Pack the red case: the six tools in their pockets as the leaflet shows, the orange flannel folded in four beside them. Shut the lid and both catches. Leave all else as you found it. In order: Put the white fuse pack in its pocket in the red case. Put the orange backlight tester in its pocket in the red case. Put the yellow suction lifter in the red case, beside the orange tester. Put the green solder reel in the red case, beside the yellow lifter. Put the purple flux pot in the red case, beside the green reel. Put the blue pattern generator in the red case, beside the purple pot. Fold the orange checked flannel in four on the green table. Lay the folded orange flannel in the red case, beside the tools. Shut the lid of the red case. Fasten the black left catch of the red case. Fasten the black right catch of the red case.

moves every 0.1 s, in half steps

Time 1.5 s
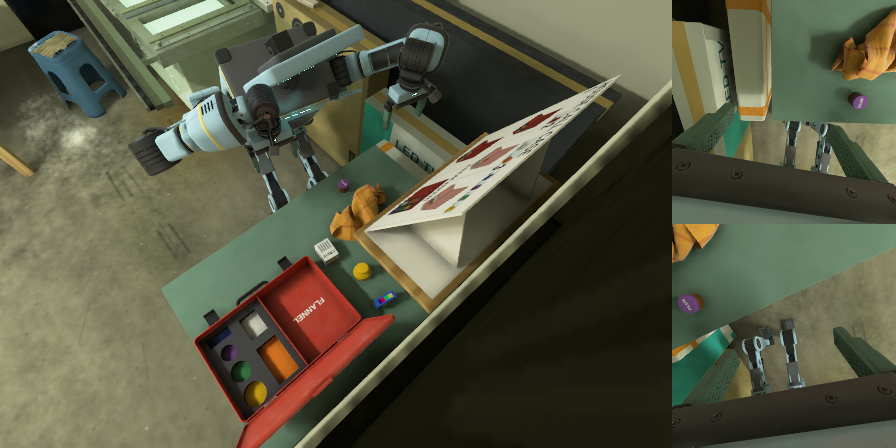C561 R456689407500600500412500452110e386659390 L553682443500600501413500450110e577658509

hold
B505499503
B516497512
B531494523
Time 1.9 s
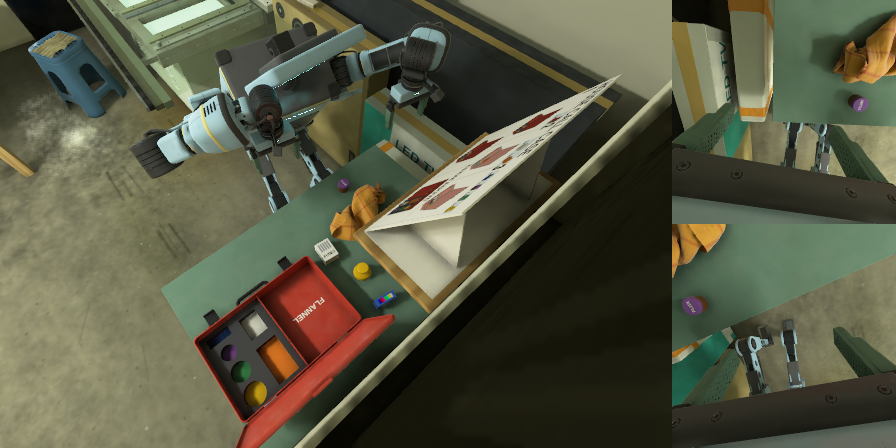C561 R460689404500600500413500450110e388659386 L556682442500600500414500448110e578658508

B545492533
B554490539
B556490541
B552491538
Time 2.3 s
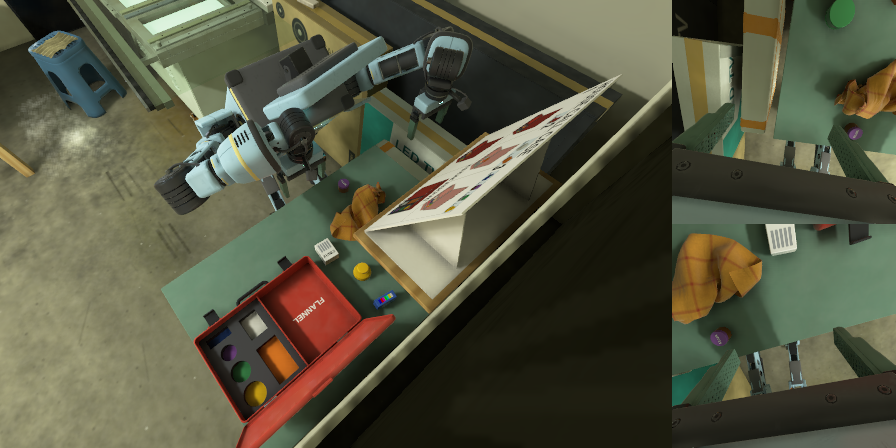C561 R481690384500600500420500441110e410659361 L572682433499600501421500439110e586658503

B543492531
B530494522
B514498511
hold
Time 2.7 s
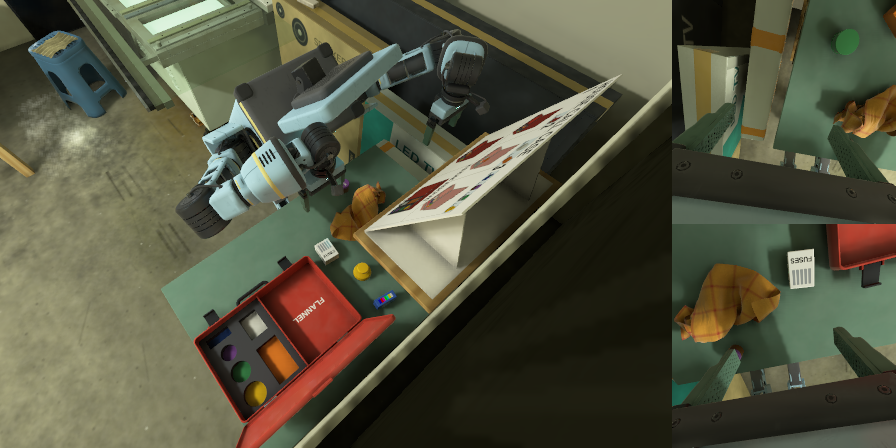C561 R492690376500600500423500436110e426659346 L580682430499600501424500435110e591658500

hold
hold
hold
hold
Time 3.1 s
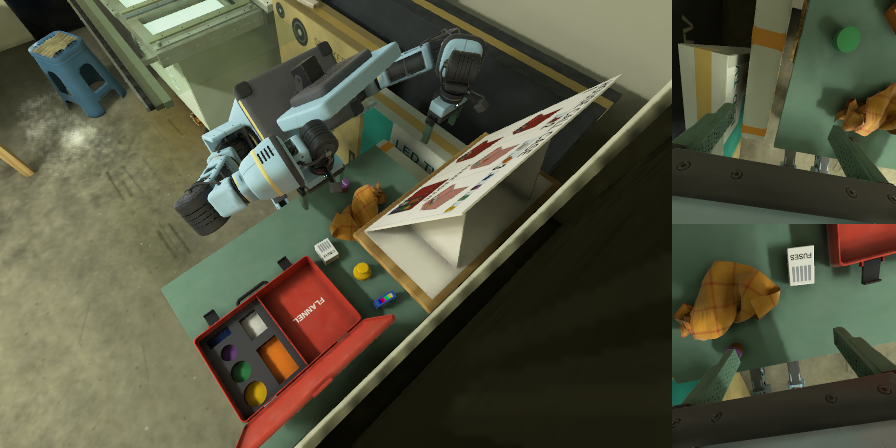C561 R491689377500600500423500436110e425659347 L579682431499600501424500435110e591658500

hold
hold
hold
R502524485500502500460
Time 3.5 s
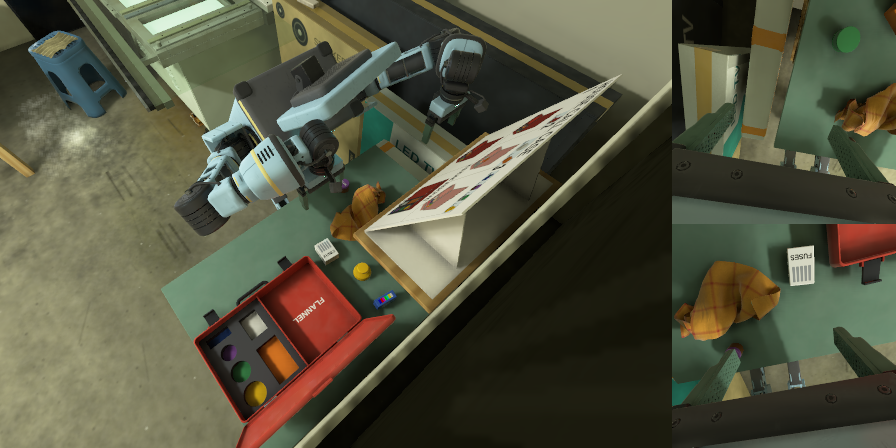C561 R491690377500600500423500436110e425659347 L580682431499600501424500435110e591658500

R505550467500504500500
R506580446500508500500
R506596434500510500500
R508604431500510500500e480556479
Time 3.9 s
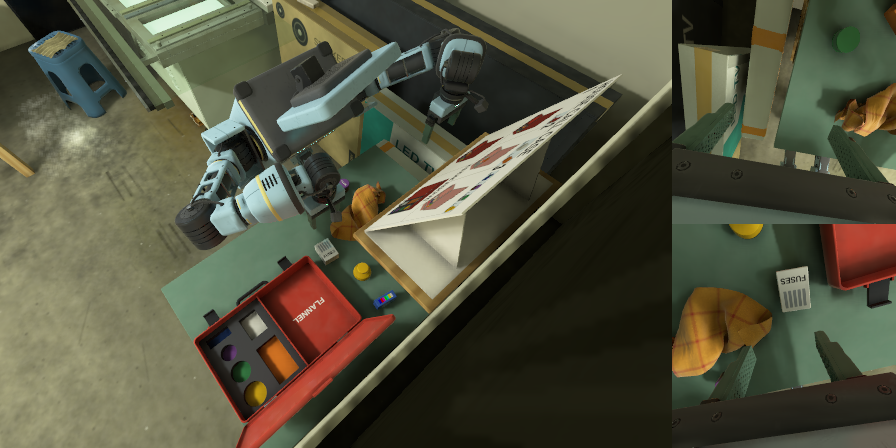C561 R493708365500600500419500441070e422668342 L580682431499600501424500435110e591658500

R509598435500508500500e483548484
R507576450499506498500
R503552466499506498500
R501526483
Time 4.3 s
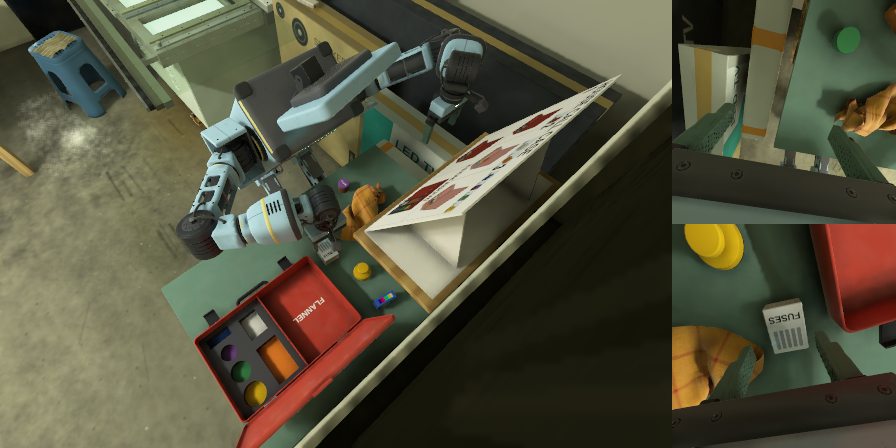C561 R494723355500600500416500445070e419677340 L580682431499600501424500435110e591658500

hold
hold
hold
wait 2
R498518494500502500500
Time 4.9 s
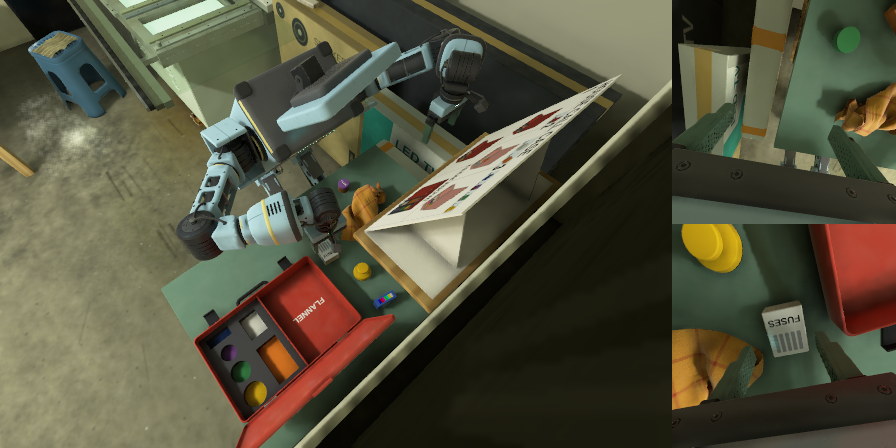C561 R494723355500600500416500445070e419677340 L580682431499600501424500435110e591658500

R495536489
R495544491500502500500
R499538496
R500524500
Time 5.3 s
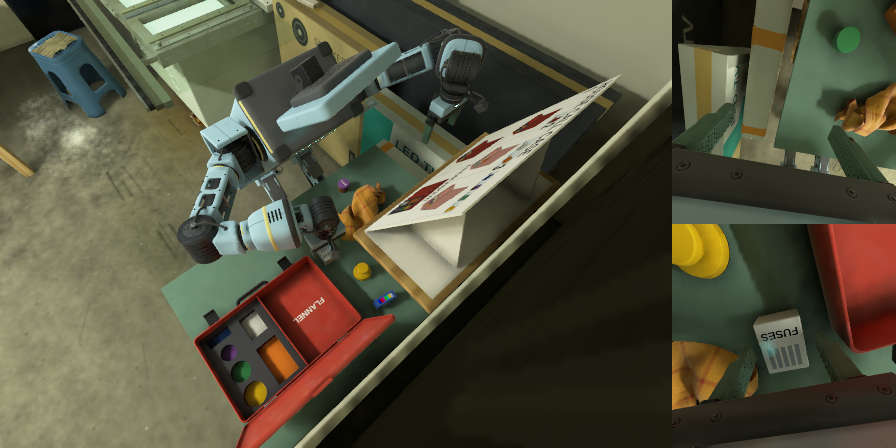C561 R493731353500600500416500446070e418681339 L579682431499600501424500435110e591658500

hold
hold
hold
R500498500500500500474
hold
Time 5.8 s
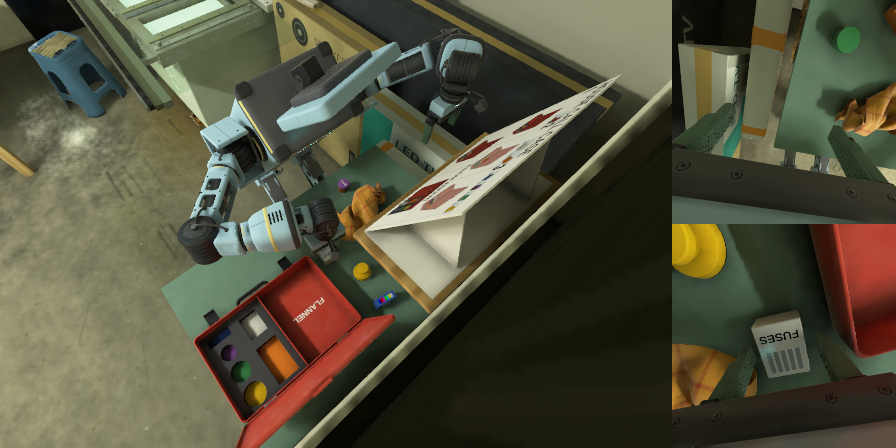C561 R493732353500600500416500446065e418682339 L580682431499600501424500435110e591658500

R500500500
hold
hold
hold
R500500500500500500494
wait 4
R490482509
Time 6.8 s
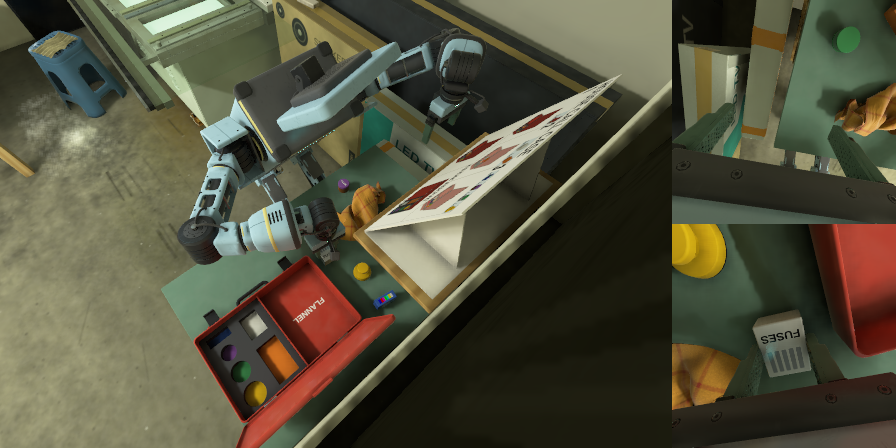C561 R493732354500600500416500446049e418682339 L580682431499600501424500435110e591658500

R474464520e481480505
R445454532502498499500e448478508
R417454536501496498500e418486512
R399450510501494496500
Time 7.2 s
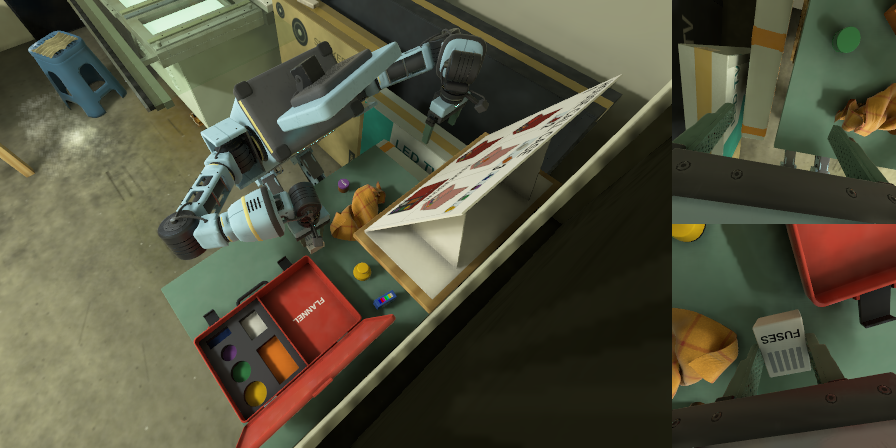C561 R480722360502600500417502444049e408678340 L580682431499600501424500435110e591658500

R395448473501494496500
R407454435499494496500
R422462407497494497500
R440474388497496497500
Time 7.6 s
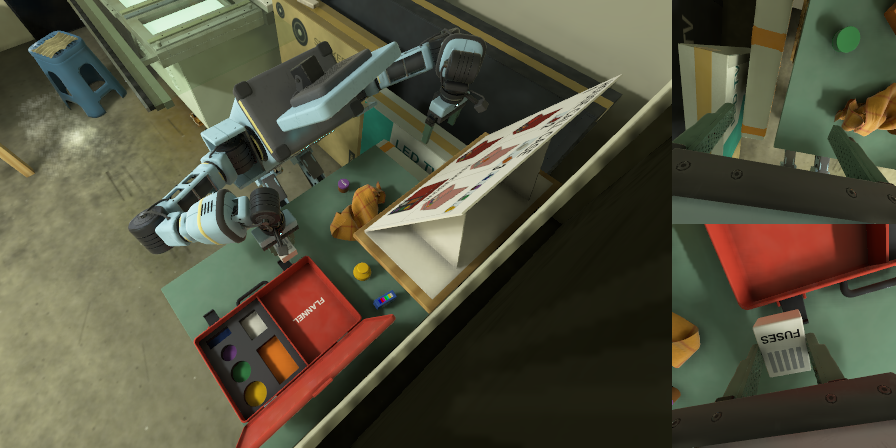C561 R463713348506600500419505441049e387682346 L579682431499600501424500435110e591658500

R449482377496496499500e463508517
R456490371496494501500e485506506
R462496370497494503500e503506497
R462508371497496505500e514504492
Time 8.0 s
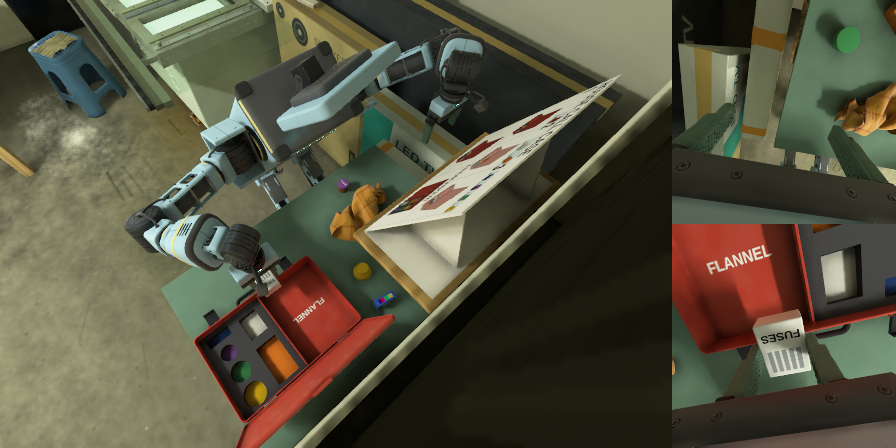C561 R452711319506600499422504438049e383684347 L579682431500600500424500435110e591658500

R463516373498496507500e522498490
R462528394500496508500
R468538422500496508500
R479544454
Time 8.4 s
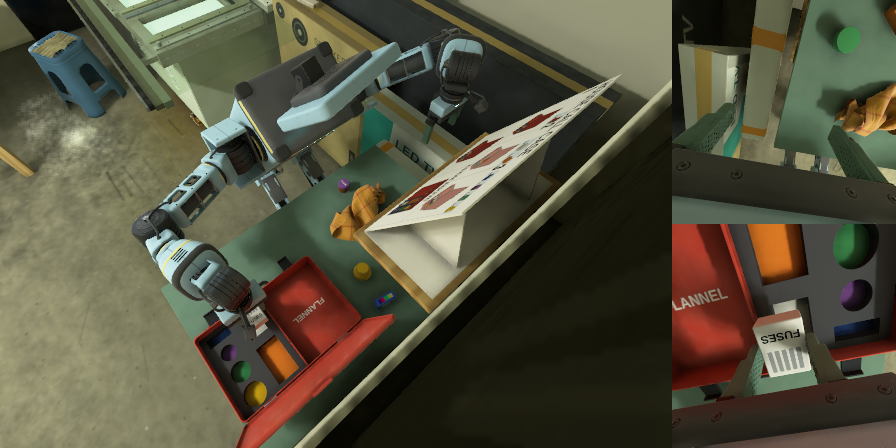C561 R445717299501600500423501436049e387685345 L580682431499600501424500435110e591658500

R490542480
R496526495501500502500
R499510498
hold
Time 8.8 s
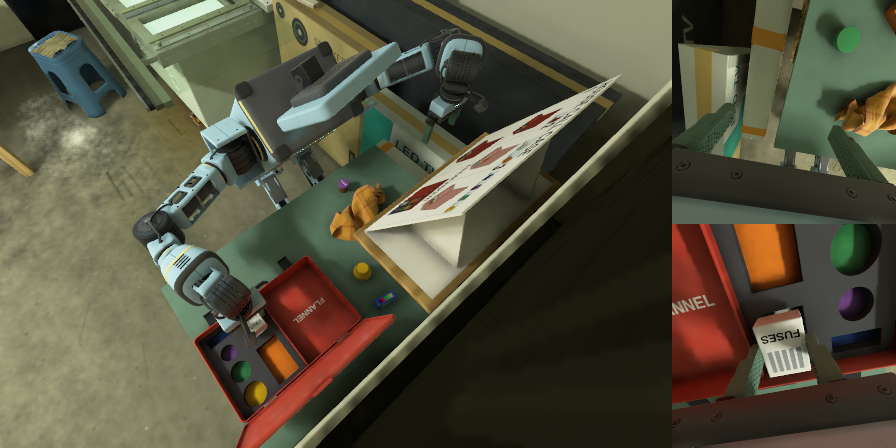C561 R444722298500600500424500436049e387687345 L580682431499600501424500435110e591658500

R500500500
hold
R495502497
R493504496
R493504496
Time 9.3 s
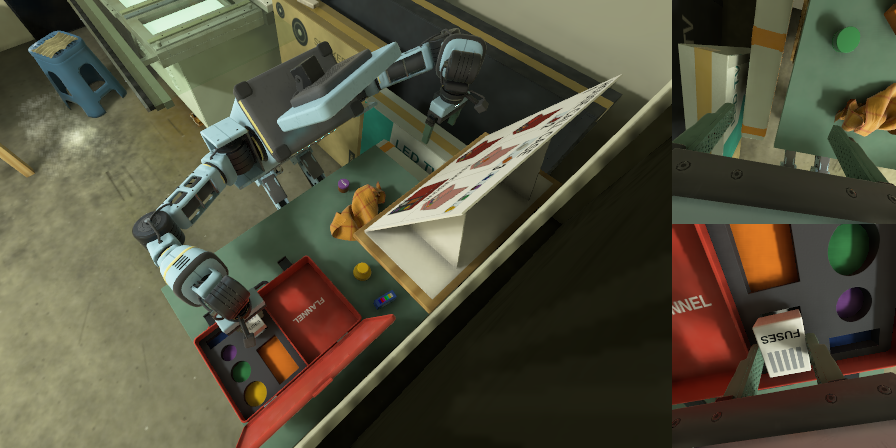C561 R443722297500600500424500436049e387687345 L580682431499600501424500435110e591658500

R498502499
R500506500
R500512500
R500516500
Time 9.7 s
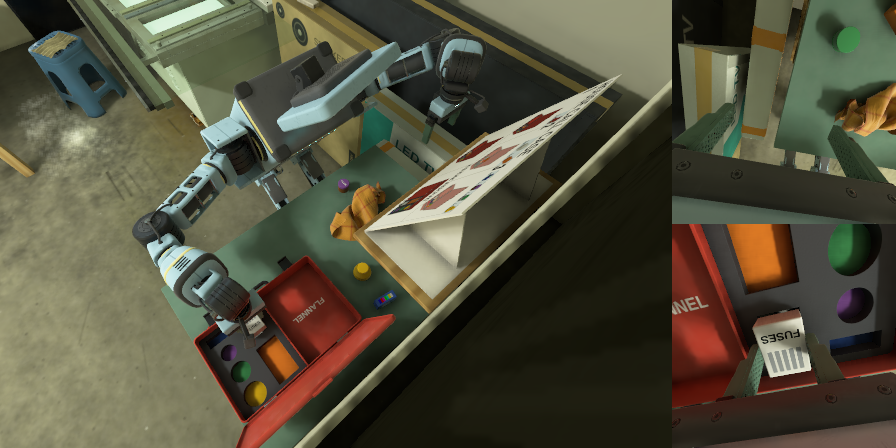C561 R443724297500600500423500436049e386687345 L580682431499600501424500435110e591658500

R500518500
R500518500
R500518500
R500514500
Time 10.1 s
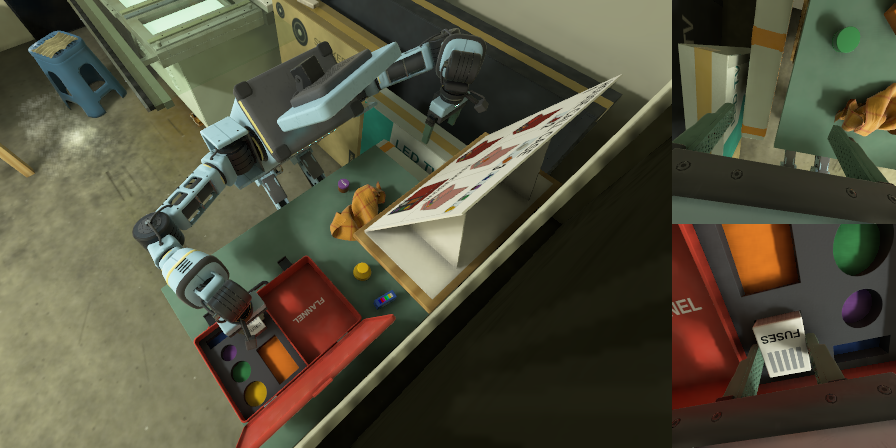C561 R443728297500600500423500436049e386689345 L580682431499600501424500435110e591658500

R500512500499500498500
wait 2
R500504500
hold
R500504500500500500517
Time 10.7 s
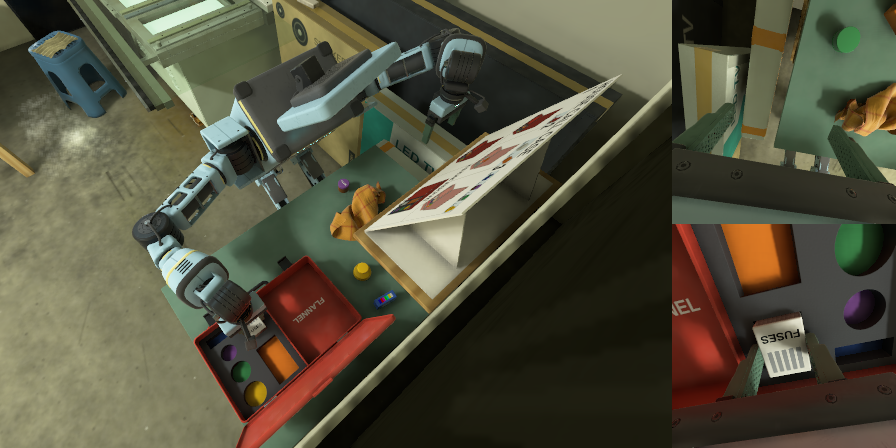C561 R443729297501600500423501436049e385689346 L580682431499600501424500435110e591658500

hold
hold
hold
hold
hold
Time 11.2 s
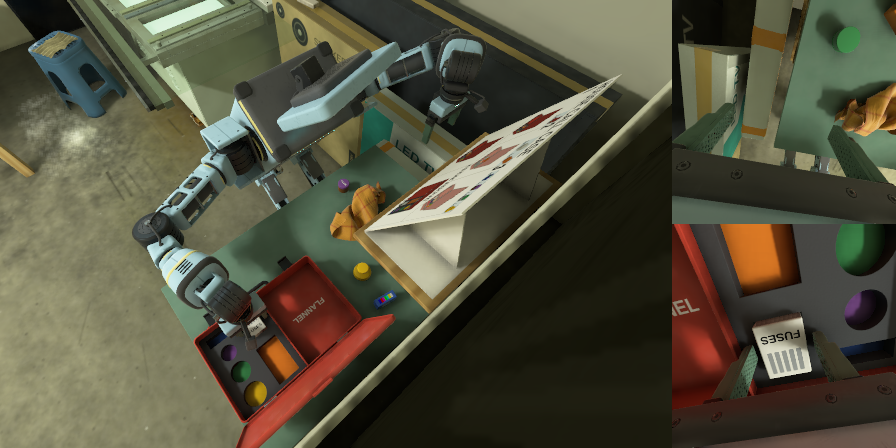C561 R443729297501600500423501436066e385689346 L580682431499600501424500435110e591658500

Re501508498 Le500500500
hold
Re503518497 Le500500500
hold
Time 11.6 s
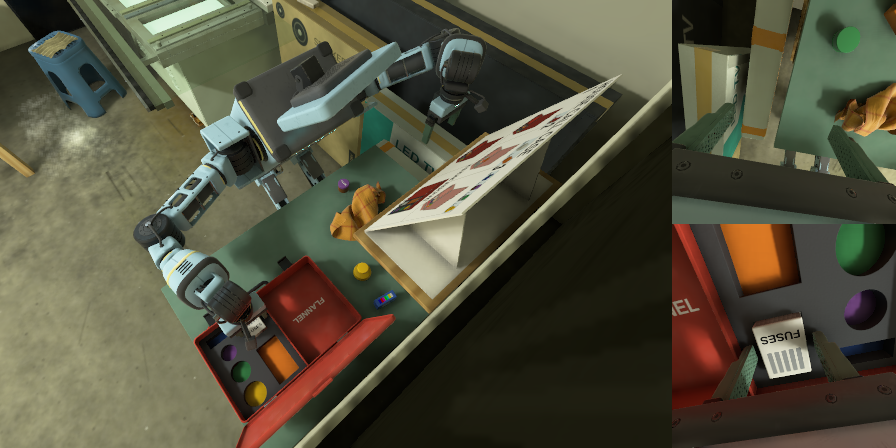C561 R443729297501600500423501436066e385692345 L580682431499600501424500435110e591658500

R502494501e507514496
R507472504
R518456512499490498500
R543446527498468494500
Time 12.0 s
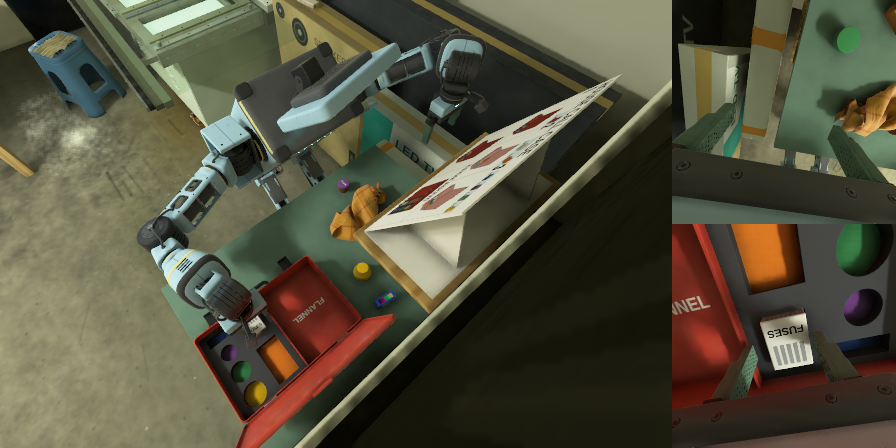C561 R444726298501600500424501435066e387692344 L580682431500600501424500435110e591659500

R571452547498450492500
R592464562496436493500
R603476571493430496500
R608488576489428499500e555486483
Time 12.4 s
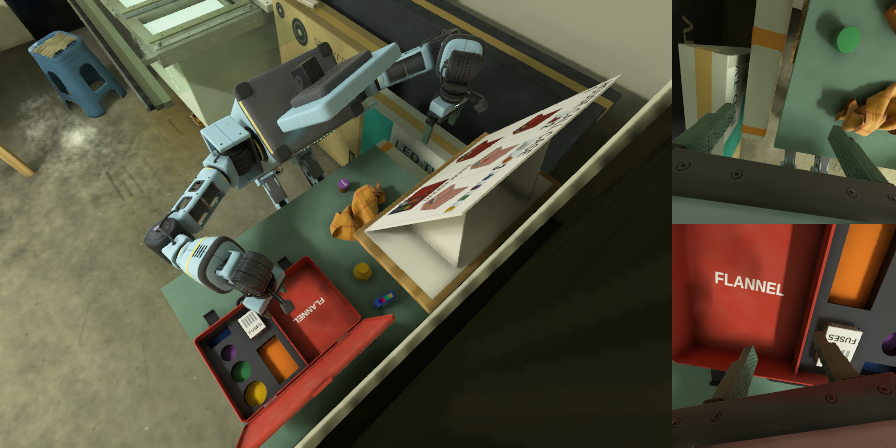C561 R460716308506600499455502411066e395690341 L580682431500600501424500435110e591658500

R610498575488428501500
R613502570485430504500
R617502563481434505500
R620504552475438507500
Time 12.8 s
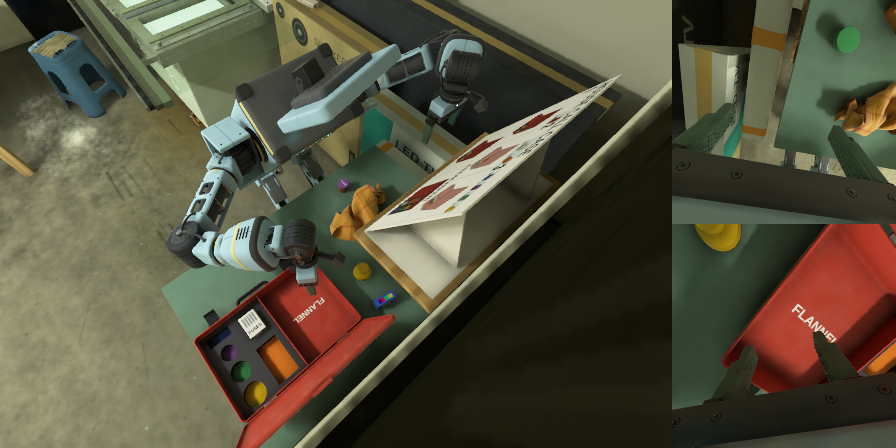C561 R487716325506599489512489401066e412688338 L579682431500600501424500435110e591659500

R624506544471440508500e610482500
R628508541470440511500e615478510
R627506539470440512500
R626510534471440516500
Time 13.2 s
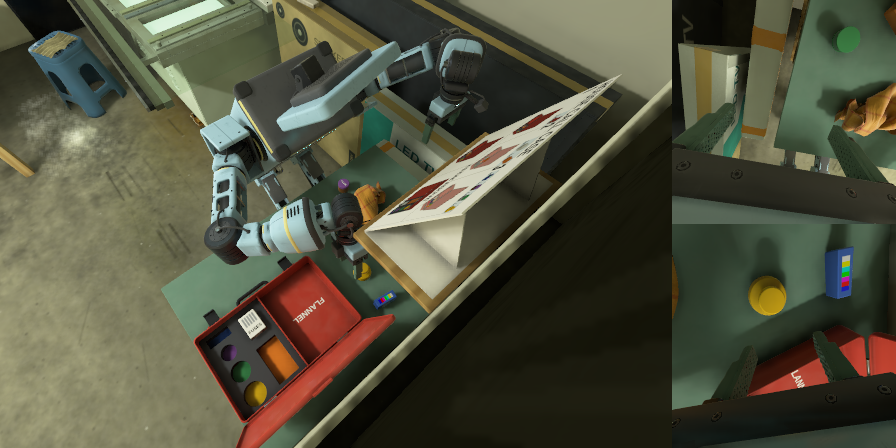C561 R514717334507596471555472422066e437684340 L580682431499600501424500435110e591658500

R626508529470442521500
R623510526468442528500
R623510524467442530500e625480567
R625510525465442532500e616482580
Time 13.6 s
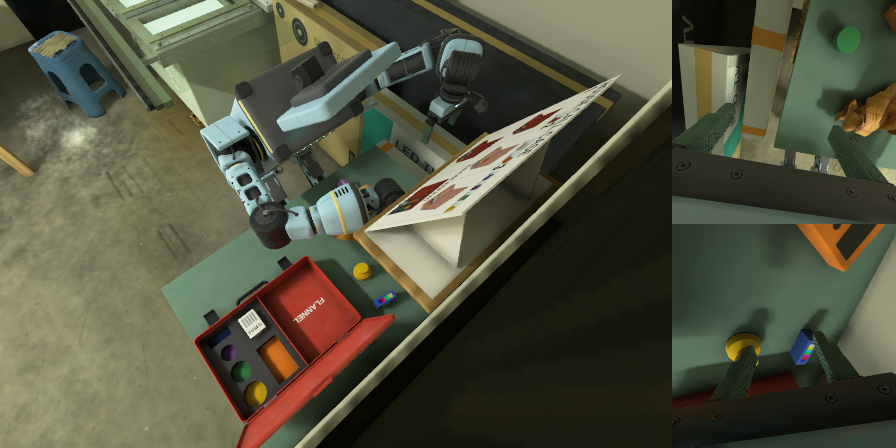C561 R541719340505588453588474460066e464681351 L580682431500600501424500435110e591658500

R622508526467442532500e610490588
R610506530472442533500
R591504529477448529500
R567502523483460521500
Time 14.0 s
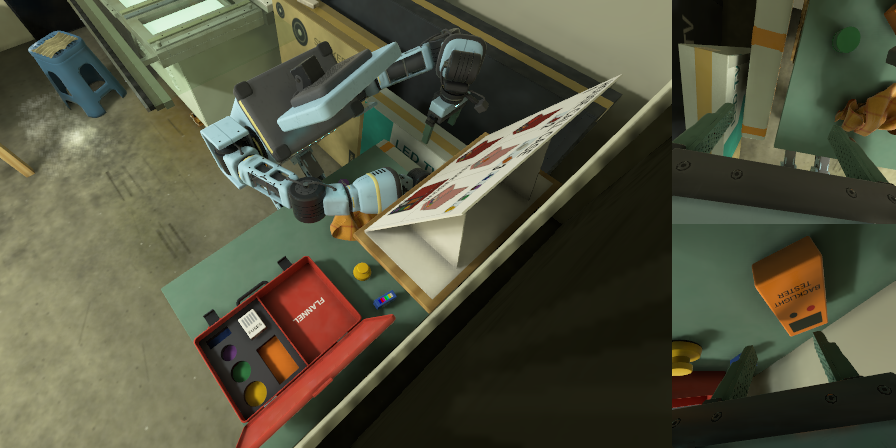C561 R565721347507579439600493504066e485680370 L580682431499600501424500435110e591658500

R541502513491474513500
R518502503495488505500
hold
hold
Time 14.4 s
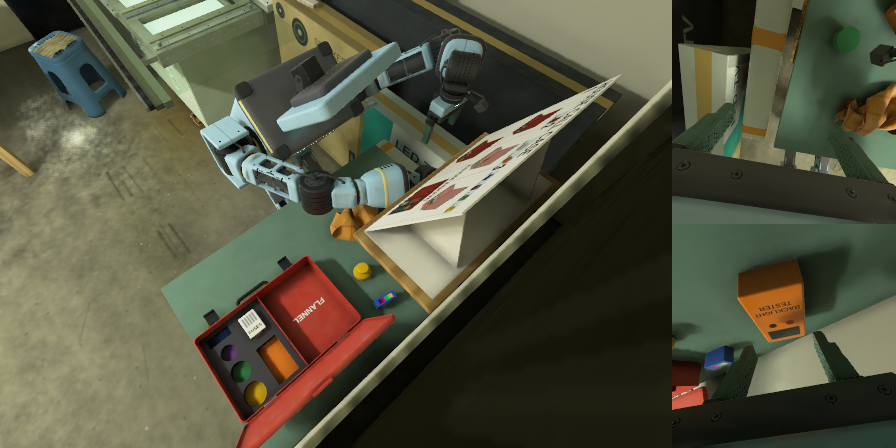C561 R570721349510576436599500516066e489681375 L580682431500600501424500435110e591658500

hold
R501520498502502499514
R503540495
R503546495
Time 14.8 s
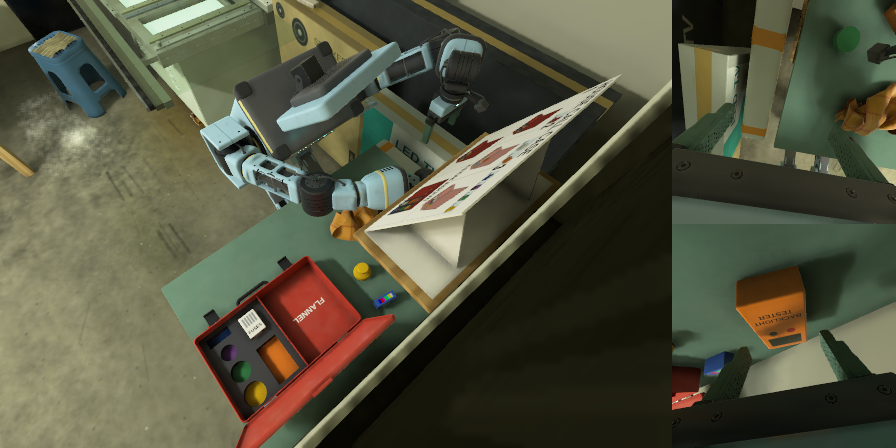C561 R570724349510577437599500515080e489684374 L579682431500600501424500435110e591658500

R501536498
R500522500
R500508500
hold
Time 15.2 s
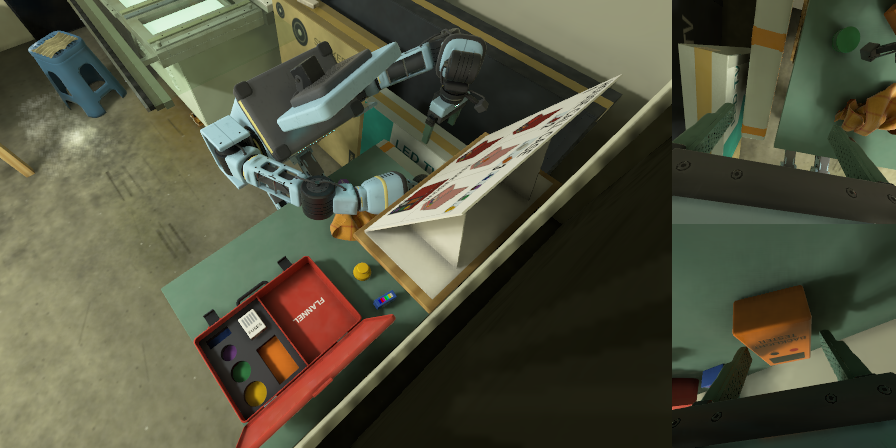C561 R571730348510577437599500515080e489687374 L580682431499600501424500435110e591658500

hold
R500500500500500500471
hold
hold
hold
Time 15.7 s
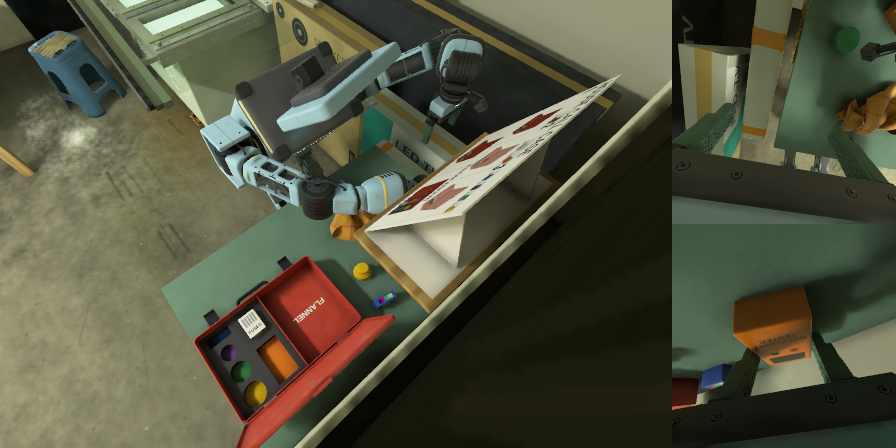C561 R571730348510577436599500515060e489687374 L580682431499600501424500435110e591658500

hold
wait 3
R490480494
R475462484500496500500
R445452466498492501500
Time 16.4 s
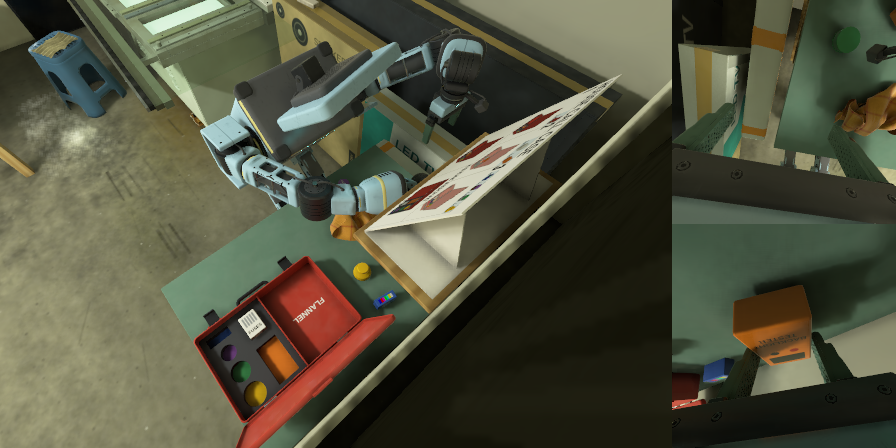C561 R569726347510577437599500516060e487684371 L580682431499600501424500435110e591658500

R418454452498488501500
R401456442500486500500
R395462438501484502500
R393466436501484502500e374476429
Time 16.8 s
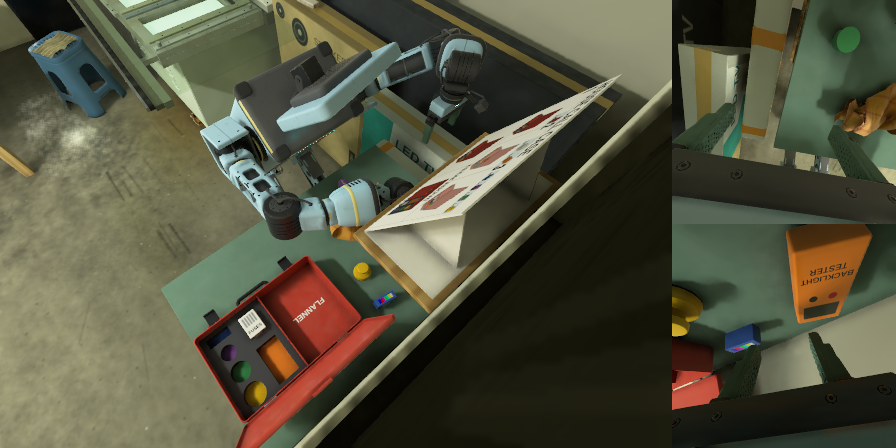C561 R552718337516576437597500524057e465678352 L580682431499600501424500435110e591658500

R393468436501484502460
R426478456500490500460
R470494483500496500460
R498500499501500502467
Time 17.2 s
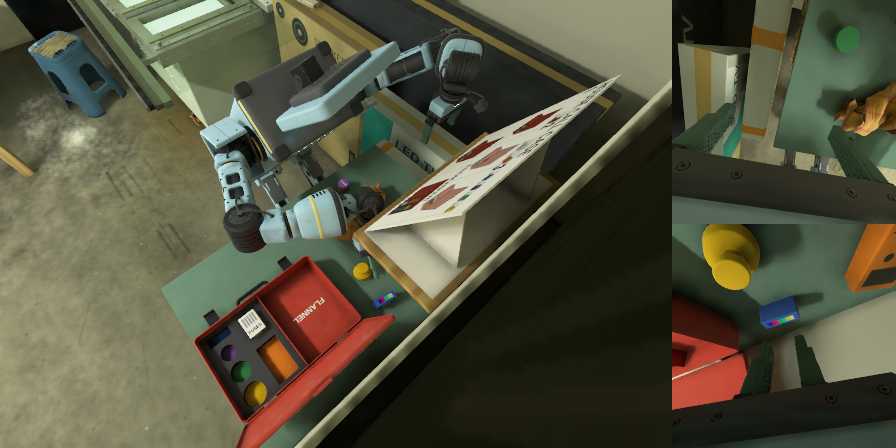C561 R533713326522576439594500534026e447676344 L579682431500600501424500435110e591658500

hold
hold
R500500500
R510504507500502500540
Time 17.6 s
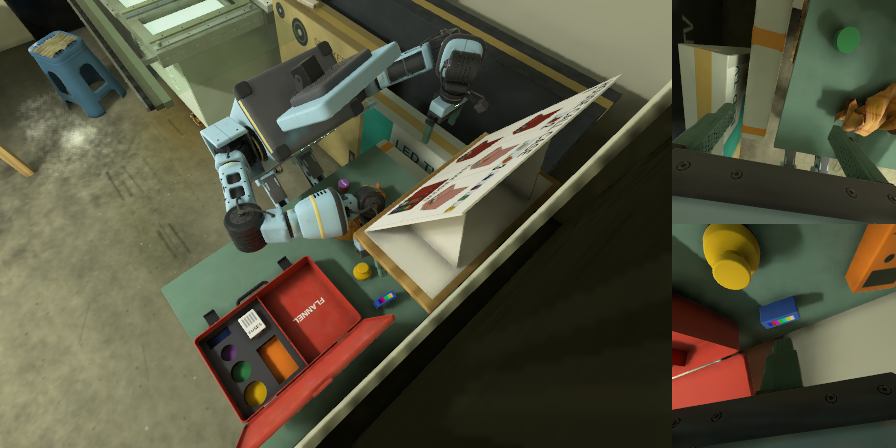C561 R533713326521576439594501533000e447676344 L579682431499600501424500435110e591658500

R531508521500504500540
R557516534500506500540
R582522548500508500540
R593526557500510500540
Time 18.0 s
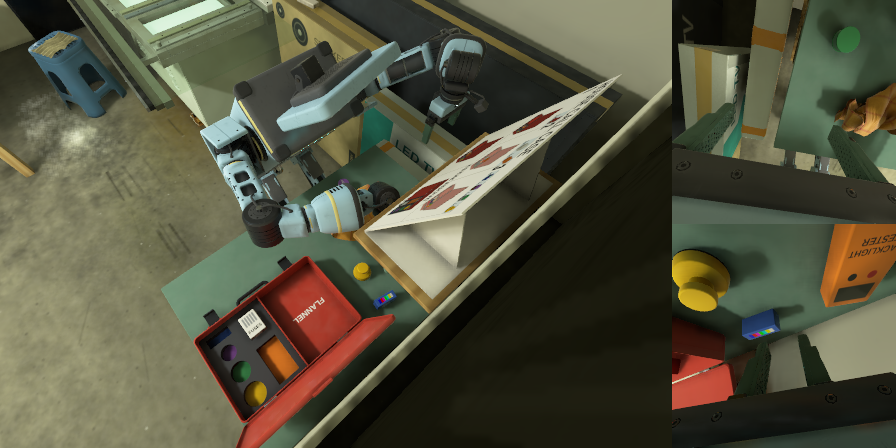C561 R545716333518576438596501529040e460677350 L579682431500600501424500435110e591658500

R594526561499512498540
R579522551501510498500e586510563
R558516536500506500500
R533508520500504500500
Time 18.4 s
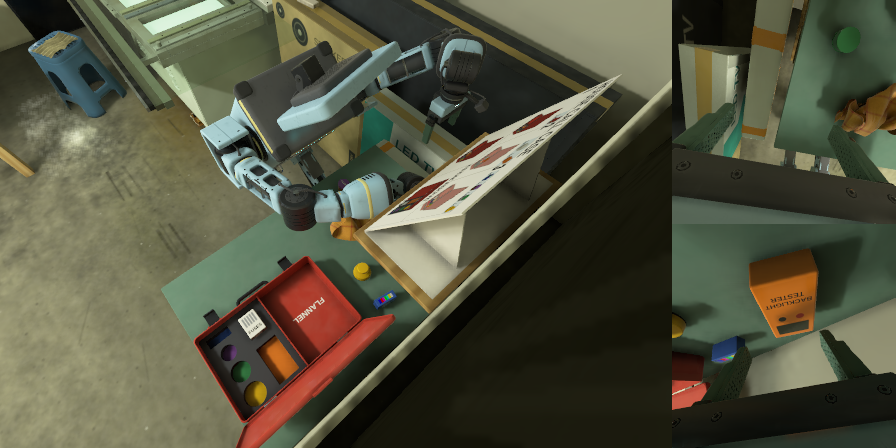C561 R562720343514577437598500522080e478680363 L580682431500600501424500435110e591658500

hold
hold
R499500498
hold
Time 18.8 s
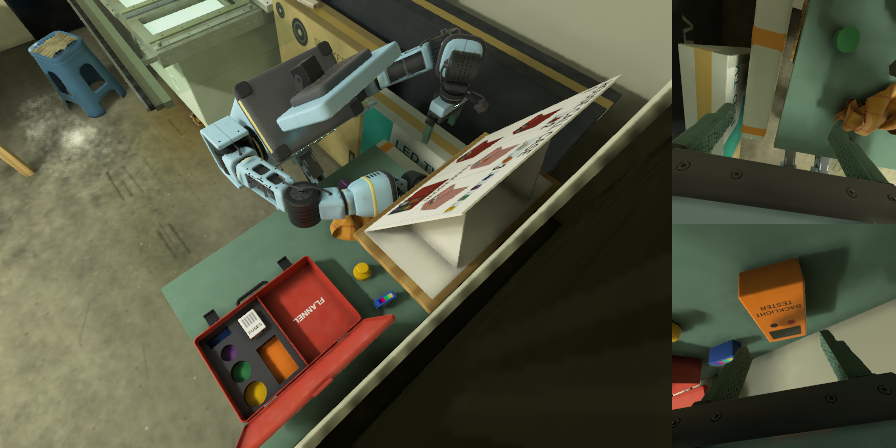C561 R563721344514577437598500521080e480681364 L579682431500600501424500435110e591658500

R502512499
R503530497
R503542495
R501542496
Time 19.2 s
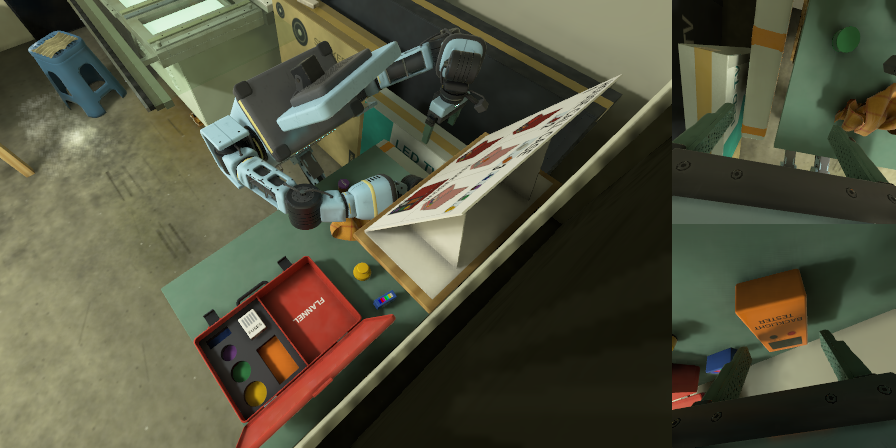C561 R564726344514577437598500521080e481684364 L580682431499600501424500435110e591658500

R500532500
hold
hold
R500500500
hold
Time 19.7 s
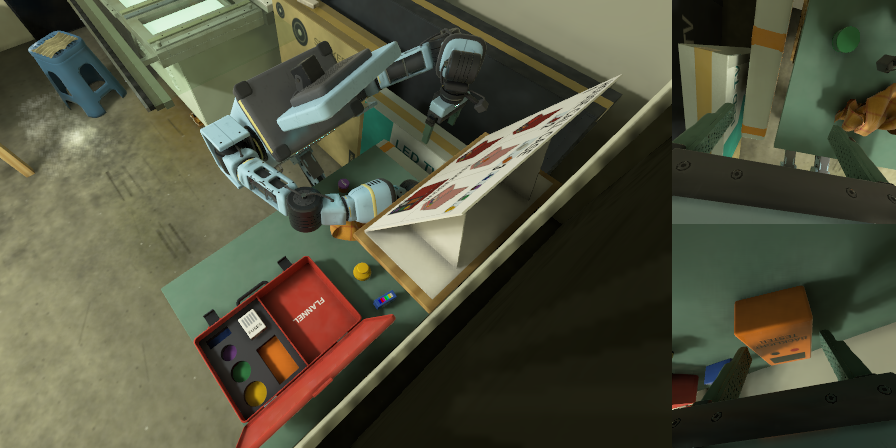C561 R564730344514577437598500521080e481686364 L580682431499600501424500435110e591658500

R500500500500502500471
hold
R500500500
hold
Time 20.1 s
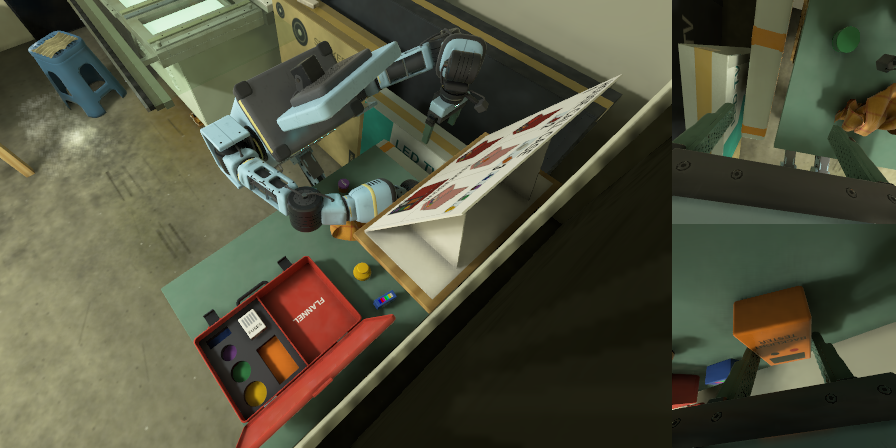C561 R564730344513577437598500521060e481686364 L580682431499600501424500435110e591658500

hold
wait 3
R490478493500498500500
R473456485500496500500
R445442467499492498500
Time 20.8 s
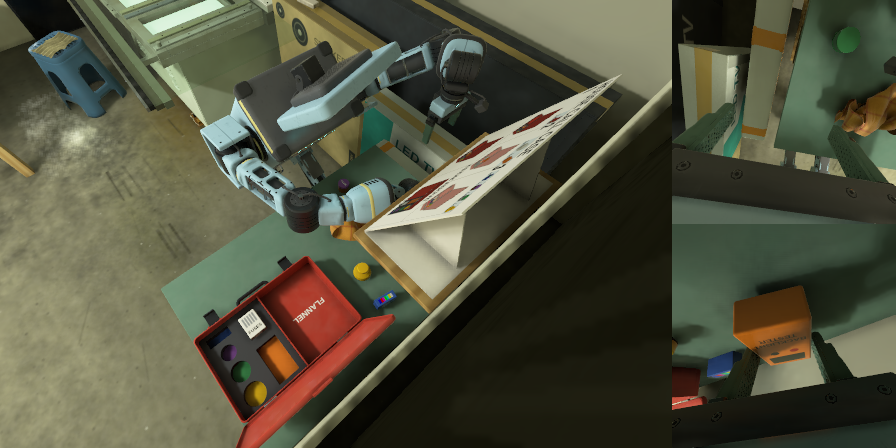C561 R561726342514577437598500522060e478683361 L580682431499600501424500435110e591658500

R419442454498488501500e409460436 Le500500500
R398446441498486501500e388462432
R392456439498486501500e377474437
R387464436501486502500e370488445
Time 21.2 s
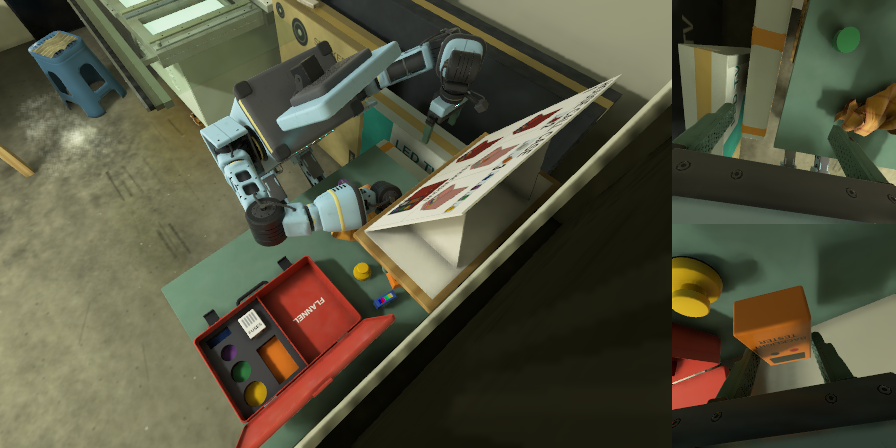C561 R544716333520576438595500530060e455677347 L580682431499600500424500435110e591658500

R386470434501486502500e367494456
R388478432500486500500e364500467
R387484430500486500500
R387490430501486502500
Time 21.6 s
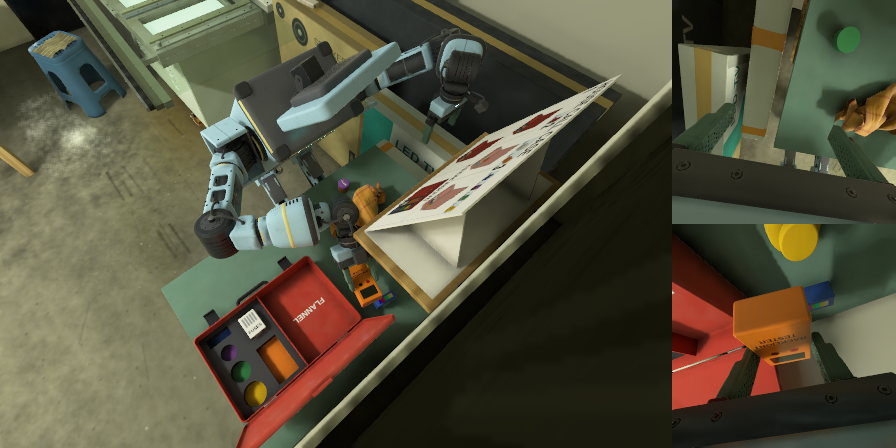C561 R520710319526576440591500541060e426677340 L580682431499600501424500435110e591658500

R388494427501486502500
R390498427500486500500
R392502424500486500500e386524517
R394506424500486500500e397520525
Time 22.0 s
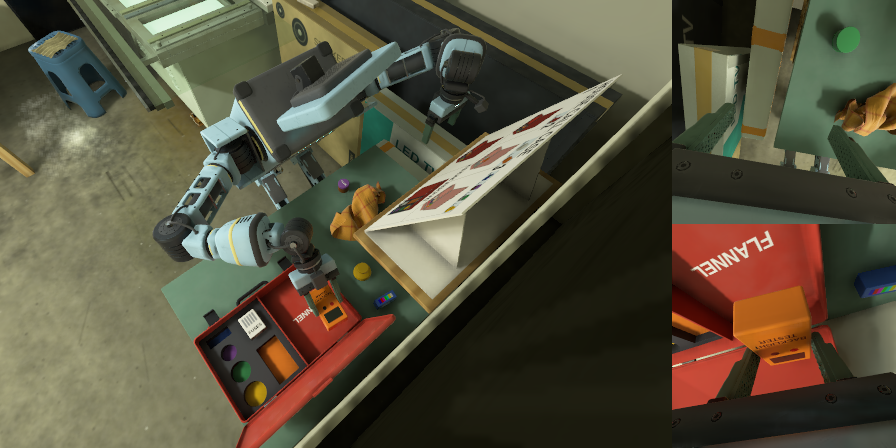C561 R493710301533576444586501551060e400683341 L580682431499600500424500435110e591658500

R395506421500486500500
R396510417500486500500
R404512415500486500500
R420520421500488500500
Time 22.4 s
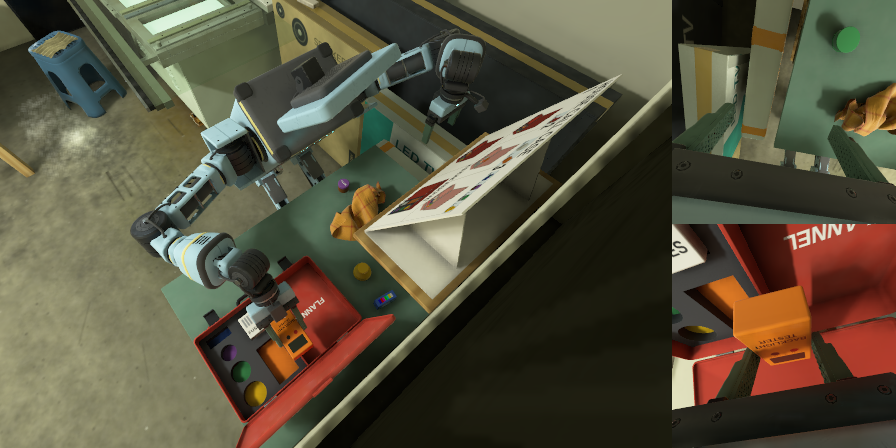C561 R471712284539577449580500560060e384688346 L579682431500600500424500435110e591659500

R438526434498490501500
R463536458498494501500e485508506
R484538481
R497524497
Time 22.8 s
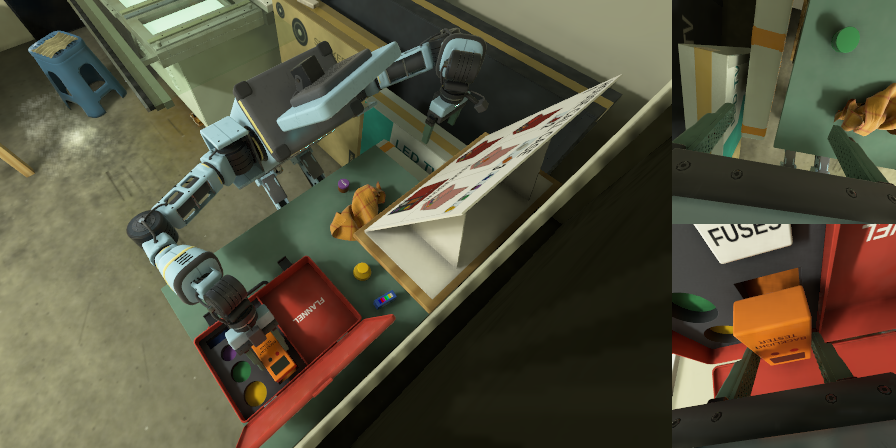C561 R462718274542576451577500564060e380691348 L579682431499600501424500435110e591658500

hold
hold
hold
hold
R504502501
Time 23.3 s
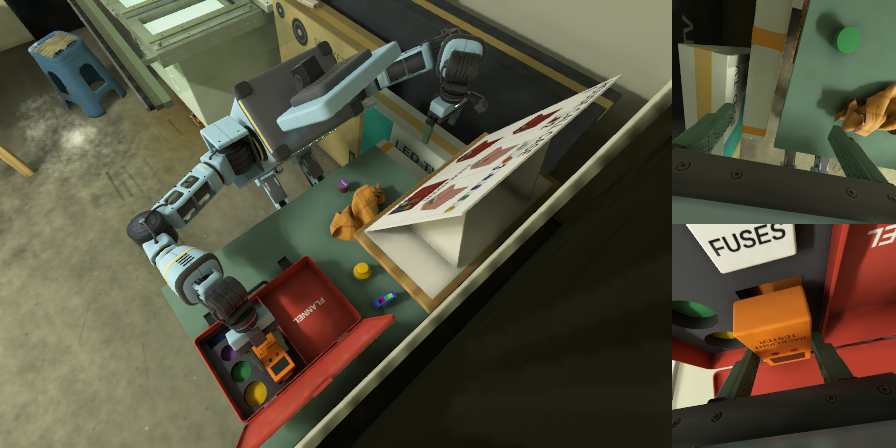C561 R462721274541576450577500564060e380691348 L580682431499600501424500435110e591658500

R506506500
R506504500
R502502499
R500504500
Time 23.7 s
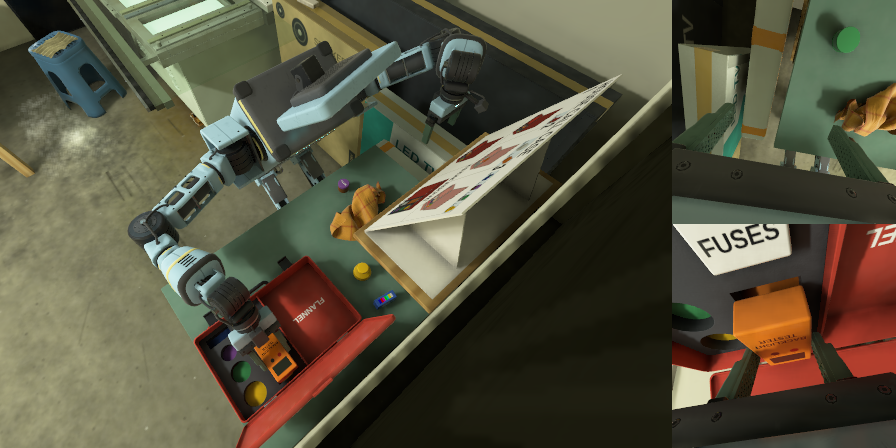C561 R463722274541576450577500564060e380691348 L580682431499600501424500435110e591658500

R498508501
R501512502
R500514500
R500516500
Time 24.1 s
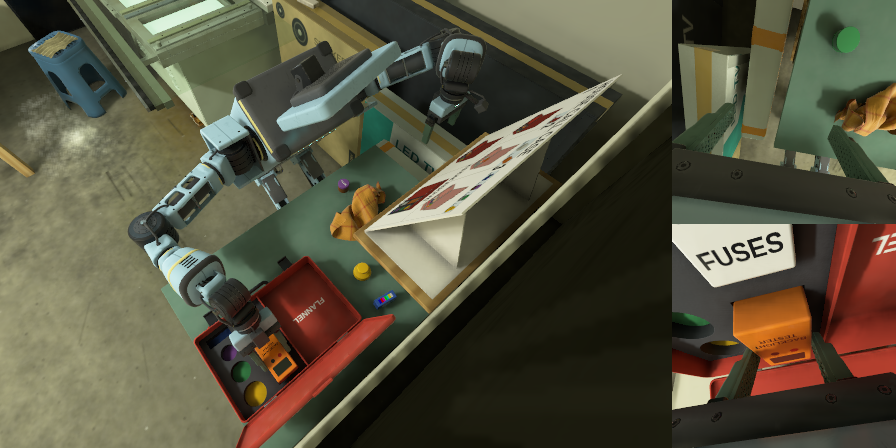C561 R463724274541576450577500564060e380692348 L580682431499600501424500435110e591658500

R501518502
R501516502
R500512500
R500506500
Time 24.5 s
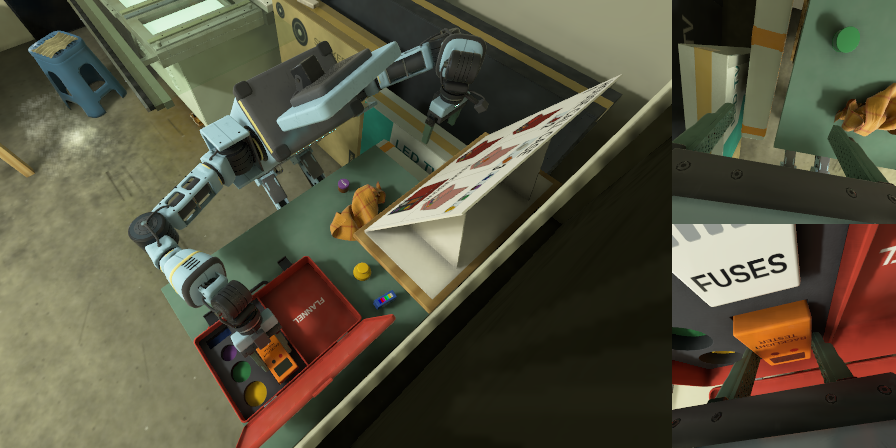C561 R463728274541576450577500564060e380693348 L579682431499600501424500435110e591658500

hold
hold
R501502502502500499510
R501502502502500499509
R500500500
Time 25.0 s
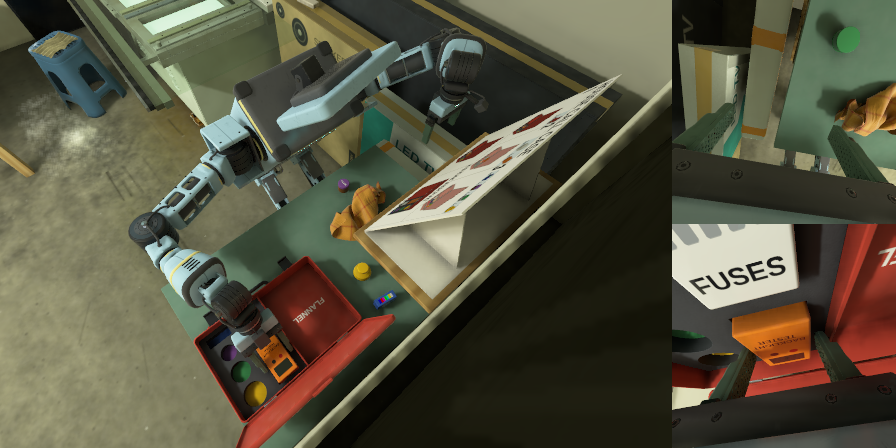C561 R463728274541577451577500564069e380693348 L580682431499600501424500435110e591658500

hold
R502488501
R505470505
R520458521501496502500
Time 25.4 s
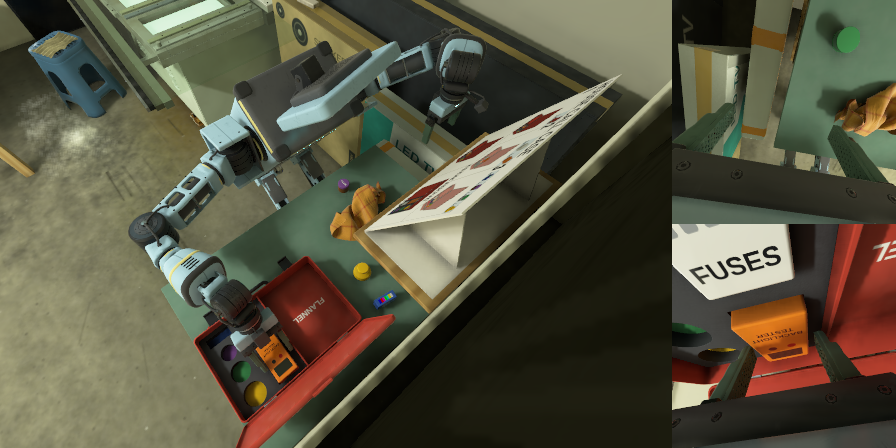C561 R463726274541577451577500564069e380692348 L580682431499600501424500435110e591658500

R542458546501490504500
R565468569504486505500e524480489 Le499500498
R580478586506484507500e533480485
R587486596506484507500e545482481
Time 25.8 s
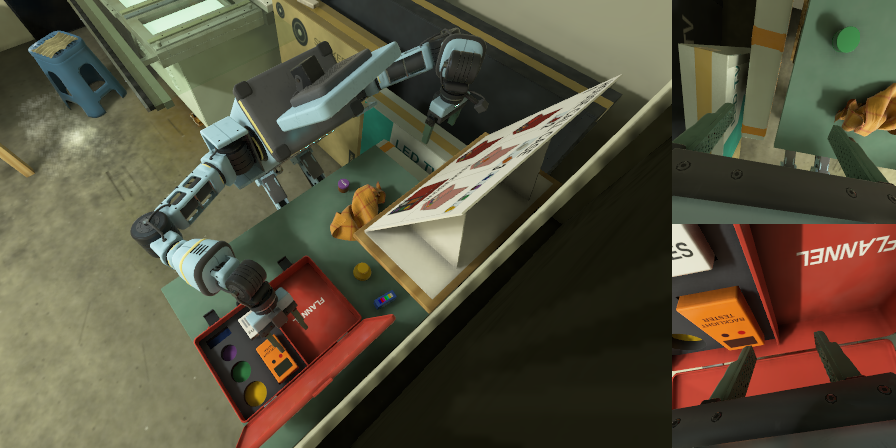C561 R476718288543579457571501571069e385689346 L580682431500600501424500435110e591658500

R589492598506484507500e549478482
R589492598506482507500
R589492598506482507500
R589496598507482509500
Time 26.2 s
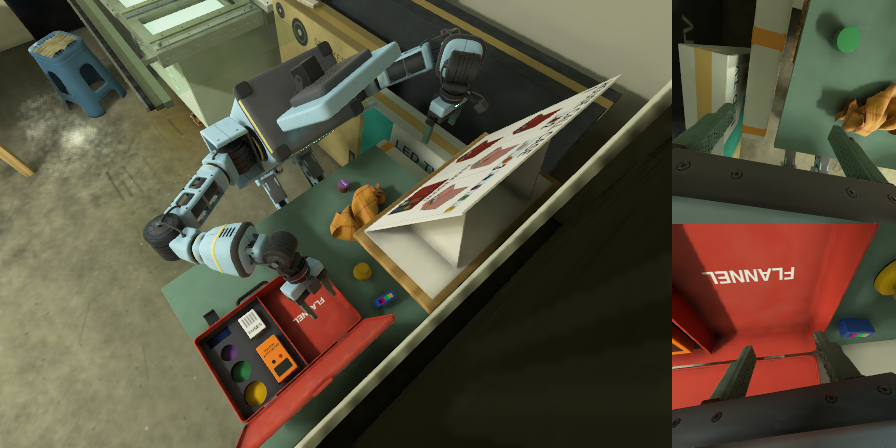C561 R493716306544583464562501578069e397685342 L580682431499600501424500435110e591658500

R589502598507482509500e581474486
R587506596506484507500
R582512593506484507500
R570518578506486507500
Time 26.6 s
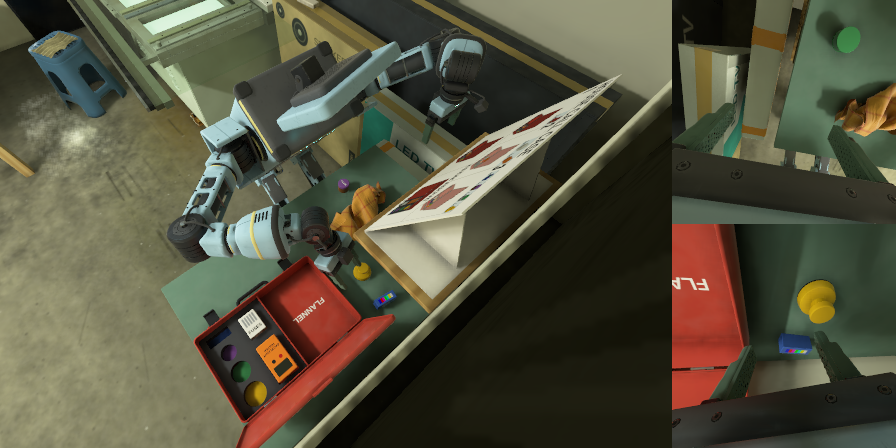C561 R514717329542587474551501586069e415680339 L580682431500600501424500435110e591658500

R550516554505490503500
R529510531502494501500e527494501
R512504513
hold
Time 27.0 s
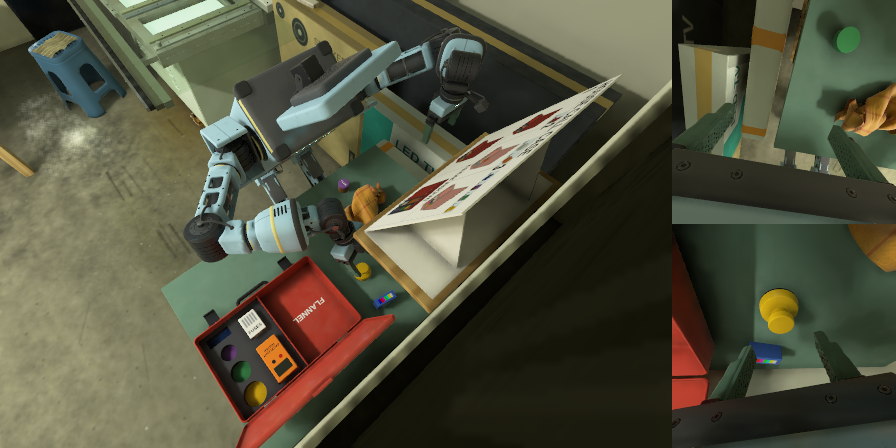C561 R521719337542588478546500589069e423679339 L579682431500600501424500435110e591658500

hold
hold
R499520498500500500485
R501540498
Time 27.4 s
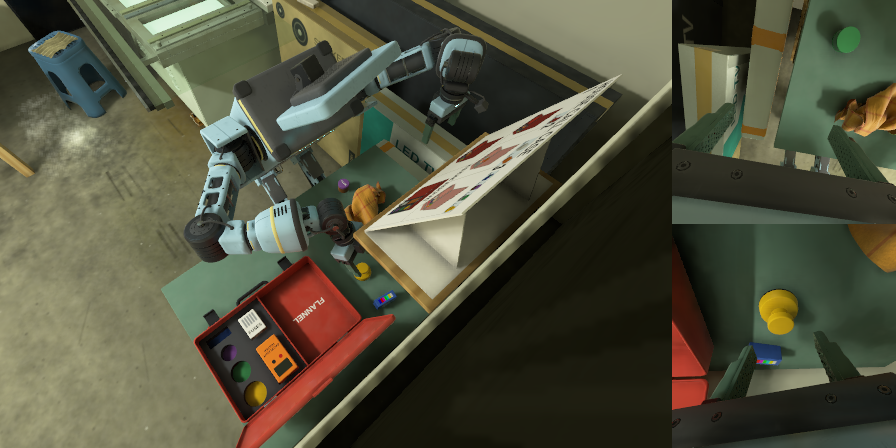C561 R522720337542588478546500589068e423680339 L580682431499600501424500435110e591658500

R501548498
R502542499
R500524500
R500508500
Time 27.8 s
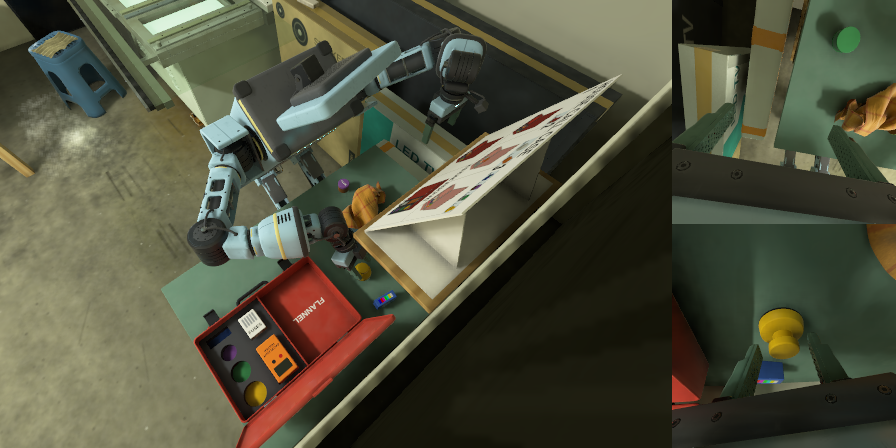C561 R522729337541588478546500589054e423684338 L580682431499600501424500435110e591658500

hold
hold
R500500500500500500473
hold
hold
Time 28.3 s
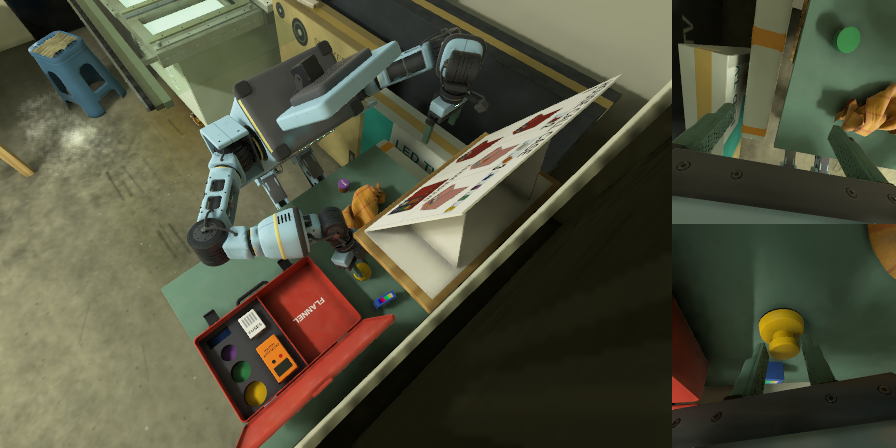C561 R522729337542588478546500589033e423684338 L580682431499600501424500435110e591658500

hold
hold
R500500500500500500493
R500500500500500500504
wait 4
R496476493500504500492
R489450482500508500500
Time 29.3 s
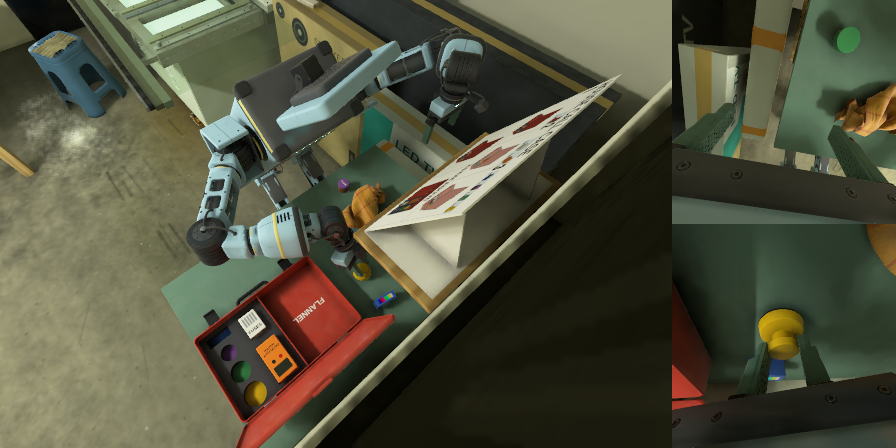C561 R521726336541588477548500588033e423684338 L580682431499600501424500435110e591658500

R470426461500520500500e479468506
R452420439500532500500e469462509
R433426417500538500500e455470508
R422442406500538500500e454484507
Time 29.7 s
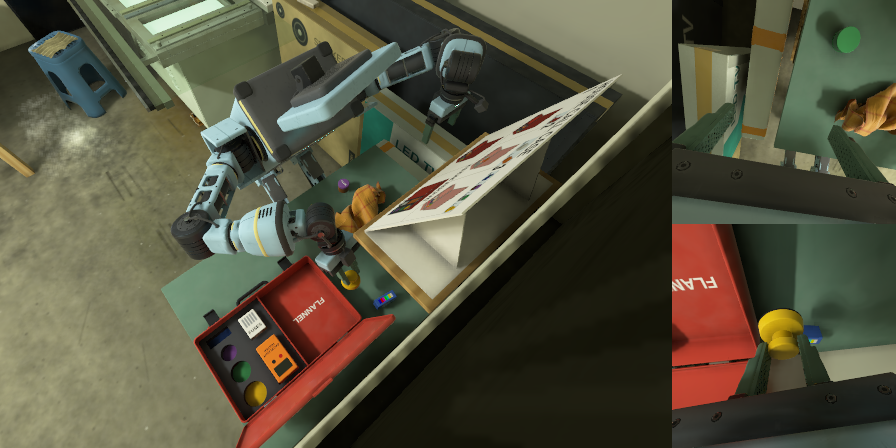C561 R510710322535588469567500574033e416677340 L580682431499600500424500435110e591658500

R416460399498540501500e450496506
R413476398498542501500e454498507
R411492396498542501500e456504506
R409504397500540500500e460510505
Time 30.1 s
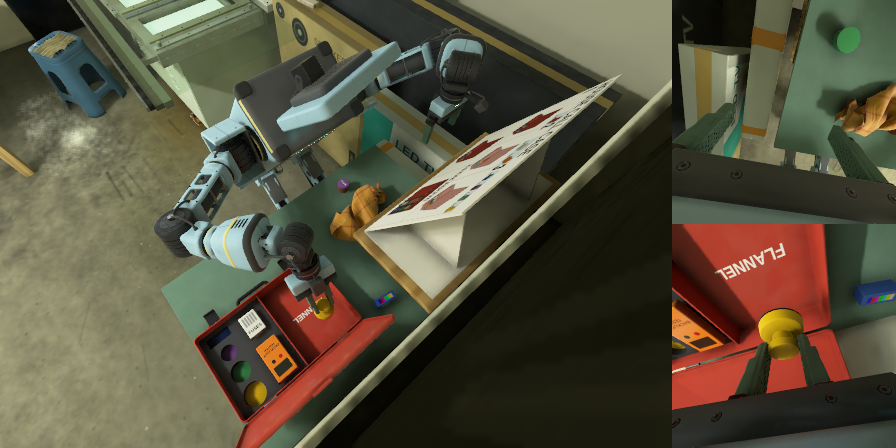C561 R493706303526588460584500554033e406677341 L580682431499600501424500435110e591658500

R407514397500540500500e466516503
R407514397498540501500e474514503
R407514397498540501500e482508503
R409514399500540500500
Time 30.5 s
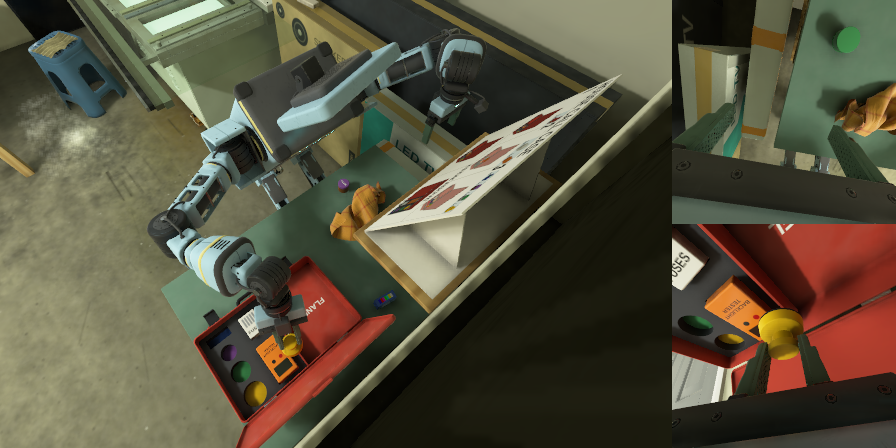C561 R470709278511588454597500523033e401679342 L580682431499600501424500435110e591658500

R409514397500538500500
R412516400498536501500
R423520411498534501500
R440526427498530501500
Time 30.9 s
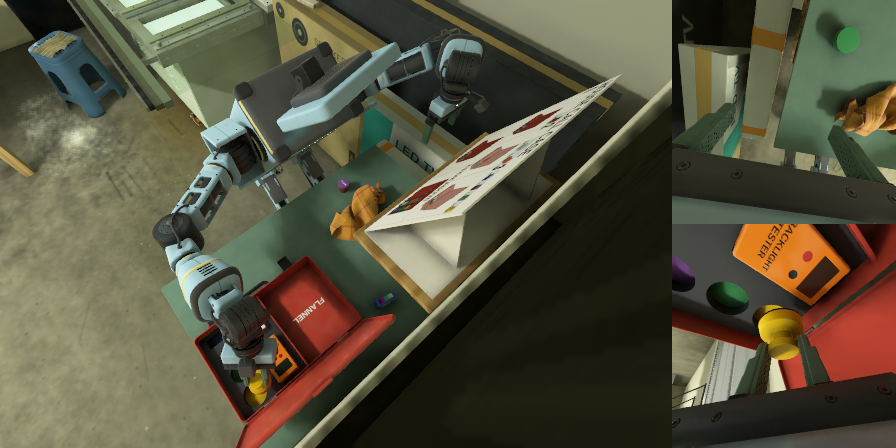C561 R452713258499588453600499497033e403682341 L579682431500600501424500435110e591658500

R467534455498518501500e517506495
R488538480
R501524496
R502510499500500500500
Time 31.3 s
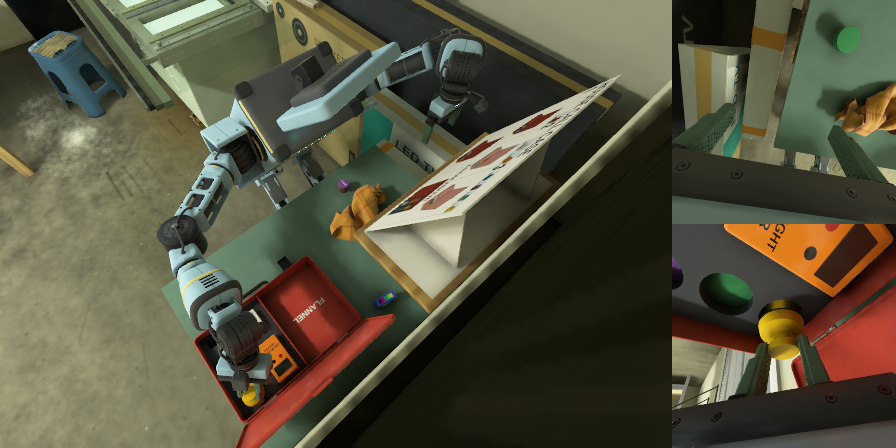C561 R449720254496588453600500491033e405683340 L580682431499600501424500435110e591658500

hold
hold
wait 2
R501502502501500502500
R502506501
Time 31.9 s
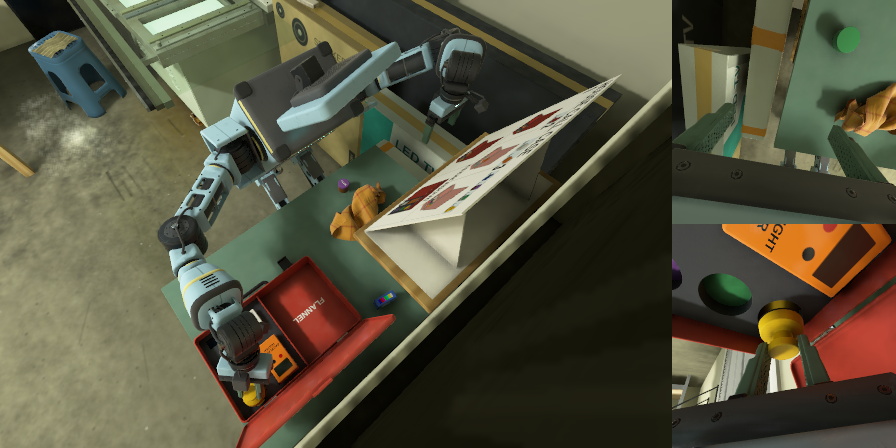C561 R449720254496588453600500491033e405683340 L580682431499600501424500435110e591658500

R502508501501500502500
R500510500
R500514500
R500516500
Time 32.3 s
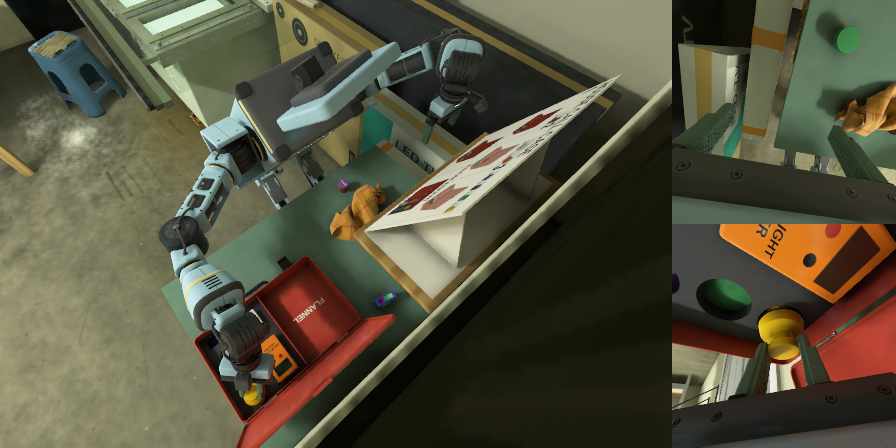C561 R449722254495588453600501491033e405684340 L580682431499600501424500435110e591658500

R500518500
R500518500
R500516500
R500512500
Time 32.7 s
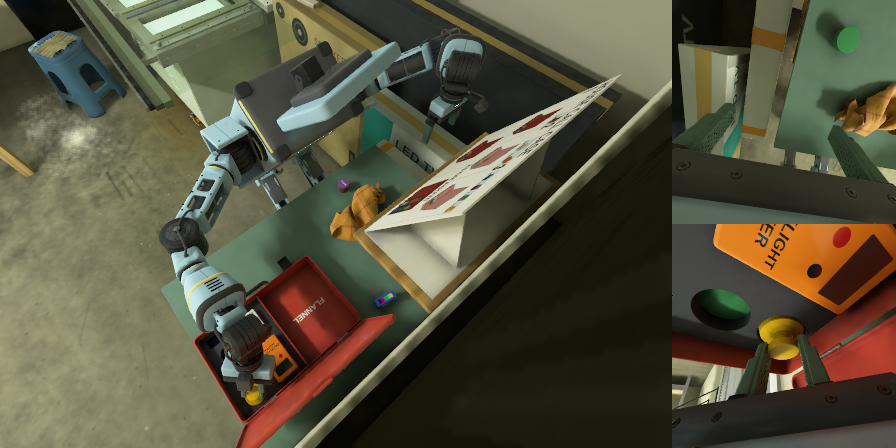C561 R449726254495588453600501491033e405686339 L580682431499600501424500435110e591658500

hold
hold
R500502500500500500529 L502510522
R501500502 L503518549
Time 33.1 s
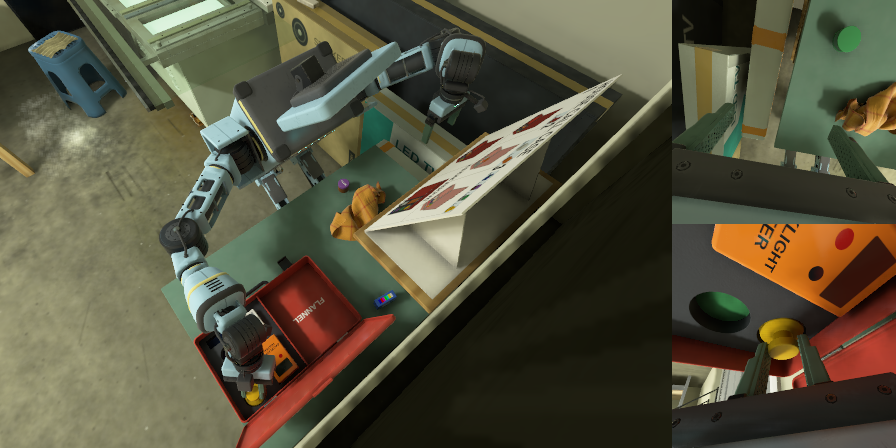C561 R449726254495588453600501491039e405686340 L580683432500600501424500435110e591659502

R504480505 L507528577e518544566
R510460514500498500500 L506534596
R529458538500492500500 L508538602
R549468563501484502500 L506536596
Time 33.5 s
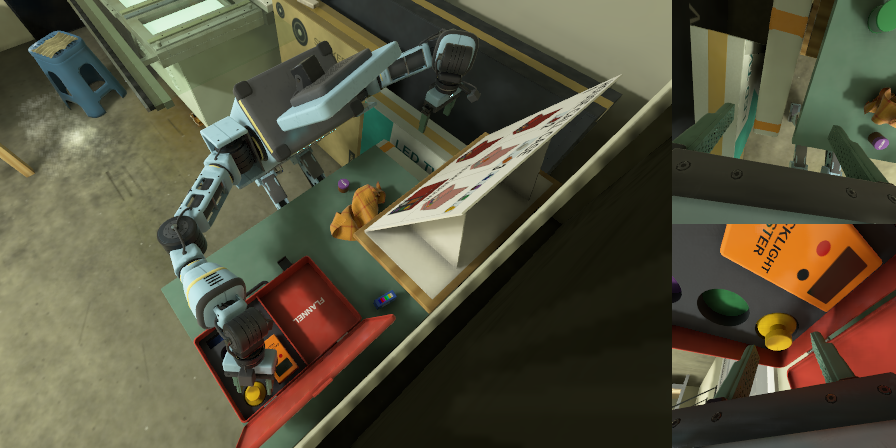C561 R451721256496588453600501492062e404684340 L581689449500600500424500435110e594669519

R566476581501480502500 L504528574
R580482592500478500500e491486505 L503518549e491522550
R587488596502476499500e501484502 L503508524e492506525
R589494598502476499500e514488498 L500502508e496500509
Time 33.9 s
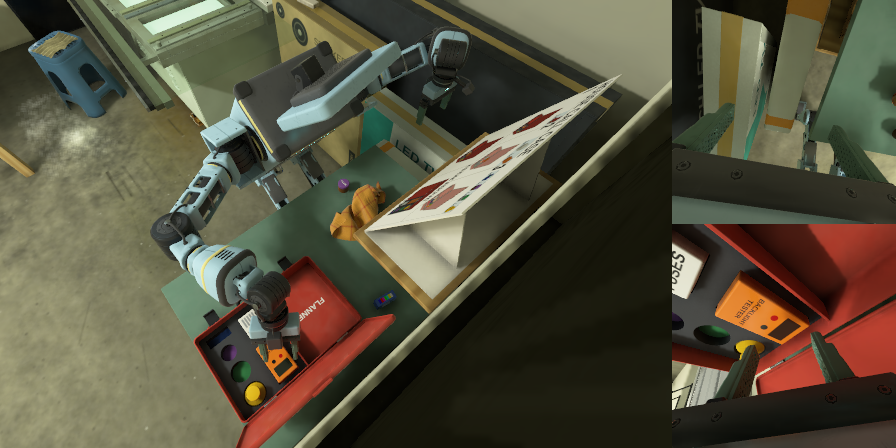C561 R466716274502588452600501508062e402681341 L582694463499600500424500435110e592675530

R593498595502476499500e522488498
R595500594502474499500
R593500595502474499500
R592502593502476499500
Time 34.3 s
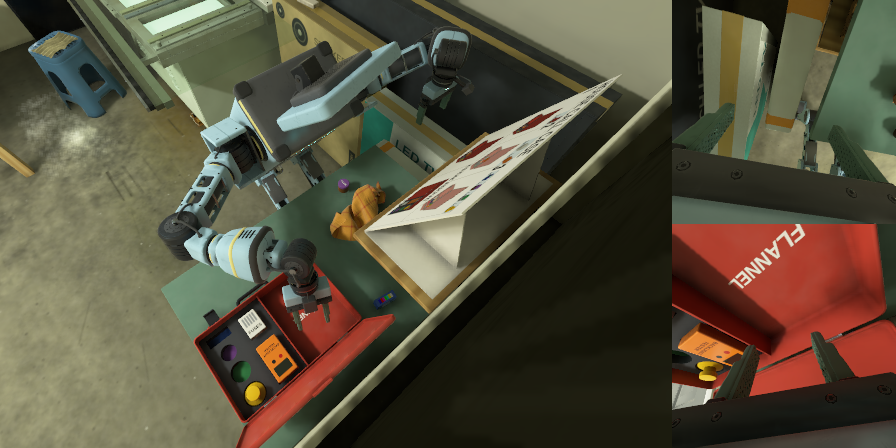C561 R489716297512588454596501528062e408679340 L581694463499600500424500435110e592675530

R592504593500476500500e555486497
R592504593500476500500
R591502595502476499500
R591504595502476499500
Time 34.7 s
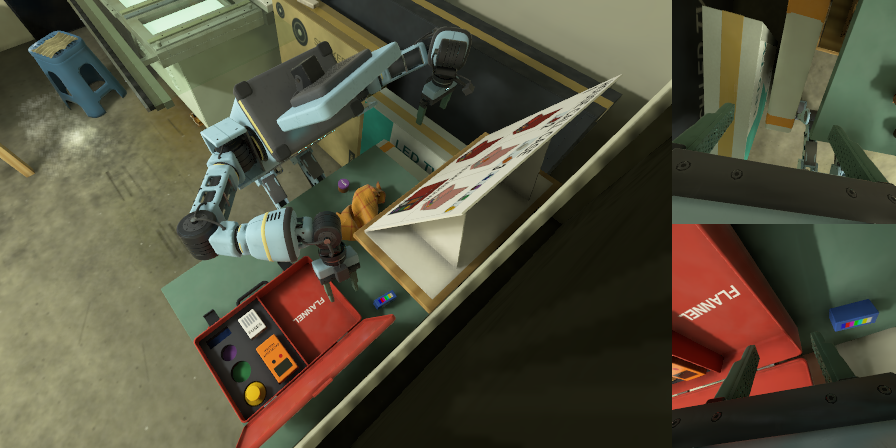C561 R509716317520588457590501545062e421677340 L581694463499600501424500435110e592675530

R593506595502476499500e577490508
R592504593501476498500e578484513
R592504593499476498500
R590506593500476500500
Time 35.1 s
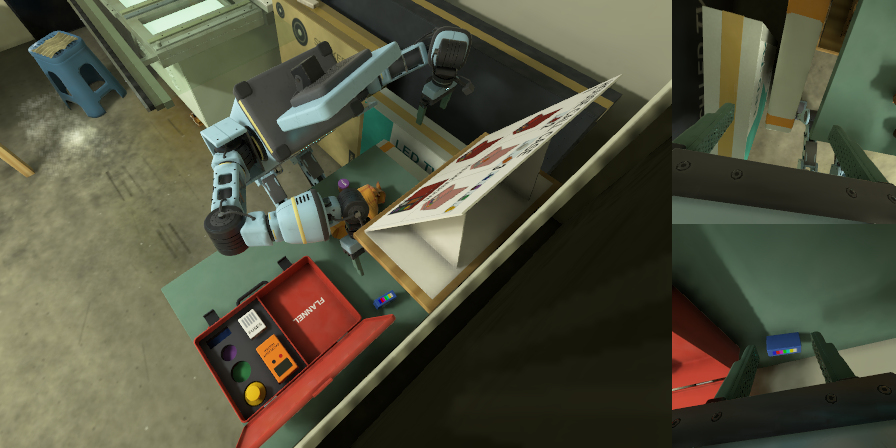C561 R529717337528588462580501560062e438675342 L581694463499600501424500435110e592675530

R591508595502476499500
R591508595502476499500e586498532
R592508593499476498500e585498538
R590506593499476498500e583500543
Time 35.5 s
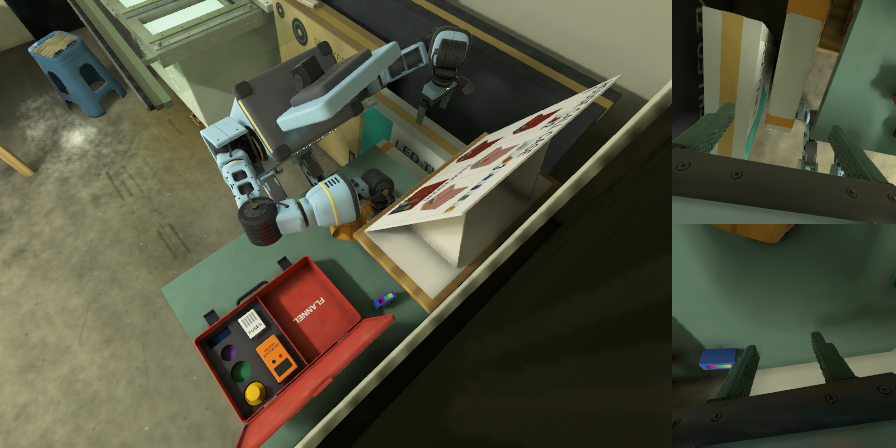C561 R548719357534588468568501573062e458675349 L581694463499600501424500435110e592674530

R591508595502476499500e582504550
R590508593500476500500
R587508590499476498500
R581506583499478498500
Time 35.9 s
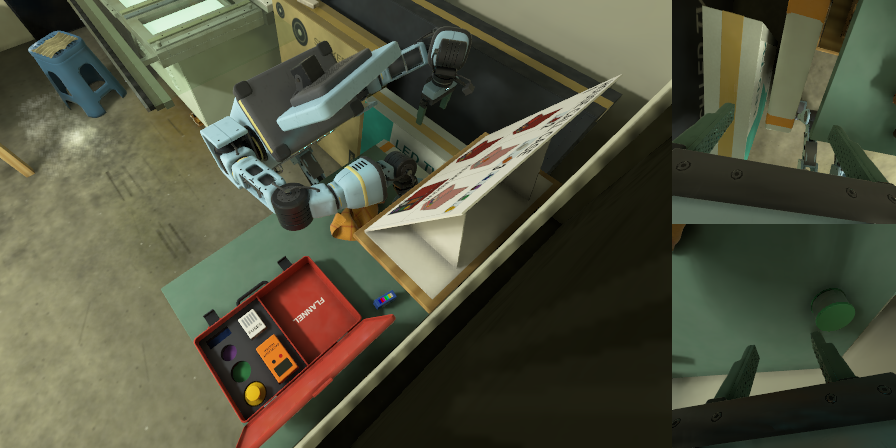C561 R568721377539588474554500584062e476676361 L582694463499600501424500435110e592674530

R561504564499484498500
R541504545500488500500
R520502521
hold
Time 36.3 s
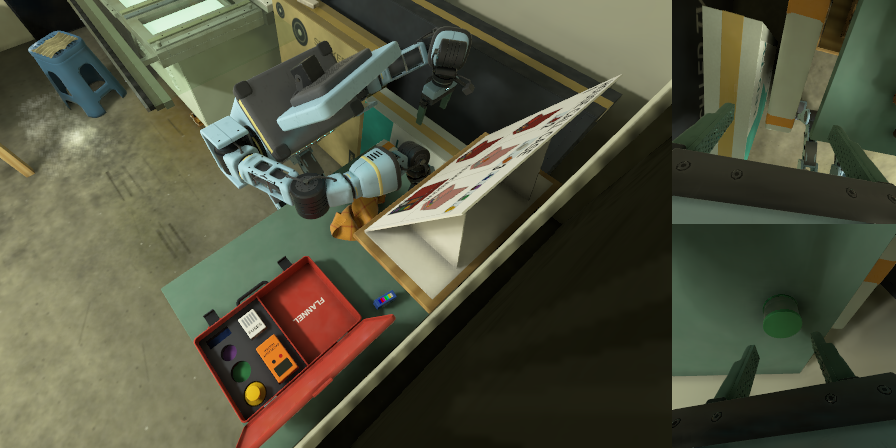C561 R578721387541589478546500589062e484678370 L582694463499600501424500435110e592675530

hold
hold
hold
R500518500502500499508e497502497
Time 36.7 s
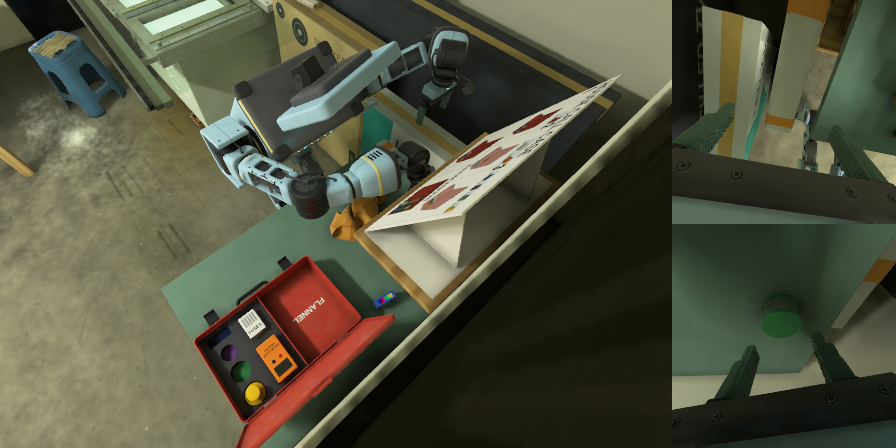C561 R578721387541588478546500589062e484678370 L581694463499600501424500435110e592675530

R502538499
R501544498
R501538498
R500524500
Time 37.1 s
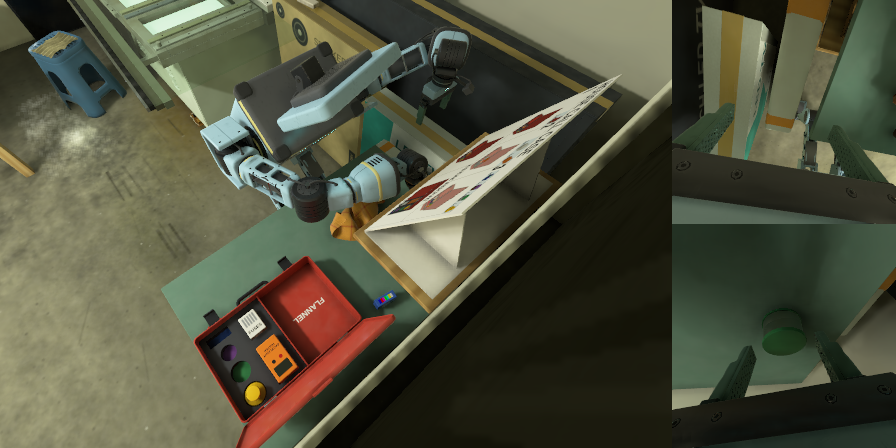C561 R578730387541589479546500589070e485682369 L581694463499600501424500435110e592675530

hold
hold
hold
R500500500500500500474
hold
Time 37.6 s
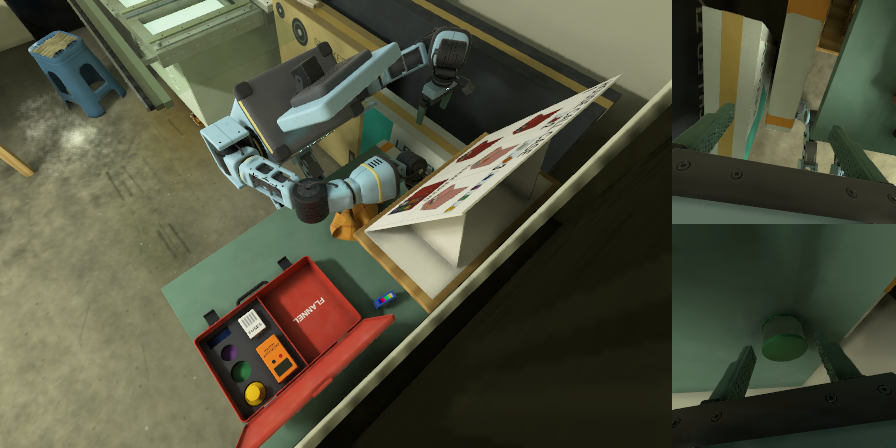C561 R578731387541588479546499589069e485683369 L581694463499600501424500435110e592675530

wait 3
R500500500500500500492
hold
hold
R489482491500502500500
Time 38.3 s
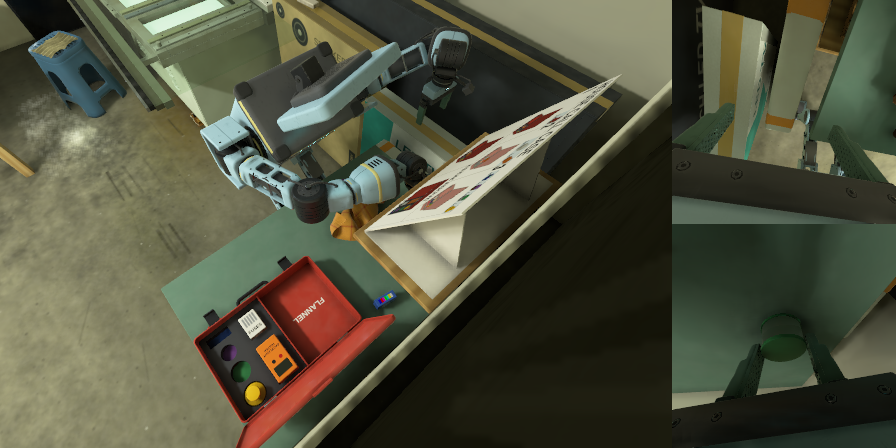C561 R578731387541589479547500589049e485683369 L582694463499600501424500435110e592675530

R475464476500506500500
R447458450499514498500
R422464430500520500500e434472444
R408468416500524500500e421470439
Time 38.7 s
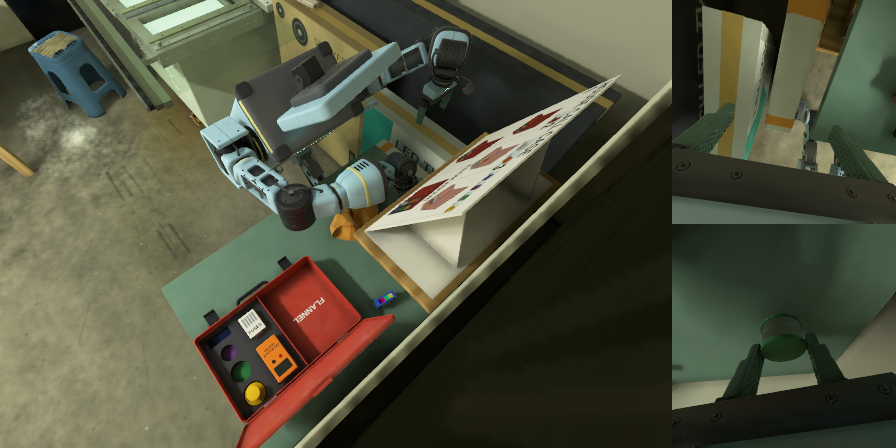C561 R568724378540588475554499584049e475678360 L582694463499600500424500435110e592675530

R403468413500524500500e415474443
R401472411500524500500e410482446
R398474410501526502500e406486452
R398474410501526502500e410488461
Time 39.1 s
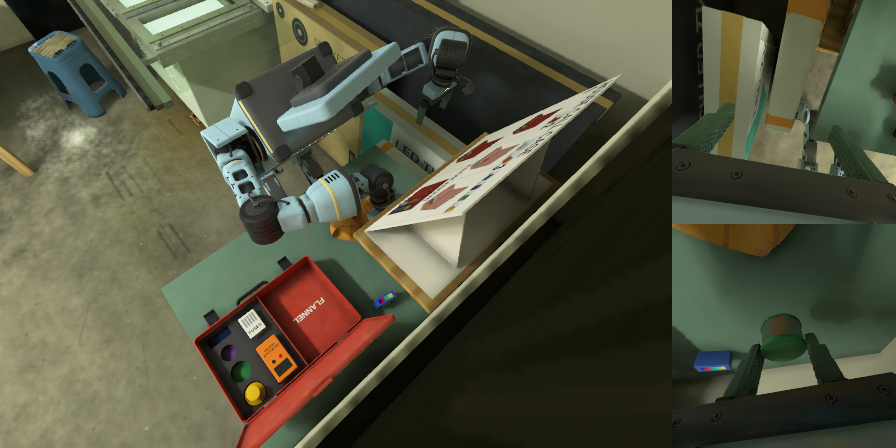C561 R544717357534588468570499571049e456674349 L582694463499600500424500435110e592675530

R401474411498526501500e407492466
R401478411498526501500e403494471
R401480411500526500500e404498477
R399486412500524500500e406502483
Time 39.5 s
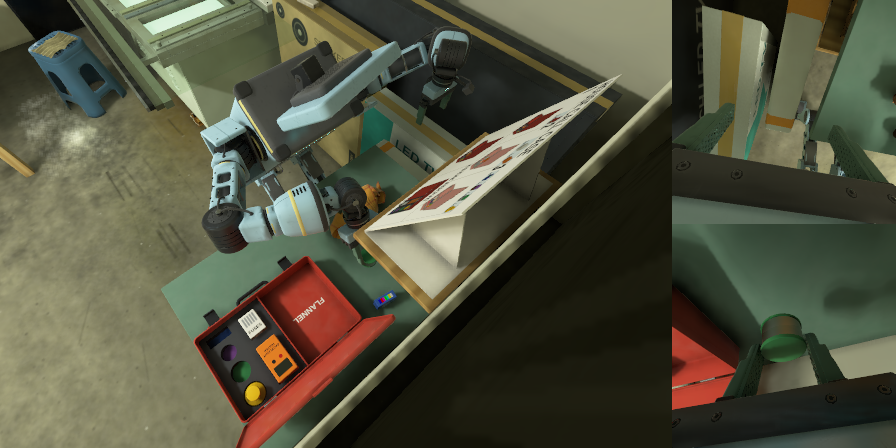C561 R522713338527588461582499557049e436673342 L582694463499600500424500435110e592675530

R399488412500524500500
R399488412500526500500
R399488414500526500500
R399488412499524502500e422508503
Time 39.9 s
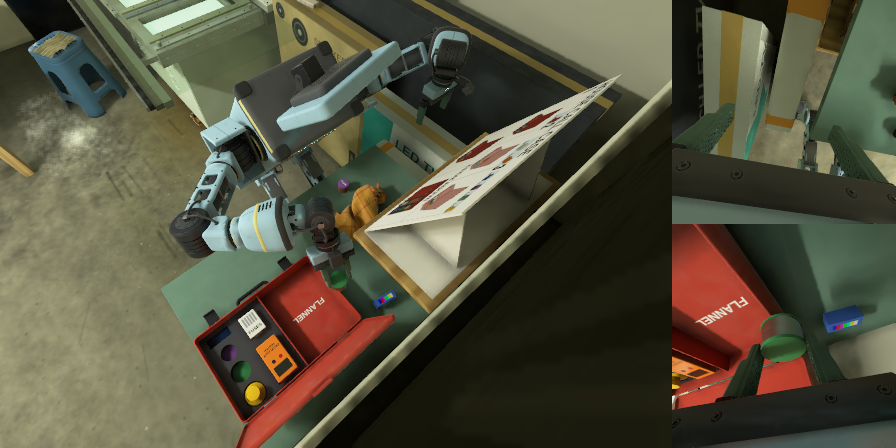C561 R500711319520588457591499541049e416675340 L582694463499600501424500435110e592675530

R399492412498524501500e425510506
R399496414500524500500e430512509
R399502414500524500500
R399504412500524500500
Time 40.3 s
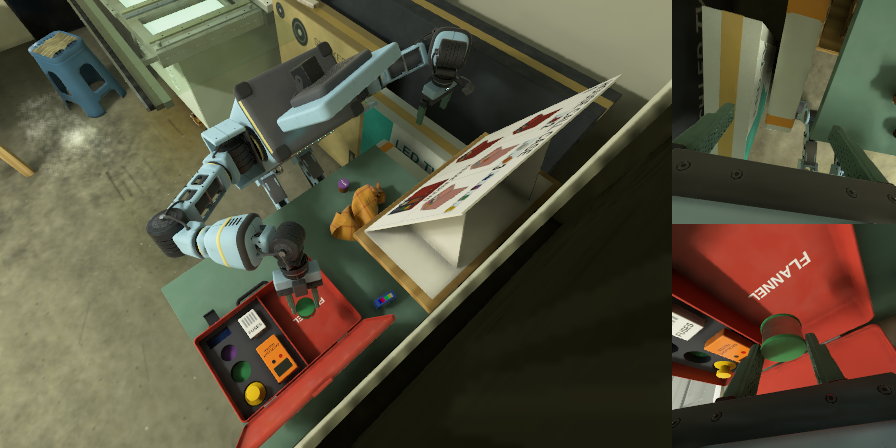C561 R478711300512588455597499524049e401678342 L581694463499600501424500435110e592675530

R399506412500524500500
R399508414500524500500e454512513
R400508416498524501500
R401506413498524501500
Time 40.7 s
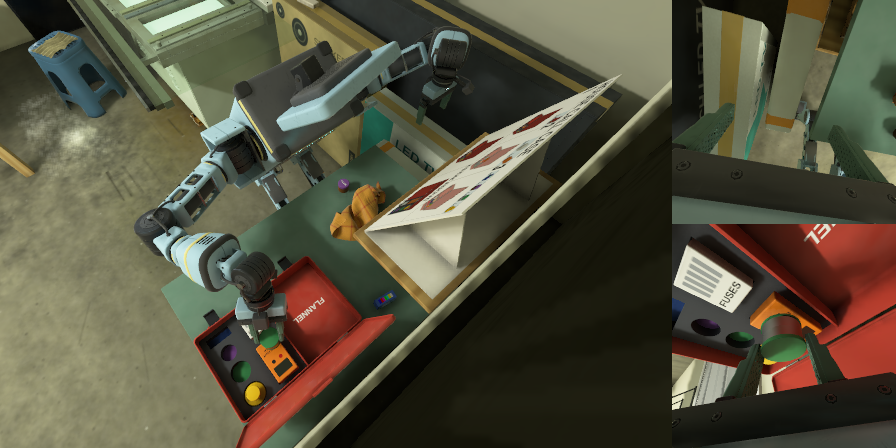C561 R459712284505588453600499508049e391682344 L581694463499600500424500435110e592674530

R404512415500524500500
R417516426498522501500
R434522442498518501500
R461528465
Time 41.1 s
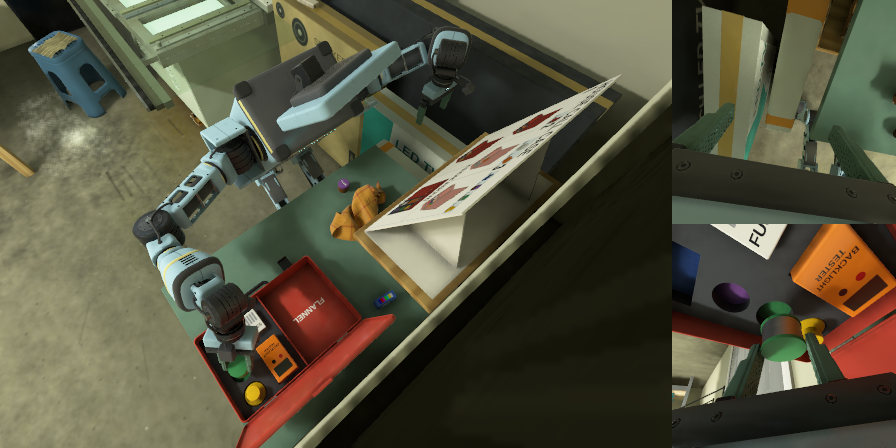C561 R439717267497588453600499491049e388685345 L581694463499600501424500435110e592675530

R486532485
R497522497
R501508502500500500500
hold
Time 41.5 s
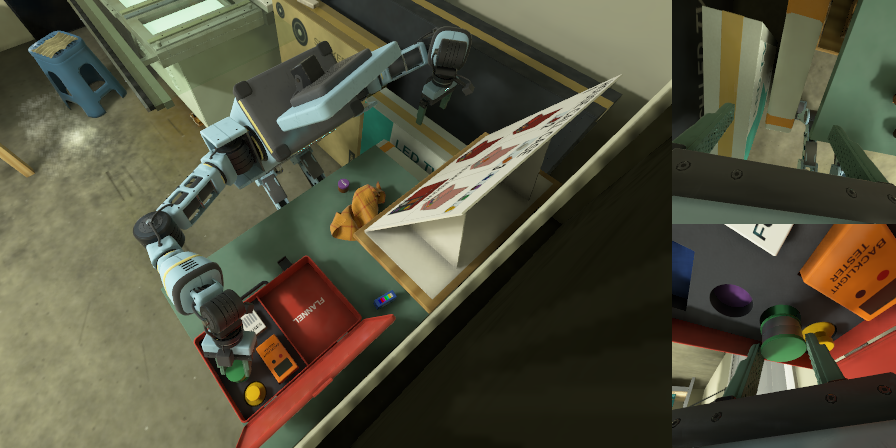C561 R438721266497588453600499491049e387687345 L581694463499600501424500435110e592675530

R502498501
hold
R502500501
R503504503
R501508502498500501500
R500510500
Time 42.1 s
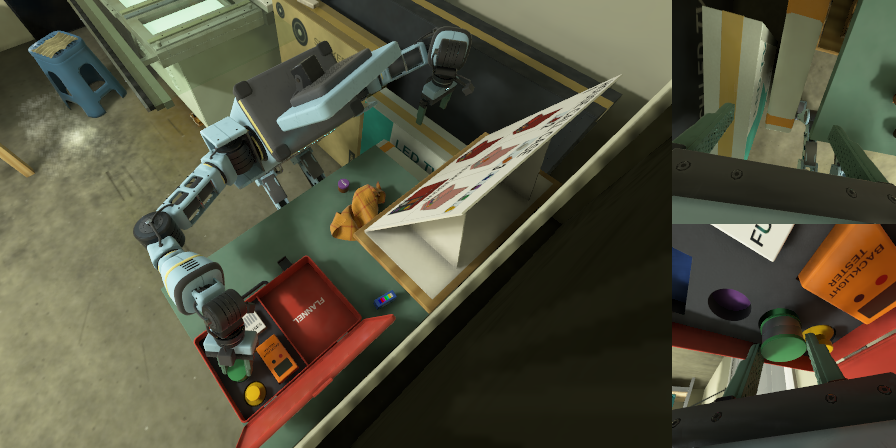C561 R439722266496588453600499491049e387687345 L581694463499600501424500435110e592675530

R500512500e499494502
R501514502e498496501
R501514502
R500518500
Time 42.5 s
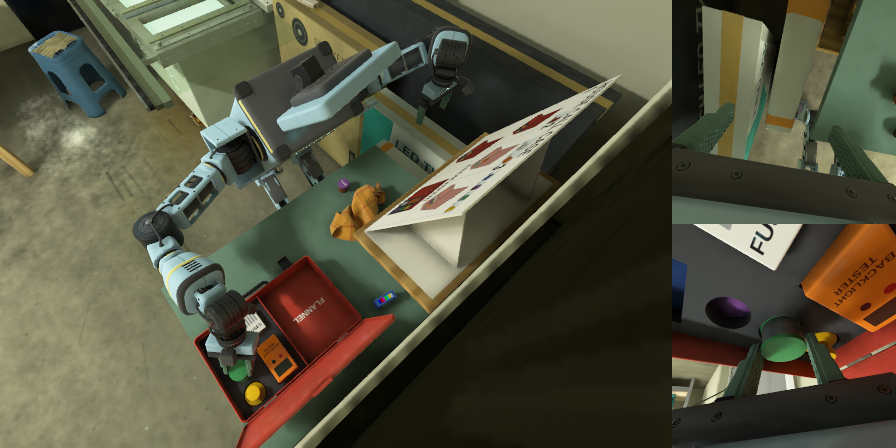C561 R439725267496588453600500491049e386687345 L581694463499600501424500435110e592675530

R500516500
R498512501
hold
hold
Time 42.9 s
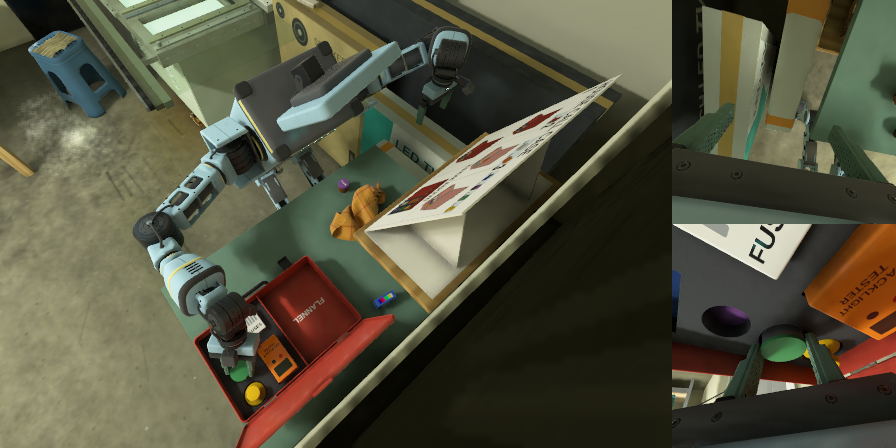C561 R439728266496588453600499491049e386688345 L581694463499600501424500435110e592675530

hold
R500502500501500502511
hold
R500502500500500500500
hold
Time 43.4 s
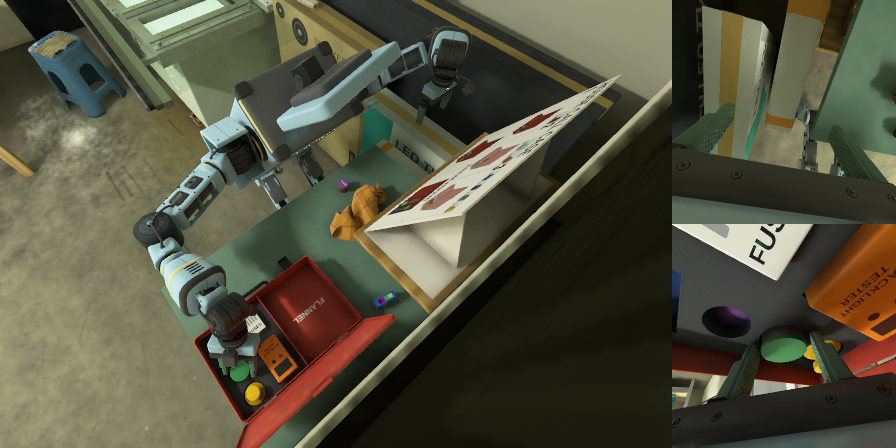C561 R439728266496588453600500491060e386688345 L581694463499600501424500435110e592675530

R501496502
R504478505
R508460514502500499500
R522456548510496497500
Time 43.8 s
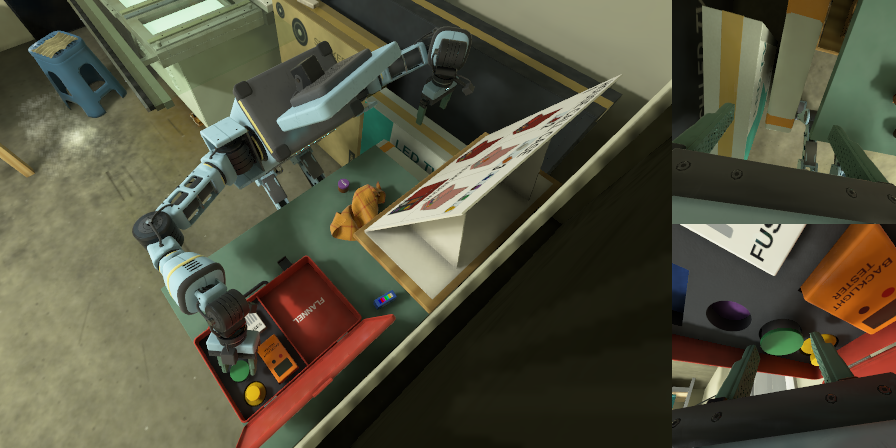C561 R439725267496588453600499491060e386687345 L581694463499600501424500435110e592675530

R537466581517494495500
R548472607521492494500
R555480622525490493500e491488507
R559488629525490493500e499488502
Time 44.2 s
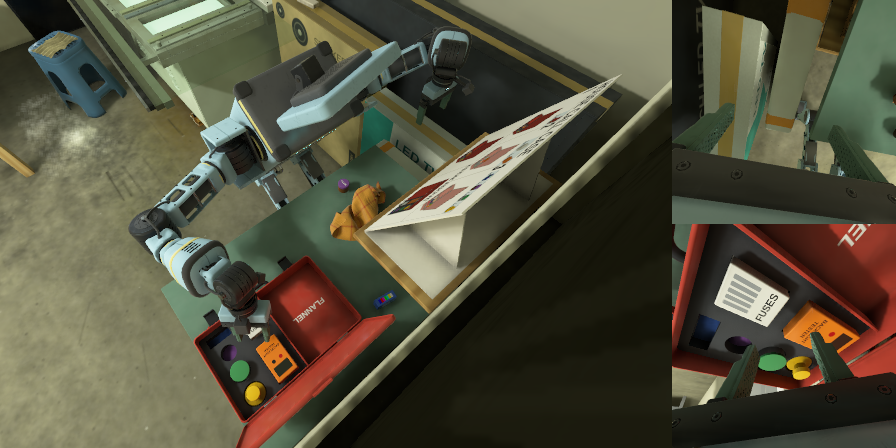C561 R449718289503594466600496497060e384685346 L581694463499600501424500435110e592675530

R559492631525490493500e501488502
R559496631525488493500
R560496633528488494500
R560496633526488497500
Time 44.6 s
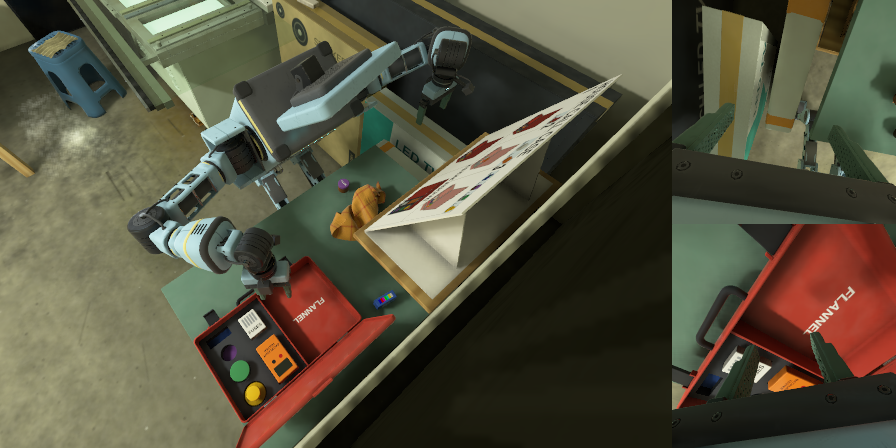C561 R462716317510598483599491504060e386683346 L581694463499600501424500435110e592675530

R557494631527490499500e534484488
R557492631525488499500e540476489
R557492631525488501500e550478486
R558492633525488501500e558478486
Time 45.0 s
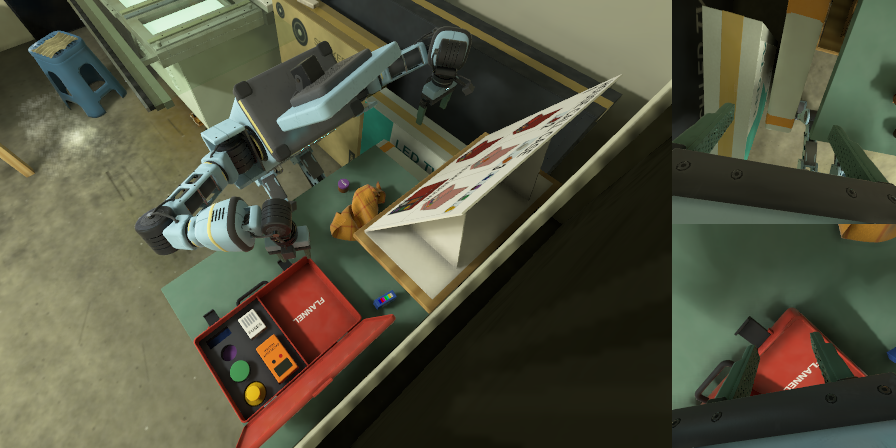C561 R474714344511599501599489511060e394679344 L581694463499600501424500435110e592675530

R557492631525488501500e567476488
R557494631524488504500e578474489
R557496631525488508500e589476490
R557500631524488510500e602480494
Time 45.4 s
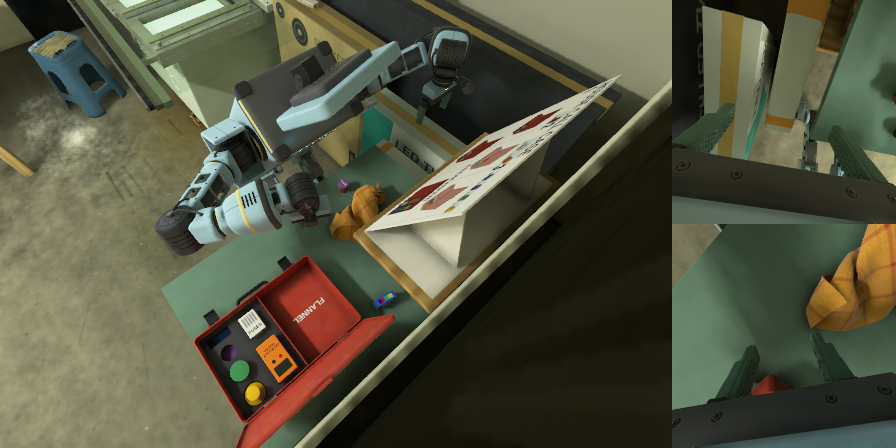C561 R486713372506598518598490518060e410674341 L581694463499600501424500435110e592674530

R557502629524490512500e608482501
R557506629524490512500e612488506
R556512628524490512500e616496513
R557528621522490513500e617508519
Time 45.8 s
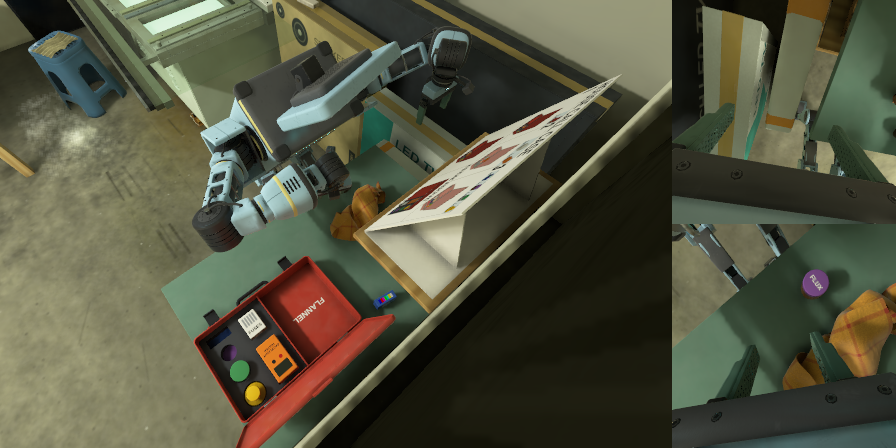C561 R498714399496594534597496525060e434671343 L581694463499600501424500435110e592675530

R553538610520490513500e610520521
R544536583517494510500e587522521
R530526556512496505500
R514514527507498502500
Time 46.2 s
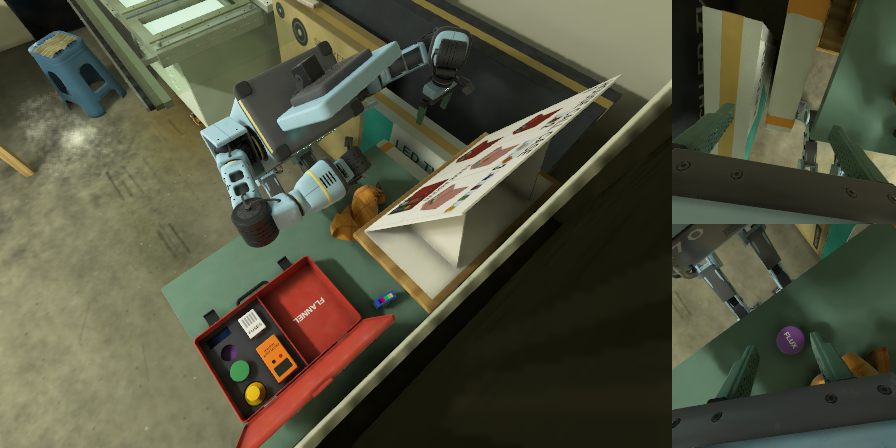C561 R507721417486589544596500530060e453674347 L582694463499600501424500435110e592675530

R505504509
hold
hold
R500520500
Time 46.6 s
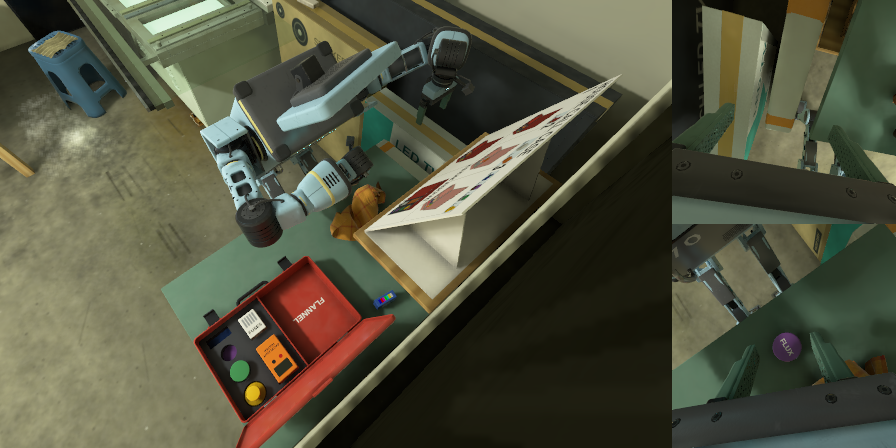C561 R508722418486588545595500530060e454675347 L581694463499600501424500435110e592675530

R499540498
R499546498
R499538498
R499522498
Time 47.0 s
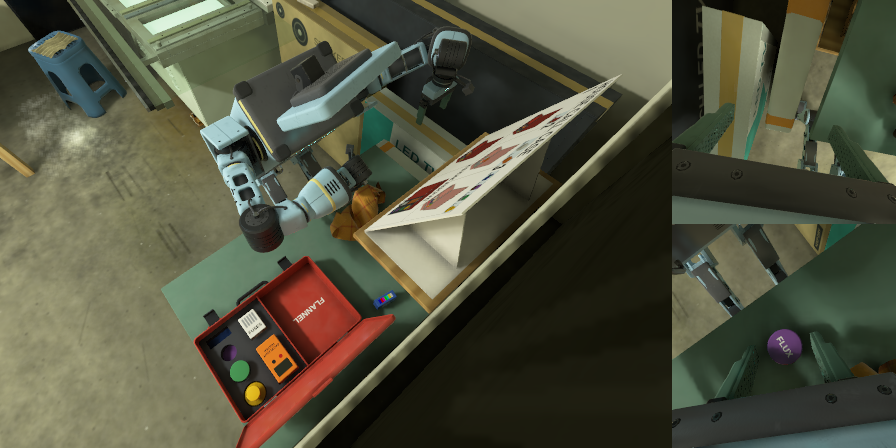C561 R508730417486588545595500530060e455680346 L581694463499600501424500435110e592675530

hold
R500502500
hold
R500500500500500500473
hold
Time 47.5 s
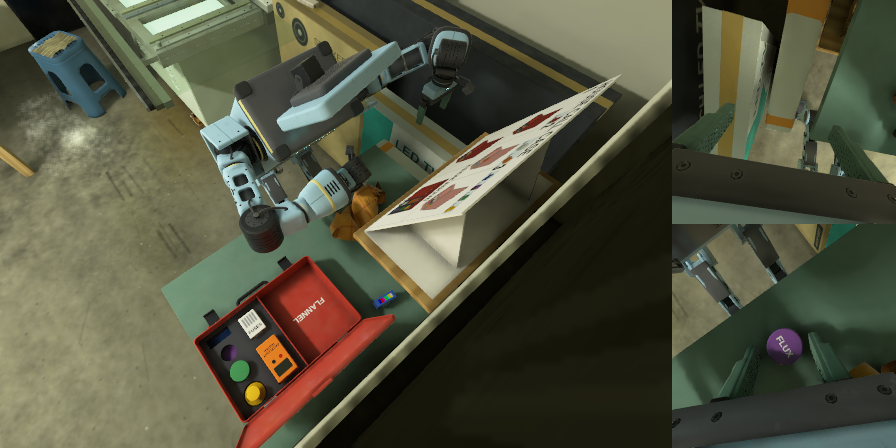C561 R508731417486588545595500530050e455681346 L581694463499600501424500435110e592675530

hold
hold
hold
hold
R491480490500506500491e481480497
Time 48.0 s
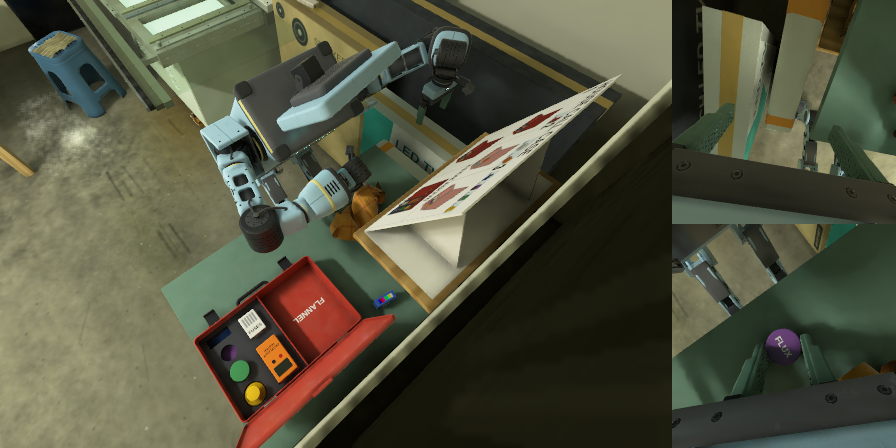C561 R508730417486588545596500529039e455681346 L582694463499600501424500435110e592675530

R477462477500516500500
R451454451500534500500
R432458426500548500500e358480469
R426464404500554500500
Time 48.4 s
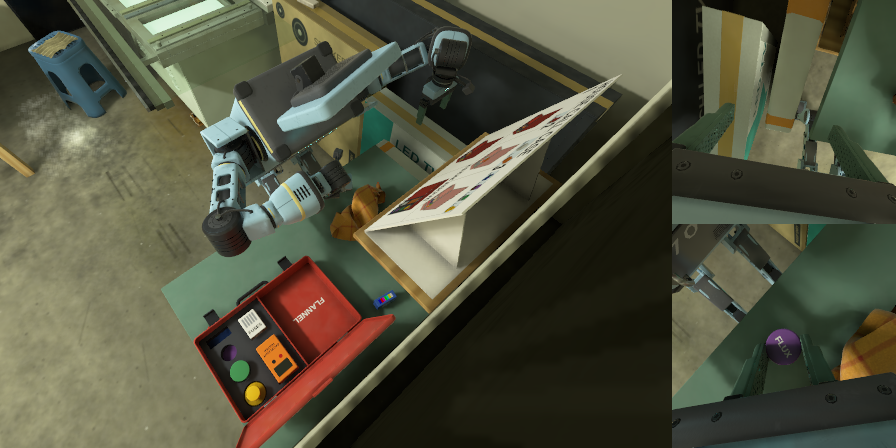C561 R497721405500588547600499502038e435676341 L581694463499600500424500435110e592675530

R429470395500556500500
R435478387500556500500e344518506
R440480382499556502500e358518519
R440482380499558502500e373522529
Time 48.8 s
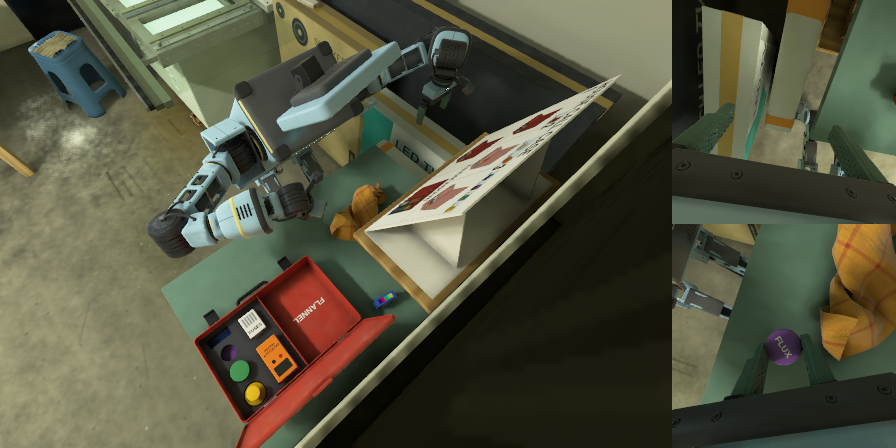C561 R482716381519588543592499460038e401679342 L581694463499600500424500435110e592675530

R441482377500558500500e387526536
R441482377500556500500e408536534
R443484377499556502500e426536531
R442486373499558502500
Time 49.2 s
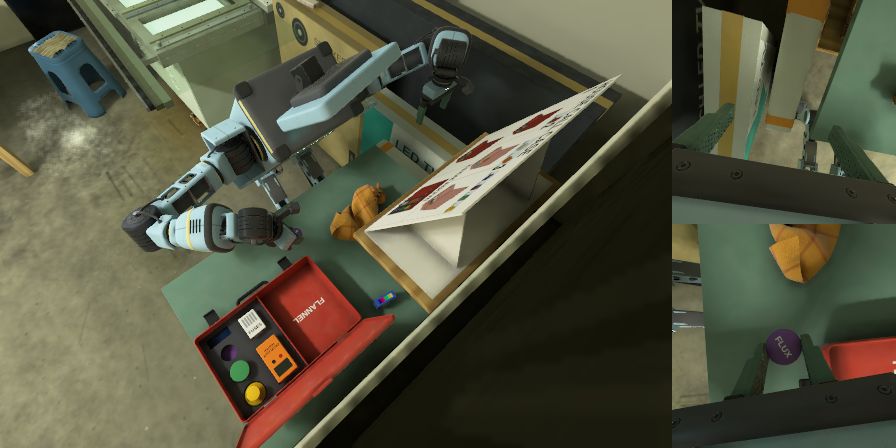C561 R470712355535588532567499426038e379686349 L581694463499600500424500435110e592675530

R441486371500558500500
R439488372500558500500
R439490370499558502500
R439496370499558502500
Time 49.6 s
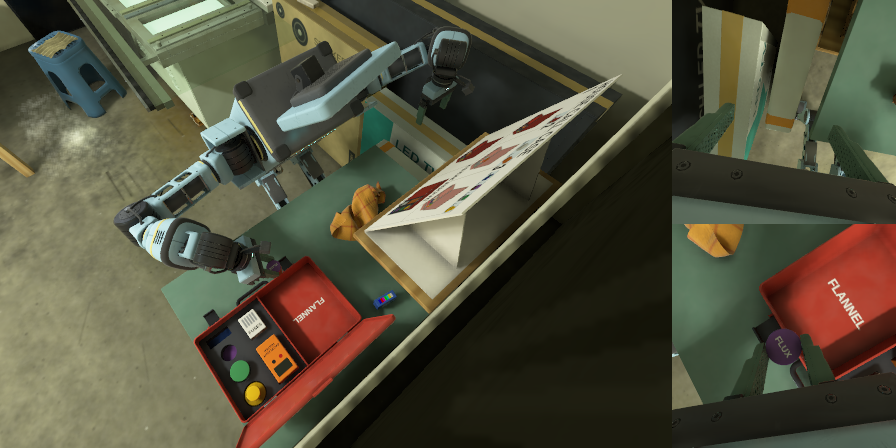C561 R458710331545588517535500406038e370690355 L581694463499600500424500435110e592675530

R439502370499558502500
R437506370498558501500
R435506371498558501500
R433510371498558501500
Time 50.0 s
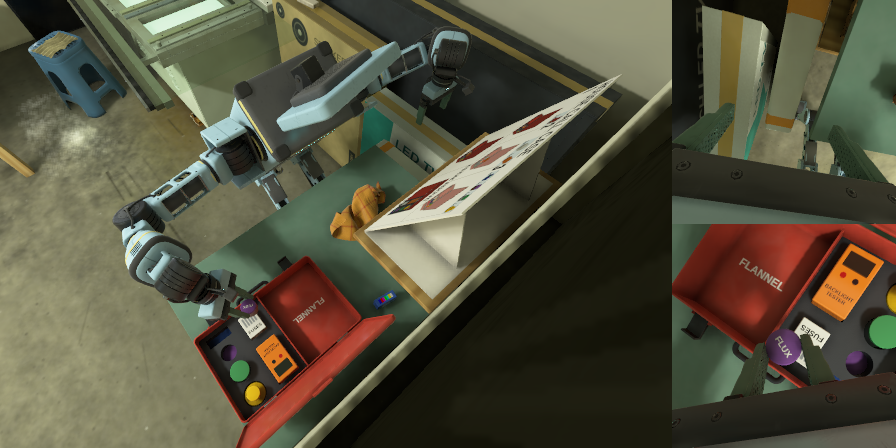C561 R442711301547588495488500401038e368692356 L581694463499600500424500435110e592675530

R436516375499556502500e512494492
R442522389499552502500e514494490
R452528410498544501500e512498492
R472538445498526501500e507502496
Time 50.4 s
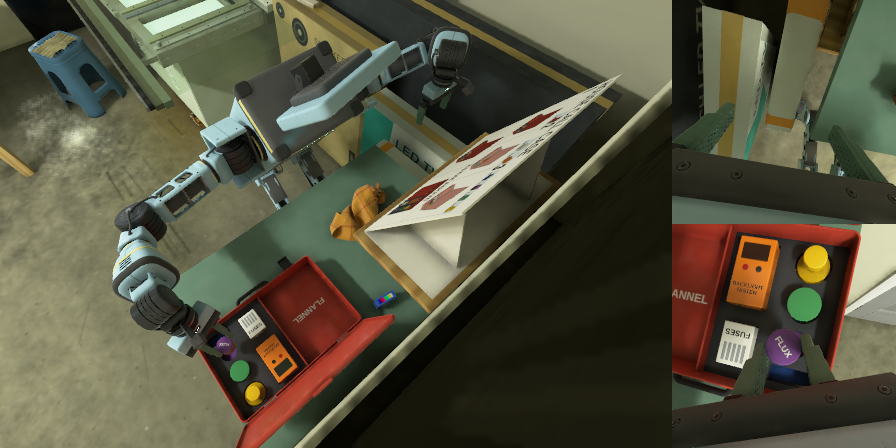C561 R430716280542588479455500411038e370691355 L581694463499600501424500435110e592675530

R489538476
R498526492
hold
hold
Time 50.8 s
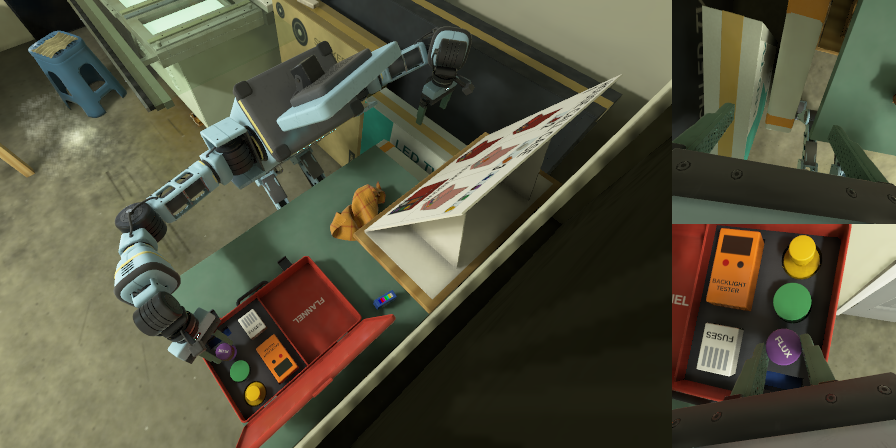C561 R429721278542588478454499411038e370692355 L581694463499600501424500435110e592675530

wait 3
R502500499
hold
R502500499
hold
hold
R499502502
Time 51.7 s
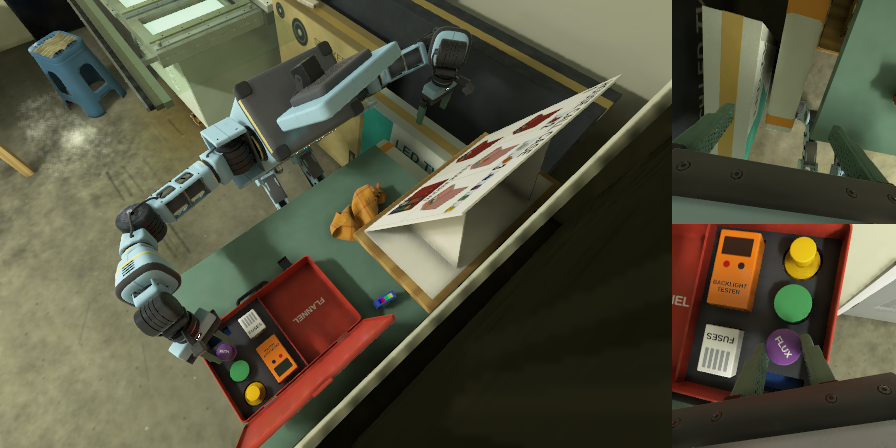C561 R430721278541588478454499411038e370692355 L581694463499600501424500435110e592675530

R499506504502502501500
R499510502
R501514502
R500516500
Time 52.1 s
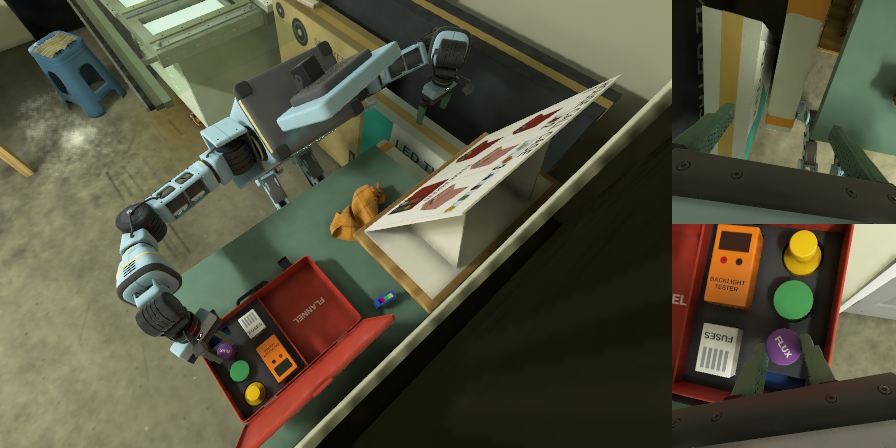C561 R429722278541589478453500412038e370692355 L581694463499600501424500435110e592675530

R498518501
R498518501
R500518500
R500516500
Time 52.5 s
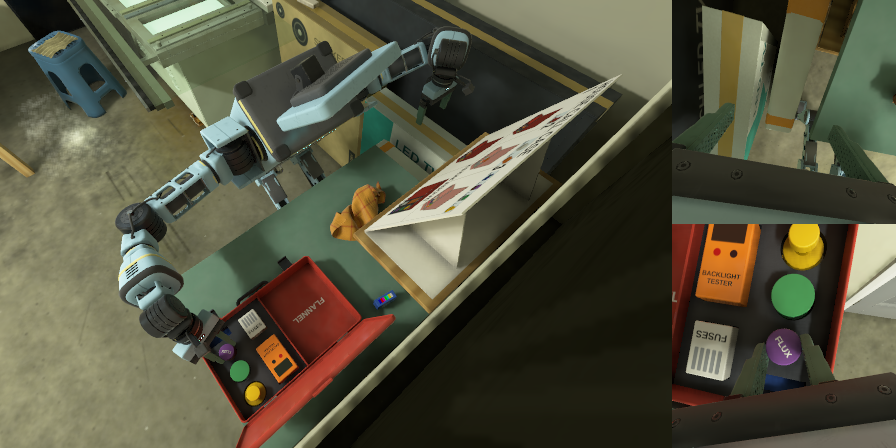C561 R429727279541589478453500412038e369693355 L581694463499600501424500435110e592675530

R500512500
R500506500
hold
hold
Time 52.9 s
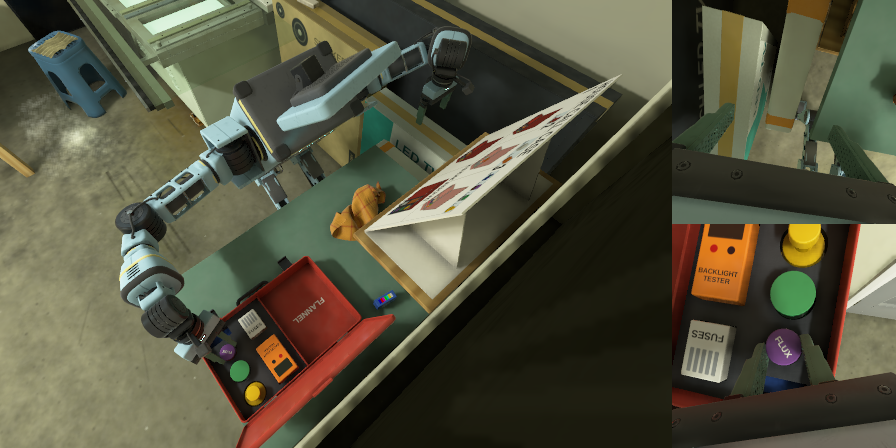C561 R429728279541588478453500412038e369693356 L581694463499600500424500435110e592675530

R500504500502498499515
hold
R500502500500500500500
hold
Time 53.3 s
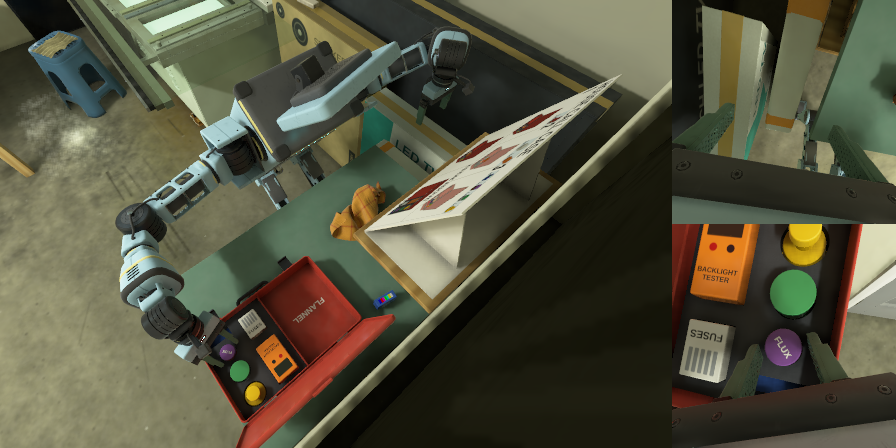C561 R429729279541589479453500412053e369694356 L581694463499600501424500435110e592675530

R502488501
R507466502
R527452509498504501500
R557450519498510501500
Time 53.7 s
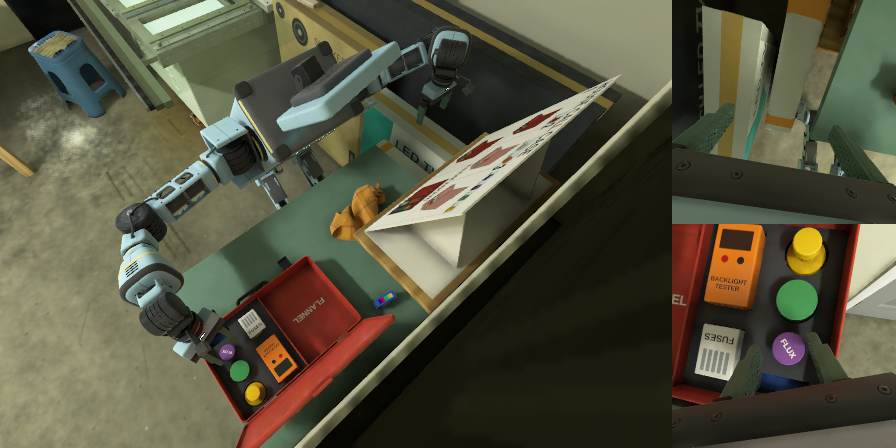C561 R432723279541588478452500412053e370692355 L581694463499600501424500435110e592675530

R590456531496516499500
R609466540496518499500e531480483
R621474545496518499500e542476474
R623480547497518497500e550476471
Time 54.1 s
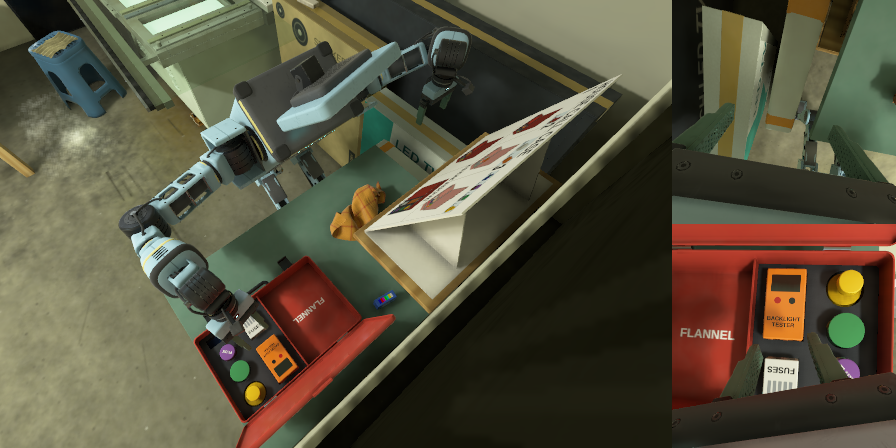C561 R450715286538588471443498418053e376688351 L581694463499600501424500435110e592675530

R623486547497518497500e562476468
R623488547497518497500e574472467
R623488547497520497500e583470469
R623488547497520497500e594468472
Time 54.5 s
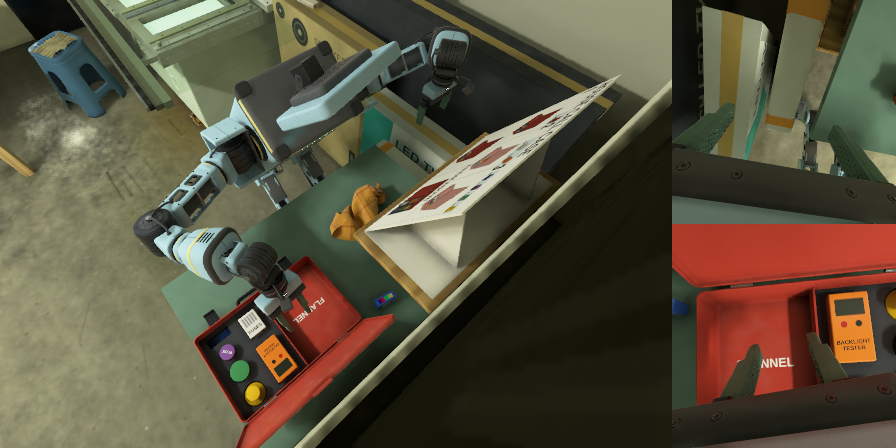C561 R480712297534586462431496428053e392683344 L581694463499600501424500435110e592674530

R624494549497518497500e602466478
R621506547497518497500
R621520545496520495500
R620532543496520495500
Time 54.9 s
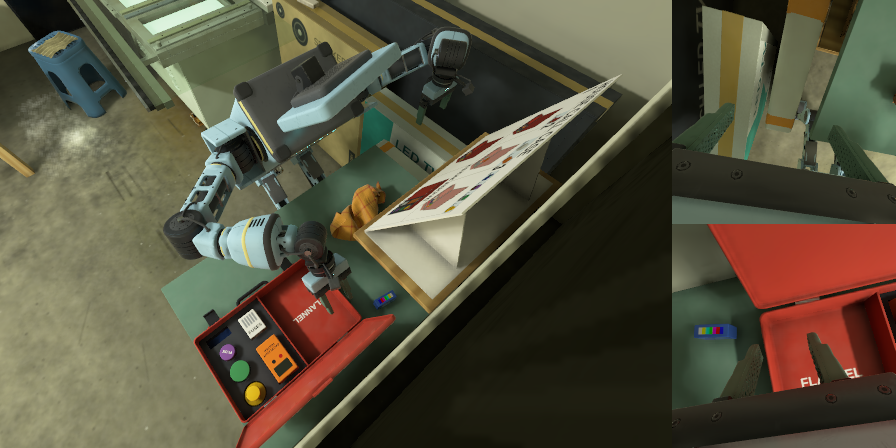C561 R507713307530584455421496439053e415677340 L581694463499600501424500435110e592675530

R618538538501518498500e623494503
R618536527508518500500e630498513
R603528519513516503500e618504521
R575522510513510503500
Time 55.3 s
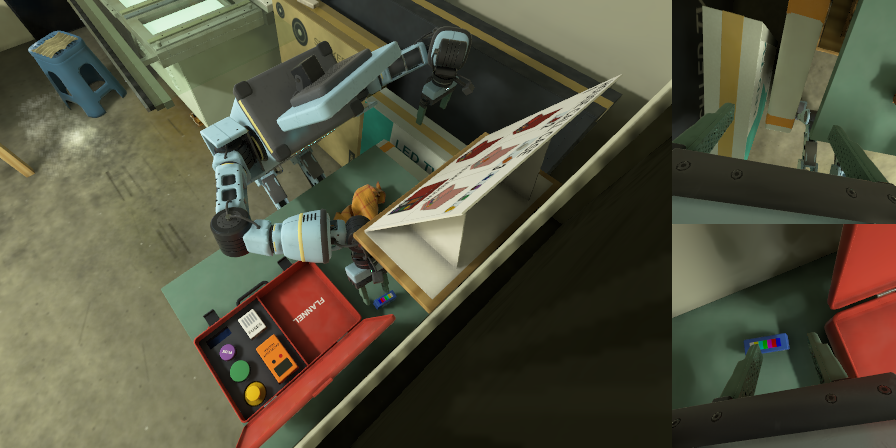C561 R531720313524586456413498450053e442677342 L582694463499600501424500435110e592675530

R544510502509506502500
hold
R502500499
hold
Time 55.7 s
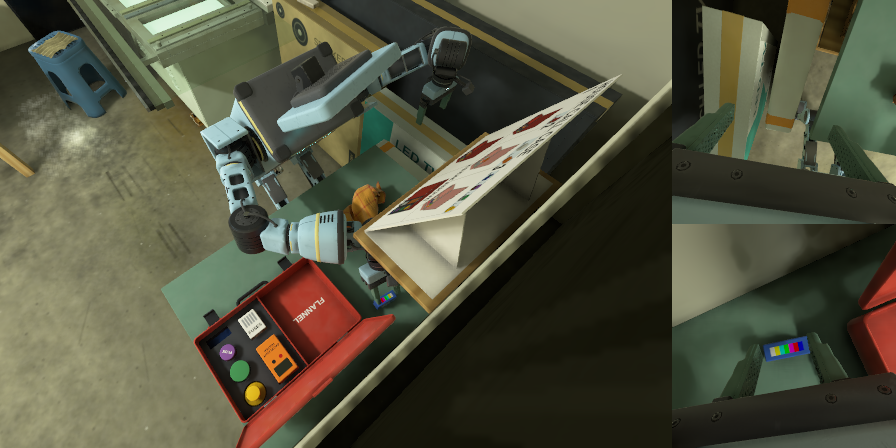C561 R537721314522588459412500452053e449678344 L581694463499600501424500435110e592675530

hold
R500500500500500500531
hold
hold
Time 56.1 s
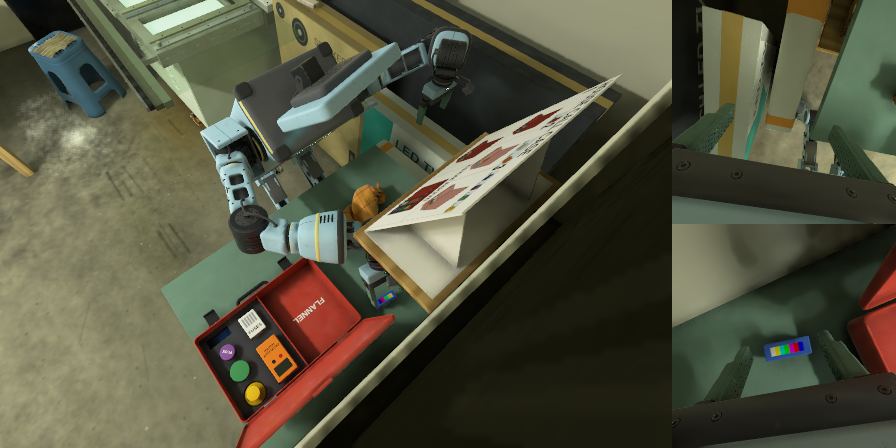C561 R537721314522588459412500452077e449678344 L581694463499600501424500435110e592675530

hold
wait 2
R499512498
R498530499
R498542499
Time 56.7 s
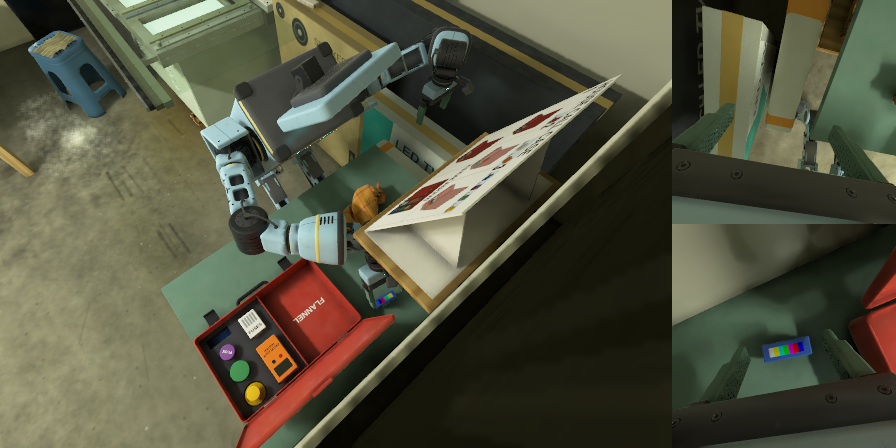C561 R537724313522588459412500452084e448680344 L581694463499600501424500435110e592675530

R498542501
R500532500
R500514500
hold
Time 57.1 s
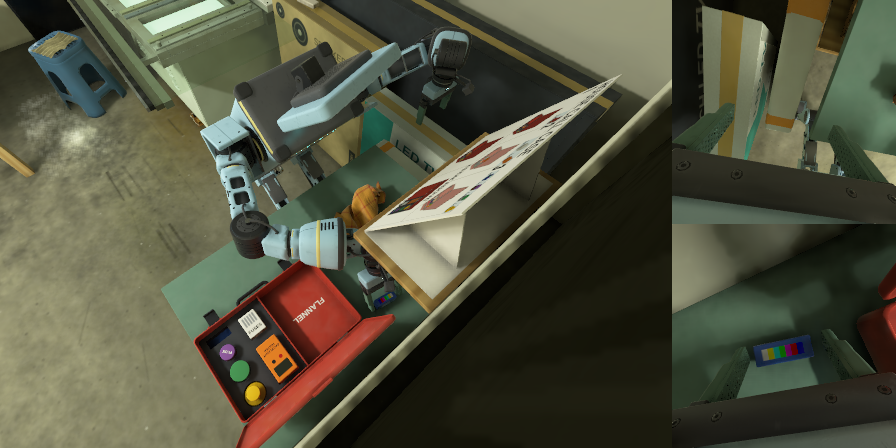C561 R537731313522588458412500452084e448683343 L581694463499600501424500435110e592675530

hold
R500500500
hold
R500500500500500500473
hold
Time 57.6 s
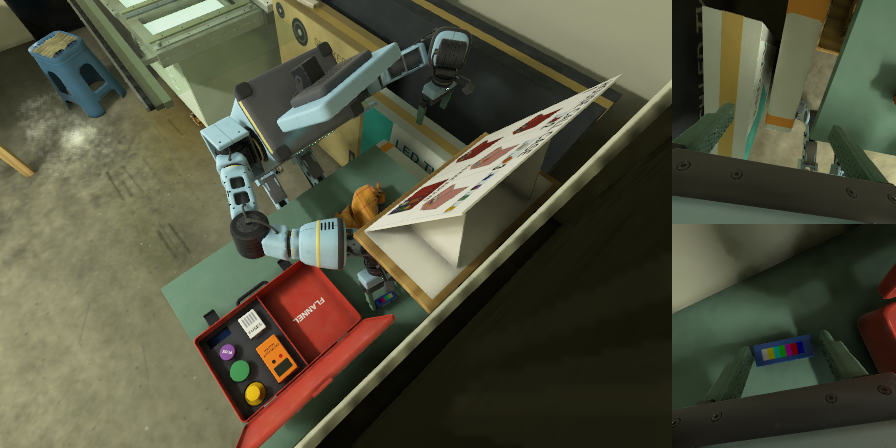C561 R537731313522588459412500452076e448683343 L581694463499600501424500435110e592675530

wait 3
R500500500500500500492
hold
hold
R490478503
R476454505498500499500e470470498
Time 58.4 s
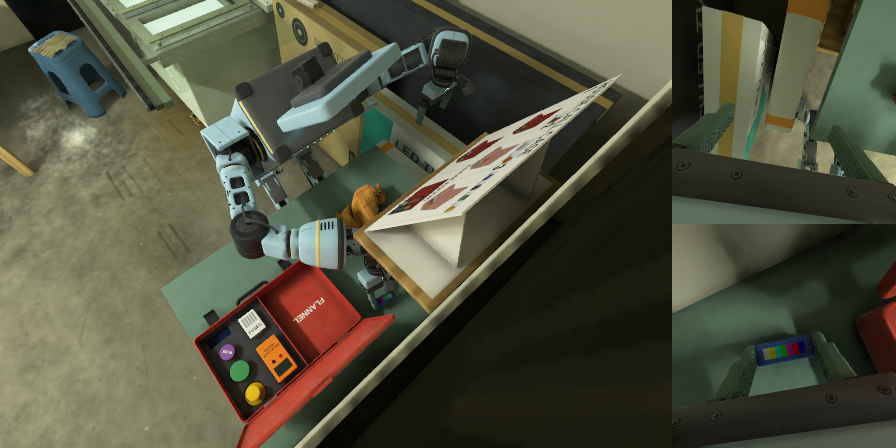C561 R536729314522588458412500452063e447682343 L582694463499600501424500435110e592675530

R446434509493498496500
R418428512489496497500
R398430506491496498500
R388436494494496500500
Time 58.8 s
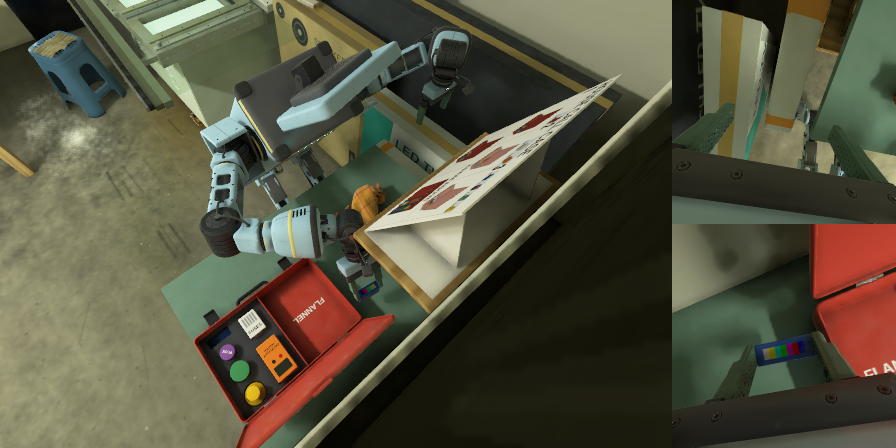C561 R520715315525585453413499450063e430675341 L581694463499600501424500435110e592675530

R382450479498494501500e380490500
R377462468501494502500e384496507
R375474460503494503500
R375488460503494503500
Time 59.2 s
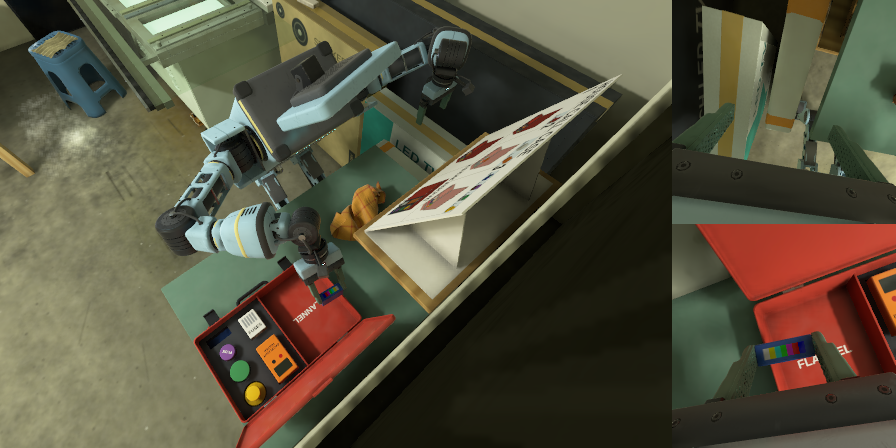C561 R498707311527584454415498447063e405675342 L581694463499600500424500435110e592675530

R377504460503494503500
R375514460502494501500
R375518460504494501500
R377518460504496501500
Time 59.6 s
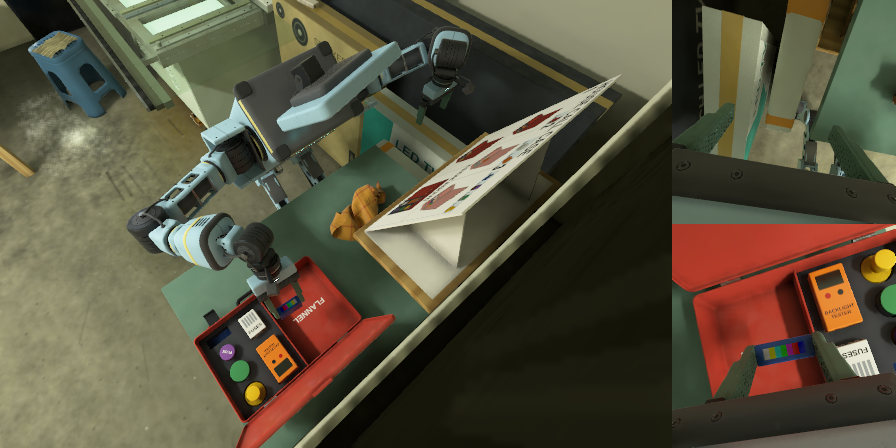C561 R467708301528586458418499442063e382684348 L581694463499600500424500435110e592675530

R376518458503496503500
R377518460503494503500
R377518460502494501500
R379518461502494501500
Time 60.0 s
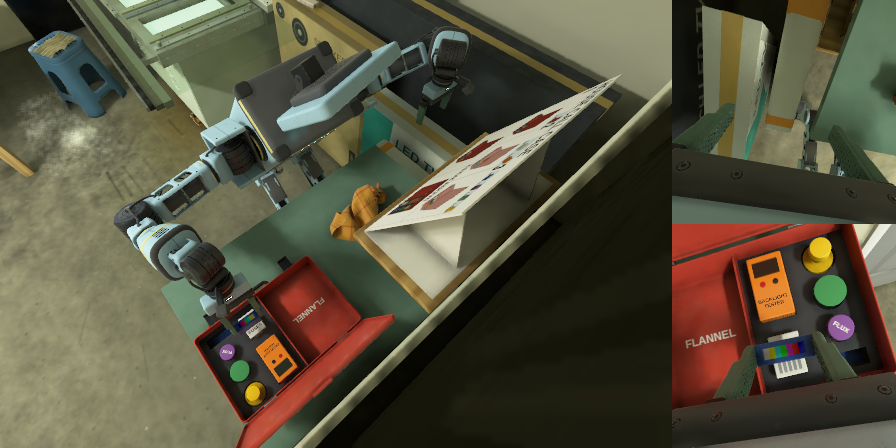C561 R444712294529587461421499439063e367692357 L581694463499600500424500435110e592675530

R393522466502494501500
R416526474502496501500
R450534485
R479538493
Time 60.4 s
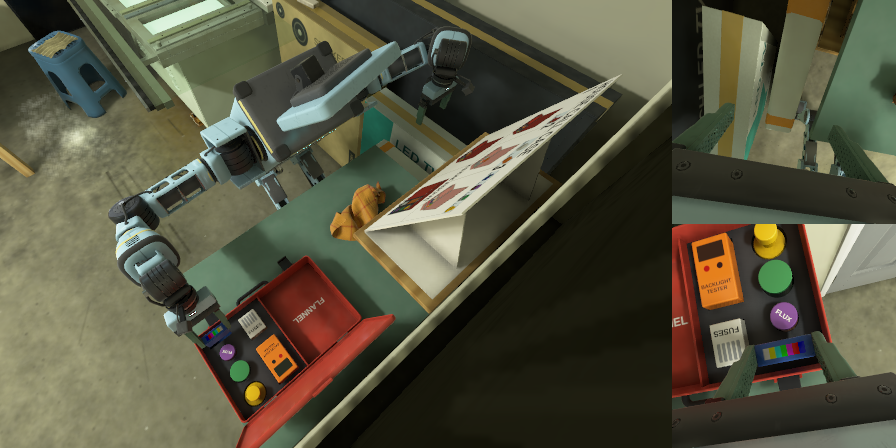C561 R423718287530588464423500436063e360695363 L581694463499600500424500435110e592675530

R495524497
hold
R500500500
hold
R501500502
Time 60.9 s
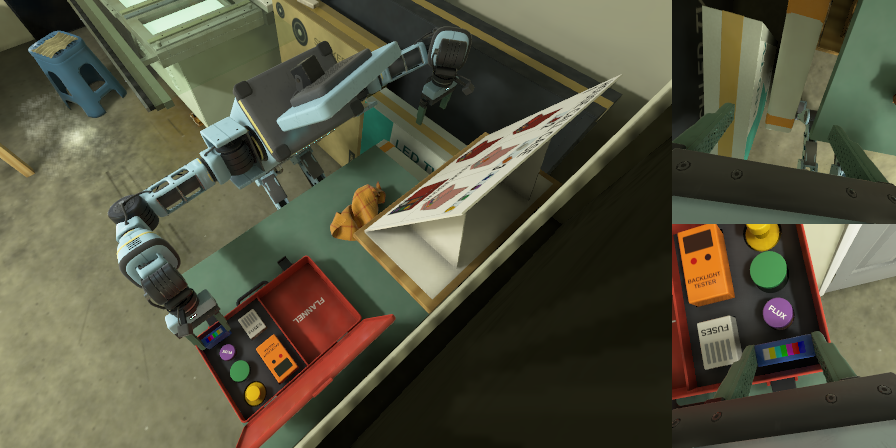C561 R422721287530588464423500436063e360696364 L581694463499600501424500435110e592675530

R499502504
R498504507
R499504504502500499500
R501502502
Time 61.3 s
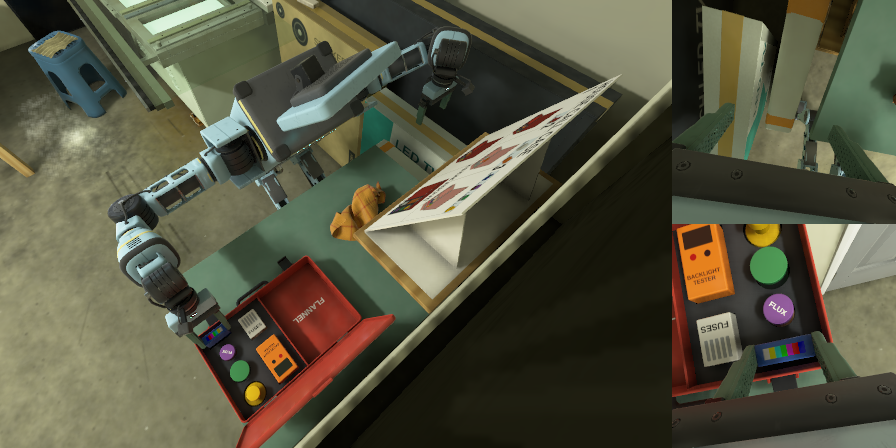C561 R422722288530588464423500436063e359696365 L581694463499600501424500435110e592675530

R500508500
R500514500
R500516500
R500516500
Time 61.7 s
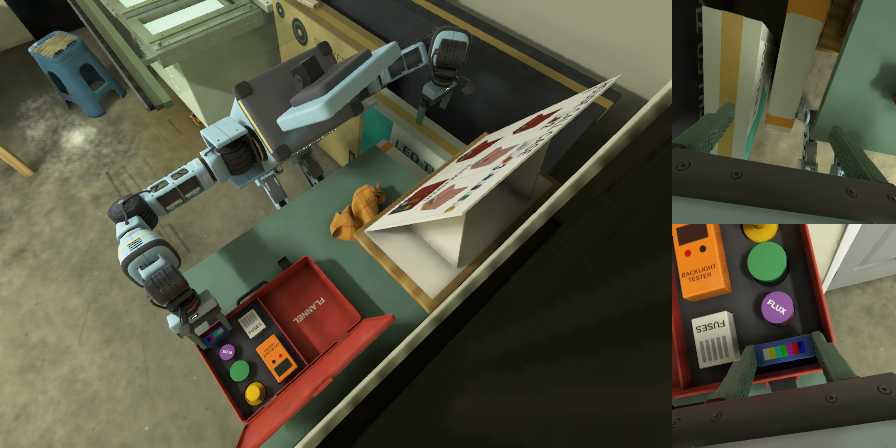C561 R422725288530588464423500436063e359696365 L581694463499600501424500435110e592675530

R501518502
R501518502
R501516502
R501512502
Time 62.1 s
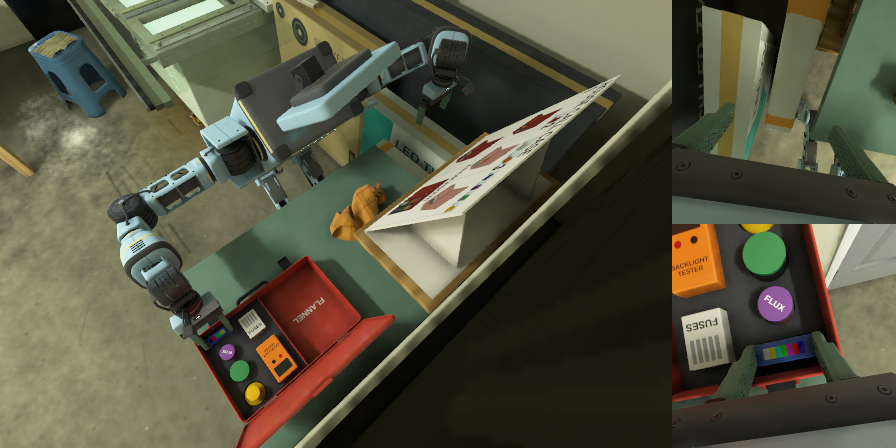C561 R422728288530588464423500436063e358697366 L581694463499600501424500435110e592675530

R501508502
hold
hold
R500508500502500499510 L489504476500502500460e508498475
R502504501502500499509 L475510449500506500460e513492451
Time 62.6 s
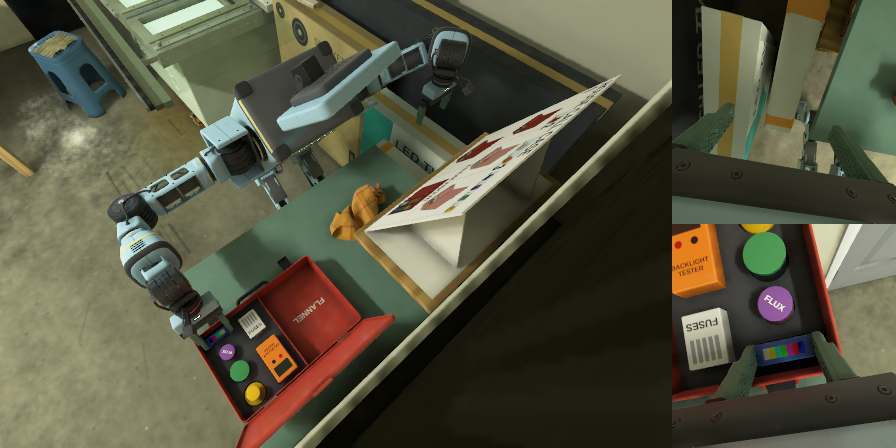C561 R422728288530588464423500436065e358697366 L581694461499600500424500435110e593674528

R505486503 L460516418502510501460e515478425
R510464507501498502500 L451518399502512501460e511468404
R532456524503496503500 L444520389502512501500e504466389
R556460545508496506500 L444522387501512502500e497472385
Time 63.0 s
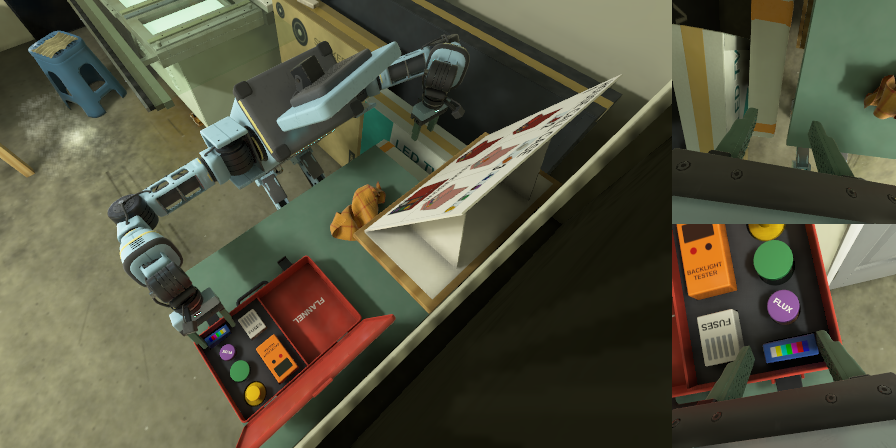C561 R424723290529589465423500436074e359696364 L571698441499600503419501441056e595669509

R585466568510494507500 L444522387501514502500e490478382
R595470581511492511500 L446522388501514502500e482482383
R594478584511492511500 L446522388501514502500e474488385
R592486584513494511500e549470461 L448520396501512502500e469492395
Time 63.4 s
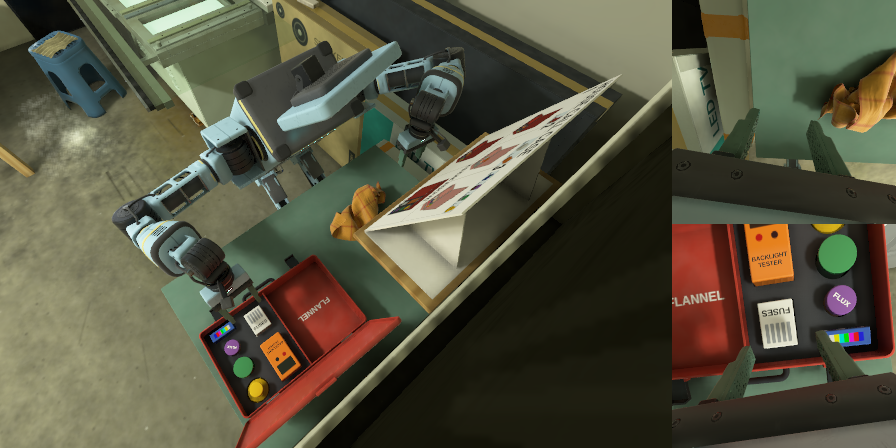C561 R440717304525593472426499432072e368692357 L560702420498600504414500449056e592665483

R593488586513494511500 L461514420500508500500
R591484589511492511500 L475510447498506501500
R591486589511492511500 L489506474
R593486586511492511500e583462462
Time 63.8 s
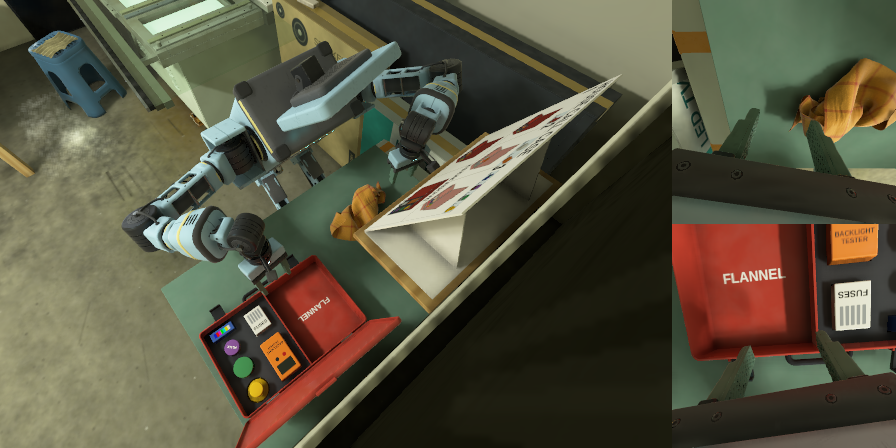C561 R462714324517597482430499429072e382685348 L553705405498600505411500454056e587664470

R593486586513492511500e595456467
R590486585511494511500e599454475 L502500501500500500500
R590486585511494511500e607458481
R592484584511492511500e611460488 L500498500
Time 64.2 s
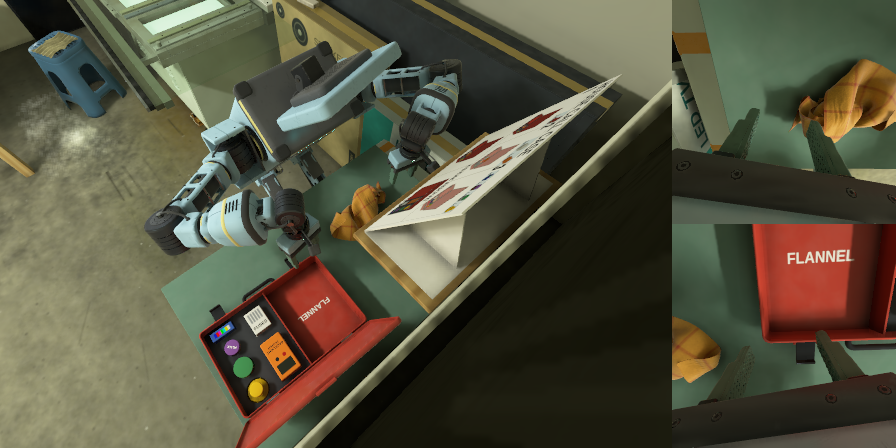C561 R480711340510599490433499426072e403675342 L553705405498600505411500454056e587664471

R592486584511492511500e619464496
R590486585511494511500e618468505
R587486582509494510500e614472514
R581486575509494510500e605476520
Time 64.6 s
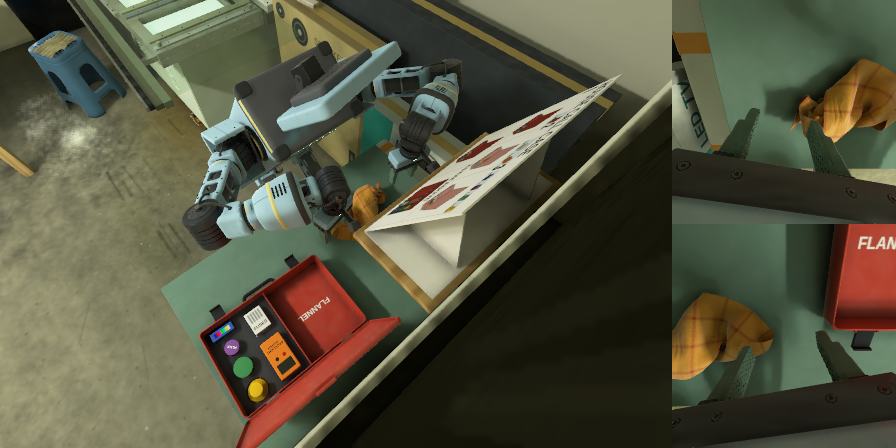C561 R502707360500600499438499422072e429668343 L553705405498600505411500454056e587664470

R562488559508494508500
R540494541505496505500
R519498517
R505498505
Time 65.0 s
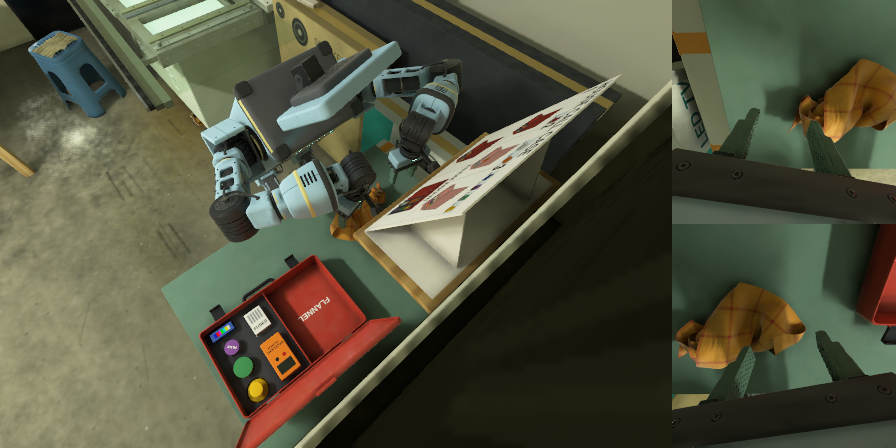C561 R511706370495600503440500420072e442666346 L553705405498600505411500454056e587664471

hold
hold
hold
hold
R480498495 L493506504500514500500
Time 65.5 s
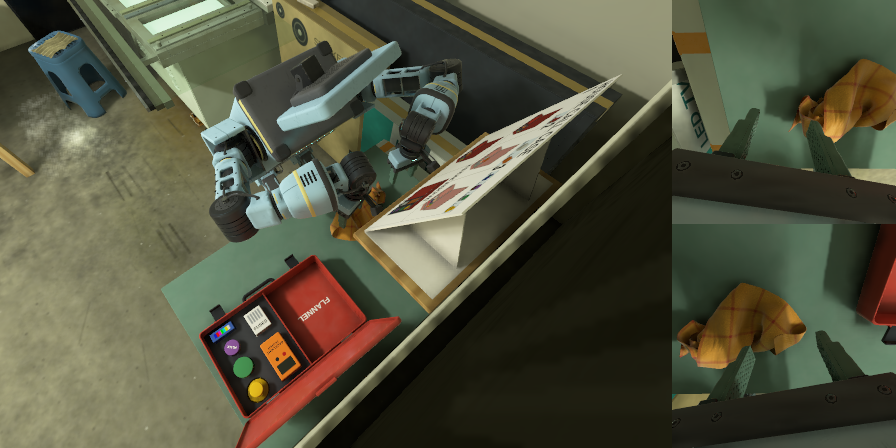C561 R512705370496600503440500420072e442666346 L553705405498600505411500454056e587664471

R456494491 L486512510498530501500
R428490487 L478518517498548499500
R408488484498500499500 L472522520498560499500
R398486483e396504492 L470524521498566499500e509514502
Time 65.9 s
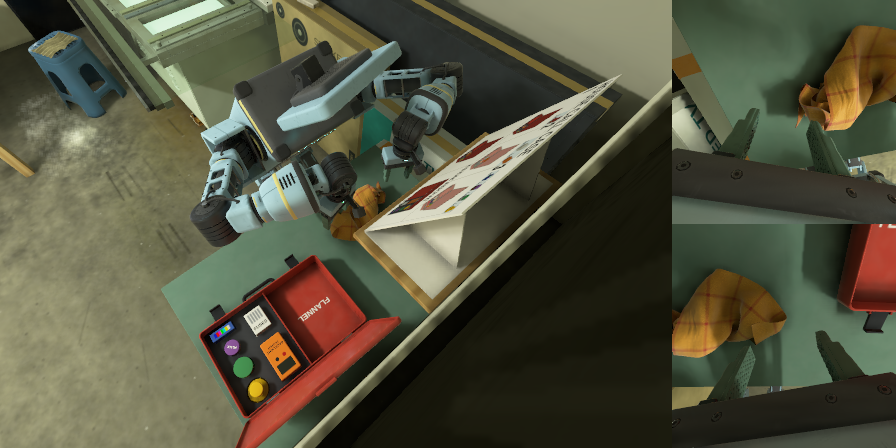C561 R498703367497600502440500420072e429667343 L549709408499600504401500485056e588668471

R393484482499500498500e391506497 L470526521496568499500e507516504
R391484481499500498500e392514501 L473528522496568501500e507520504
R391484481e392520507 L476538519498562501500
R393486480498500501500 L478562517498548501500
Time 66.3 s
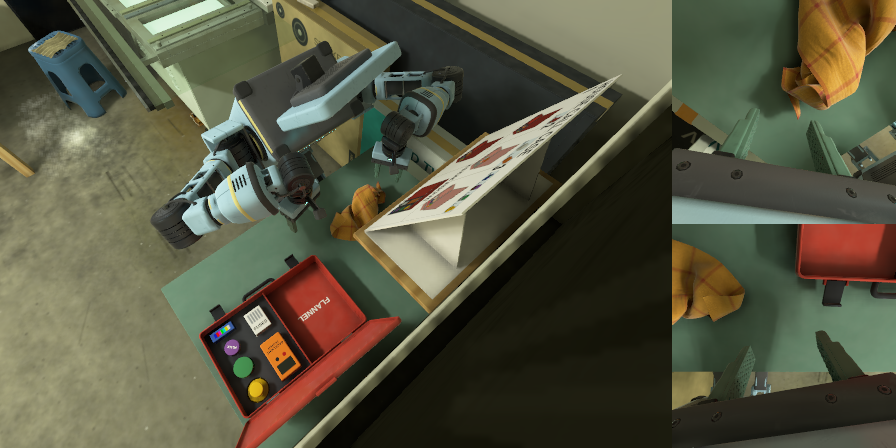C561 R475700363499600501440500420072e405669344 L543715412500600501406500534056e590672471

R395486481498500501500 L481584514500534500500
R400486482498500499500 L488584510500520500500
R410486483 L493570506500512500500
R430490488 L497556503e506526500
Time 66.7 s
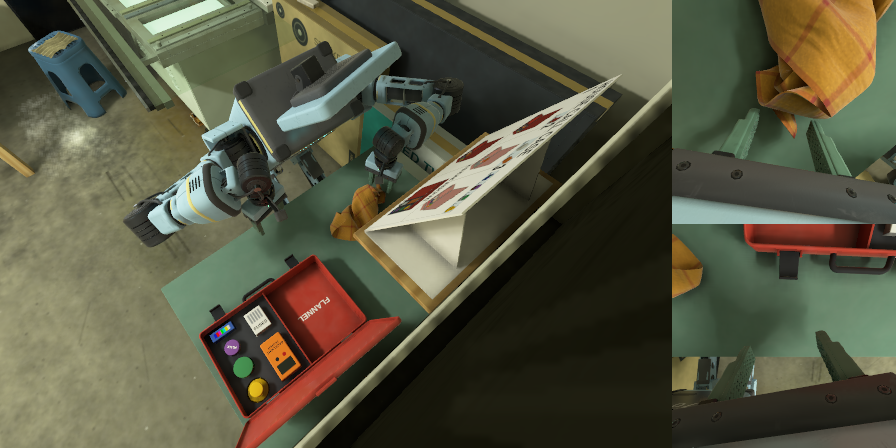C561 R453697360500600500440500420072e385676348 L540732415500600500414500551056e593682470

R454494492 L500544500e504518501
R480496495 L502524499500500500500e502510499
R493498498 L500508500e502506501
R500500500 Le500500500
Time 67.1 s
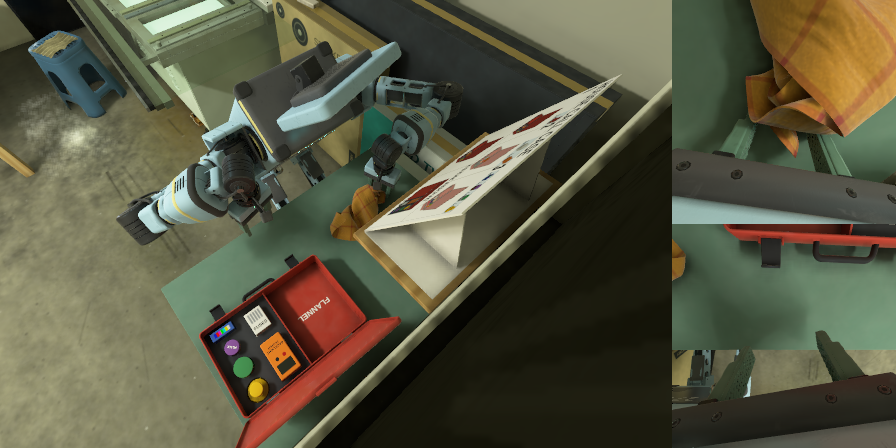C561 R447697359500600500440500420072e380678350 L540738415500600500414500551056e593684470

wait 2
L500504500
L500506500
L500508500
L500508500500500500503
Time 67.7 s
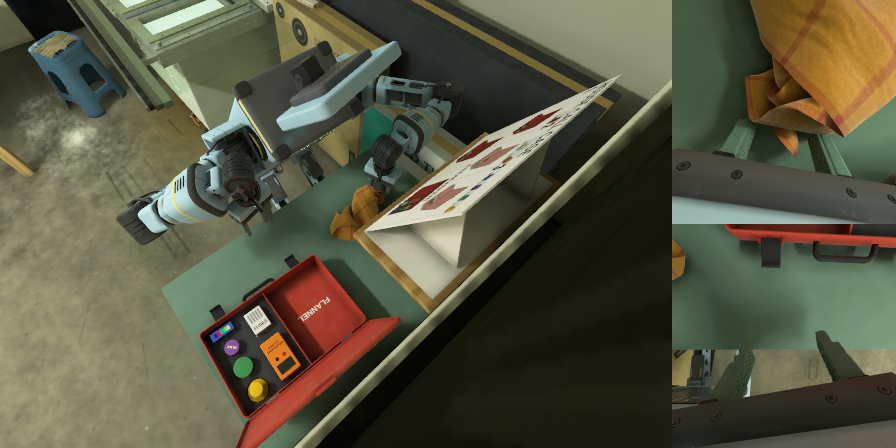C561 R447697359500600500440500420072e380678350 L539738415500600500414500551056e593684470

L500508500500500500503
hold
hold
hold
L498506501498500501460
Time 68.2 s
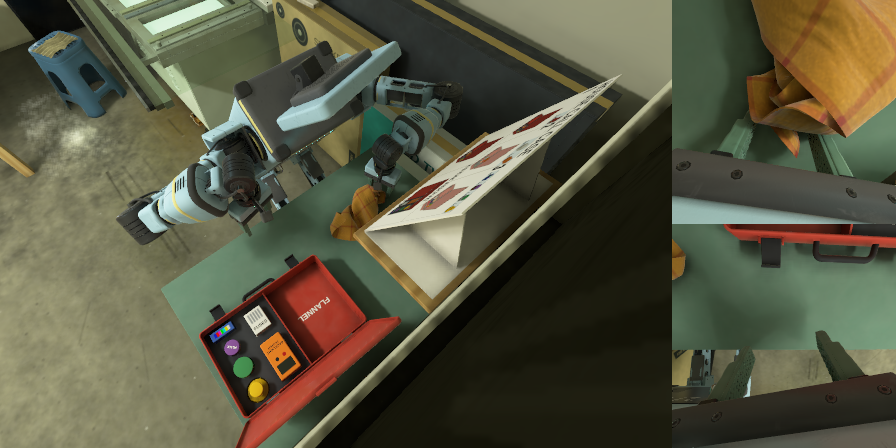C561 R447697359500600500440500420072e380678350 L540738415500600501414499551053e593684470

L498506501498500501460
L502506499499500498460
L503506497499500498468
L503506497
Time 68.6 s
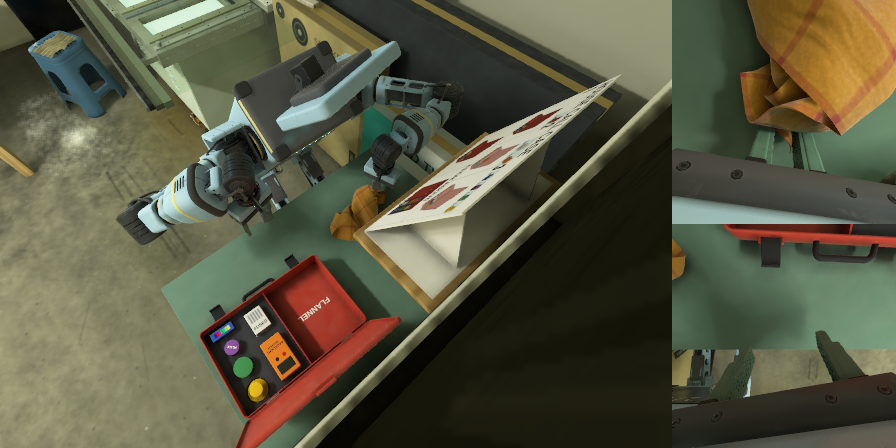C561 R447697359500600500440500420072e380678350 L539738415500600500414500552019e593684470

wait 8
L503504497
hold
hold
L504502499
hold
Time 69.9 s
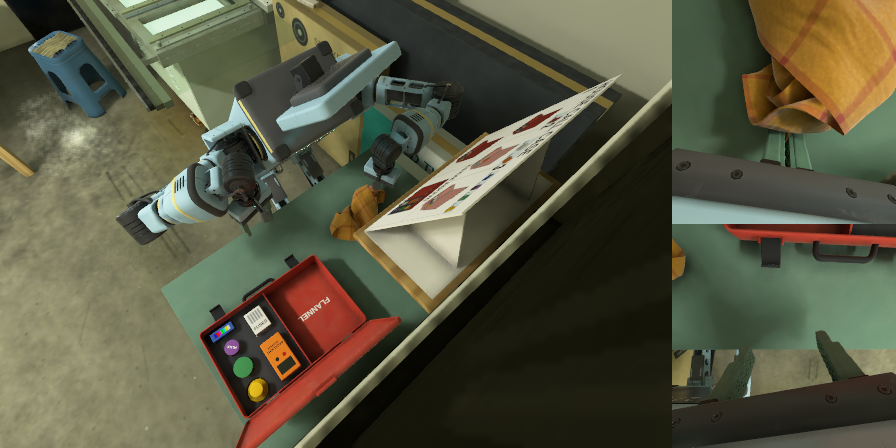C561 R447697359500600500440500420072e380678350 L539738415500600500414500551002e593684470

hold
hold
R500496500 L503498497
R500490500e497486503 L504492499e499486502
R500480500e495476505 L502480499e497474503
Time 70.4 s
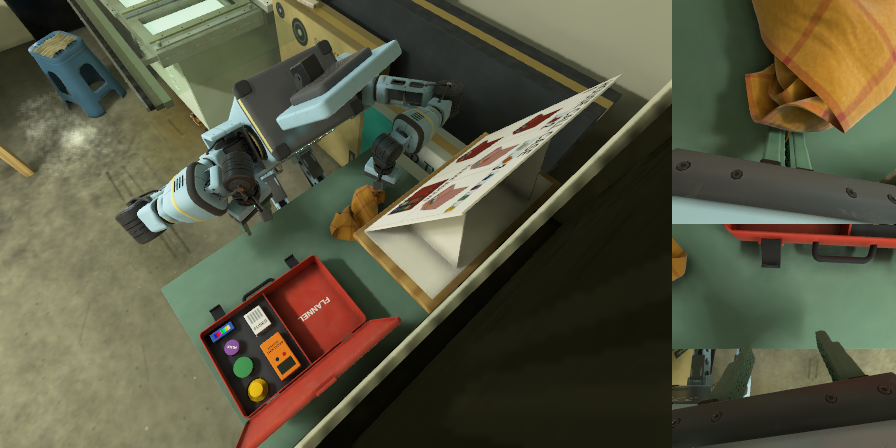C561 R447695359500600500440500420072e380677350 L540737415500600500414500552002e593683470

R498468501499500498500e495468505 L500468500e495466505
R498460501e497460505 L498460501e495460505
R500452500e499450504 L500450500e493450506
R500446500e502448506 L500446500e493448506
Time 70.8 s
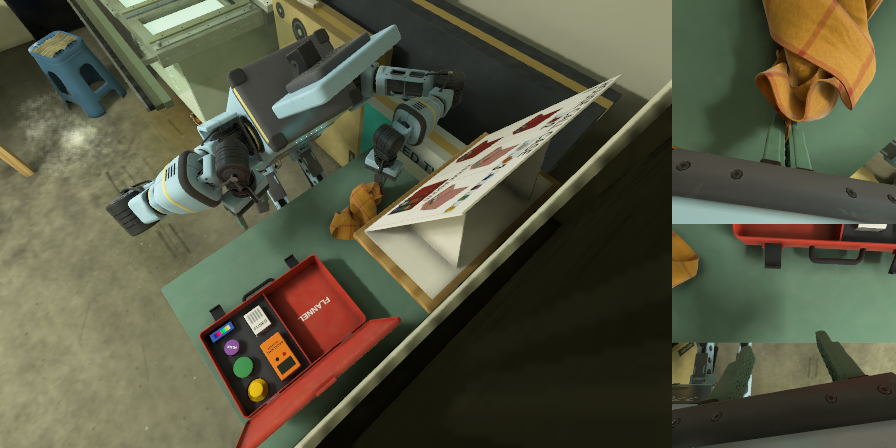C561 R447685359500600500440500420072e379669352 L539727415500600500414500551002e592674472

R500450500e503454503 L500450500e493454506
R500454500e501456504 L500454500e495456505
R502460499498500501500e499458504 L500458500e495458505
R500466500e499464504 L500466500e497464503
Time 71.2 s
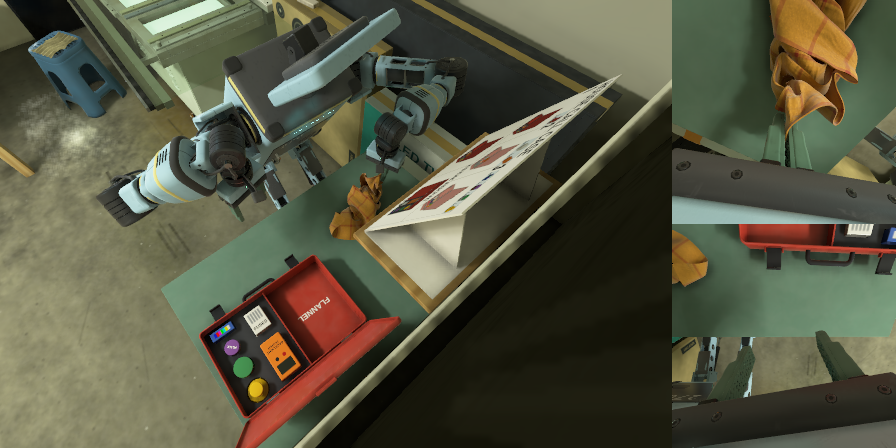C561 R447676359500600499440499420072e380659353 L539717415500600500414500551002e590664473

R500466500e499468502 L500468500e497466503
R500464500e499464502 L500464500e497464503
R500460500e499458504 L500458500e495458505
R500464500e497462505 L502462499498500499500e495460504
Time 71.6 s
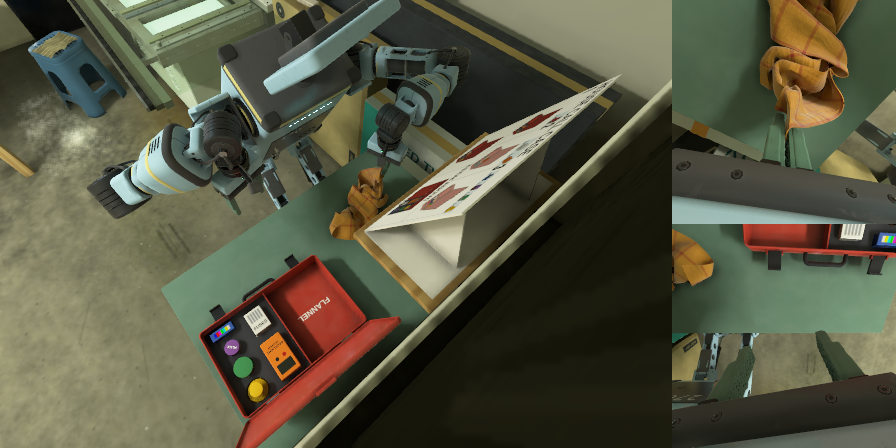C561 R447668359500600499440499420072e380651353 L540709415500600500414500551002e590656474

R500464500e499464502 L500466500e495462504
R500460500e499460504 L500460500e495458504
R500462500e497460505 L499462498e495458504
R501464502e497462505 L500462500e495460504
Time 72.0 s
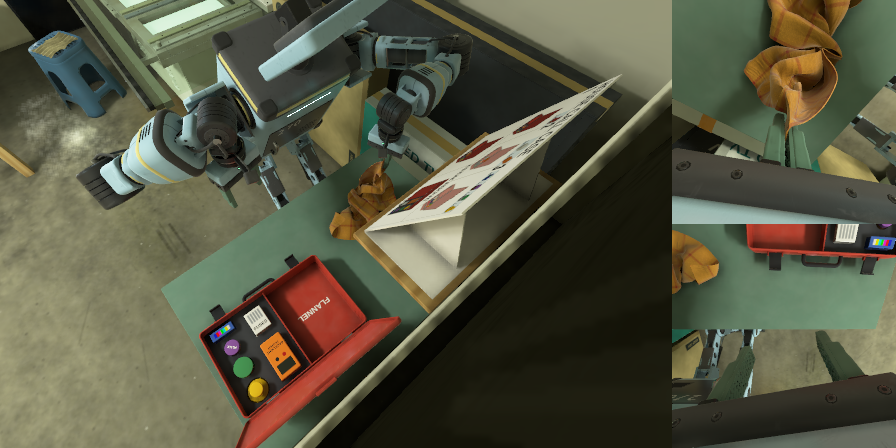C561 R447660359500600499440499420072e379642354 L540701415501600499414501551002e588648475

R500466500499500498500e497462505 L500466500e495462504
R500462500e495458505 L500462500e493456504
R500454500e496450507 L500454500e491448507
R500454500e496448509 L500454500e490448507
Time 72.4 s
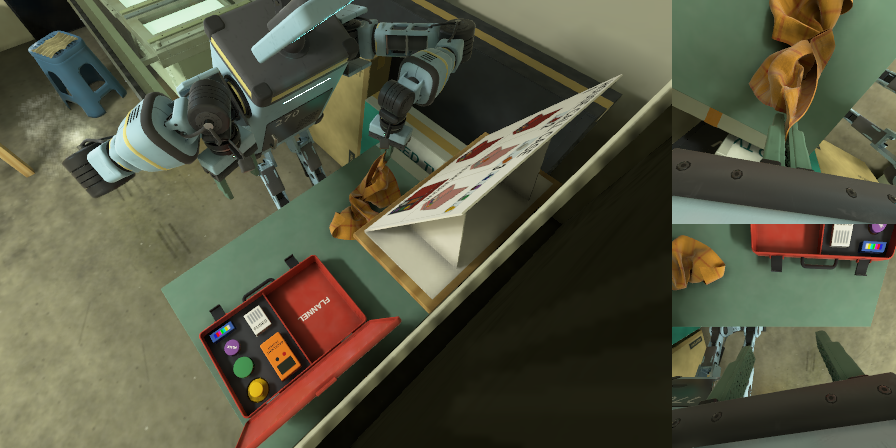C561 R447650359501600499440500420072e379633355 L540692415501600499414501551002e587638476

R500462500e496454507 L500462500e491456507
R500464500e494452510 L500464500e490454507
R500466500e494452510 L500464500e488452508
R500474500501500502500e493454510 L499476502e488456508
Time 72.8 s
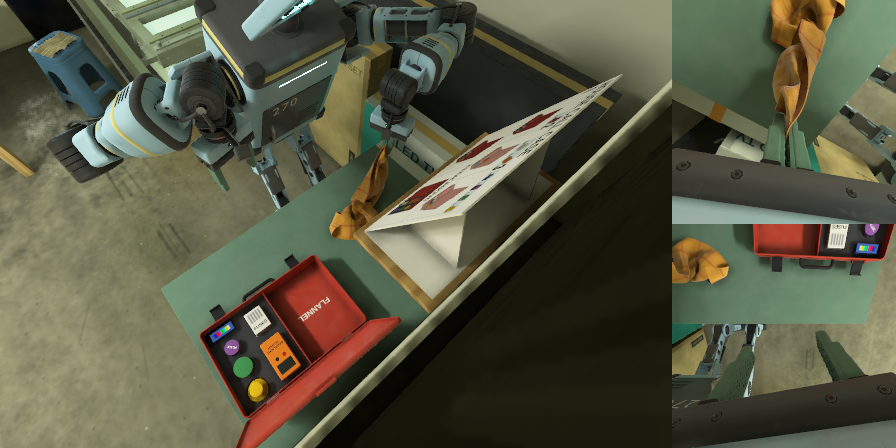C561 R447643359501600499440500420072e377623357 L539684415501600499414501551002e585628477

R501484498e496466507 L500486500501500502500e491470505
R503498497502500501500 L500500500502500501500
L500504500
R500498500
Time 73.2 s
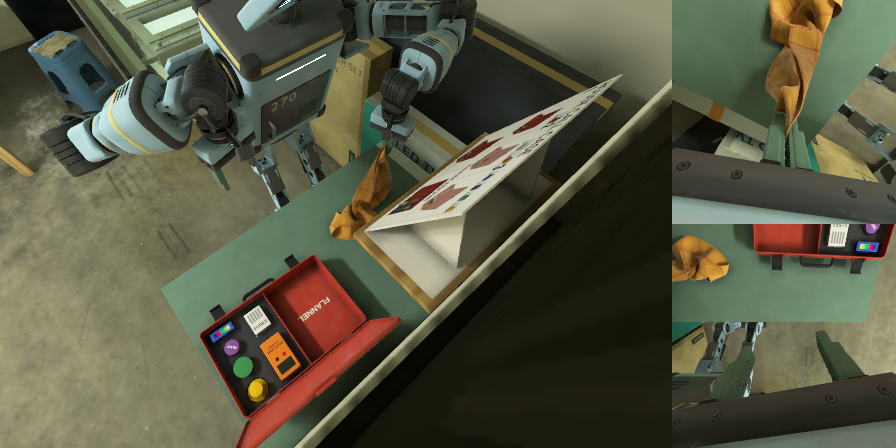C561 R447642359499600501440500420072e377619358 L540684415500600500414500552002e584625478

hold
hold
hold
hold
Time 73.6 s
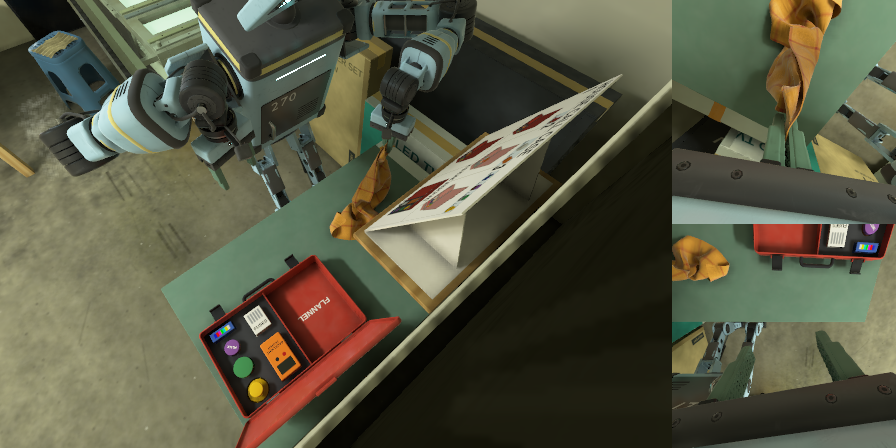C561 R447642359500600500440500420072e377619358 L539684415500600500414500551002e584624478

hold
hold
hold
hold
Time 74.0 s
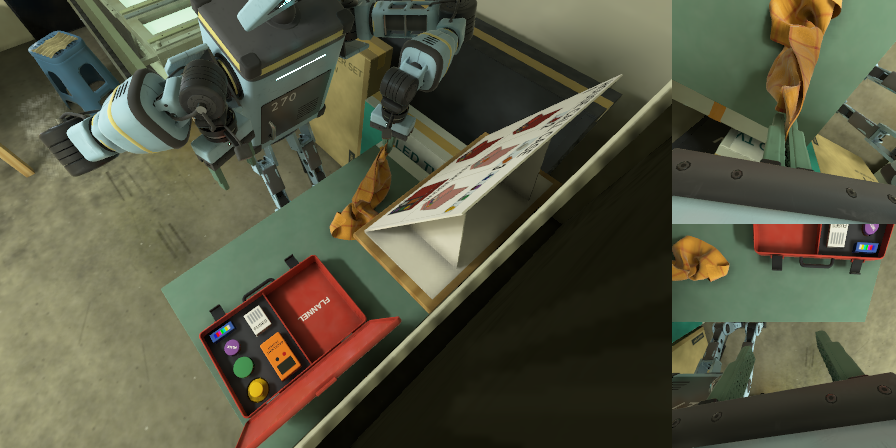C561 R447642359500600500440500420072e377619358 L539684415500600500414500551002e584624478

hold
hold
hold
hold
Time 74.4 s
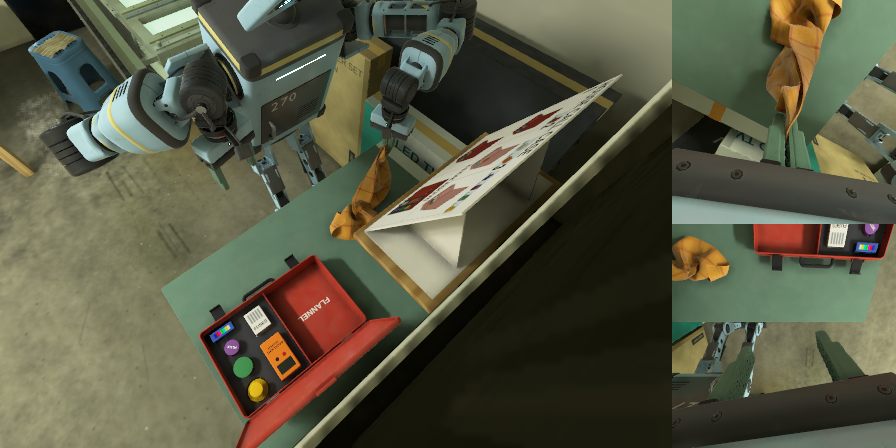C561 R447642359500600500440500420072e377619358 L539684415500600500414500551002e584624478

hold
hold
hold
hold
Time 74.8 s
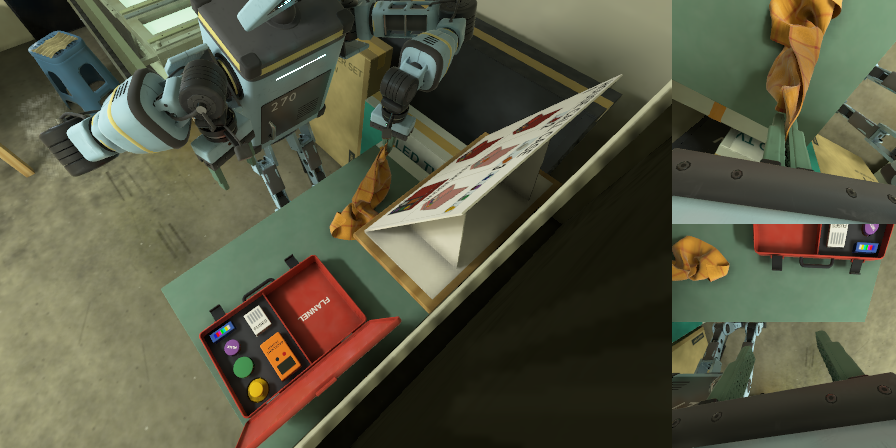C561 R447642359500600500440500420072e377619358 L539684415500600500414500551002e584624478

hold
hold
R500504500500500500482 L498496499500498500500
R500526500 L489476491498492501500
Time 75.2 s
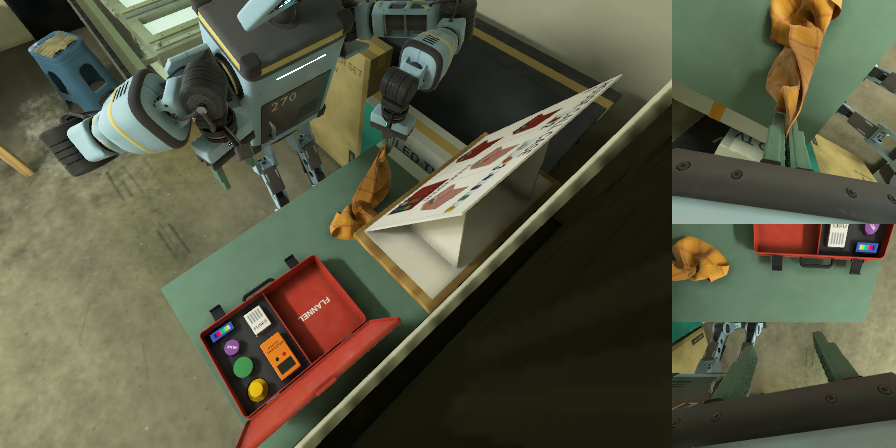C561 R447643359500600500440500420058e377619358 L539683415500600500414500550002e584624478

R498552501 L476450480494484500500
R498582501 L459422466492476500500
R498606501 L447402459490470501500
R498618501499500498500e474540505 L441394452488466501500e452434463
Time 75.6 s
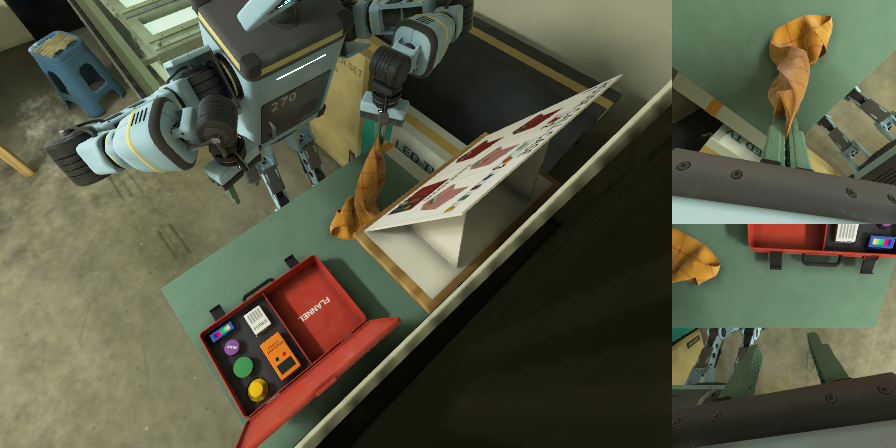C561 R447662359499600500440500420054e374626358 L530666407501600493406503533002e578616472

R499620502 L438396449488464501500e443432460
R499616504 L431400445488466501500e433436454
R499608502 L428410443488468503500e429444455
R498580501 L425406440488468503500
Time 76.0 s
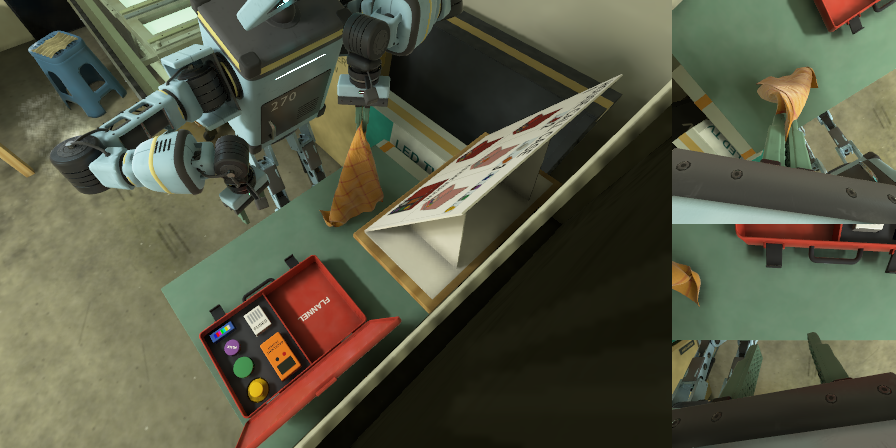C561 R447686359500600500440500420054e370633359 L516645395502599485400503508002e565602463

R499554502 L428404443488468503500
R501526502 L439396453488472503500
R500508500 L454390463489474505500
L476400482489478505500
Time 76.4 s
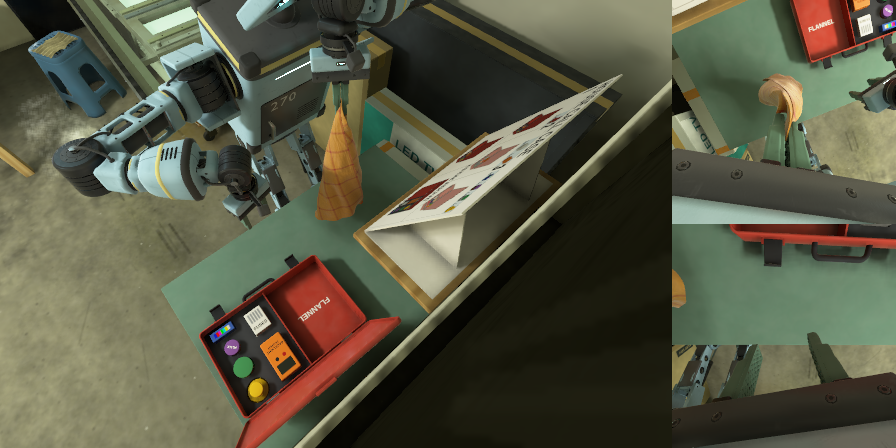C561 R447691359500600500440500420054e370636359 L504625386503598479401501489002e547592456

L496428501491482505500e478466519
L519490522
L534550534
L543586542500500500500
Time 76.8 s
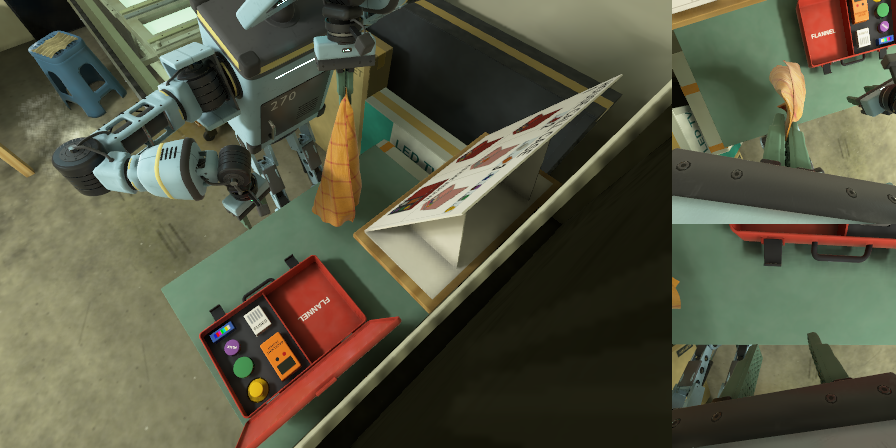C561 R447691359500600500440500420054e370636359 L508624390503597475402498481002e550590461

L545592543
L547598549503500497500e569534539
L552604554505500496500e564534542
L555604555505500496500
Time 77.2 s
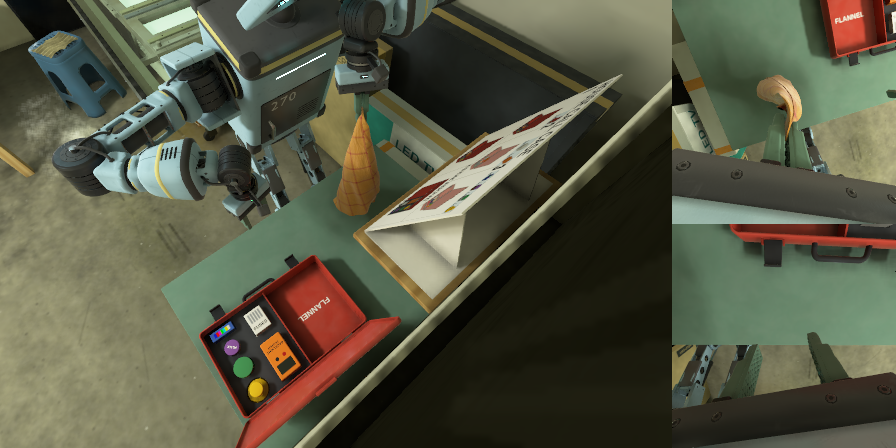C561 R447691359500600500440500420054e370636359 L518645401505597477402500481002e566597470

R505500503 L557606555503498497500
R525502514 L557604555503496497500
R549506526501500502500 L559602556502494501500
R578508541503500503500e596474459 L561602556503490503500e553550558
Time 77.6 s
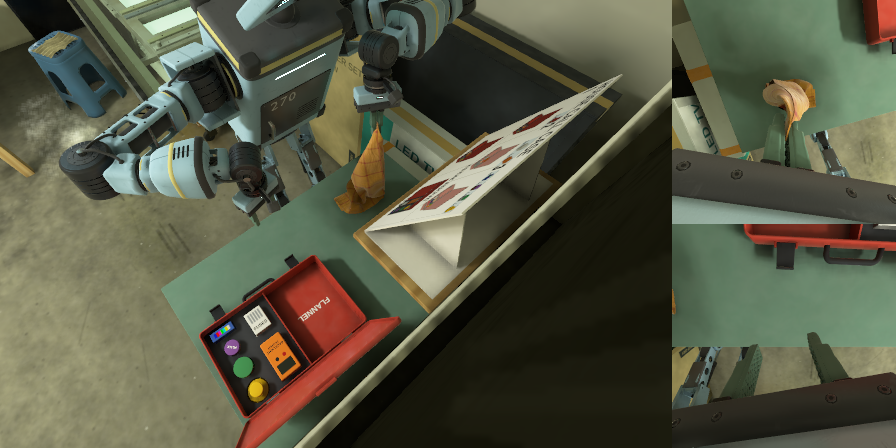C561 R454692363499600500440500420054e376634356 L531668413506598479402501478002e579609479

R600510553505500505500e627470456 L562602558504490505500
R610510559505500505500e644472464 L562600558503490503500
R612510560504500505500 L562600558503488503500
R610510561504500505500 L562600558502488506500
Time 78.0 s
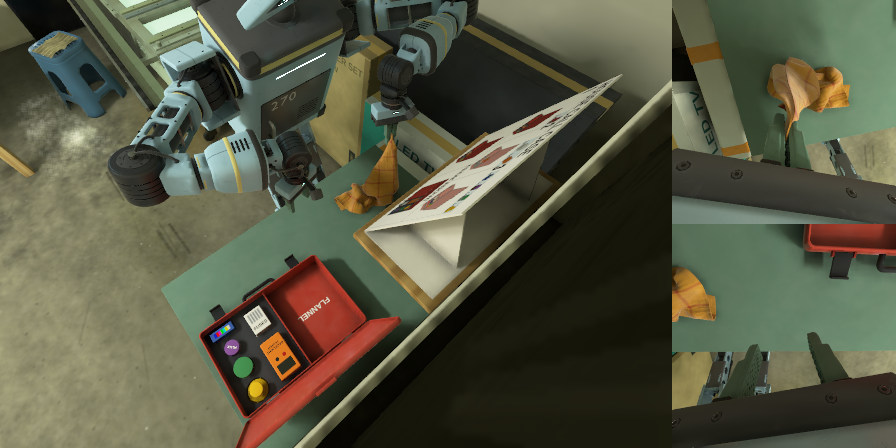C561 R478694375495600503440499420054e405629348 L544690426504598482405499470002e588621493

R613510562505500505500 L565596561502488508500
R612510560505500505500 L570586566501488510500
R612510560503500503500e634500527 L574578571499486513500e508550612
R608510559503500503500e624502536 L577572574500484515500
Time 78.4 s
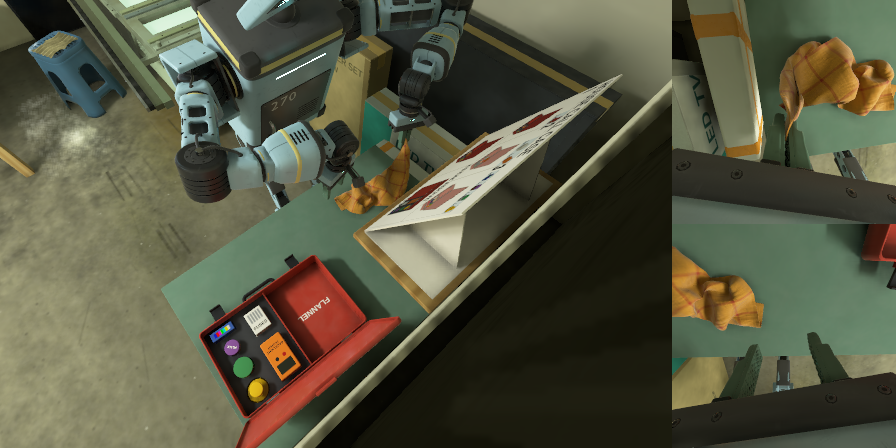C561 R502696388491599506440499420054e436629350 L559708440497598482408490461002e592634515

R600508553503500503500e609506540 L577566576500486516500
R578508541 L576554579499486525500
R553504527502500501500 L575536575496486532500
R525502514 L558518559496488530500
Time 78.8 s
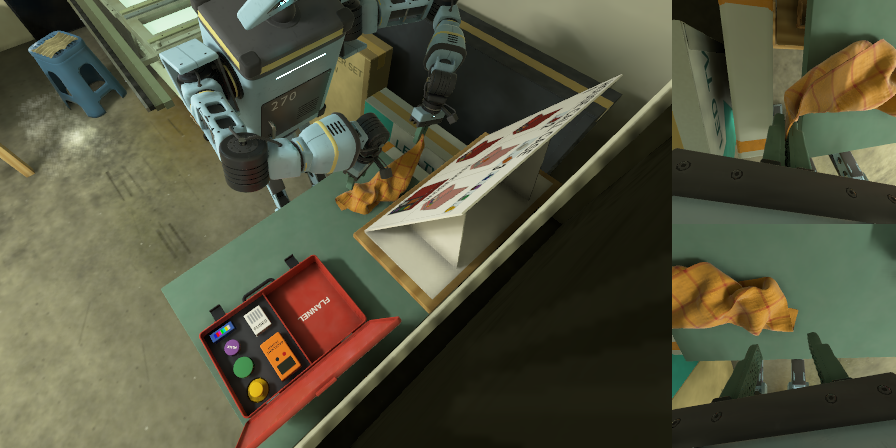C561 R516698396489599508440499420054e454631358 L573718455482596480415475453002e588642539

L539508537498492521500
L519502517
L505500505499500502500
hold
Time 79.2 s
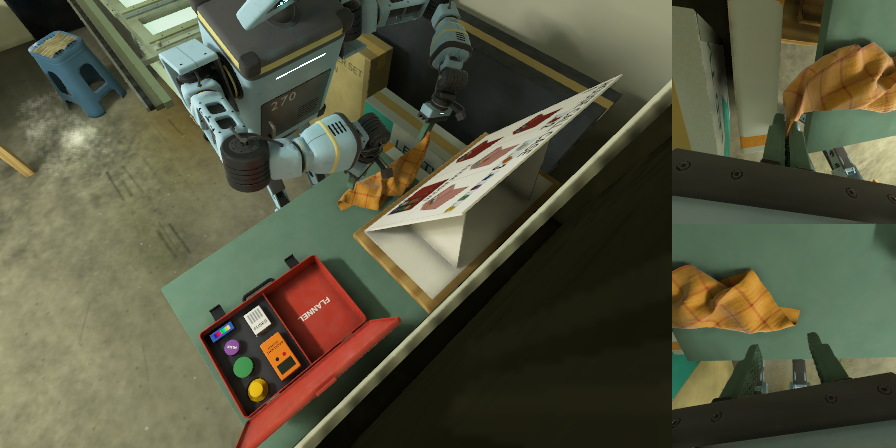C561 R517698396489599508440500420054e455631359 L578719460474594478420466451002e585643545

hold
hold
hold
R475496486503500497500 L488476487502496499500
R447494473506500492500 L474450474501492498500
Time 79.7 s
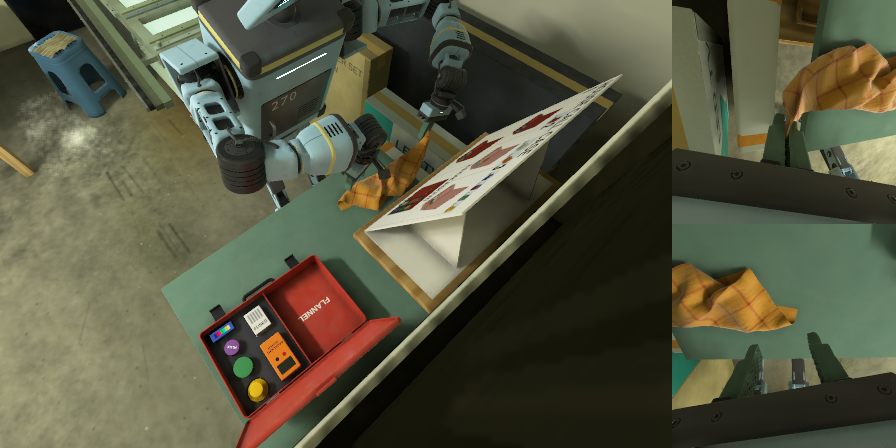C561 R514697395491599509440502420054e453631357 L577716458475594478421467449002e586643545

R415492457509500487500 L457422458503488495500
R394492448513500486500e356504453 L446404449503486495500e516464460
R386492440513500486500e333506461 L441394444505486495500
R387494438512500484500e333514480 L441394444505486495500
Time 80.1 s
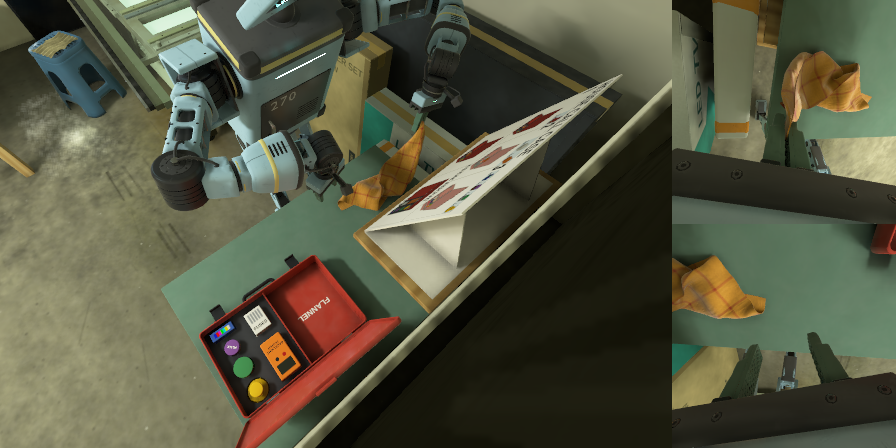C561 R491696383501598518440515421054e424632348 L566695447481596478425472440002e588636537

R390500433510500485500e331522497 L440394442503484495500
R393504428508500485500e334524515 L440396440503482495500
R397508427506502486500e345524531 L435400437503482497500
R402508430506502486500e362522543 L432404434501482498500
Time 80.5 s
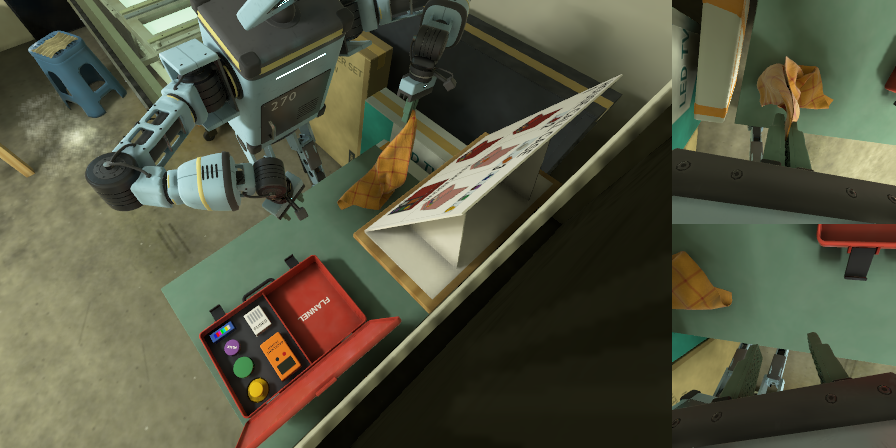C561 R468697368514596524443527423054e388637350 L552673434488597478432476431002e590622520

R423508447506502490500 L433406431501482498500
R449504464504500493500 L433404431501482498500
R476502482 L434406433503482497500
L434406433503482497500e446424409
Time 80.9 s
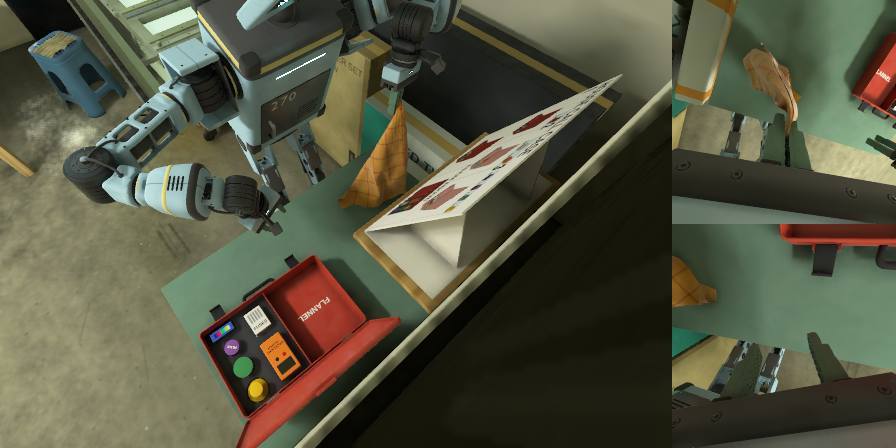C561 R459697362518595526444532424054e373640357 L538652420493598479442479422002e584606499

L431406432503482497500e435424416
R500500500 L431406432501482498500e429430422
L434414433501486498500e426442427
L436420435499488498500
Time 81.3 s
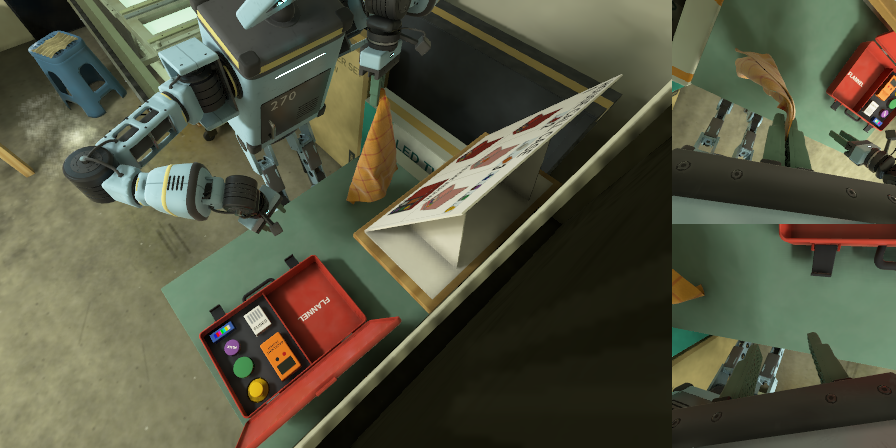C561 R459697362518595526444532423054e373640357 L523633405498598481451482415002e568591481

L438428434498488499500
L438430434496490499500
L438434434496492499500
L443438437498492499500
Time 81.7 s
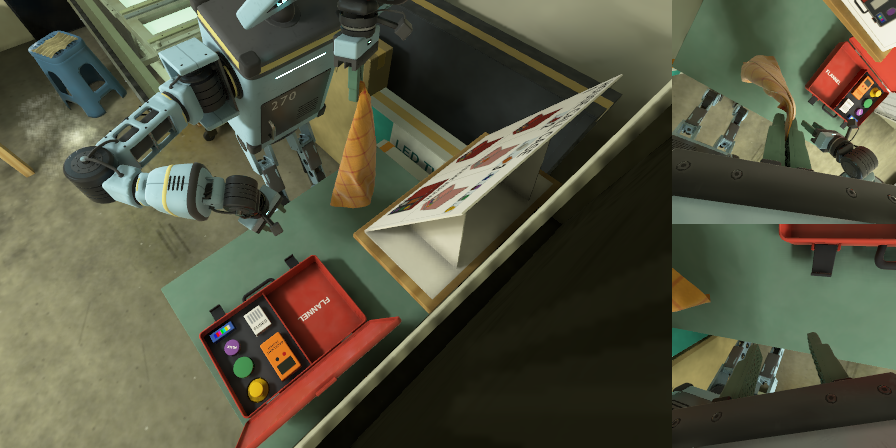C561 R459697362518595526444532424054e373640357 L510618391500598479457481412002e551585468

L453448449498494499500
L466464462498496501500
L484482480498498501500
Le488494501
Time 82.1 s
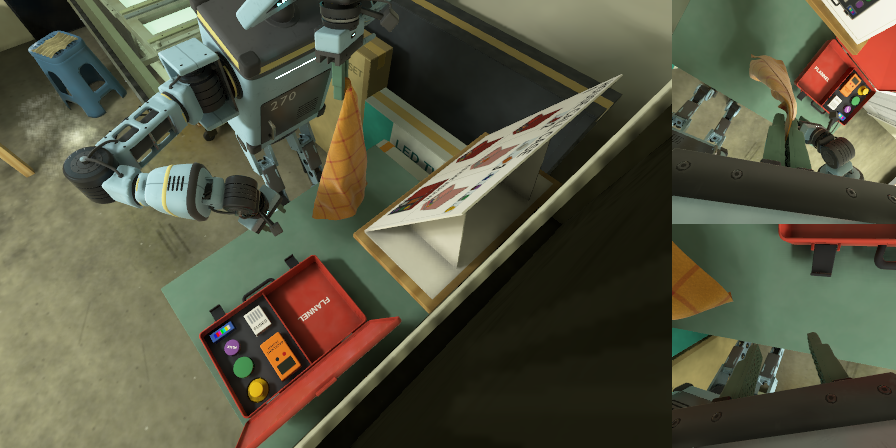C561 R459698362518595526444532424054e373640357 L504612384500598478459480411002e539583460

hold
hold
hold
hold
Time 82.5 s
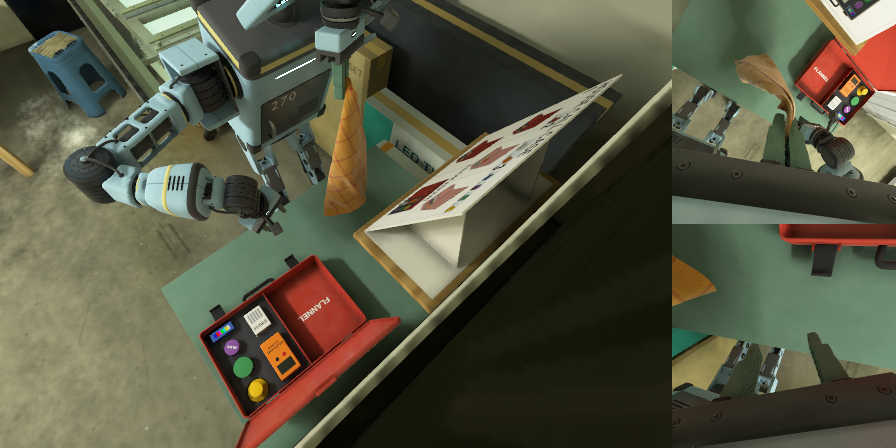C561 R459697362518595526444532424054e373640357 L504612384501598478459480411002e538583461

hold
hold
R498500501
hold
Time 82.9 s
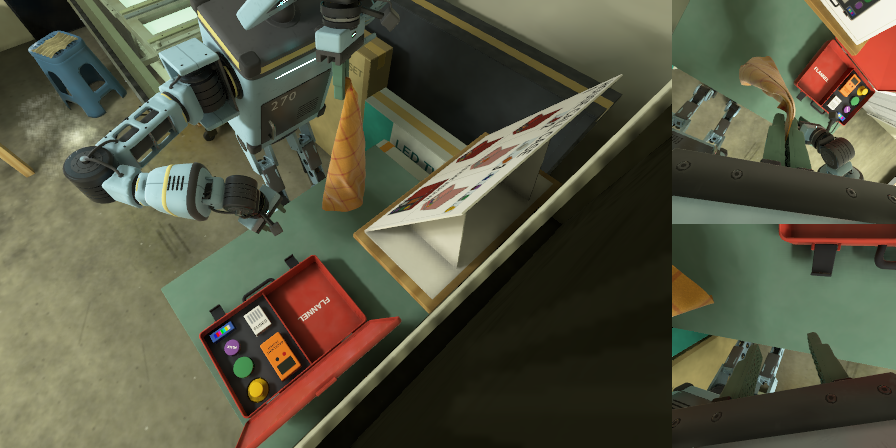C561 R459697362518595526444532424054e373640357 L504612384500598478459480411002e538583461

hold
hold
hold
hold
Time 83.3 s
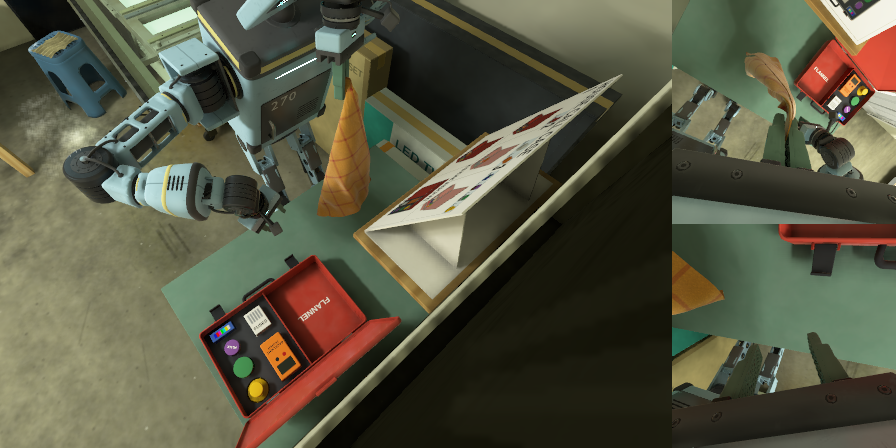C561 R459697362518595526444532424054e373640357 L504612384500598478459480411002e538583461

hold
hold
hold
hold
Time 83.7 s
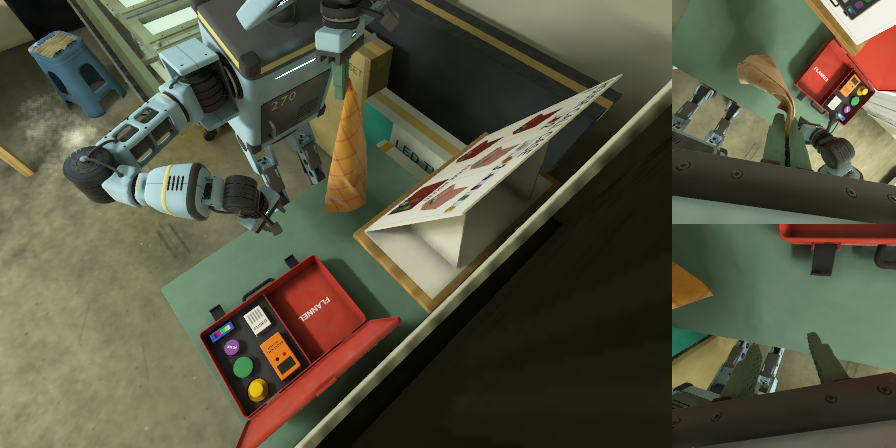C561 R459697362518595526444532424054e373640357 L504612384500598478459480411002e538583461

hold
hold
hold
hold
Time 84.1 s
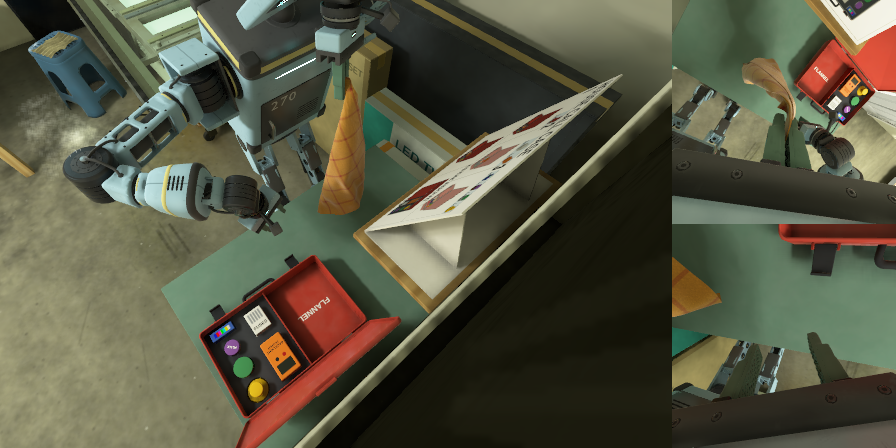C561 R459697362518595526444532424054e373640357 L504612384500598478459480411002e538583461

hold
hold
hold
hold
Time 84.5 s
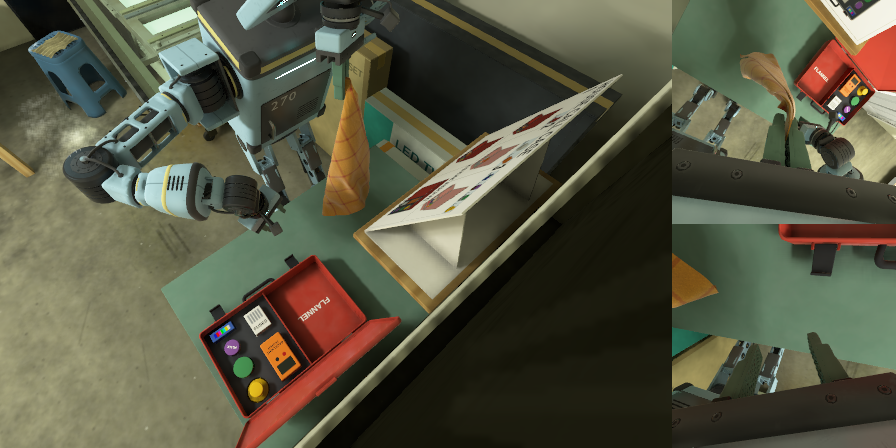C561 R459697362518595526444532424054e373640357 L504612384500598478459480411002e538583461

hold
hold
hold
hold
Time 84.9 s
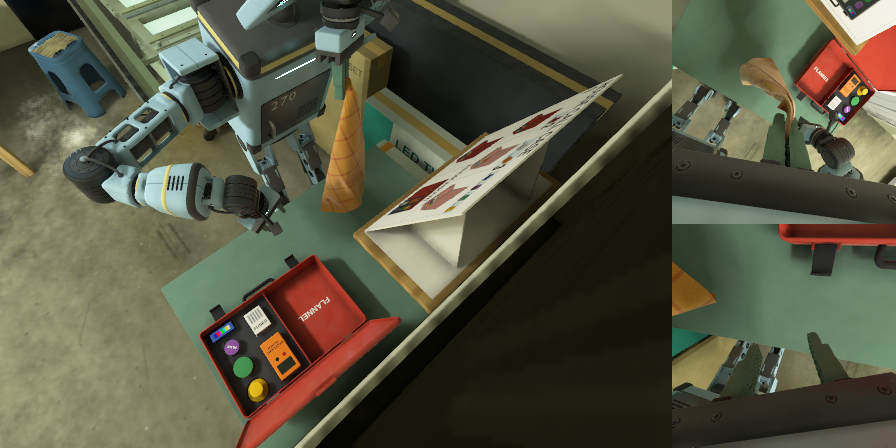C561 R459697362518595526444532424054e373640357 L504612384500598478459480411002e538583461

hold
hold
hold
hold
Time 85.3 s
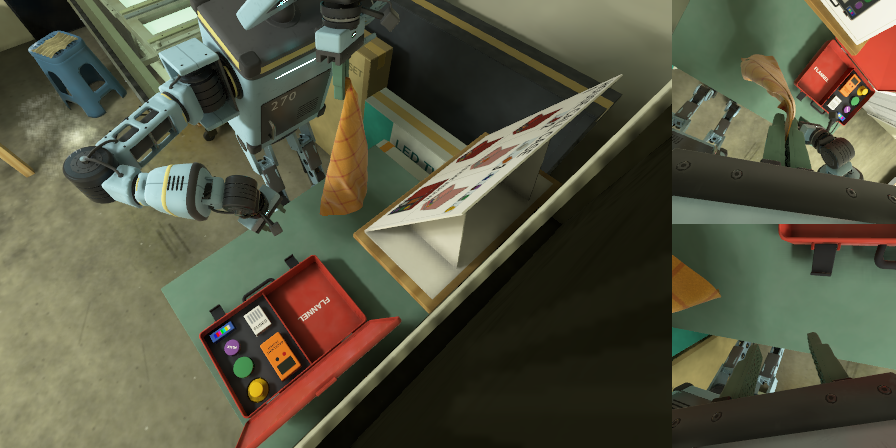C561 R459697362518595526444532424054e373640357 L504612384500598478459480411002e538583461

hold
hold
hold
hold
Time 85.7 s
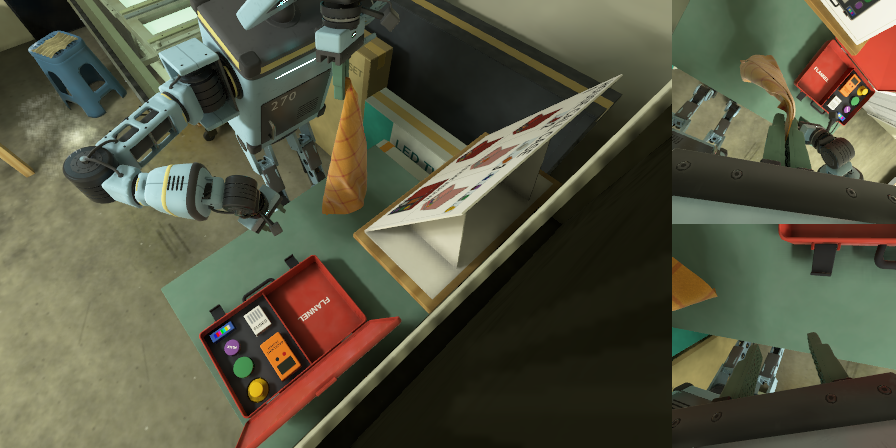C561 R459697362518595526444532424054e373640357 L504612384500598478459480411002e538583461

hold
hold
hold
hold
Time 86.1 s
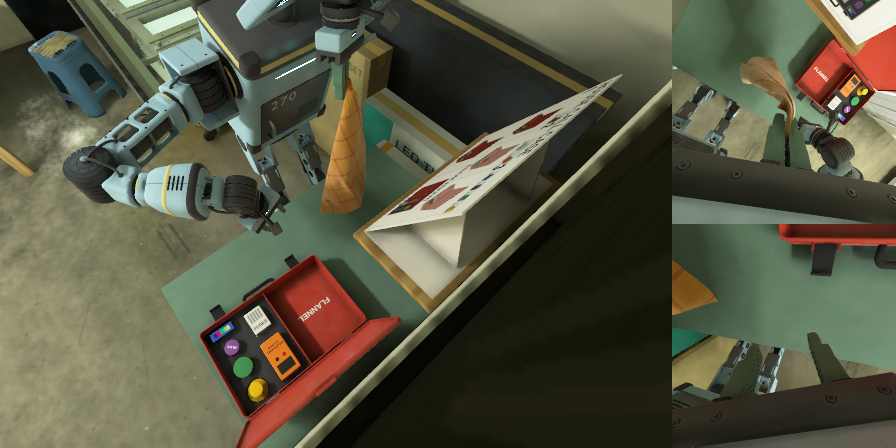C561 R459697362518595526444532424054e373640357 L504612384500598478459480411002e538583461

hold
hold
hold
hold
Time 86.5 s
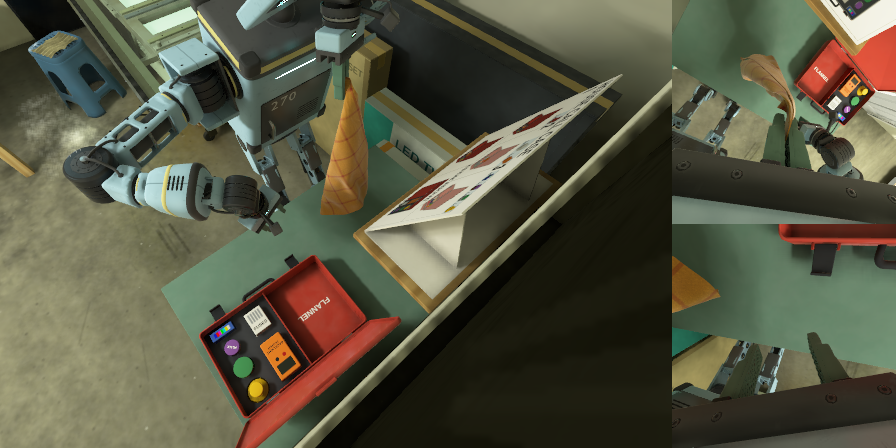C561 R459697362518595526444532424054e373640357 L504612384500598478459480411002e538583461

hold
hold
hold
hold
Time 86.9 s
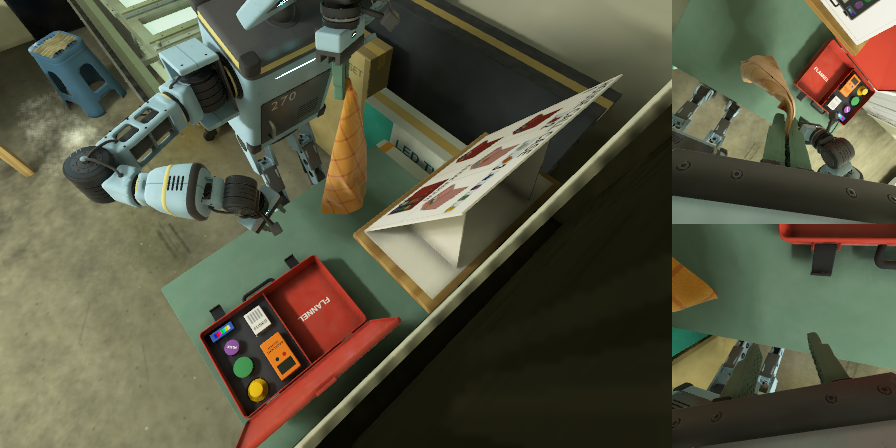C561 R459697362518595526444532424054e373640357 L504612384500598478459480411002e538583461

hold
hold
L500500500499484502500
L500504500500466506500
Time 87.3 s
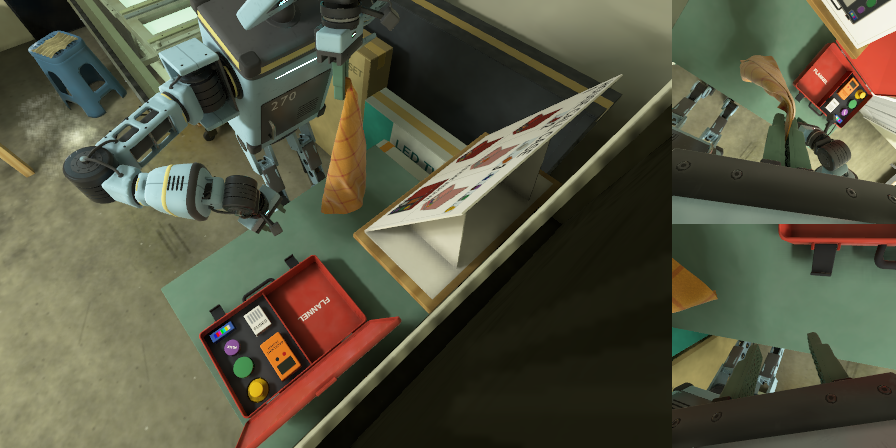C561 R459697362518595526444532424054e373640357 L504612384501597477466479408002e538582461

L500506500499450513500e502500499
L500508500500438515500e506506498
L501508502500432516500
L501508502500428516500
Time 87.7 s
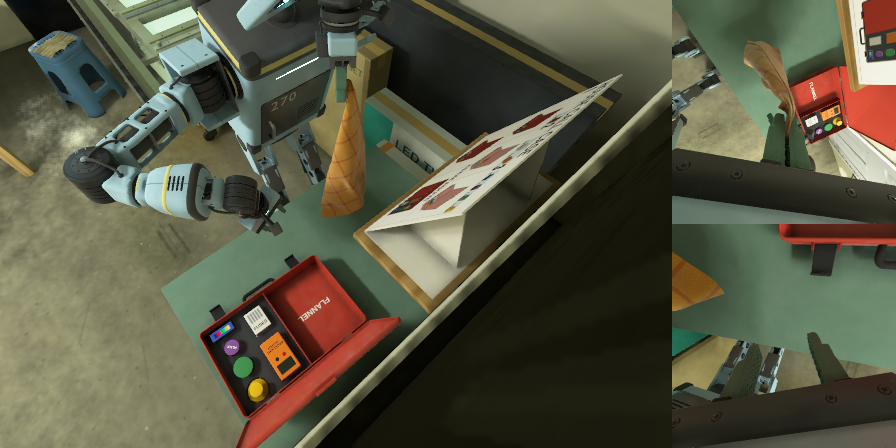C561 R459698362518595526444532424054e373640357 L504614384500598478513478403002e539583461

R500500500 L500508500498428515500e501496504
L498508501498430515500e506502500
L498508501500438515500
L501508502499450513500
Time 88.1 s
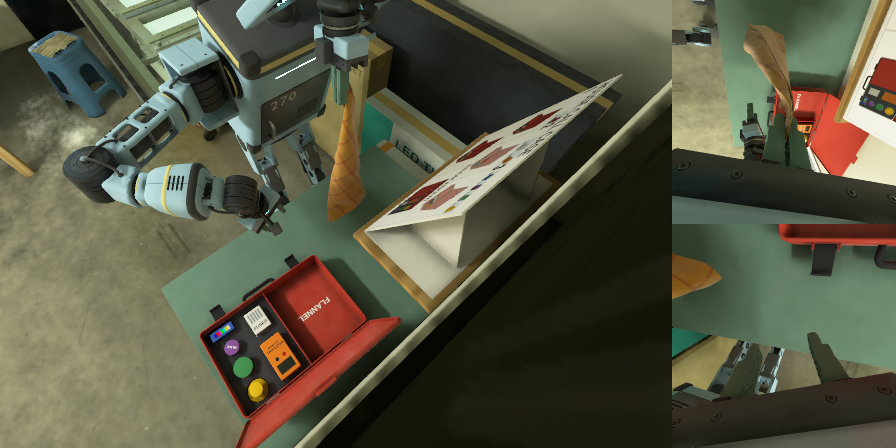C561 R459698362518595526444532424054e373640357 L504615384501598478555481419002e539582461

L501514502500468508500
R500500500 L502522506499482504500
L504528505
L506530507
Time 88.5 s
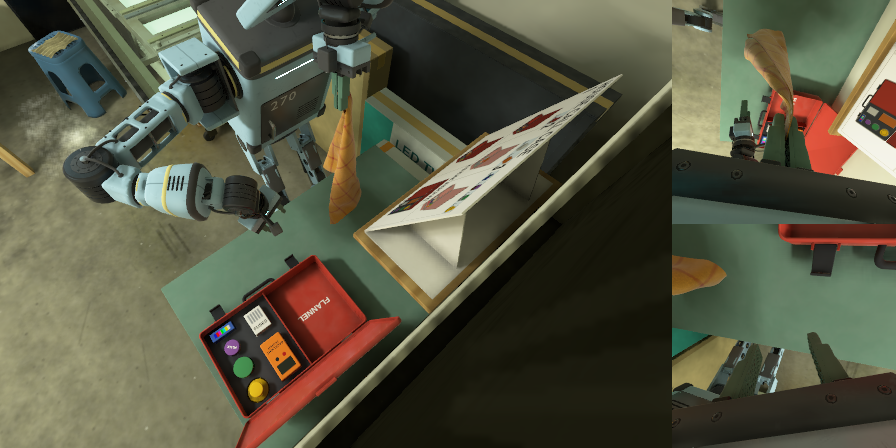C561 R459698362518595526444532424054e373640357 L504620385501597478568483429002e541582463

L510538514
L516542520
L527550530
L535560538502500499500e546508533
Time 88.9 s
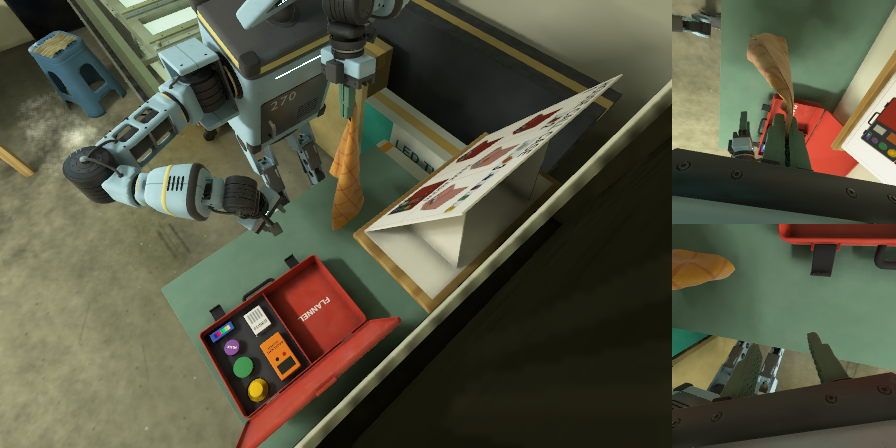C561 R459698362518595526444532424054e373640357 L509630391501597478568483429002e549584466

L544578546
L550592553503500497500
L555602557505500495500
R504500501 L557604557
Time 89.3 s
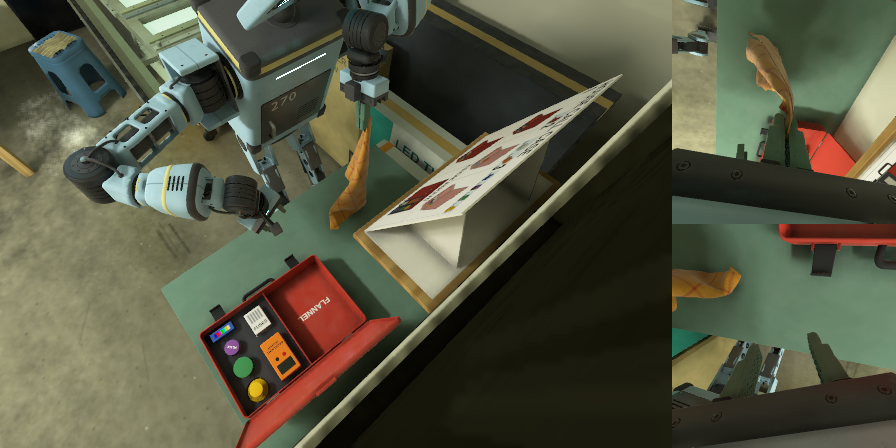C561 R459698362518595526444532424054e373640357 L520651402503598480567483428002e561589474

R522500513497500503500 L559604556503500497500e552530539
R547500528496500507500 L560600558504500499500
R574500544493500512500 L562600558
R594502555492500515500e627478458 L564602557502500501500
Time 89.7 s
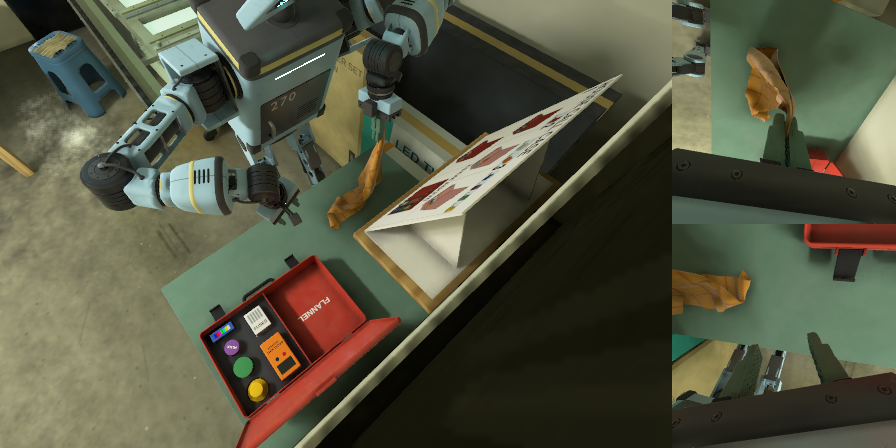C561 R471698369512597522442525422054e385639351 L532673414504598482567484428002e573597483

R605502562490500515500e650474466 L564602557
R607500564490500515500e661476480 L562600558502500501500
R607500564490500515500e665482498 L563600561
R605500562490498515500e662484515 L565594561502500501500
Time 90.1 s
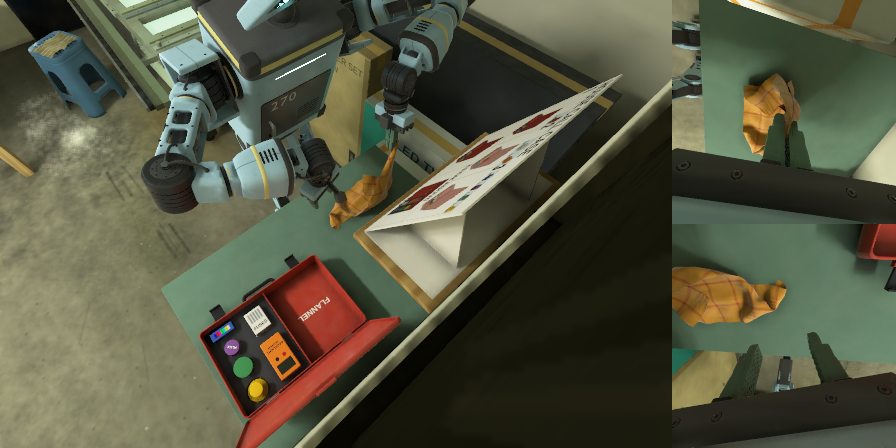C561 R494698382500599515440512421054e418634347 L546694427502599483567486427002e583608494

R605498562490498515500e656484531 L568586564500504506500e542578584
R595502559490500515500e642490541 L572584571498508509500e544608612
R575500546493500510500e604494539 L575576577498510509500e529606627
R548500532496500507500 L578568578499510511500e507592631
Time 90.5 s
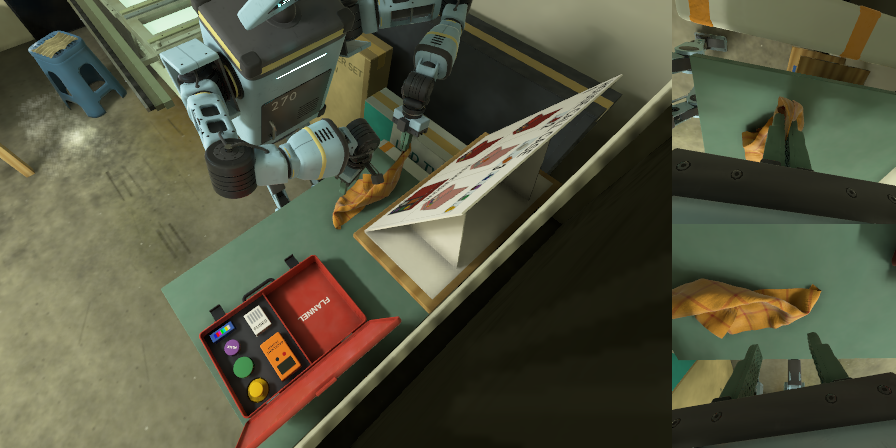C561 R512698393490599508440500420054e448632355 L561712443495598482563490423002e591628516

R523498514 L575550577495514518500e488562628
L573536575490516525500
L558522559490516525500
L540508539494512516500
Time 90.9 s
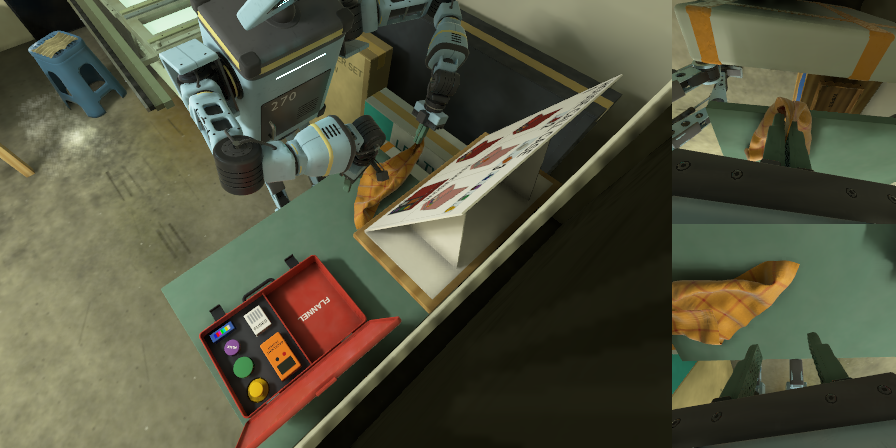C561 R514697394489599508439500420054e452631357 L575719457476595478557495418002e587639540

L520504519498506509500
hold
L500500500
hold
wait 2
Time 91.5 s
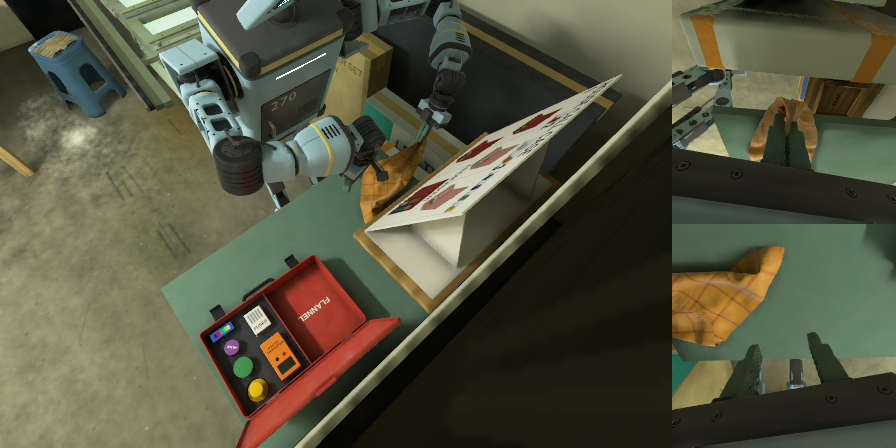C561 R514698394489599508440500420054e452631357 L576719459474594478555496417002e587640543

R505504495499484498500
R508510492499468498500
R513518488499452496500
R516522483498440494500
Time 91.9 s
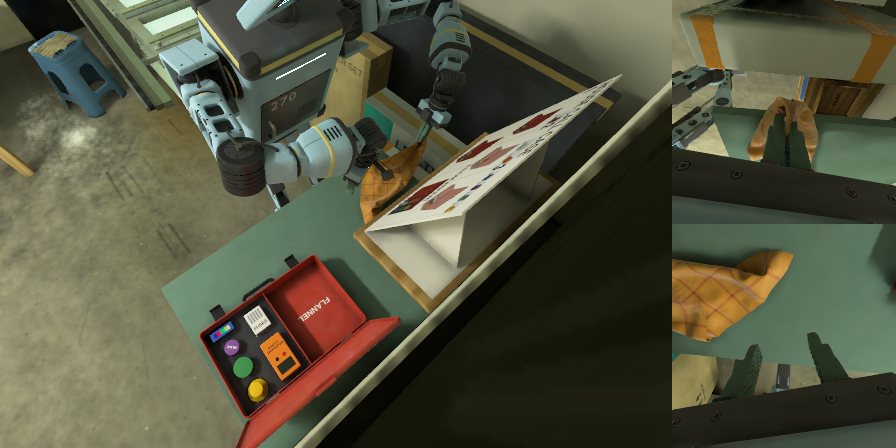C561 R515700392489599506458500409054e453633357 L576719459474594478555496417002e587640543

R517522481498434494500e512512505
R518522483498432494500e510508506
R519522484498430494500e507510504
R518522483498430494500e507514502
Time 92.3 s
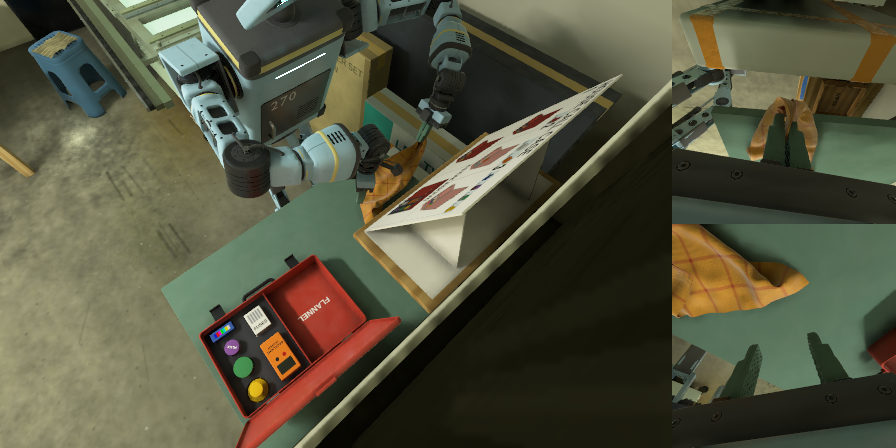C561 R519704388492600500507500400054e455636358 L576719458474594478555496417002e587640543

R518524483500430494500e502516499
R518522483503430495500e502516499
R518522483503430495500e500514500
R517526485503430495500
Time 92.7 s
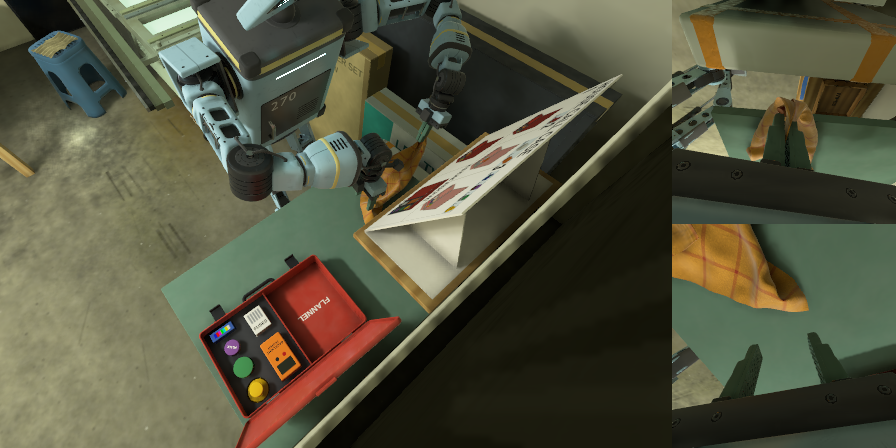C561 R523709385496600498550501413054e455639358 L576719459474594478555496417002e587640543

R517530485503432495500
R517542485503436495500
R518564483501444496500
R517584485501452498500e511546509
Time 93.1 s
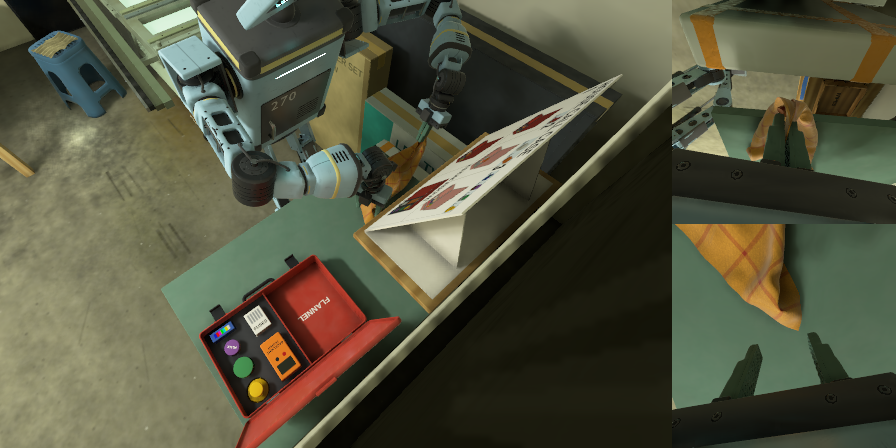C561 R527719381500600499587500451054e456646358 L576719459474594478555496417002e587640543

R511584489502464499500e511544511
R507570494501476498500e509538510
R503556497501488498500
R500542500
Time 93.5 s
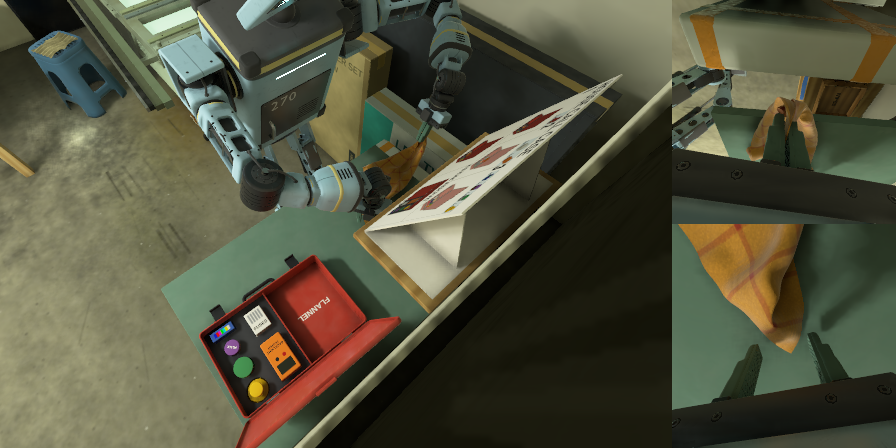C561 R528735379500600501595500469054e458655361 L576719459474594478555496417002e587640543

R500524500
hold
hold
hold
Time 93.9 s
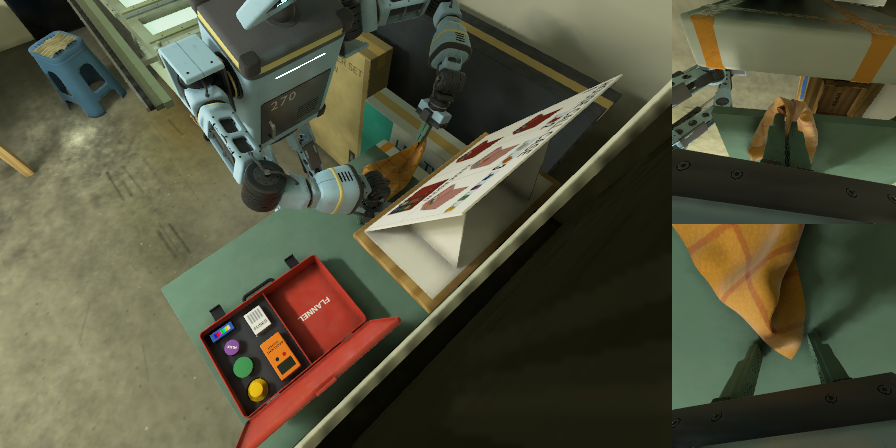C561 R528737379500600501595500469054e458656361 L576719459474594478555496417002e587640543

R500506500500500500460
R500506500500500500460
R500506500499500498460
R500506500499500498460
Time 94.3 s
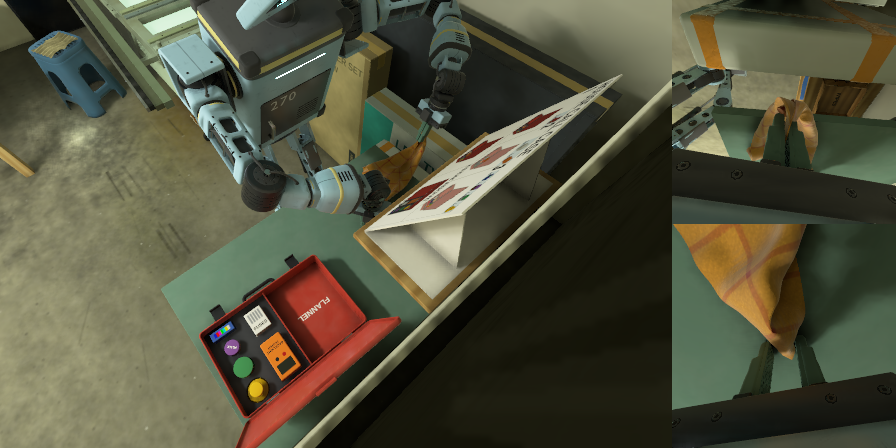C561 R528737380500600500595500469019e458656361 L576719459474594478555496417002e587640543

hold
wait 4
R506504498
hold
hold
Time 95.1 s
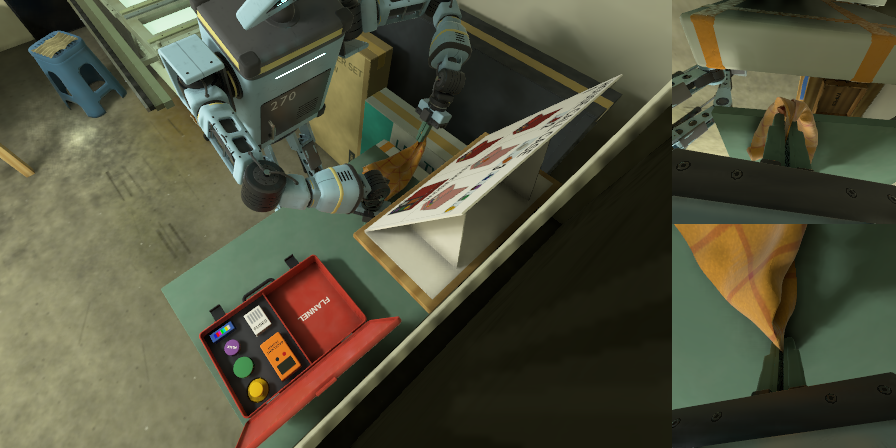C561 R528737380500600500595500469003e458656361 L576719459474594478555496417002e587640543

hold
R504502499
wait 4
R503492497e494508502 L502492499
R507472496499500498500e482520509 L501474498499500498500e493504510
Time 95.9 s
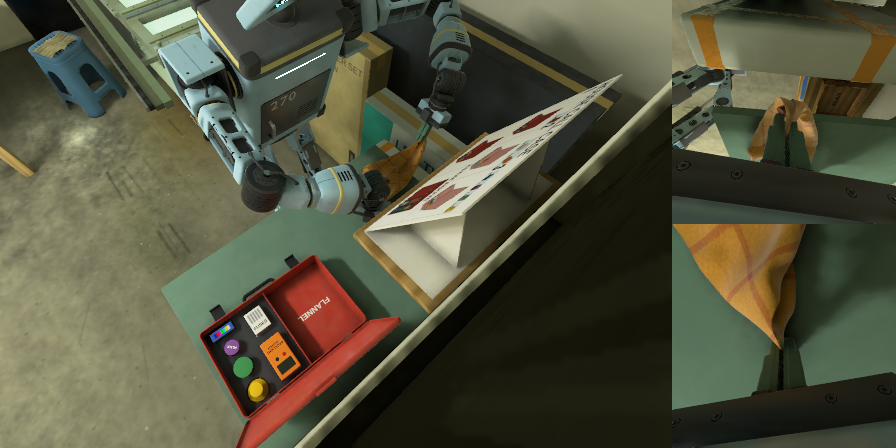C561 R528737379500600500595500470003e458657361 L576718459474594478555496417002e586640543

R507448494497502497500e475520522 L503454495497500497500e486508518
R503440495497502497500e476510534 L500448500498500499500e482502517
R499450498e481504543 L501454502e482496511
R499470502e487506551 L497472503e482500503
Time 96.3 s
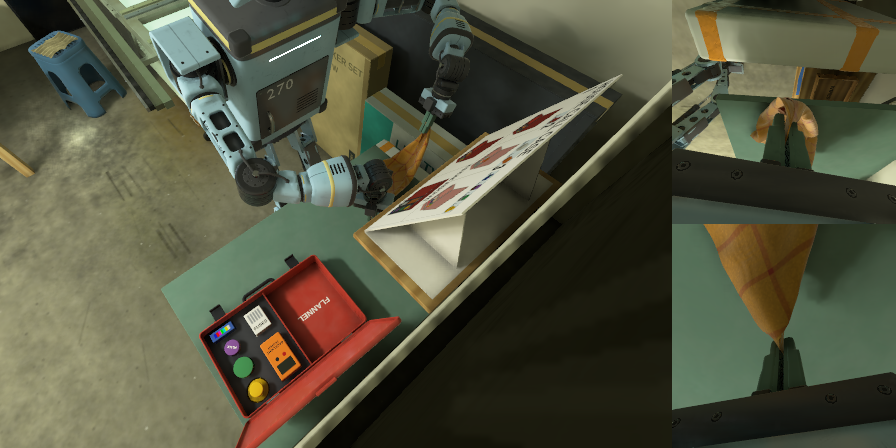C561 R529724378502600499595497469003e453659367 L577707458476594476555493417002e583639546

R498496507503500503500e492518552 L497494503503500503500e485512500
R495514505503500503500e496528537 L497508505505500503500e491522498
R495518505e497526513
L498504501
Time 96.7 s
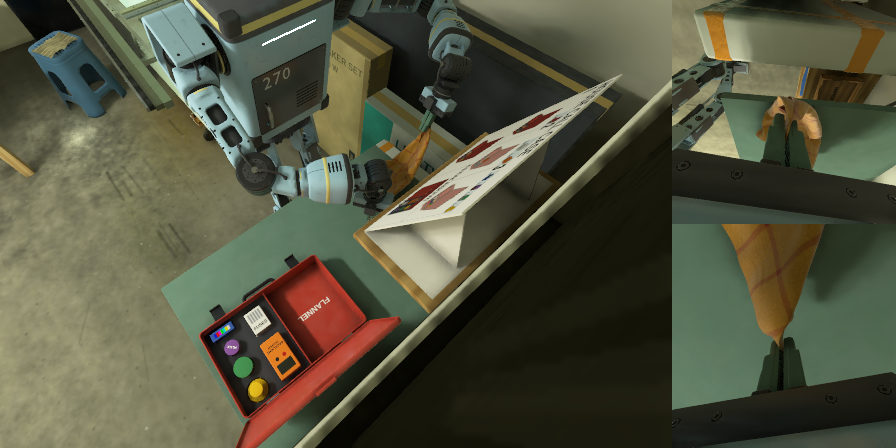C561 R528725379500600501595500469003e452664375 L576707459474594478555496417002e581642546

hold
hold
R500498500
hold
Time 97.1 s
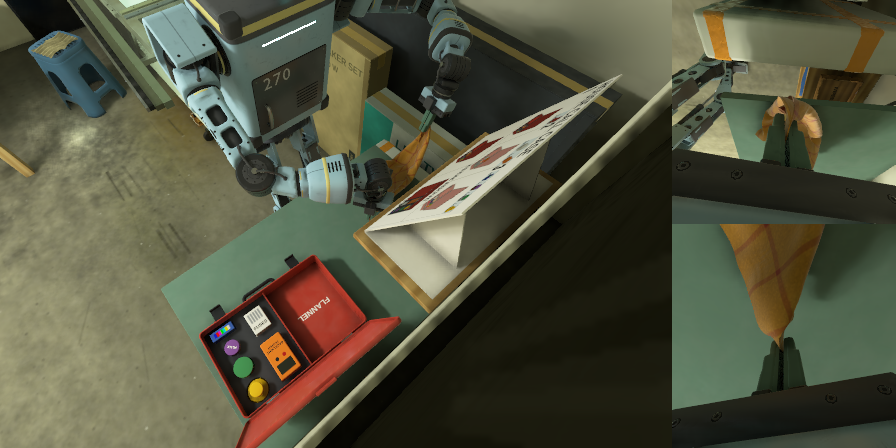C561 R528725379501600500595500469003e452663375 L576707459474594478555496417002e581642546

R490490501500506500500 L496492501501504498500
R472474506500516500500 L486478502506510492500
R449456510500530500500 L469460502510520485500
R425438515501544502500 L455442502514530475500
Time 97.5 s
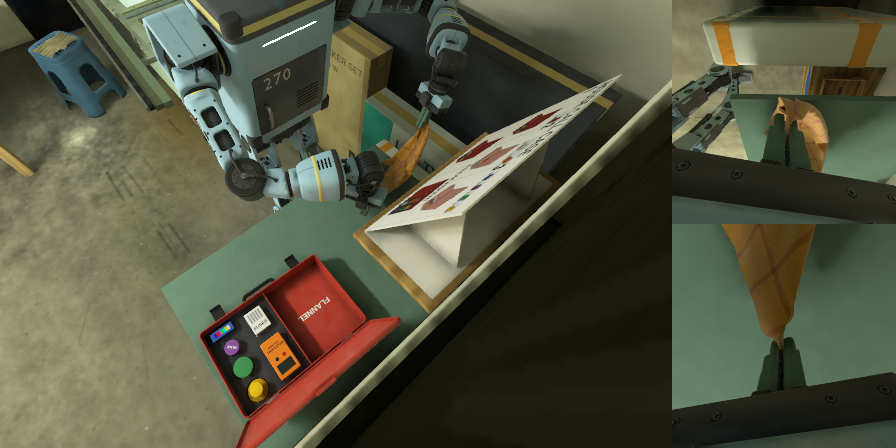C561 R521718381501600500589499454003e446663371 L572701459480597485546496411002e582641545

R407424518502552501500 L445430503517536470500
R402420519502556501500 L443424503520540467500
R402420519501558502500e427472462 L443418503517542472500
R403418519501558504500e432446459 L443414503508544485500
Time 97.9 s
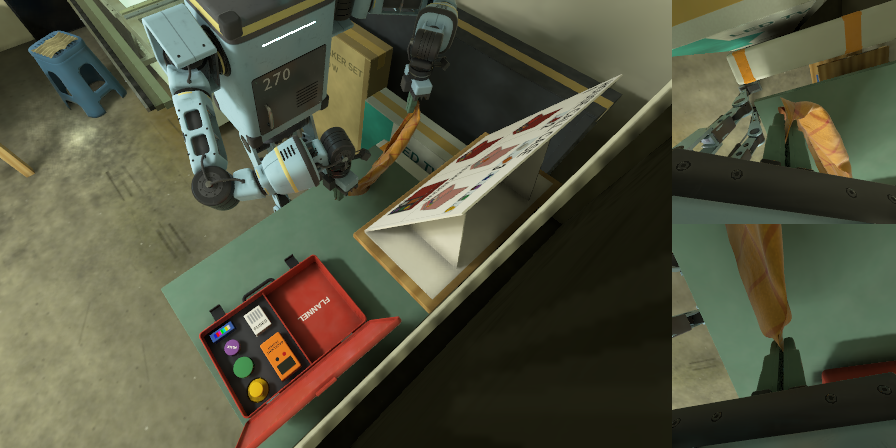C561 R500701385501600499563498422003e430661363 L560684460499600499516500401002e585638534

R405412518503558503500e434418456 L443414503503546495500
R407410518503562503500e435416462 L443414505502546499500
R411406515502564501500e436414470 L456438498501538502500
R411406515501564502500e436422480 L482488486501526502500
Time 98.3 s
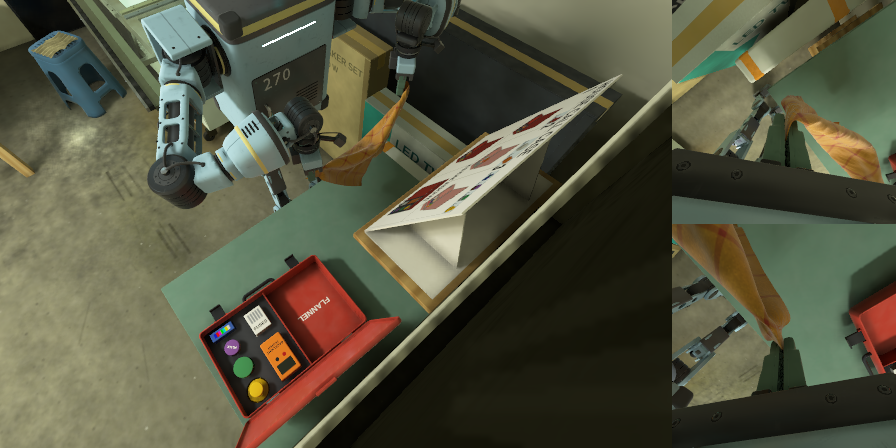C561 R481682389501600499522499403003e416643355 L550669459500600500486500401002e587633525

R416412513501562504500e437420489 L506530476501512502500
R426420510503562503500e438428494 L519552472500504500500
R450456499502550501500 L526562468
R487516483 L530566465
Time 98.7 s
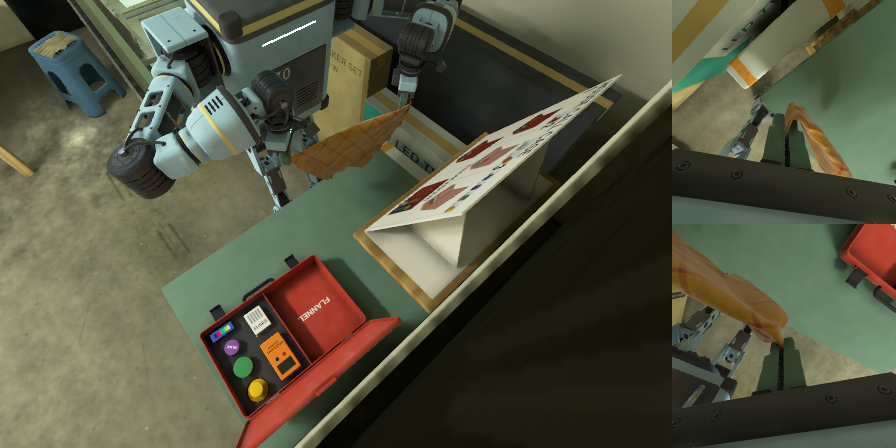C561 R468669390500600499484500401003e403630353 L554680453499600501483501401002e586637522

R518560468 L534566459
R534576459500502500500 L538568456
R540578456 L539568454
R542580451 L539568454
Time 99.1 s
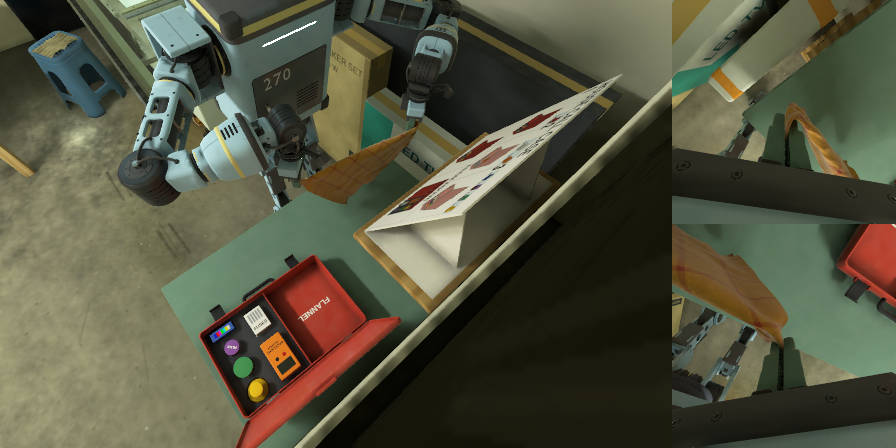C561 R474683382500600500483500402003e403638354 L561693445499600501483500401002e586644517

R545582446 L539566454
R547584445 L539564454
R549582445 L539562452e492518465
R551578444 L539560452
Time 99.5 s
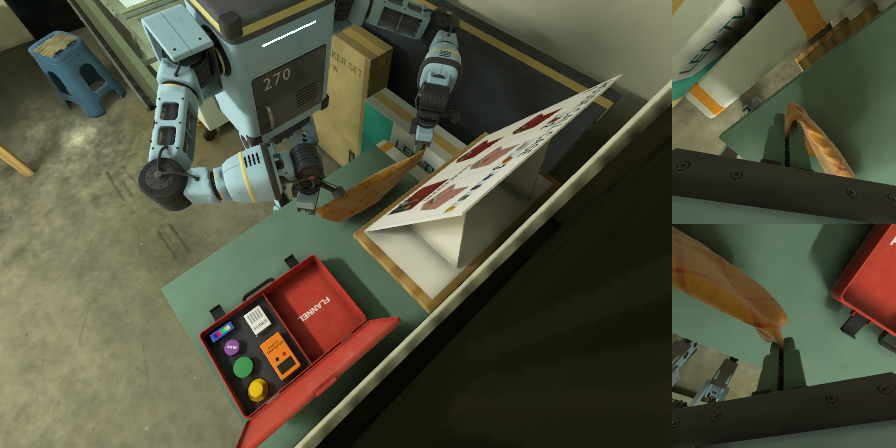C561 R485703369499600500483500402003e409646355 L570709434500600501483500401002e584649510

R552572442 L536554451
R553572444 L536556451
R553568444 L538554450
R553566444 L537552452
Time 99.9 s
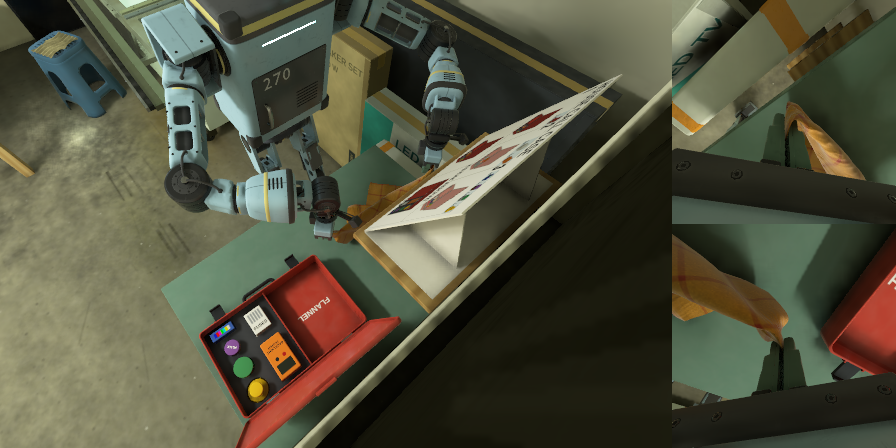C561 R496719357499600500483500402003e418653357 L578721423499600501483500401002e581654500

R550558449 L532544458
R539546462 L524532468
R526528474 L515520479
R511512489
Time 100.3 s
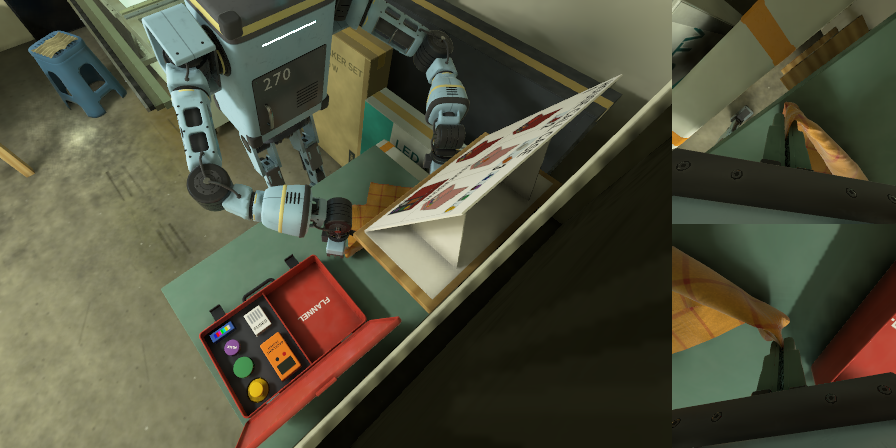C561 R502727350500600500483500401003e428657361 L583728417500600500483500401002e578657493

hold
hold
hold
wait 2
L500500500500500500540
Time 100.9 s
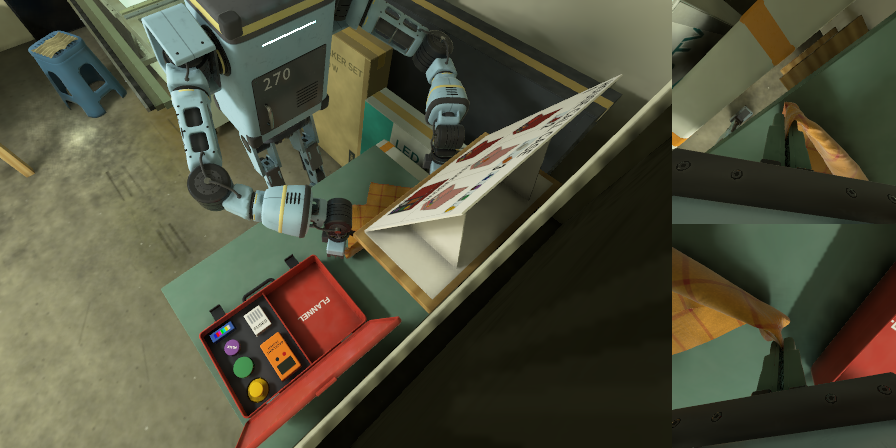C561 R502727350500600500483500401003e428657361 L582727417500600500483500401002e578657492

L500500500500500500540
L500500500500500500540
L500500500500500500534
hold
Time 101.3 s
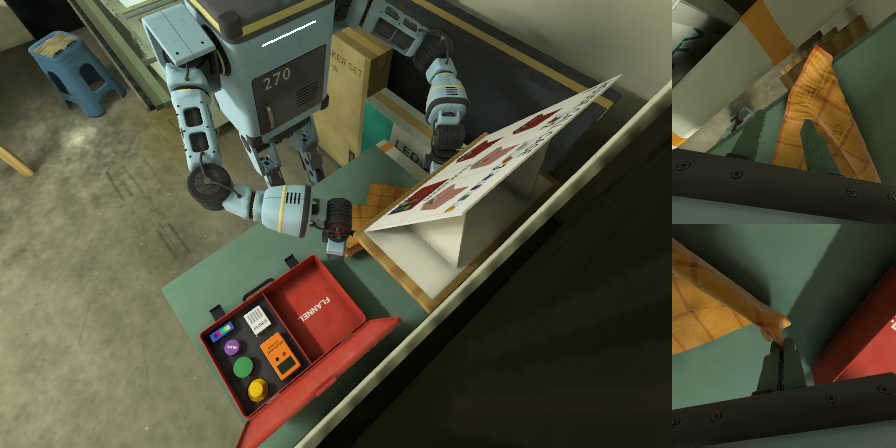C561 R502727350500600500483500401003e428657361 L582727417500600500483500401049e578657492

hold
hold
hold
L500498500
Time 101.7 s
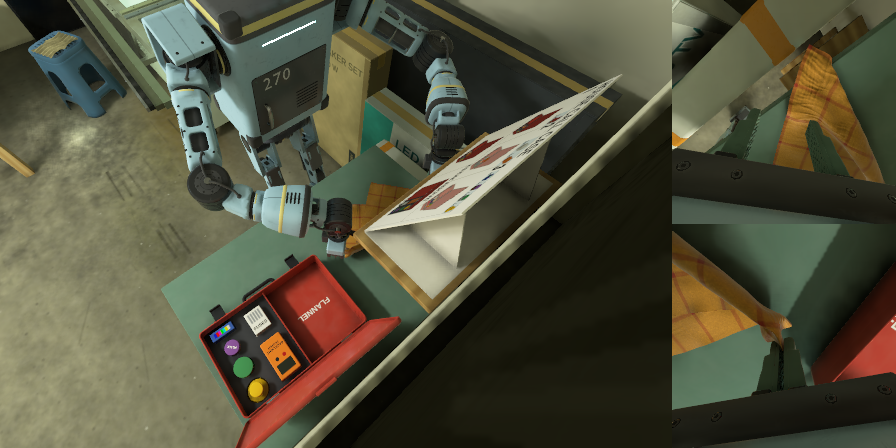C561 R502727350500600500483500401003e428657361 L582727417500600500483500401054e578657492

L497480503
L490456507500502500500
L467450509500516500500
L440460506500534500500
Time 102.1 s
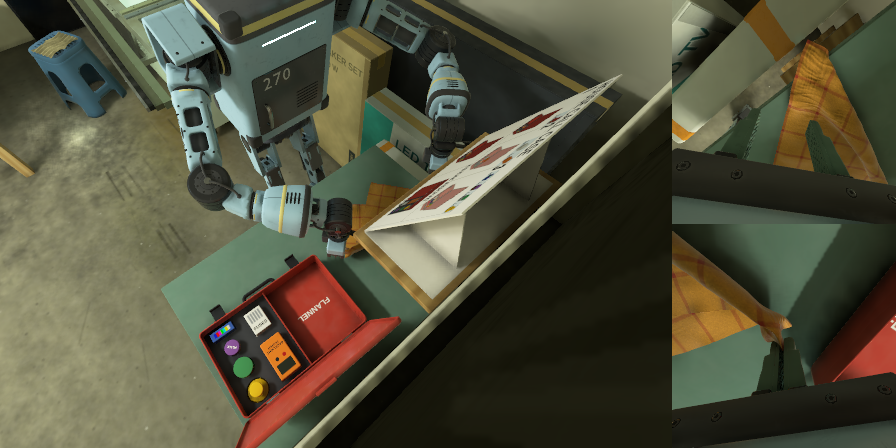C561 R503727350500600500483500401003e428657361 L579720418500600500478500402054e579654495

L415476501500552500500
L397488495500564500500
L390498493502570501500
L390500493502570499500
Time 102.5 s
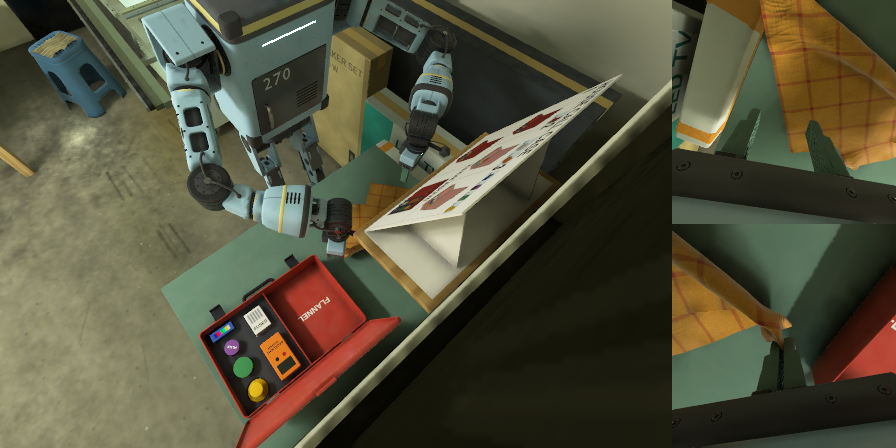C561 R502727350500600500483500401003e428657361 L559717418500600500439500421054e579653492

L395510496500558500500
L407524503500542500500
L431532505501522502500
L452532505
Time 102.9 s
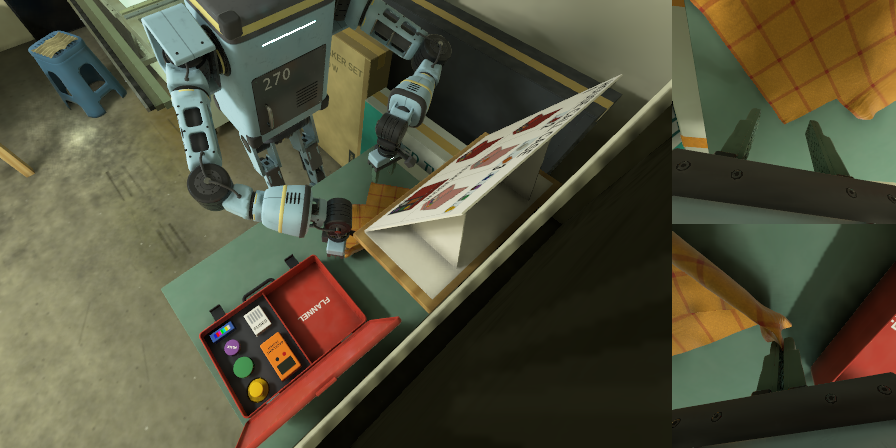C561 R502727350500600500483500401003e428657361 L539721418500600500416500445054e575657486

L474522503500500500500
hold
hold
hold
L500500500
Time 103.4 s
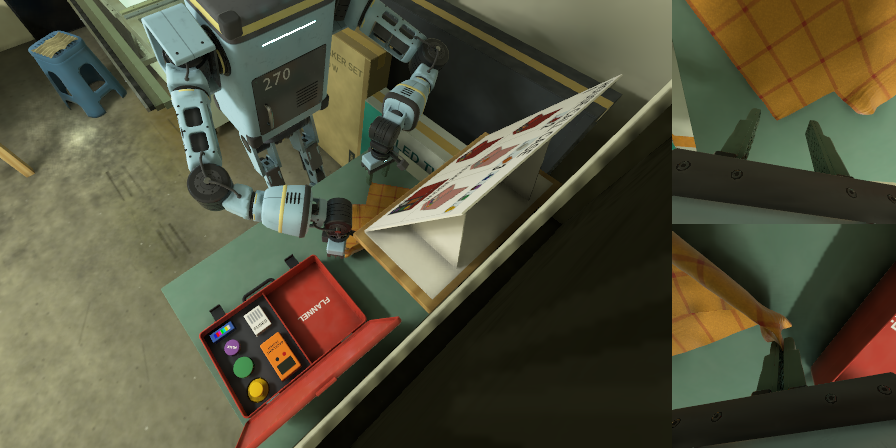C561 R502727350500600500483500401003e428657361 L536724419500600500416500445054e574658485

hold
L500516506500502500500
L499538513
L500552515500502500500
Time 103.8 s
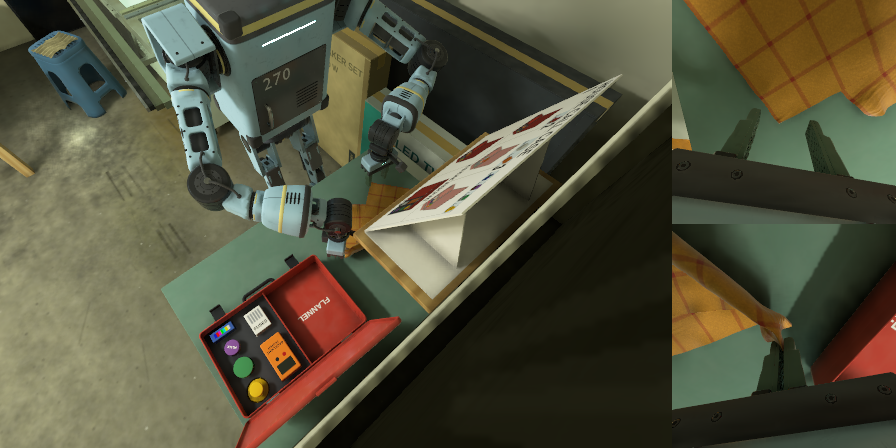C561 R502727350500600500483500401003e428657361 L536729420500600500416500446054e574660486

L499554511
L500548506500502500500
L498540501
L500524500
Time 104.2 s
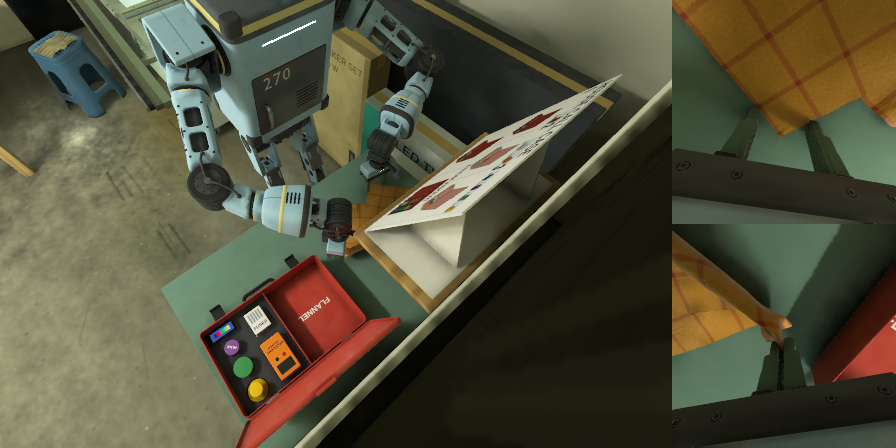C561 R502727350500600500483500401003e428657361 L536738421500600500415500447054e572665487

L500510500
hold
hold
L499508502500500500460
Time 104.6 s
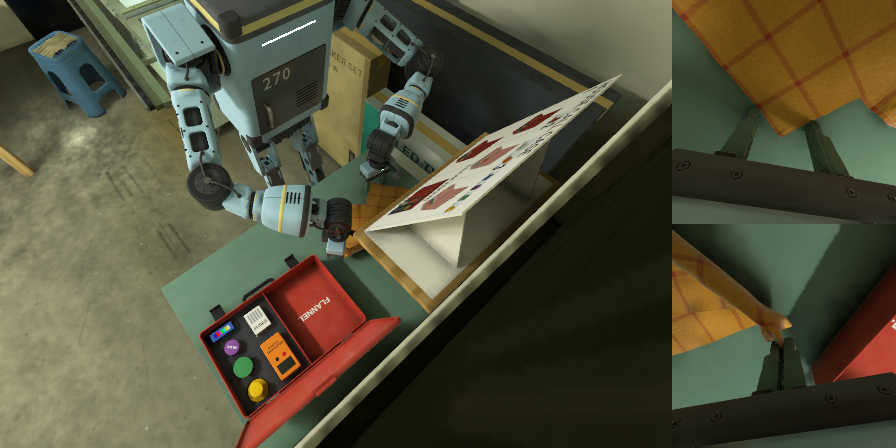C561 R502727350500600500483500401003e428657361 L536738421500600500415500447054e572665486

L499506502500500500490
L501506502501500502490
L501504502501500502490
L501504502501500502490
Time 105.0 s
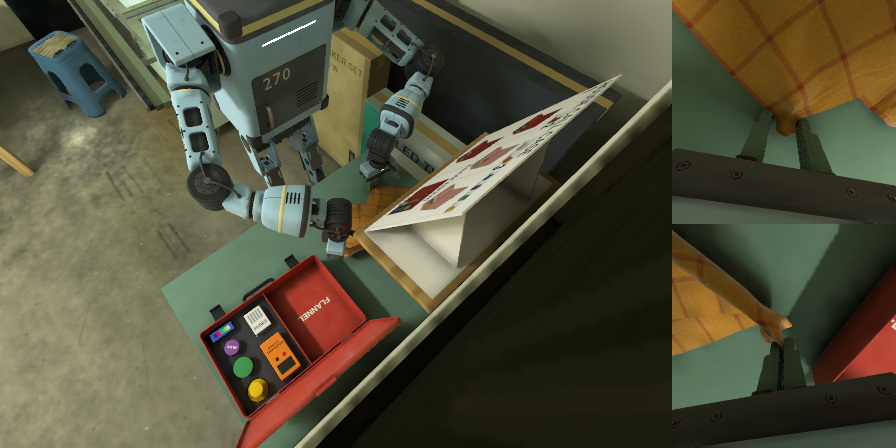C561 R502727350500600500483500401003e428657361 L535738421500600499415500447030e572665487

L500504500500500500490
L501504502502500499490
L501502502502500499490
L501502502501500502490
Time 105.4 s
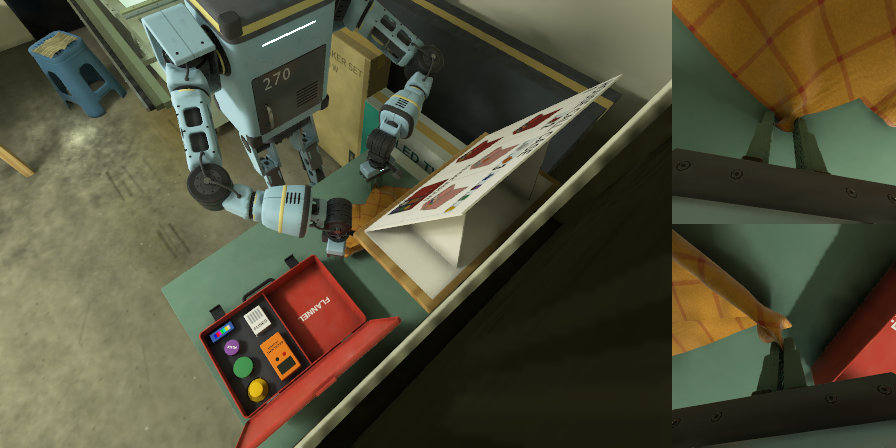C561 R502727350500600500483500401003e428657361 L536738421500600500415500447016e572665487

L501502502501500502490
L500502500500500500493
L498502501500500500493
hold
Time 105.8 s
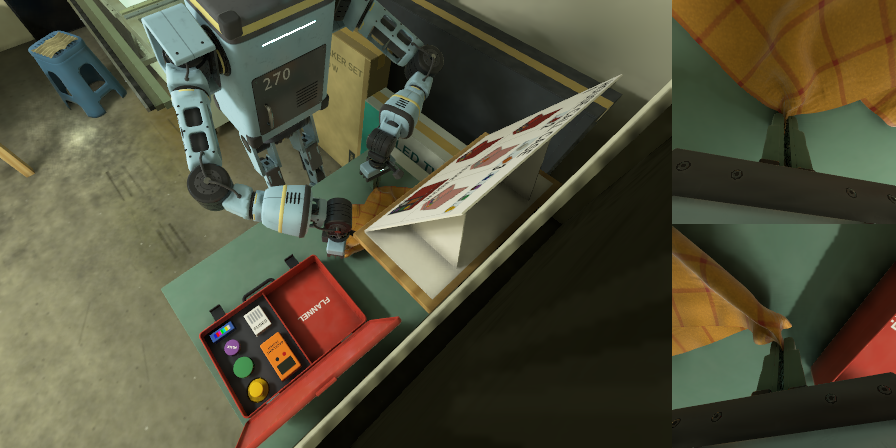C561 R502727350500600500483500401003e428657361 L535738421500600499415500447003e572665487

L501502502502500499495
hold
hold
hold
R490482515 L501482512500504500500
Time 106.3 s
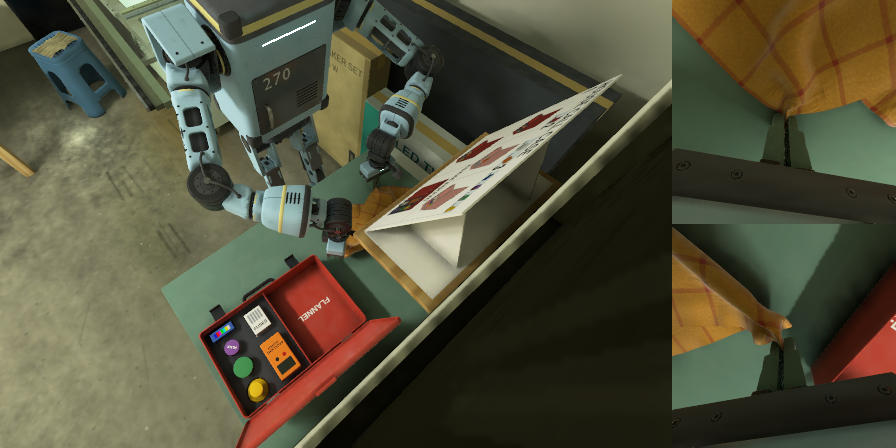C561 R502727350500600500483500401003e428657361 L536738421500600500415500447002e572665487

R478462533499500498500 L501458525499510498500
R464440551497500497500 L501428535497516497500
R454428567 L500412546499520496500
R448422573498500499500e448466483 L502402553499522496500
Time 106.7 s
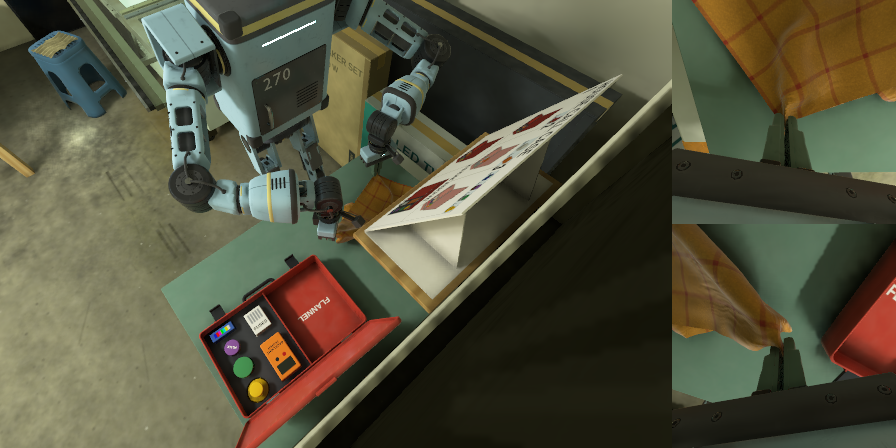C561 R497718358502600498483498401003e418653358 L536727427502600498411501455002e577658492

R445422578498500499500 L503402557499522496500
R443424580498500499500 L504400559499522496500
R442428583498500499500 L503400562499522496500
R442426581 L504400559499520496500
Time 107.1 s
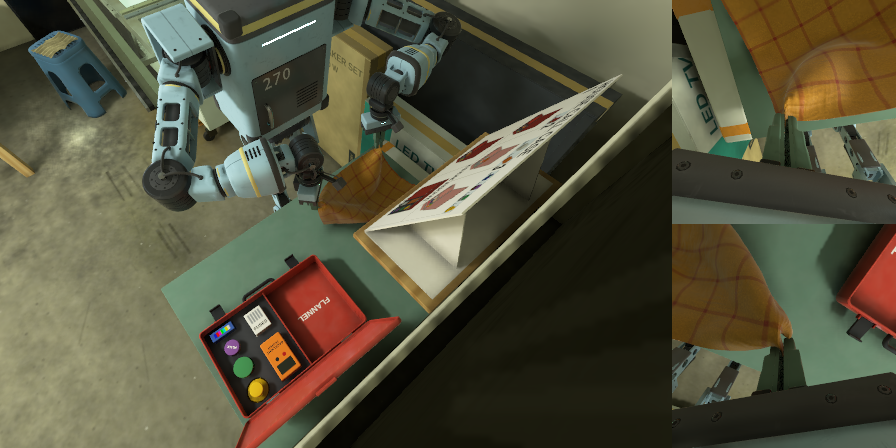C561 R484699377504600495483496402003e409647355 L537703441505600495404503472002e583646502

R443422580498500499500 L504398553499520496500
R452412567e498458492 L502392539499518498500
R463400552498502501500e508446492 L501388525499514498500
R476394534500502500500e514438492 L500390515499510498500
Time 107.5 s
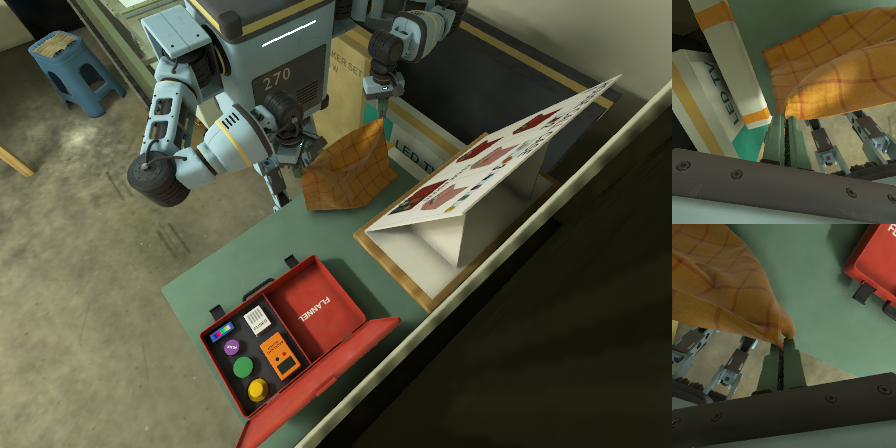C561 R475683390506600493483494402003e407639354 L537683449506600493402505483002e586634509

R486396523499500498500e511420495 L500398508499508498500
R491418513e508430500 L500424506500508500500
R496440507498500501500e507452502 L501448504
R499472504 L501478502500502500500
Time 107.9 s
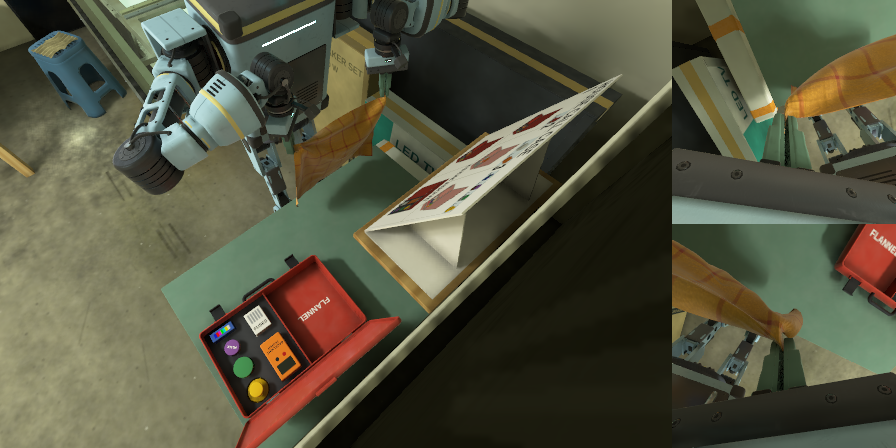C561 R471662395507599492483493402003e409625353 L537663451506599492401505489002e586625509

hold
hold
hold
L500498500
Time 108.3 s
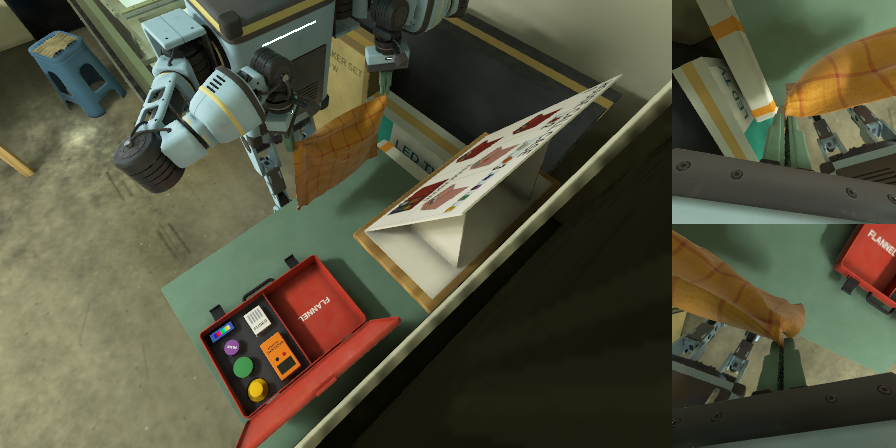C561 R472661395506599492482493402003e409625353 L537662451506599492401506489002e586624509

hold
hold
hold
R501506498 L501506498
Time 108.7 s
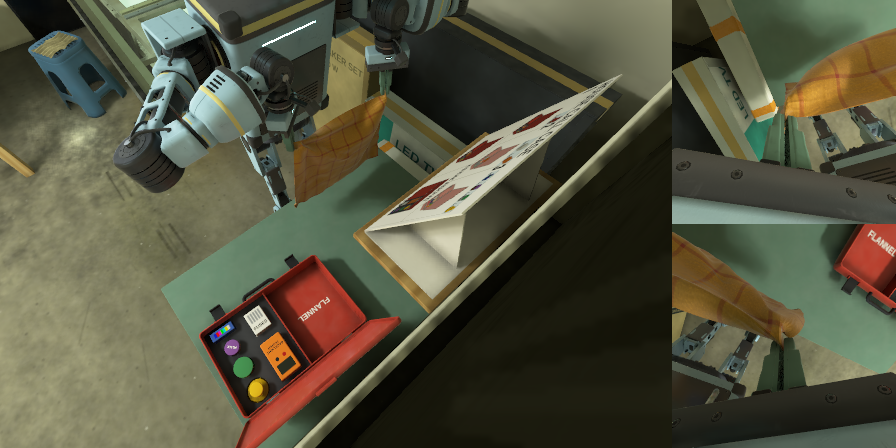C561 R472661395507599492483493402003e409625353 L537662451506599492401506489002e586624509

R507526490498500499500 L509528489498500499500
R519552478495500495500 L519554478495500495500
R535574461492500492500 L534574459492500492500
R549584445489500489500 L548584443487500489500
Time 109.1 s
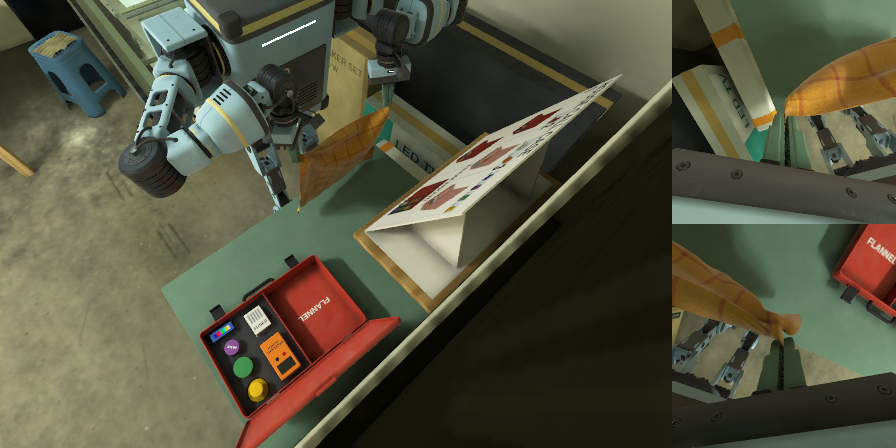C561 R476671390509599488482490402003e409631353 L541672446510599489401508489002e586630509

R555588435489500489500 L555588435489500491500e497540497
R558586432491500490500 L558584432492500492500
R560582431492500494500 L559580430492500494500
R561582429494500493500 L561582427493500496500
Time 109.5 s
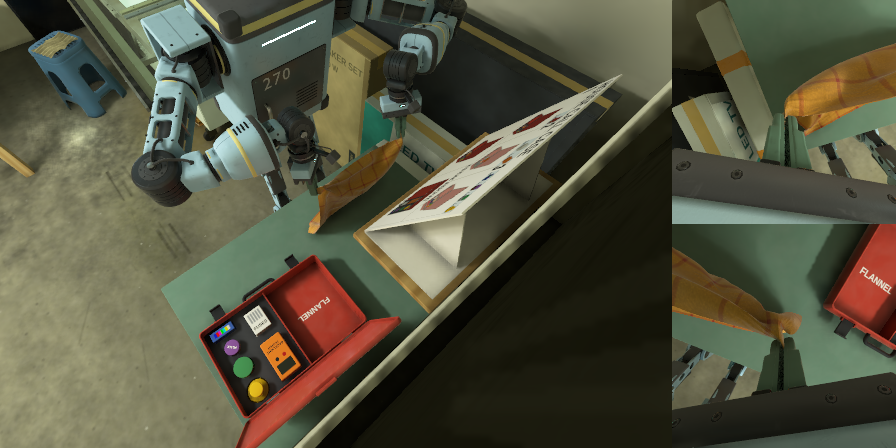C561 R488690376515597482482485403003e410641354 L553690432515597482402513488002e585639507

R566574425494500493500e526528505 L564576424493500496500
R567568421495500495500e535522505 L567568421495500495500
R569564421495500495500e542524509 L569562419495502495500
R564560426497500497500e544524510 L562558425
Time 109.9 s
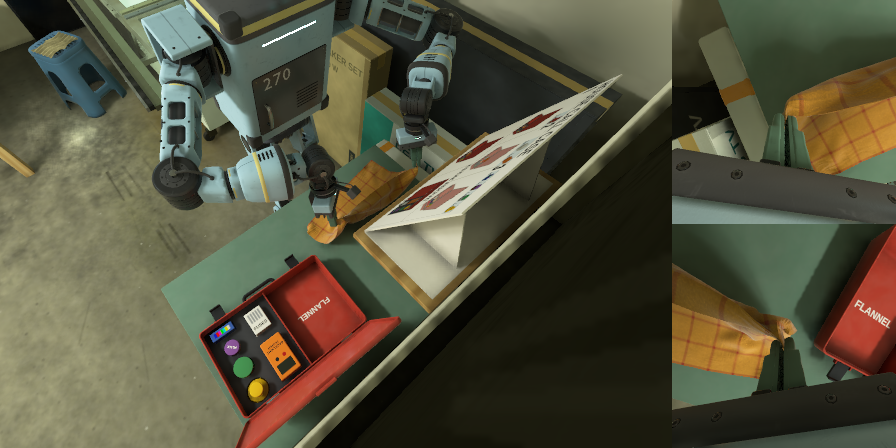C561 R501705360517596479481482403003e417647355 L567706415517596479402515488002e583646499

R533540462513500511500 L530542460513500511500
R494524508533500528500 L491526507533500528500
R460510551546500537500 L457510547546500539500
R438510575549500542500 L436508574549500542500
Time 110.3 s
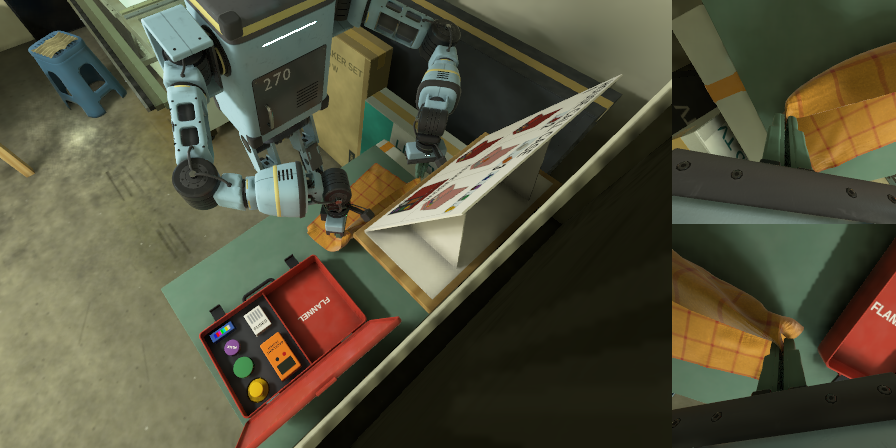C561 R503711357505600494483495402003e425649357 L569712413505600494401504490002e580648491

R441512570541500534500 L439510571541500534500
R458508551529500523500 L456510552529500523500
R478506527516500512500 L476508527516500512500
R493502510
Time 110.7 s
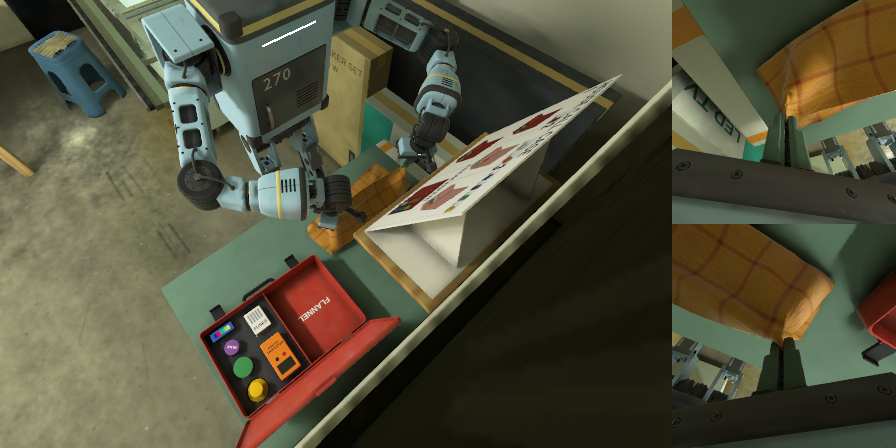C561 R492714370483596521482518403003e426652358 L558714426483596521402485488002e579650490

R498500501501500502500 L501500502501500502500
R500500500
L500500500
hold
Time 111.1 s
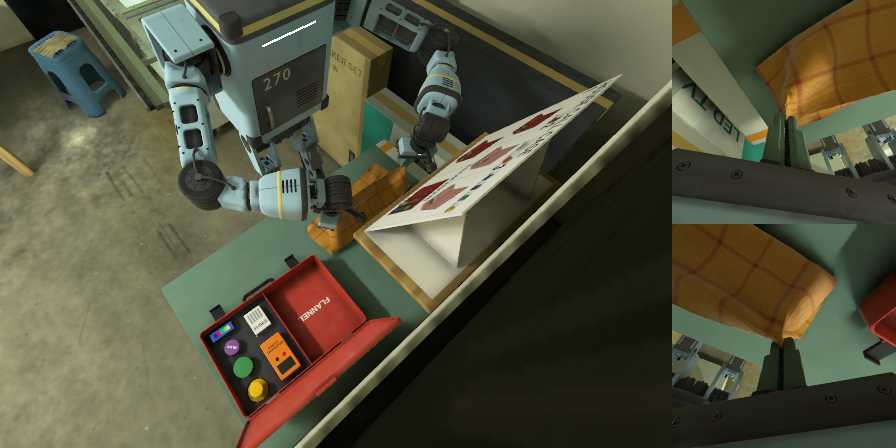C561 R492714371482596521481518403003e426652358 L558714426482596521402484488002e579650490

hold
hold
R498502501 L496500501
R492512502 L480502512502500501500
R483526507499500498500 L463508523503500503500
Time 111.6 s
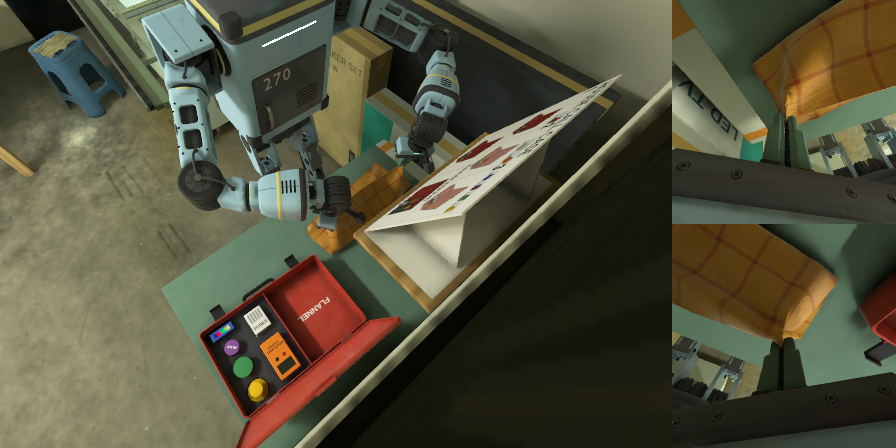C561 R492715371482596521481518403003e425652358 L556714427482596522402484488002e579650490

R474538511497500497500 L449520533
R469546515e471514500 L444532538500500500500
R469546515497500497500 L447546542497500497500
R471544516495500495500 L456554537492500494500
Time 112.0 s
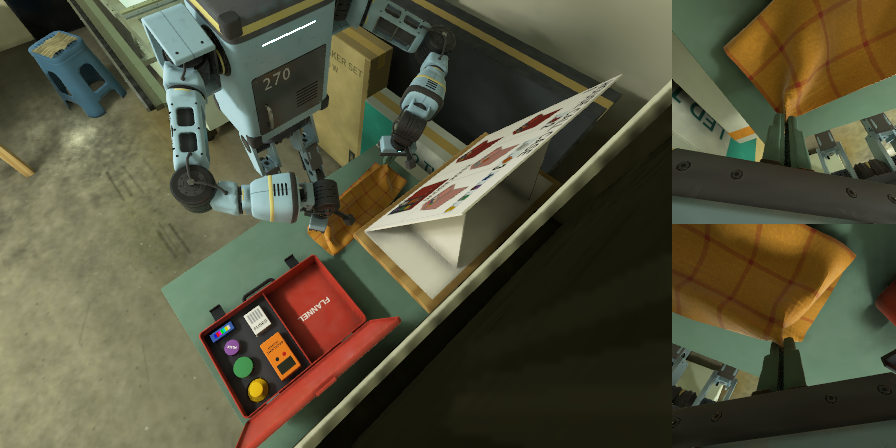C561 R485725374485597518482515403003e419656358 L544723436483596521402485488002e579655495

R476540517492500492500 L464554533490500493500
R480534516492500492500 L470546525487500491500
R482526511492500492500 L476538519487500491500
R486522510494500493500 L481530516490500493500
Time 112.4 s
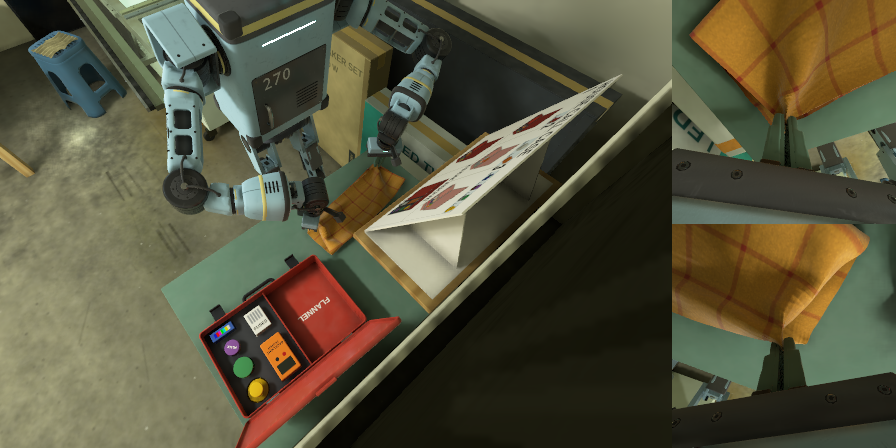C561 R481732377490599512483510402003e413659359 L538732441489599512401490489002e579660500

L490518509
R499504502
L500500500500500500500
R500500500498500501500
hold
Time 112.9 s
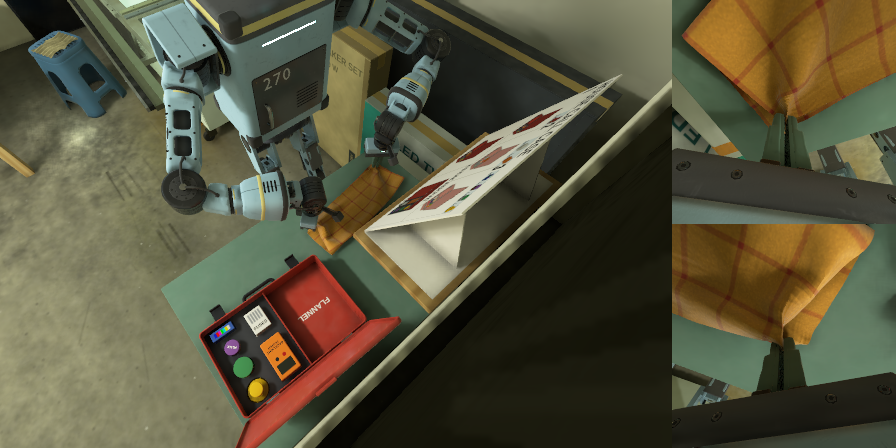C561 R480733377491599511483509402003e412659359 L537734442490599511401491489002e579661501

hold
R500500500500500500533 L502500499500500500532
hold
hold
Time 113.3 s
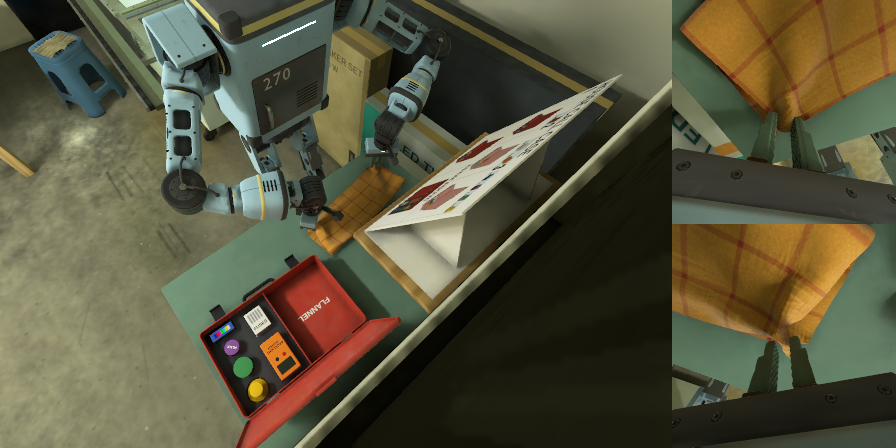C561 R480733377491599510483509402022e412659359 L537734442490599511401491489025e579661502

hold
hold
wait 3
R500496500 L498496501499500498500
R498476501496502495500 L499476502495500495500
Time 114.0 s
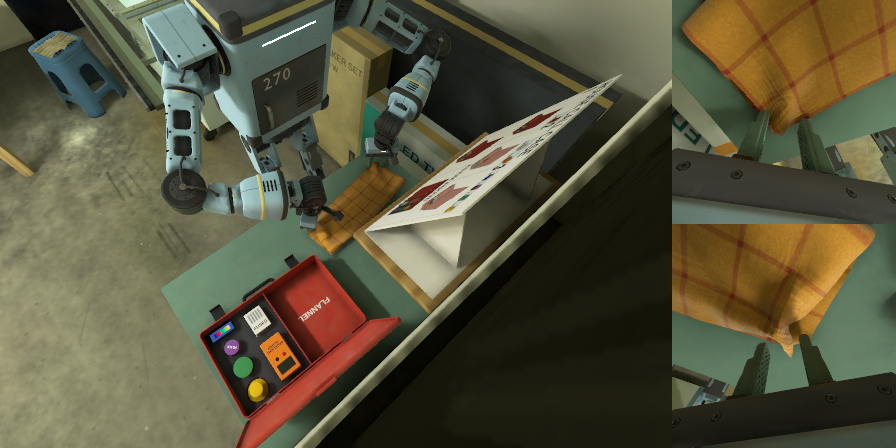C561 R480733377491599510483509402036e412659359 L537733442491599511401492489034e579661501

R499452502491502490500 L499454504489498491500
R507434510487504489500 L504434507488496487500
R522432519487510491500e512472490 L515428517490492488500
R555450534494522500500 L542426530499480496500
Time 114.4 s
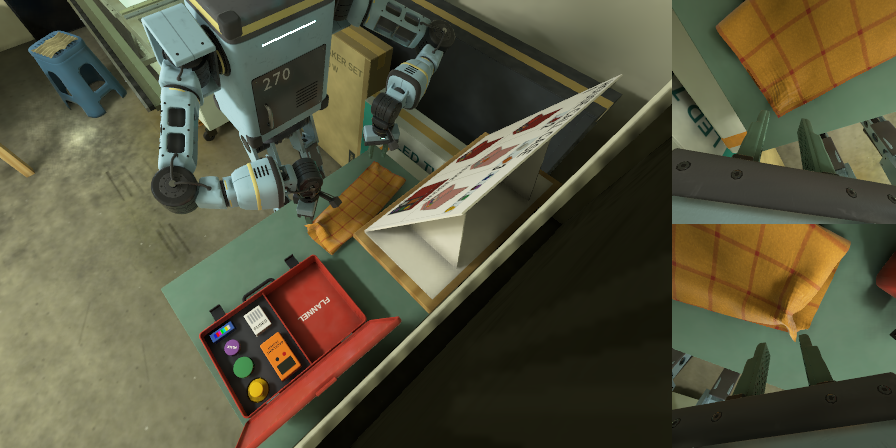C561 R482720379498600502479502402036e410654357 L538720444499600502401499486034e582655506

R588472548500534506500 L566428542509466502500
R607482557505542509500 L575432546514462504500
R608484559505542511500 L571438545514466504500
R601486557505540509500e616502544 L553452535511474503500
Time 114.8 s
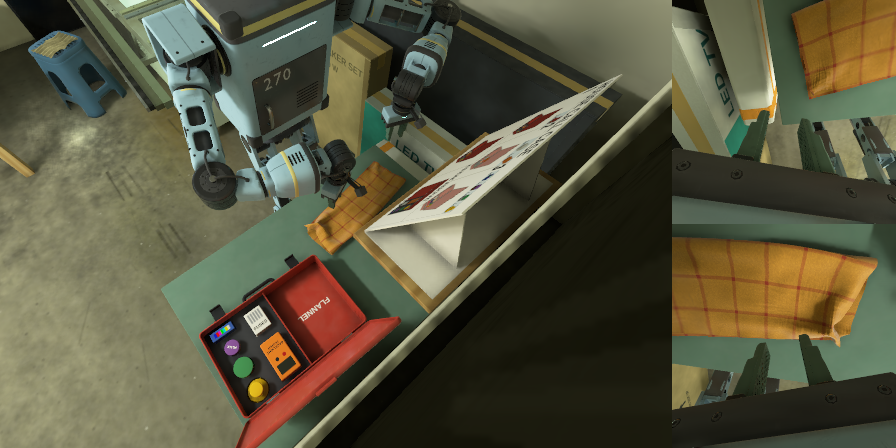C561 R503715391493600505453501412036e434656362 L553706453495599509408499462034e585645519

R594486553504538507500 L536468523507482502500
R571488540504530505500 L517484510
R549494526503518503500 L505496503502498501500
R524498512501508502500
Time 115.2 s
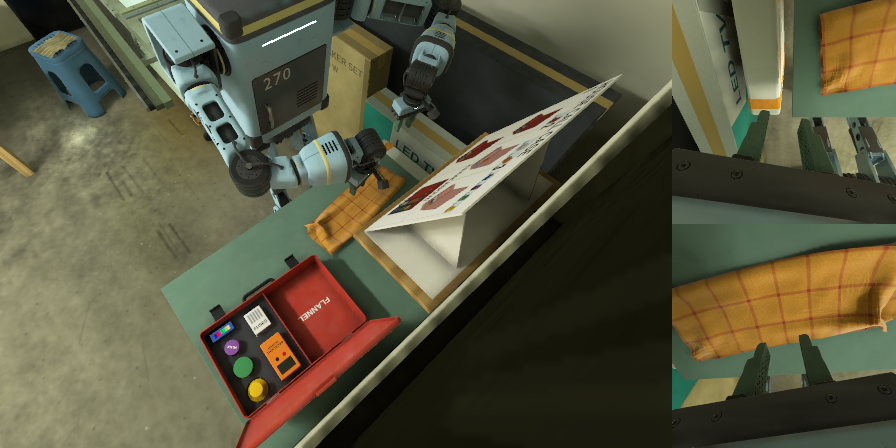C561 R519713400490599509434500424036e451656371 L558701456493599512411499454034e586643522

R507498502
hold
hold
R498524499496500495534
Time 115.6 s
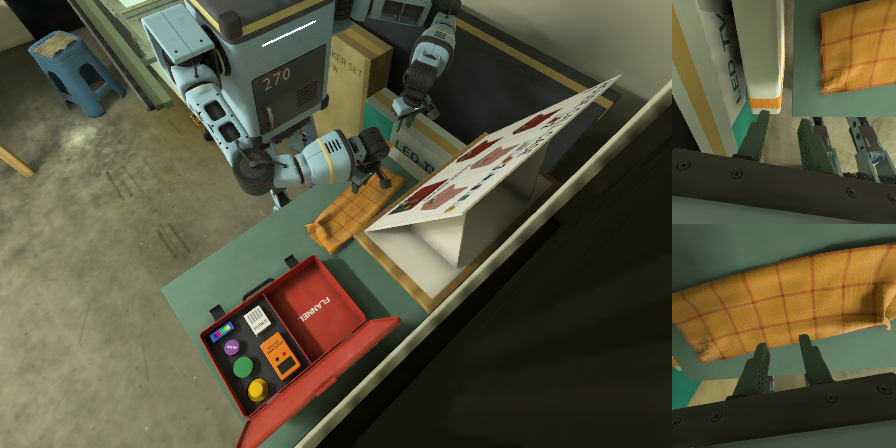C561 R520713400490599509434500425036e452656372 L557701456493599513411499455034e586643522

R497548497493502491500
R495570495490502488500
R494578493488500487500
R495574495491500490500e482528503
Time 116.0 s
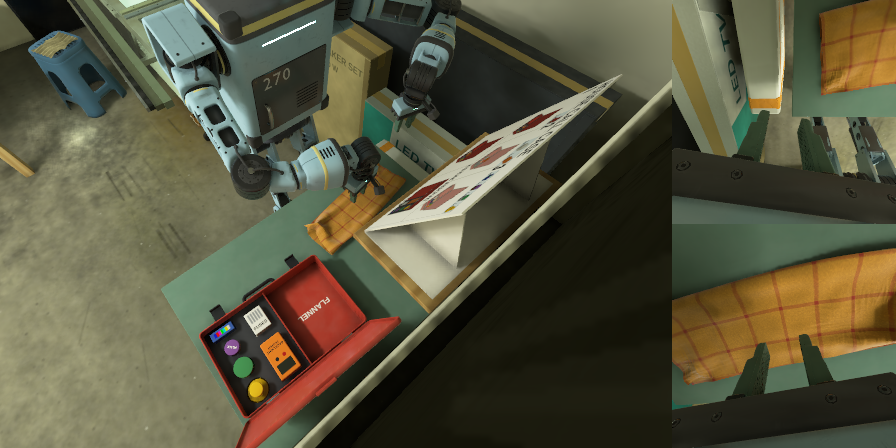C561 R518726399497600502433500426042e448663372 L557701456493599513411499455034e586643522

R497558497496500493500
R499546498
R500538500
R499524502
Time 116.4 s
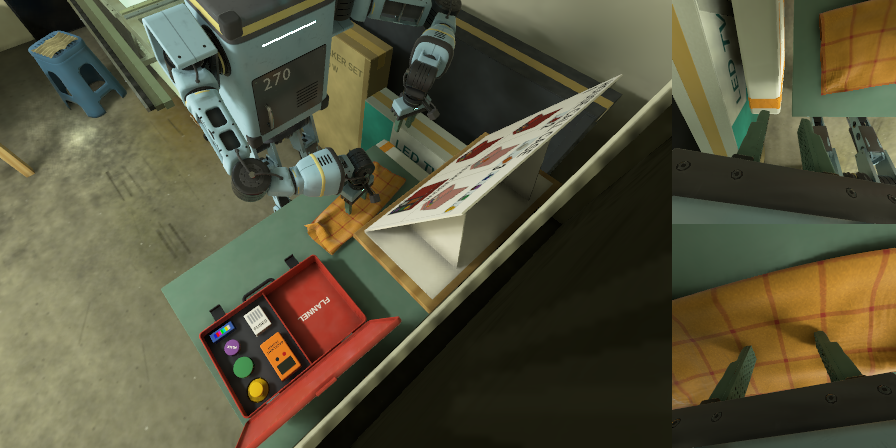C561 R518737398500600500433500426070e447667374 L557701456493599513411499455034e586643522

hold
R498510501
hold
R498510501502502499490
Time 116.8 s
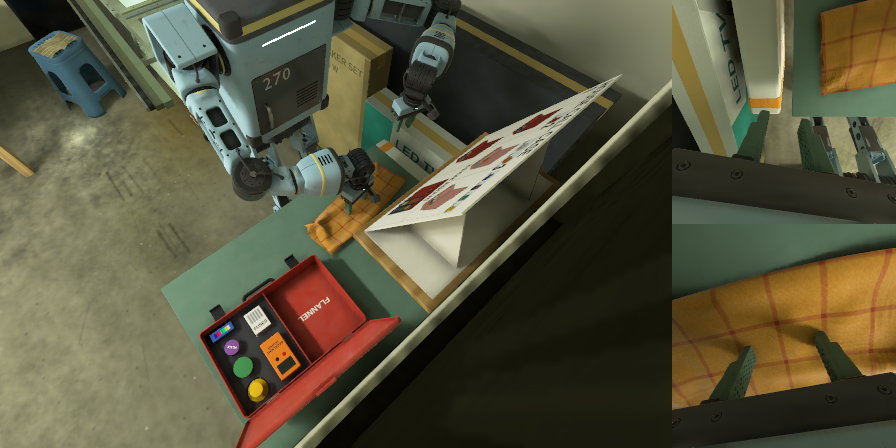C561 R518737398500600499433499426070e447667374 L557702456493599513411499455034e586643522

R498508501502502499490
R499506502502500499490
R499506502502500499490
R500506500502500499490
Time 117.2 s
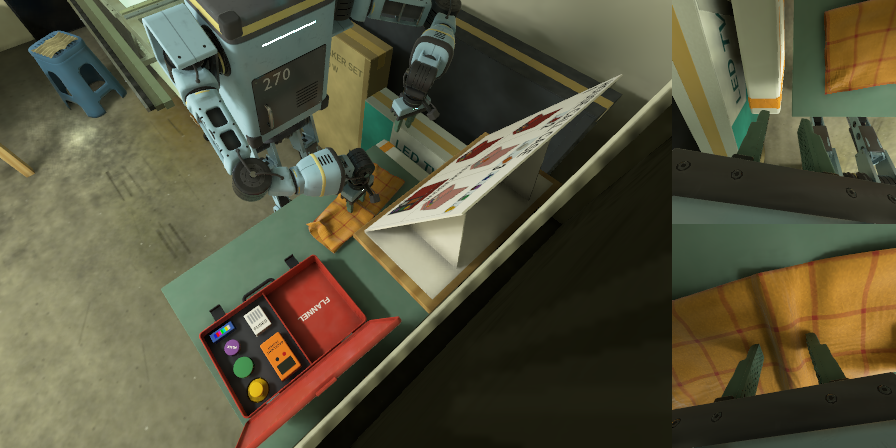C561 R518737398500600499433499426051e447667374 L557702456493599513411499455034e586643522

R500506500502500499490
R500504500502500499490
R500504500502500499490
R500504500502500499490
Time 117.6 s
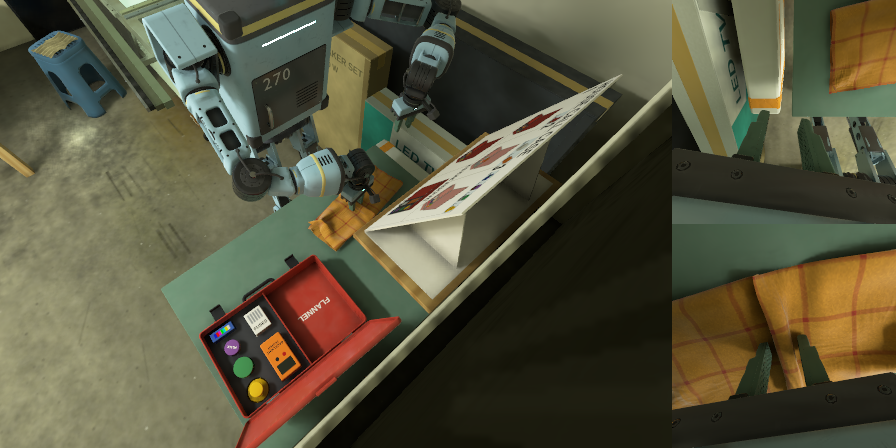C561 R518737398500600500433500426032e447667374 L557701456493599513411499455034e586643522

R498504501500500500490
R499504502500500500490
R501504502502500499490
R500502500502500499492
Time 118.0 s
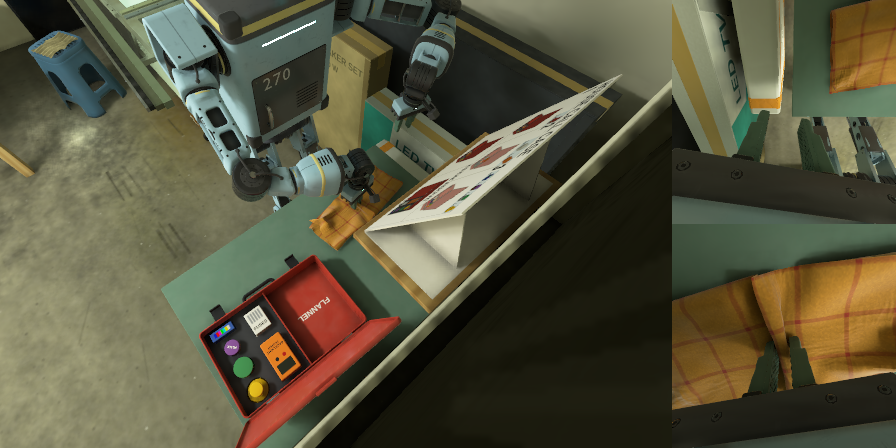C561 R518737398500600500433500426014e447667374 L557701456493599513411499455034e586643522

R500502500500500500493
R500504500500500500494
R500504500500500500494
R498502501500500500494
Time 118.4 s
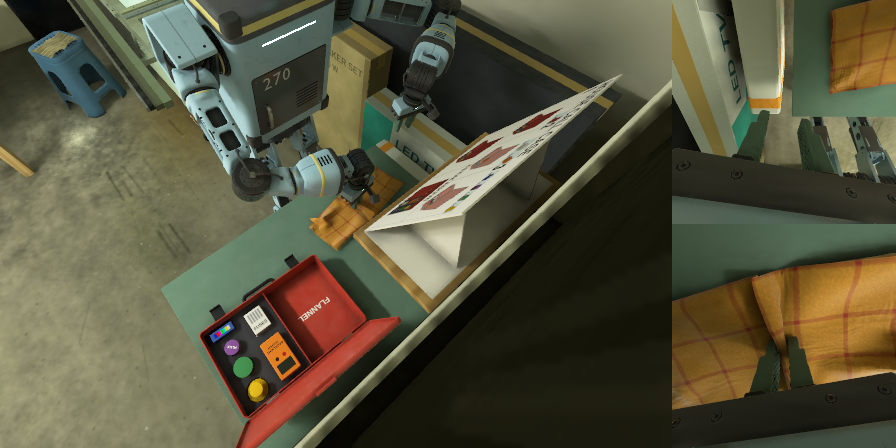C561 R518737398500600500433500426012e447667374 L557701456493599513411499455034e586643522

hold
hold
hold
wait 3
R500476500501494502500
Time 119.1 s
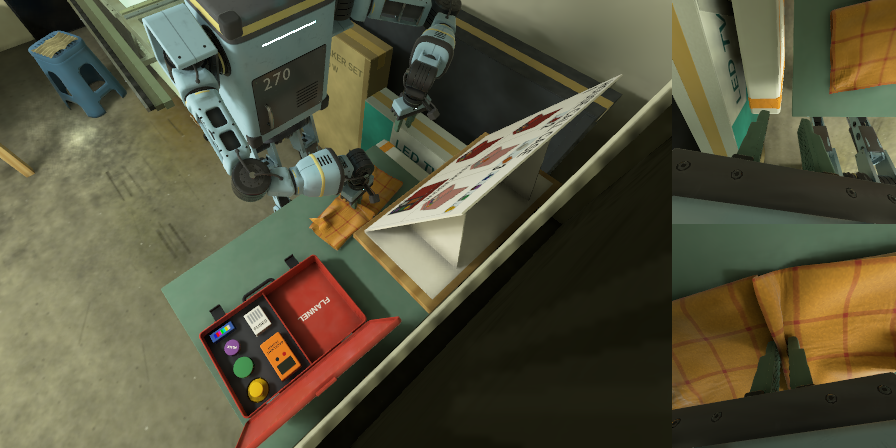C561 R518737399500600500433500426011e447667374 L557701456493599513411499455034e586643522

R500444500500486500500
R502408499500480500500e502450477
R496390499501474502500e503440472
R489380499501468502500e498436471
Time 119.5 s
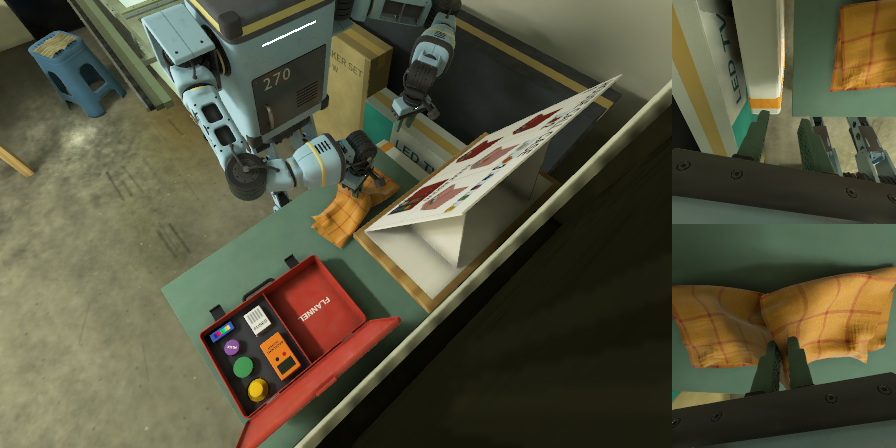C561 R518719398501600500444500417011e447658369 L557701456493599512411499455034e586643522

R479388500501464502500e491442474 L500502500
R467408501500450500500e480450474
R454436500500436500500e470462473
R444452501500430500500e461470473
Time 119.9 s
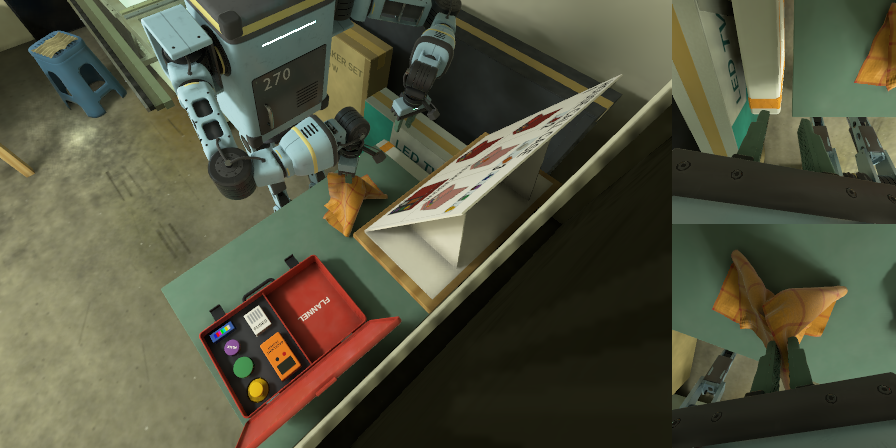C561 R510698399501600500484500401011e443647363 L557702456493599513411499455034e586643522

R440454500500430500500e458470474
R437456499500430500500
R437458499501430502500
R440458500499432502500
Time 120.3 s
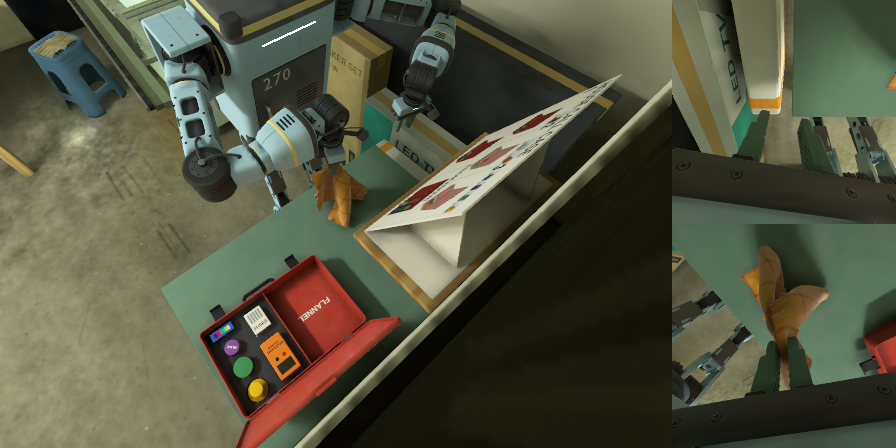C561 R497689399500600500535500406011e433641358 L557701456493599513411499455034e586643522

R444460501498436501500
R456470500500450500500
R471480500501468502500
R485490500501484502500
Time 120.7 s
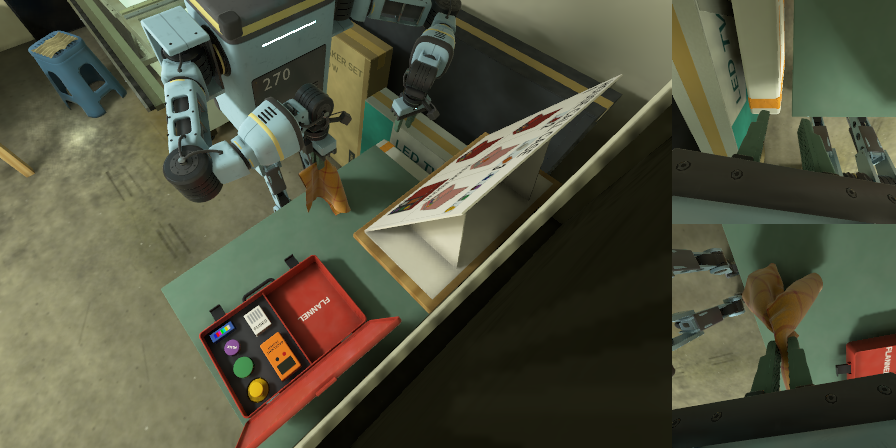C561 R489683399500600500562500422011e426638356 L557701456493599513411499455034e586643522

hold
hold
hold
hold
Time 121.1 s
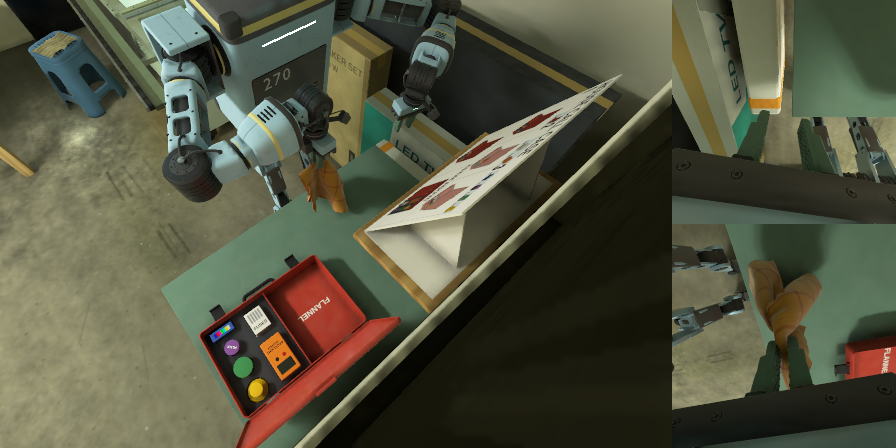C561 R488683399500600500564500423011e426637355 L557701456493599513411499455034e586643522

hold
hold
hold
hold
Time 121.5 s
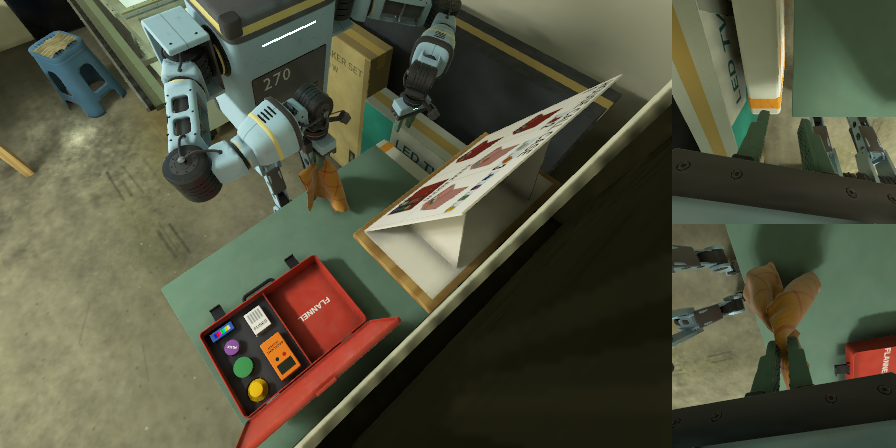C561 R488683399500600500564500423011e426637355 L557701456493599513411499455034e586643522

hold
hold
hold
hold
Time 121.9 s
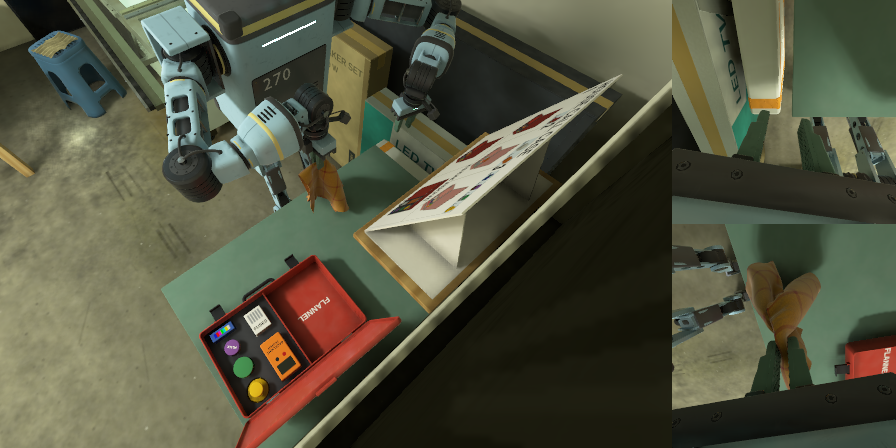C561 R488683399500600500564500423011e426637355 L557701456493599513411499455034e586643522

hold
hold
hold
hold
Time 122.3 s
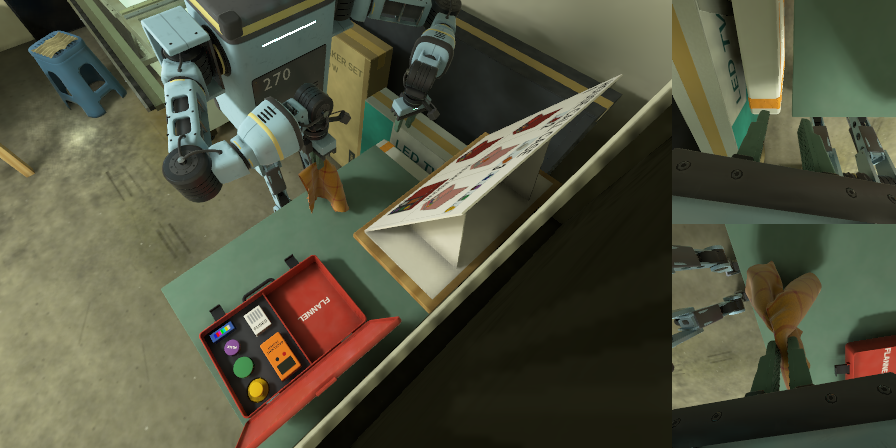C561 R488683399500600500564500423011e426637355 L557701456493599513411499455034e586643522

hold
hold
hold
hold
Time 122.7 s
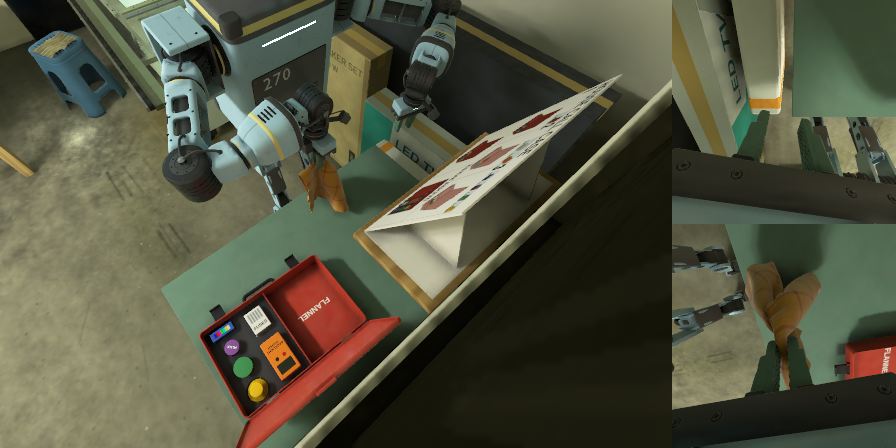C561 R488683399500600500564500423011e426637355 L557701456493599513411499455034e586643522

hold
hold
hold
hold
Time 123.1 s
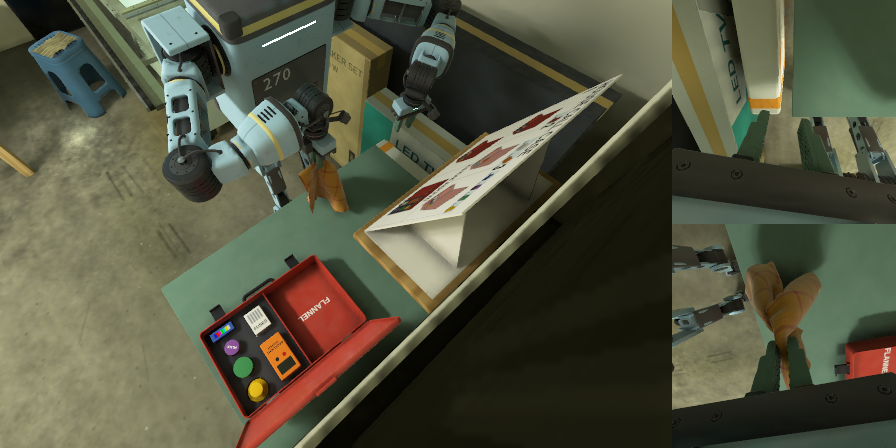C561 R488683399500600500564500423011e426637355 L557701456493599513411499455034e586643522

hold
hold
R503486512500514500500
R507472525500532500500
R513456540500550500500
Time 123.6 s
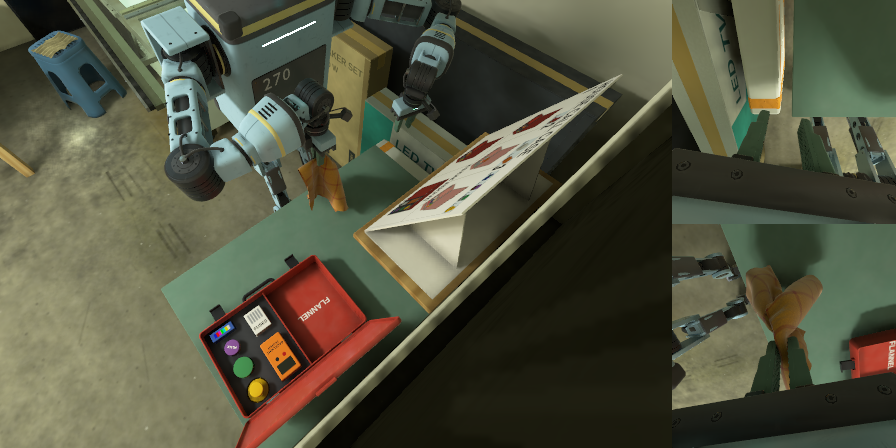C561 R489680401500600500555500417011e428636356 L557701456493599513411499455034e586643522

R516448550500564500500e547466512
R516452551501570502500e550464515
R515464548502572501500e544470517
R516474541502574499500
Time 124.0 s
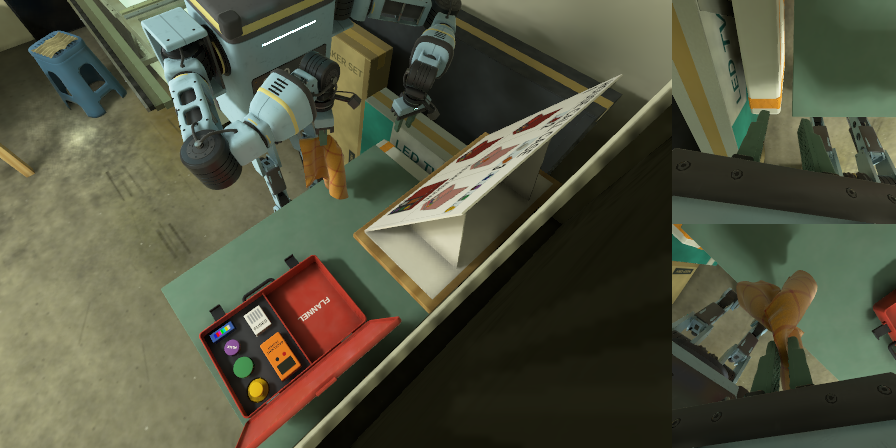C561 R492671411500600500515500401011e438629359 L557701456493599513411499455034e586643522

R515476537500574500500
R513480540500574500500
R515482539500574500500
R515484539502570499500
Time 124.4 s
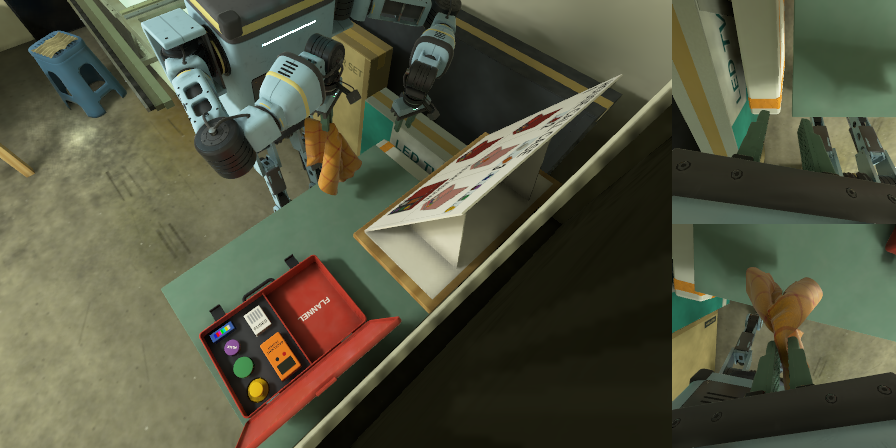C561 R496666420500600500455500411011e446624363 L557702456493599513411499455034e586643522

R514484536502564499500
R510488528502552499500
R505492519500536500500
R503496510500518500500
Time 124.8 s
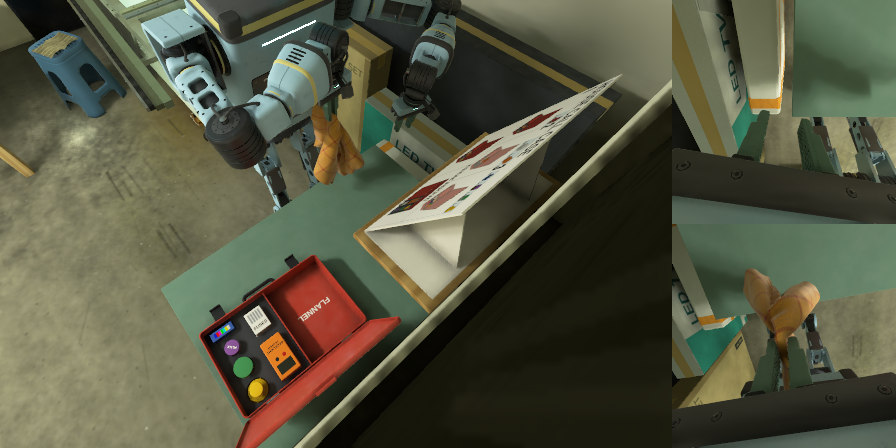C561 R498663426500600500426501432011e452621366 L557701456493599513411499455034e586643522

hold
hold
hold
hold
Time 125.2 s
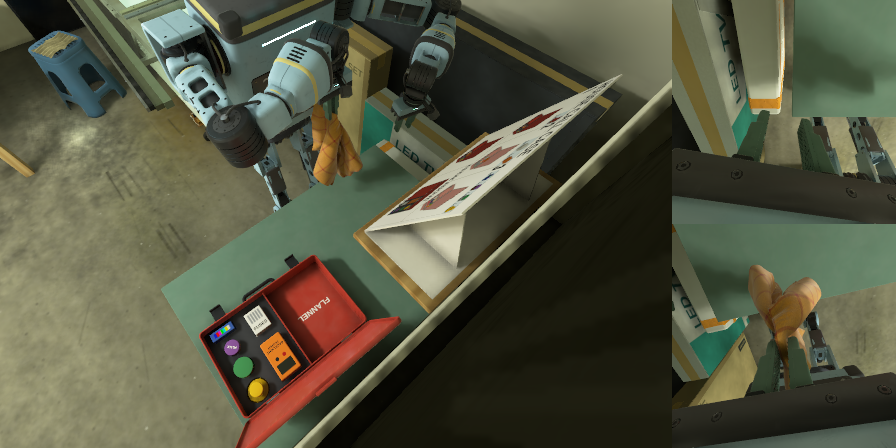C561 R498663427501600500423501436011e452621366 L557701456493599513411499455034e586643522

hold
hold
hold
hold
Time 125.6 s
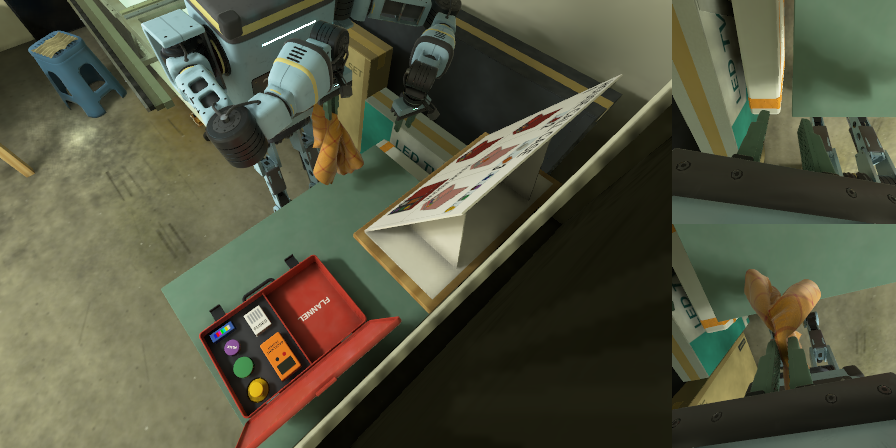C561 R498663427501600500423501436011e452621366 L557701456493599513411499455034e586643522

hold
hold
hold
hold
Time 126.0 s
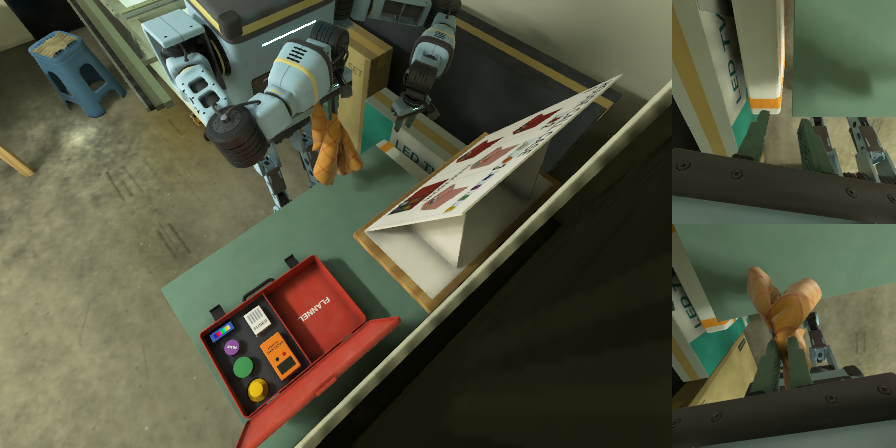C561 R498663427501600500423501436011e452621366 L557701456493599513411499455034e586643522

hold
hold
hold
hold
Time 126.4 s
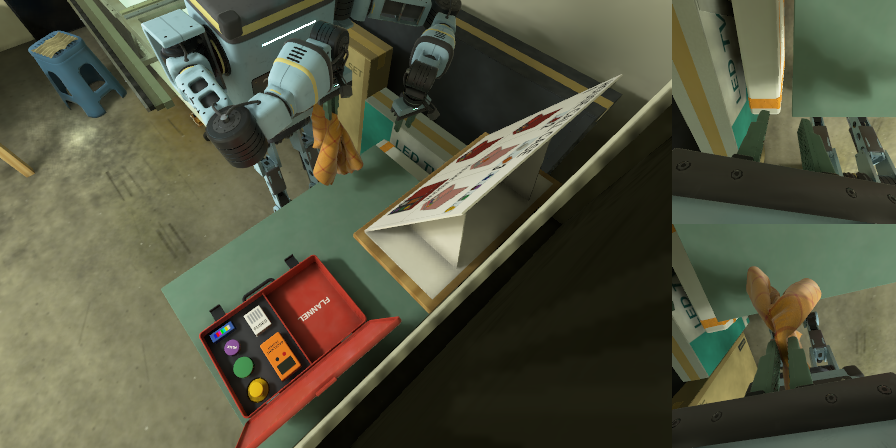C561 R498663427501600500423501436011e452621366 L557701456493599513411499455034e586643522

hold
hold
hold
hold
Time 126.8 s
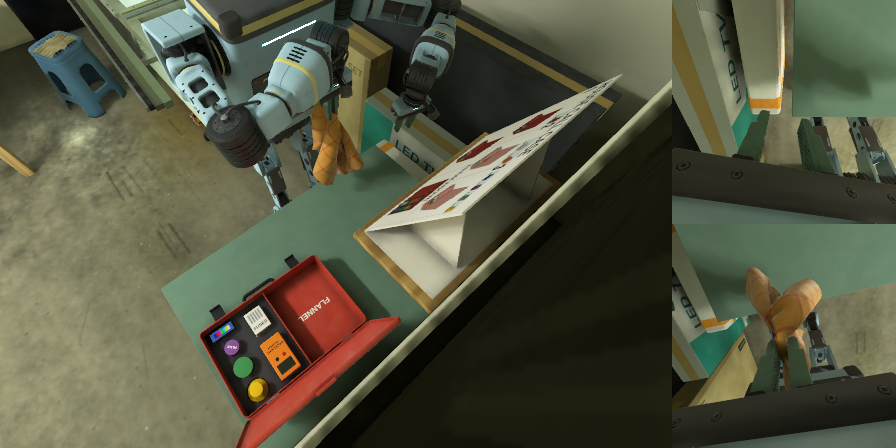C561 R498663427501600500423501436011e452621366 L557701456493599513411499455034e586643522

hold
hold
hold
hold
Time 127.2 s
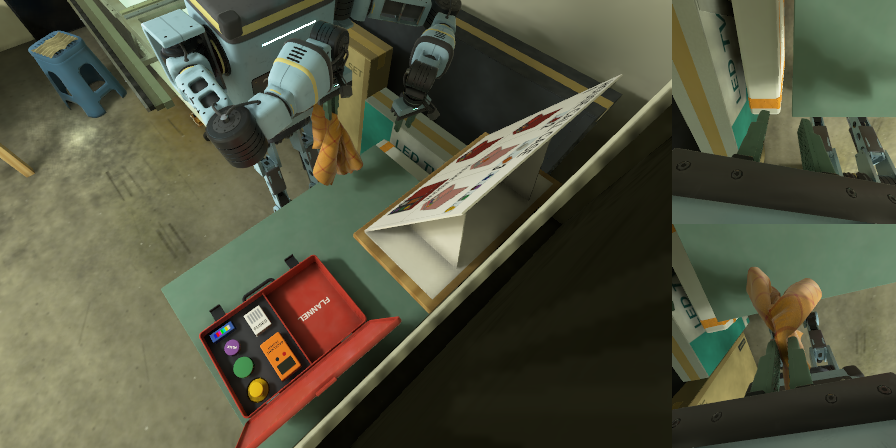C561 R498663427501600500423501436011e452621366 L557701456493599513411499455034e586643522

hold
hold
hold
R508522485498500499500 L500500500500500500516
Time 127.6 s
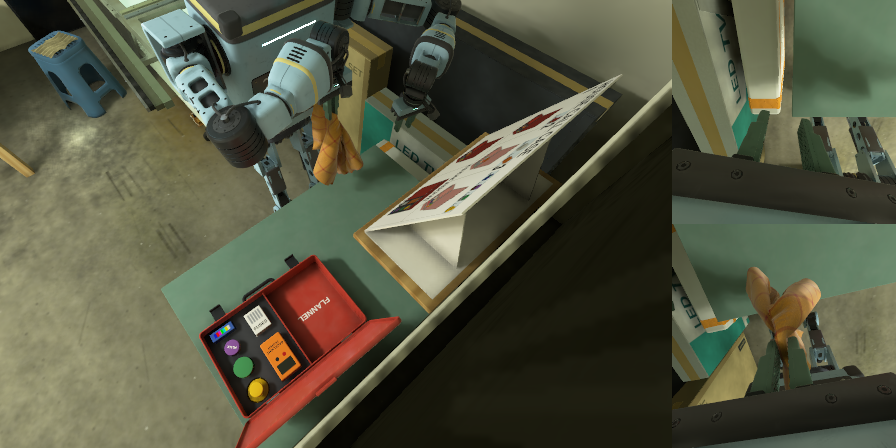C561 R498663427501600500423501436011e452621366 L557701456493599513411499455034e586643522

R519548470495500495500
R529566455492500492500
R536572444489500491500
R542576436489500491500e485530490
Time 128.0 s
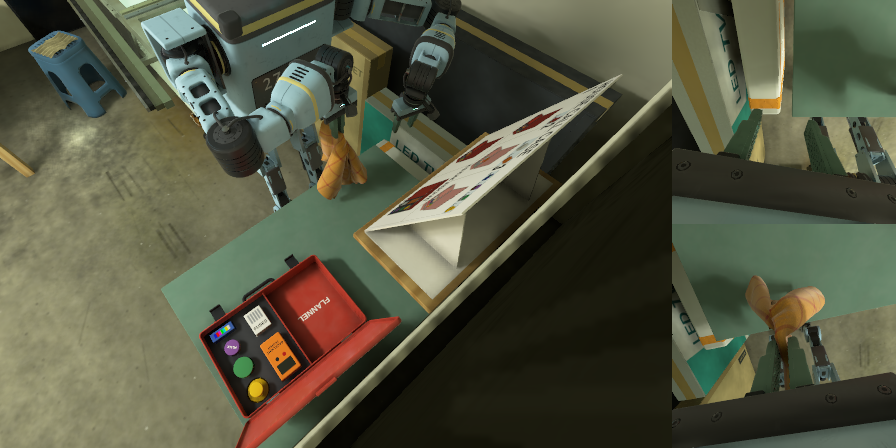C561 R504676418505600495423500436011e449628364 L557702456493599513411499455050e586643522

R550578432489500491500
R556580426489500491500
R561582421489500491500
R566584415491500490500
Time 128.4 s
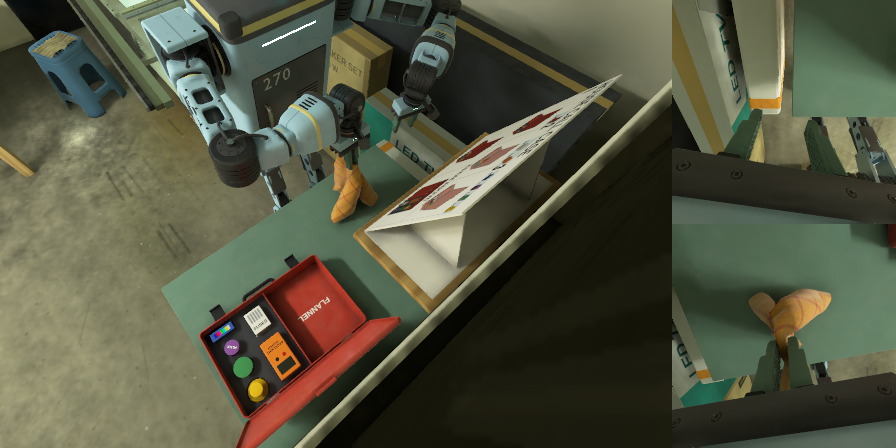C561 R513691404510599488423500436011e448636364 L557701456493599513411499455050e586643522

R567582413491500490500e506536507 L497502497
R569580412489500491500e514532513 L481506483500504500500
R571578412489500489500e520534519 L459510464500508500500
R573576411489500489500e525538524 L433516440500514500500
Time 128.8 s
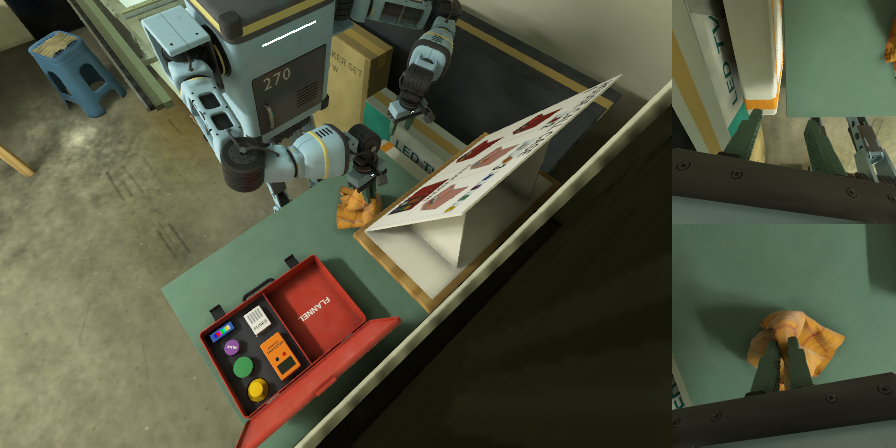C561 R529710383517597480423500436011e450643366 L553703452493599513410499457050e585644517

R571574412489500489500e531540529 L416522424500518500500e483520388
R563568422492500492500e534538534 L411526419500518500500
R556552434e537530537 L416520424498518499500
R546540450499500496500e535524538 L434518442500514500500
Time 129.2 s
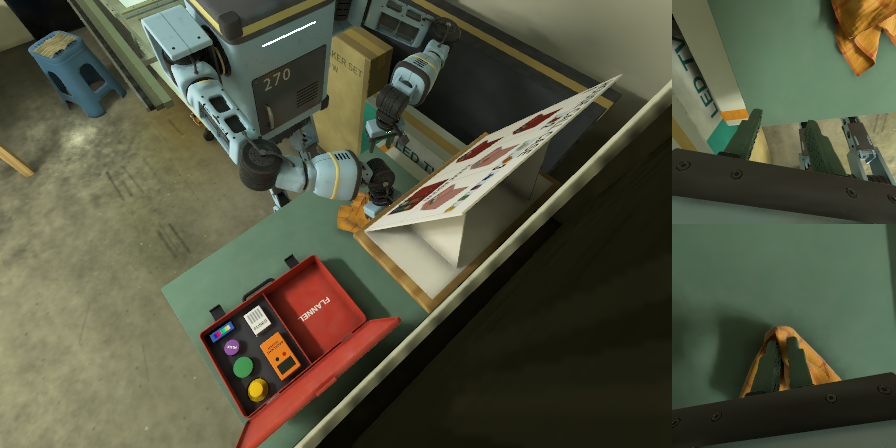C561 R542725366521594474423500436011e458651373 L535707436496599513405500470050e580649493

R536530465 L454512463500510500500
R522514481 L478504481
hold
L500500500
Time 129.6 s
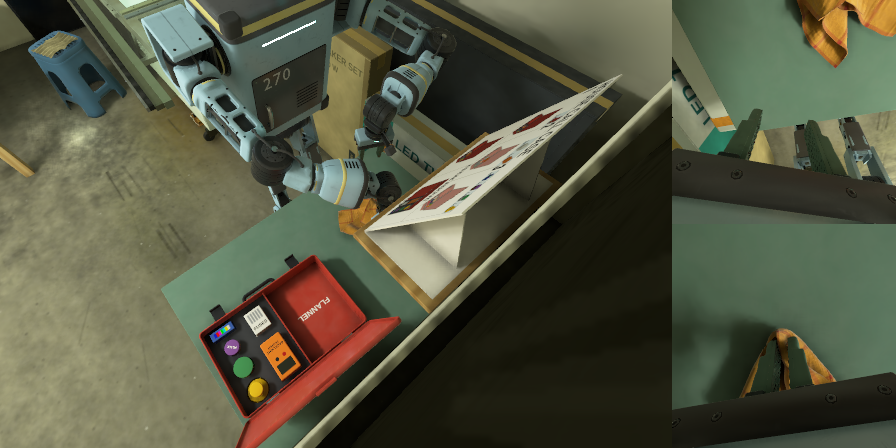C561 R547729361522594474423500436011e462654378 L529709431496599514403500474050e577651485

L500500500
R500500500500500500540
R500500500500500500540
R500500500500500500540
R500500500500500500540
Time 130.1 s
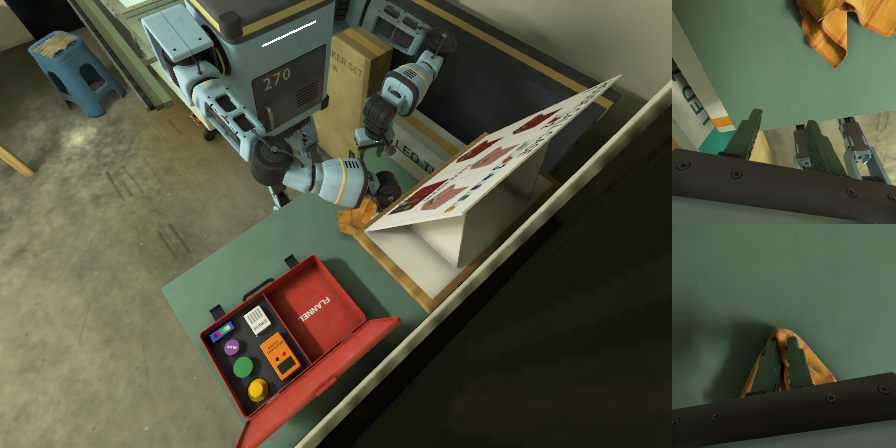C561 R547729361522594474423501436017e462654378 L529709431496599514404500474050e577651485

R500500500500500500540
R500500500500500500528
hold
hold
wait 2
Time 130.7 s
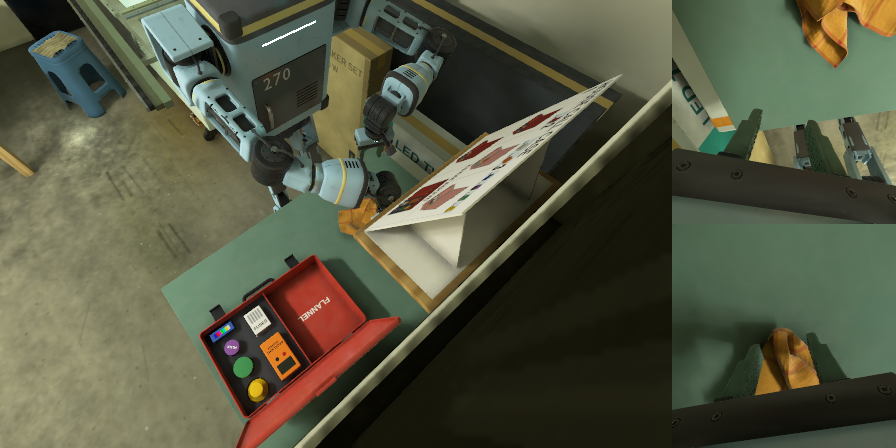C561 R547729361522594474423501436052e462654378 L529709431496599514404500474050e577651485

R500494500
R495472504502500501500
R488446510505500505500
R476428517508500508500
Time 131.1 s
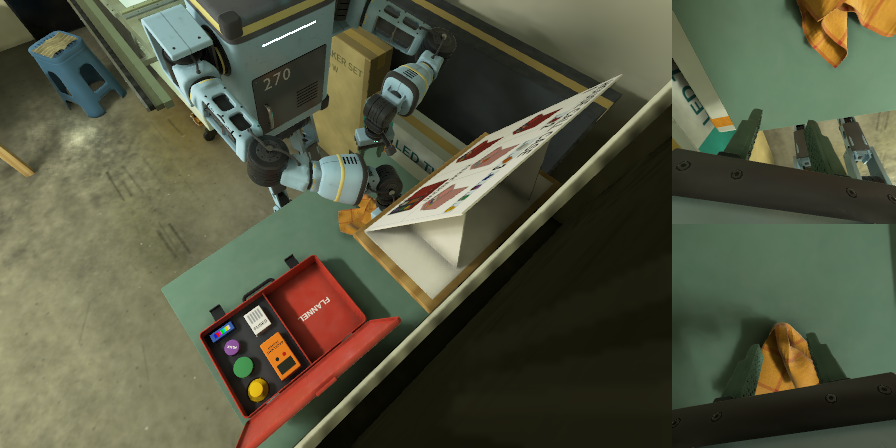C561 R545721362520595477423501436052e460651376 L529709431496599514404500474050e577651485

R460428528511496509500
R432450548514490513500e455466457
R403476569517486518500e442478454
R387498579518484520500e437494459
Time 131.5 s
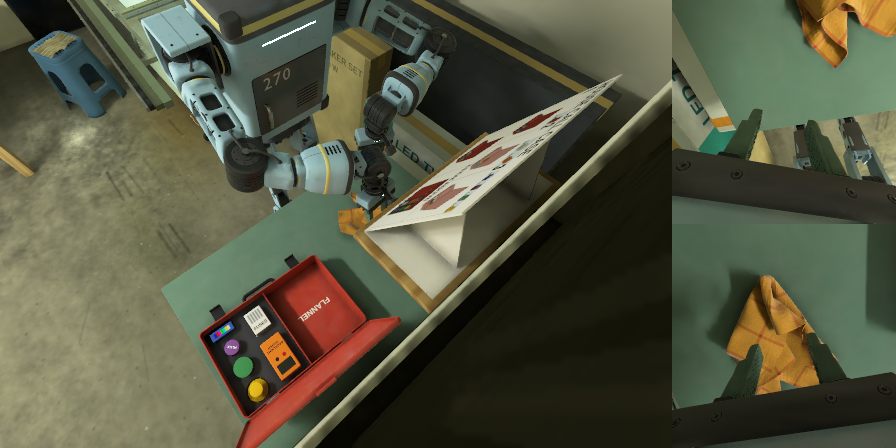C561 R529712374512599488428500430052e451644367 L529709431496599514404500474050e577651485

R390512581518484520500e441506469
R405532570517490516500e453518482
R423550559512496513500
R442552545509498510500
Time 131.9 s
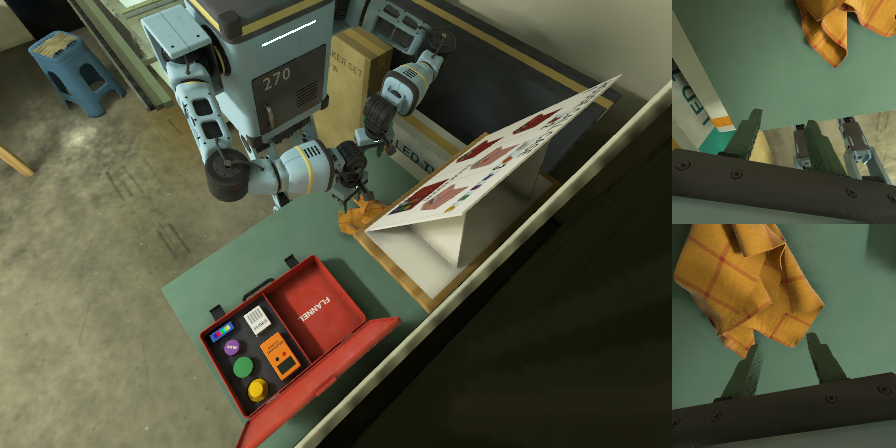C561 R511719388502600498433500426052e440647362 L529709431496599514404500474050e577650485

R461542530506500507500
R480524516
hold
hold
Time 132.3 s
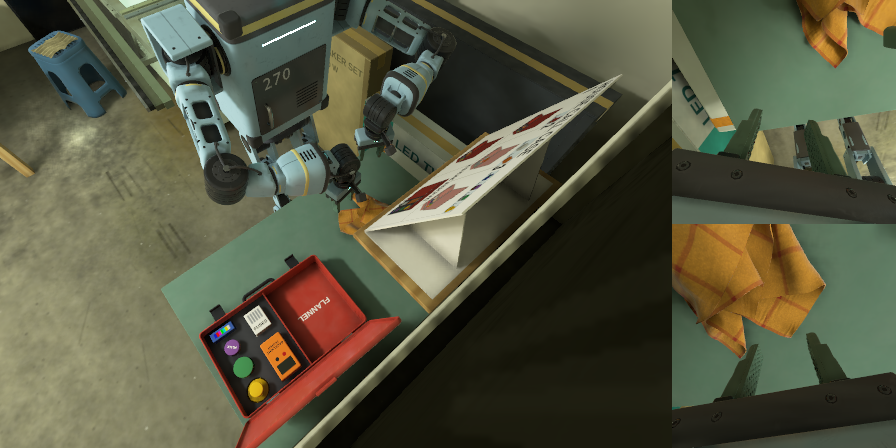C561 R507724391501600500433500426052e438651362 L529709431496599514404500474050e577651485

hold
R497520497500498500500
R495540495500494500500
R495552495
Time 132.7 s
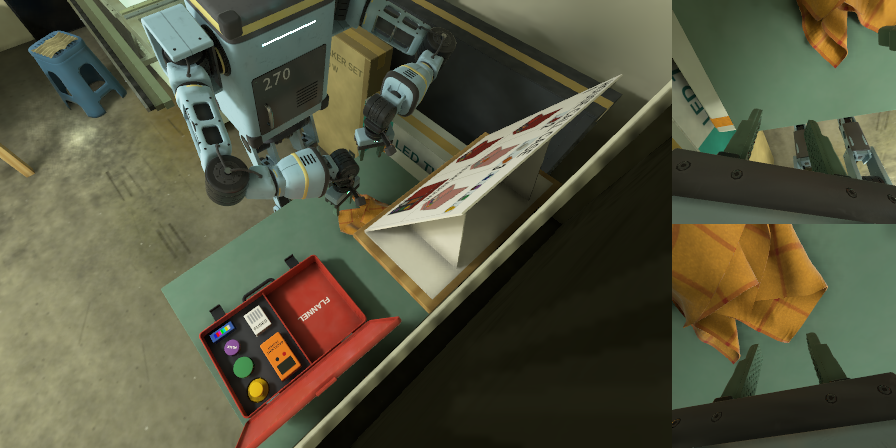C561 R506729390500600500435500424052e437653363 L529709431496599514404500474050e577651485

R499550496500496500500
R498544499
R500534500e504512505
R501520502
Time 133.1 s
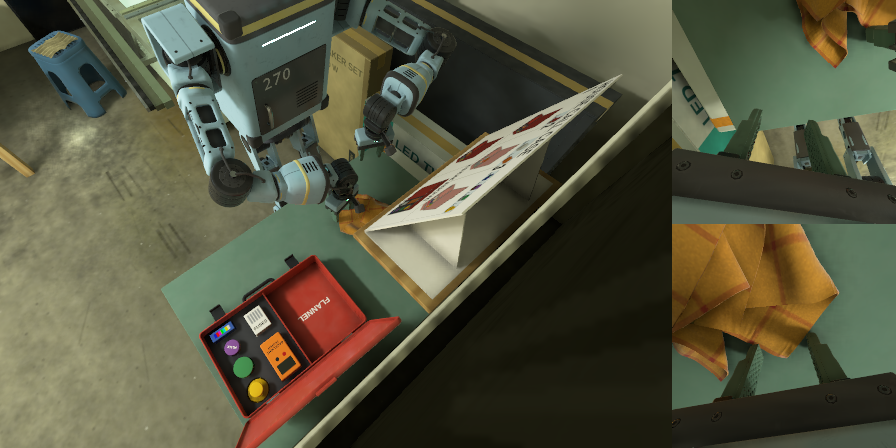C561 R506737390500600500436500423052e438657364 L529709431496599514403500474050e577651485

R500508500
hold
hold
R500508500502500499490
R500508500502500499490
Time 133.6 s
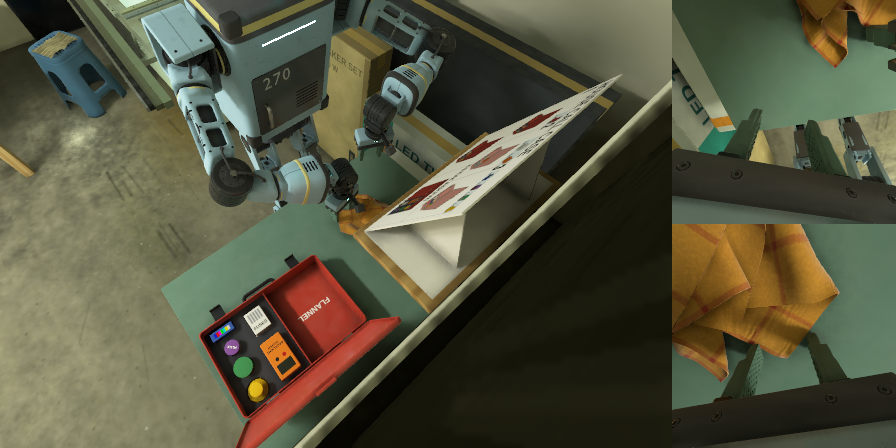C561 R506737390500600499436500423049e438657364 L529709431496599514404500474050e577651485

R500508500502500499490
R498508501502500499490
R499508502502500499490
R499508502502500501490
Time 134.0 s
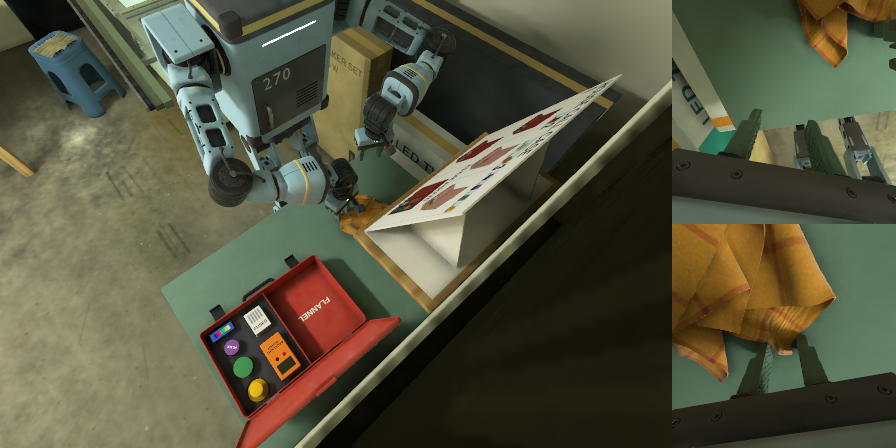C561 R506737389501600499436500423030e438657364 L529709431496599514404500474050e577651485

R499508502502500501490
R499508502500500500490
R499508502500500500490
R498508501502500501493
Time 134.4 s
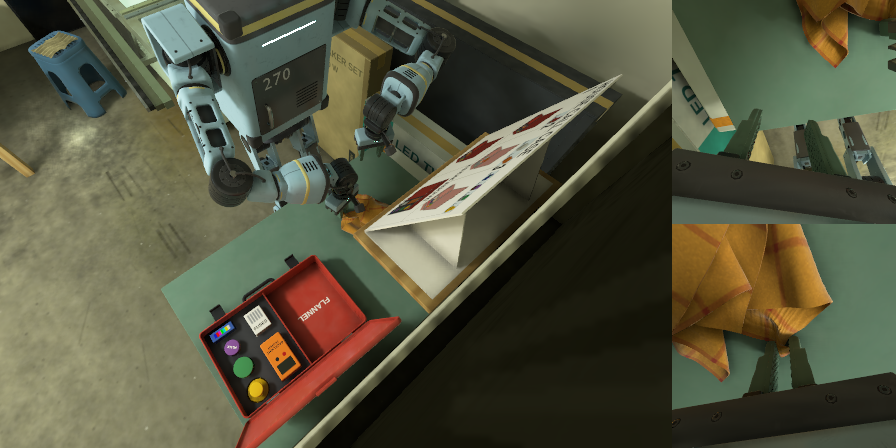C561 R506737390501600499436500423014e438657364 L529709431496599514404500474050e577651485

R498508501502500501493
R498508501500500500494
R498508501500500500494
R498506501502500501494
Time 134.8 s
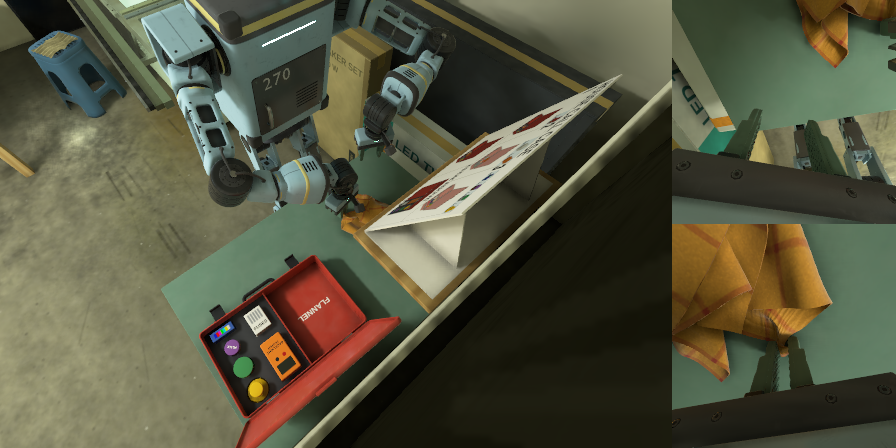C561 R506737390501600499436500423012e438657364 L529709431496599514404500474050e577651485

hold
hold
hold
R498504501
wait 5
R498502501
hold
hold
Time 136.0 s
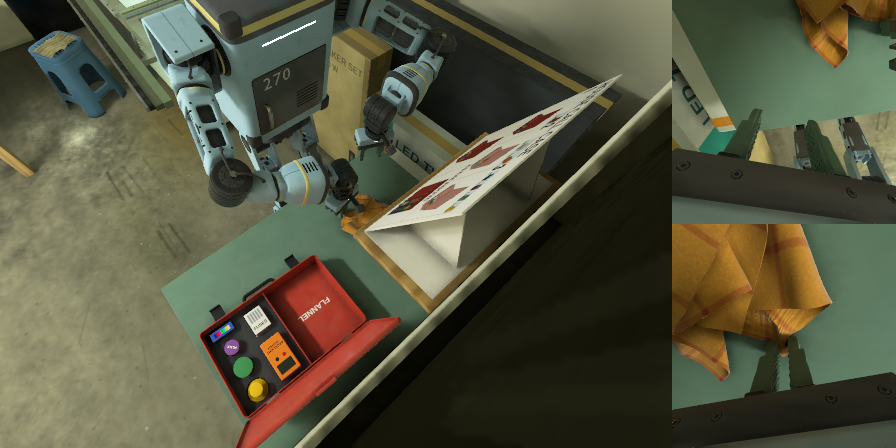C561 R506737390500600500436500423011e438657364 L529709431496599514404500474050e577651485

R481484493500488500500
R462468482500476500500 L499502498500498500500
R442460470500472500500 L492510486498490499500
R426462467500472500500 L481522470495478497500
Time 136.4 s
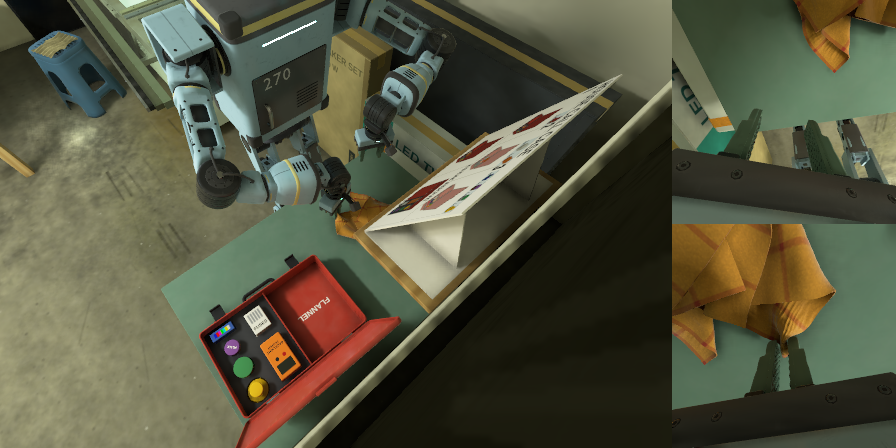C561 R499731386500600500447500415011e430653360 L529710429496599513404500471050e576651484

R416468465500474500500e419462471 L472534452491464498500
R418472465500476500500 L466542439489454497500
R432478471501482502500 L466546439488456495500
R451484480501486502500 L470544446490462493500
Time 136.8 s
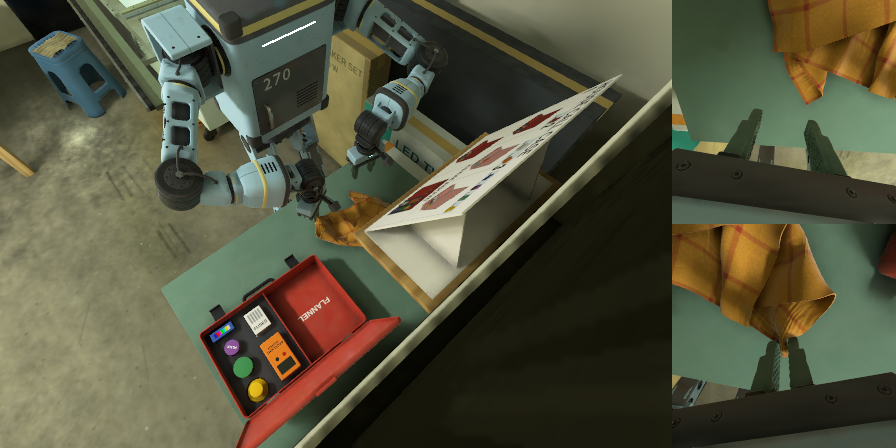C561 R482725379501600500462501407011e413646355 L522718418497600505417500444050e570657477

R475492490 L478536458492472494500
L485526469493480496500
R500500500 L493514483
hold
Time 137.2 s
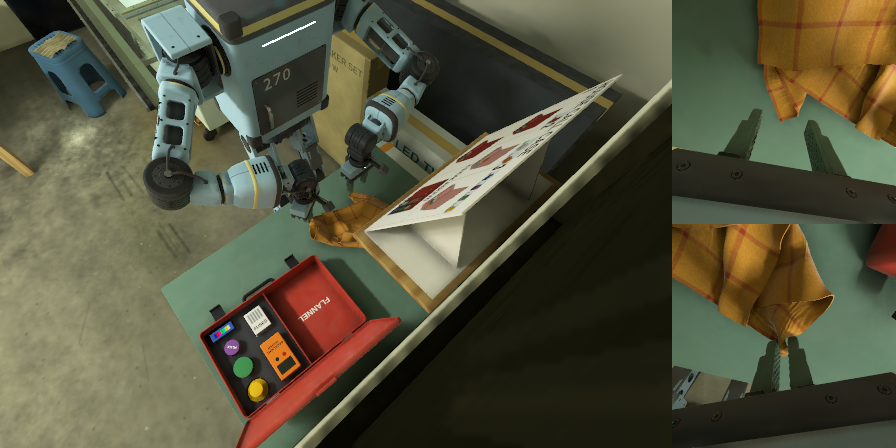C561 R479724378500600500466500406011e410645355 L519724411500600500427500432050e565661472

L501500502500500500500
L501500502
L500502500500500500506
L497514503500508500500
L488534510500518500500
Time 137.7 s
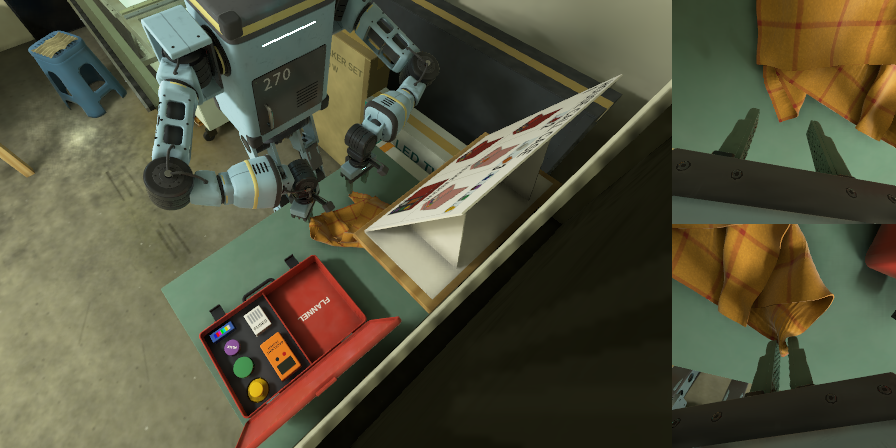C561 R479724378500600500465500406011e410645355 L518725411500600500426500433056e565661472

L487548512500520500500
L490552509500516500500
L493548504500510500500
L498538501
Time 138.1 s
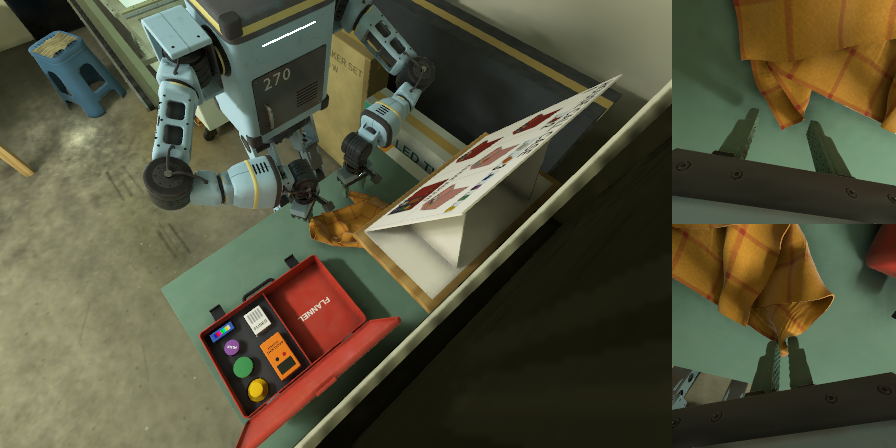C561 R479724378500600500465500406011e410645355 L516734413500600500419500442056e563666473

L500526500
hold
hold
hold
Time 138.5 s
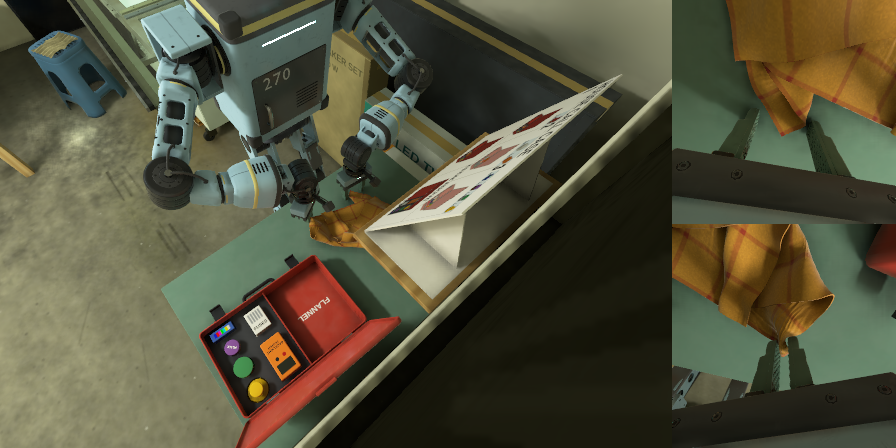C561 R479724378500600500465500406011e410645355 L516738413500600500418500443056e562667473

L500504500500500500460
L500504500500498500460
L500504500500498500460
L502504501500500500490
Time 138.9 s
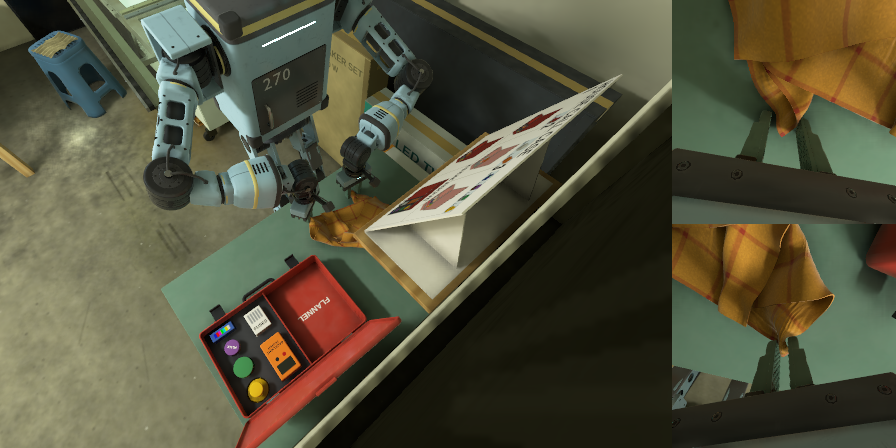C561 R479724378500600501465500406011e410645355 L516738413500600500418500442024e562667472

L502504501500500500490
L502504501500500500490
L502504499498500501490
L499504498498500501494
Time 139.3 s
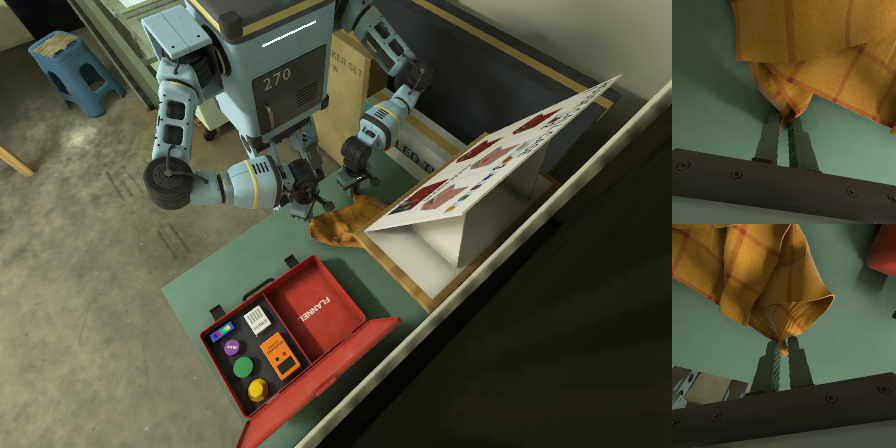C561 R479724378500600500466500406011e410645355 L516738413500600500418500443012e562667473

L499504498500500500494
hold
hold
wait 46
L497502497
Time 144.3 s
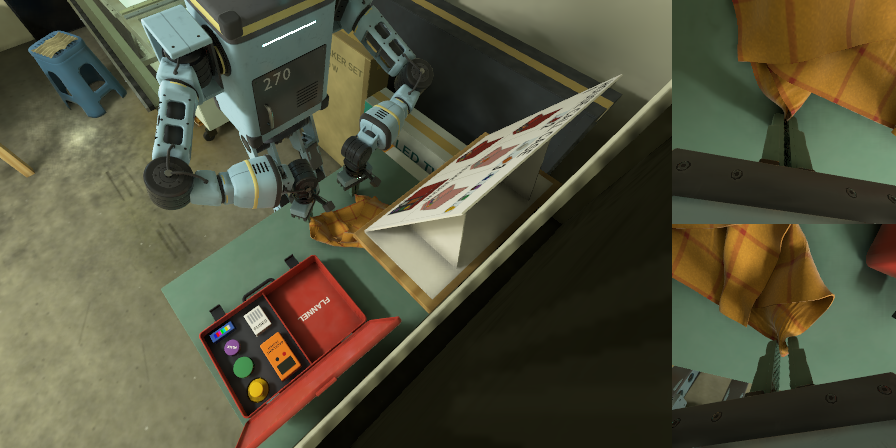C561 R479724378500600500465500406011e410645355 L517738413500600501418500443003e562667473

hold
hold
hold
R500498500 L501498502
R497484505498498501500 L506482513498504501500
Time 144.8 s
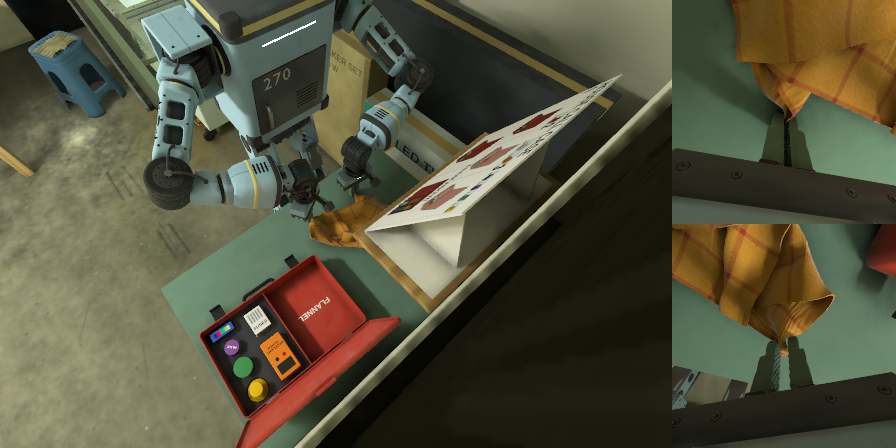C561 R479724378500600500465500406011e410645355 L516738413500600500418500443003e563667473

R495468512498496499500 L516458527498510499500
R491446521498494499500 L524430543499516496500
R489432526498492499500 L531414558499522496500
R486420531495492497500e490458494 L537404565499524496500
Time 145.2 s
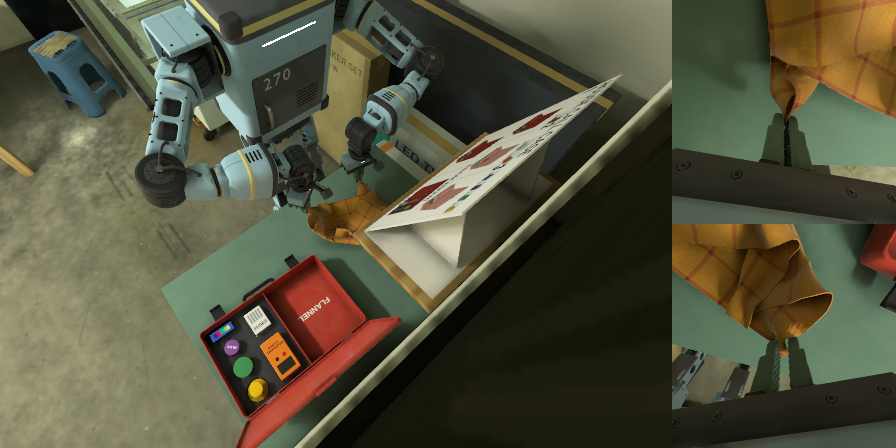C561 R477713382502600498470499405011e408640354 L521725422502600498412501453003e571659479

R485416535495492497500e493456496 L538404570499524496500
R483416536496490499500e495456497 L541406572498524494500
R483416536498490499500e498458499 L541408574499522496500
R486414533498492499500e499456498 L539408572499522496500
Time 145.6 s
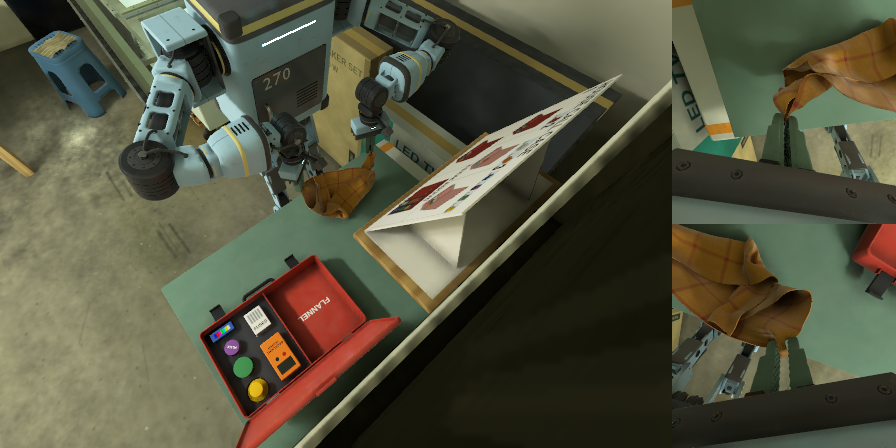C561 R474695389504600495476496403011e406631353 L530704437504600496405503468003e581646494

R488412530498494499500e502454499 L537404566499522496500
R491408521498494499500e501450502 L529392552499520496500
R493410512498494499500e499450504 L521386538499516498500
R496416507e499452504 L513384523499514498500
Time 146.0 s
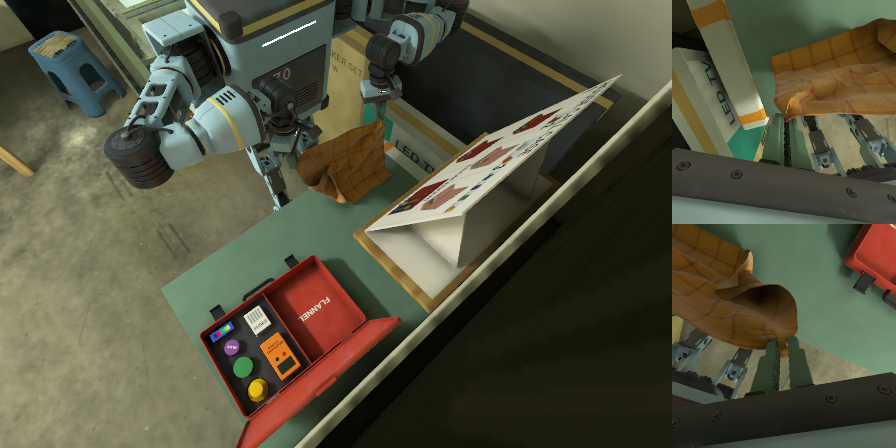C561 R472677394506600493480495402011e406620353 L535685448506600493402505481003e586633507

R499428504498498501500e501460504 L508390514499512498500
R501448502498498501500e499472502 L505414509499508498500
R501466502 L504442505500506500500
R500484500 L501474504
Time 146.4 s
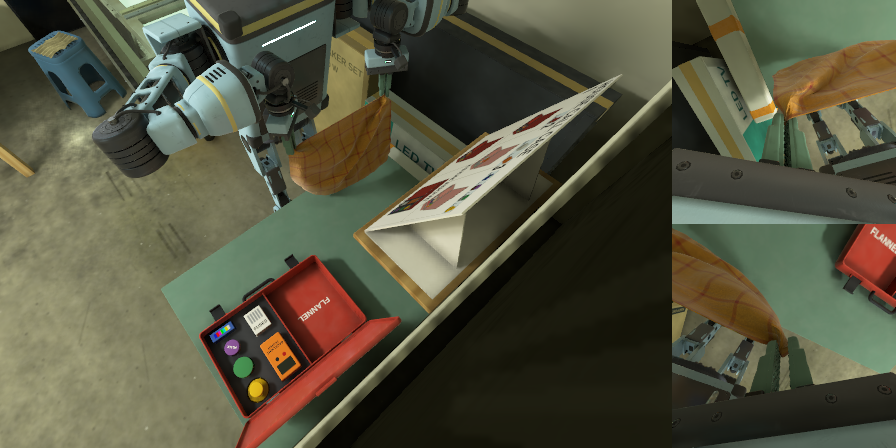C561 R472663395507599492482493402011e406613354 L537664451507599492401506488003e586623510

L500492500
hold
hold
L500500500
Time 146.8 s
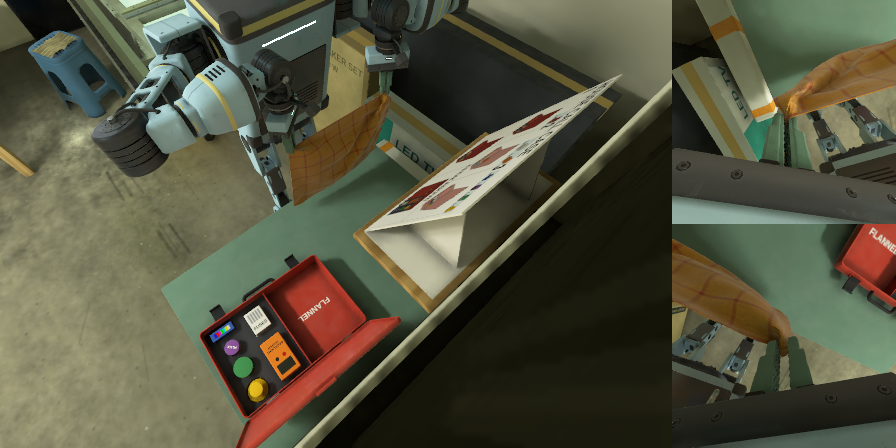C561 R472662395506599492482493402011e406613354 L537662451506599492401505489003e586622509

hold
R500500500
hold
hold
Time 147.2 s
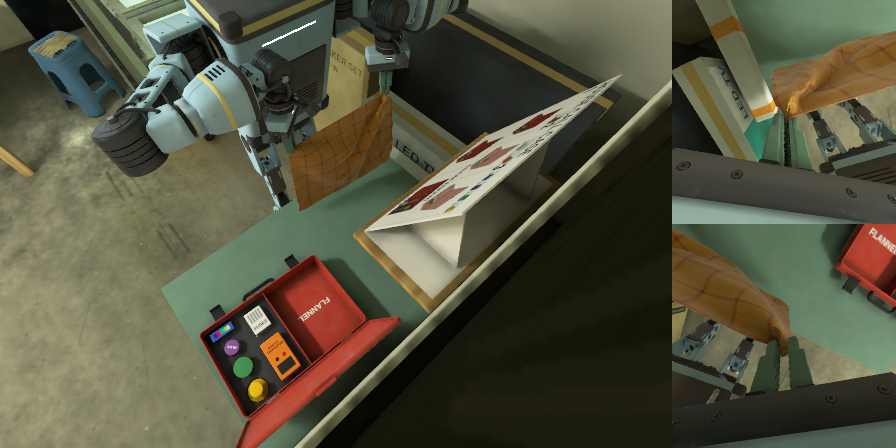C561 R472662395506599492482493402011e406613354 L537662451506599492401505489003e586622509

hold
hold
hold
hold
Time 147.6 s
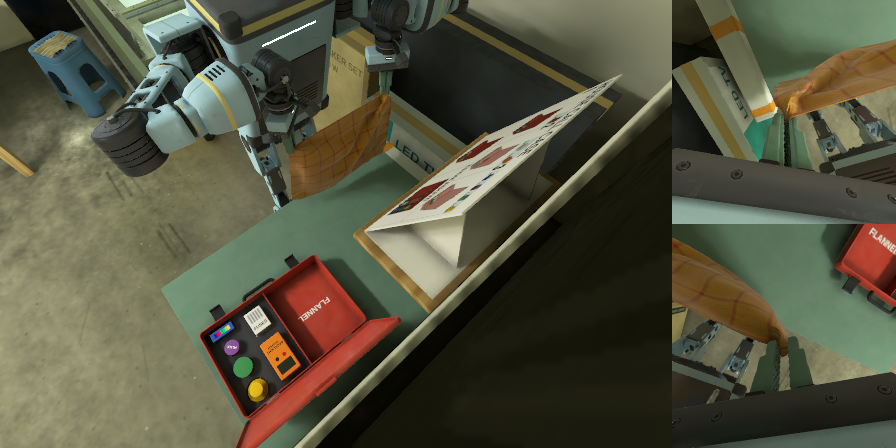C561 R472662395506599492482493402011e406613355 L537662451506599492401505489003e586622509

hold
hold
hold
hold
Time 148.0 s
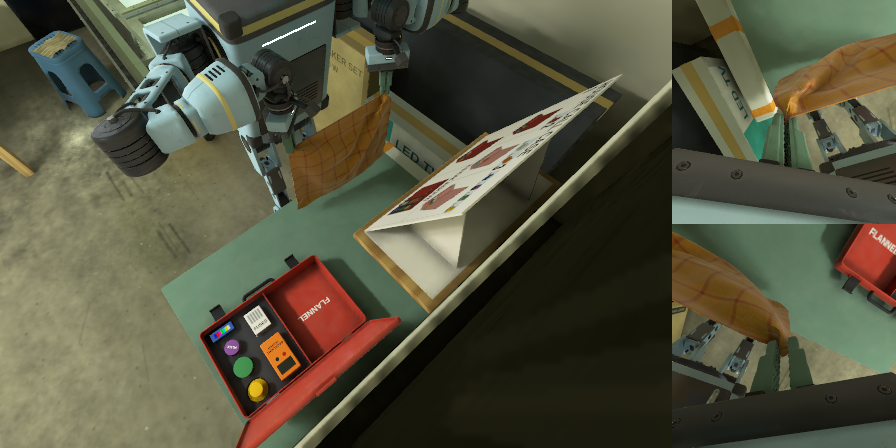C561 R472662395506599492482493402011e406613355 L537662451506599492401505489003e586622509

hold
hold
hold
hold
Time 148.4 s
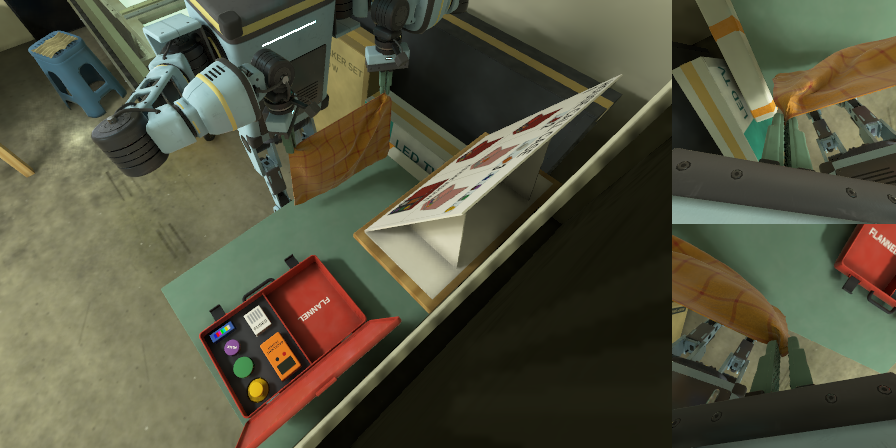C561 R472662395506599492482493402011e406613354 L537662451506599492401505489003e586622509

hold
hold
hold
hold
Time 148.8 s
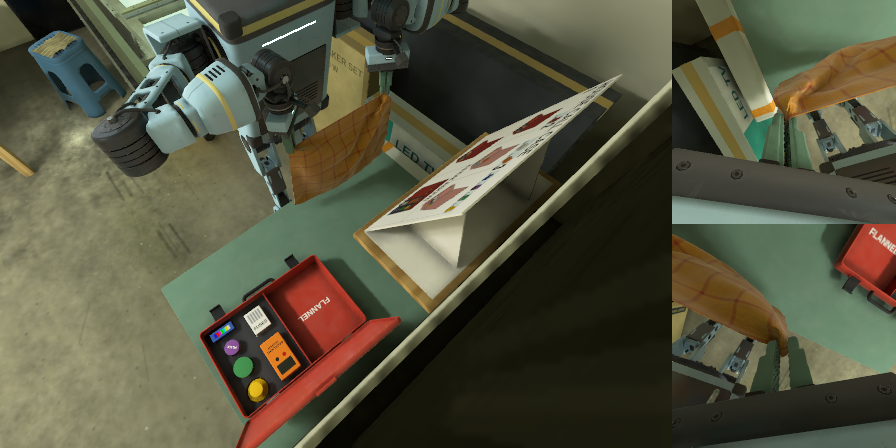C561 R472662395506599492482493402011e406613354 L537662451506599492401505489003e586622509

hold
hold
hold
hold
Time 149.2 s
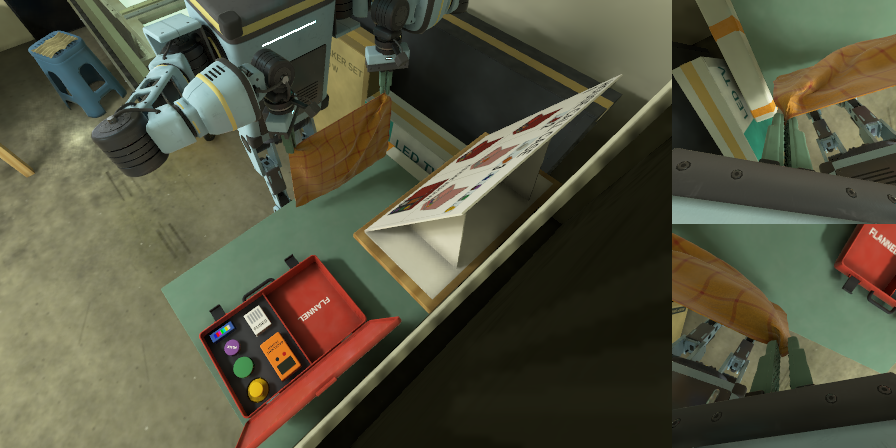C561 R472662395506599492482493402011e406613354 L537662451506599492401505489003e586622509

hold
hold
hold
hold
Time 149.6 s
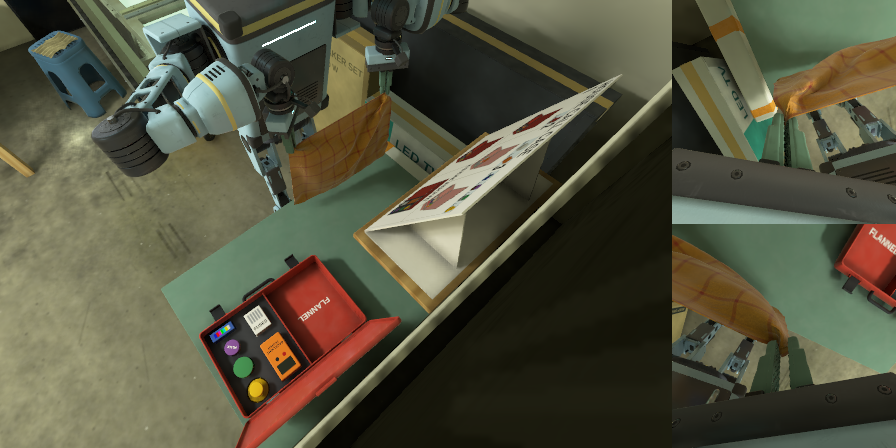C561 R472662395506599492482493402011e406613354 L537662451506599492401505489003e586622509

R510522485497498497500 L510526493498500499500
R522548467494498493500 L524554481495500495500
R537568448491500490500 L539576462492500492500
R552574434486500487500 L551584444489500489500
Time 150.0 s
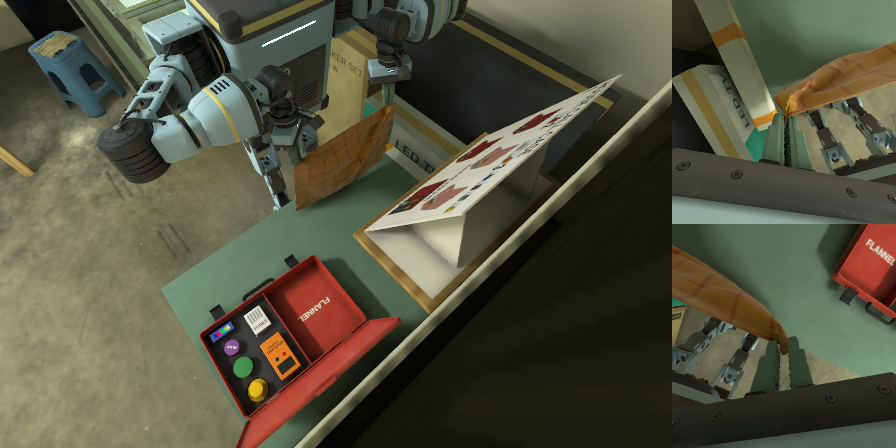C561 R476671389510599488482490402011e406619354 L542672447509599488401508489003e587628510

R559580428489500491500e513540496 L559588436489500489500
R559580430492500494500e520538498 L560584431492500492500
R559578430492500494500e525538499 L559582430492500494500
R561578429492500494500e529538500 L561580427492500494500
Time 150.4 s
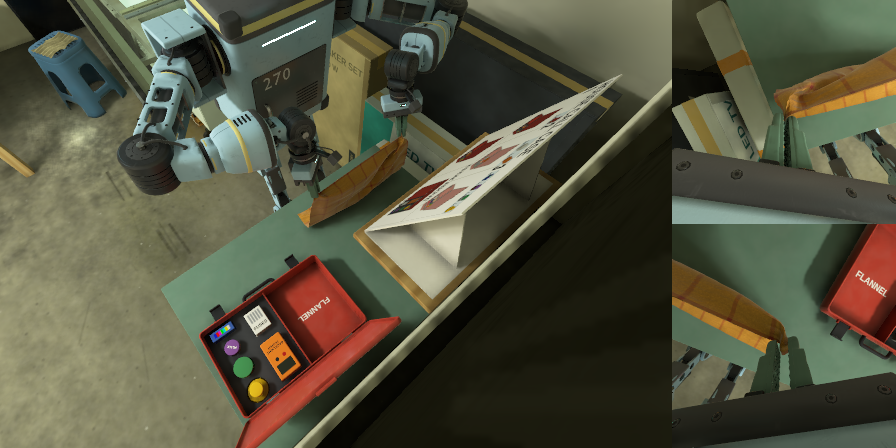C561 R489688374515597482482485403011e410627353 L554690432515597482402513488003e586638508

R564572424495500495500e536536502 L564576424495500495500
R569566421495500495500e541534505 L567568421495500495500
R571562418495500495500e546532508 L571564418493500496500
R563560427498500499500e548530509 L564558424498500499500
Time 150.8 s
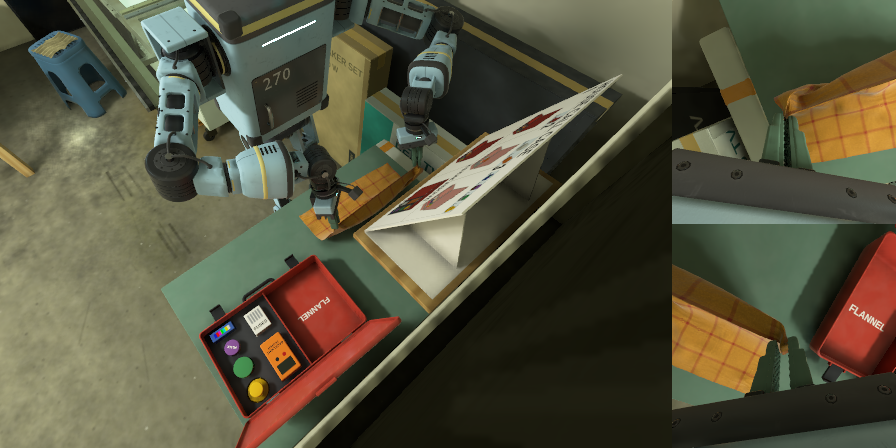C561 R503703357518596479481482403011e419635354 L568706416518596479402515488003e583645500

R526542468516500514500 L531542462514500513500
R486522516535502530500 L493524506533500528500
R453510557546500539500 L458510549544500538500
R435514578549500540500 L438508575549500540500
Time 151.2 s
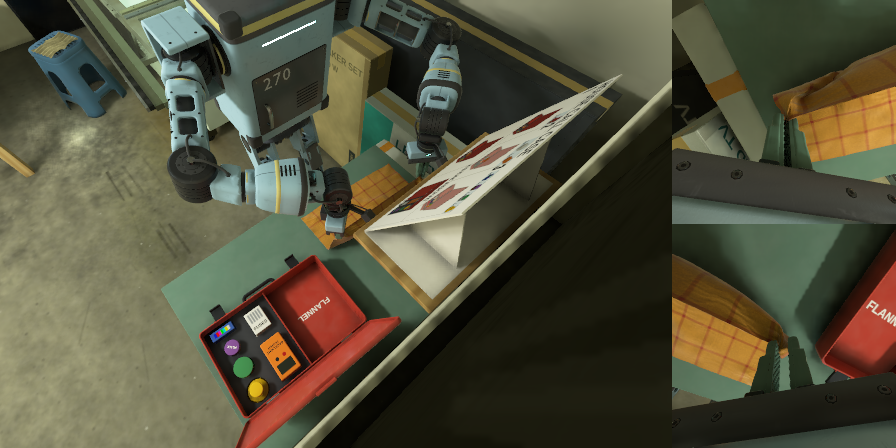C561 R502709358500600500482500402011e426638356 L568712415500600499401500490003e580647491

R441516570538500533500 L441510570541500534500
R458514549527500524500 L456510550529500523500
R478508525514500513500 L476508527516500512500
hold
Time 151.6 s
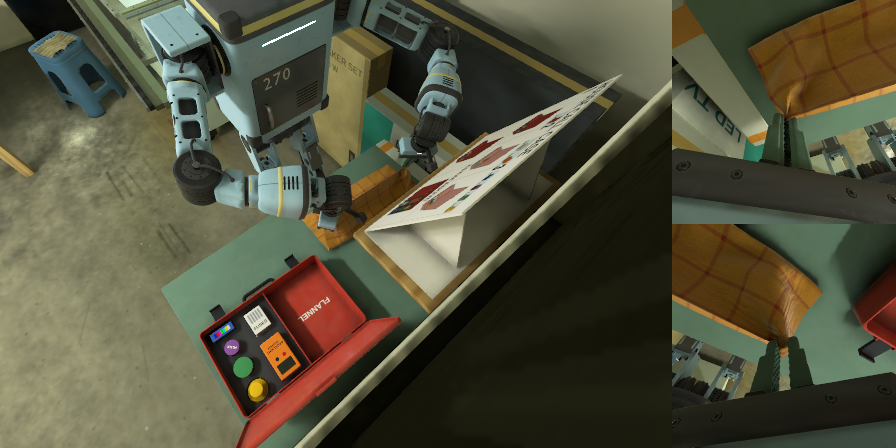C561 R492712369483596521481518403011e427642357 L559714427482596521402484488003e580649490

hold
R500500500
hold
hold
R480510510502500501500e486498496 L492512508
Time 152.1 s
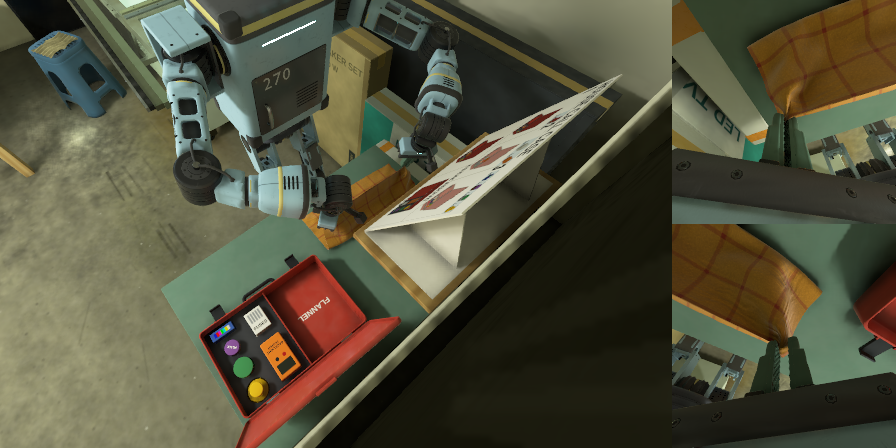C561 R492712369483596521481518403011e427642357 L559714427482596521402484488003e580649490

R460518520503500503500 L484524519499500498500
R450532529 L477538529498500499500
R450542537500500500500 L472544535497500497500
R454552542497500497500 L473548537497498497500
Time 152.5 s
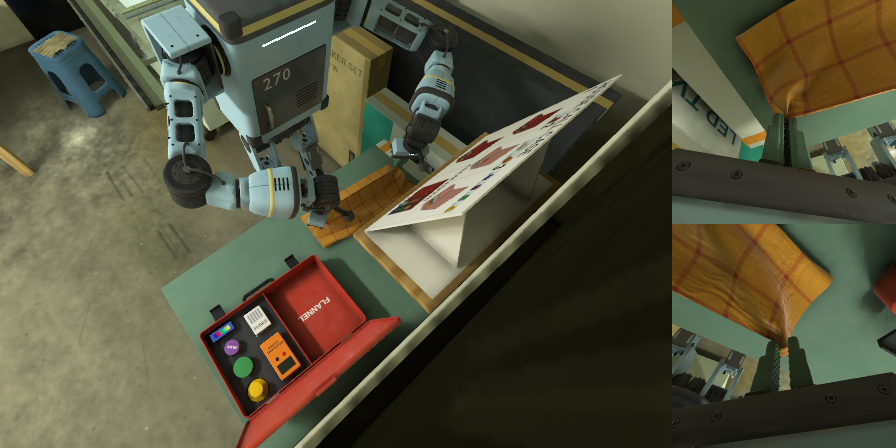C561 R483718376482596523481519404012e420645355 L554722432483597520402485488004e580653495

R460556542492500494500 L474544534495498495500
R467554536490500493500 L479540531492500494500
R473548530487500491500 L483536528491500490500
R480538524487500491500e486510502 L487530522491500490500
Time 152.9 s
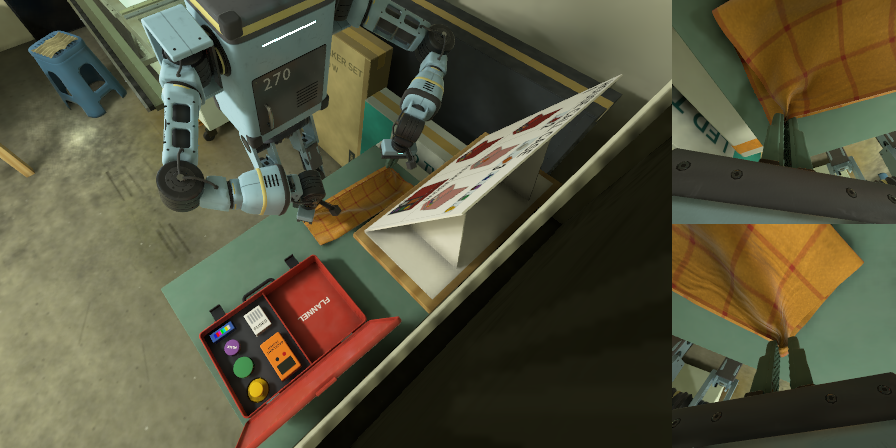C561 R476729384488598516481514403012e413650356 L548730438487598514401489489004e580657501

R483530519490500493500 L492524517492500492500
R490518509 L498514509
R494508502
hold
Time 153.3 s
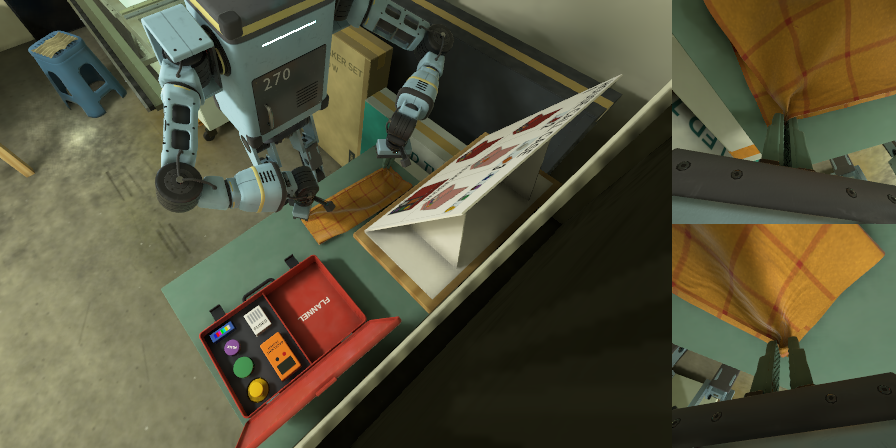C561 R475733387492599512482510402012e412651356 L547734441491599511401492490004e580658503

hold
hold
R498502499498500501524 L502500501500498500530
hold
hold
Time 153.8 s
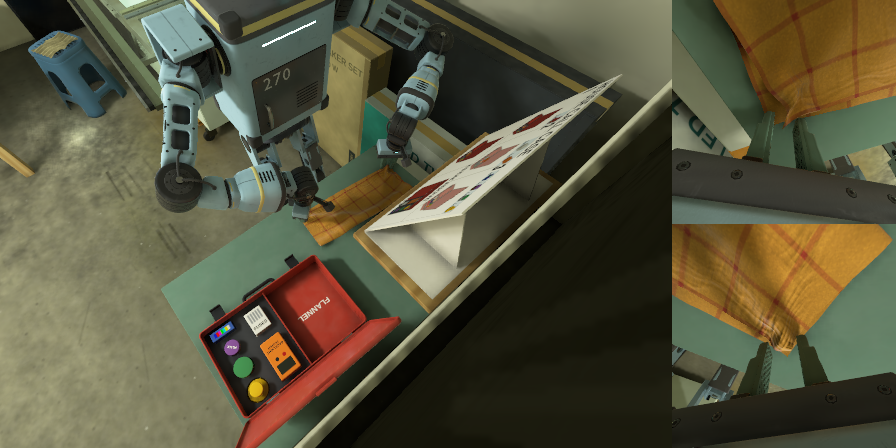C561 R474734386492599511482510402030e412651356 L547734441490599511401491489023e580658503

hold
hold
hold
R500494500 L500494500499500498500
R498474501495500497500 L499470502494500493500
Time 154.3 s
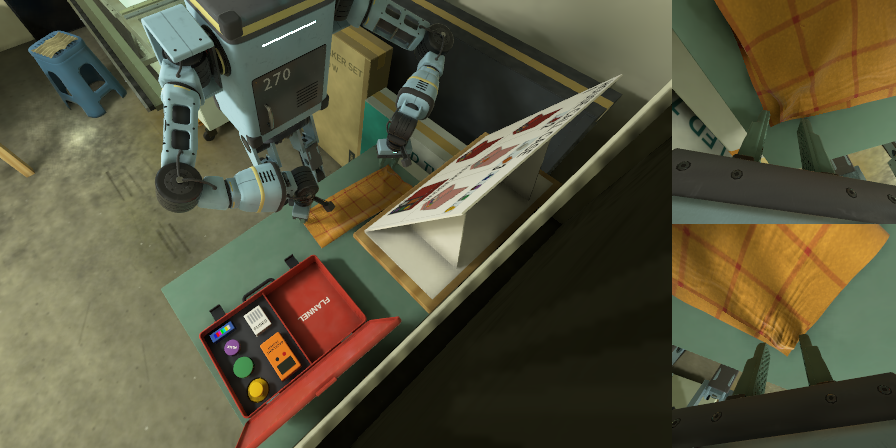C561 R474733386491599511482509402036e412651356 L547733441491599510401492489034e580658503

R501448502490502493500 L500442506489498489500
R510432507487506489500 L507422519489490489500
R525430514487512491500 L520412534495480491500
R563448524493530498500e563484501 L537410552506466498500
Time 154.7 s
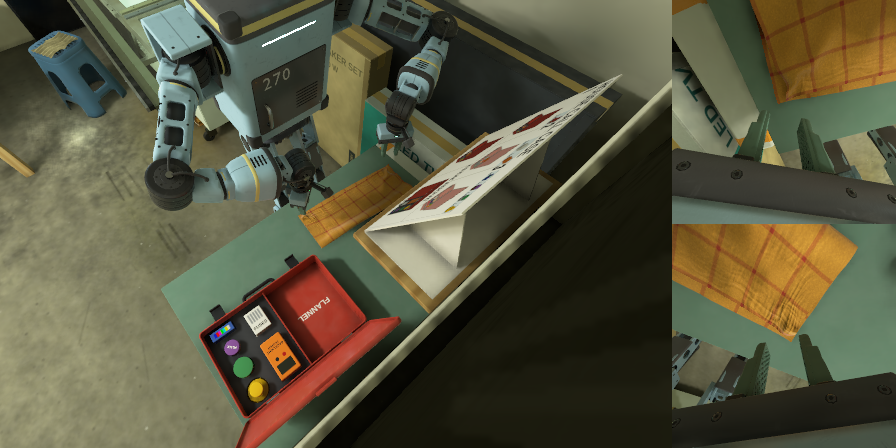C561 R476720388498600502478502403036e411645355 L549718445498600504402499482034e584650511

R600472532502548506500e608500514 L549410565514456504500
R620484537505556511500e626510527 L545430558516462506500
R621486541505556511500e622512537 L532452539512474505500
R617486538507556509500e614510543 L514476521507486502500
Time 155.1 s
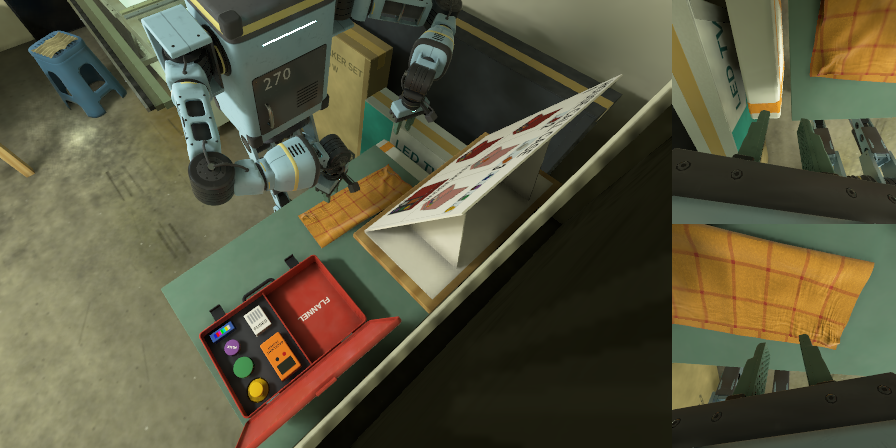C561 R500715395494600506443501418036e435646360 L558703456494599511410499457034e586642522

R607486534506552507500
R584488526504540505500
R557494519501526504500
R529496508501514502500
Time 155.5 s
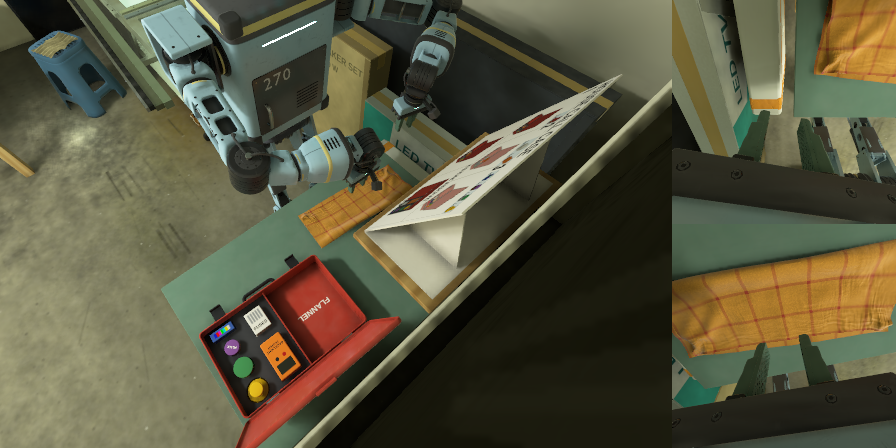C561 R517713401491599511422500438036e452648368 L558701457493599512411500455034e586642523

R509498502
hold
hold
R498524499495500495534
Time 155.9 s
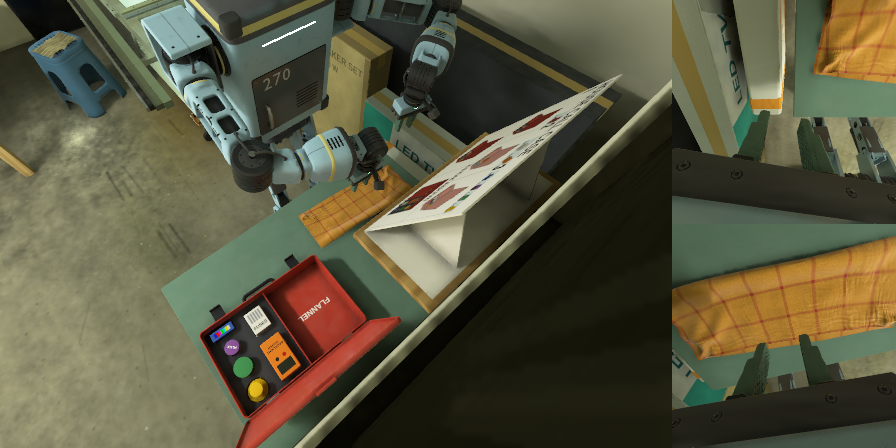C561 R520713402491599511419500441036e453648369 L558702457493599512411500455034e586642523

R497548497492502492500
R495570497487504489500
R496578495485506490500e493530506
R497572497490504493500e496528509
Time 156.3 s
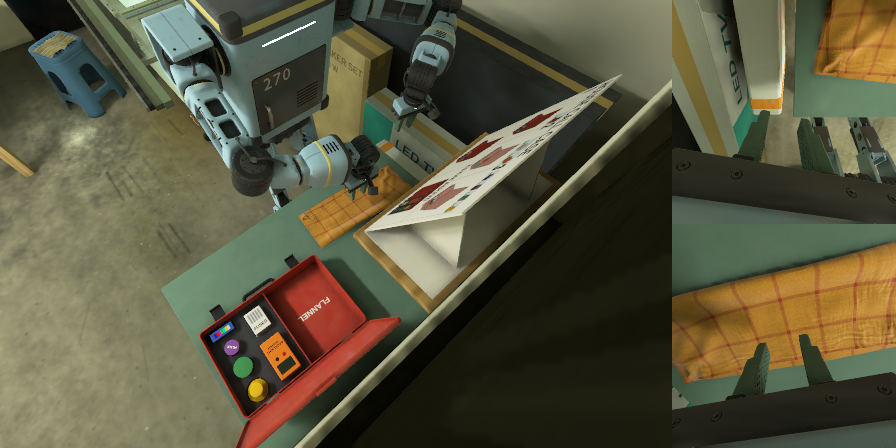C561 R519726401498600502418500443036e451654370 L558702457493599512411500455034e586642523

R499558498495502495500e498526509
R500548500e499522511
R498540501
R500520500
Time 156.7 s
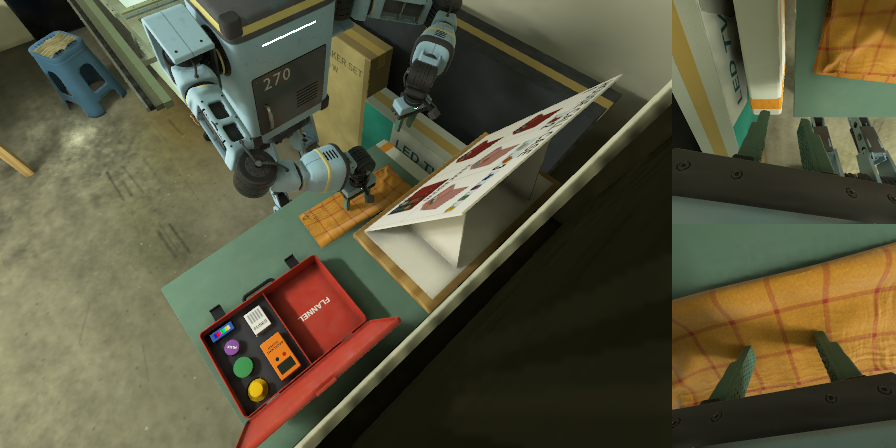C561 R519737401500600500417500444070e451658372 L558701457493599512411500455034e586641523

hold
hold
hold
R498508501502500499490
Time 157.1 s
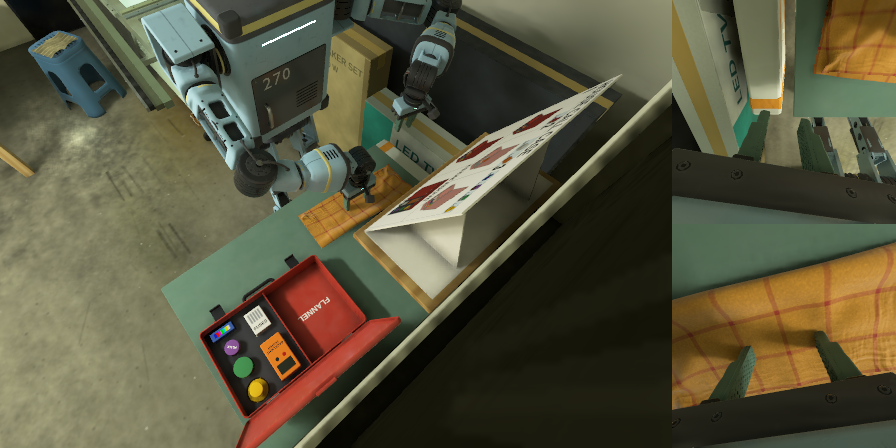C561 R519737401500600499417499444070e452658372 L558702457493599512411500455034e586641523

R498508501501500498490
R500506500501500498490
R500506500502500499490
R500506500502500499490
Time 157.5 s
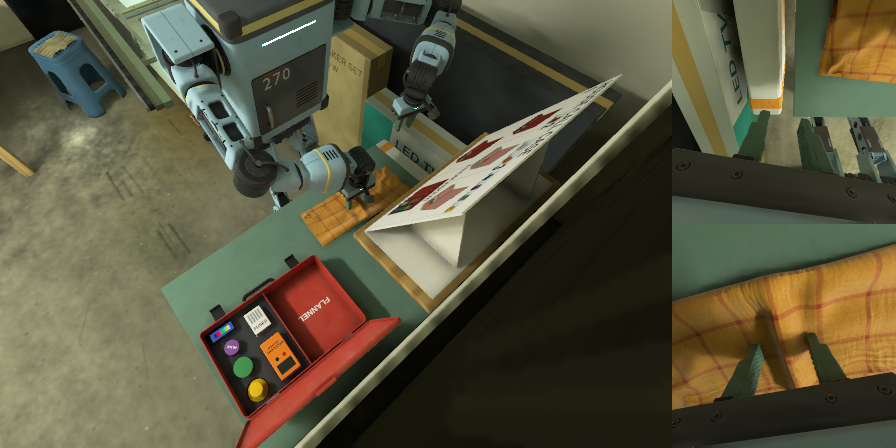C561 R519737400500600500417499444051e452658372 L558702457493599512411500455034e586641523

R501504502502500499490
R501504502501500498490
R501504502501500498490
R500504500500500500490
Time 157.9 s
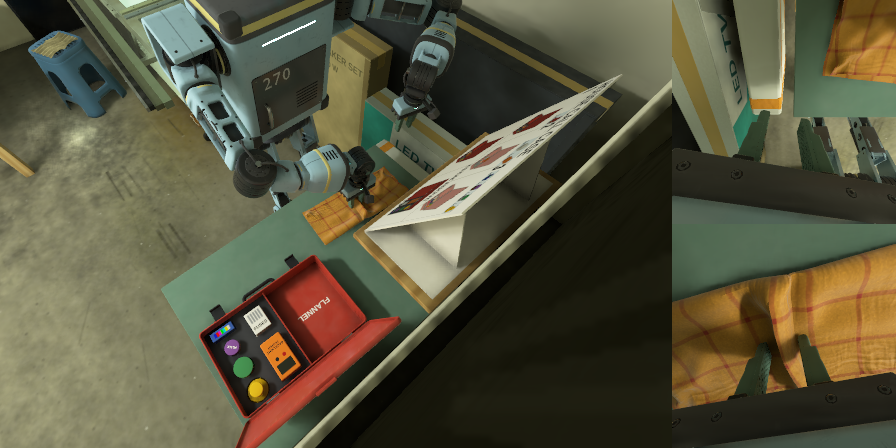C561 R519737400500600500417500444032e451658372 L558702457493599512411500455034e586641523

R500504500500500500490
R500504500502500499490
R500502500502500499490
R501504502500500500490
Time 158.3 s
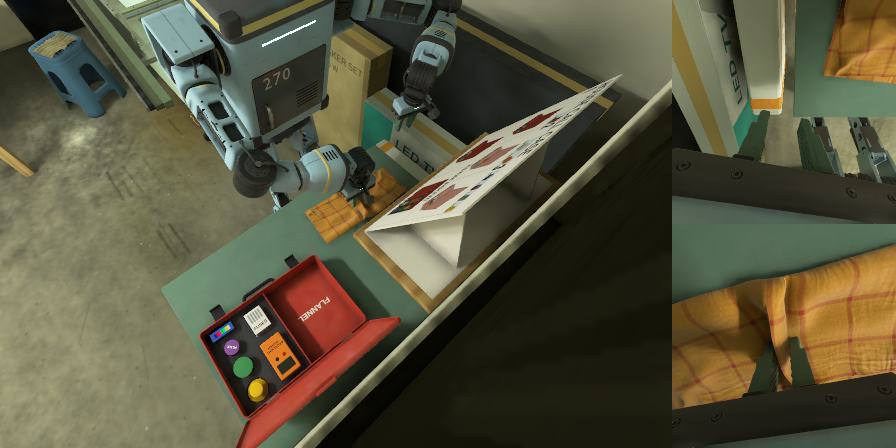C561 R519737400500600500417500444013e451659372 L558702457493599512411500455034e586641523

R501504502500500500493
R501502502500500500494
hold
hold
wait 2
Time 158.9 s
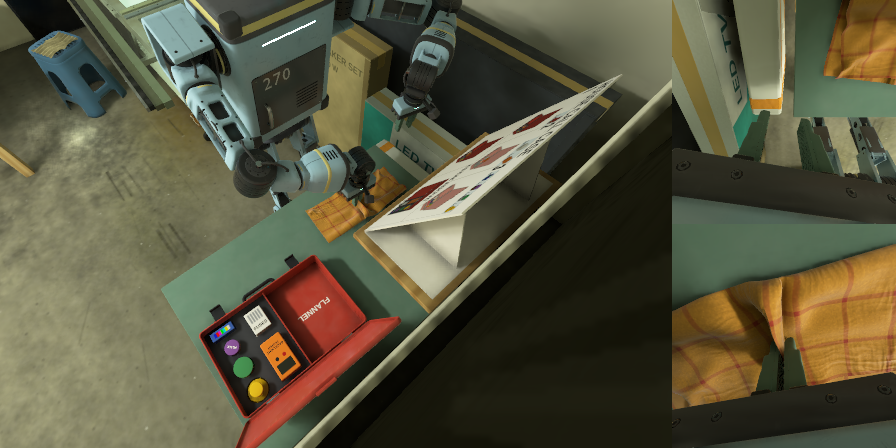C561 R519737400500600500417500445003e451659372 L558702457493599512411500455034e586641523

R498476501502494499500
R498446501502486499500
R502410499500480500500
R498390501500474500500e500434477
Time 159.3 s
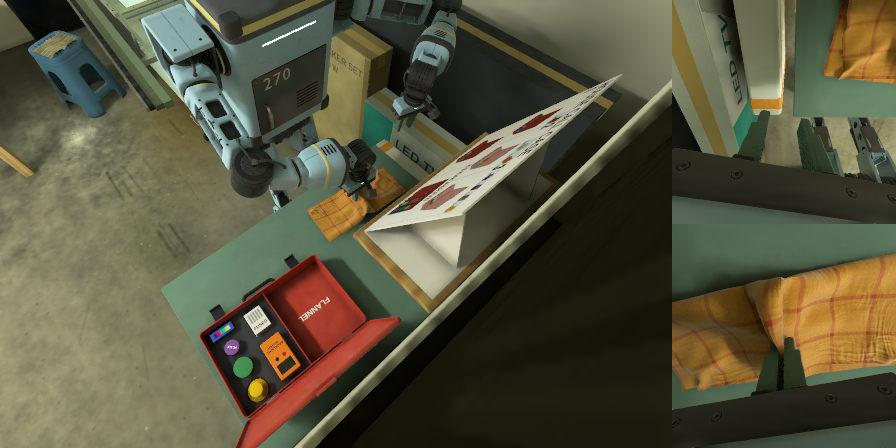C561 R519726401500600500422501437003e451653369 L558701457493599512411500455034e586641523

R489382499500470500500
R481390497500464500500
R472414497501450502500
R464442498499438502500
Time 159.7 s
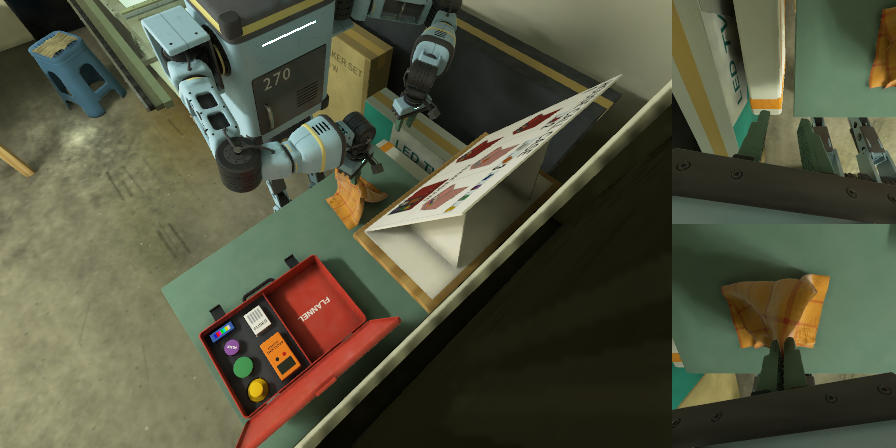C561 R515703400501600500443501418003e447640364 L558701457493599512411500455034e586641523

R458458497498432501500
R451462497500430500500e463470477
R449464497500430500500e459470480
R448466498500430500500e458474483
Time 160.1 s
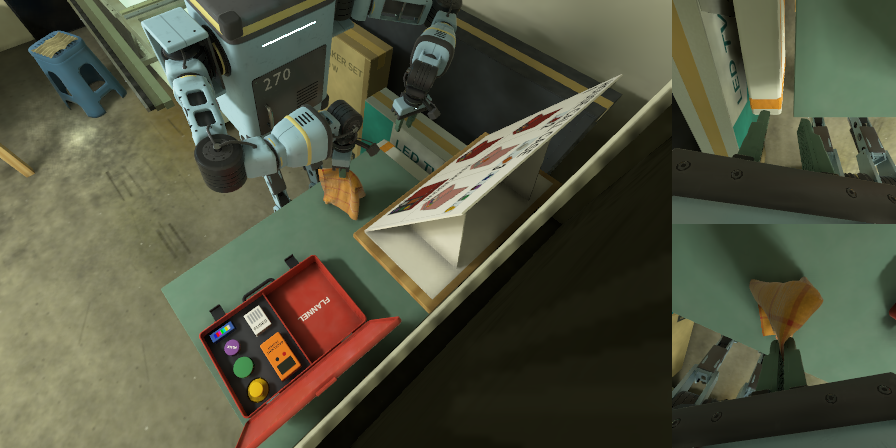C561 R505695400500600500491500400003e440634360 L558702457493599512411500455034e586642523

R449464496500430500500e458476483
R447466496501430502500e458480483
R449466497501432502500e459480487
R454466498500436500500
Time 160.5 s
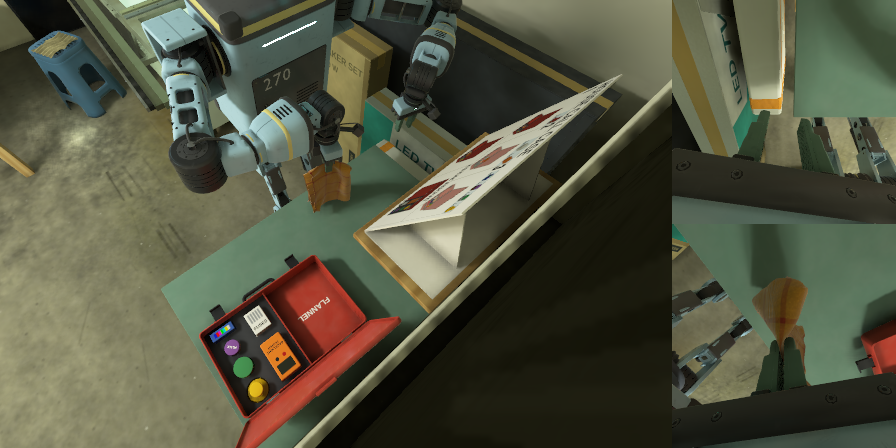C561 R494687399500600500541500409003e430629356 L558701457493599512411500455034e586642523

R464476498500452500500 L500500500
R475486499501468502500
R489492499500484500500
R498496499500494500500
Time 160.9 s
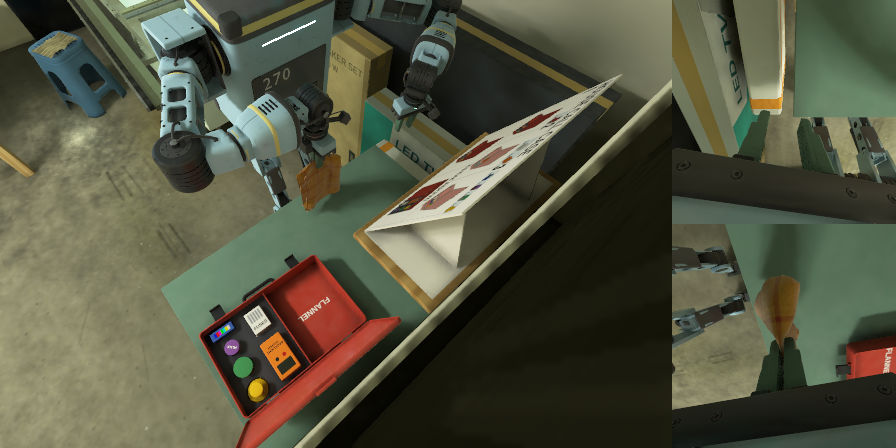C561 R488683399500600501564500423003e425627355 L558702457493599512411500455034e586641523

hold
hold
hold
hold
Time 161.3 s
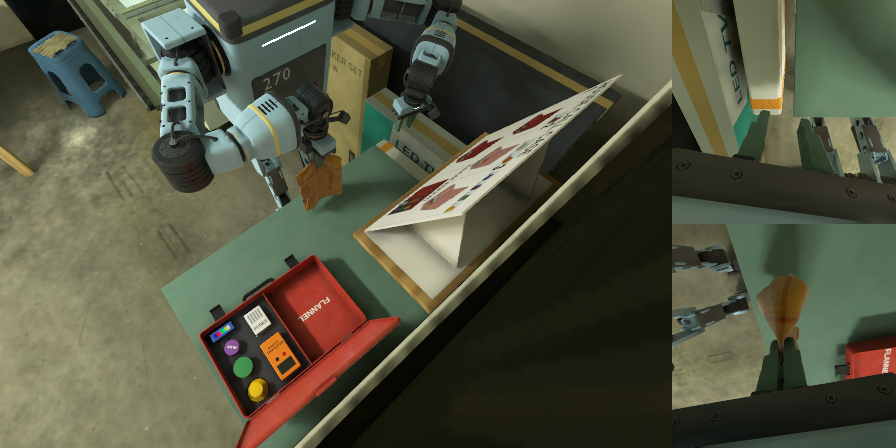C561 R488683399500600501564501423003e425627355 L558701457493599512411500455034e586641523

hold
B500499500
B501496499
B503491499
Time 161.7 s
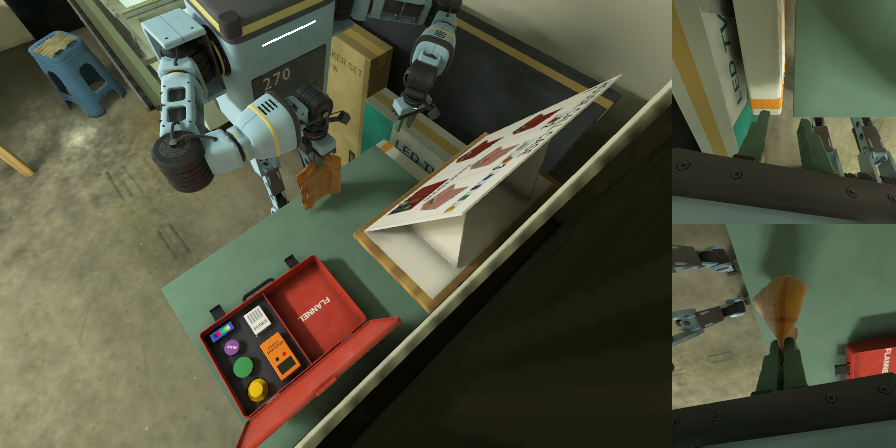C561 R488683399500600500564501423003e425627355 L558702456493599512411499455034e585641522

B505485498
B507480497
B508475496
B509471496
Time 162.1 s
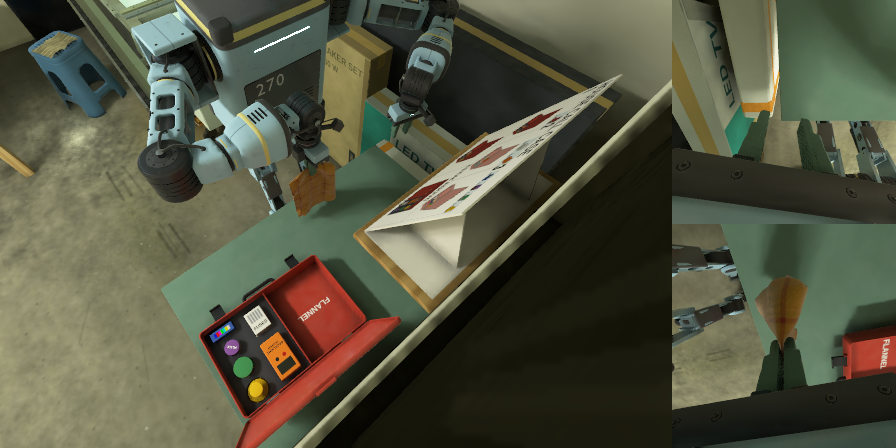C561 R483683391500600501563501423003e419627348 L553702448493599512410499456034e581641514

B510468496
B511466496
B512465495
B512463494
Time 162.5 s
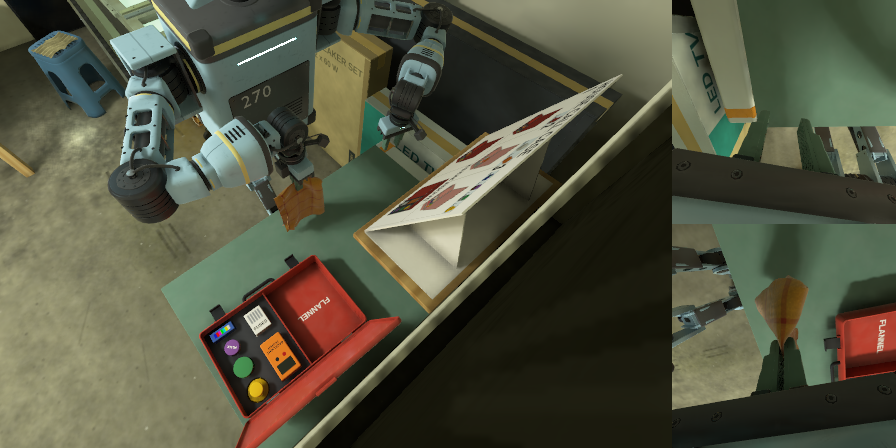C561 R473683378500600501562501422003e409627335 L545701434494599512410500457034e574641499

B512463494
B512464495
B511465496
B510468496
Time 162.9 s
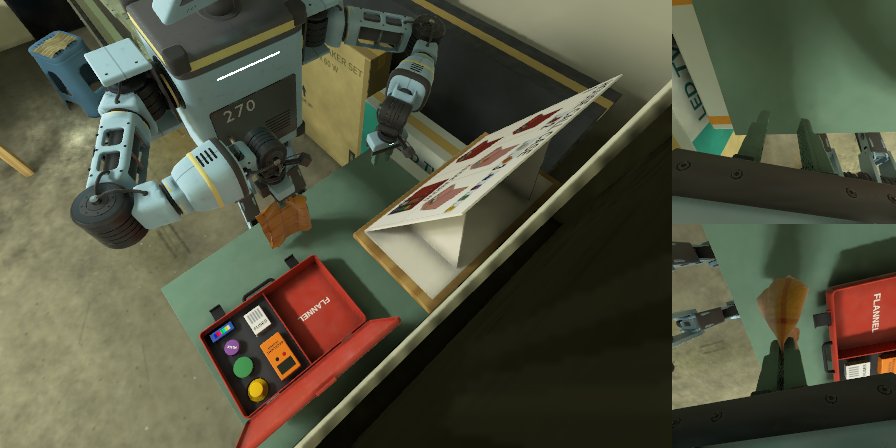C561 R463683363500600501561501421003e398627322 L535701418494599513409500458034e565641483

B509471496
B509474496
B507478497
B505483497
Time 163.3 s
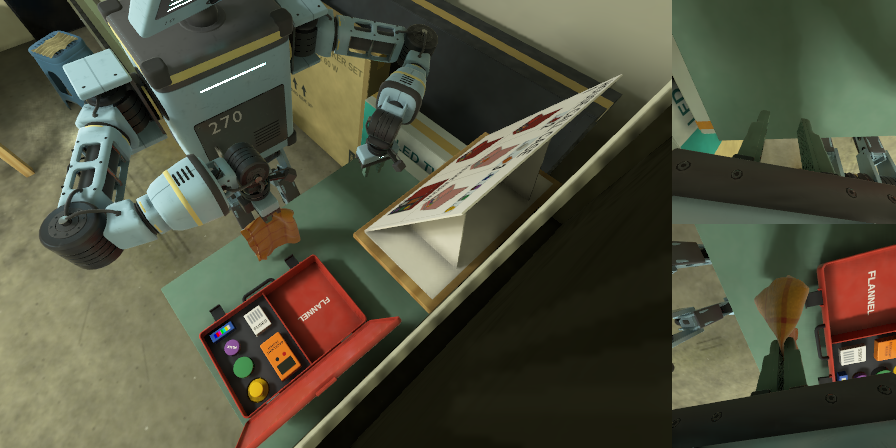C561 R455683353500600501560501420003e390627312 L528701407494599513409500459034e559641472

B504488498
B502494499
hold
hold
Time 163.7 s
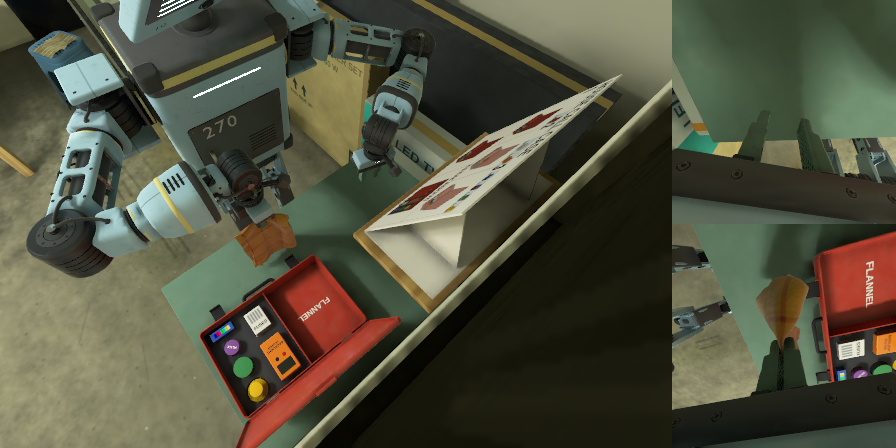C561 R453683350500600501560501420003e388627310 L526701404494599513409500460034e557641469

hold
R500500500
hold
hold
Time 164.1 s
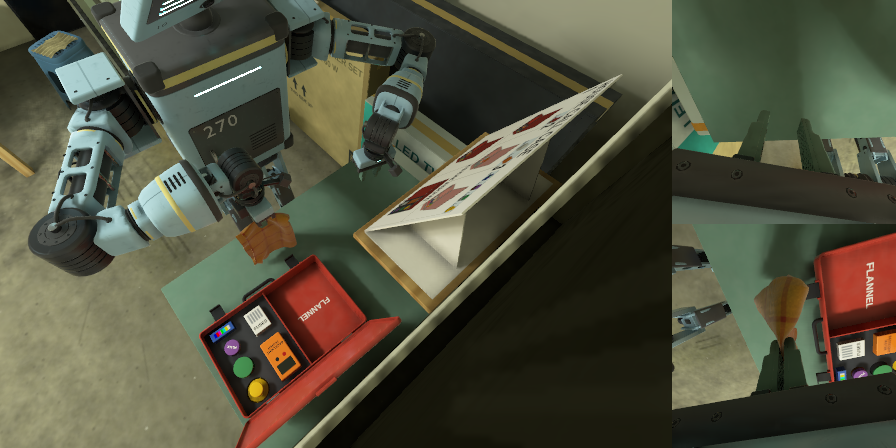C561 R453683350500600501560501420003e388627310 L526701404494599513409500460034e557641469

hold
hold
hold
R514504477
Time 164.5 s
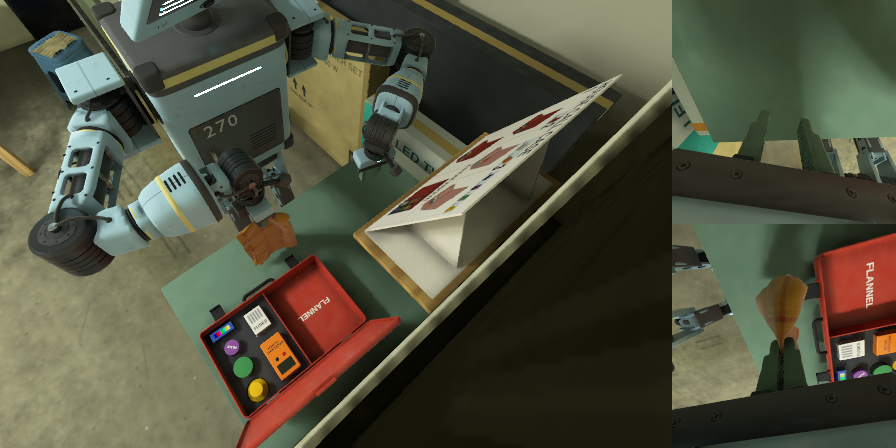C561 R453683350500600501560501420003e388627310 L526701404494599513409500460034e557641469

R533510454
R550514428
R565518411498498499500
R573526403
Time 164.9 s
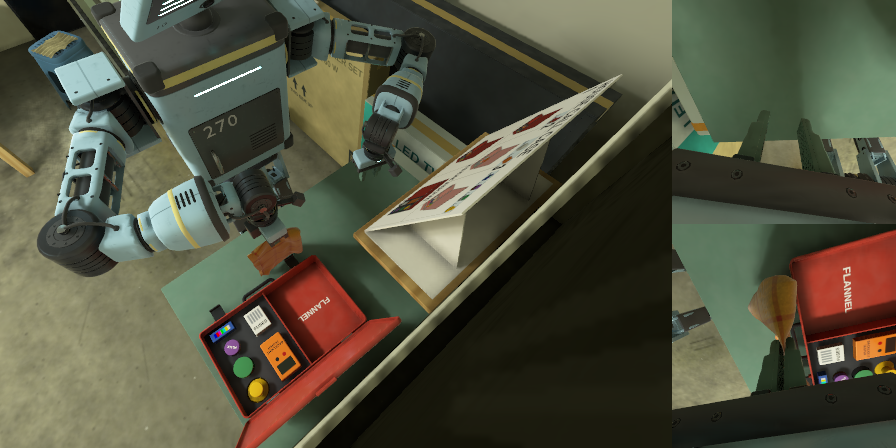C561 R461685339500600501560501420003e391629310 L526701404494599513409500460034e557641469

R575536404495500497500e543512511
R574552407492500492500e543518513
R569564412487500489500e541528513
R560572423485500490500e537536515
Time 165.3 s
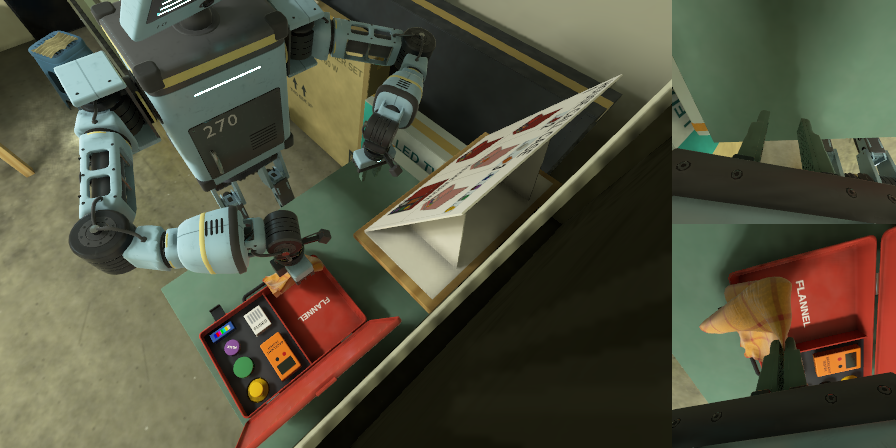C561 R478696316504600496560494420003e400634313 L526701404494599513409500460034e557641469

R552576434485500490500e535538515
R546576442487500489500e531540516
R540580449487500489500e530542519
R535578455487500489500
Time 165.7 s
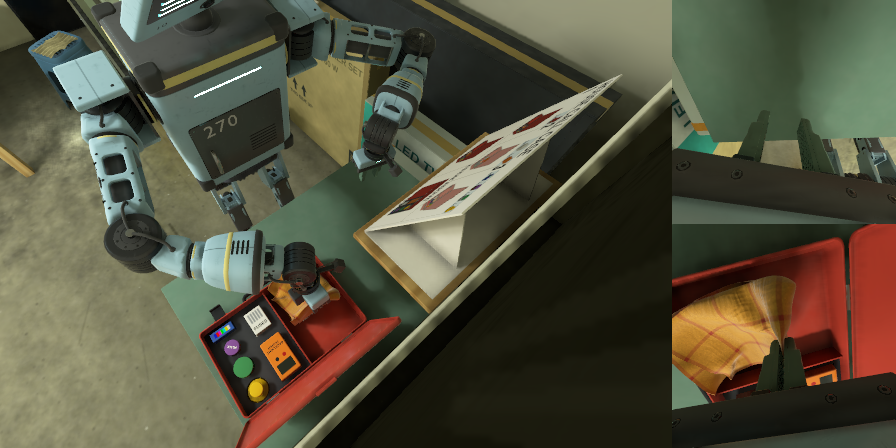C561 R488712303510599486559483421003e408642317 L526702404494599513409500460034e557641469

R531572462487500489500
R526572468487500489500
R524568473489500491500
R514558484492500492500
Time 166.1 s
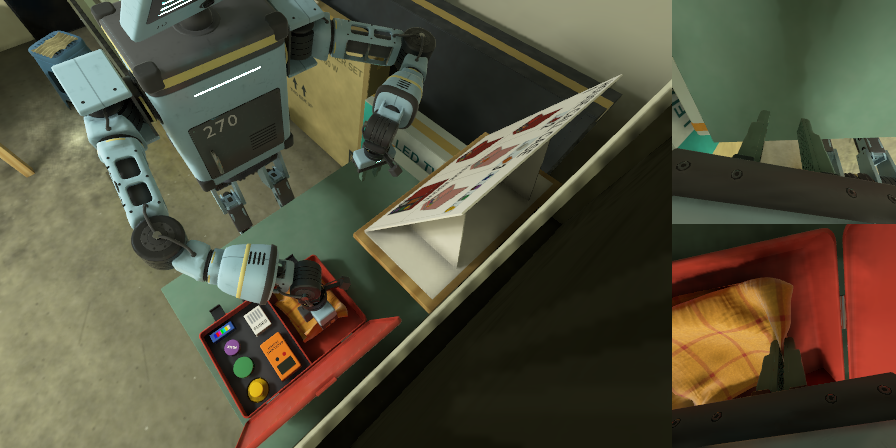C561 R494728295517596478558472423003e413651321 L526702404494599513409500460034e557641469

R507542496
R502524499
hold
hold
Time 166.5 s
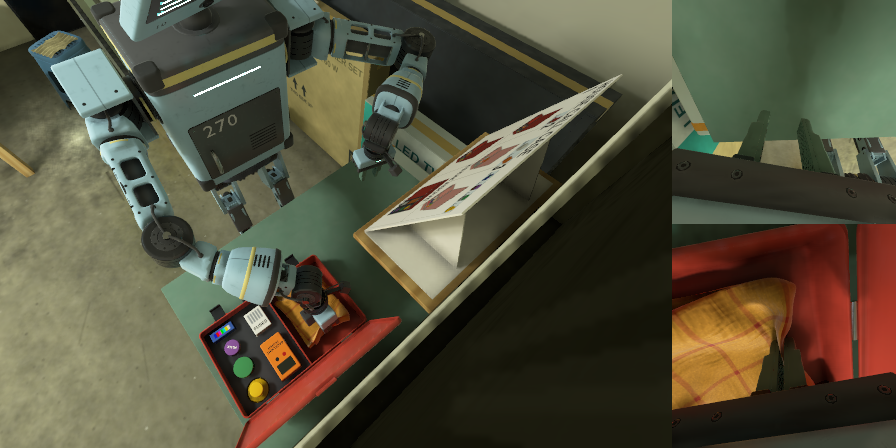C561 R495733294519595475557469424003e414654323 L526701404494599513409500460034e557641469

hold
R499506502500500500500
hold
R499506502501500502527 L496500485498500501466
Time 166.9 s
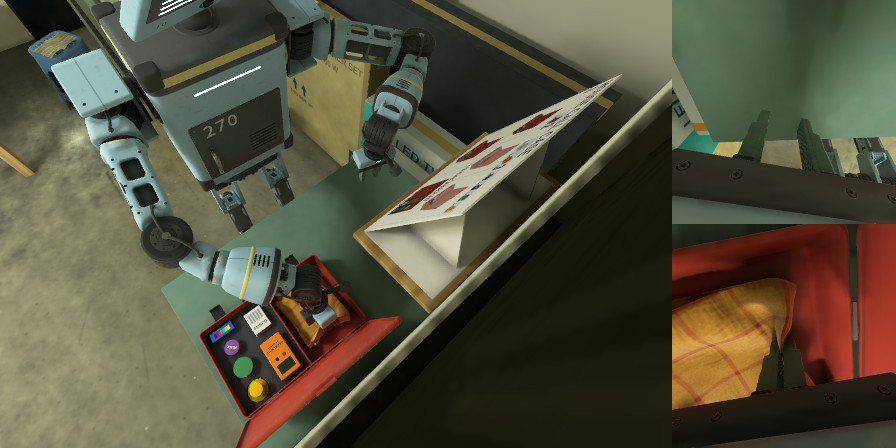C561 R495733295519595475557468424003e413654323 L526702404494599513409500460034e557641469

L490500457493500504500
L482498422488498508500
L472498393484498511500
R497488503 L468500378482498511500
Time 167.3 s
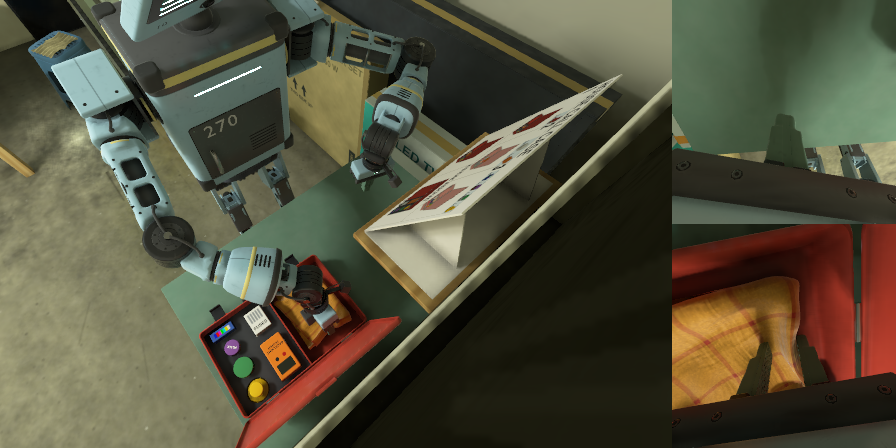C561 R495733295518595475557469424030e414655323 L522702389489599505409492459000e556644458

R493460506504500501500 L467500374480498512500
R491432507507500504500e485456477 L472500393482498509500
R488416508508500506500e485448477 L480498420485500506500
R487414506506510498500e475452476 L489500453491500505500
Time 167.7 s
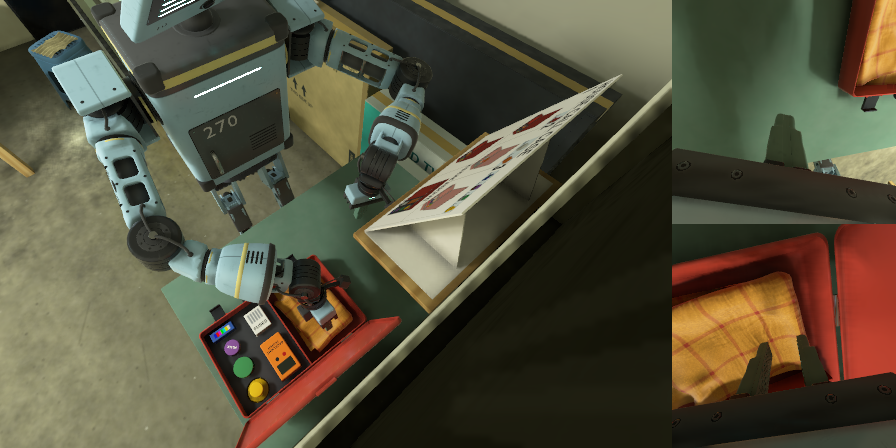C561 R493721296516596479558474423030e411647319 L516702367482598493410481460000e552647443

R489412497502530485500
R486414487499548473500
R484410480497560466500 L500500500
R484408473496564464500
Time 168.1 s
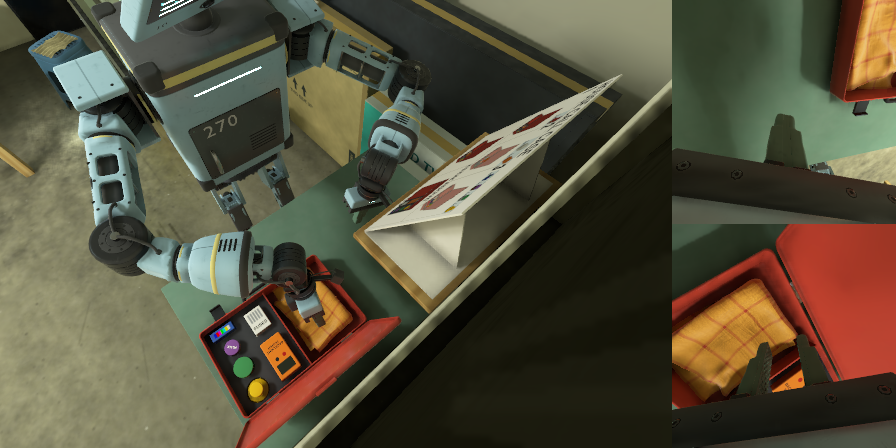C561 R490702294525592472526465410030e400639313 L516702364481598491411479460000e552647442

R486410471498564463500
R491408459500564463500e466472489
R498402440506562463500e479468493
R508398425512558461500e493472498
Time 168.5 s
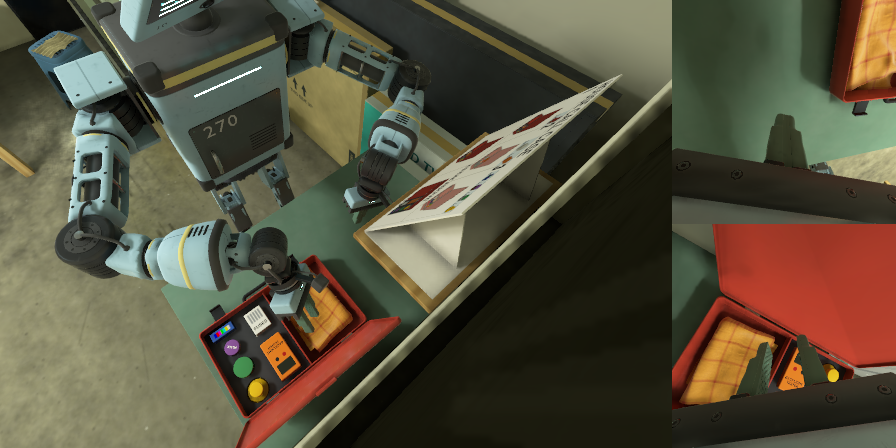C561 R488684287533585458479464409030e393633311 L516702364481598491411479460000e552647442

R513402413515556463500e506476500
R518406408515554463500e519474503
R518408410515552463500
R516418423512544468500
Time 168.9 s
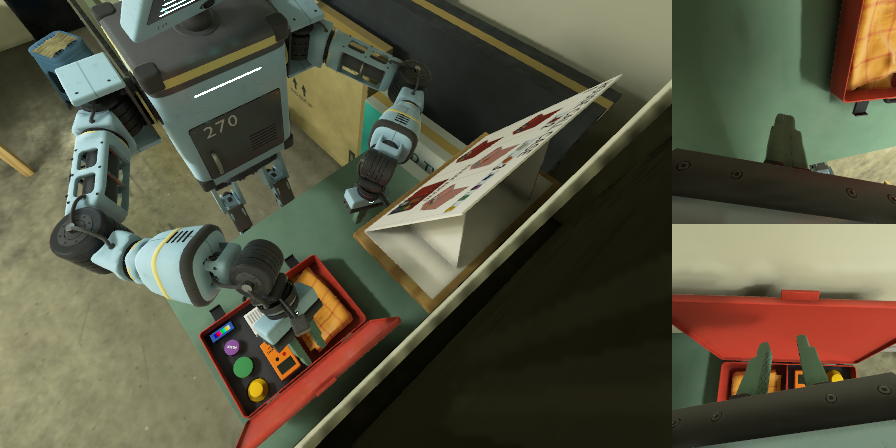C561 R491660266538579452432489428030e396628311 L516702364481598491411479460000e552648442

R509440443508532477500
R505468467504520486500
R503486487
hold
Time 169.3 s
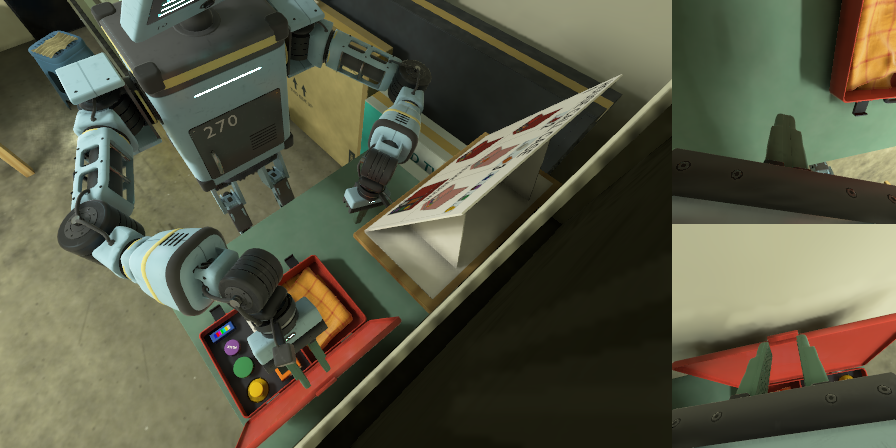C561 R492652258539577449420501440030e400625313 L516702364481598491411479460000e552648442

hold
hold
R507514494500500500530
R515528486
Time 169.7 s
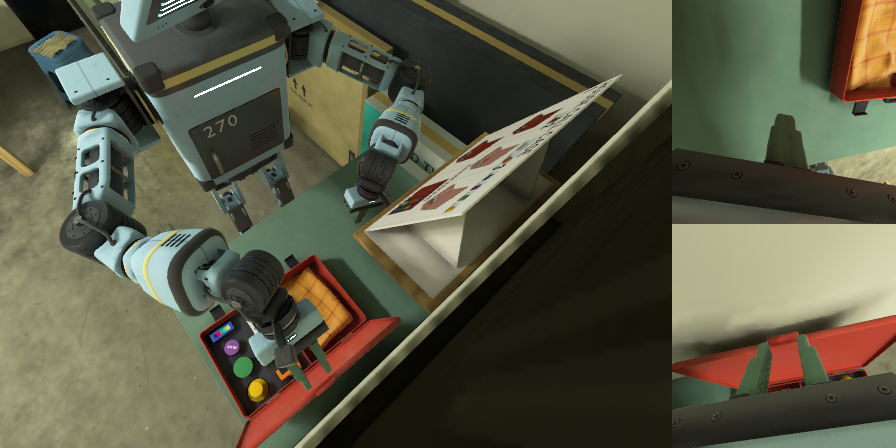C561 R493654257539577449420500440038e401625313 L516701364481598491411479460000e552647442

R518536483
R516532483
R512526484
R511520487
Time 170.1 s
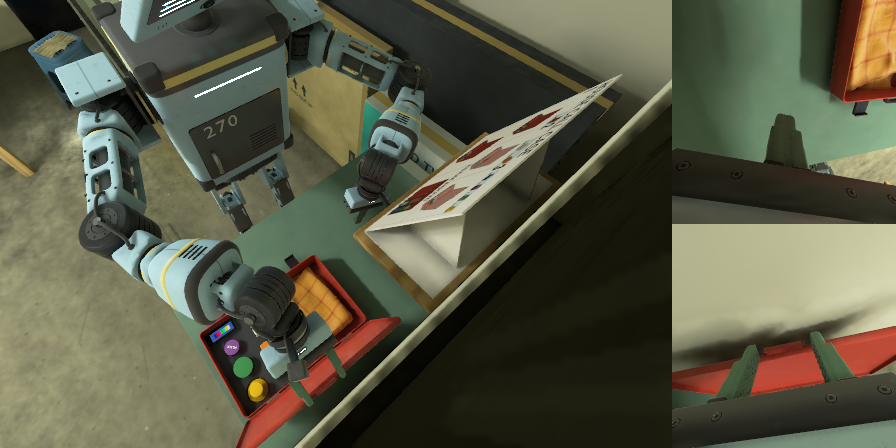C561 R496660253539577449420500440060e406628315 L516702364481598491411479460000e552648442

R506512492
hold
hold
R500504500500500500477
hold
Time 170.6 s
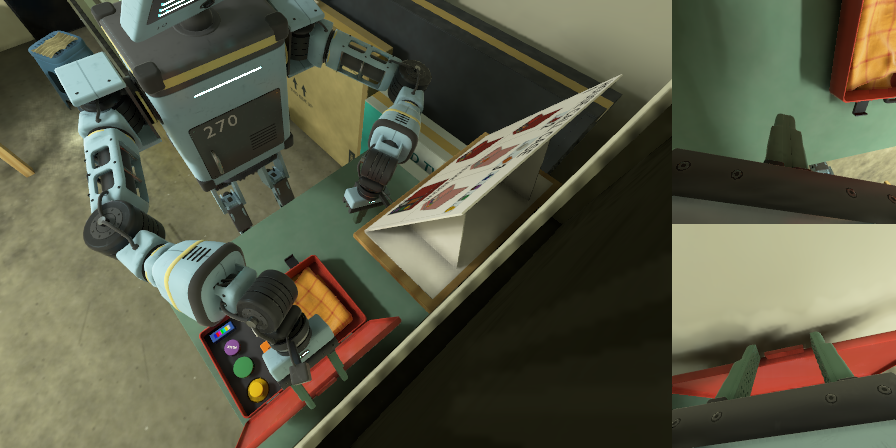C561 R497660253539576448420500440054e407629315 L516702364481598491411479460000e552647442

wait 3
R498504499501500502492
hold
hold
R487500514
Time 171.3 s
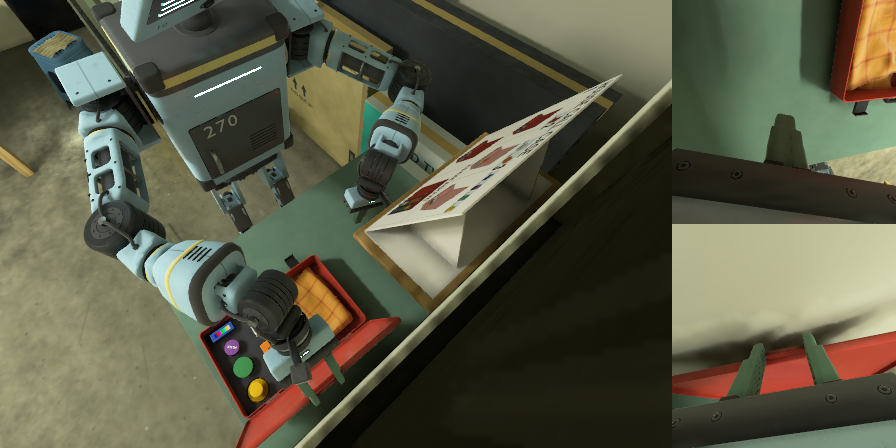C561 R497660253539576448420500439044e407629315 L516702364481598491411479460000e552648442

R475494530500500500500
R461492548e438494480
R449492562
R440498577
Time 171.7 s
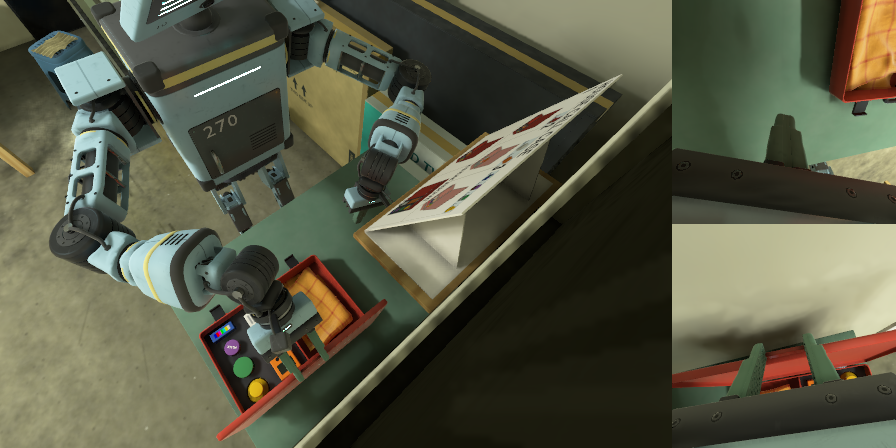C561 R488658264540575447420500440044e395628311 L516701364481598491411479460000e552647442

R434504583502500499500
R433514587500500500500e420506489
R433522587e428506493
R435532587502500499500e435514497
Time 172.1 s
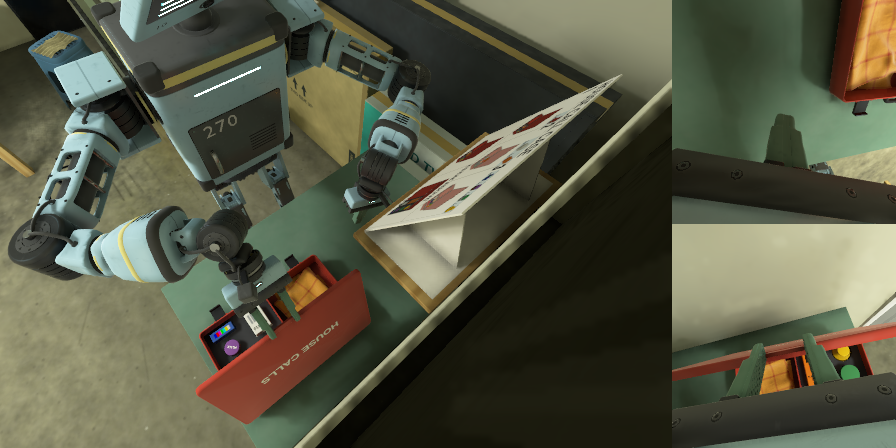C561 R476660280540574446420500440044e378630309 L516702364481598491411479460000e552647442

R436540584e440518500
R440550581500500500500e447522504
R441558579e454526507
R446566575500500500504e458532507
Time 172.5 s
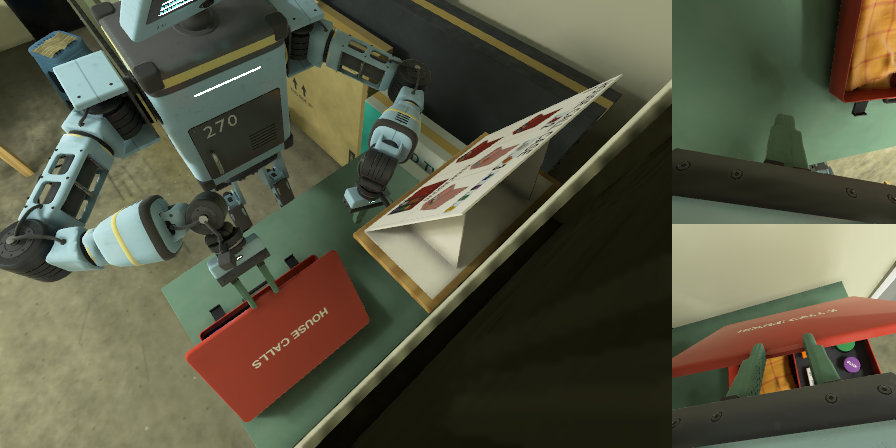C561 R462672299541573445420500440044e366635309 L516701364481598491411479460000e552647442

R449574570500500500492e467536507 L497502497499502498500
R456578564e473538508 L487496475492506494500
R462580556502500501500e480540510 L470490446485512490500
R468582550504500501500e484540511 L453482413474520482500
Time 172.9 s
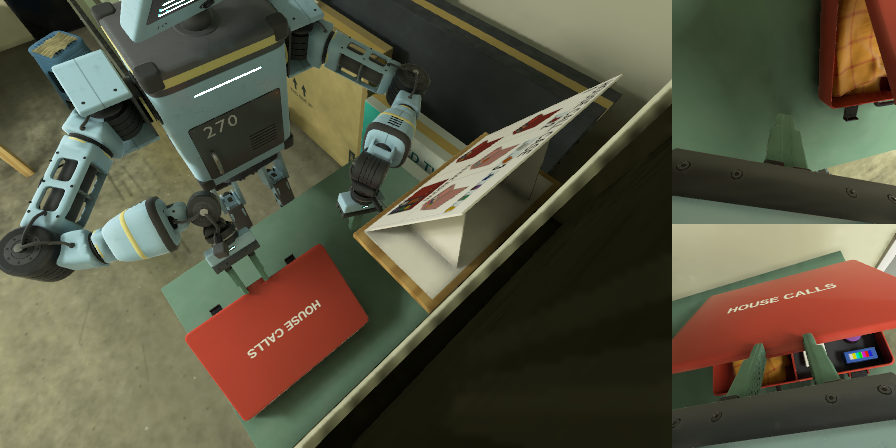C561 R452689310541573446420500440044e359643311 L512700356486598485407481467000e550647437

R471584545 L441482392469524478500
R478582539502500501500 L432490382471524479500
R482576534 L431498378476520482500
R487570527504500501500 L432516382485512490500
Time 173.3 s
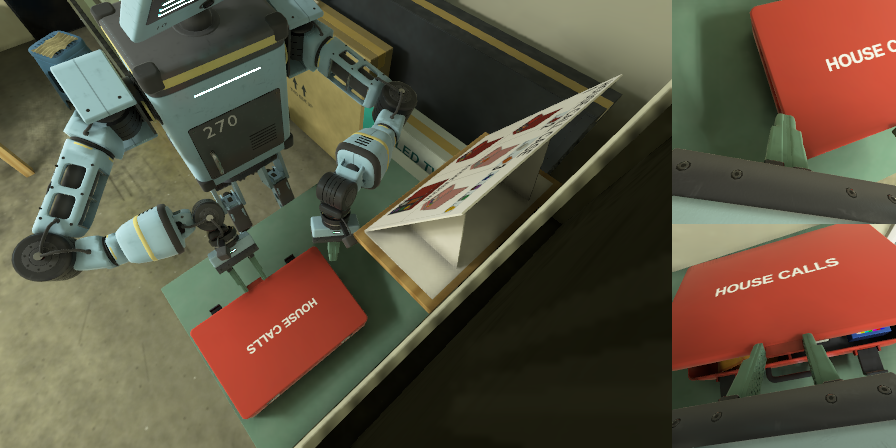C561 R448706316540574446420500440044e357652314 L497699330496595468401491486000e539646418

R490564524e502526508 L433530386
R493554519 L437536393
R494546516 L441534400
R496538516505500503500 L453528420
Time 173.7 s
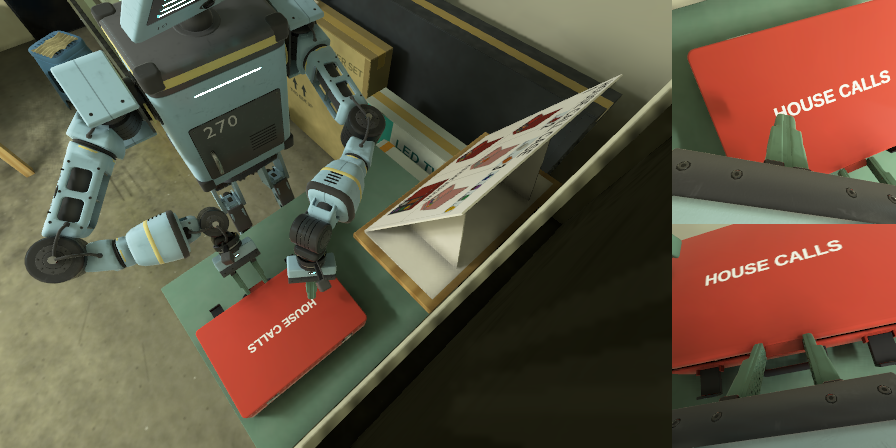C561 R446717318540574446420500440044e357658316 L484706308496594467401491487000e518648400

R497530513 L465520443
R499518513 L483512469
L495504491
hold
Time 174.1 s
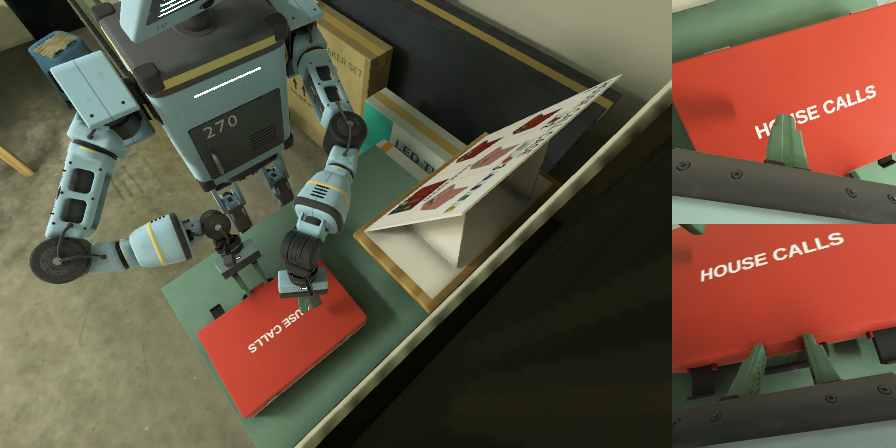C561 R446720318540575447420499440044e357659316 L481708302496594467401491487000e507648394

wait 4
L501498502
hold
hold
R499502511502500501510 L501522502
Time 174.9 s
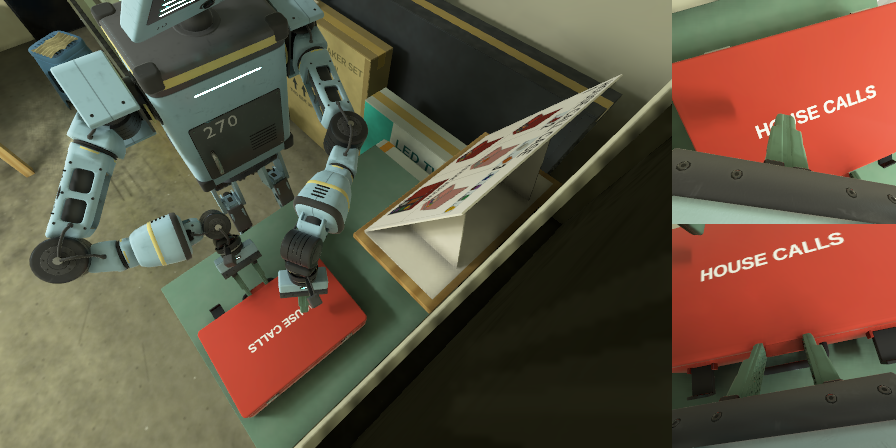C561 R446720318540575447420499440044e357659316 L481708302496594466401491487000e507649394

R497498513 L501544502
R492480523 L499552502
R490466532504500501500 L498542501
R503484563515500510500e536502494 L500538500
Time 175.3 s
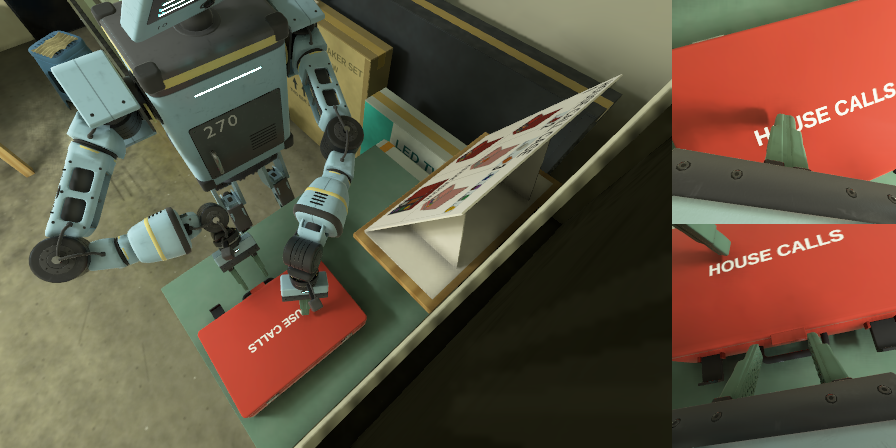C561 R445717324539576448420500439054e357659316 L481717303496594466401491487000e504653394

R518510588524500518500e574518496 L500530500
R524518585524500520500e579524501 L502516499
R519516561519500516500e559520504 L502514499
R511510532510500507500
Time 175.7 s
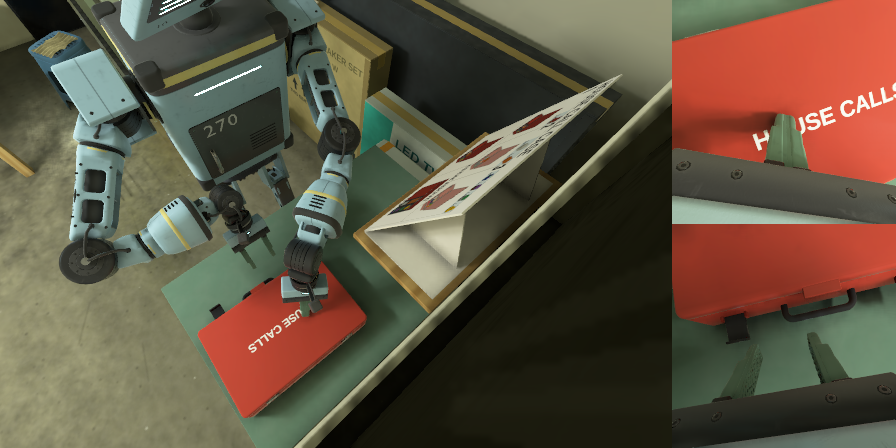C561 R449719340529587461420500440054e371663316 L481720303496594466401491487000e503654394

hold
hold
hold
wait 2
R503500495
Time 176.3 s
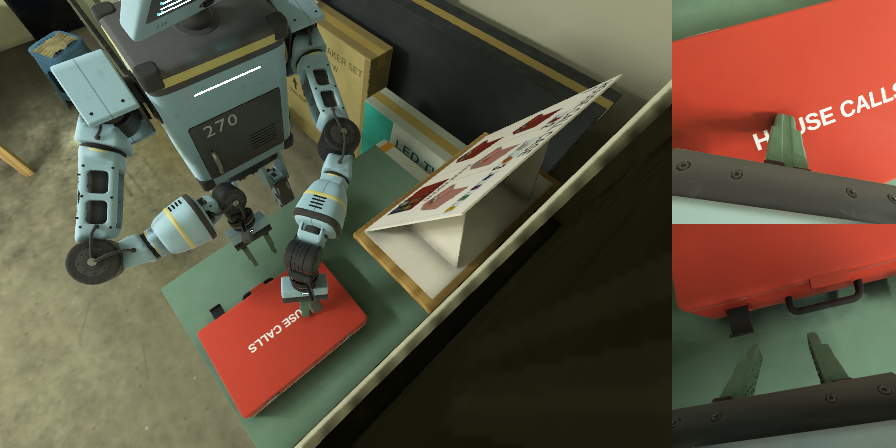C561 R449720342528588462420500440054e372664316 L481720303496594466401491487000e503654394

hold
hold
hold
R516508512500500500460
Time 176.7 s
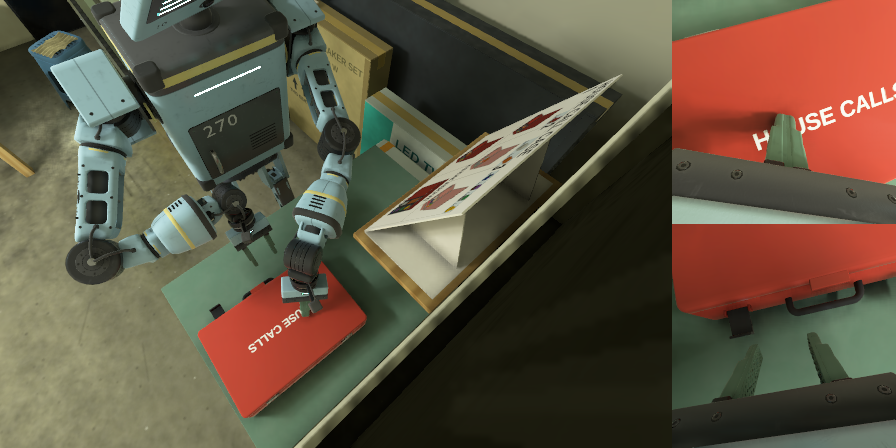C561 R449720341528588462420500440054e372664316 L481720303496594466401491487000e503654394

R531520529500500500460
R544538540500500500460
R551552540500500500460e563538526
R540550524
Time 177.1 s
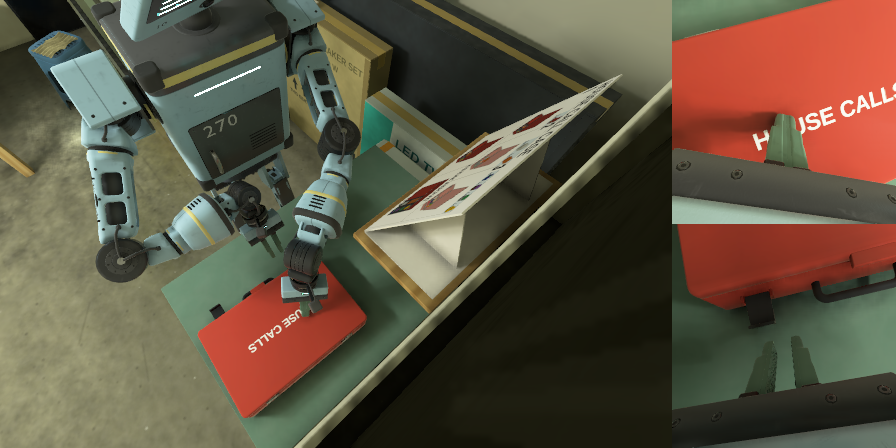C561 R458727349528588462420500440011e384671321 L481720303496594466401491487000e503654394

R524540506
R519526484
R522510473
R520484474
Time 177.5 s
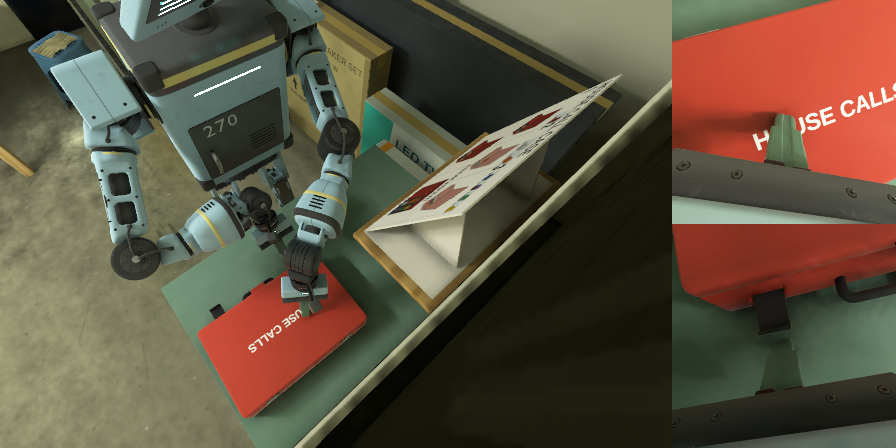C561 R463733347528588462420500440000e387673322 L481720303496594466401491487000e503654394

R512466484
R512460482e506474486
R520460474
R522468469
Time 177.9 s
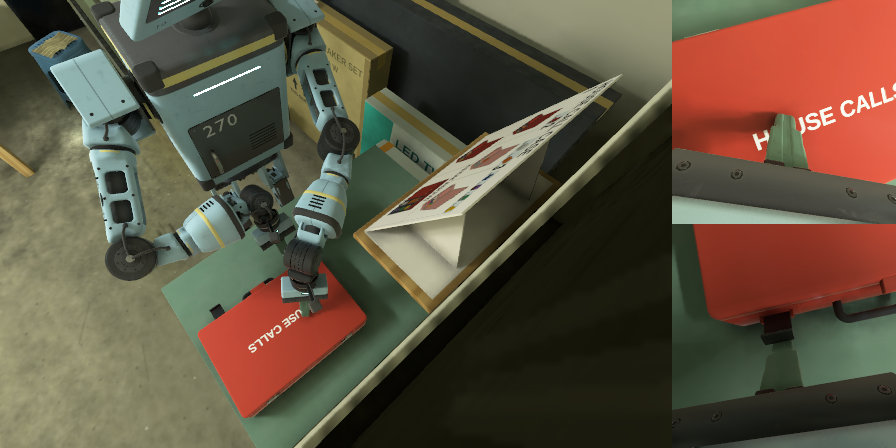C561 R465725344529588462420500439000e388668320 L481720303496594466401491487000e503654394

R521478469
R510476483492500492500
R499474498484500486500
R499478498487500489500
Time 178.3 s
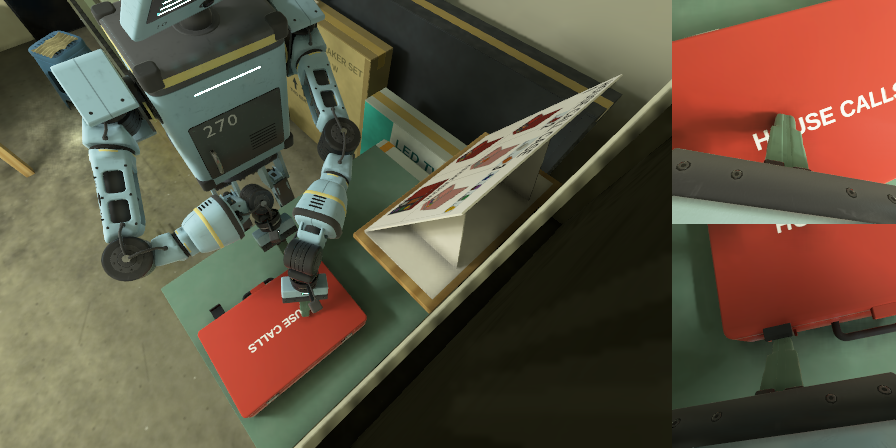C561 R468720341533584457420500440000e388666319 L481720303496594466401491487000e503654394

R507492494495500497500
R511504487
R510510485
R510512485
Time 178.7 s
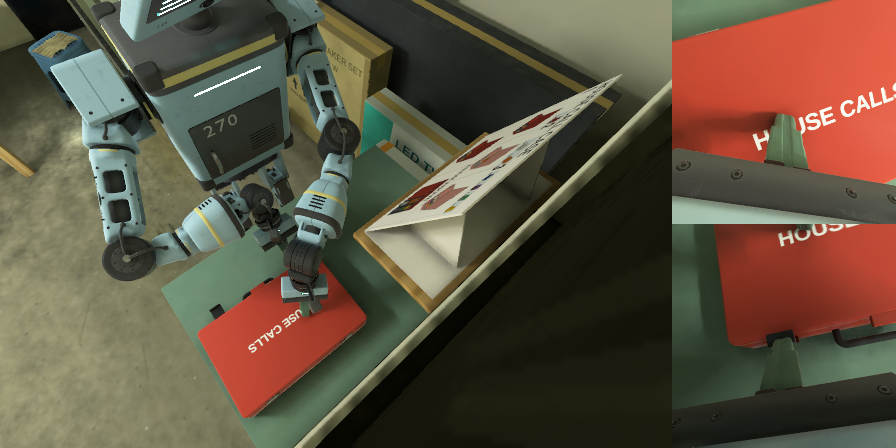C561 R469719339534583456420500440000e388666319 L481720303496594466401491487000e503654394

R513516480e506496498
R512518482
hold
hold
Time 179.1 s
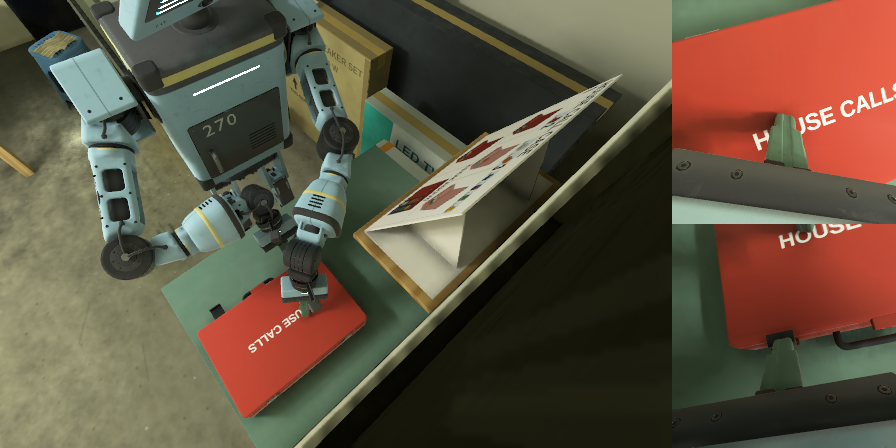C561 R469719339534583456420500439000e389665318 L481720303496594465401491487000e503654394

R499500496
R482488509
R443488520508500506500
R405500518513500511500
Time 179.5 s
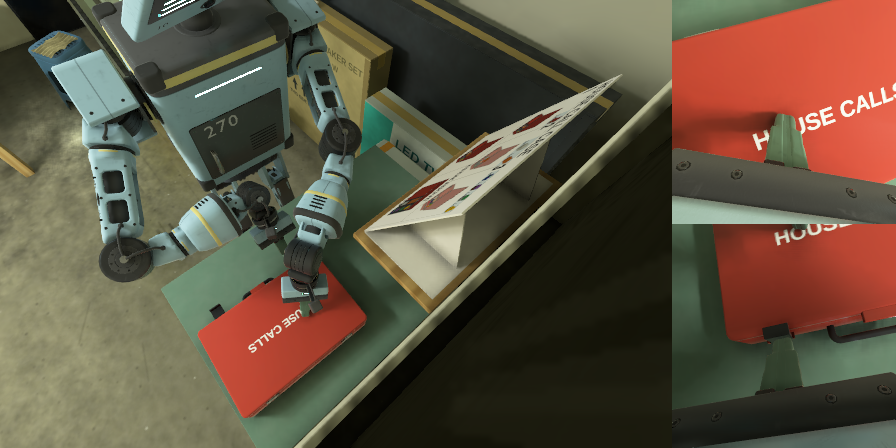C561 R464717341532584457420500440000e386665318 L481720303496594466401491487000e503654394

R390512491513500509500e396480485
R388520465e376468489
R391520443503500503500
R394522434
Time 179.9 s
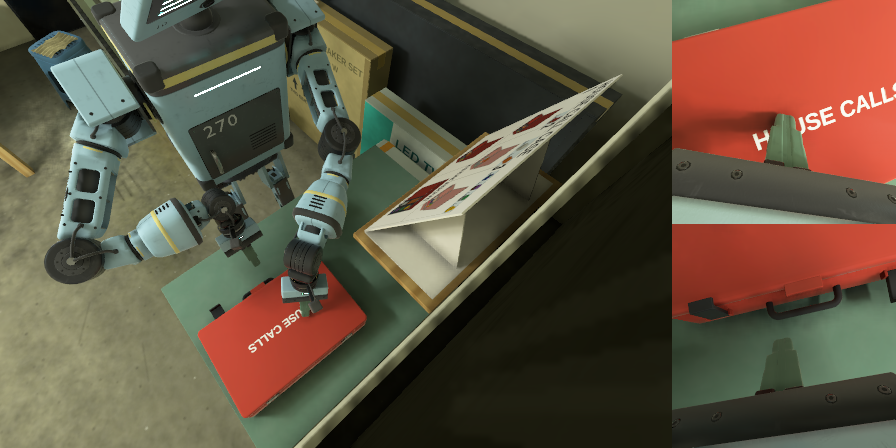C561 R443720337529588462420500440000e360660316 L481720303496594466401491487000e503654394

R399522428
R401524428
R410534430e401452532
R424544434500500500500e427462529
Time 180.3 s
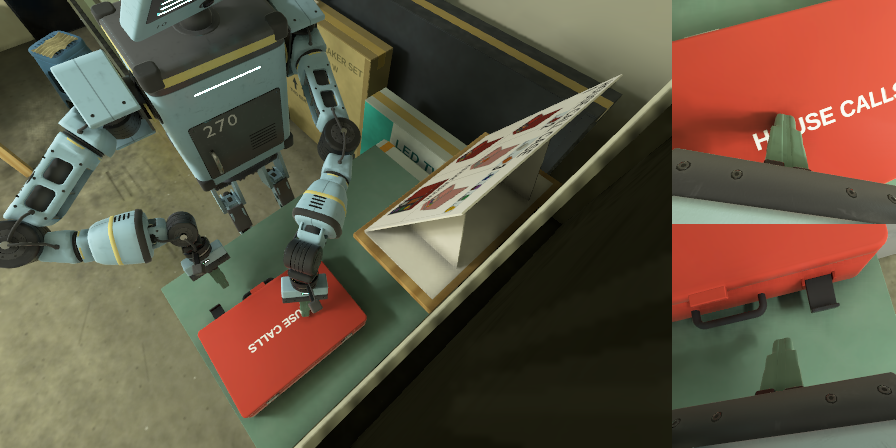C561 R421725322528588462420500440000e335650322 L481720303496594466401491487000e503654394

R448542446
R470536461
R499522467
R516508469
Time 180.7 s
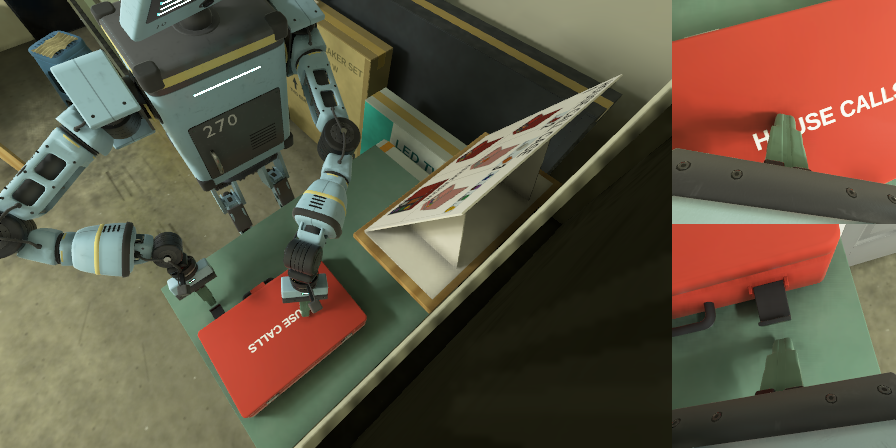C561 R411733312528588462420500440000e329648324 L481720303496594466401491487000e503654394

R518486476
R514466484
R512460482
R518460474
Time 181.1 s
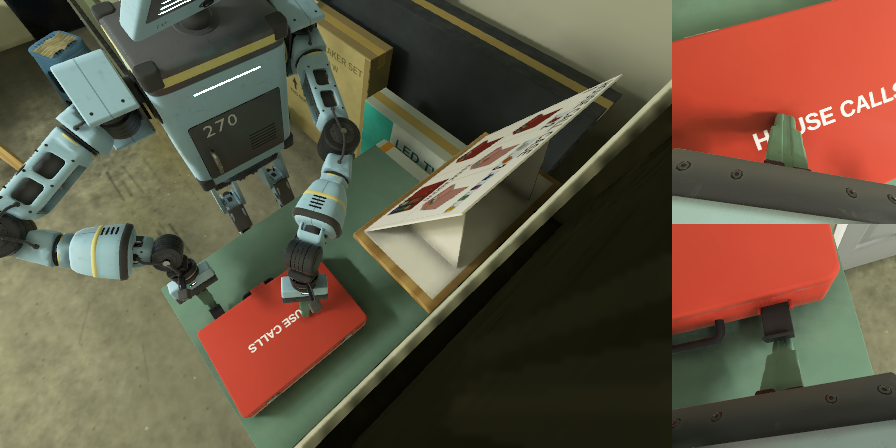C561 R414728308528589463420500440000e330646323 L481720303496594466401491487000e503654394

R524468468
R524478468498500499500
R512478484490500493500
R499474498484500488500
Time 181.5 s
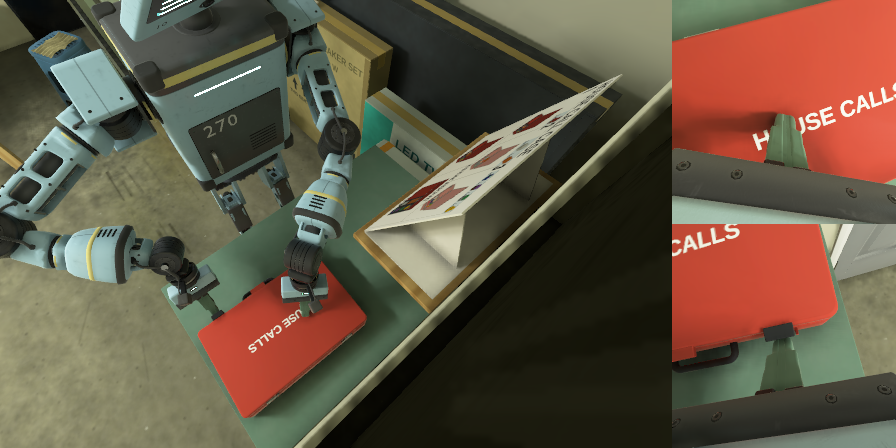C561 R418721303530587460420500439000e331644323 L481720303496594466401491487000e503654394

R498480501489500489500
R504492493
R511504487
R512512484
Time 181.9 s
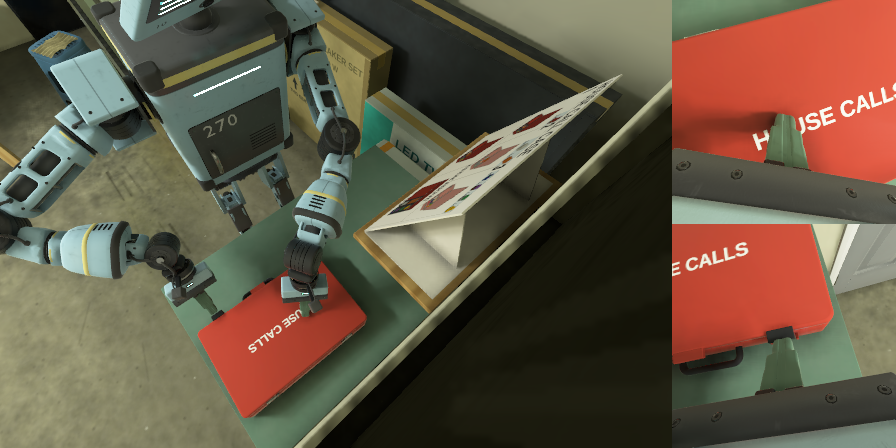C561 R419719302534583455420500440000e329644324 L481720303496594466401491487000e503654394

R512514484
R512516482
R512518482
R508518485501500502500
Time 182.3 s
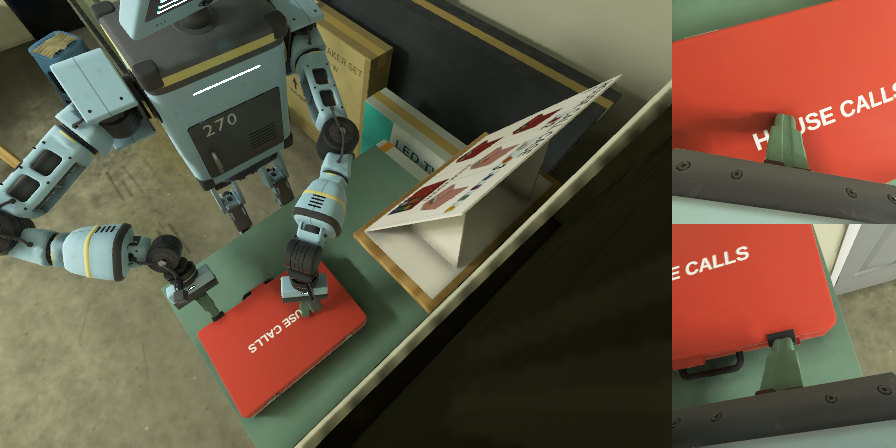C561 R420719301534583455420500440000e330645323 L481720303496594465401491487000e502654394

hold
hold
R499498502500500500540 L502514499504500501540
R491476521503500503500e488482503 L501510502
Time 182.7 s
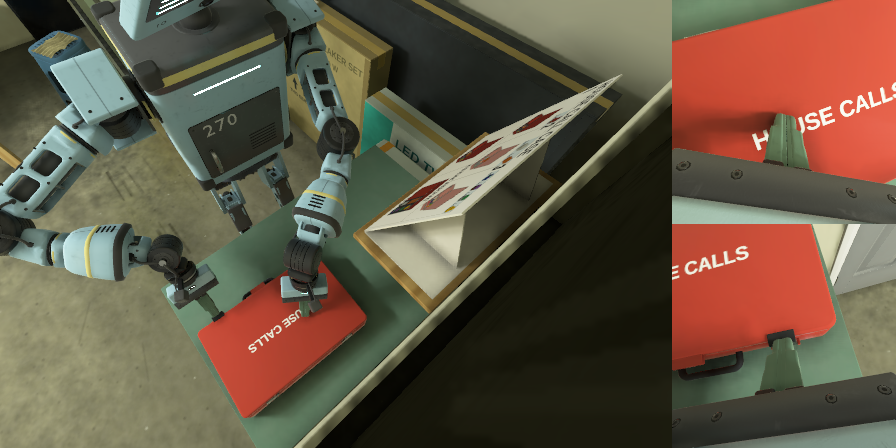C561 R420719301534583455420500440000e330645323 L481720302496594465401491487000e502654394

R495450557513500509500 L508492506502498499500
R510436589524500518500 L519470516
R543442602529500523500 L507442525
R560454597529498523500 L504430538
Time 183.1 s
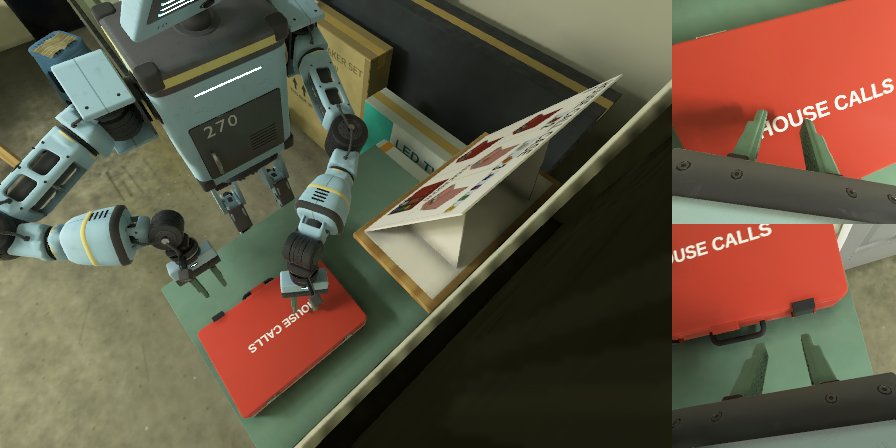C561 R423707317525591468420500440040e336642319 L481713305496594466401491486040e509651396

R554470576524498520500e602500455 L511440561
R539480551519500516500 L521448583
R520490528 L528454600
R507496510 L530458606
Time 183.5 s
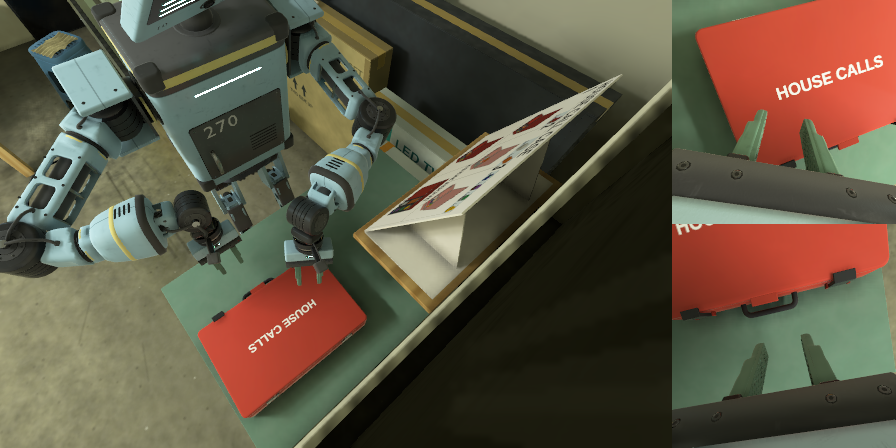C561 R432702328515597480420500440040e352642313 L485701321496594466401491486040e527646406

L529464604
L527470596502500499500
L520478573
L513486548
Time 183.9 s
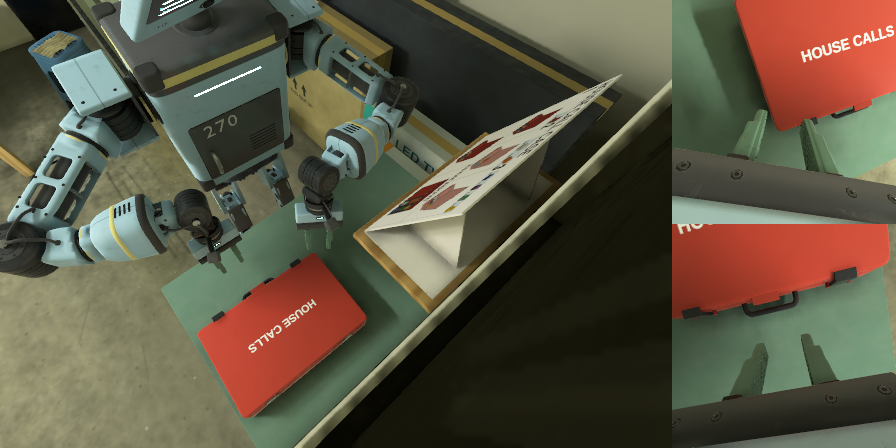C561 R432702329515597480420500440040e352642313 L490693341496594466401491486040e541643420

L506494523
L502498508
hold
hold
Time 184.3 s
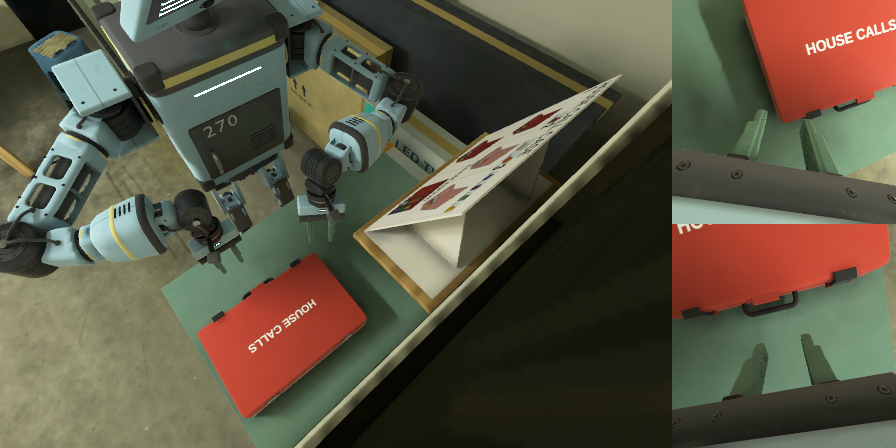C561 R432702329515597480420500440040e352642313 L491692344496594466401491486040e543643422

hold
hold
R499502502 L500504500
R499504504 L499504498
hold
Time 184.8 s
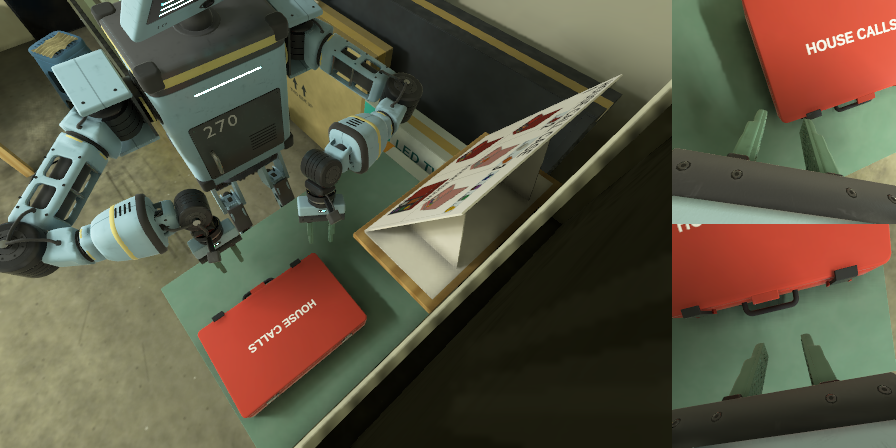C561 R432702329515597480420500440040e352642313 L491693344496594466401491486040e542643422

L500502500
hold
hold
hold
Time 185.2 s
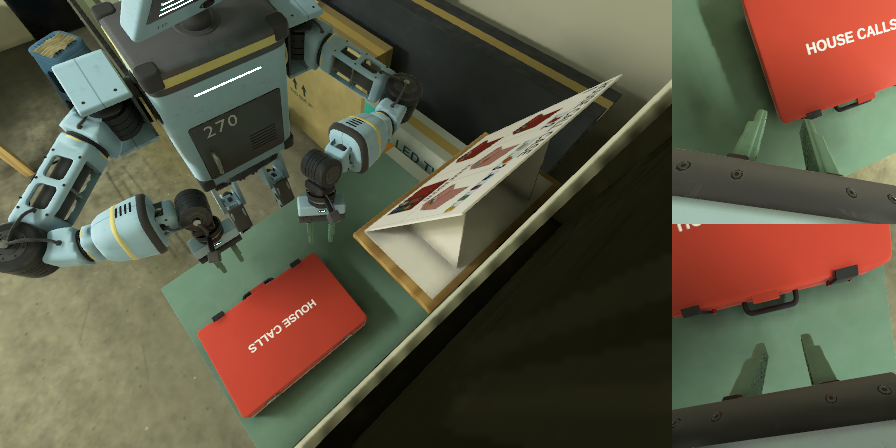C561 R432702329515597480420500440040e352642313 L491693344496594466401491486040e542643422

hold
hold
hold
hold
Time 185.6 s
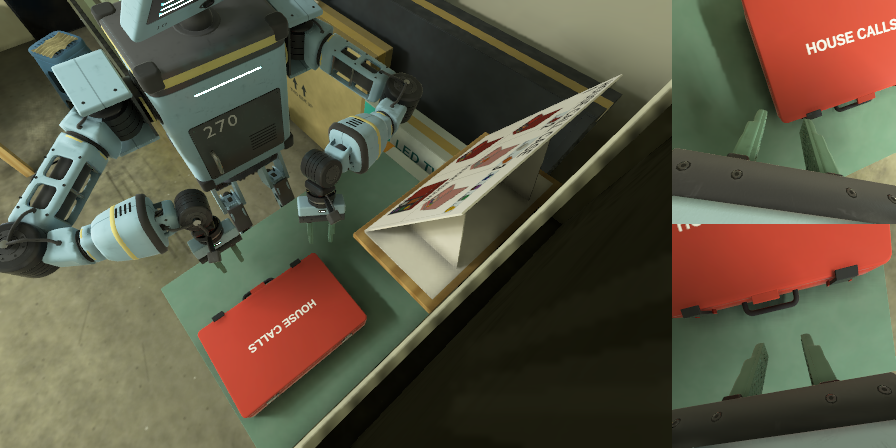C561 R432702329515597480420500440040e352642313 L491693344496594466401491486040e542643422

done
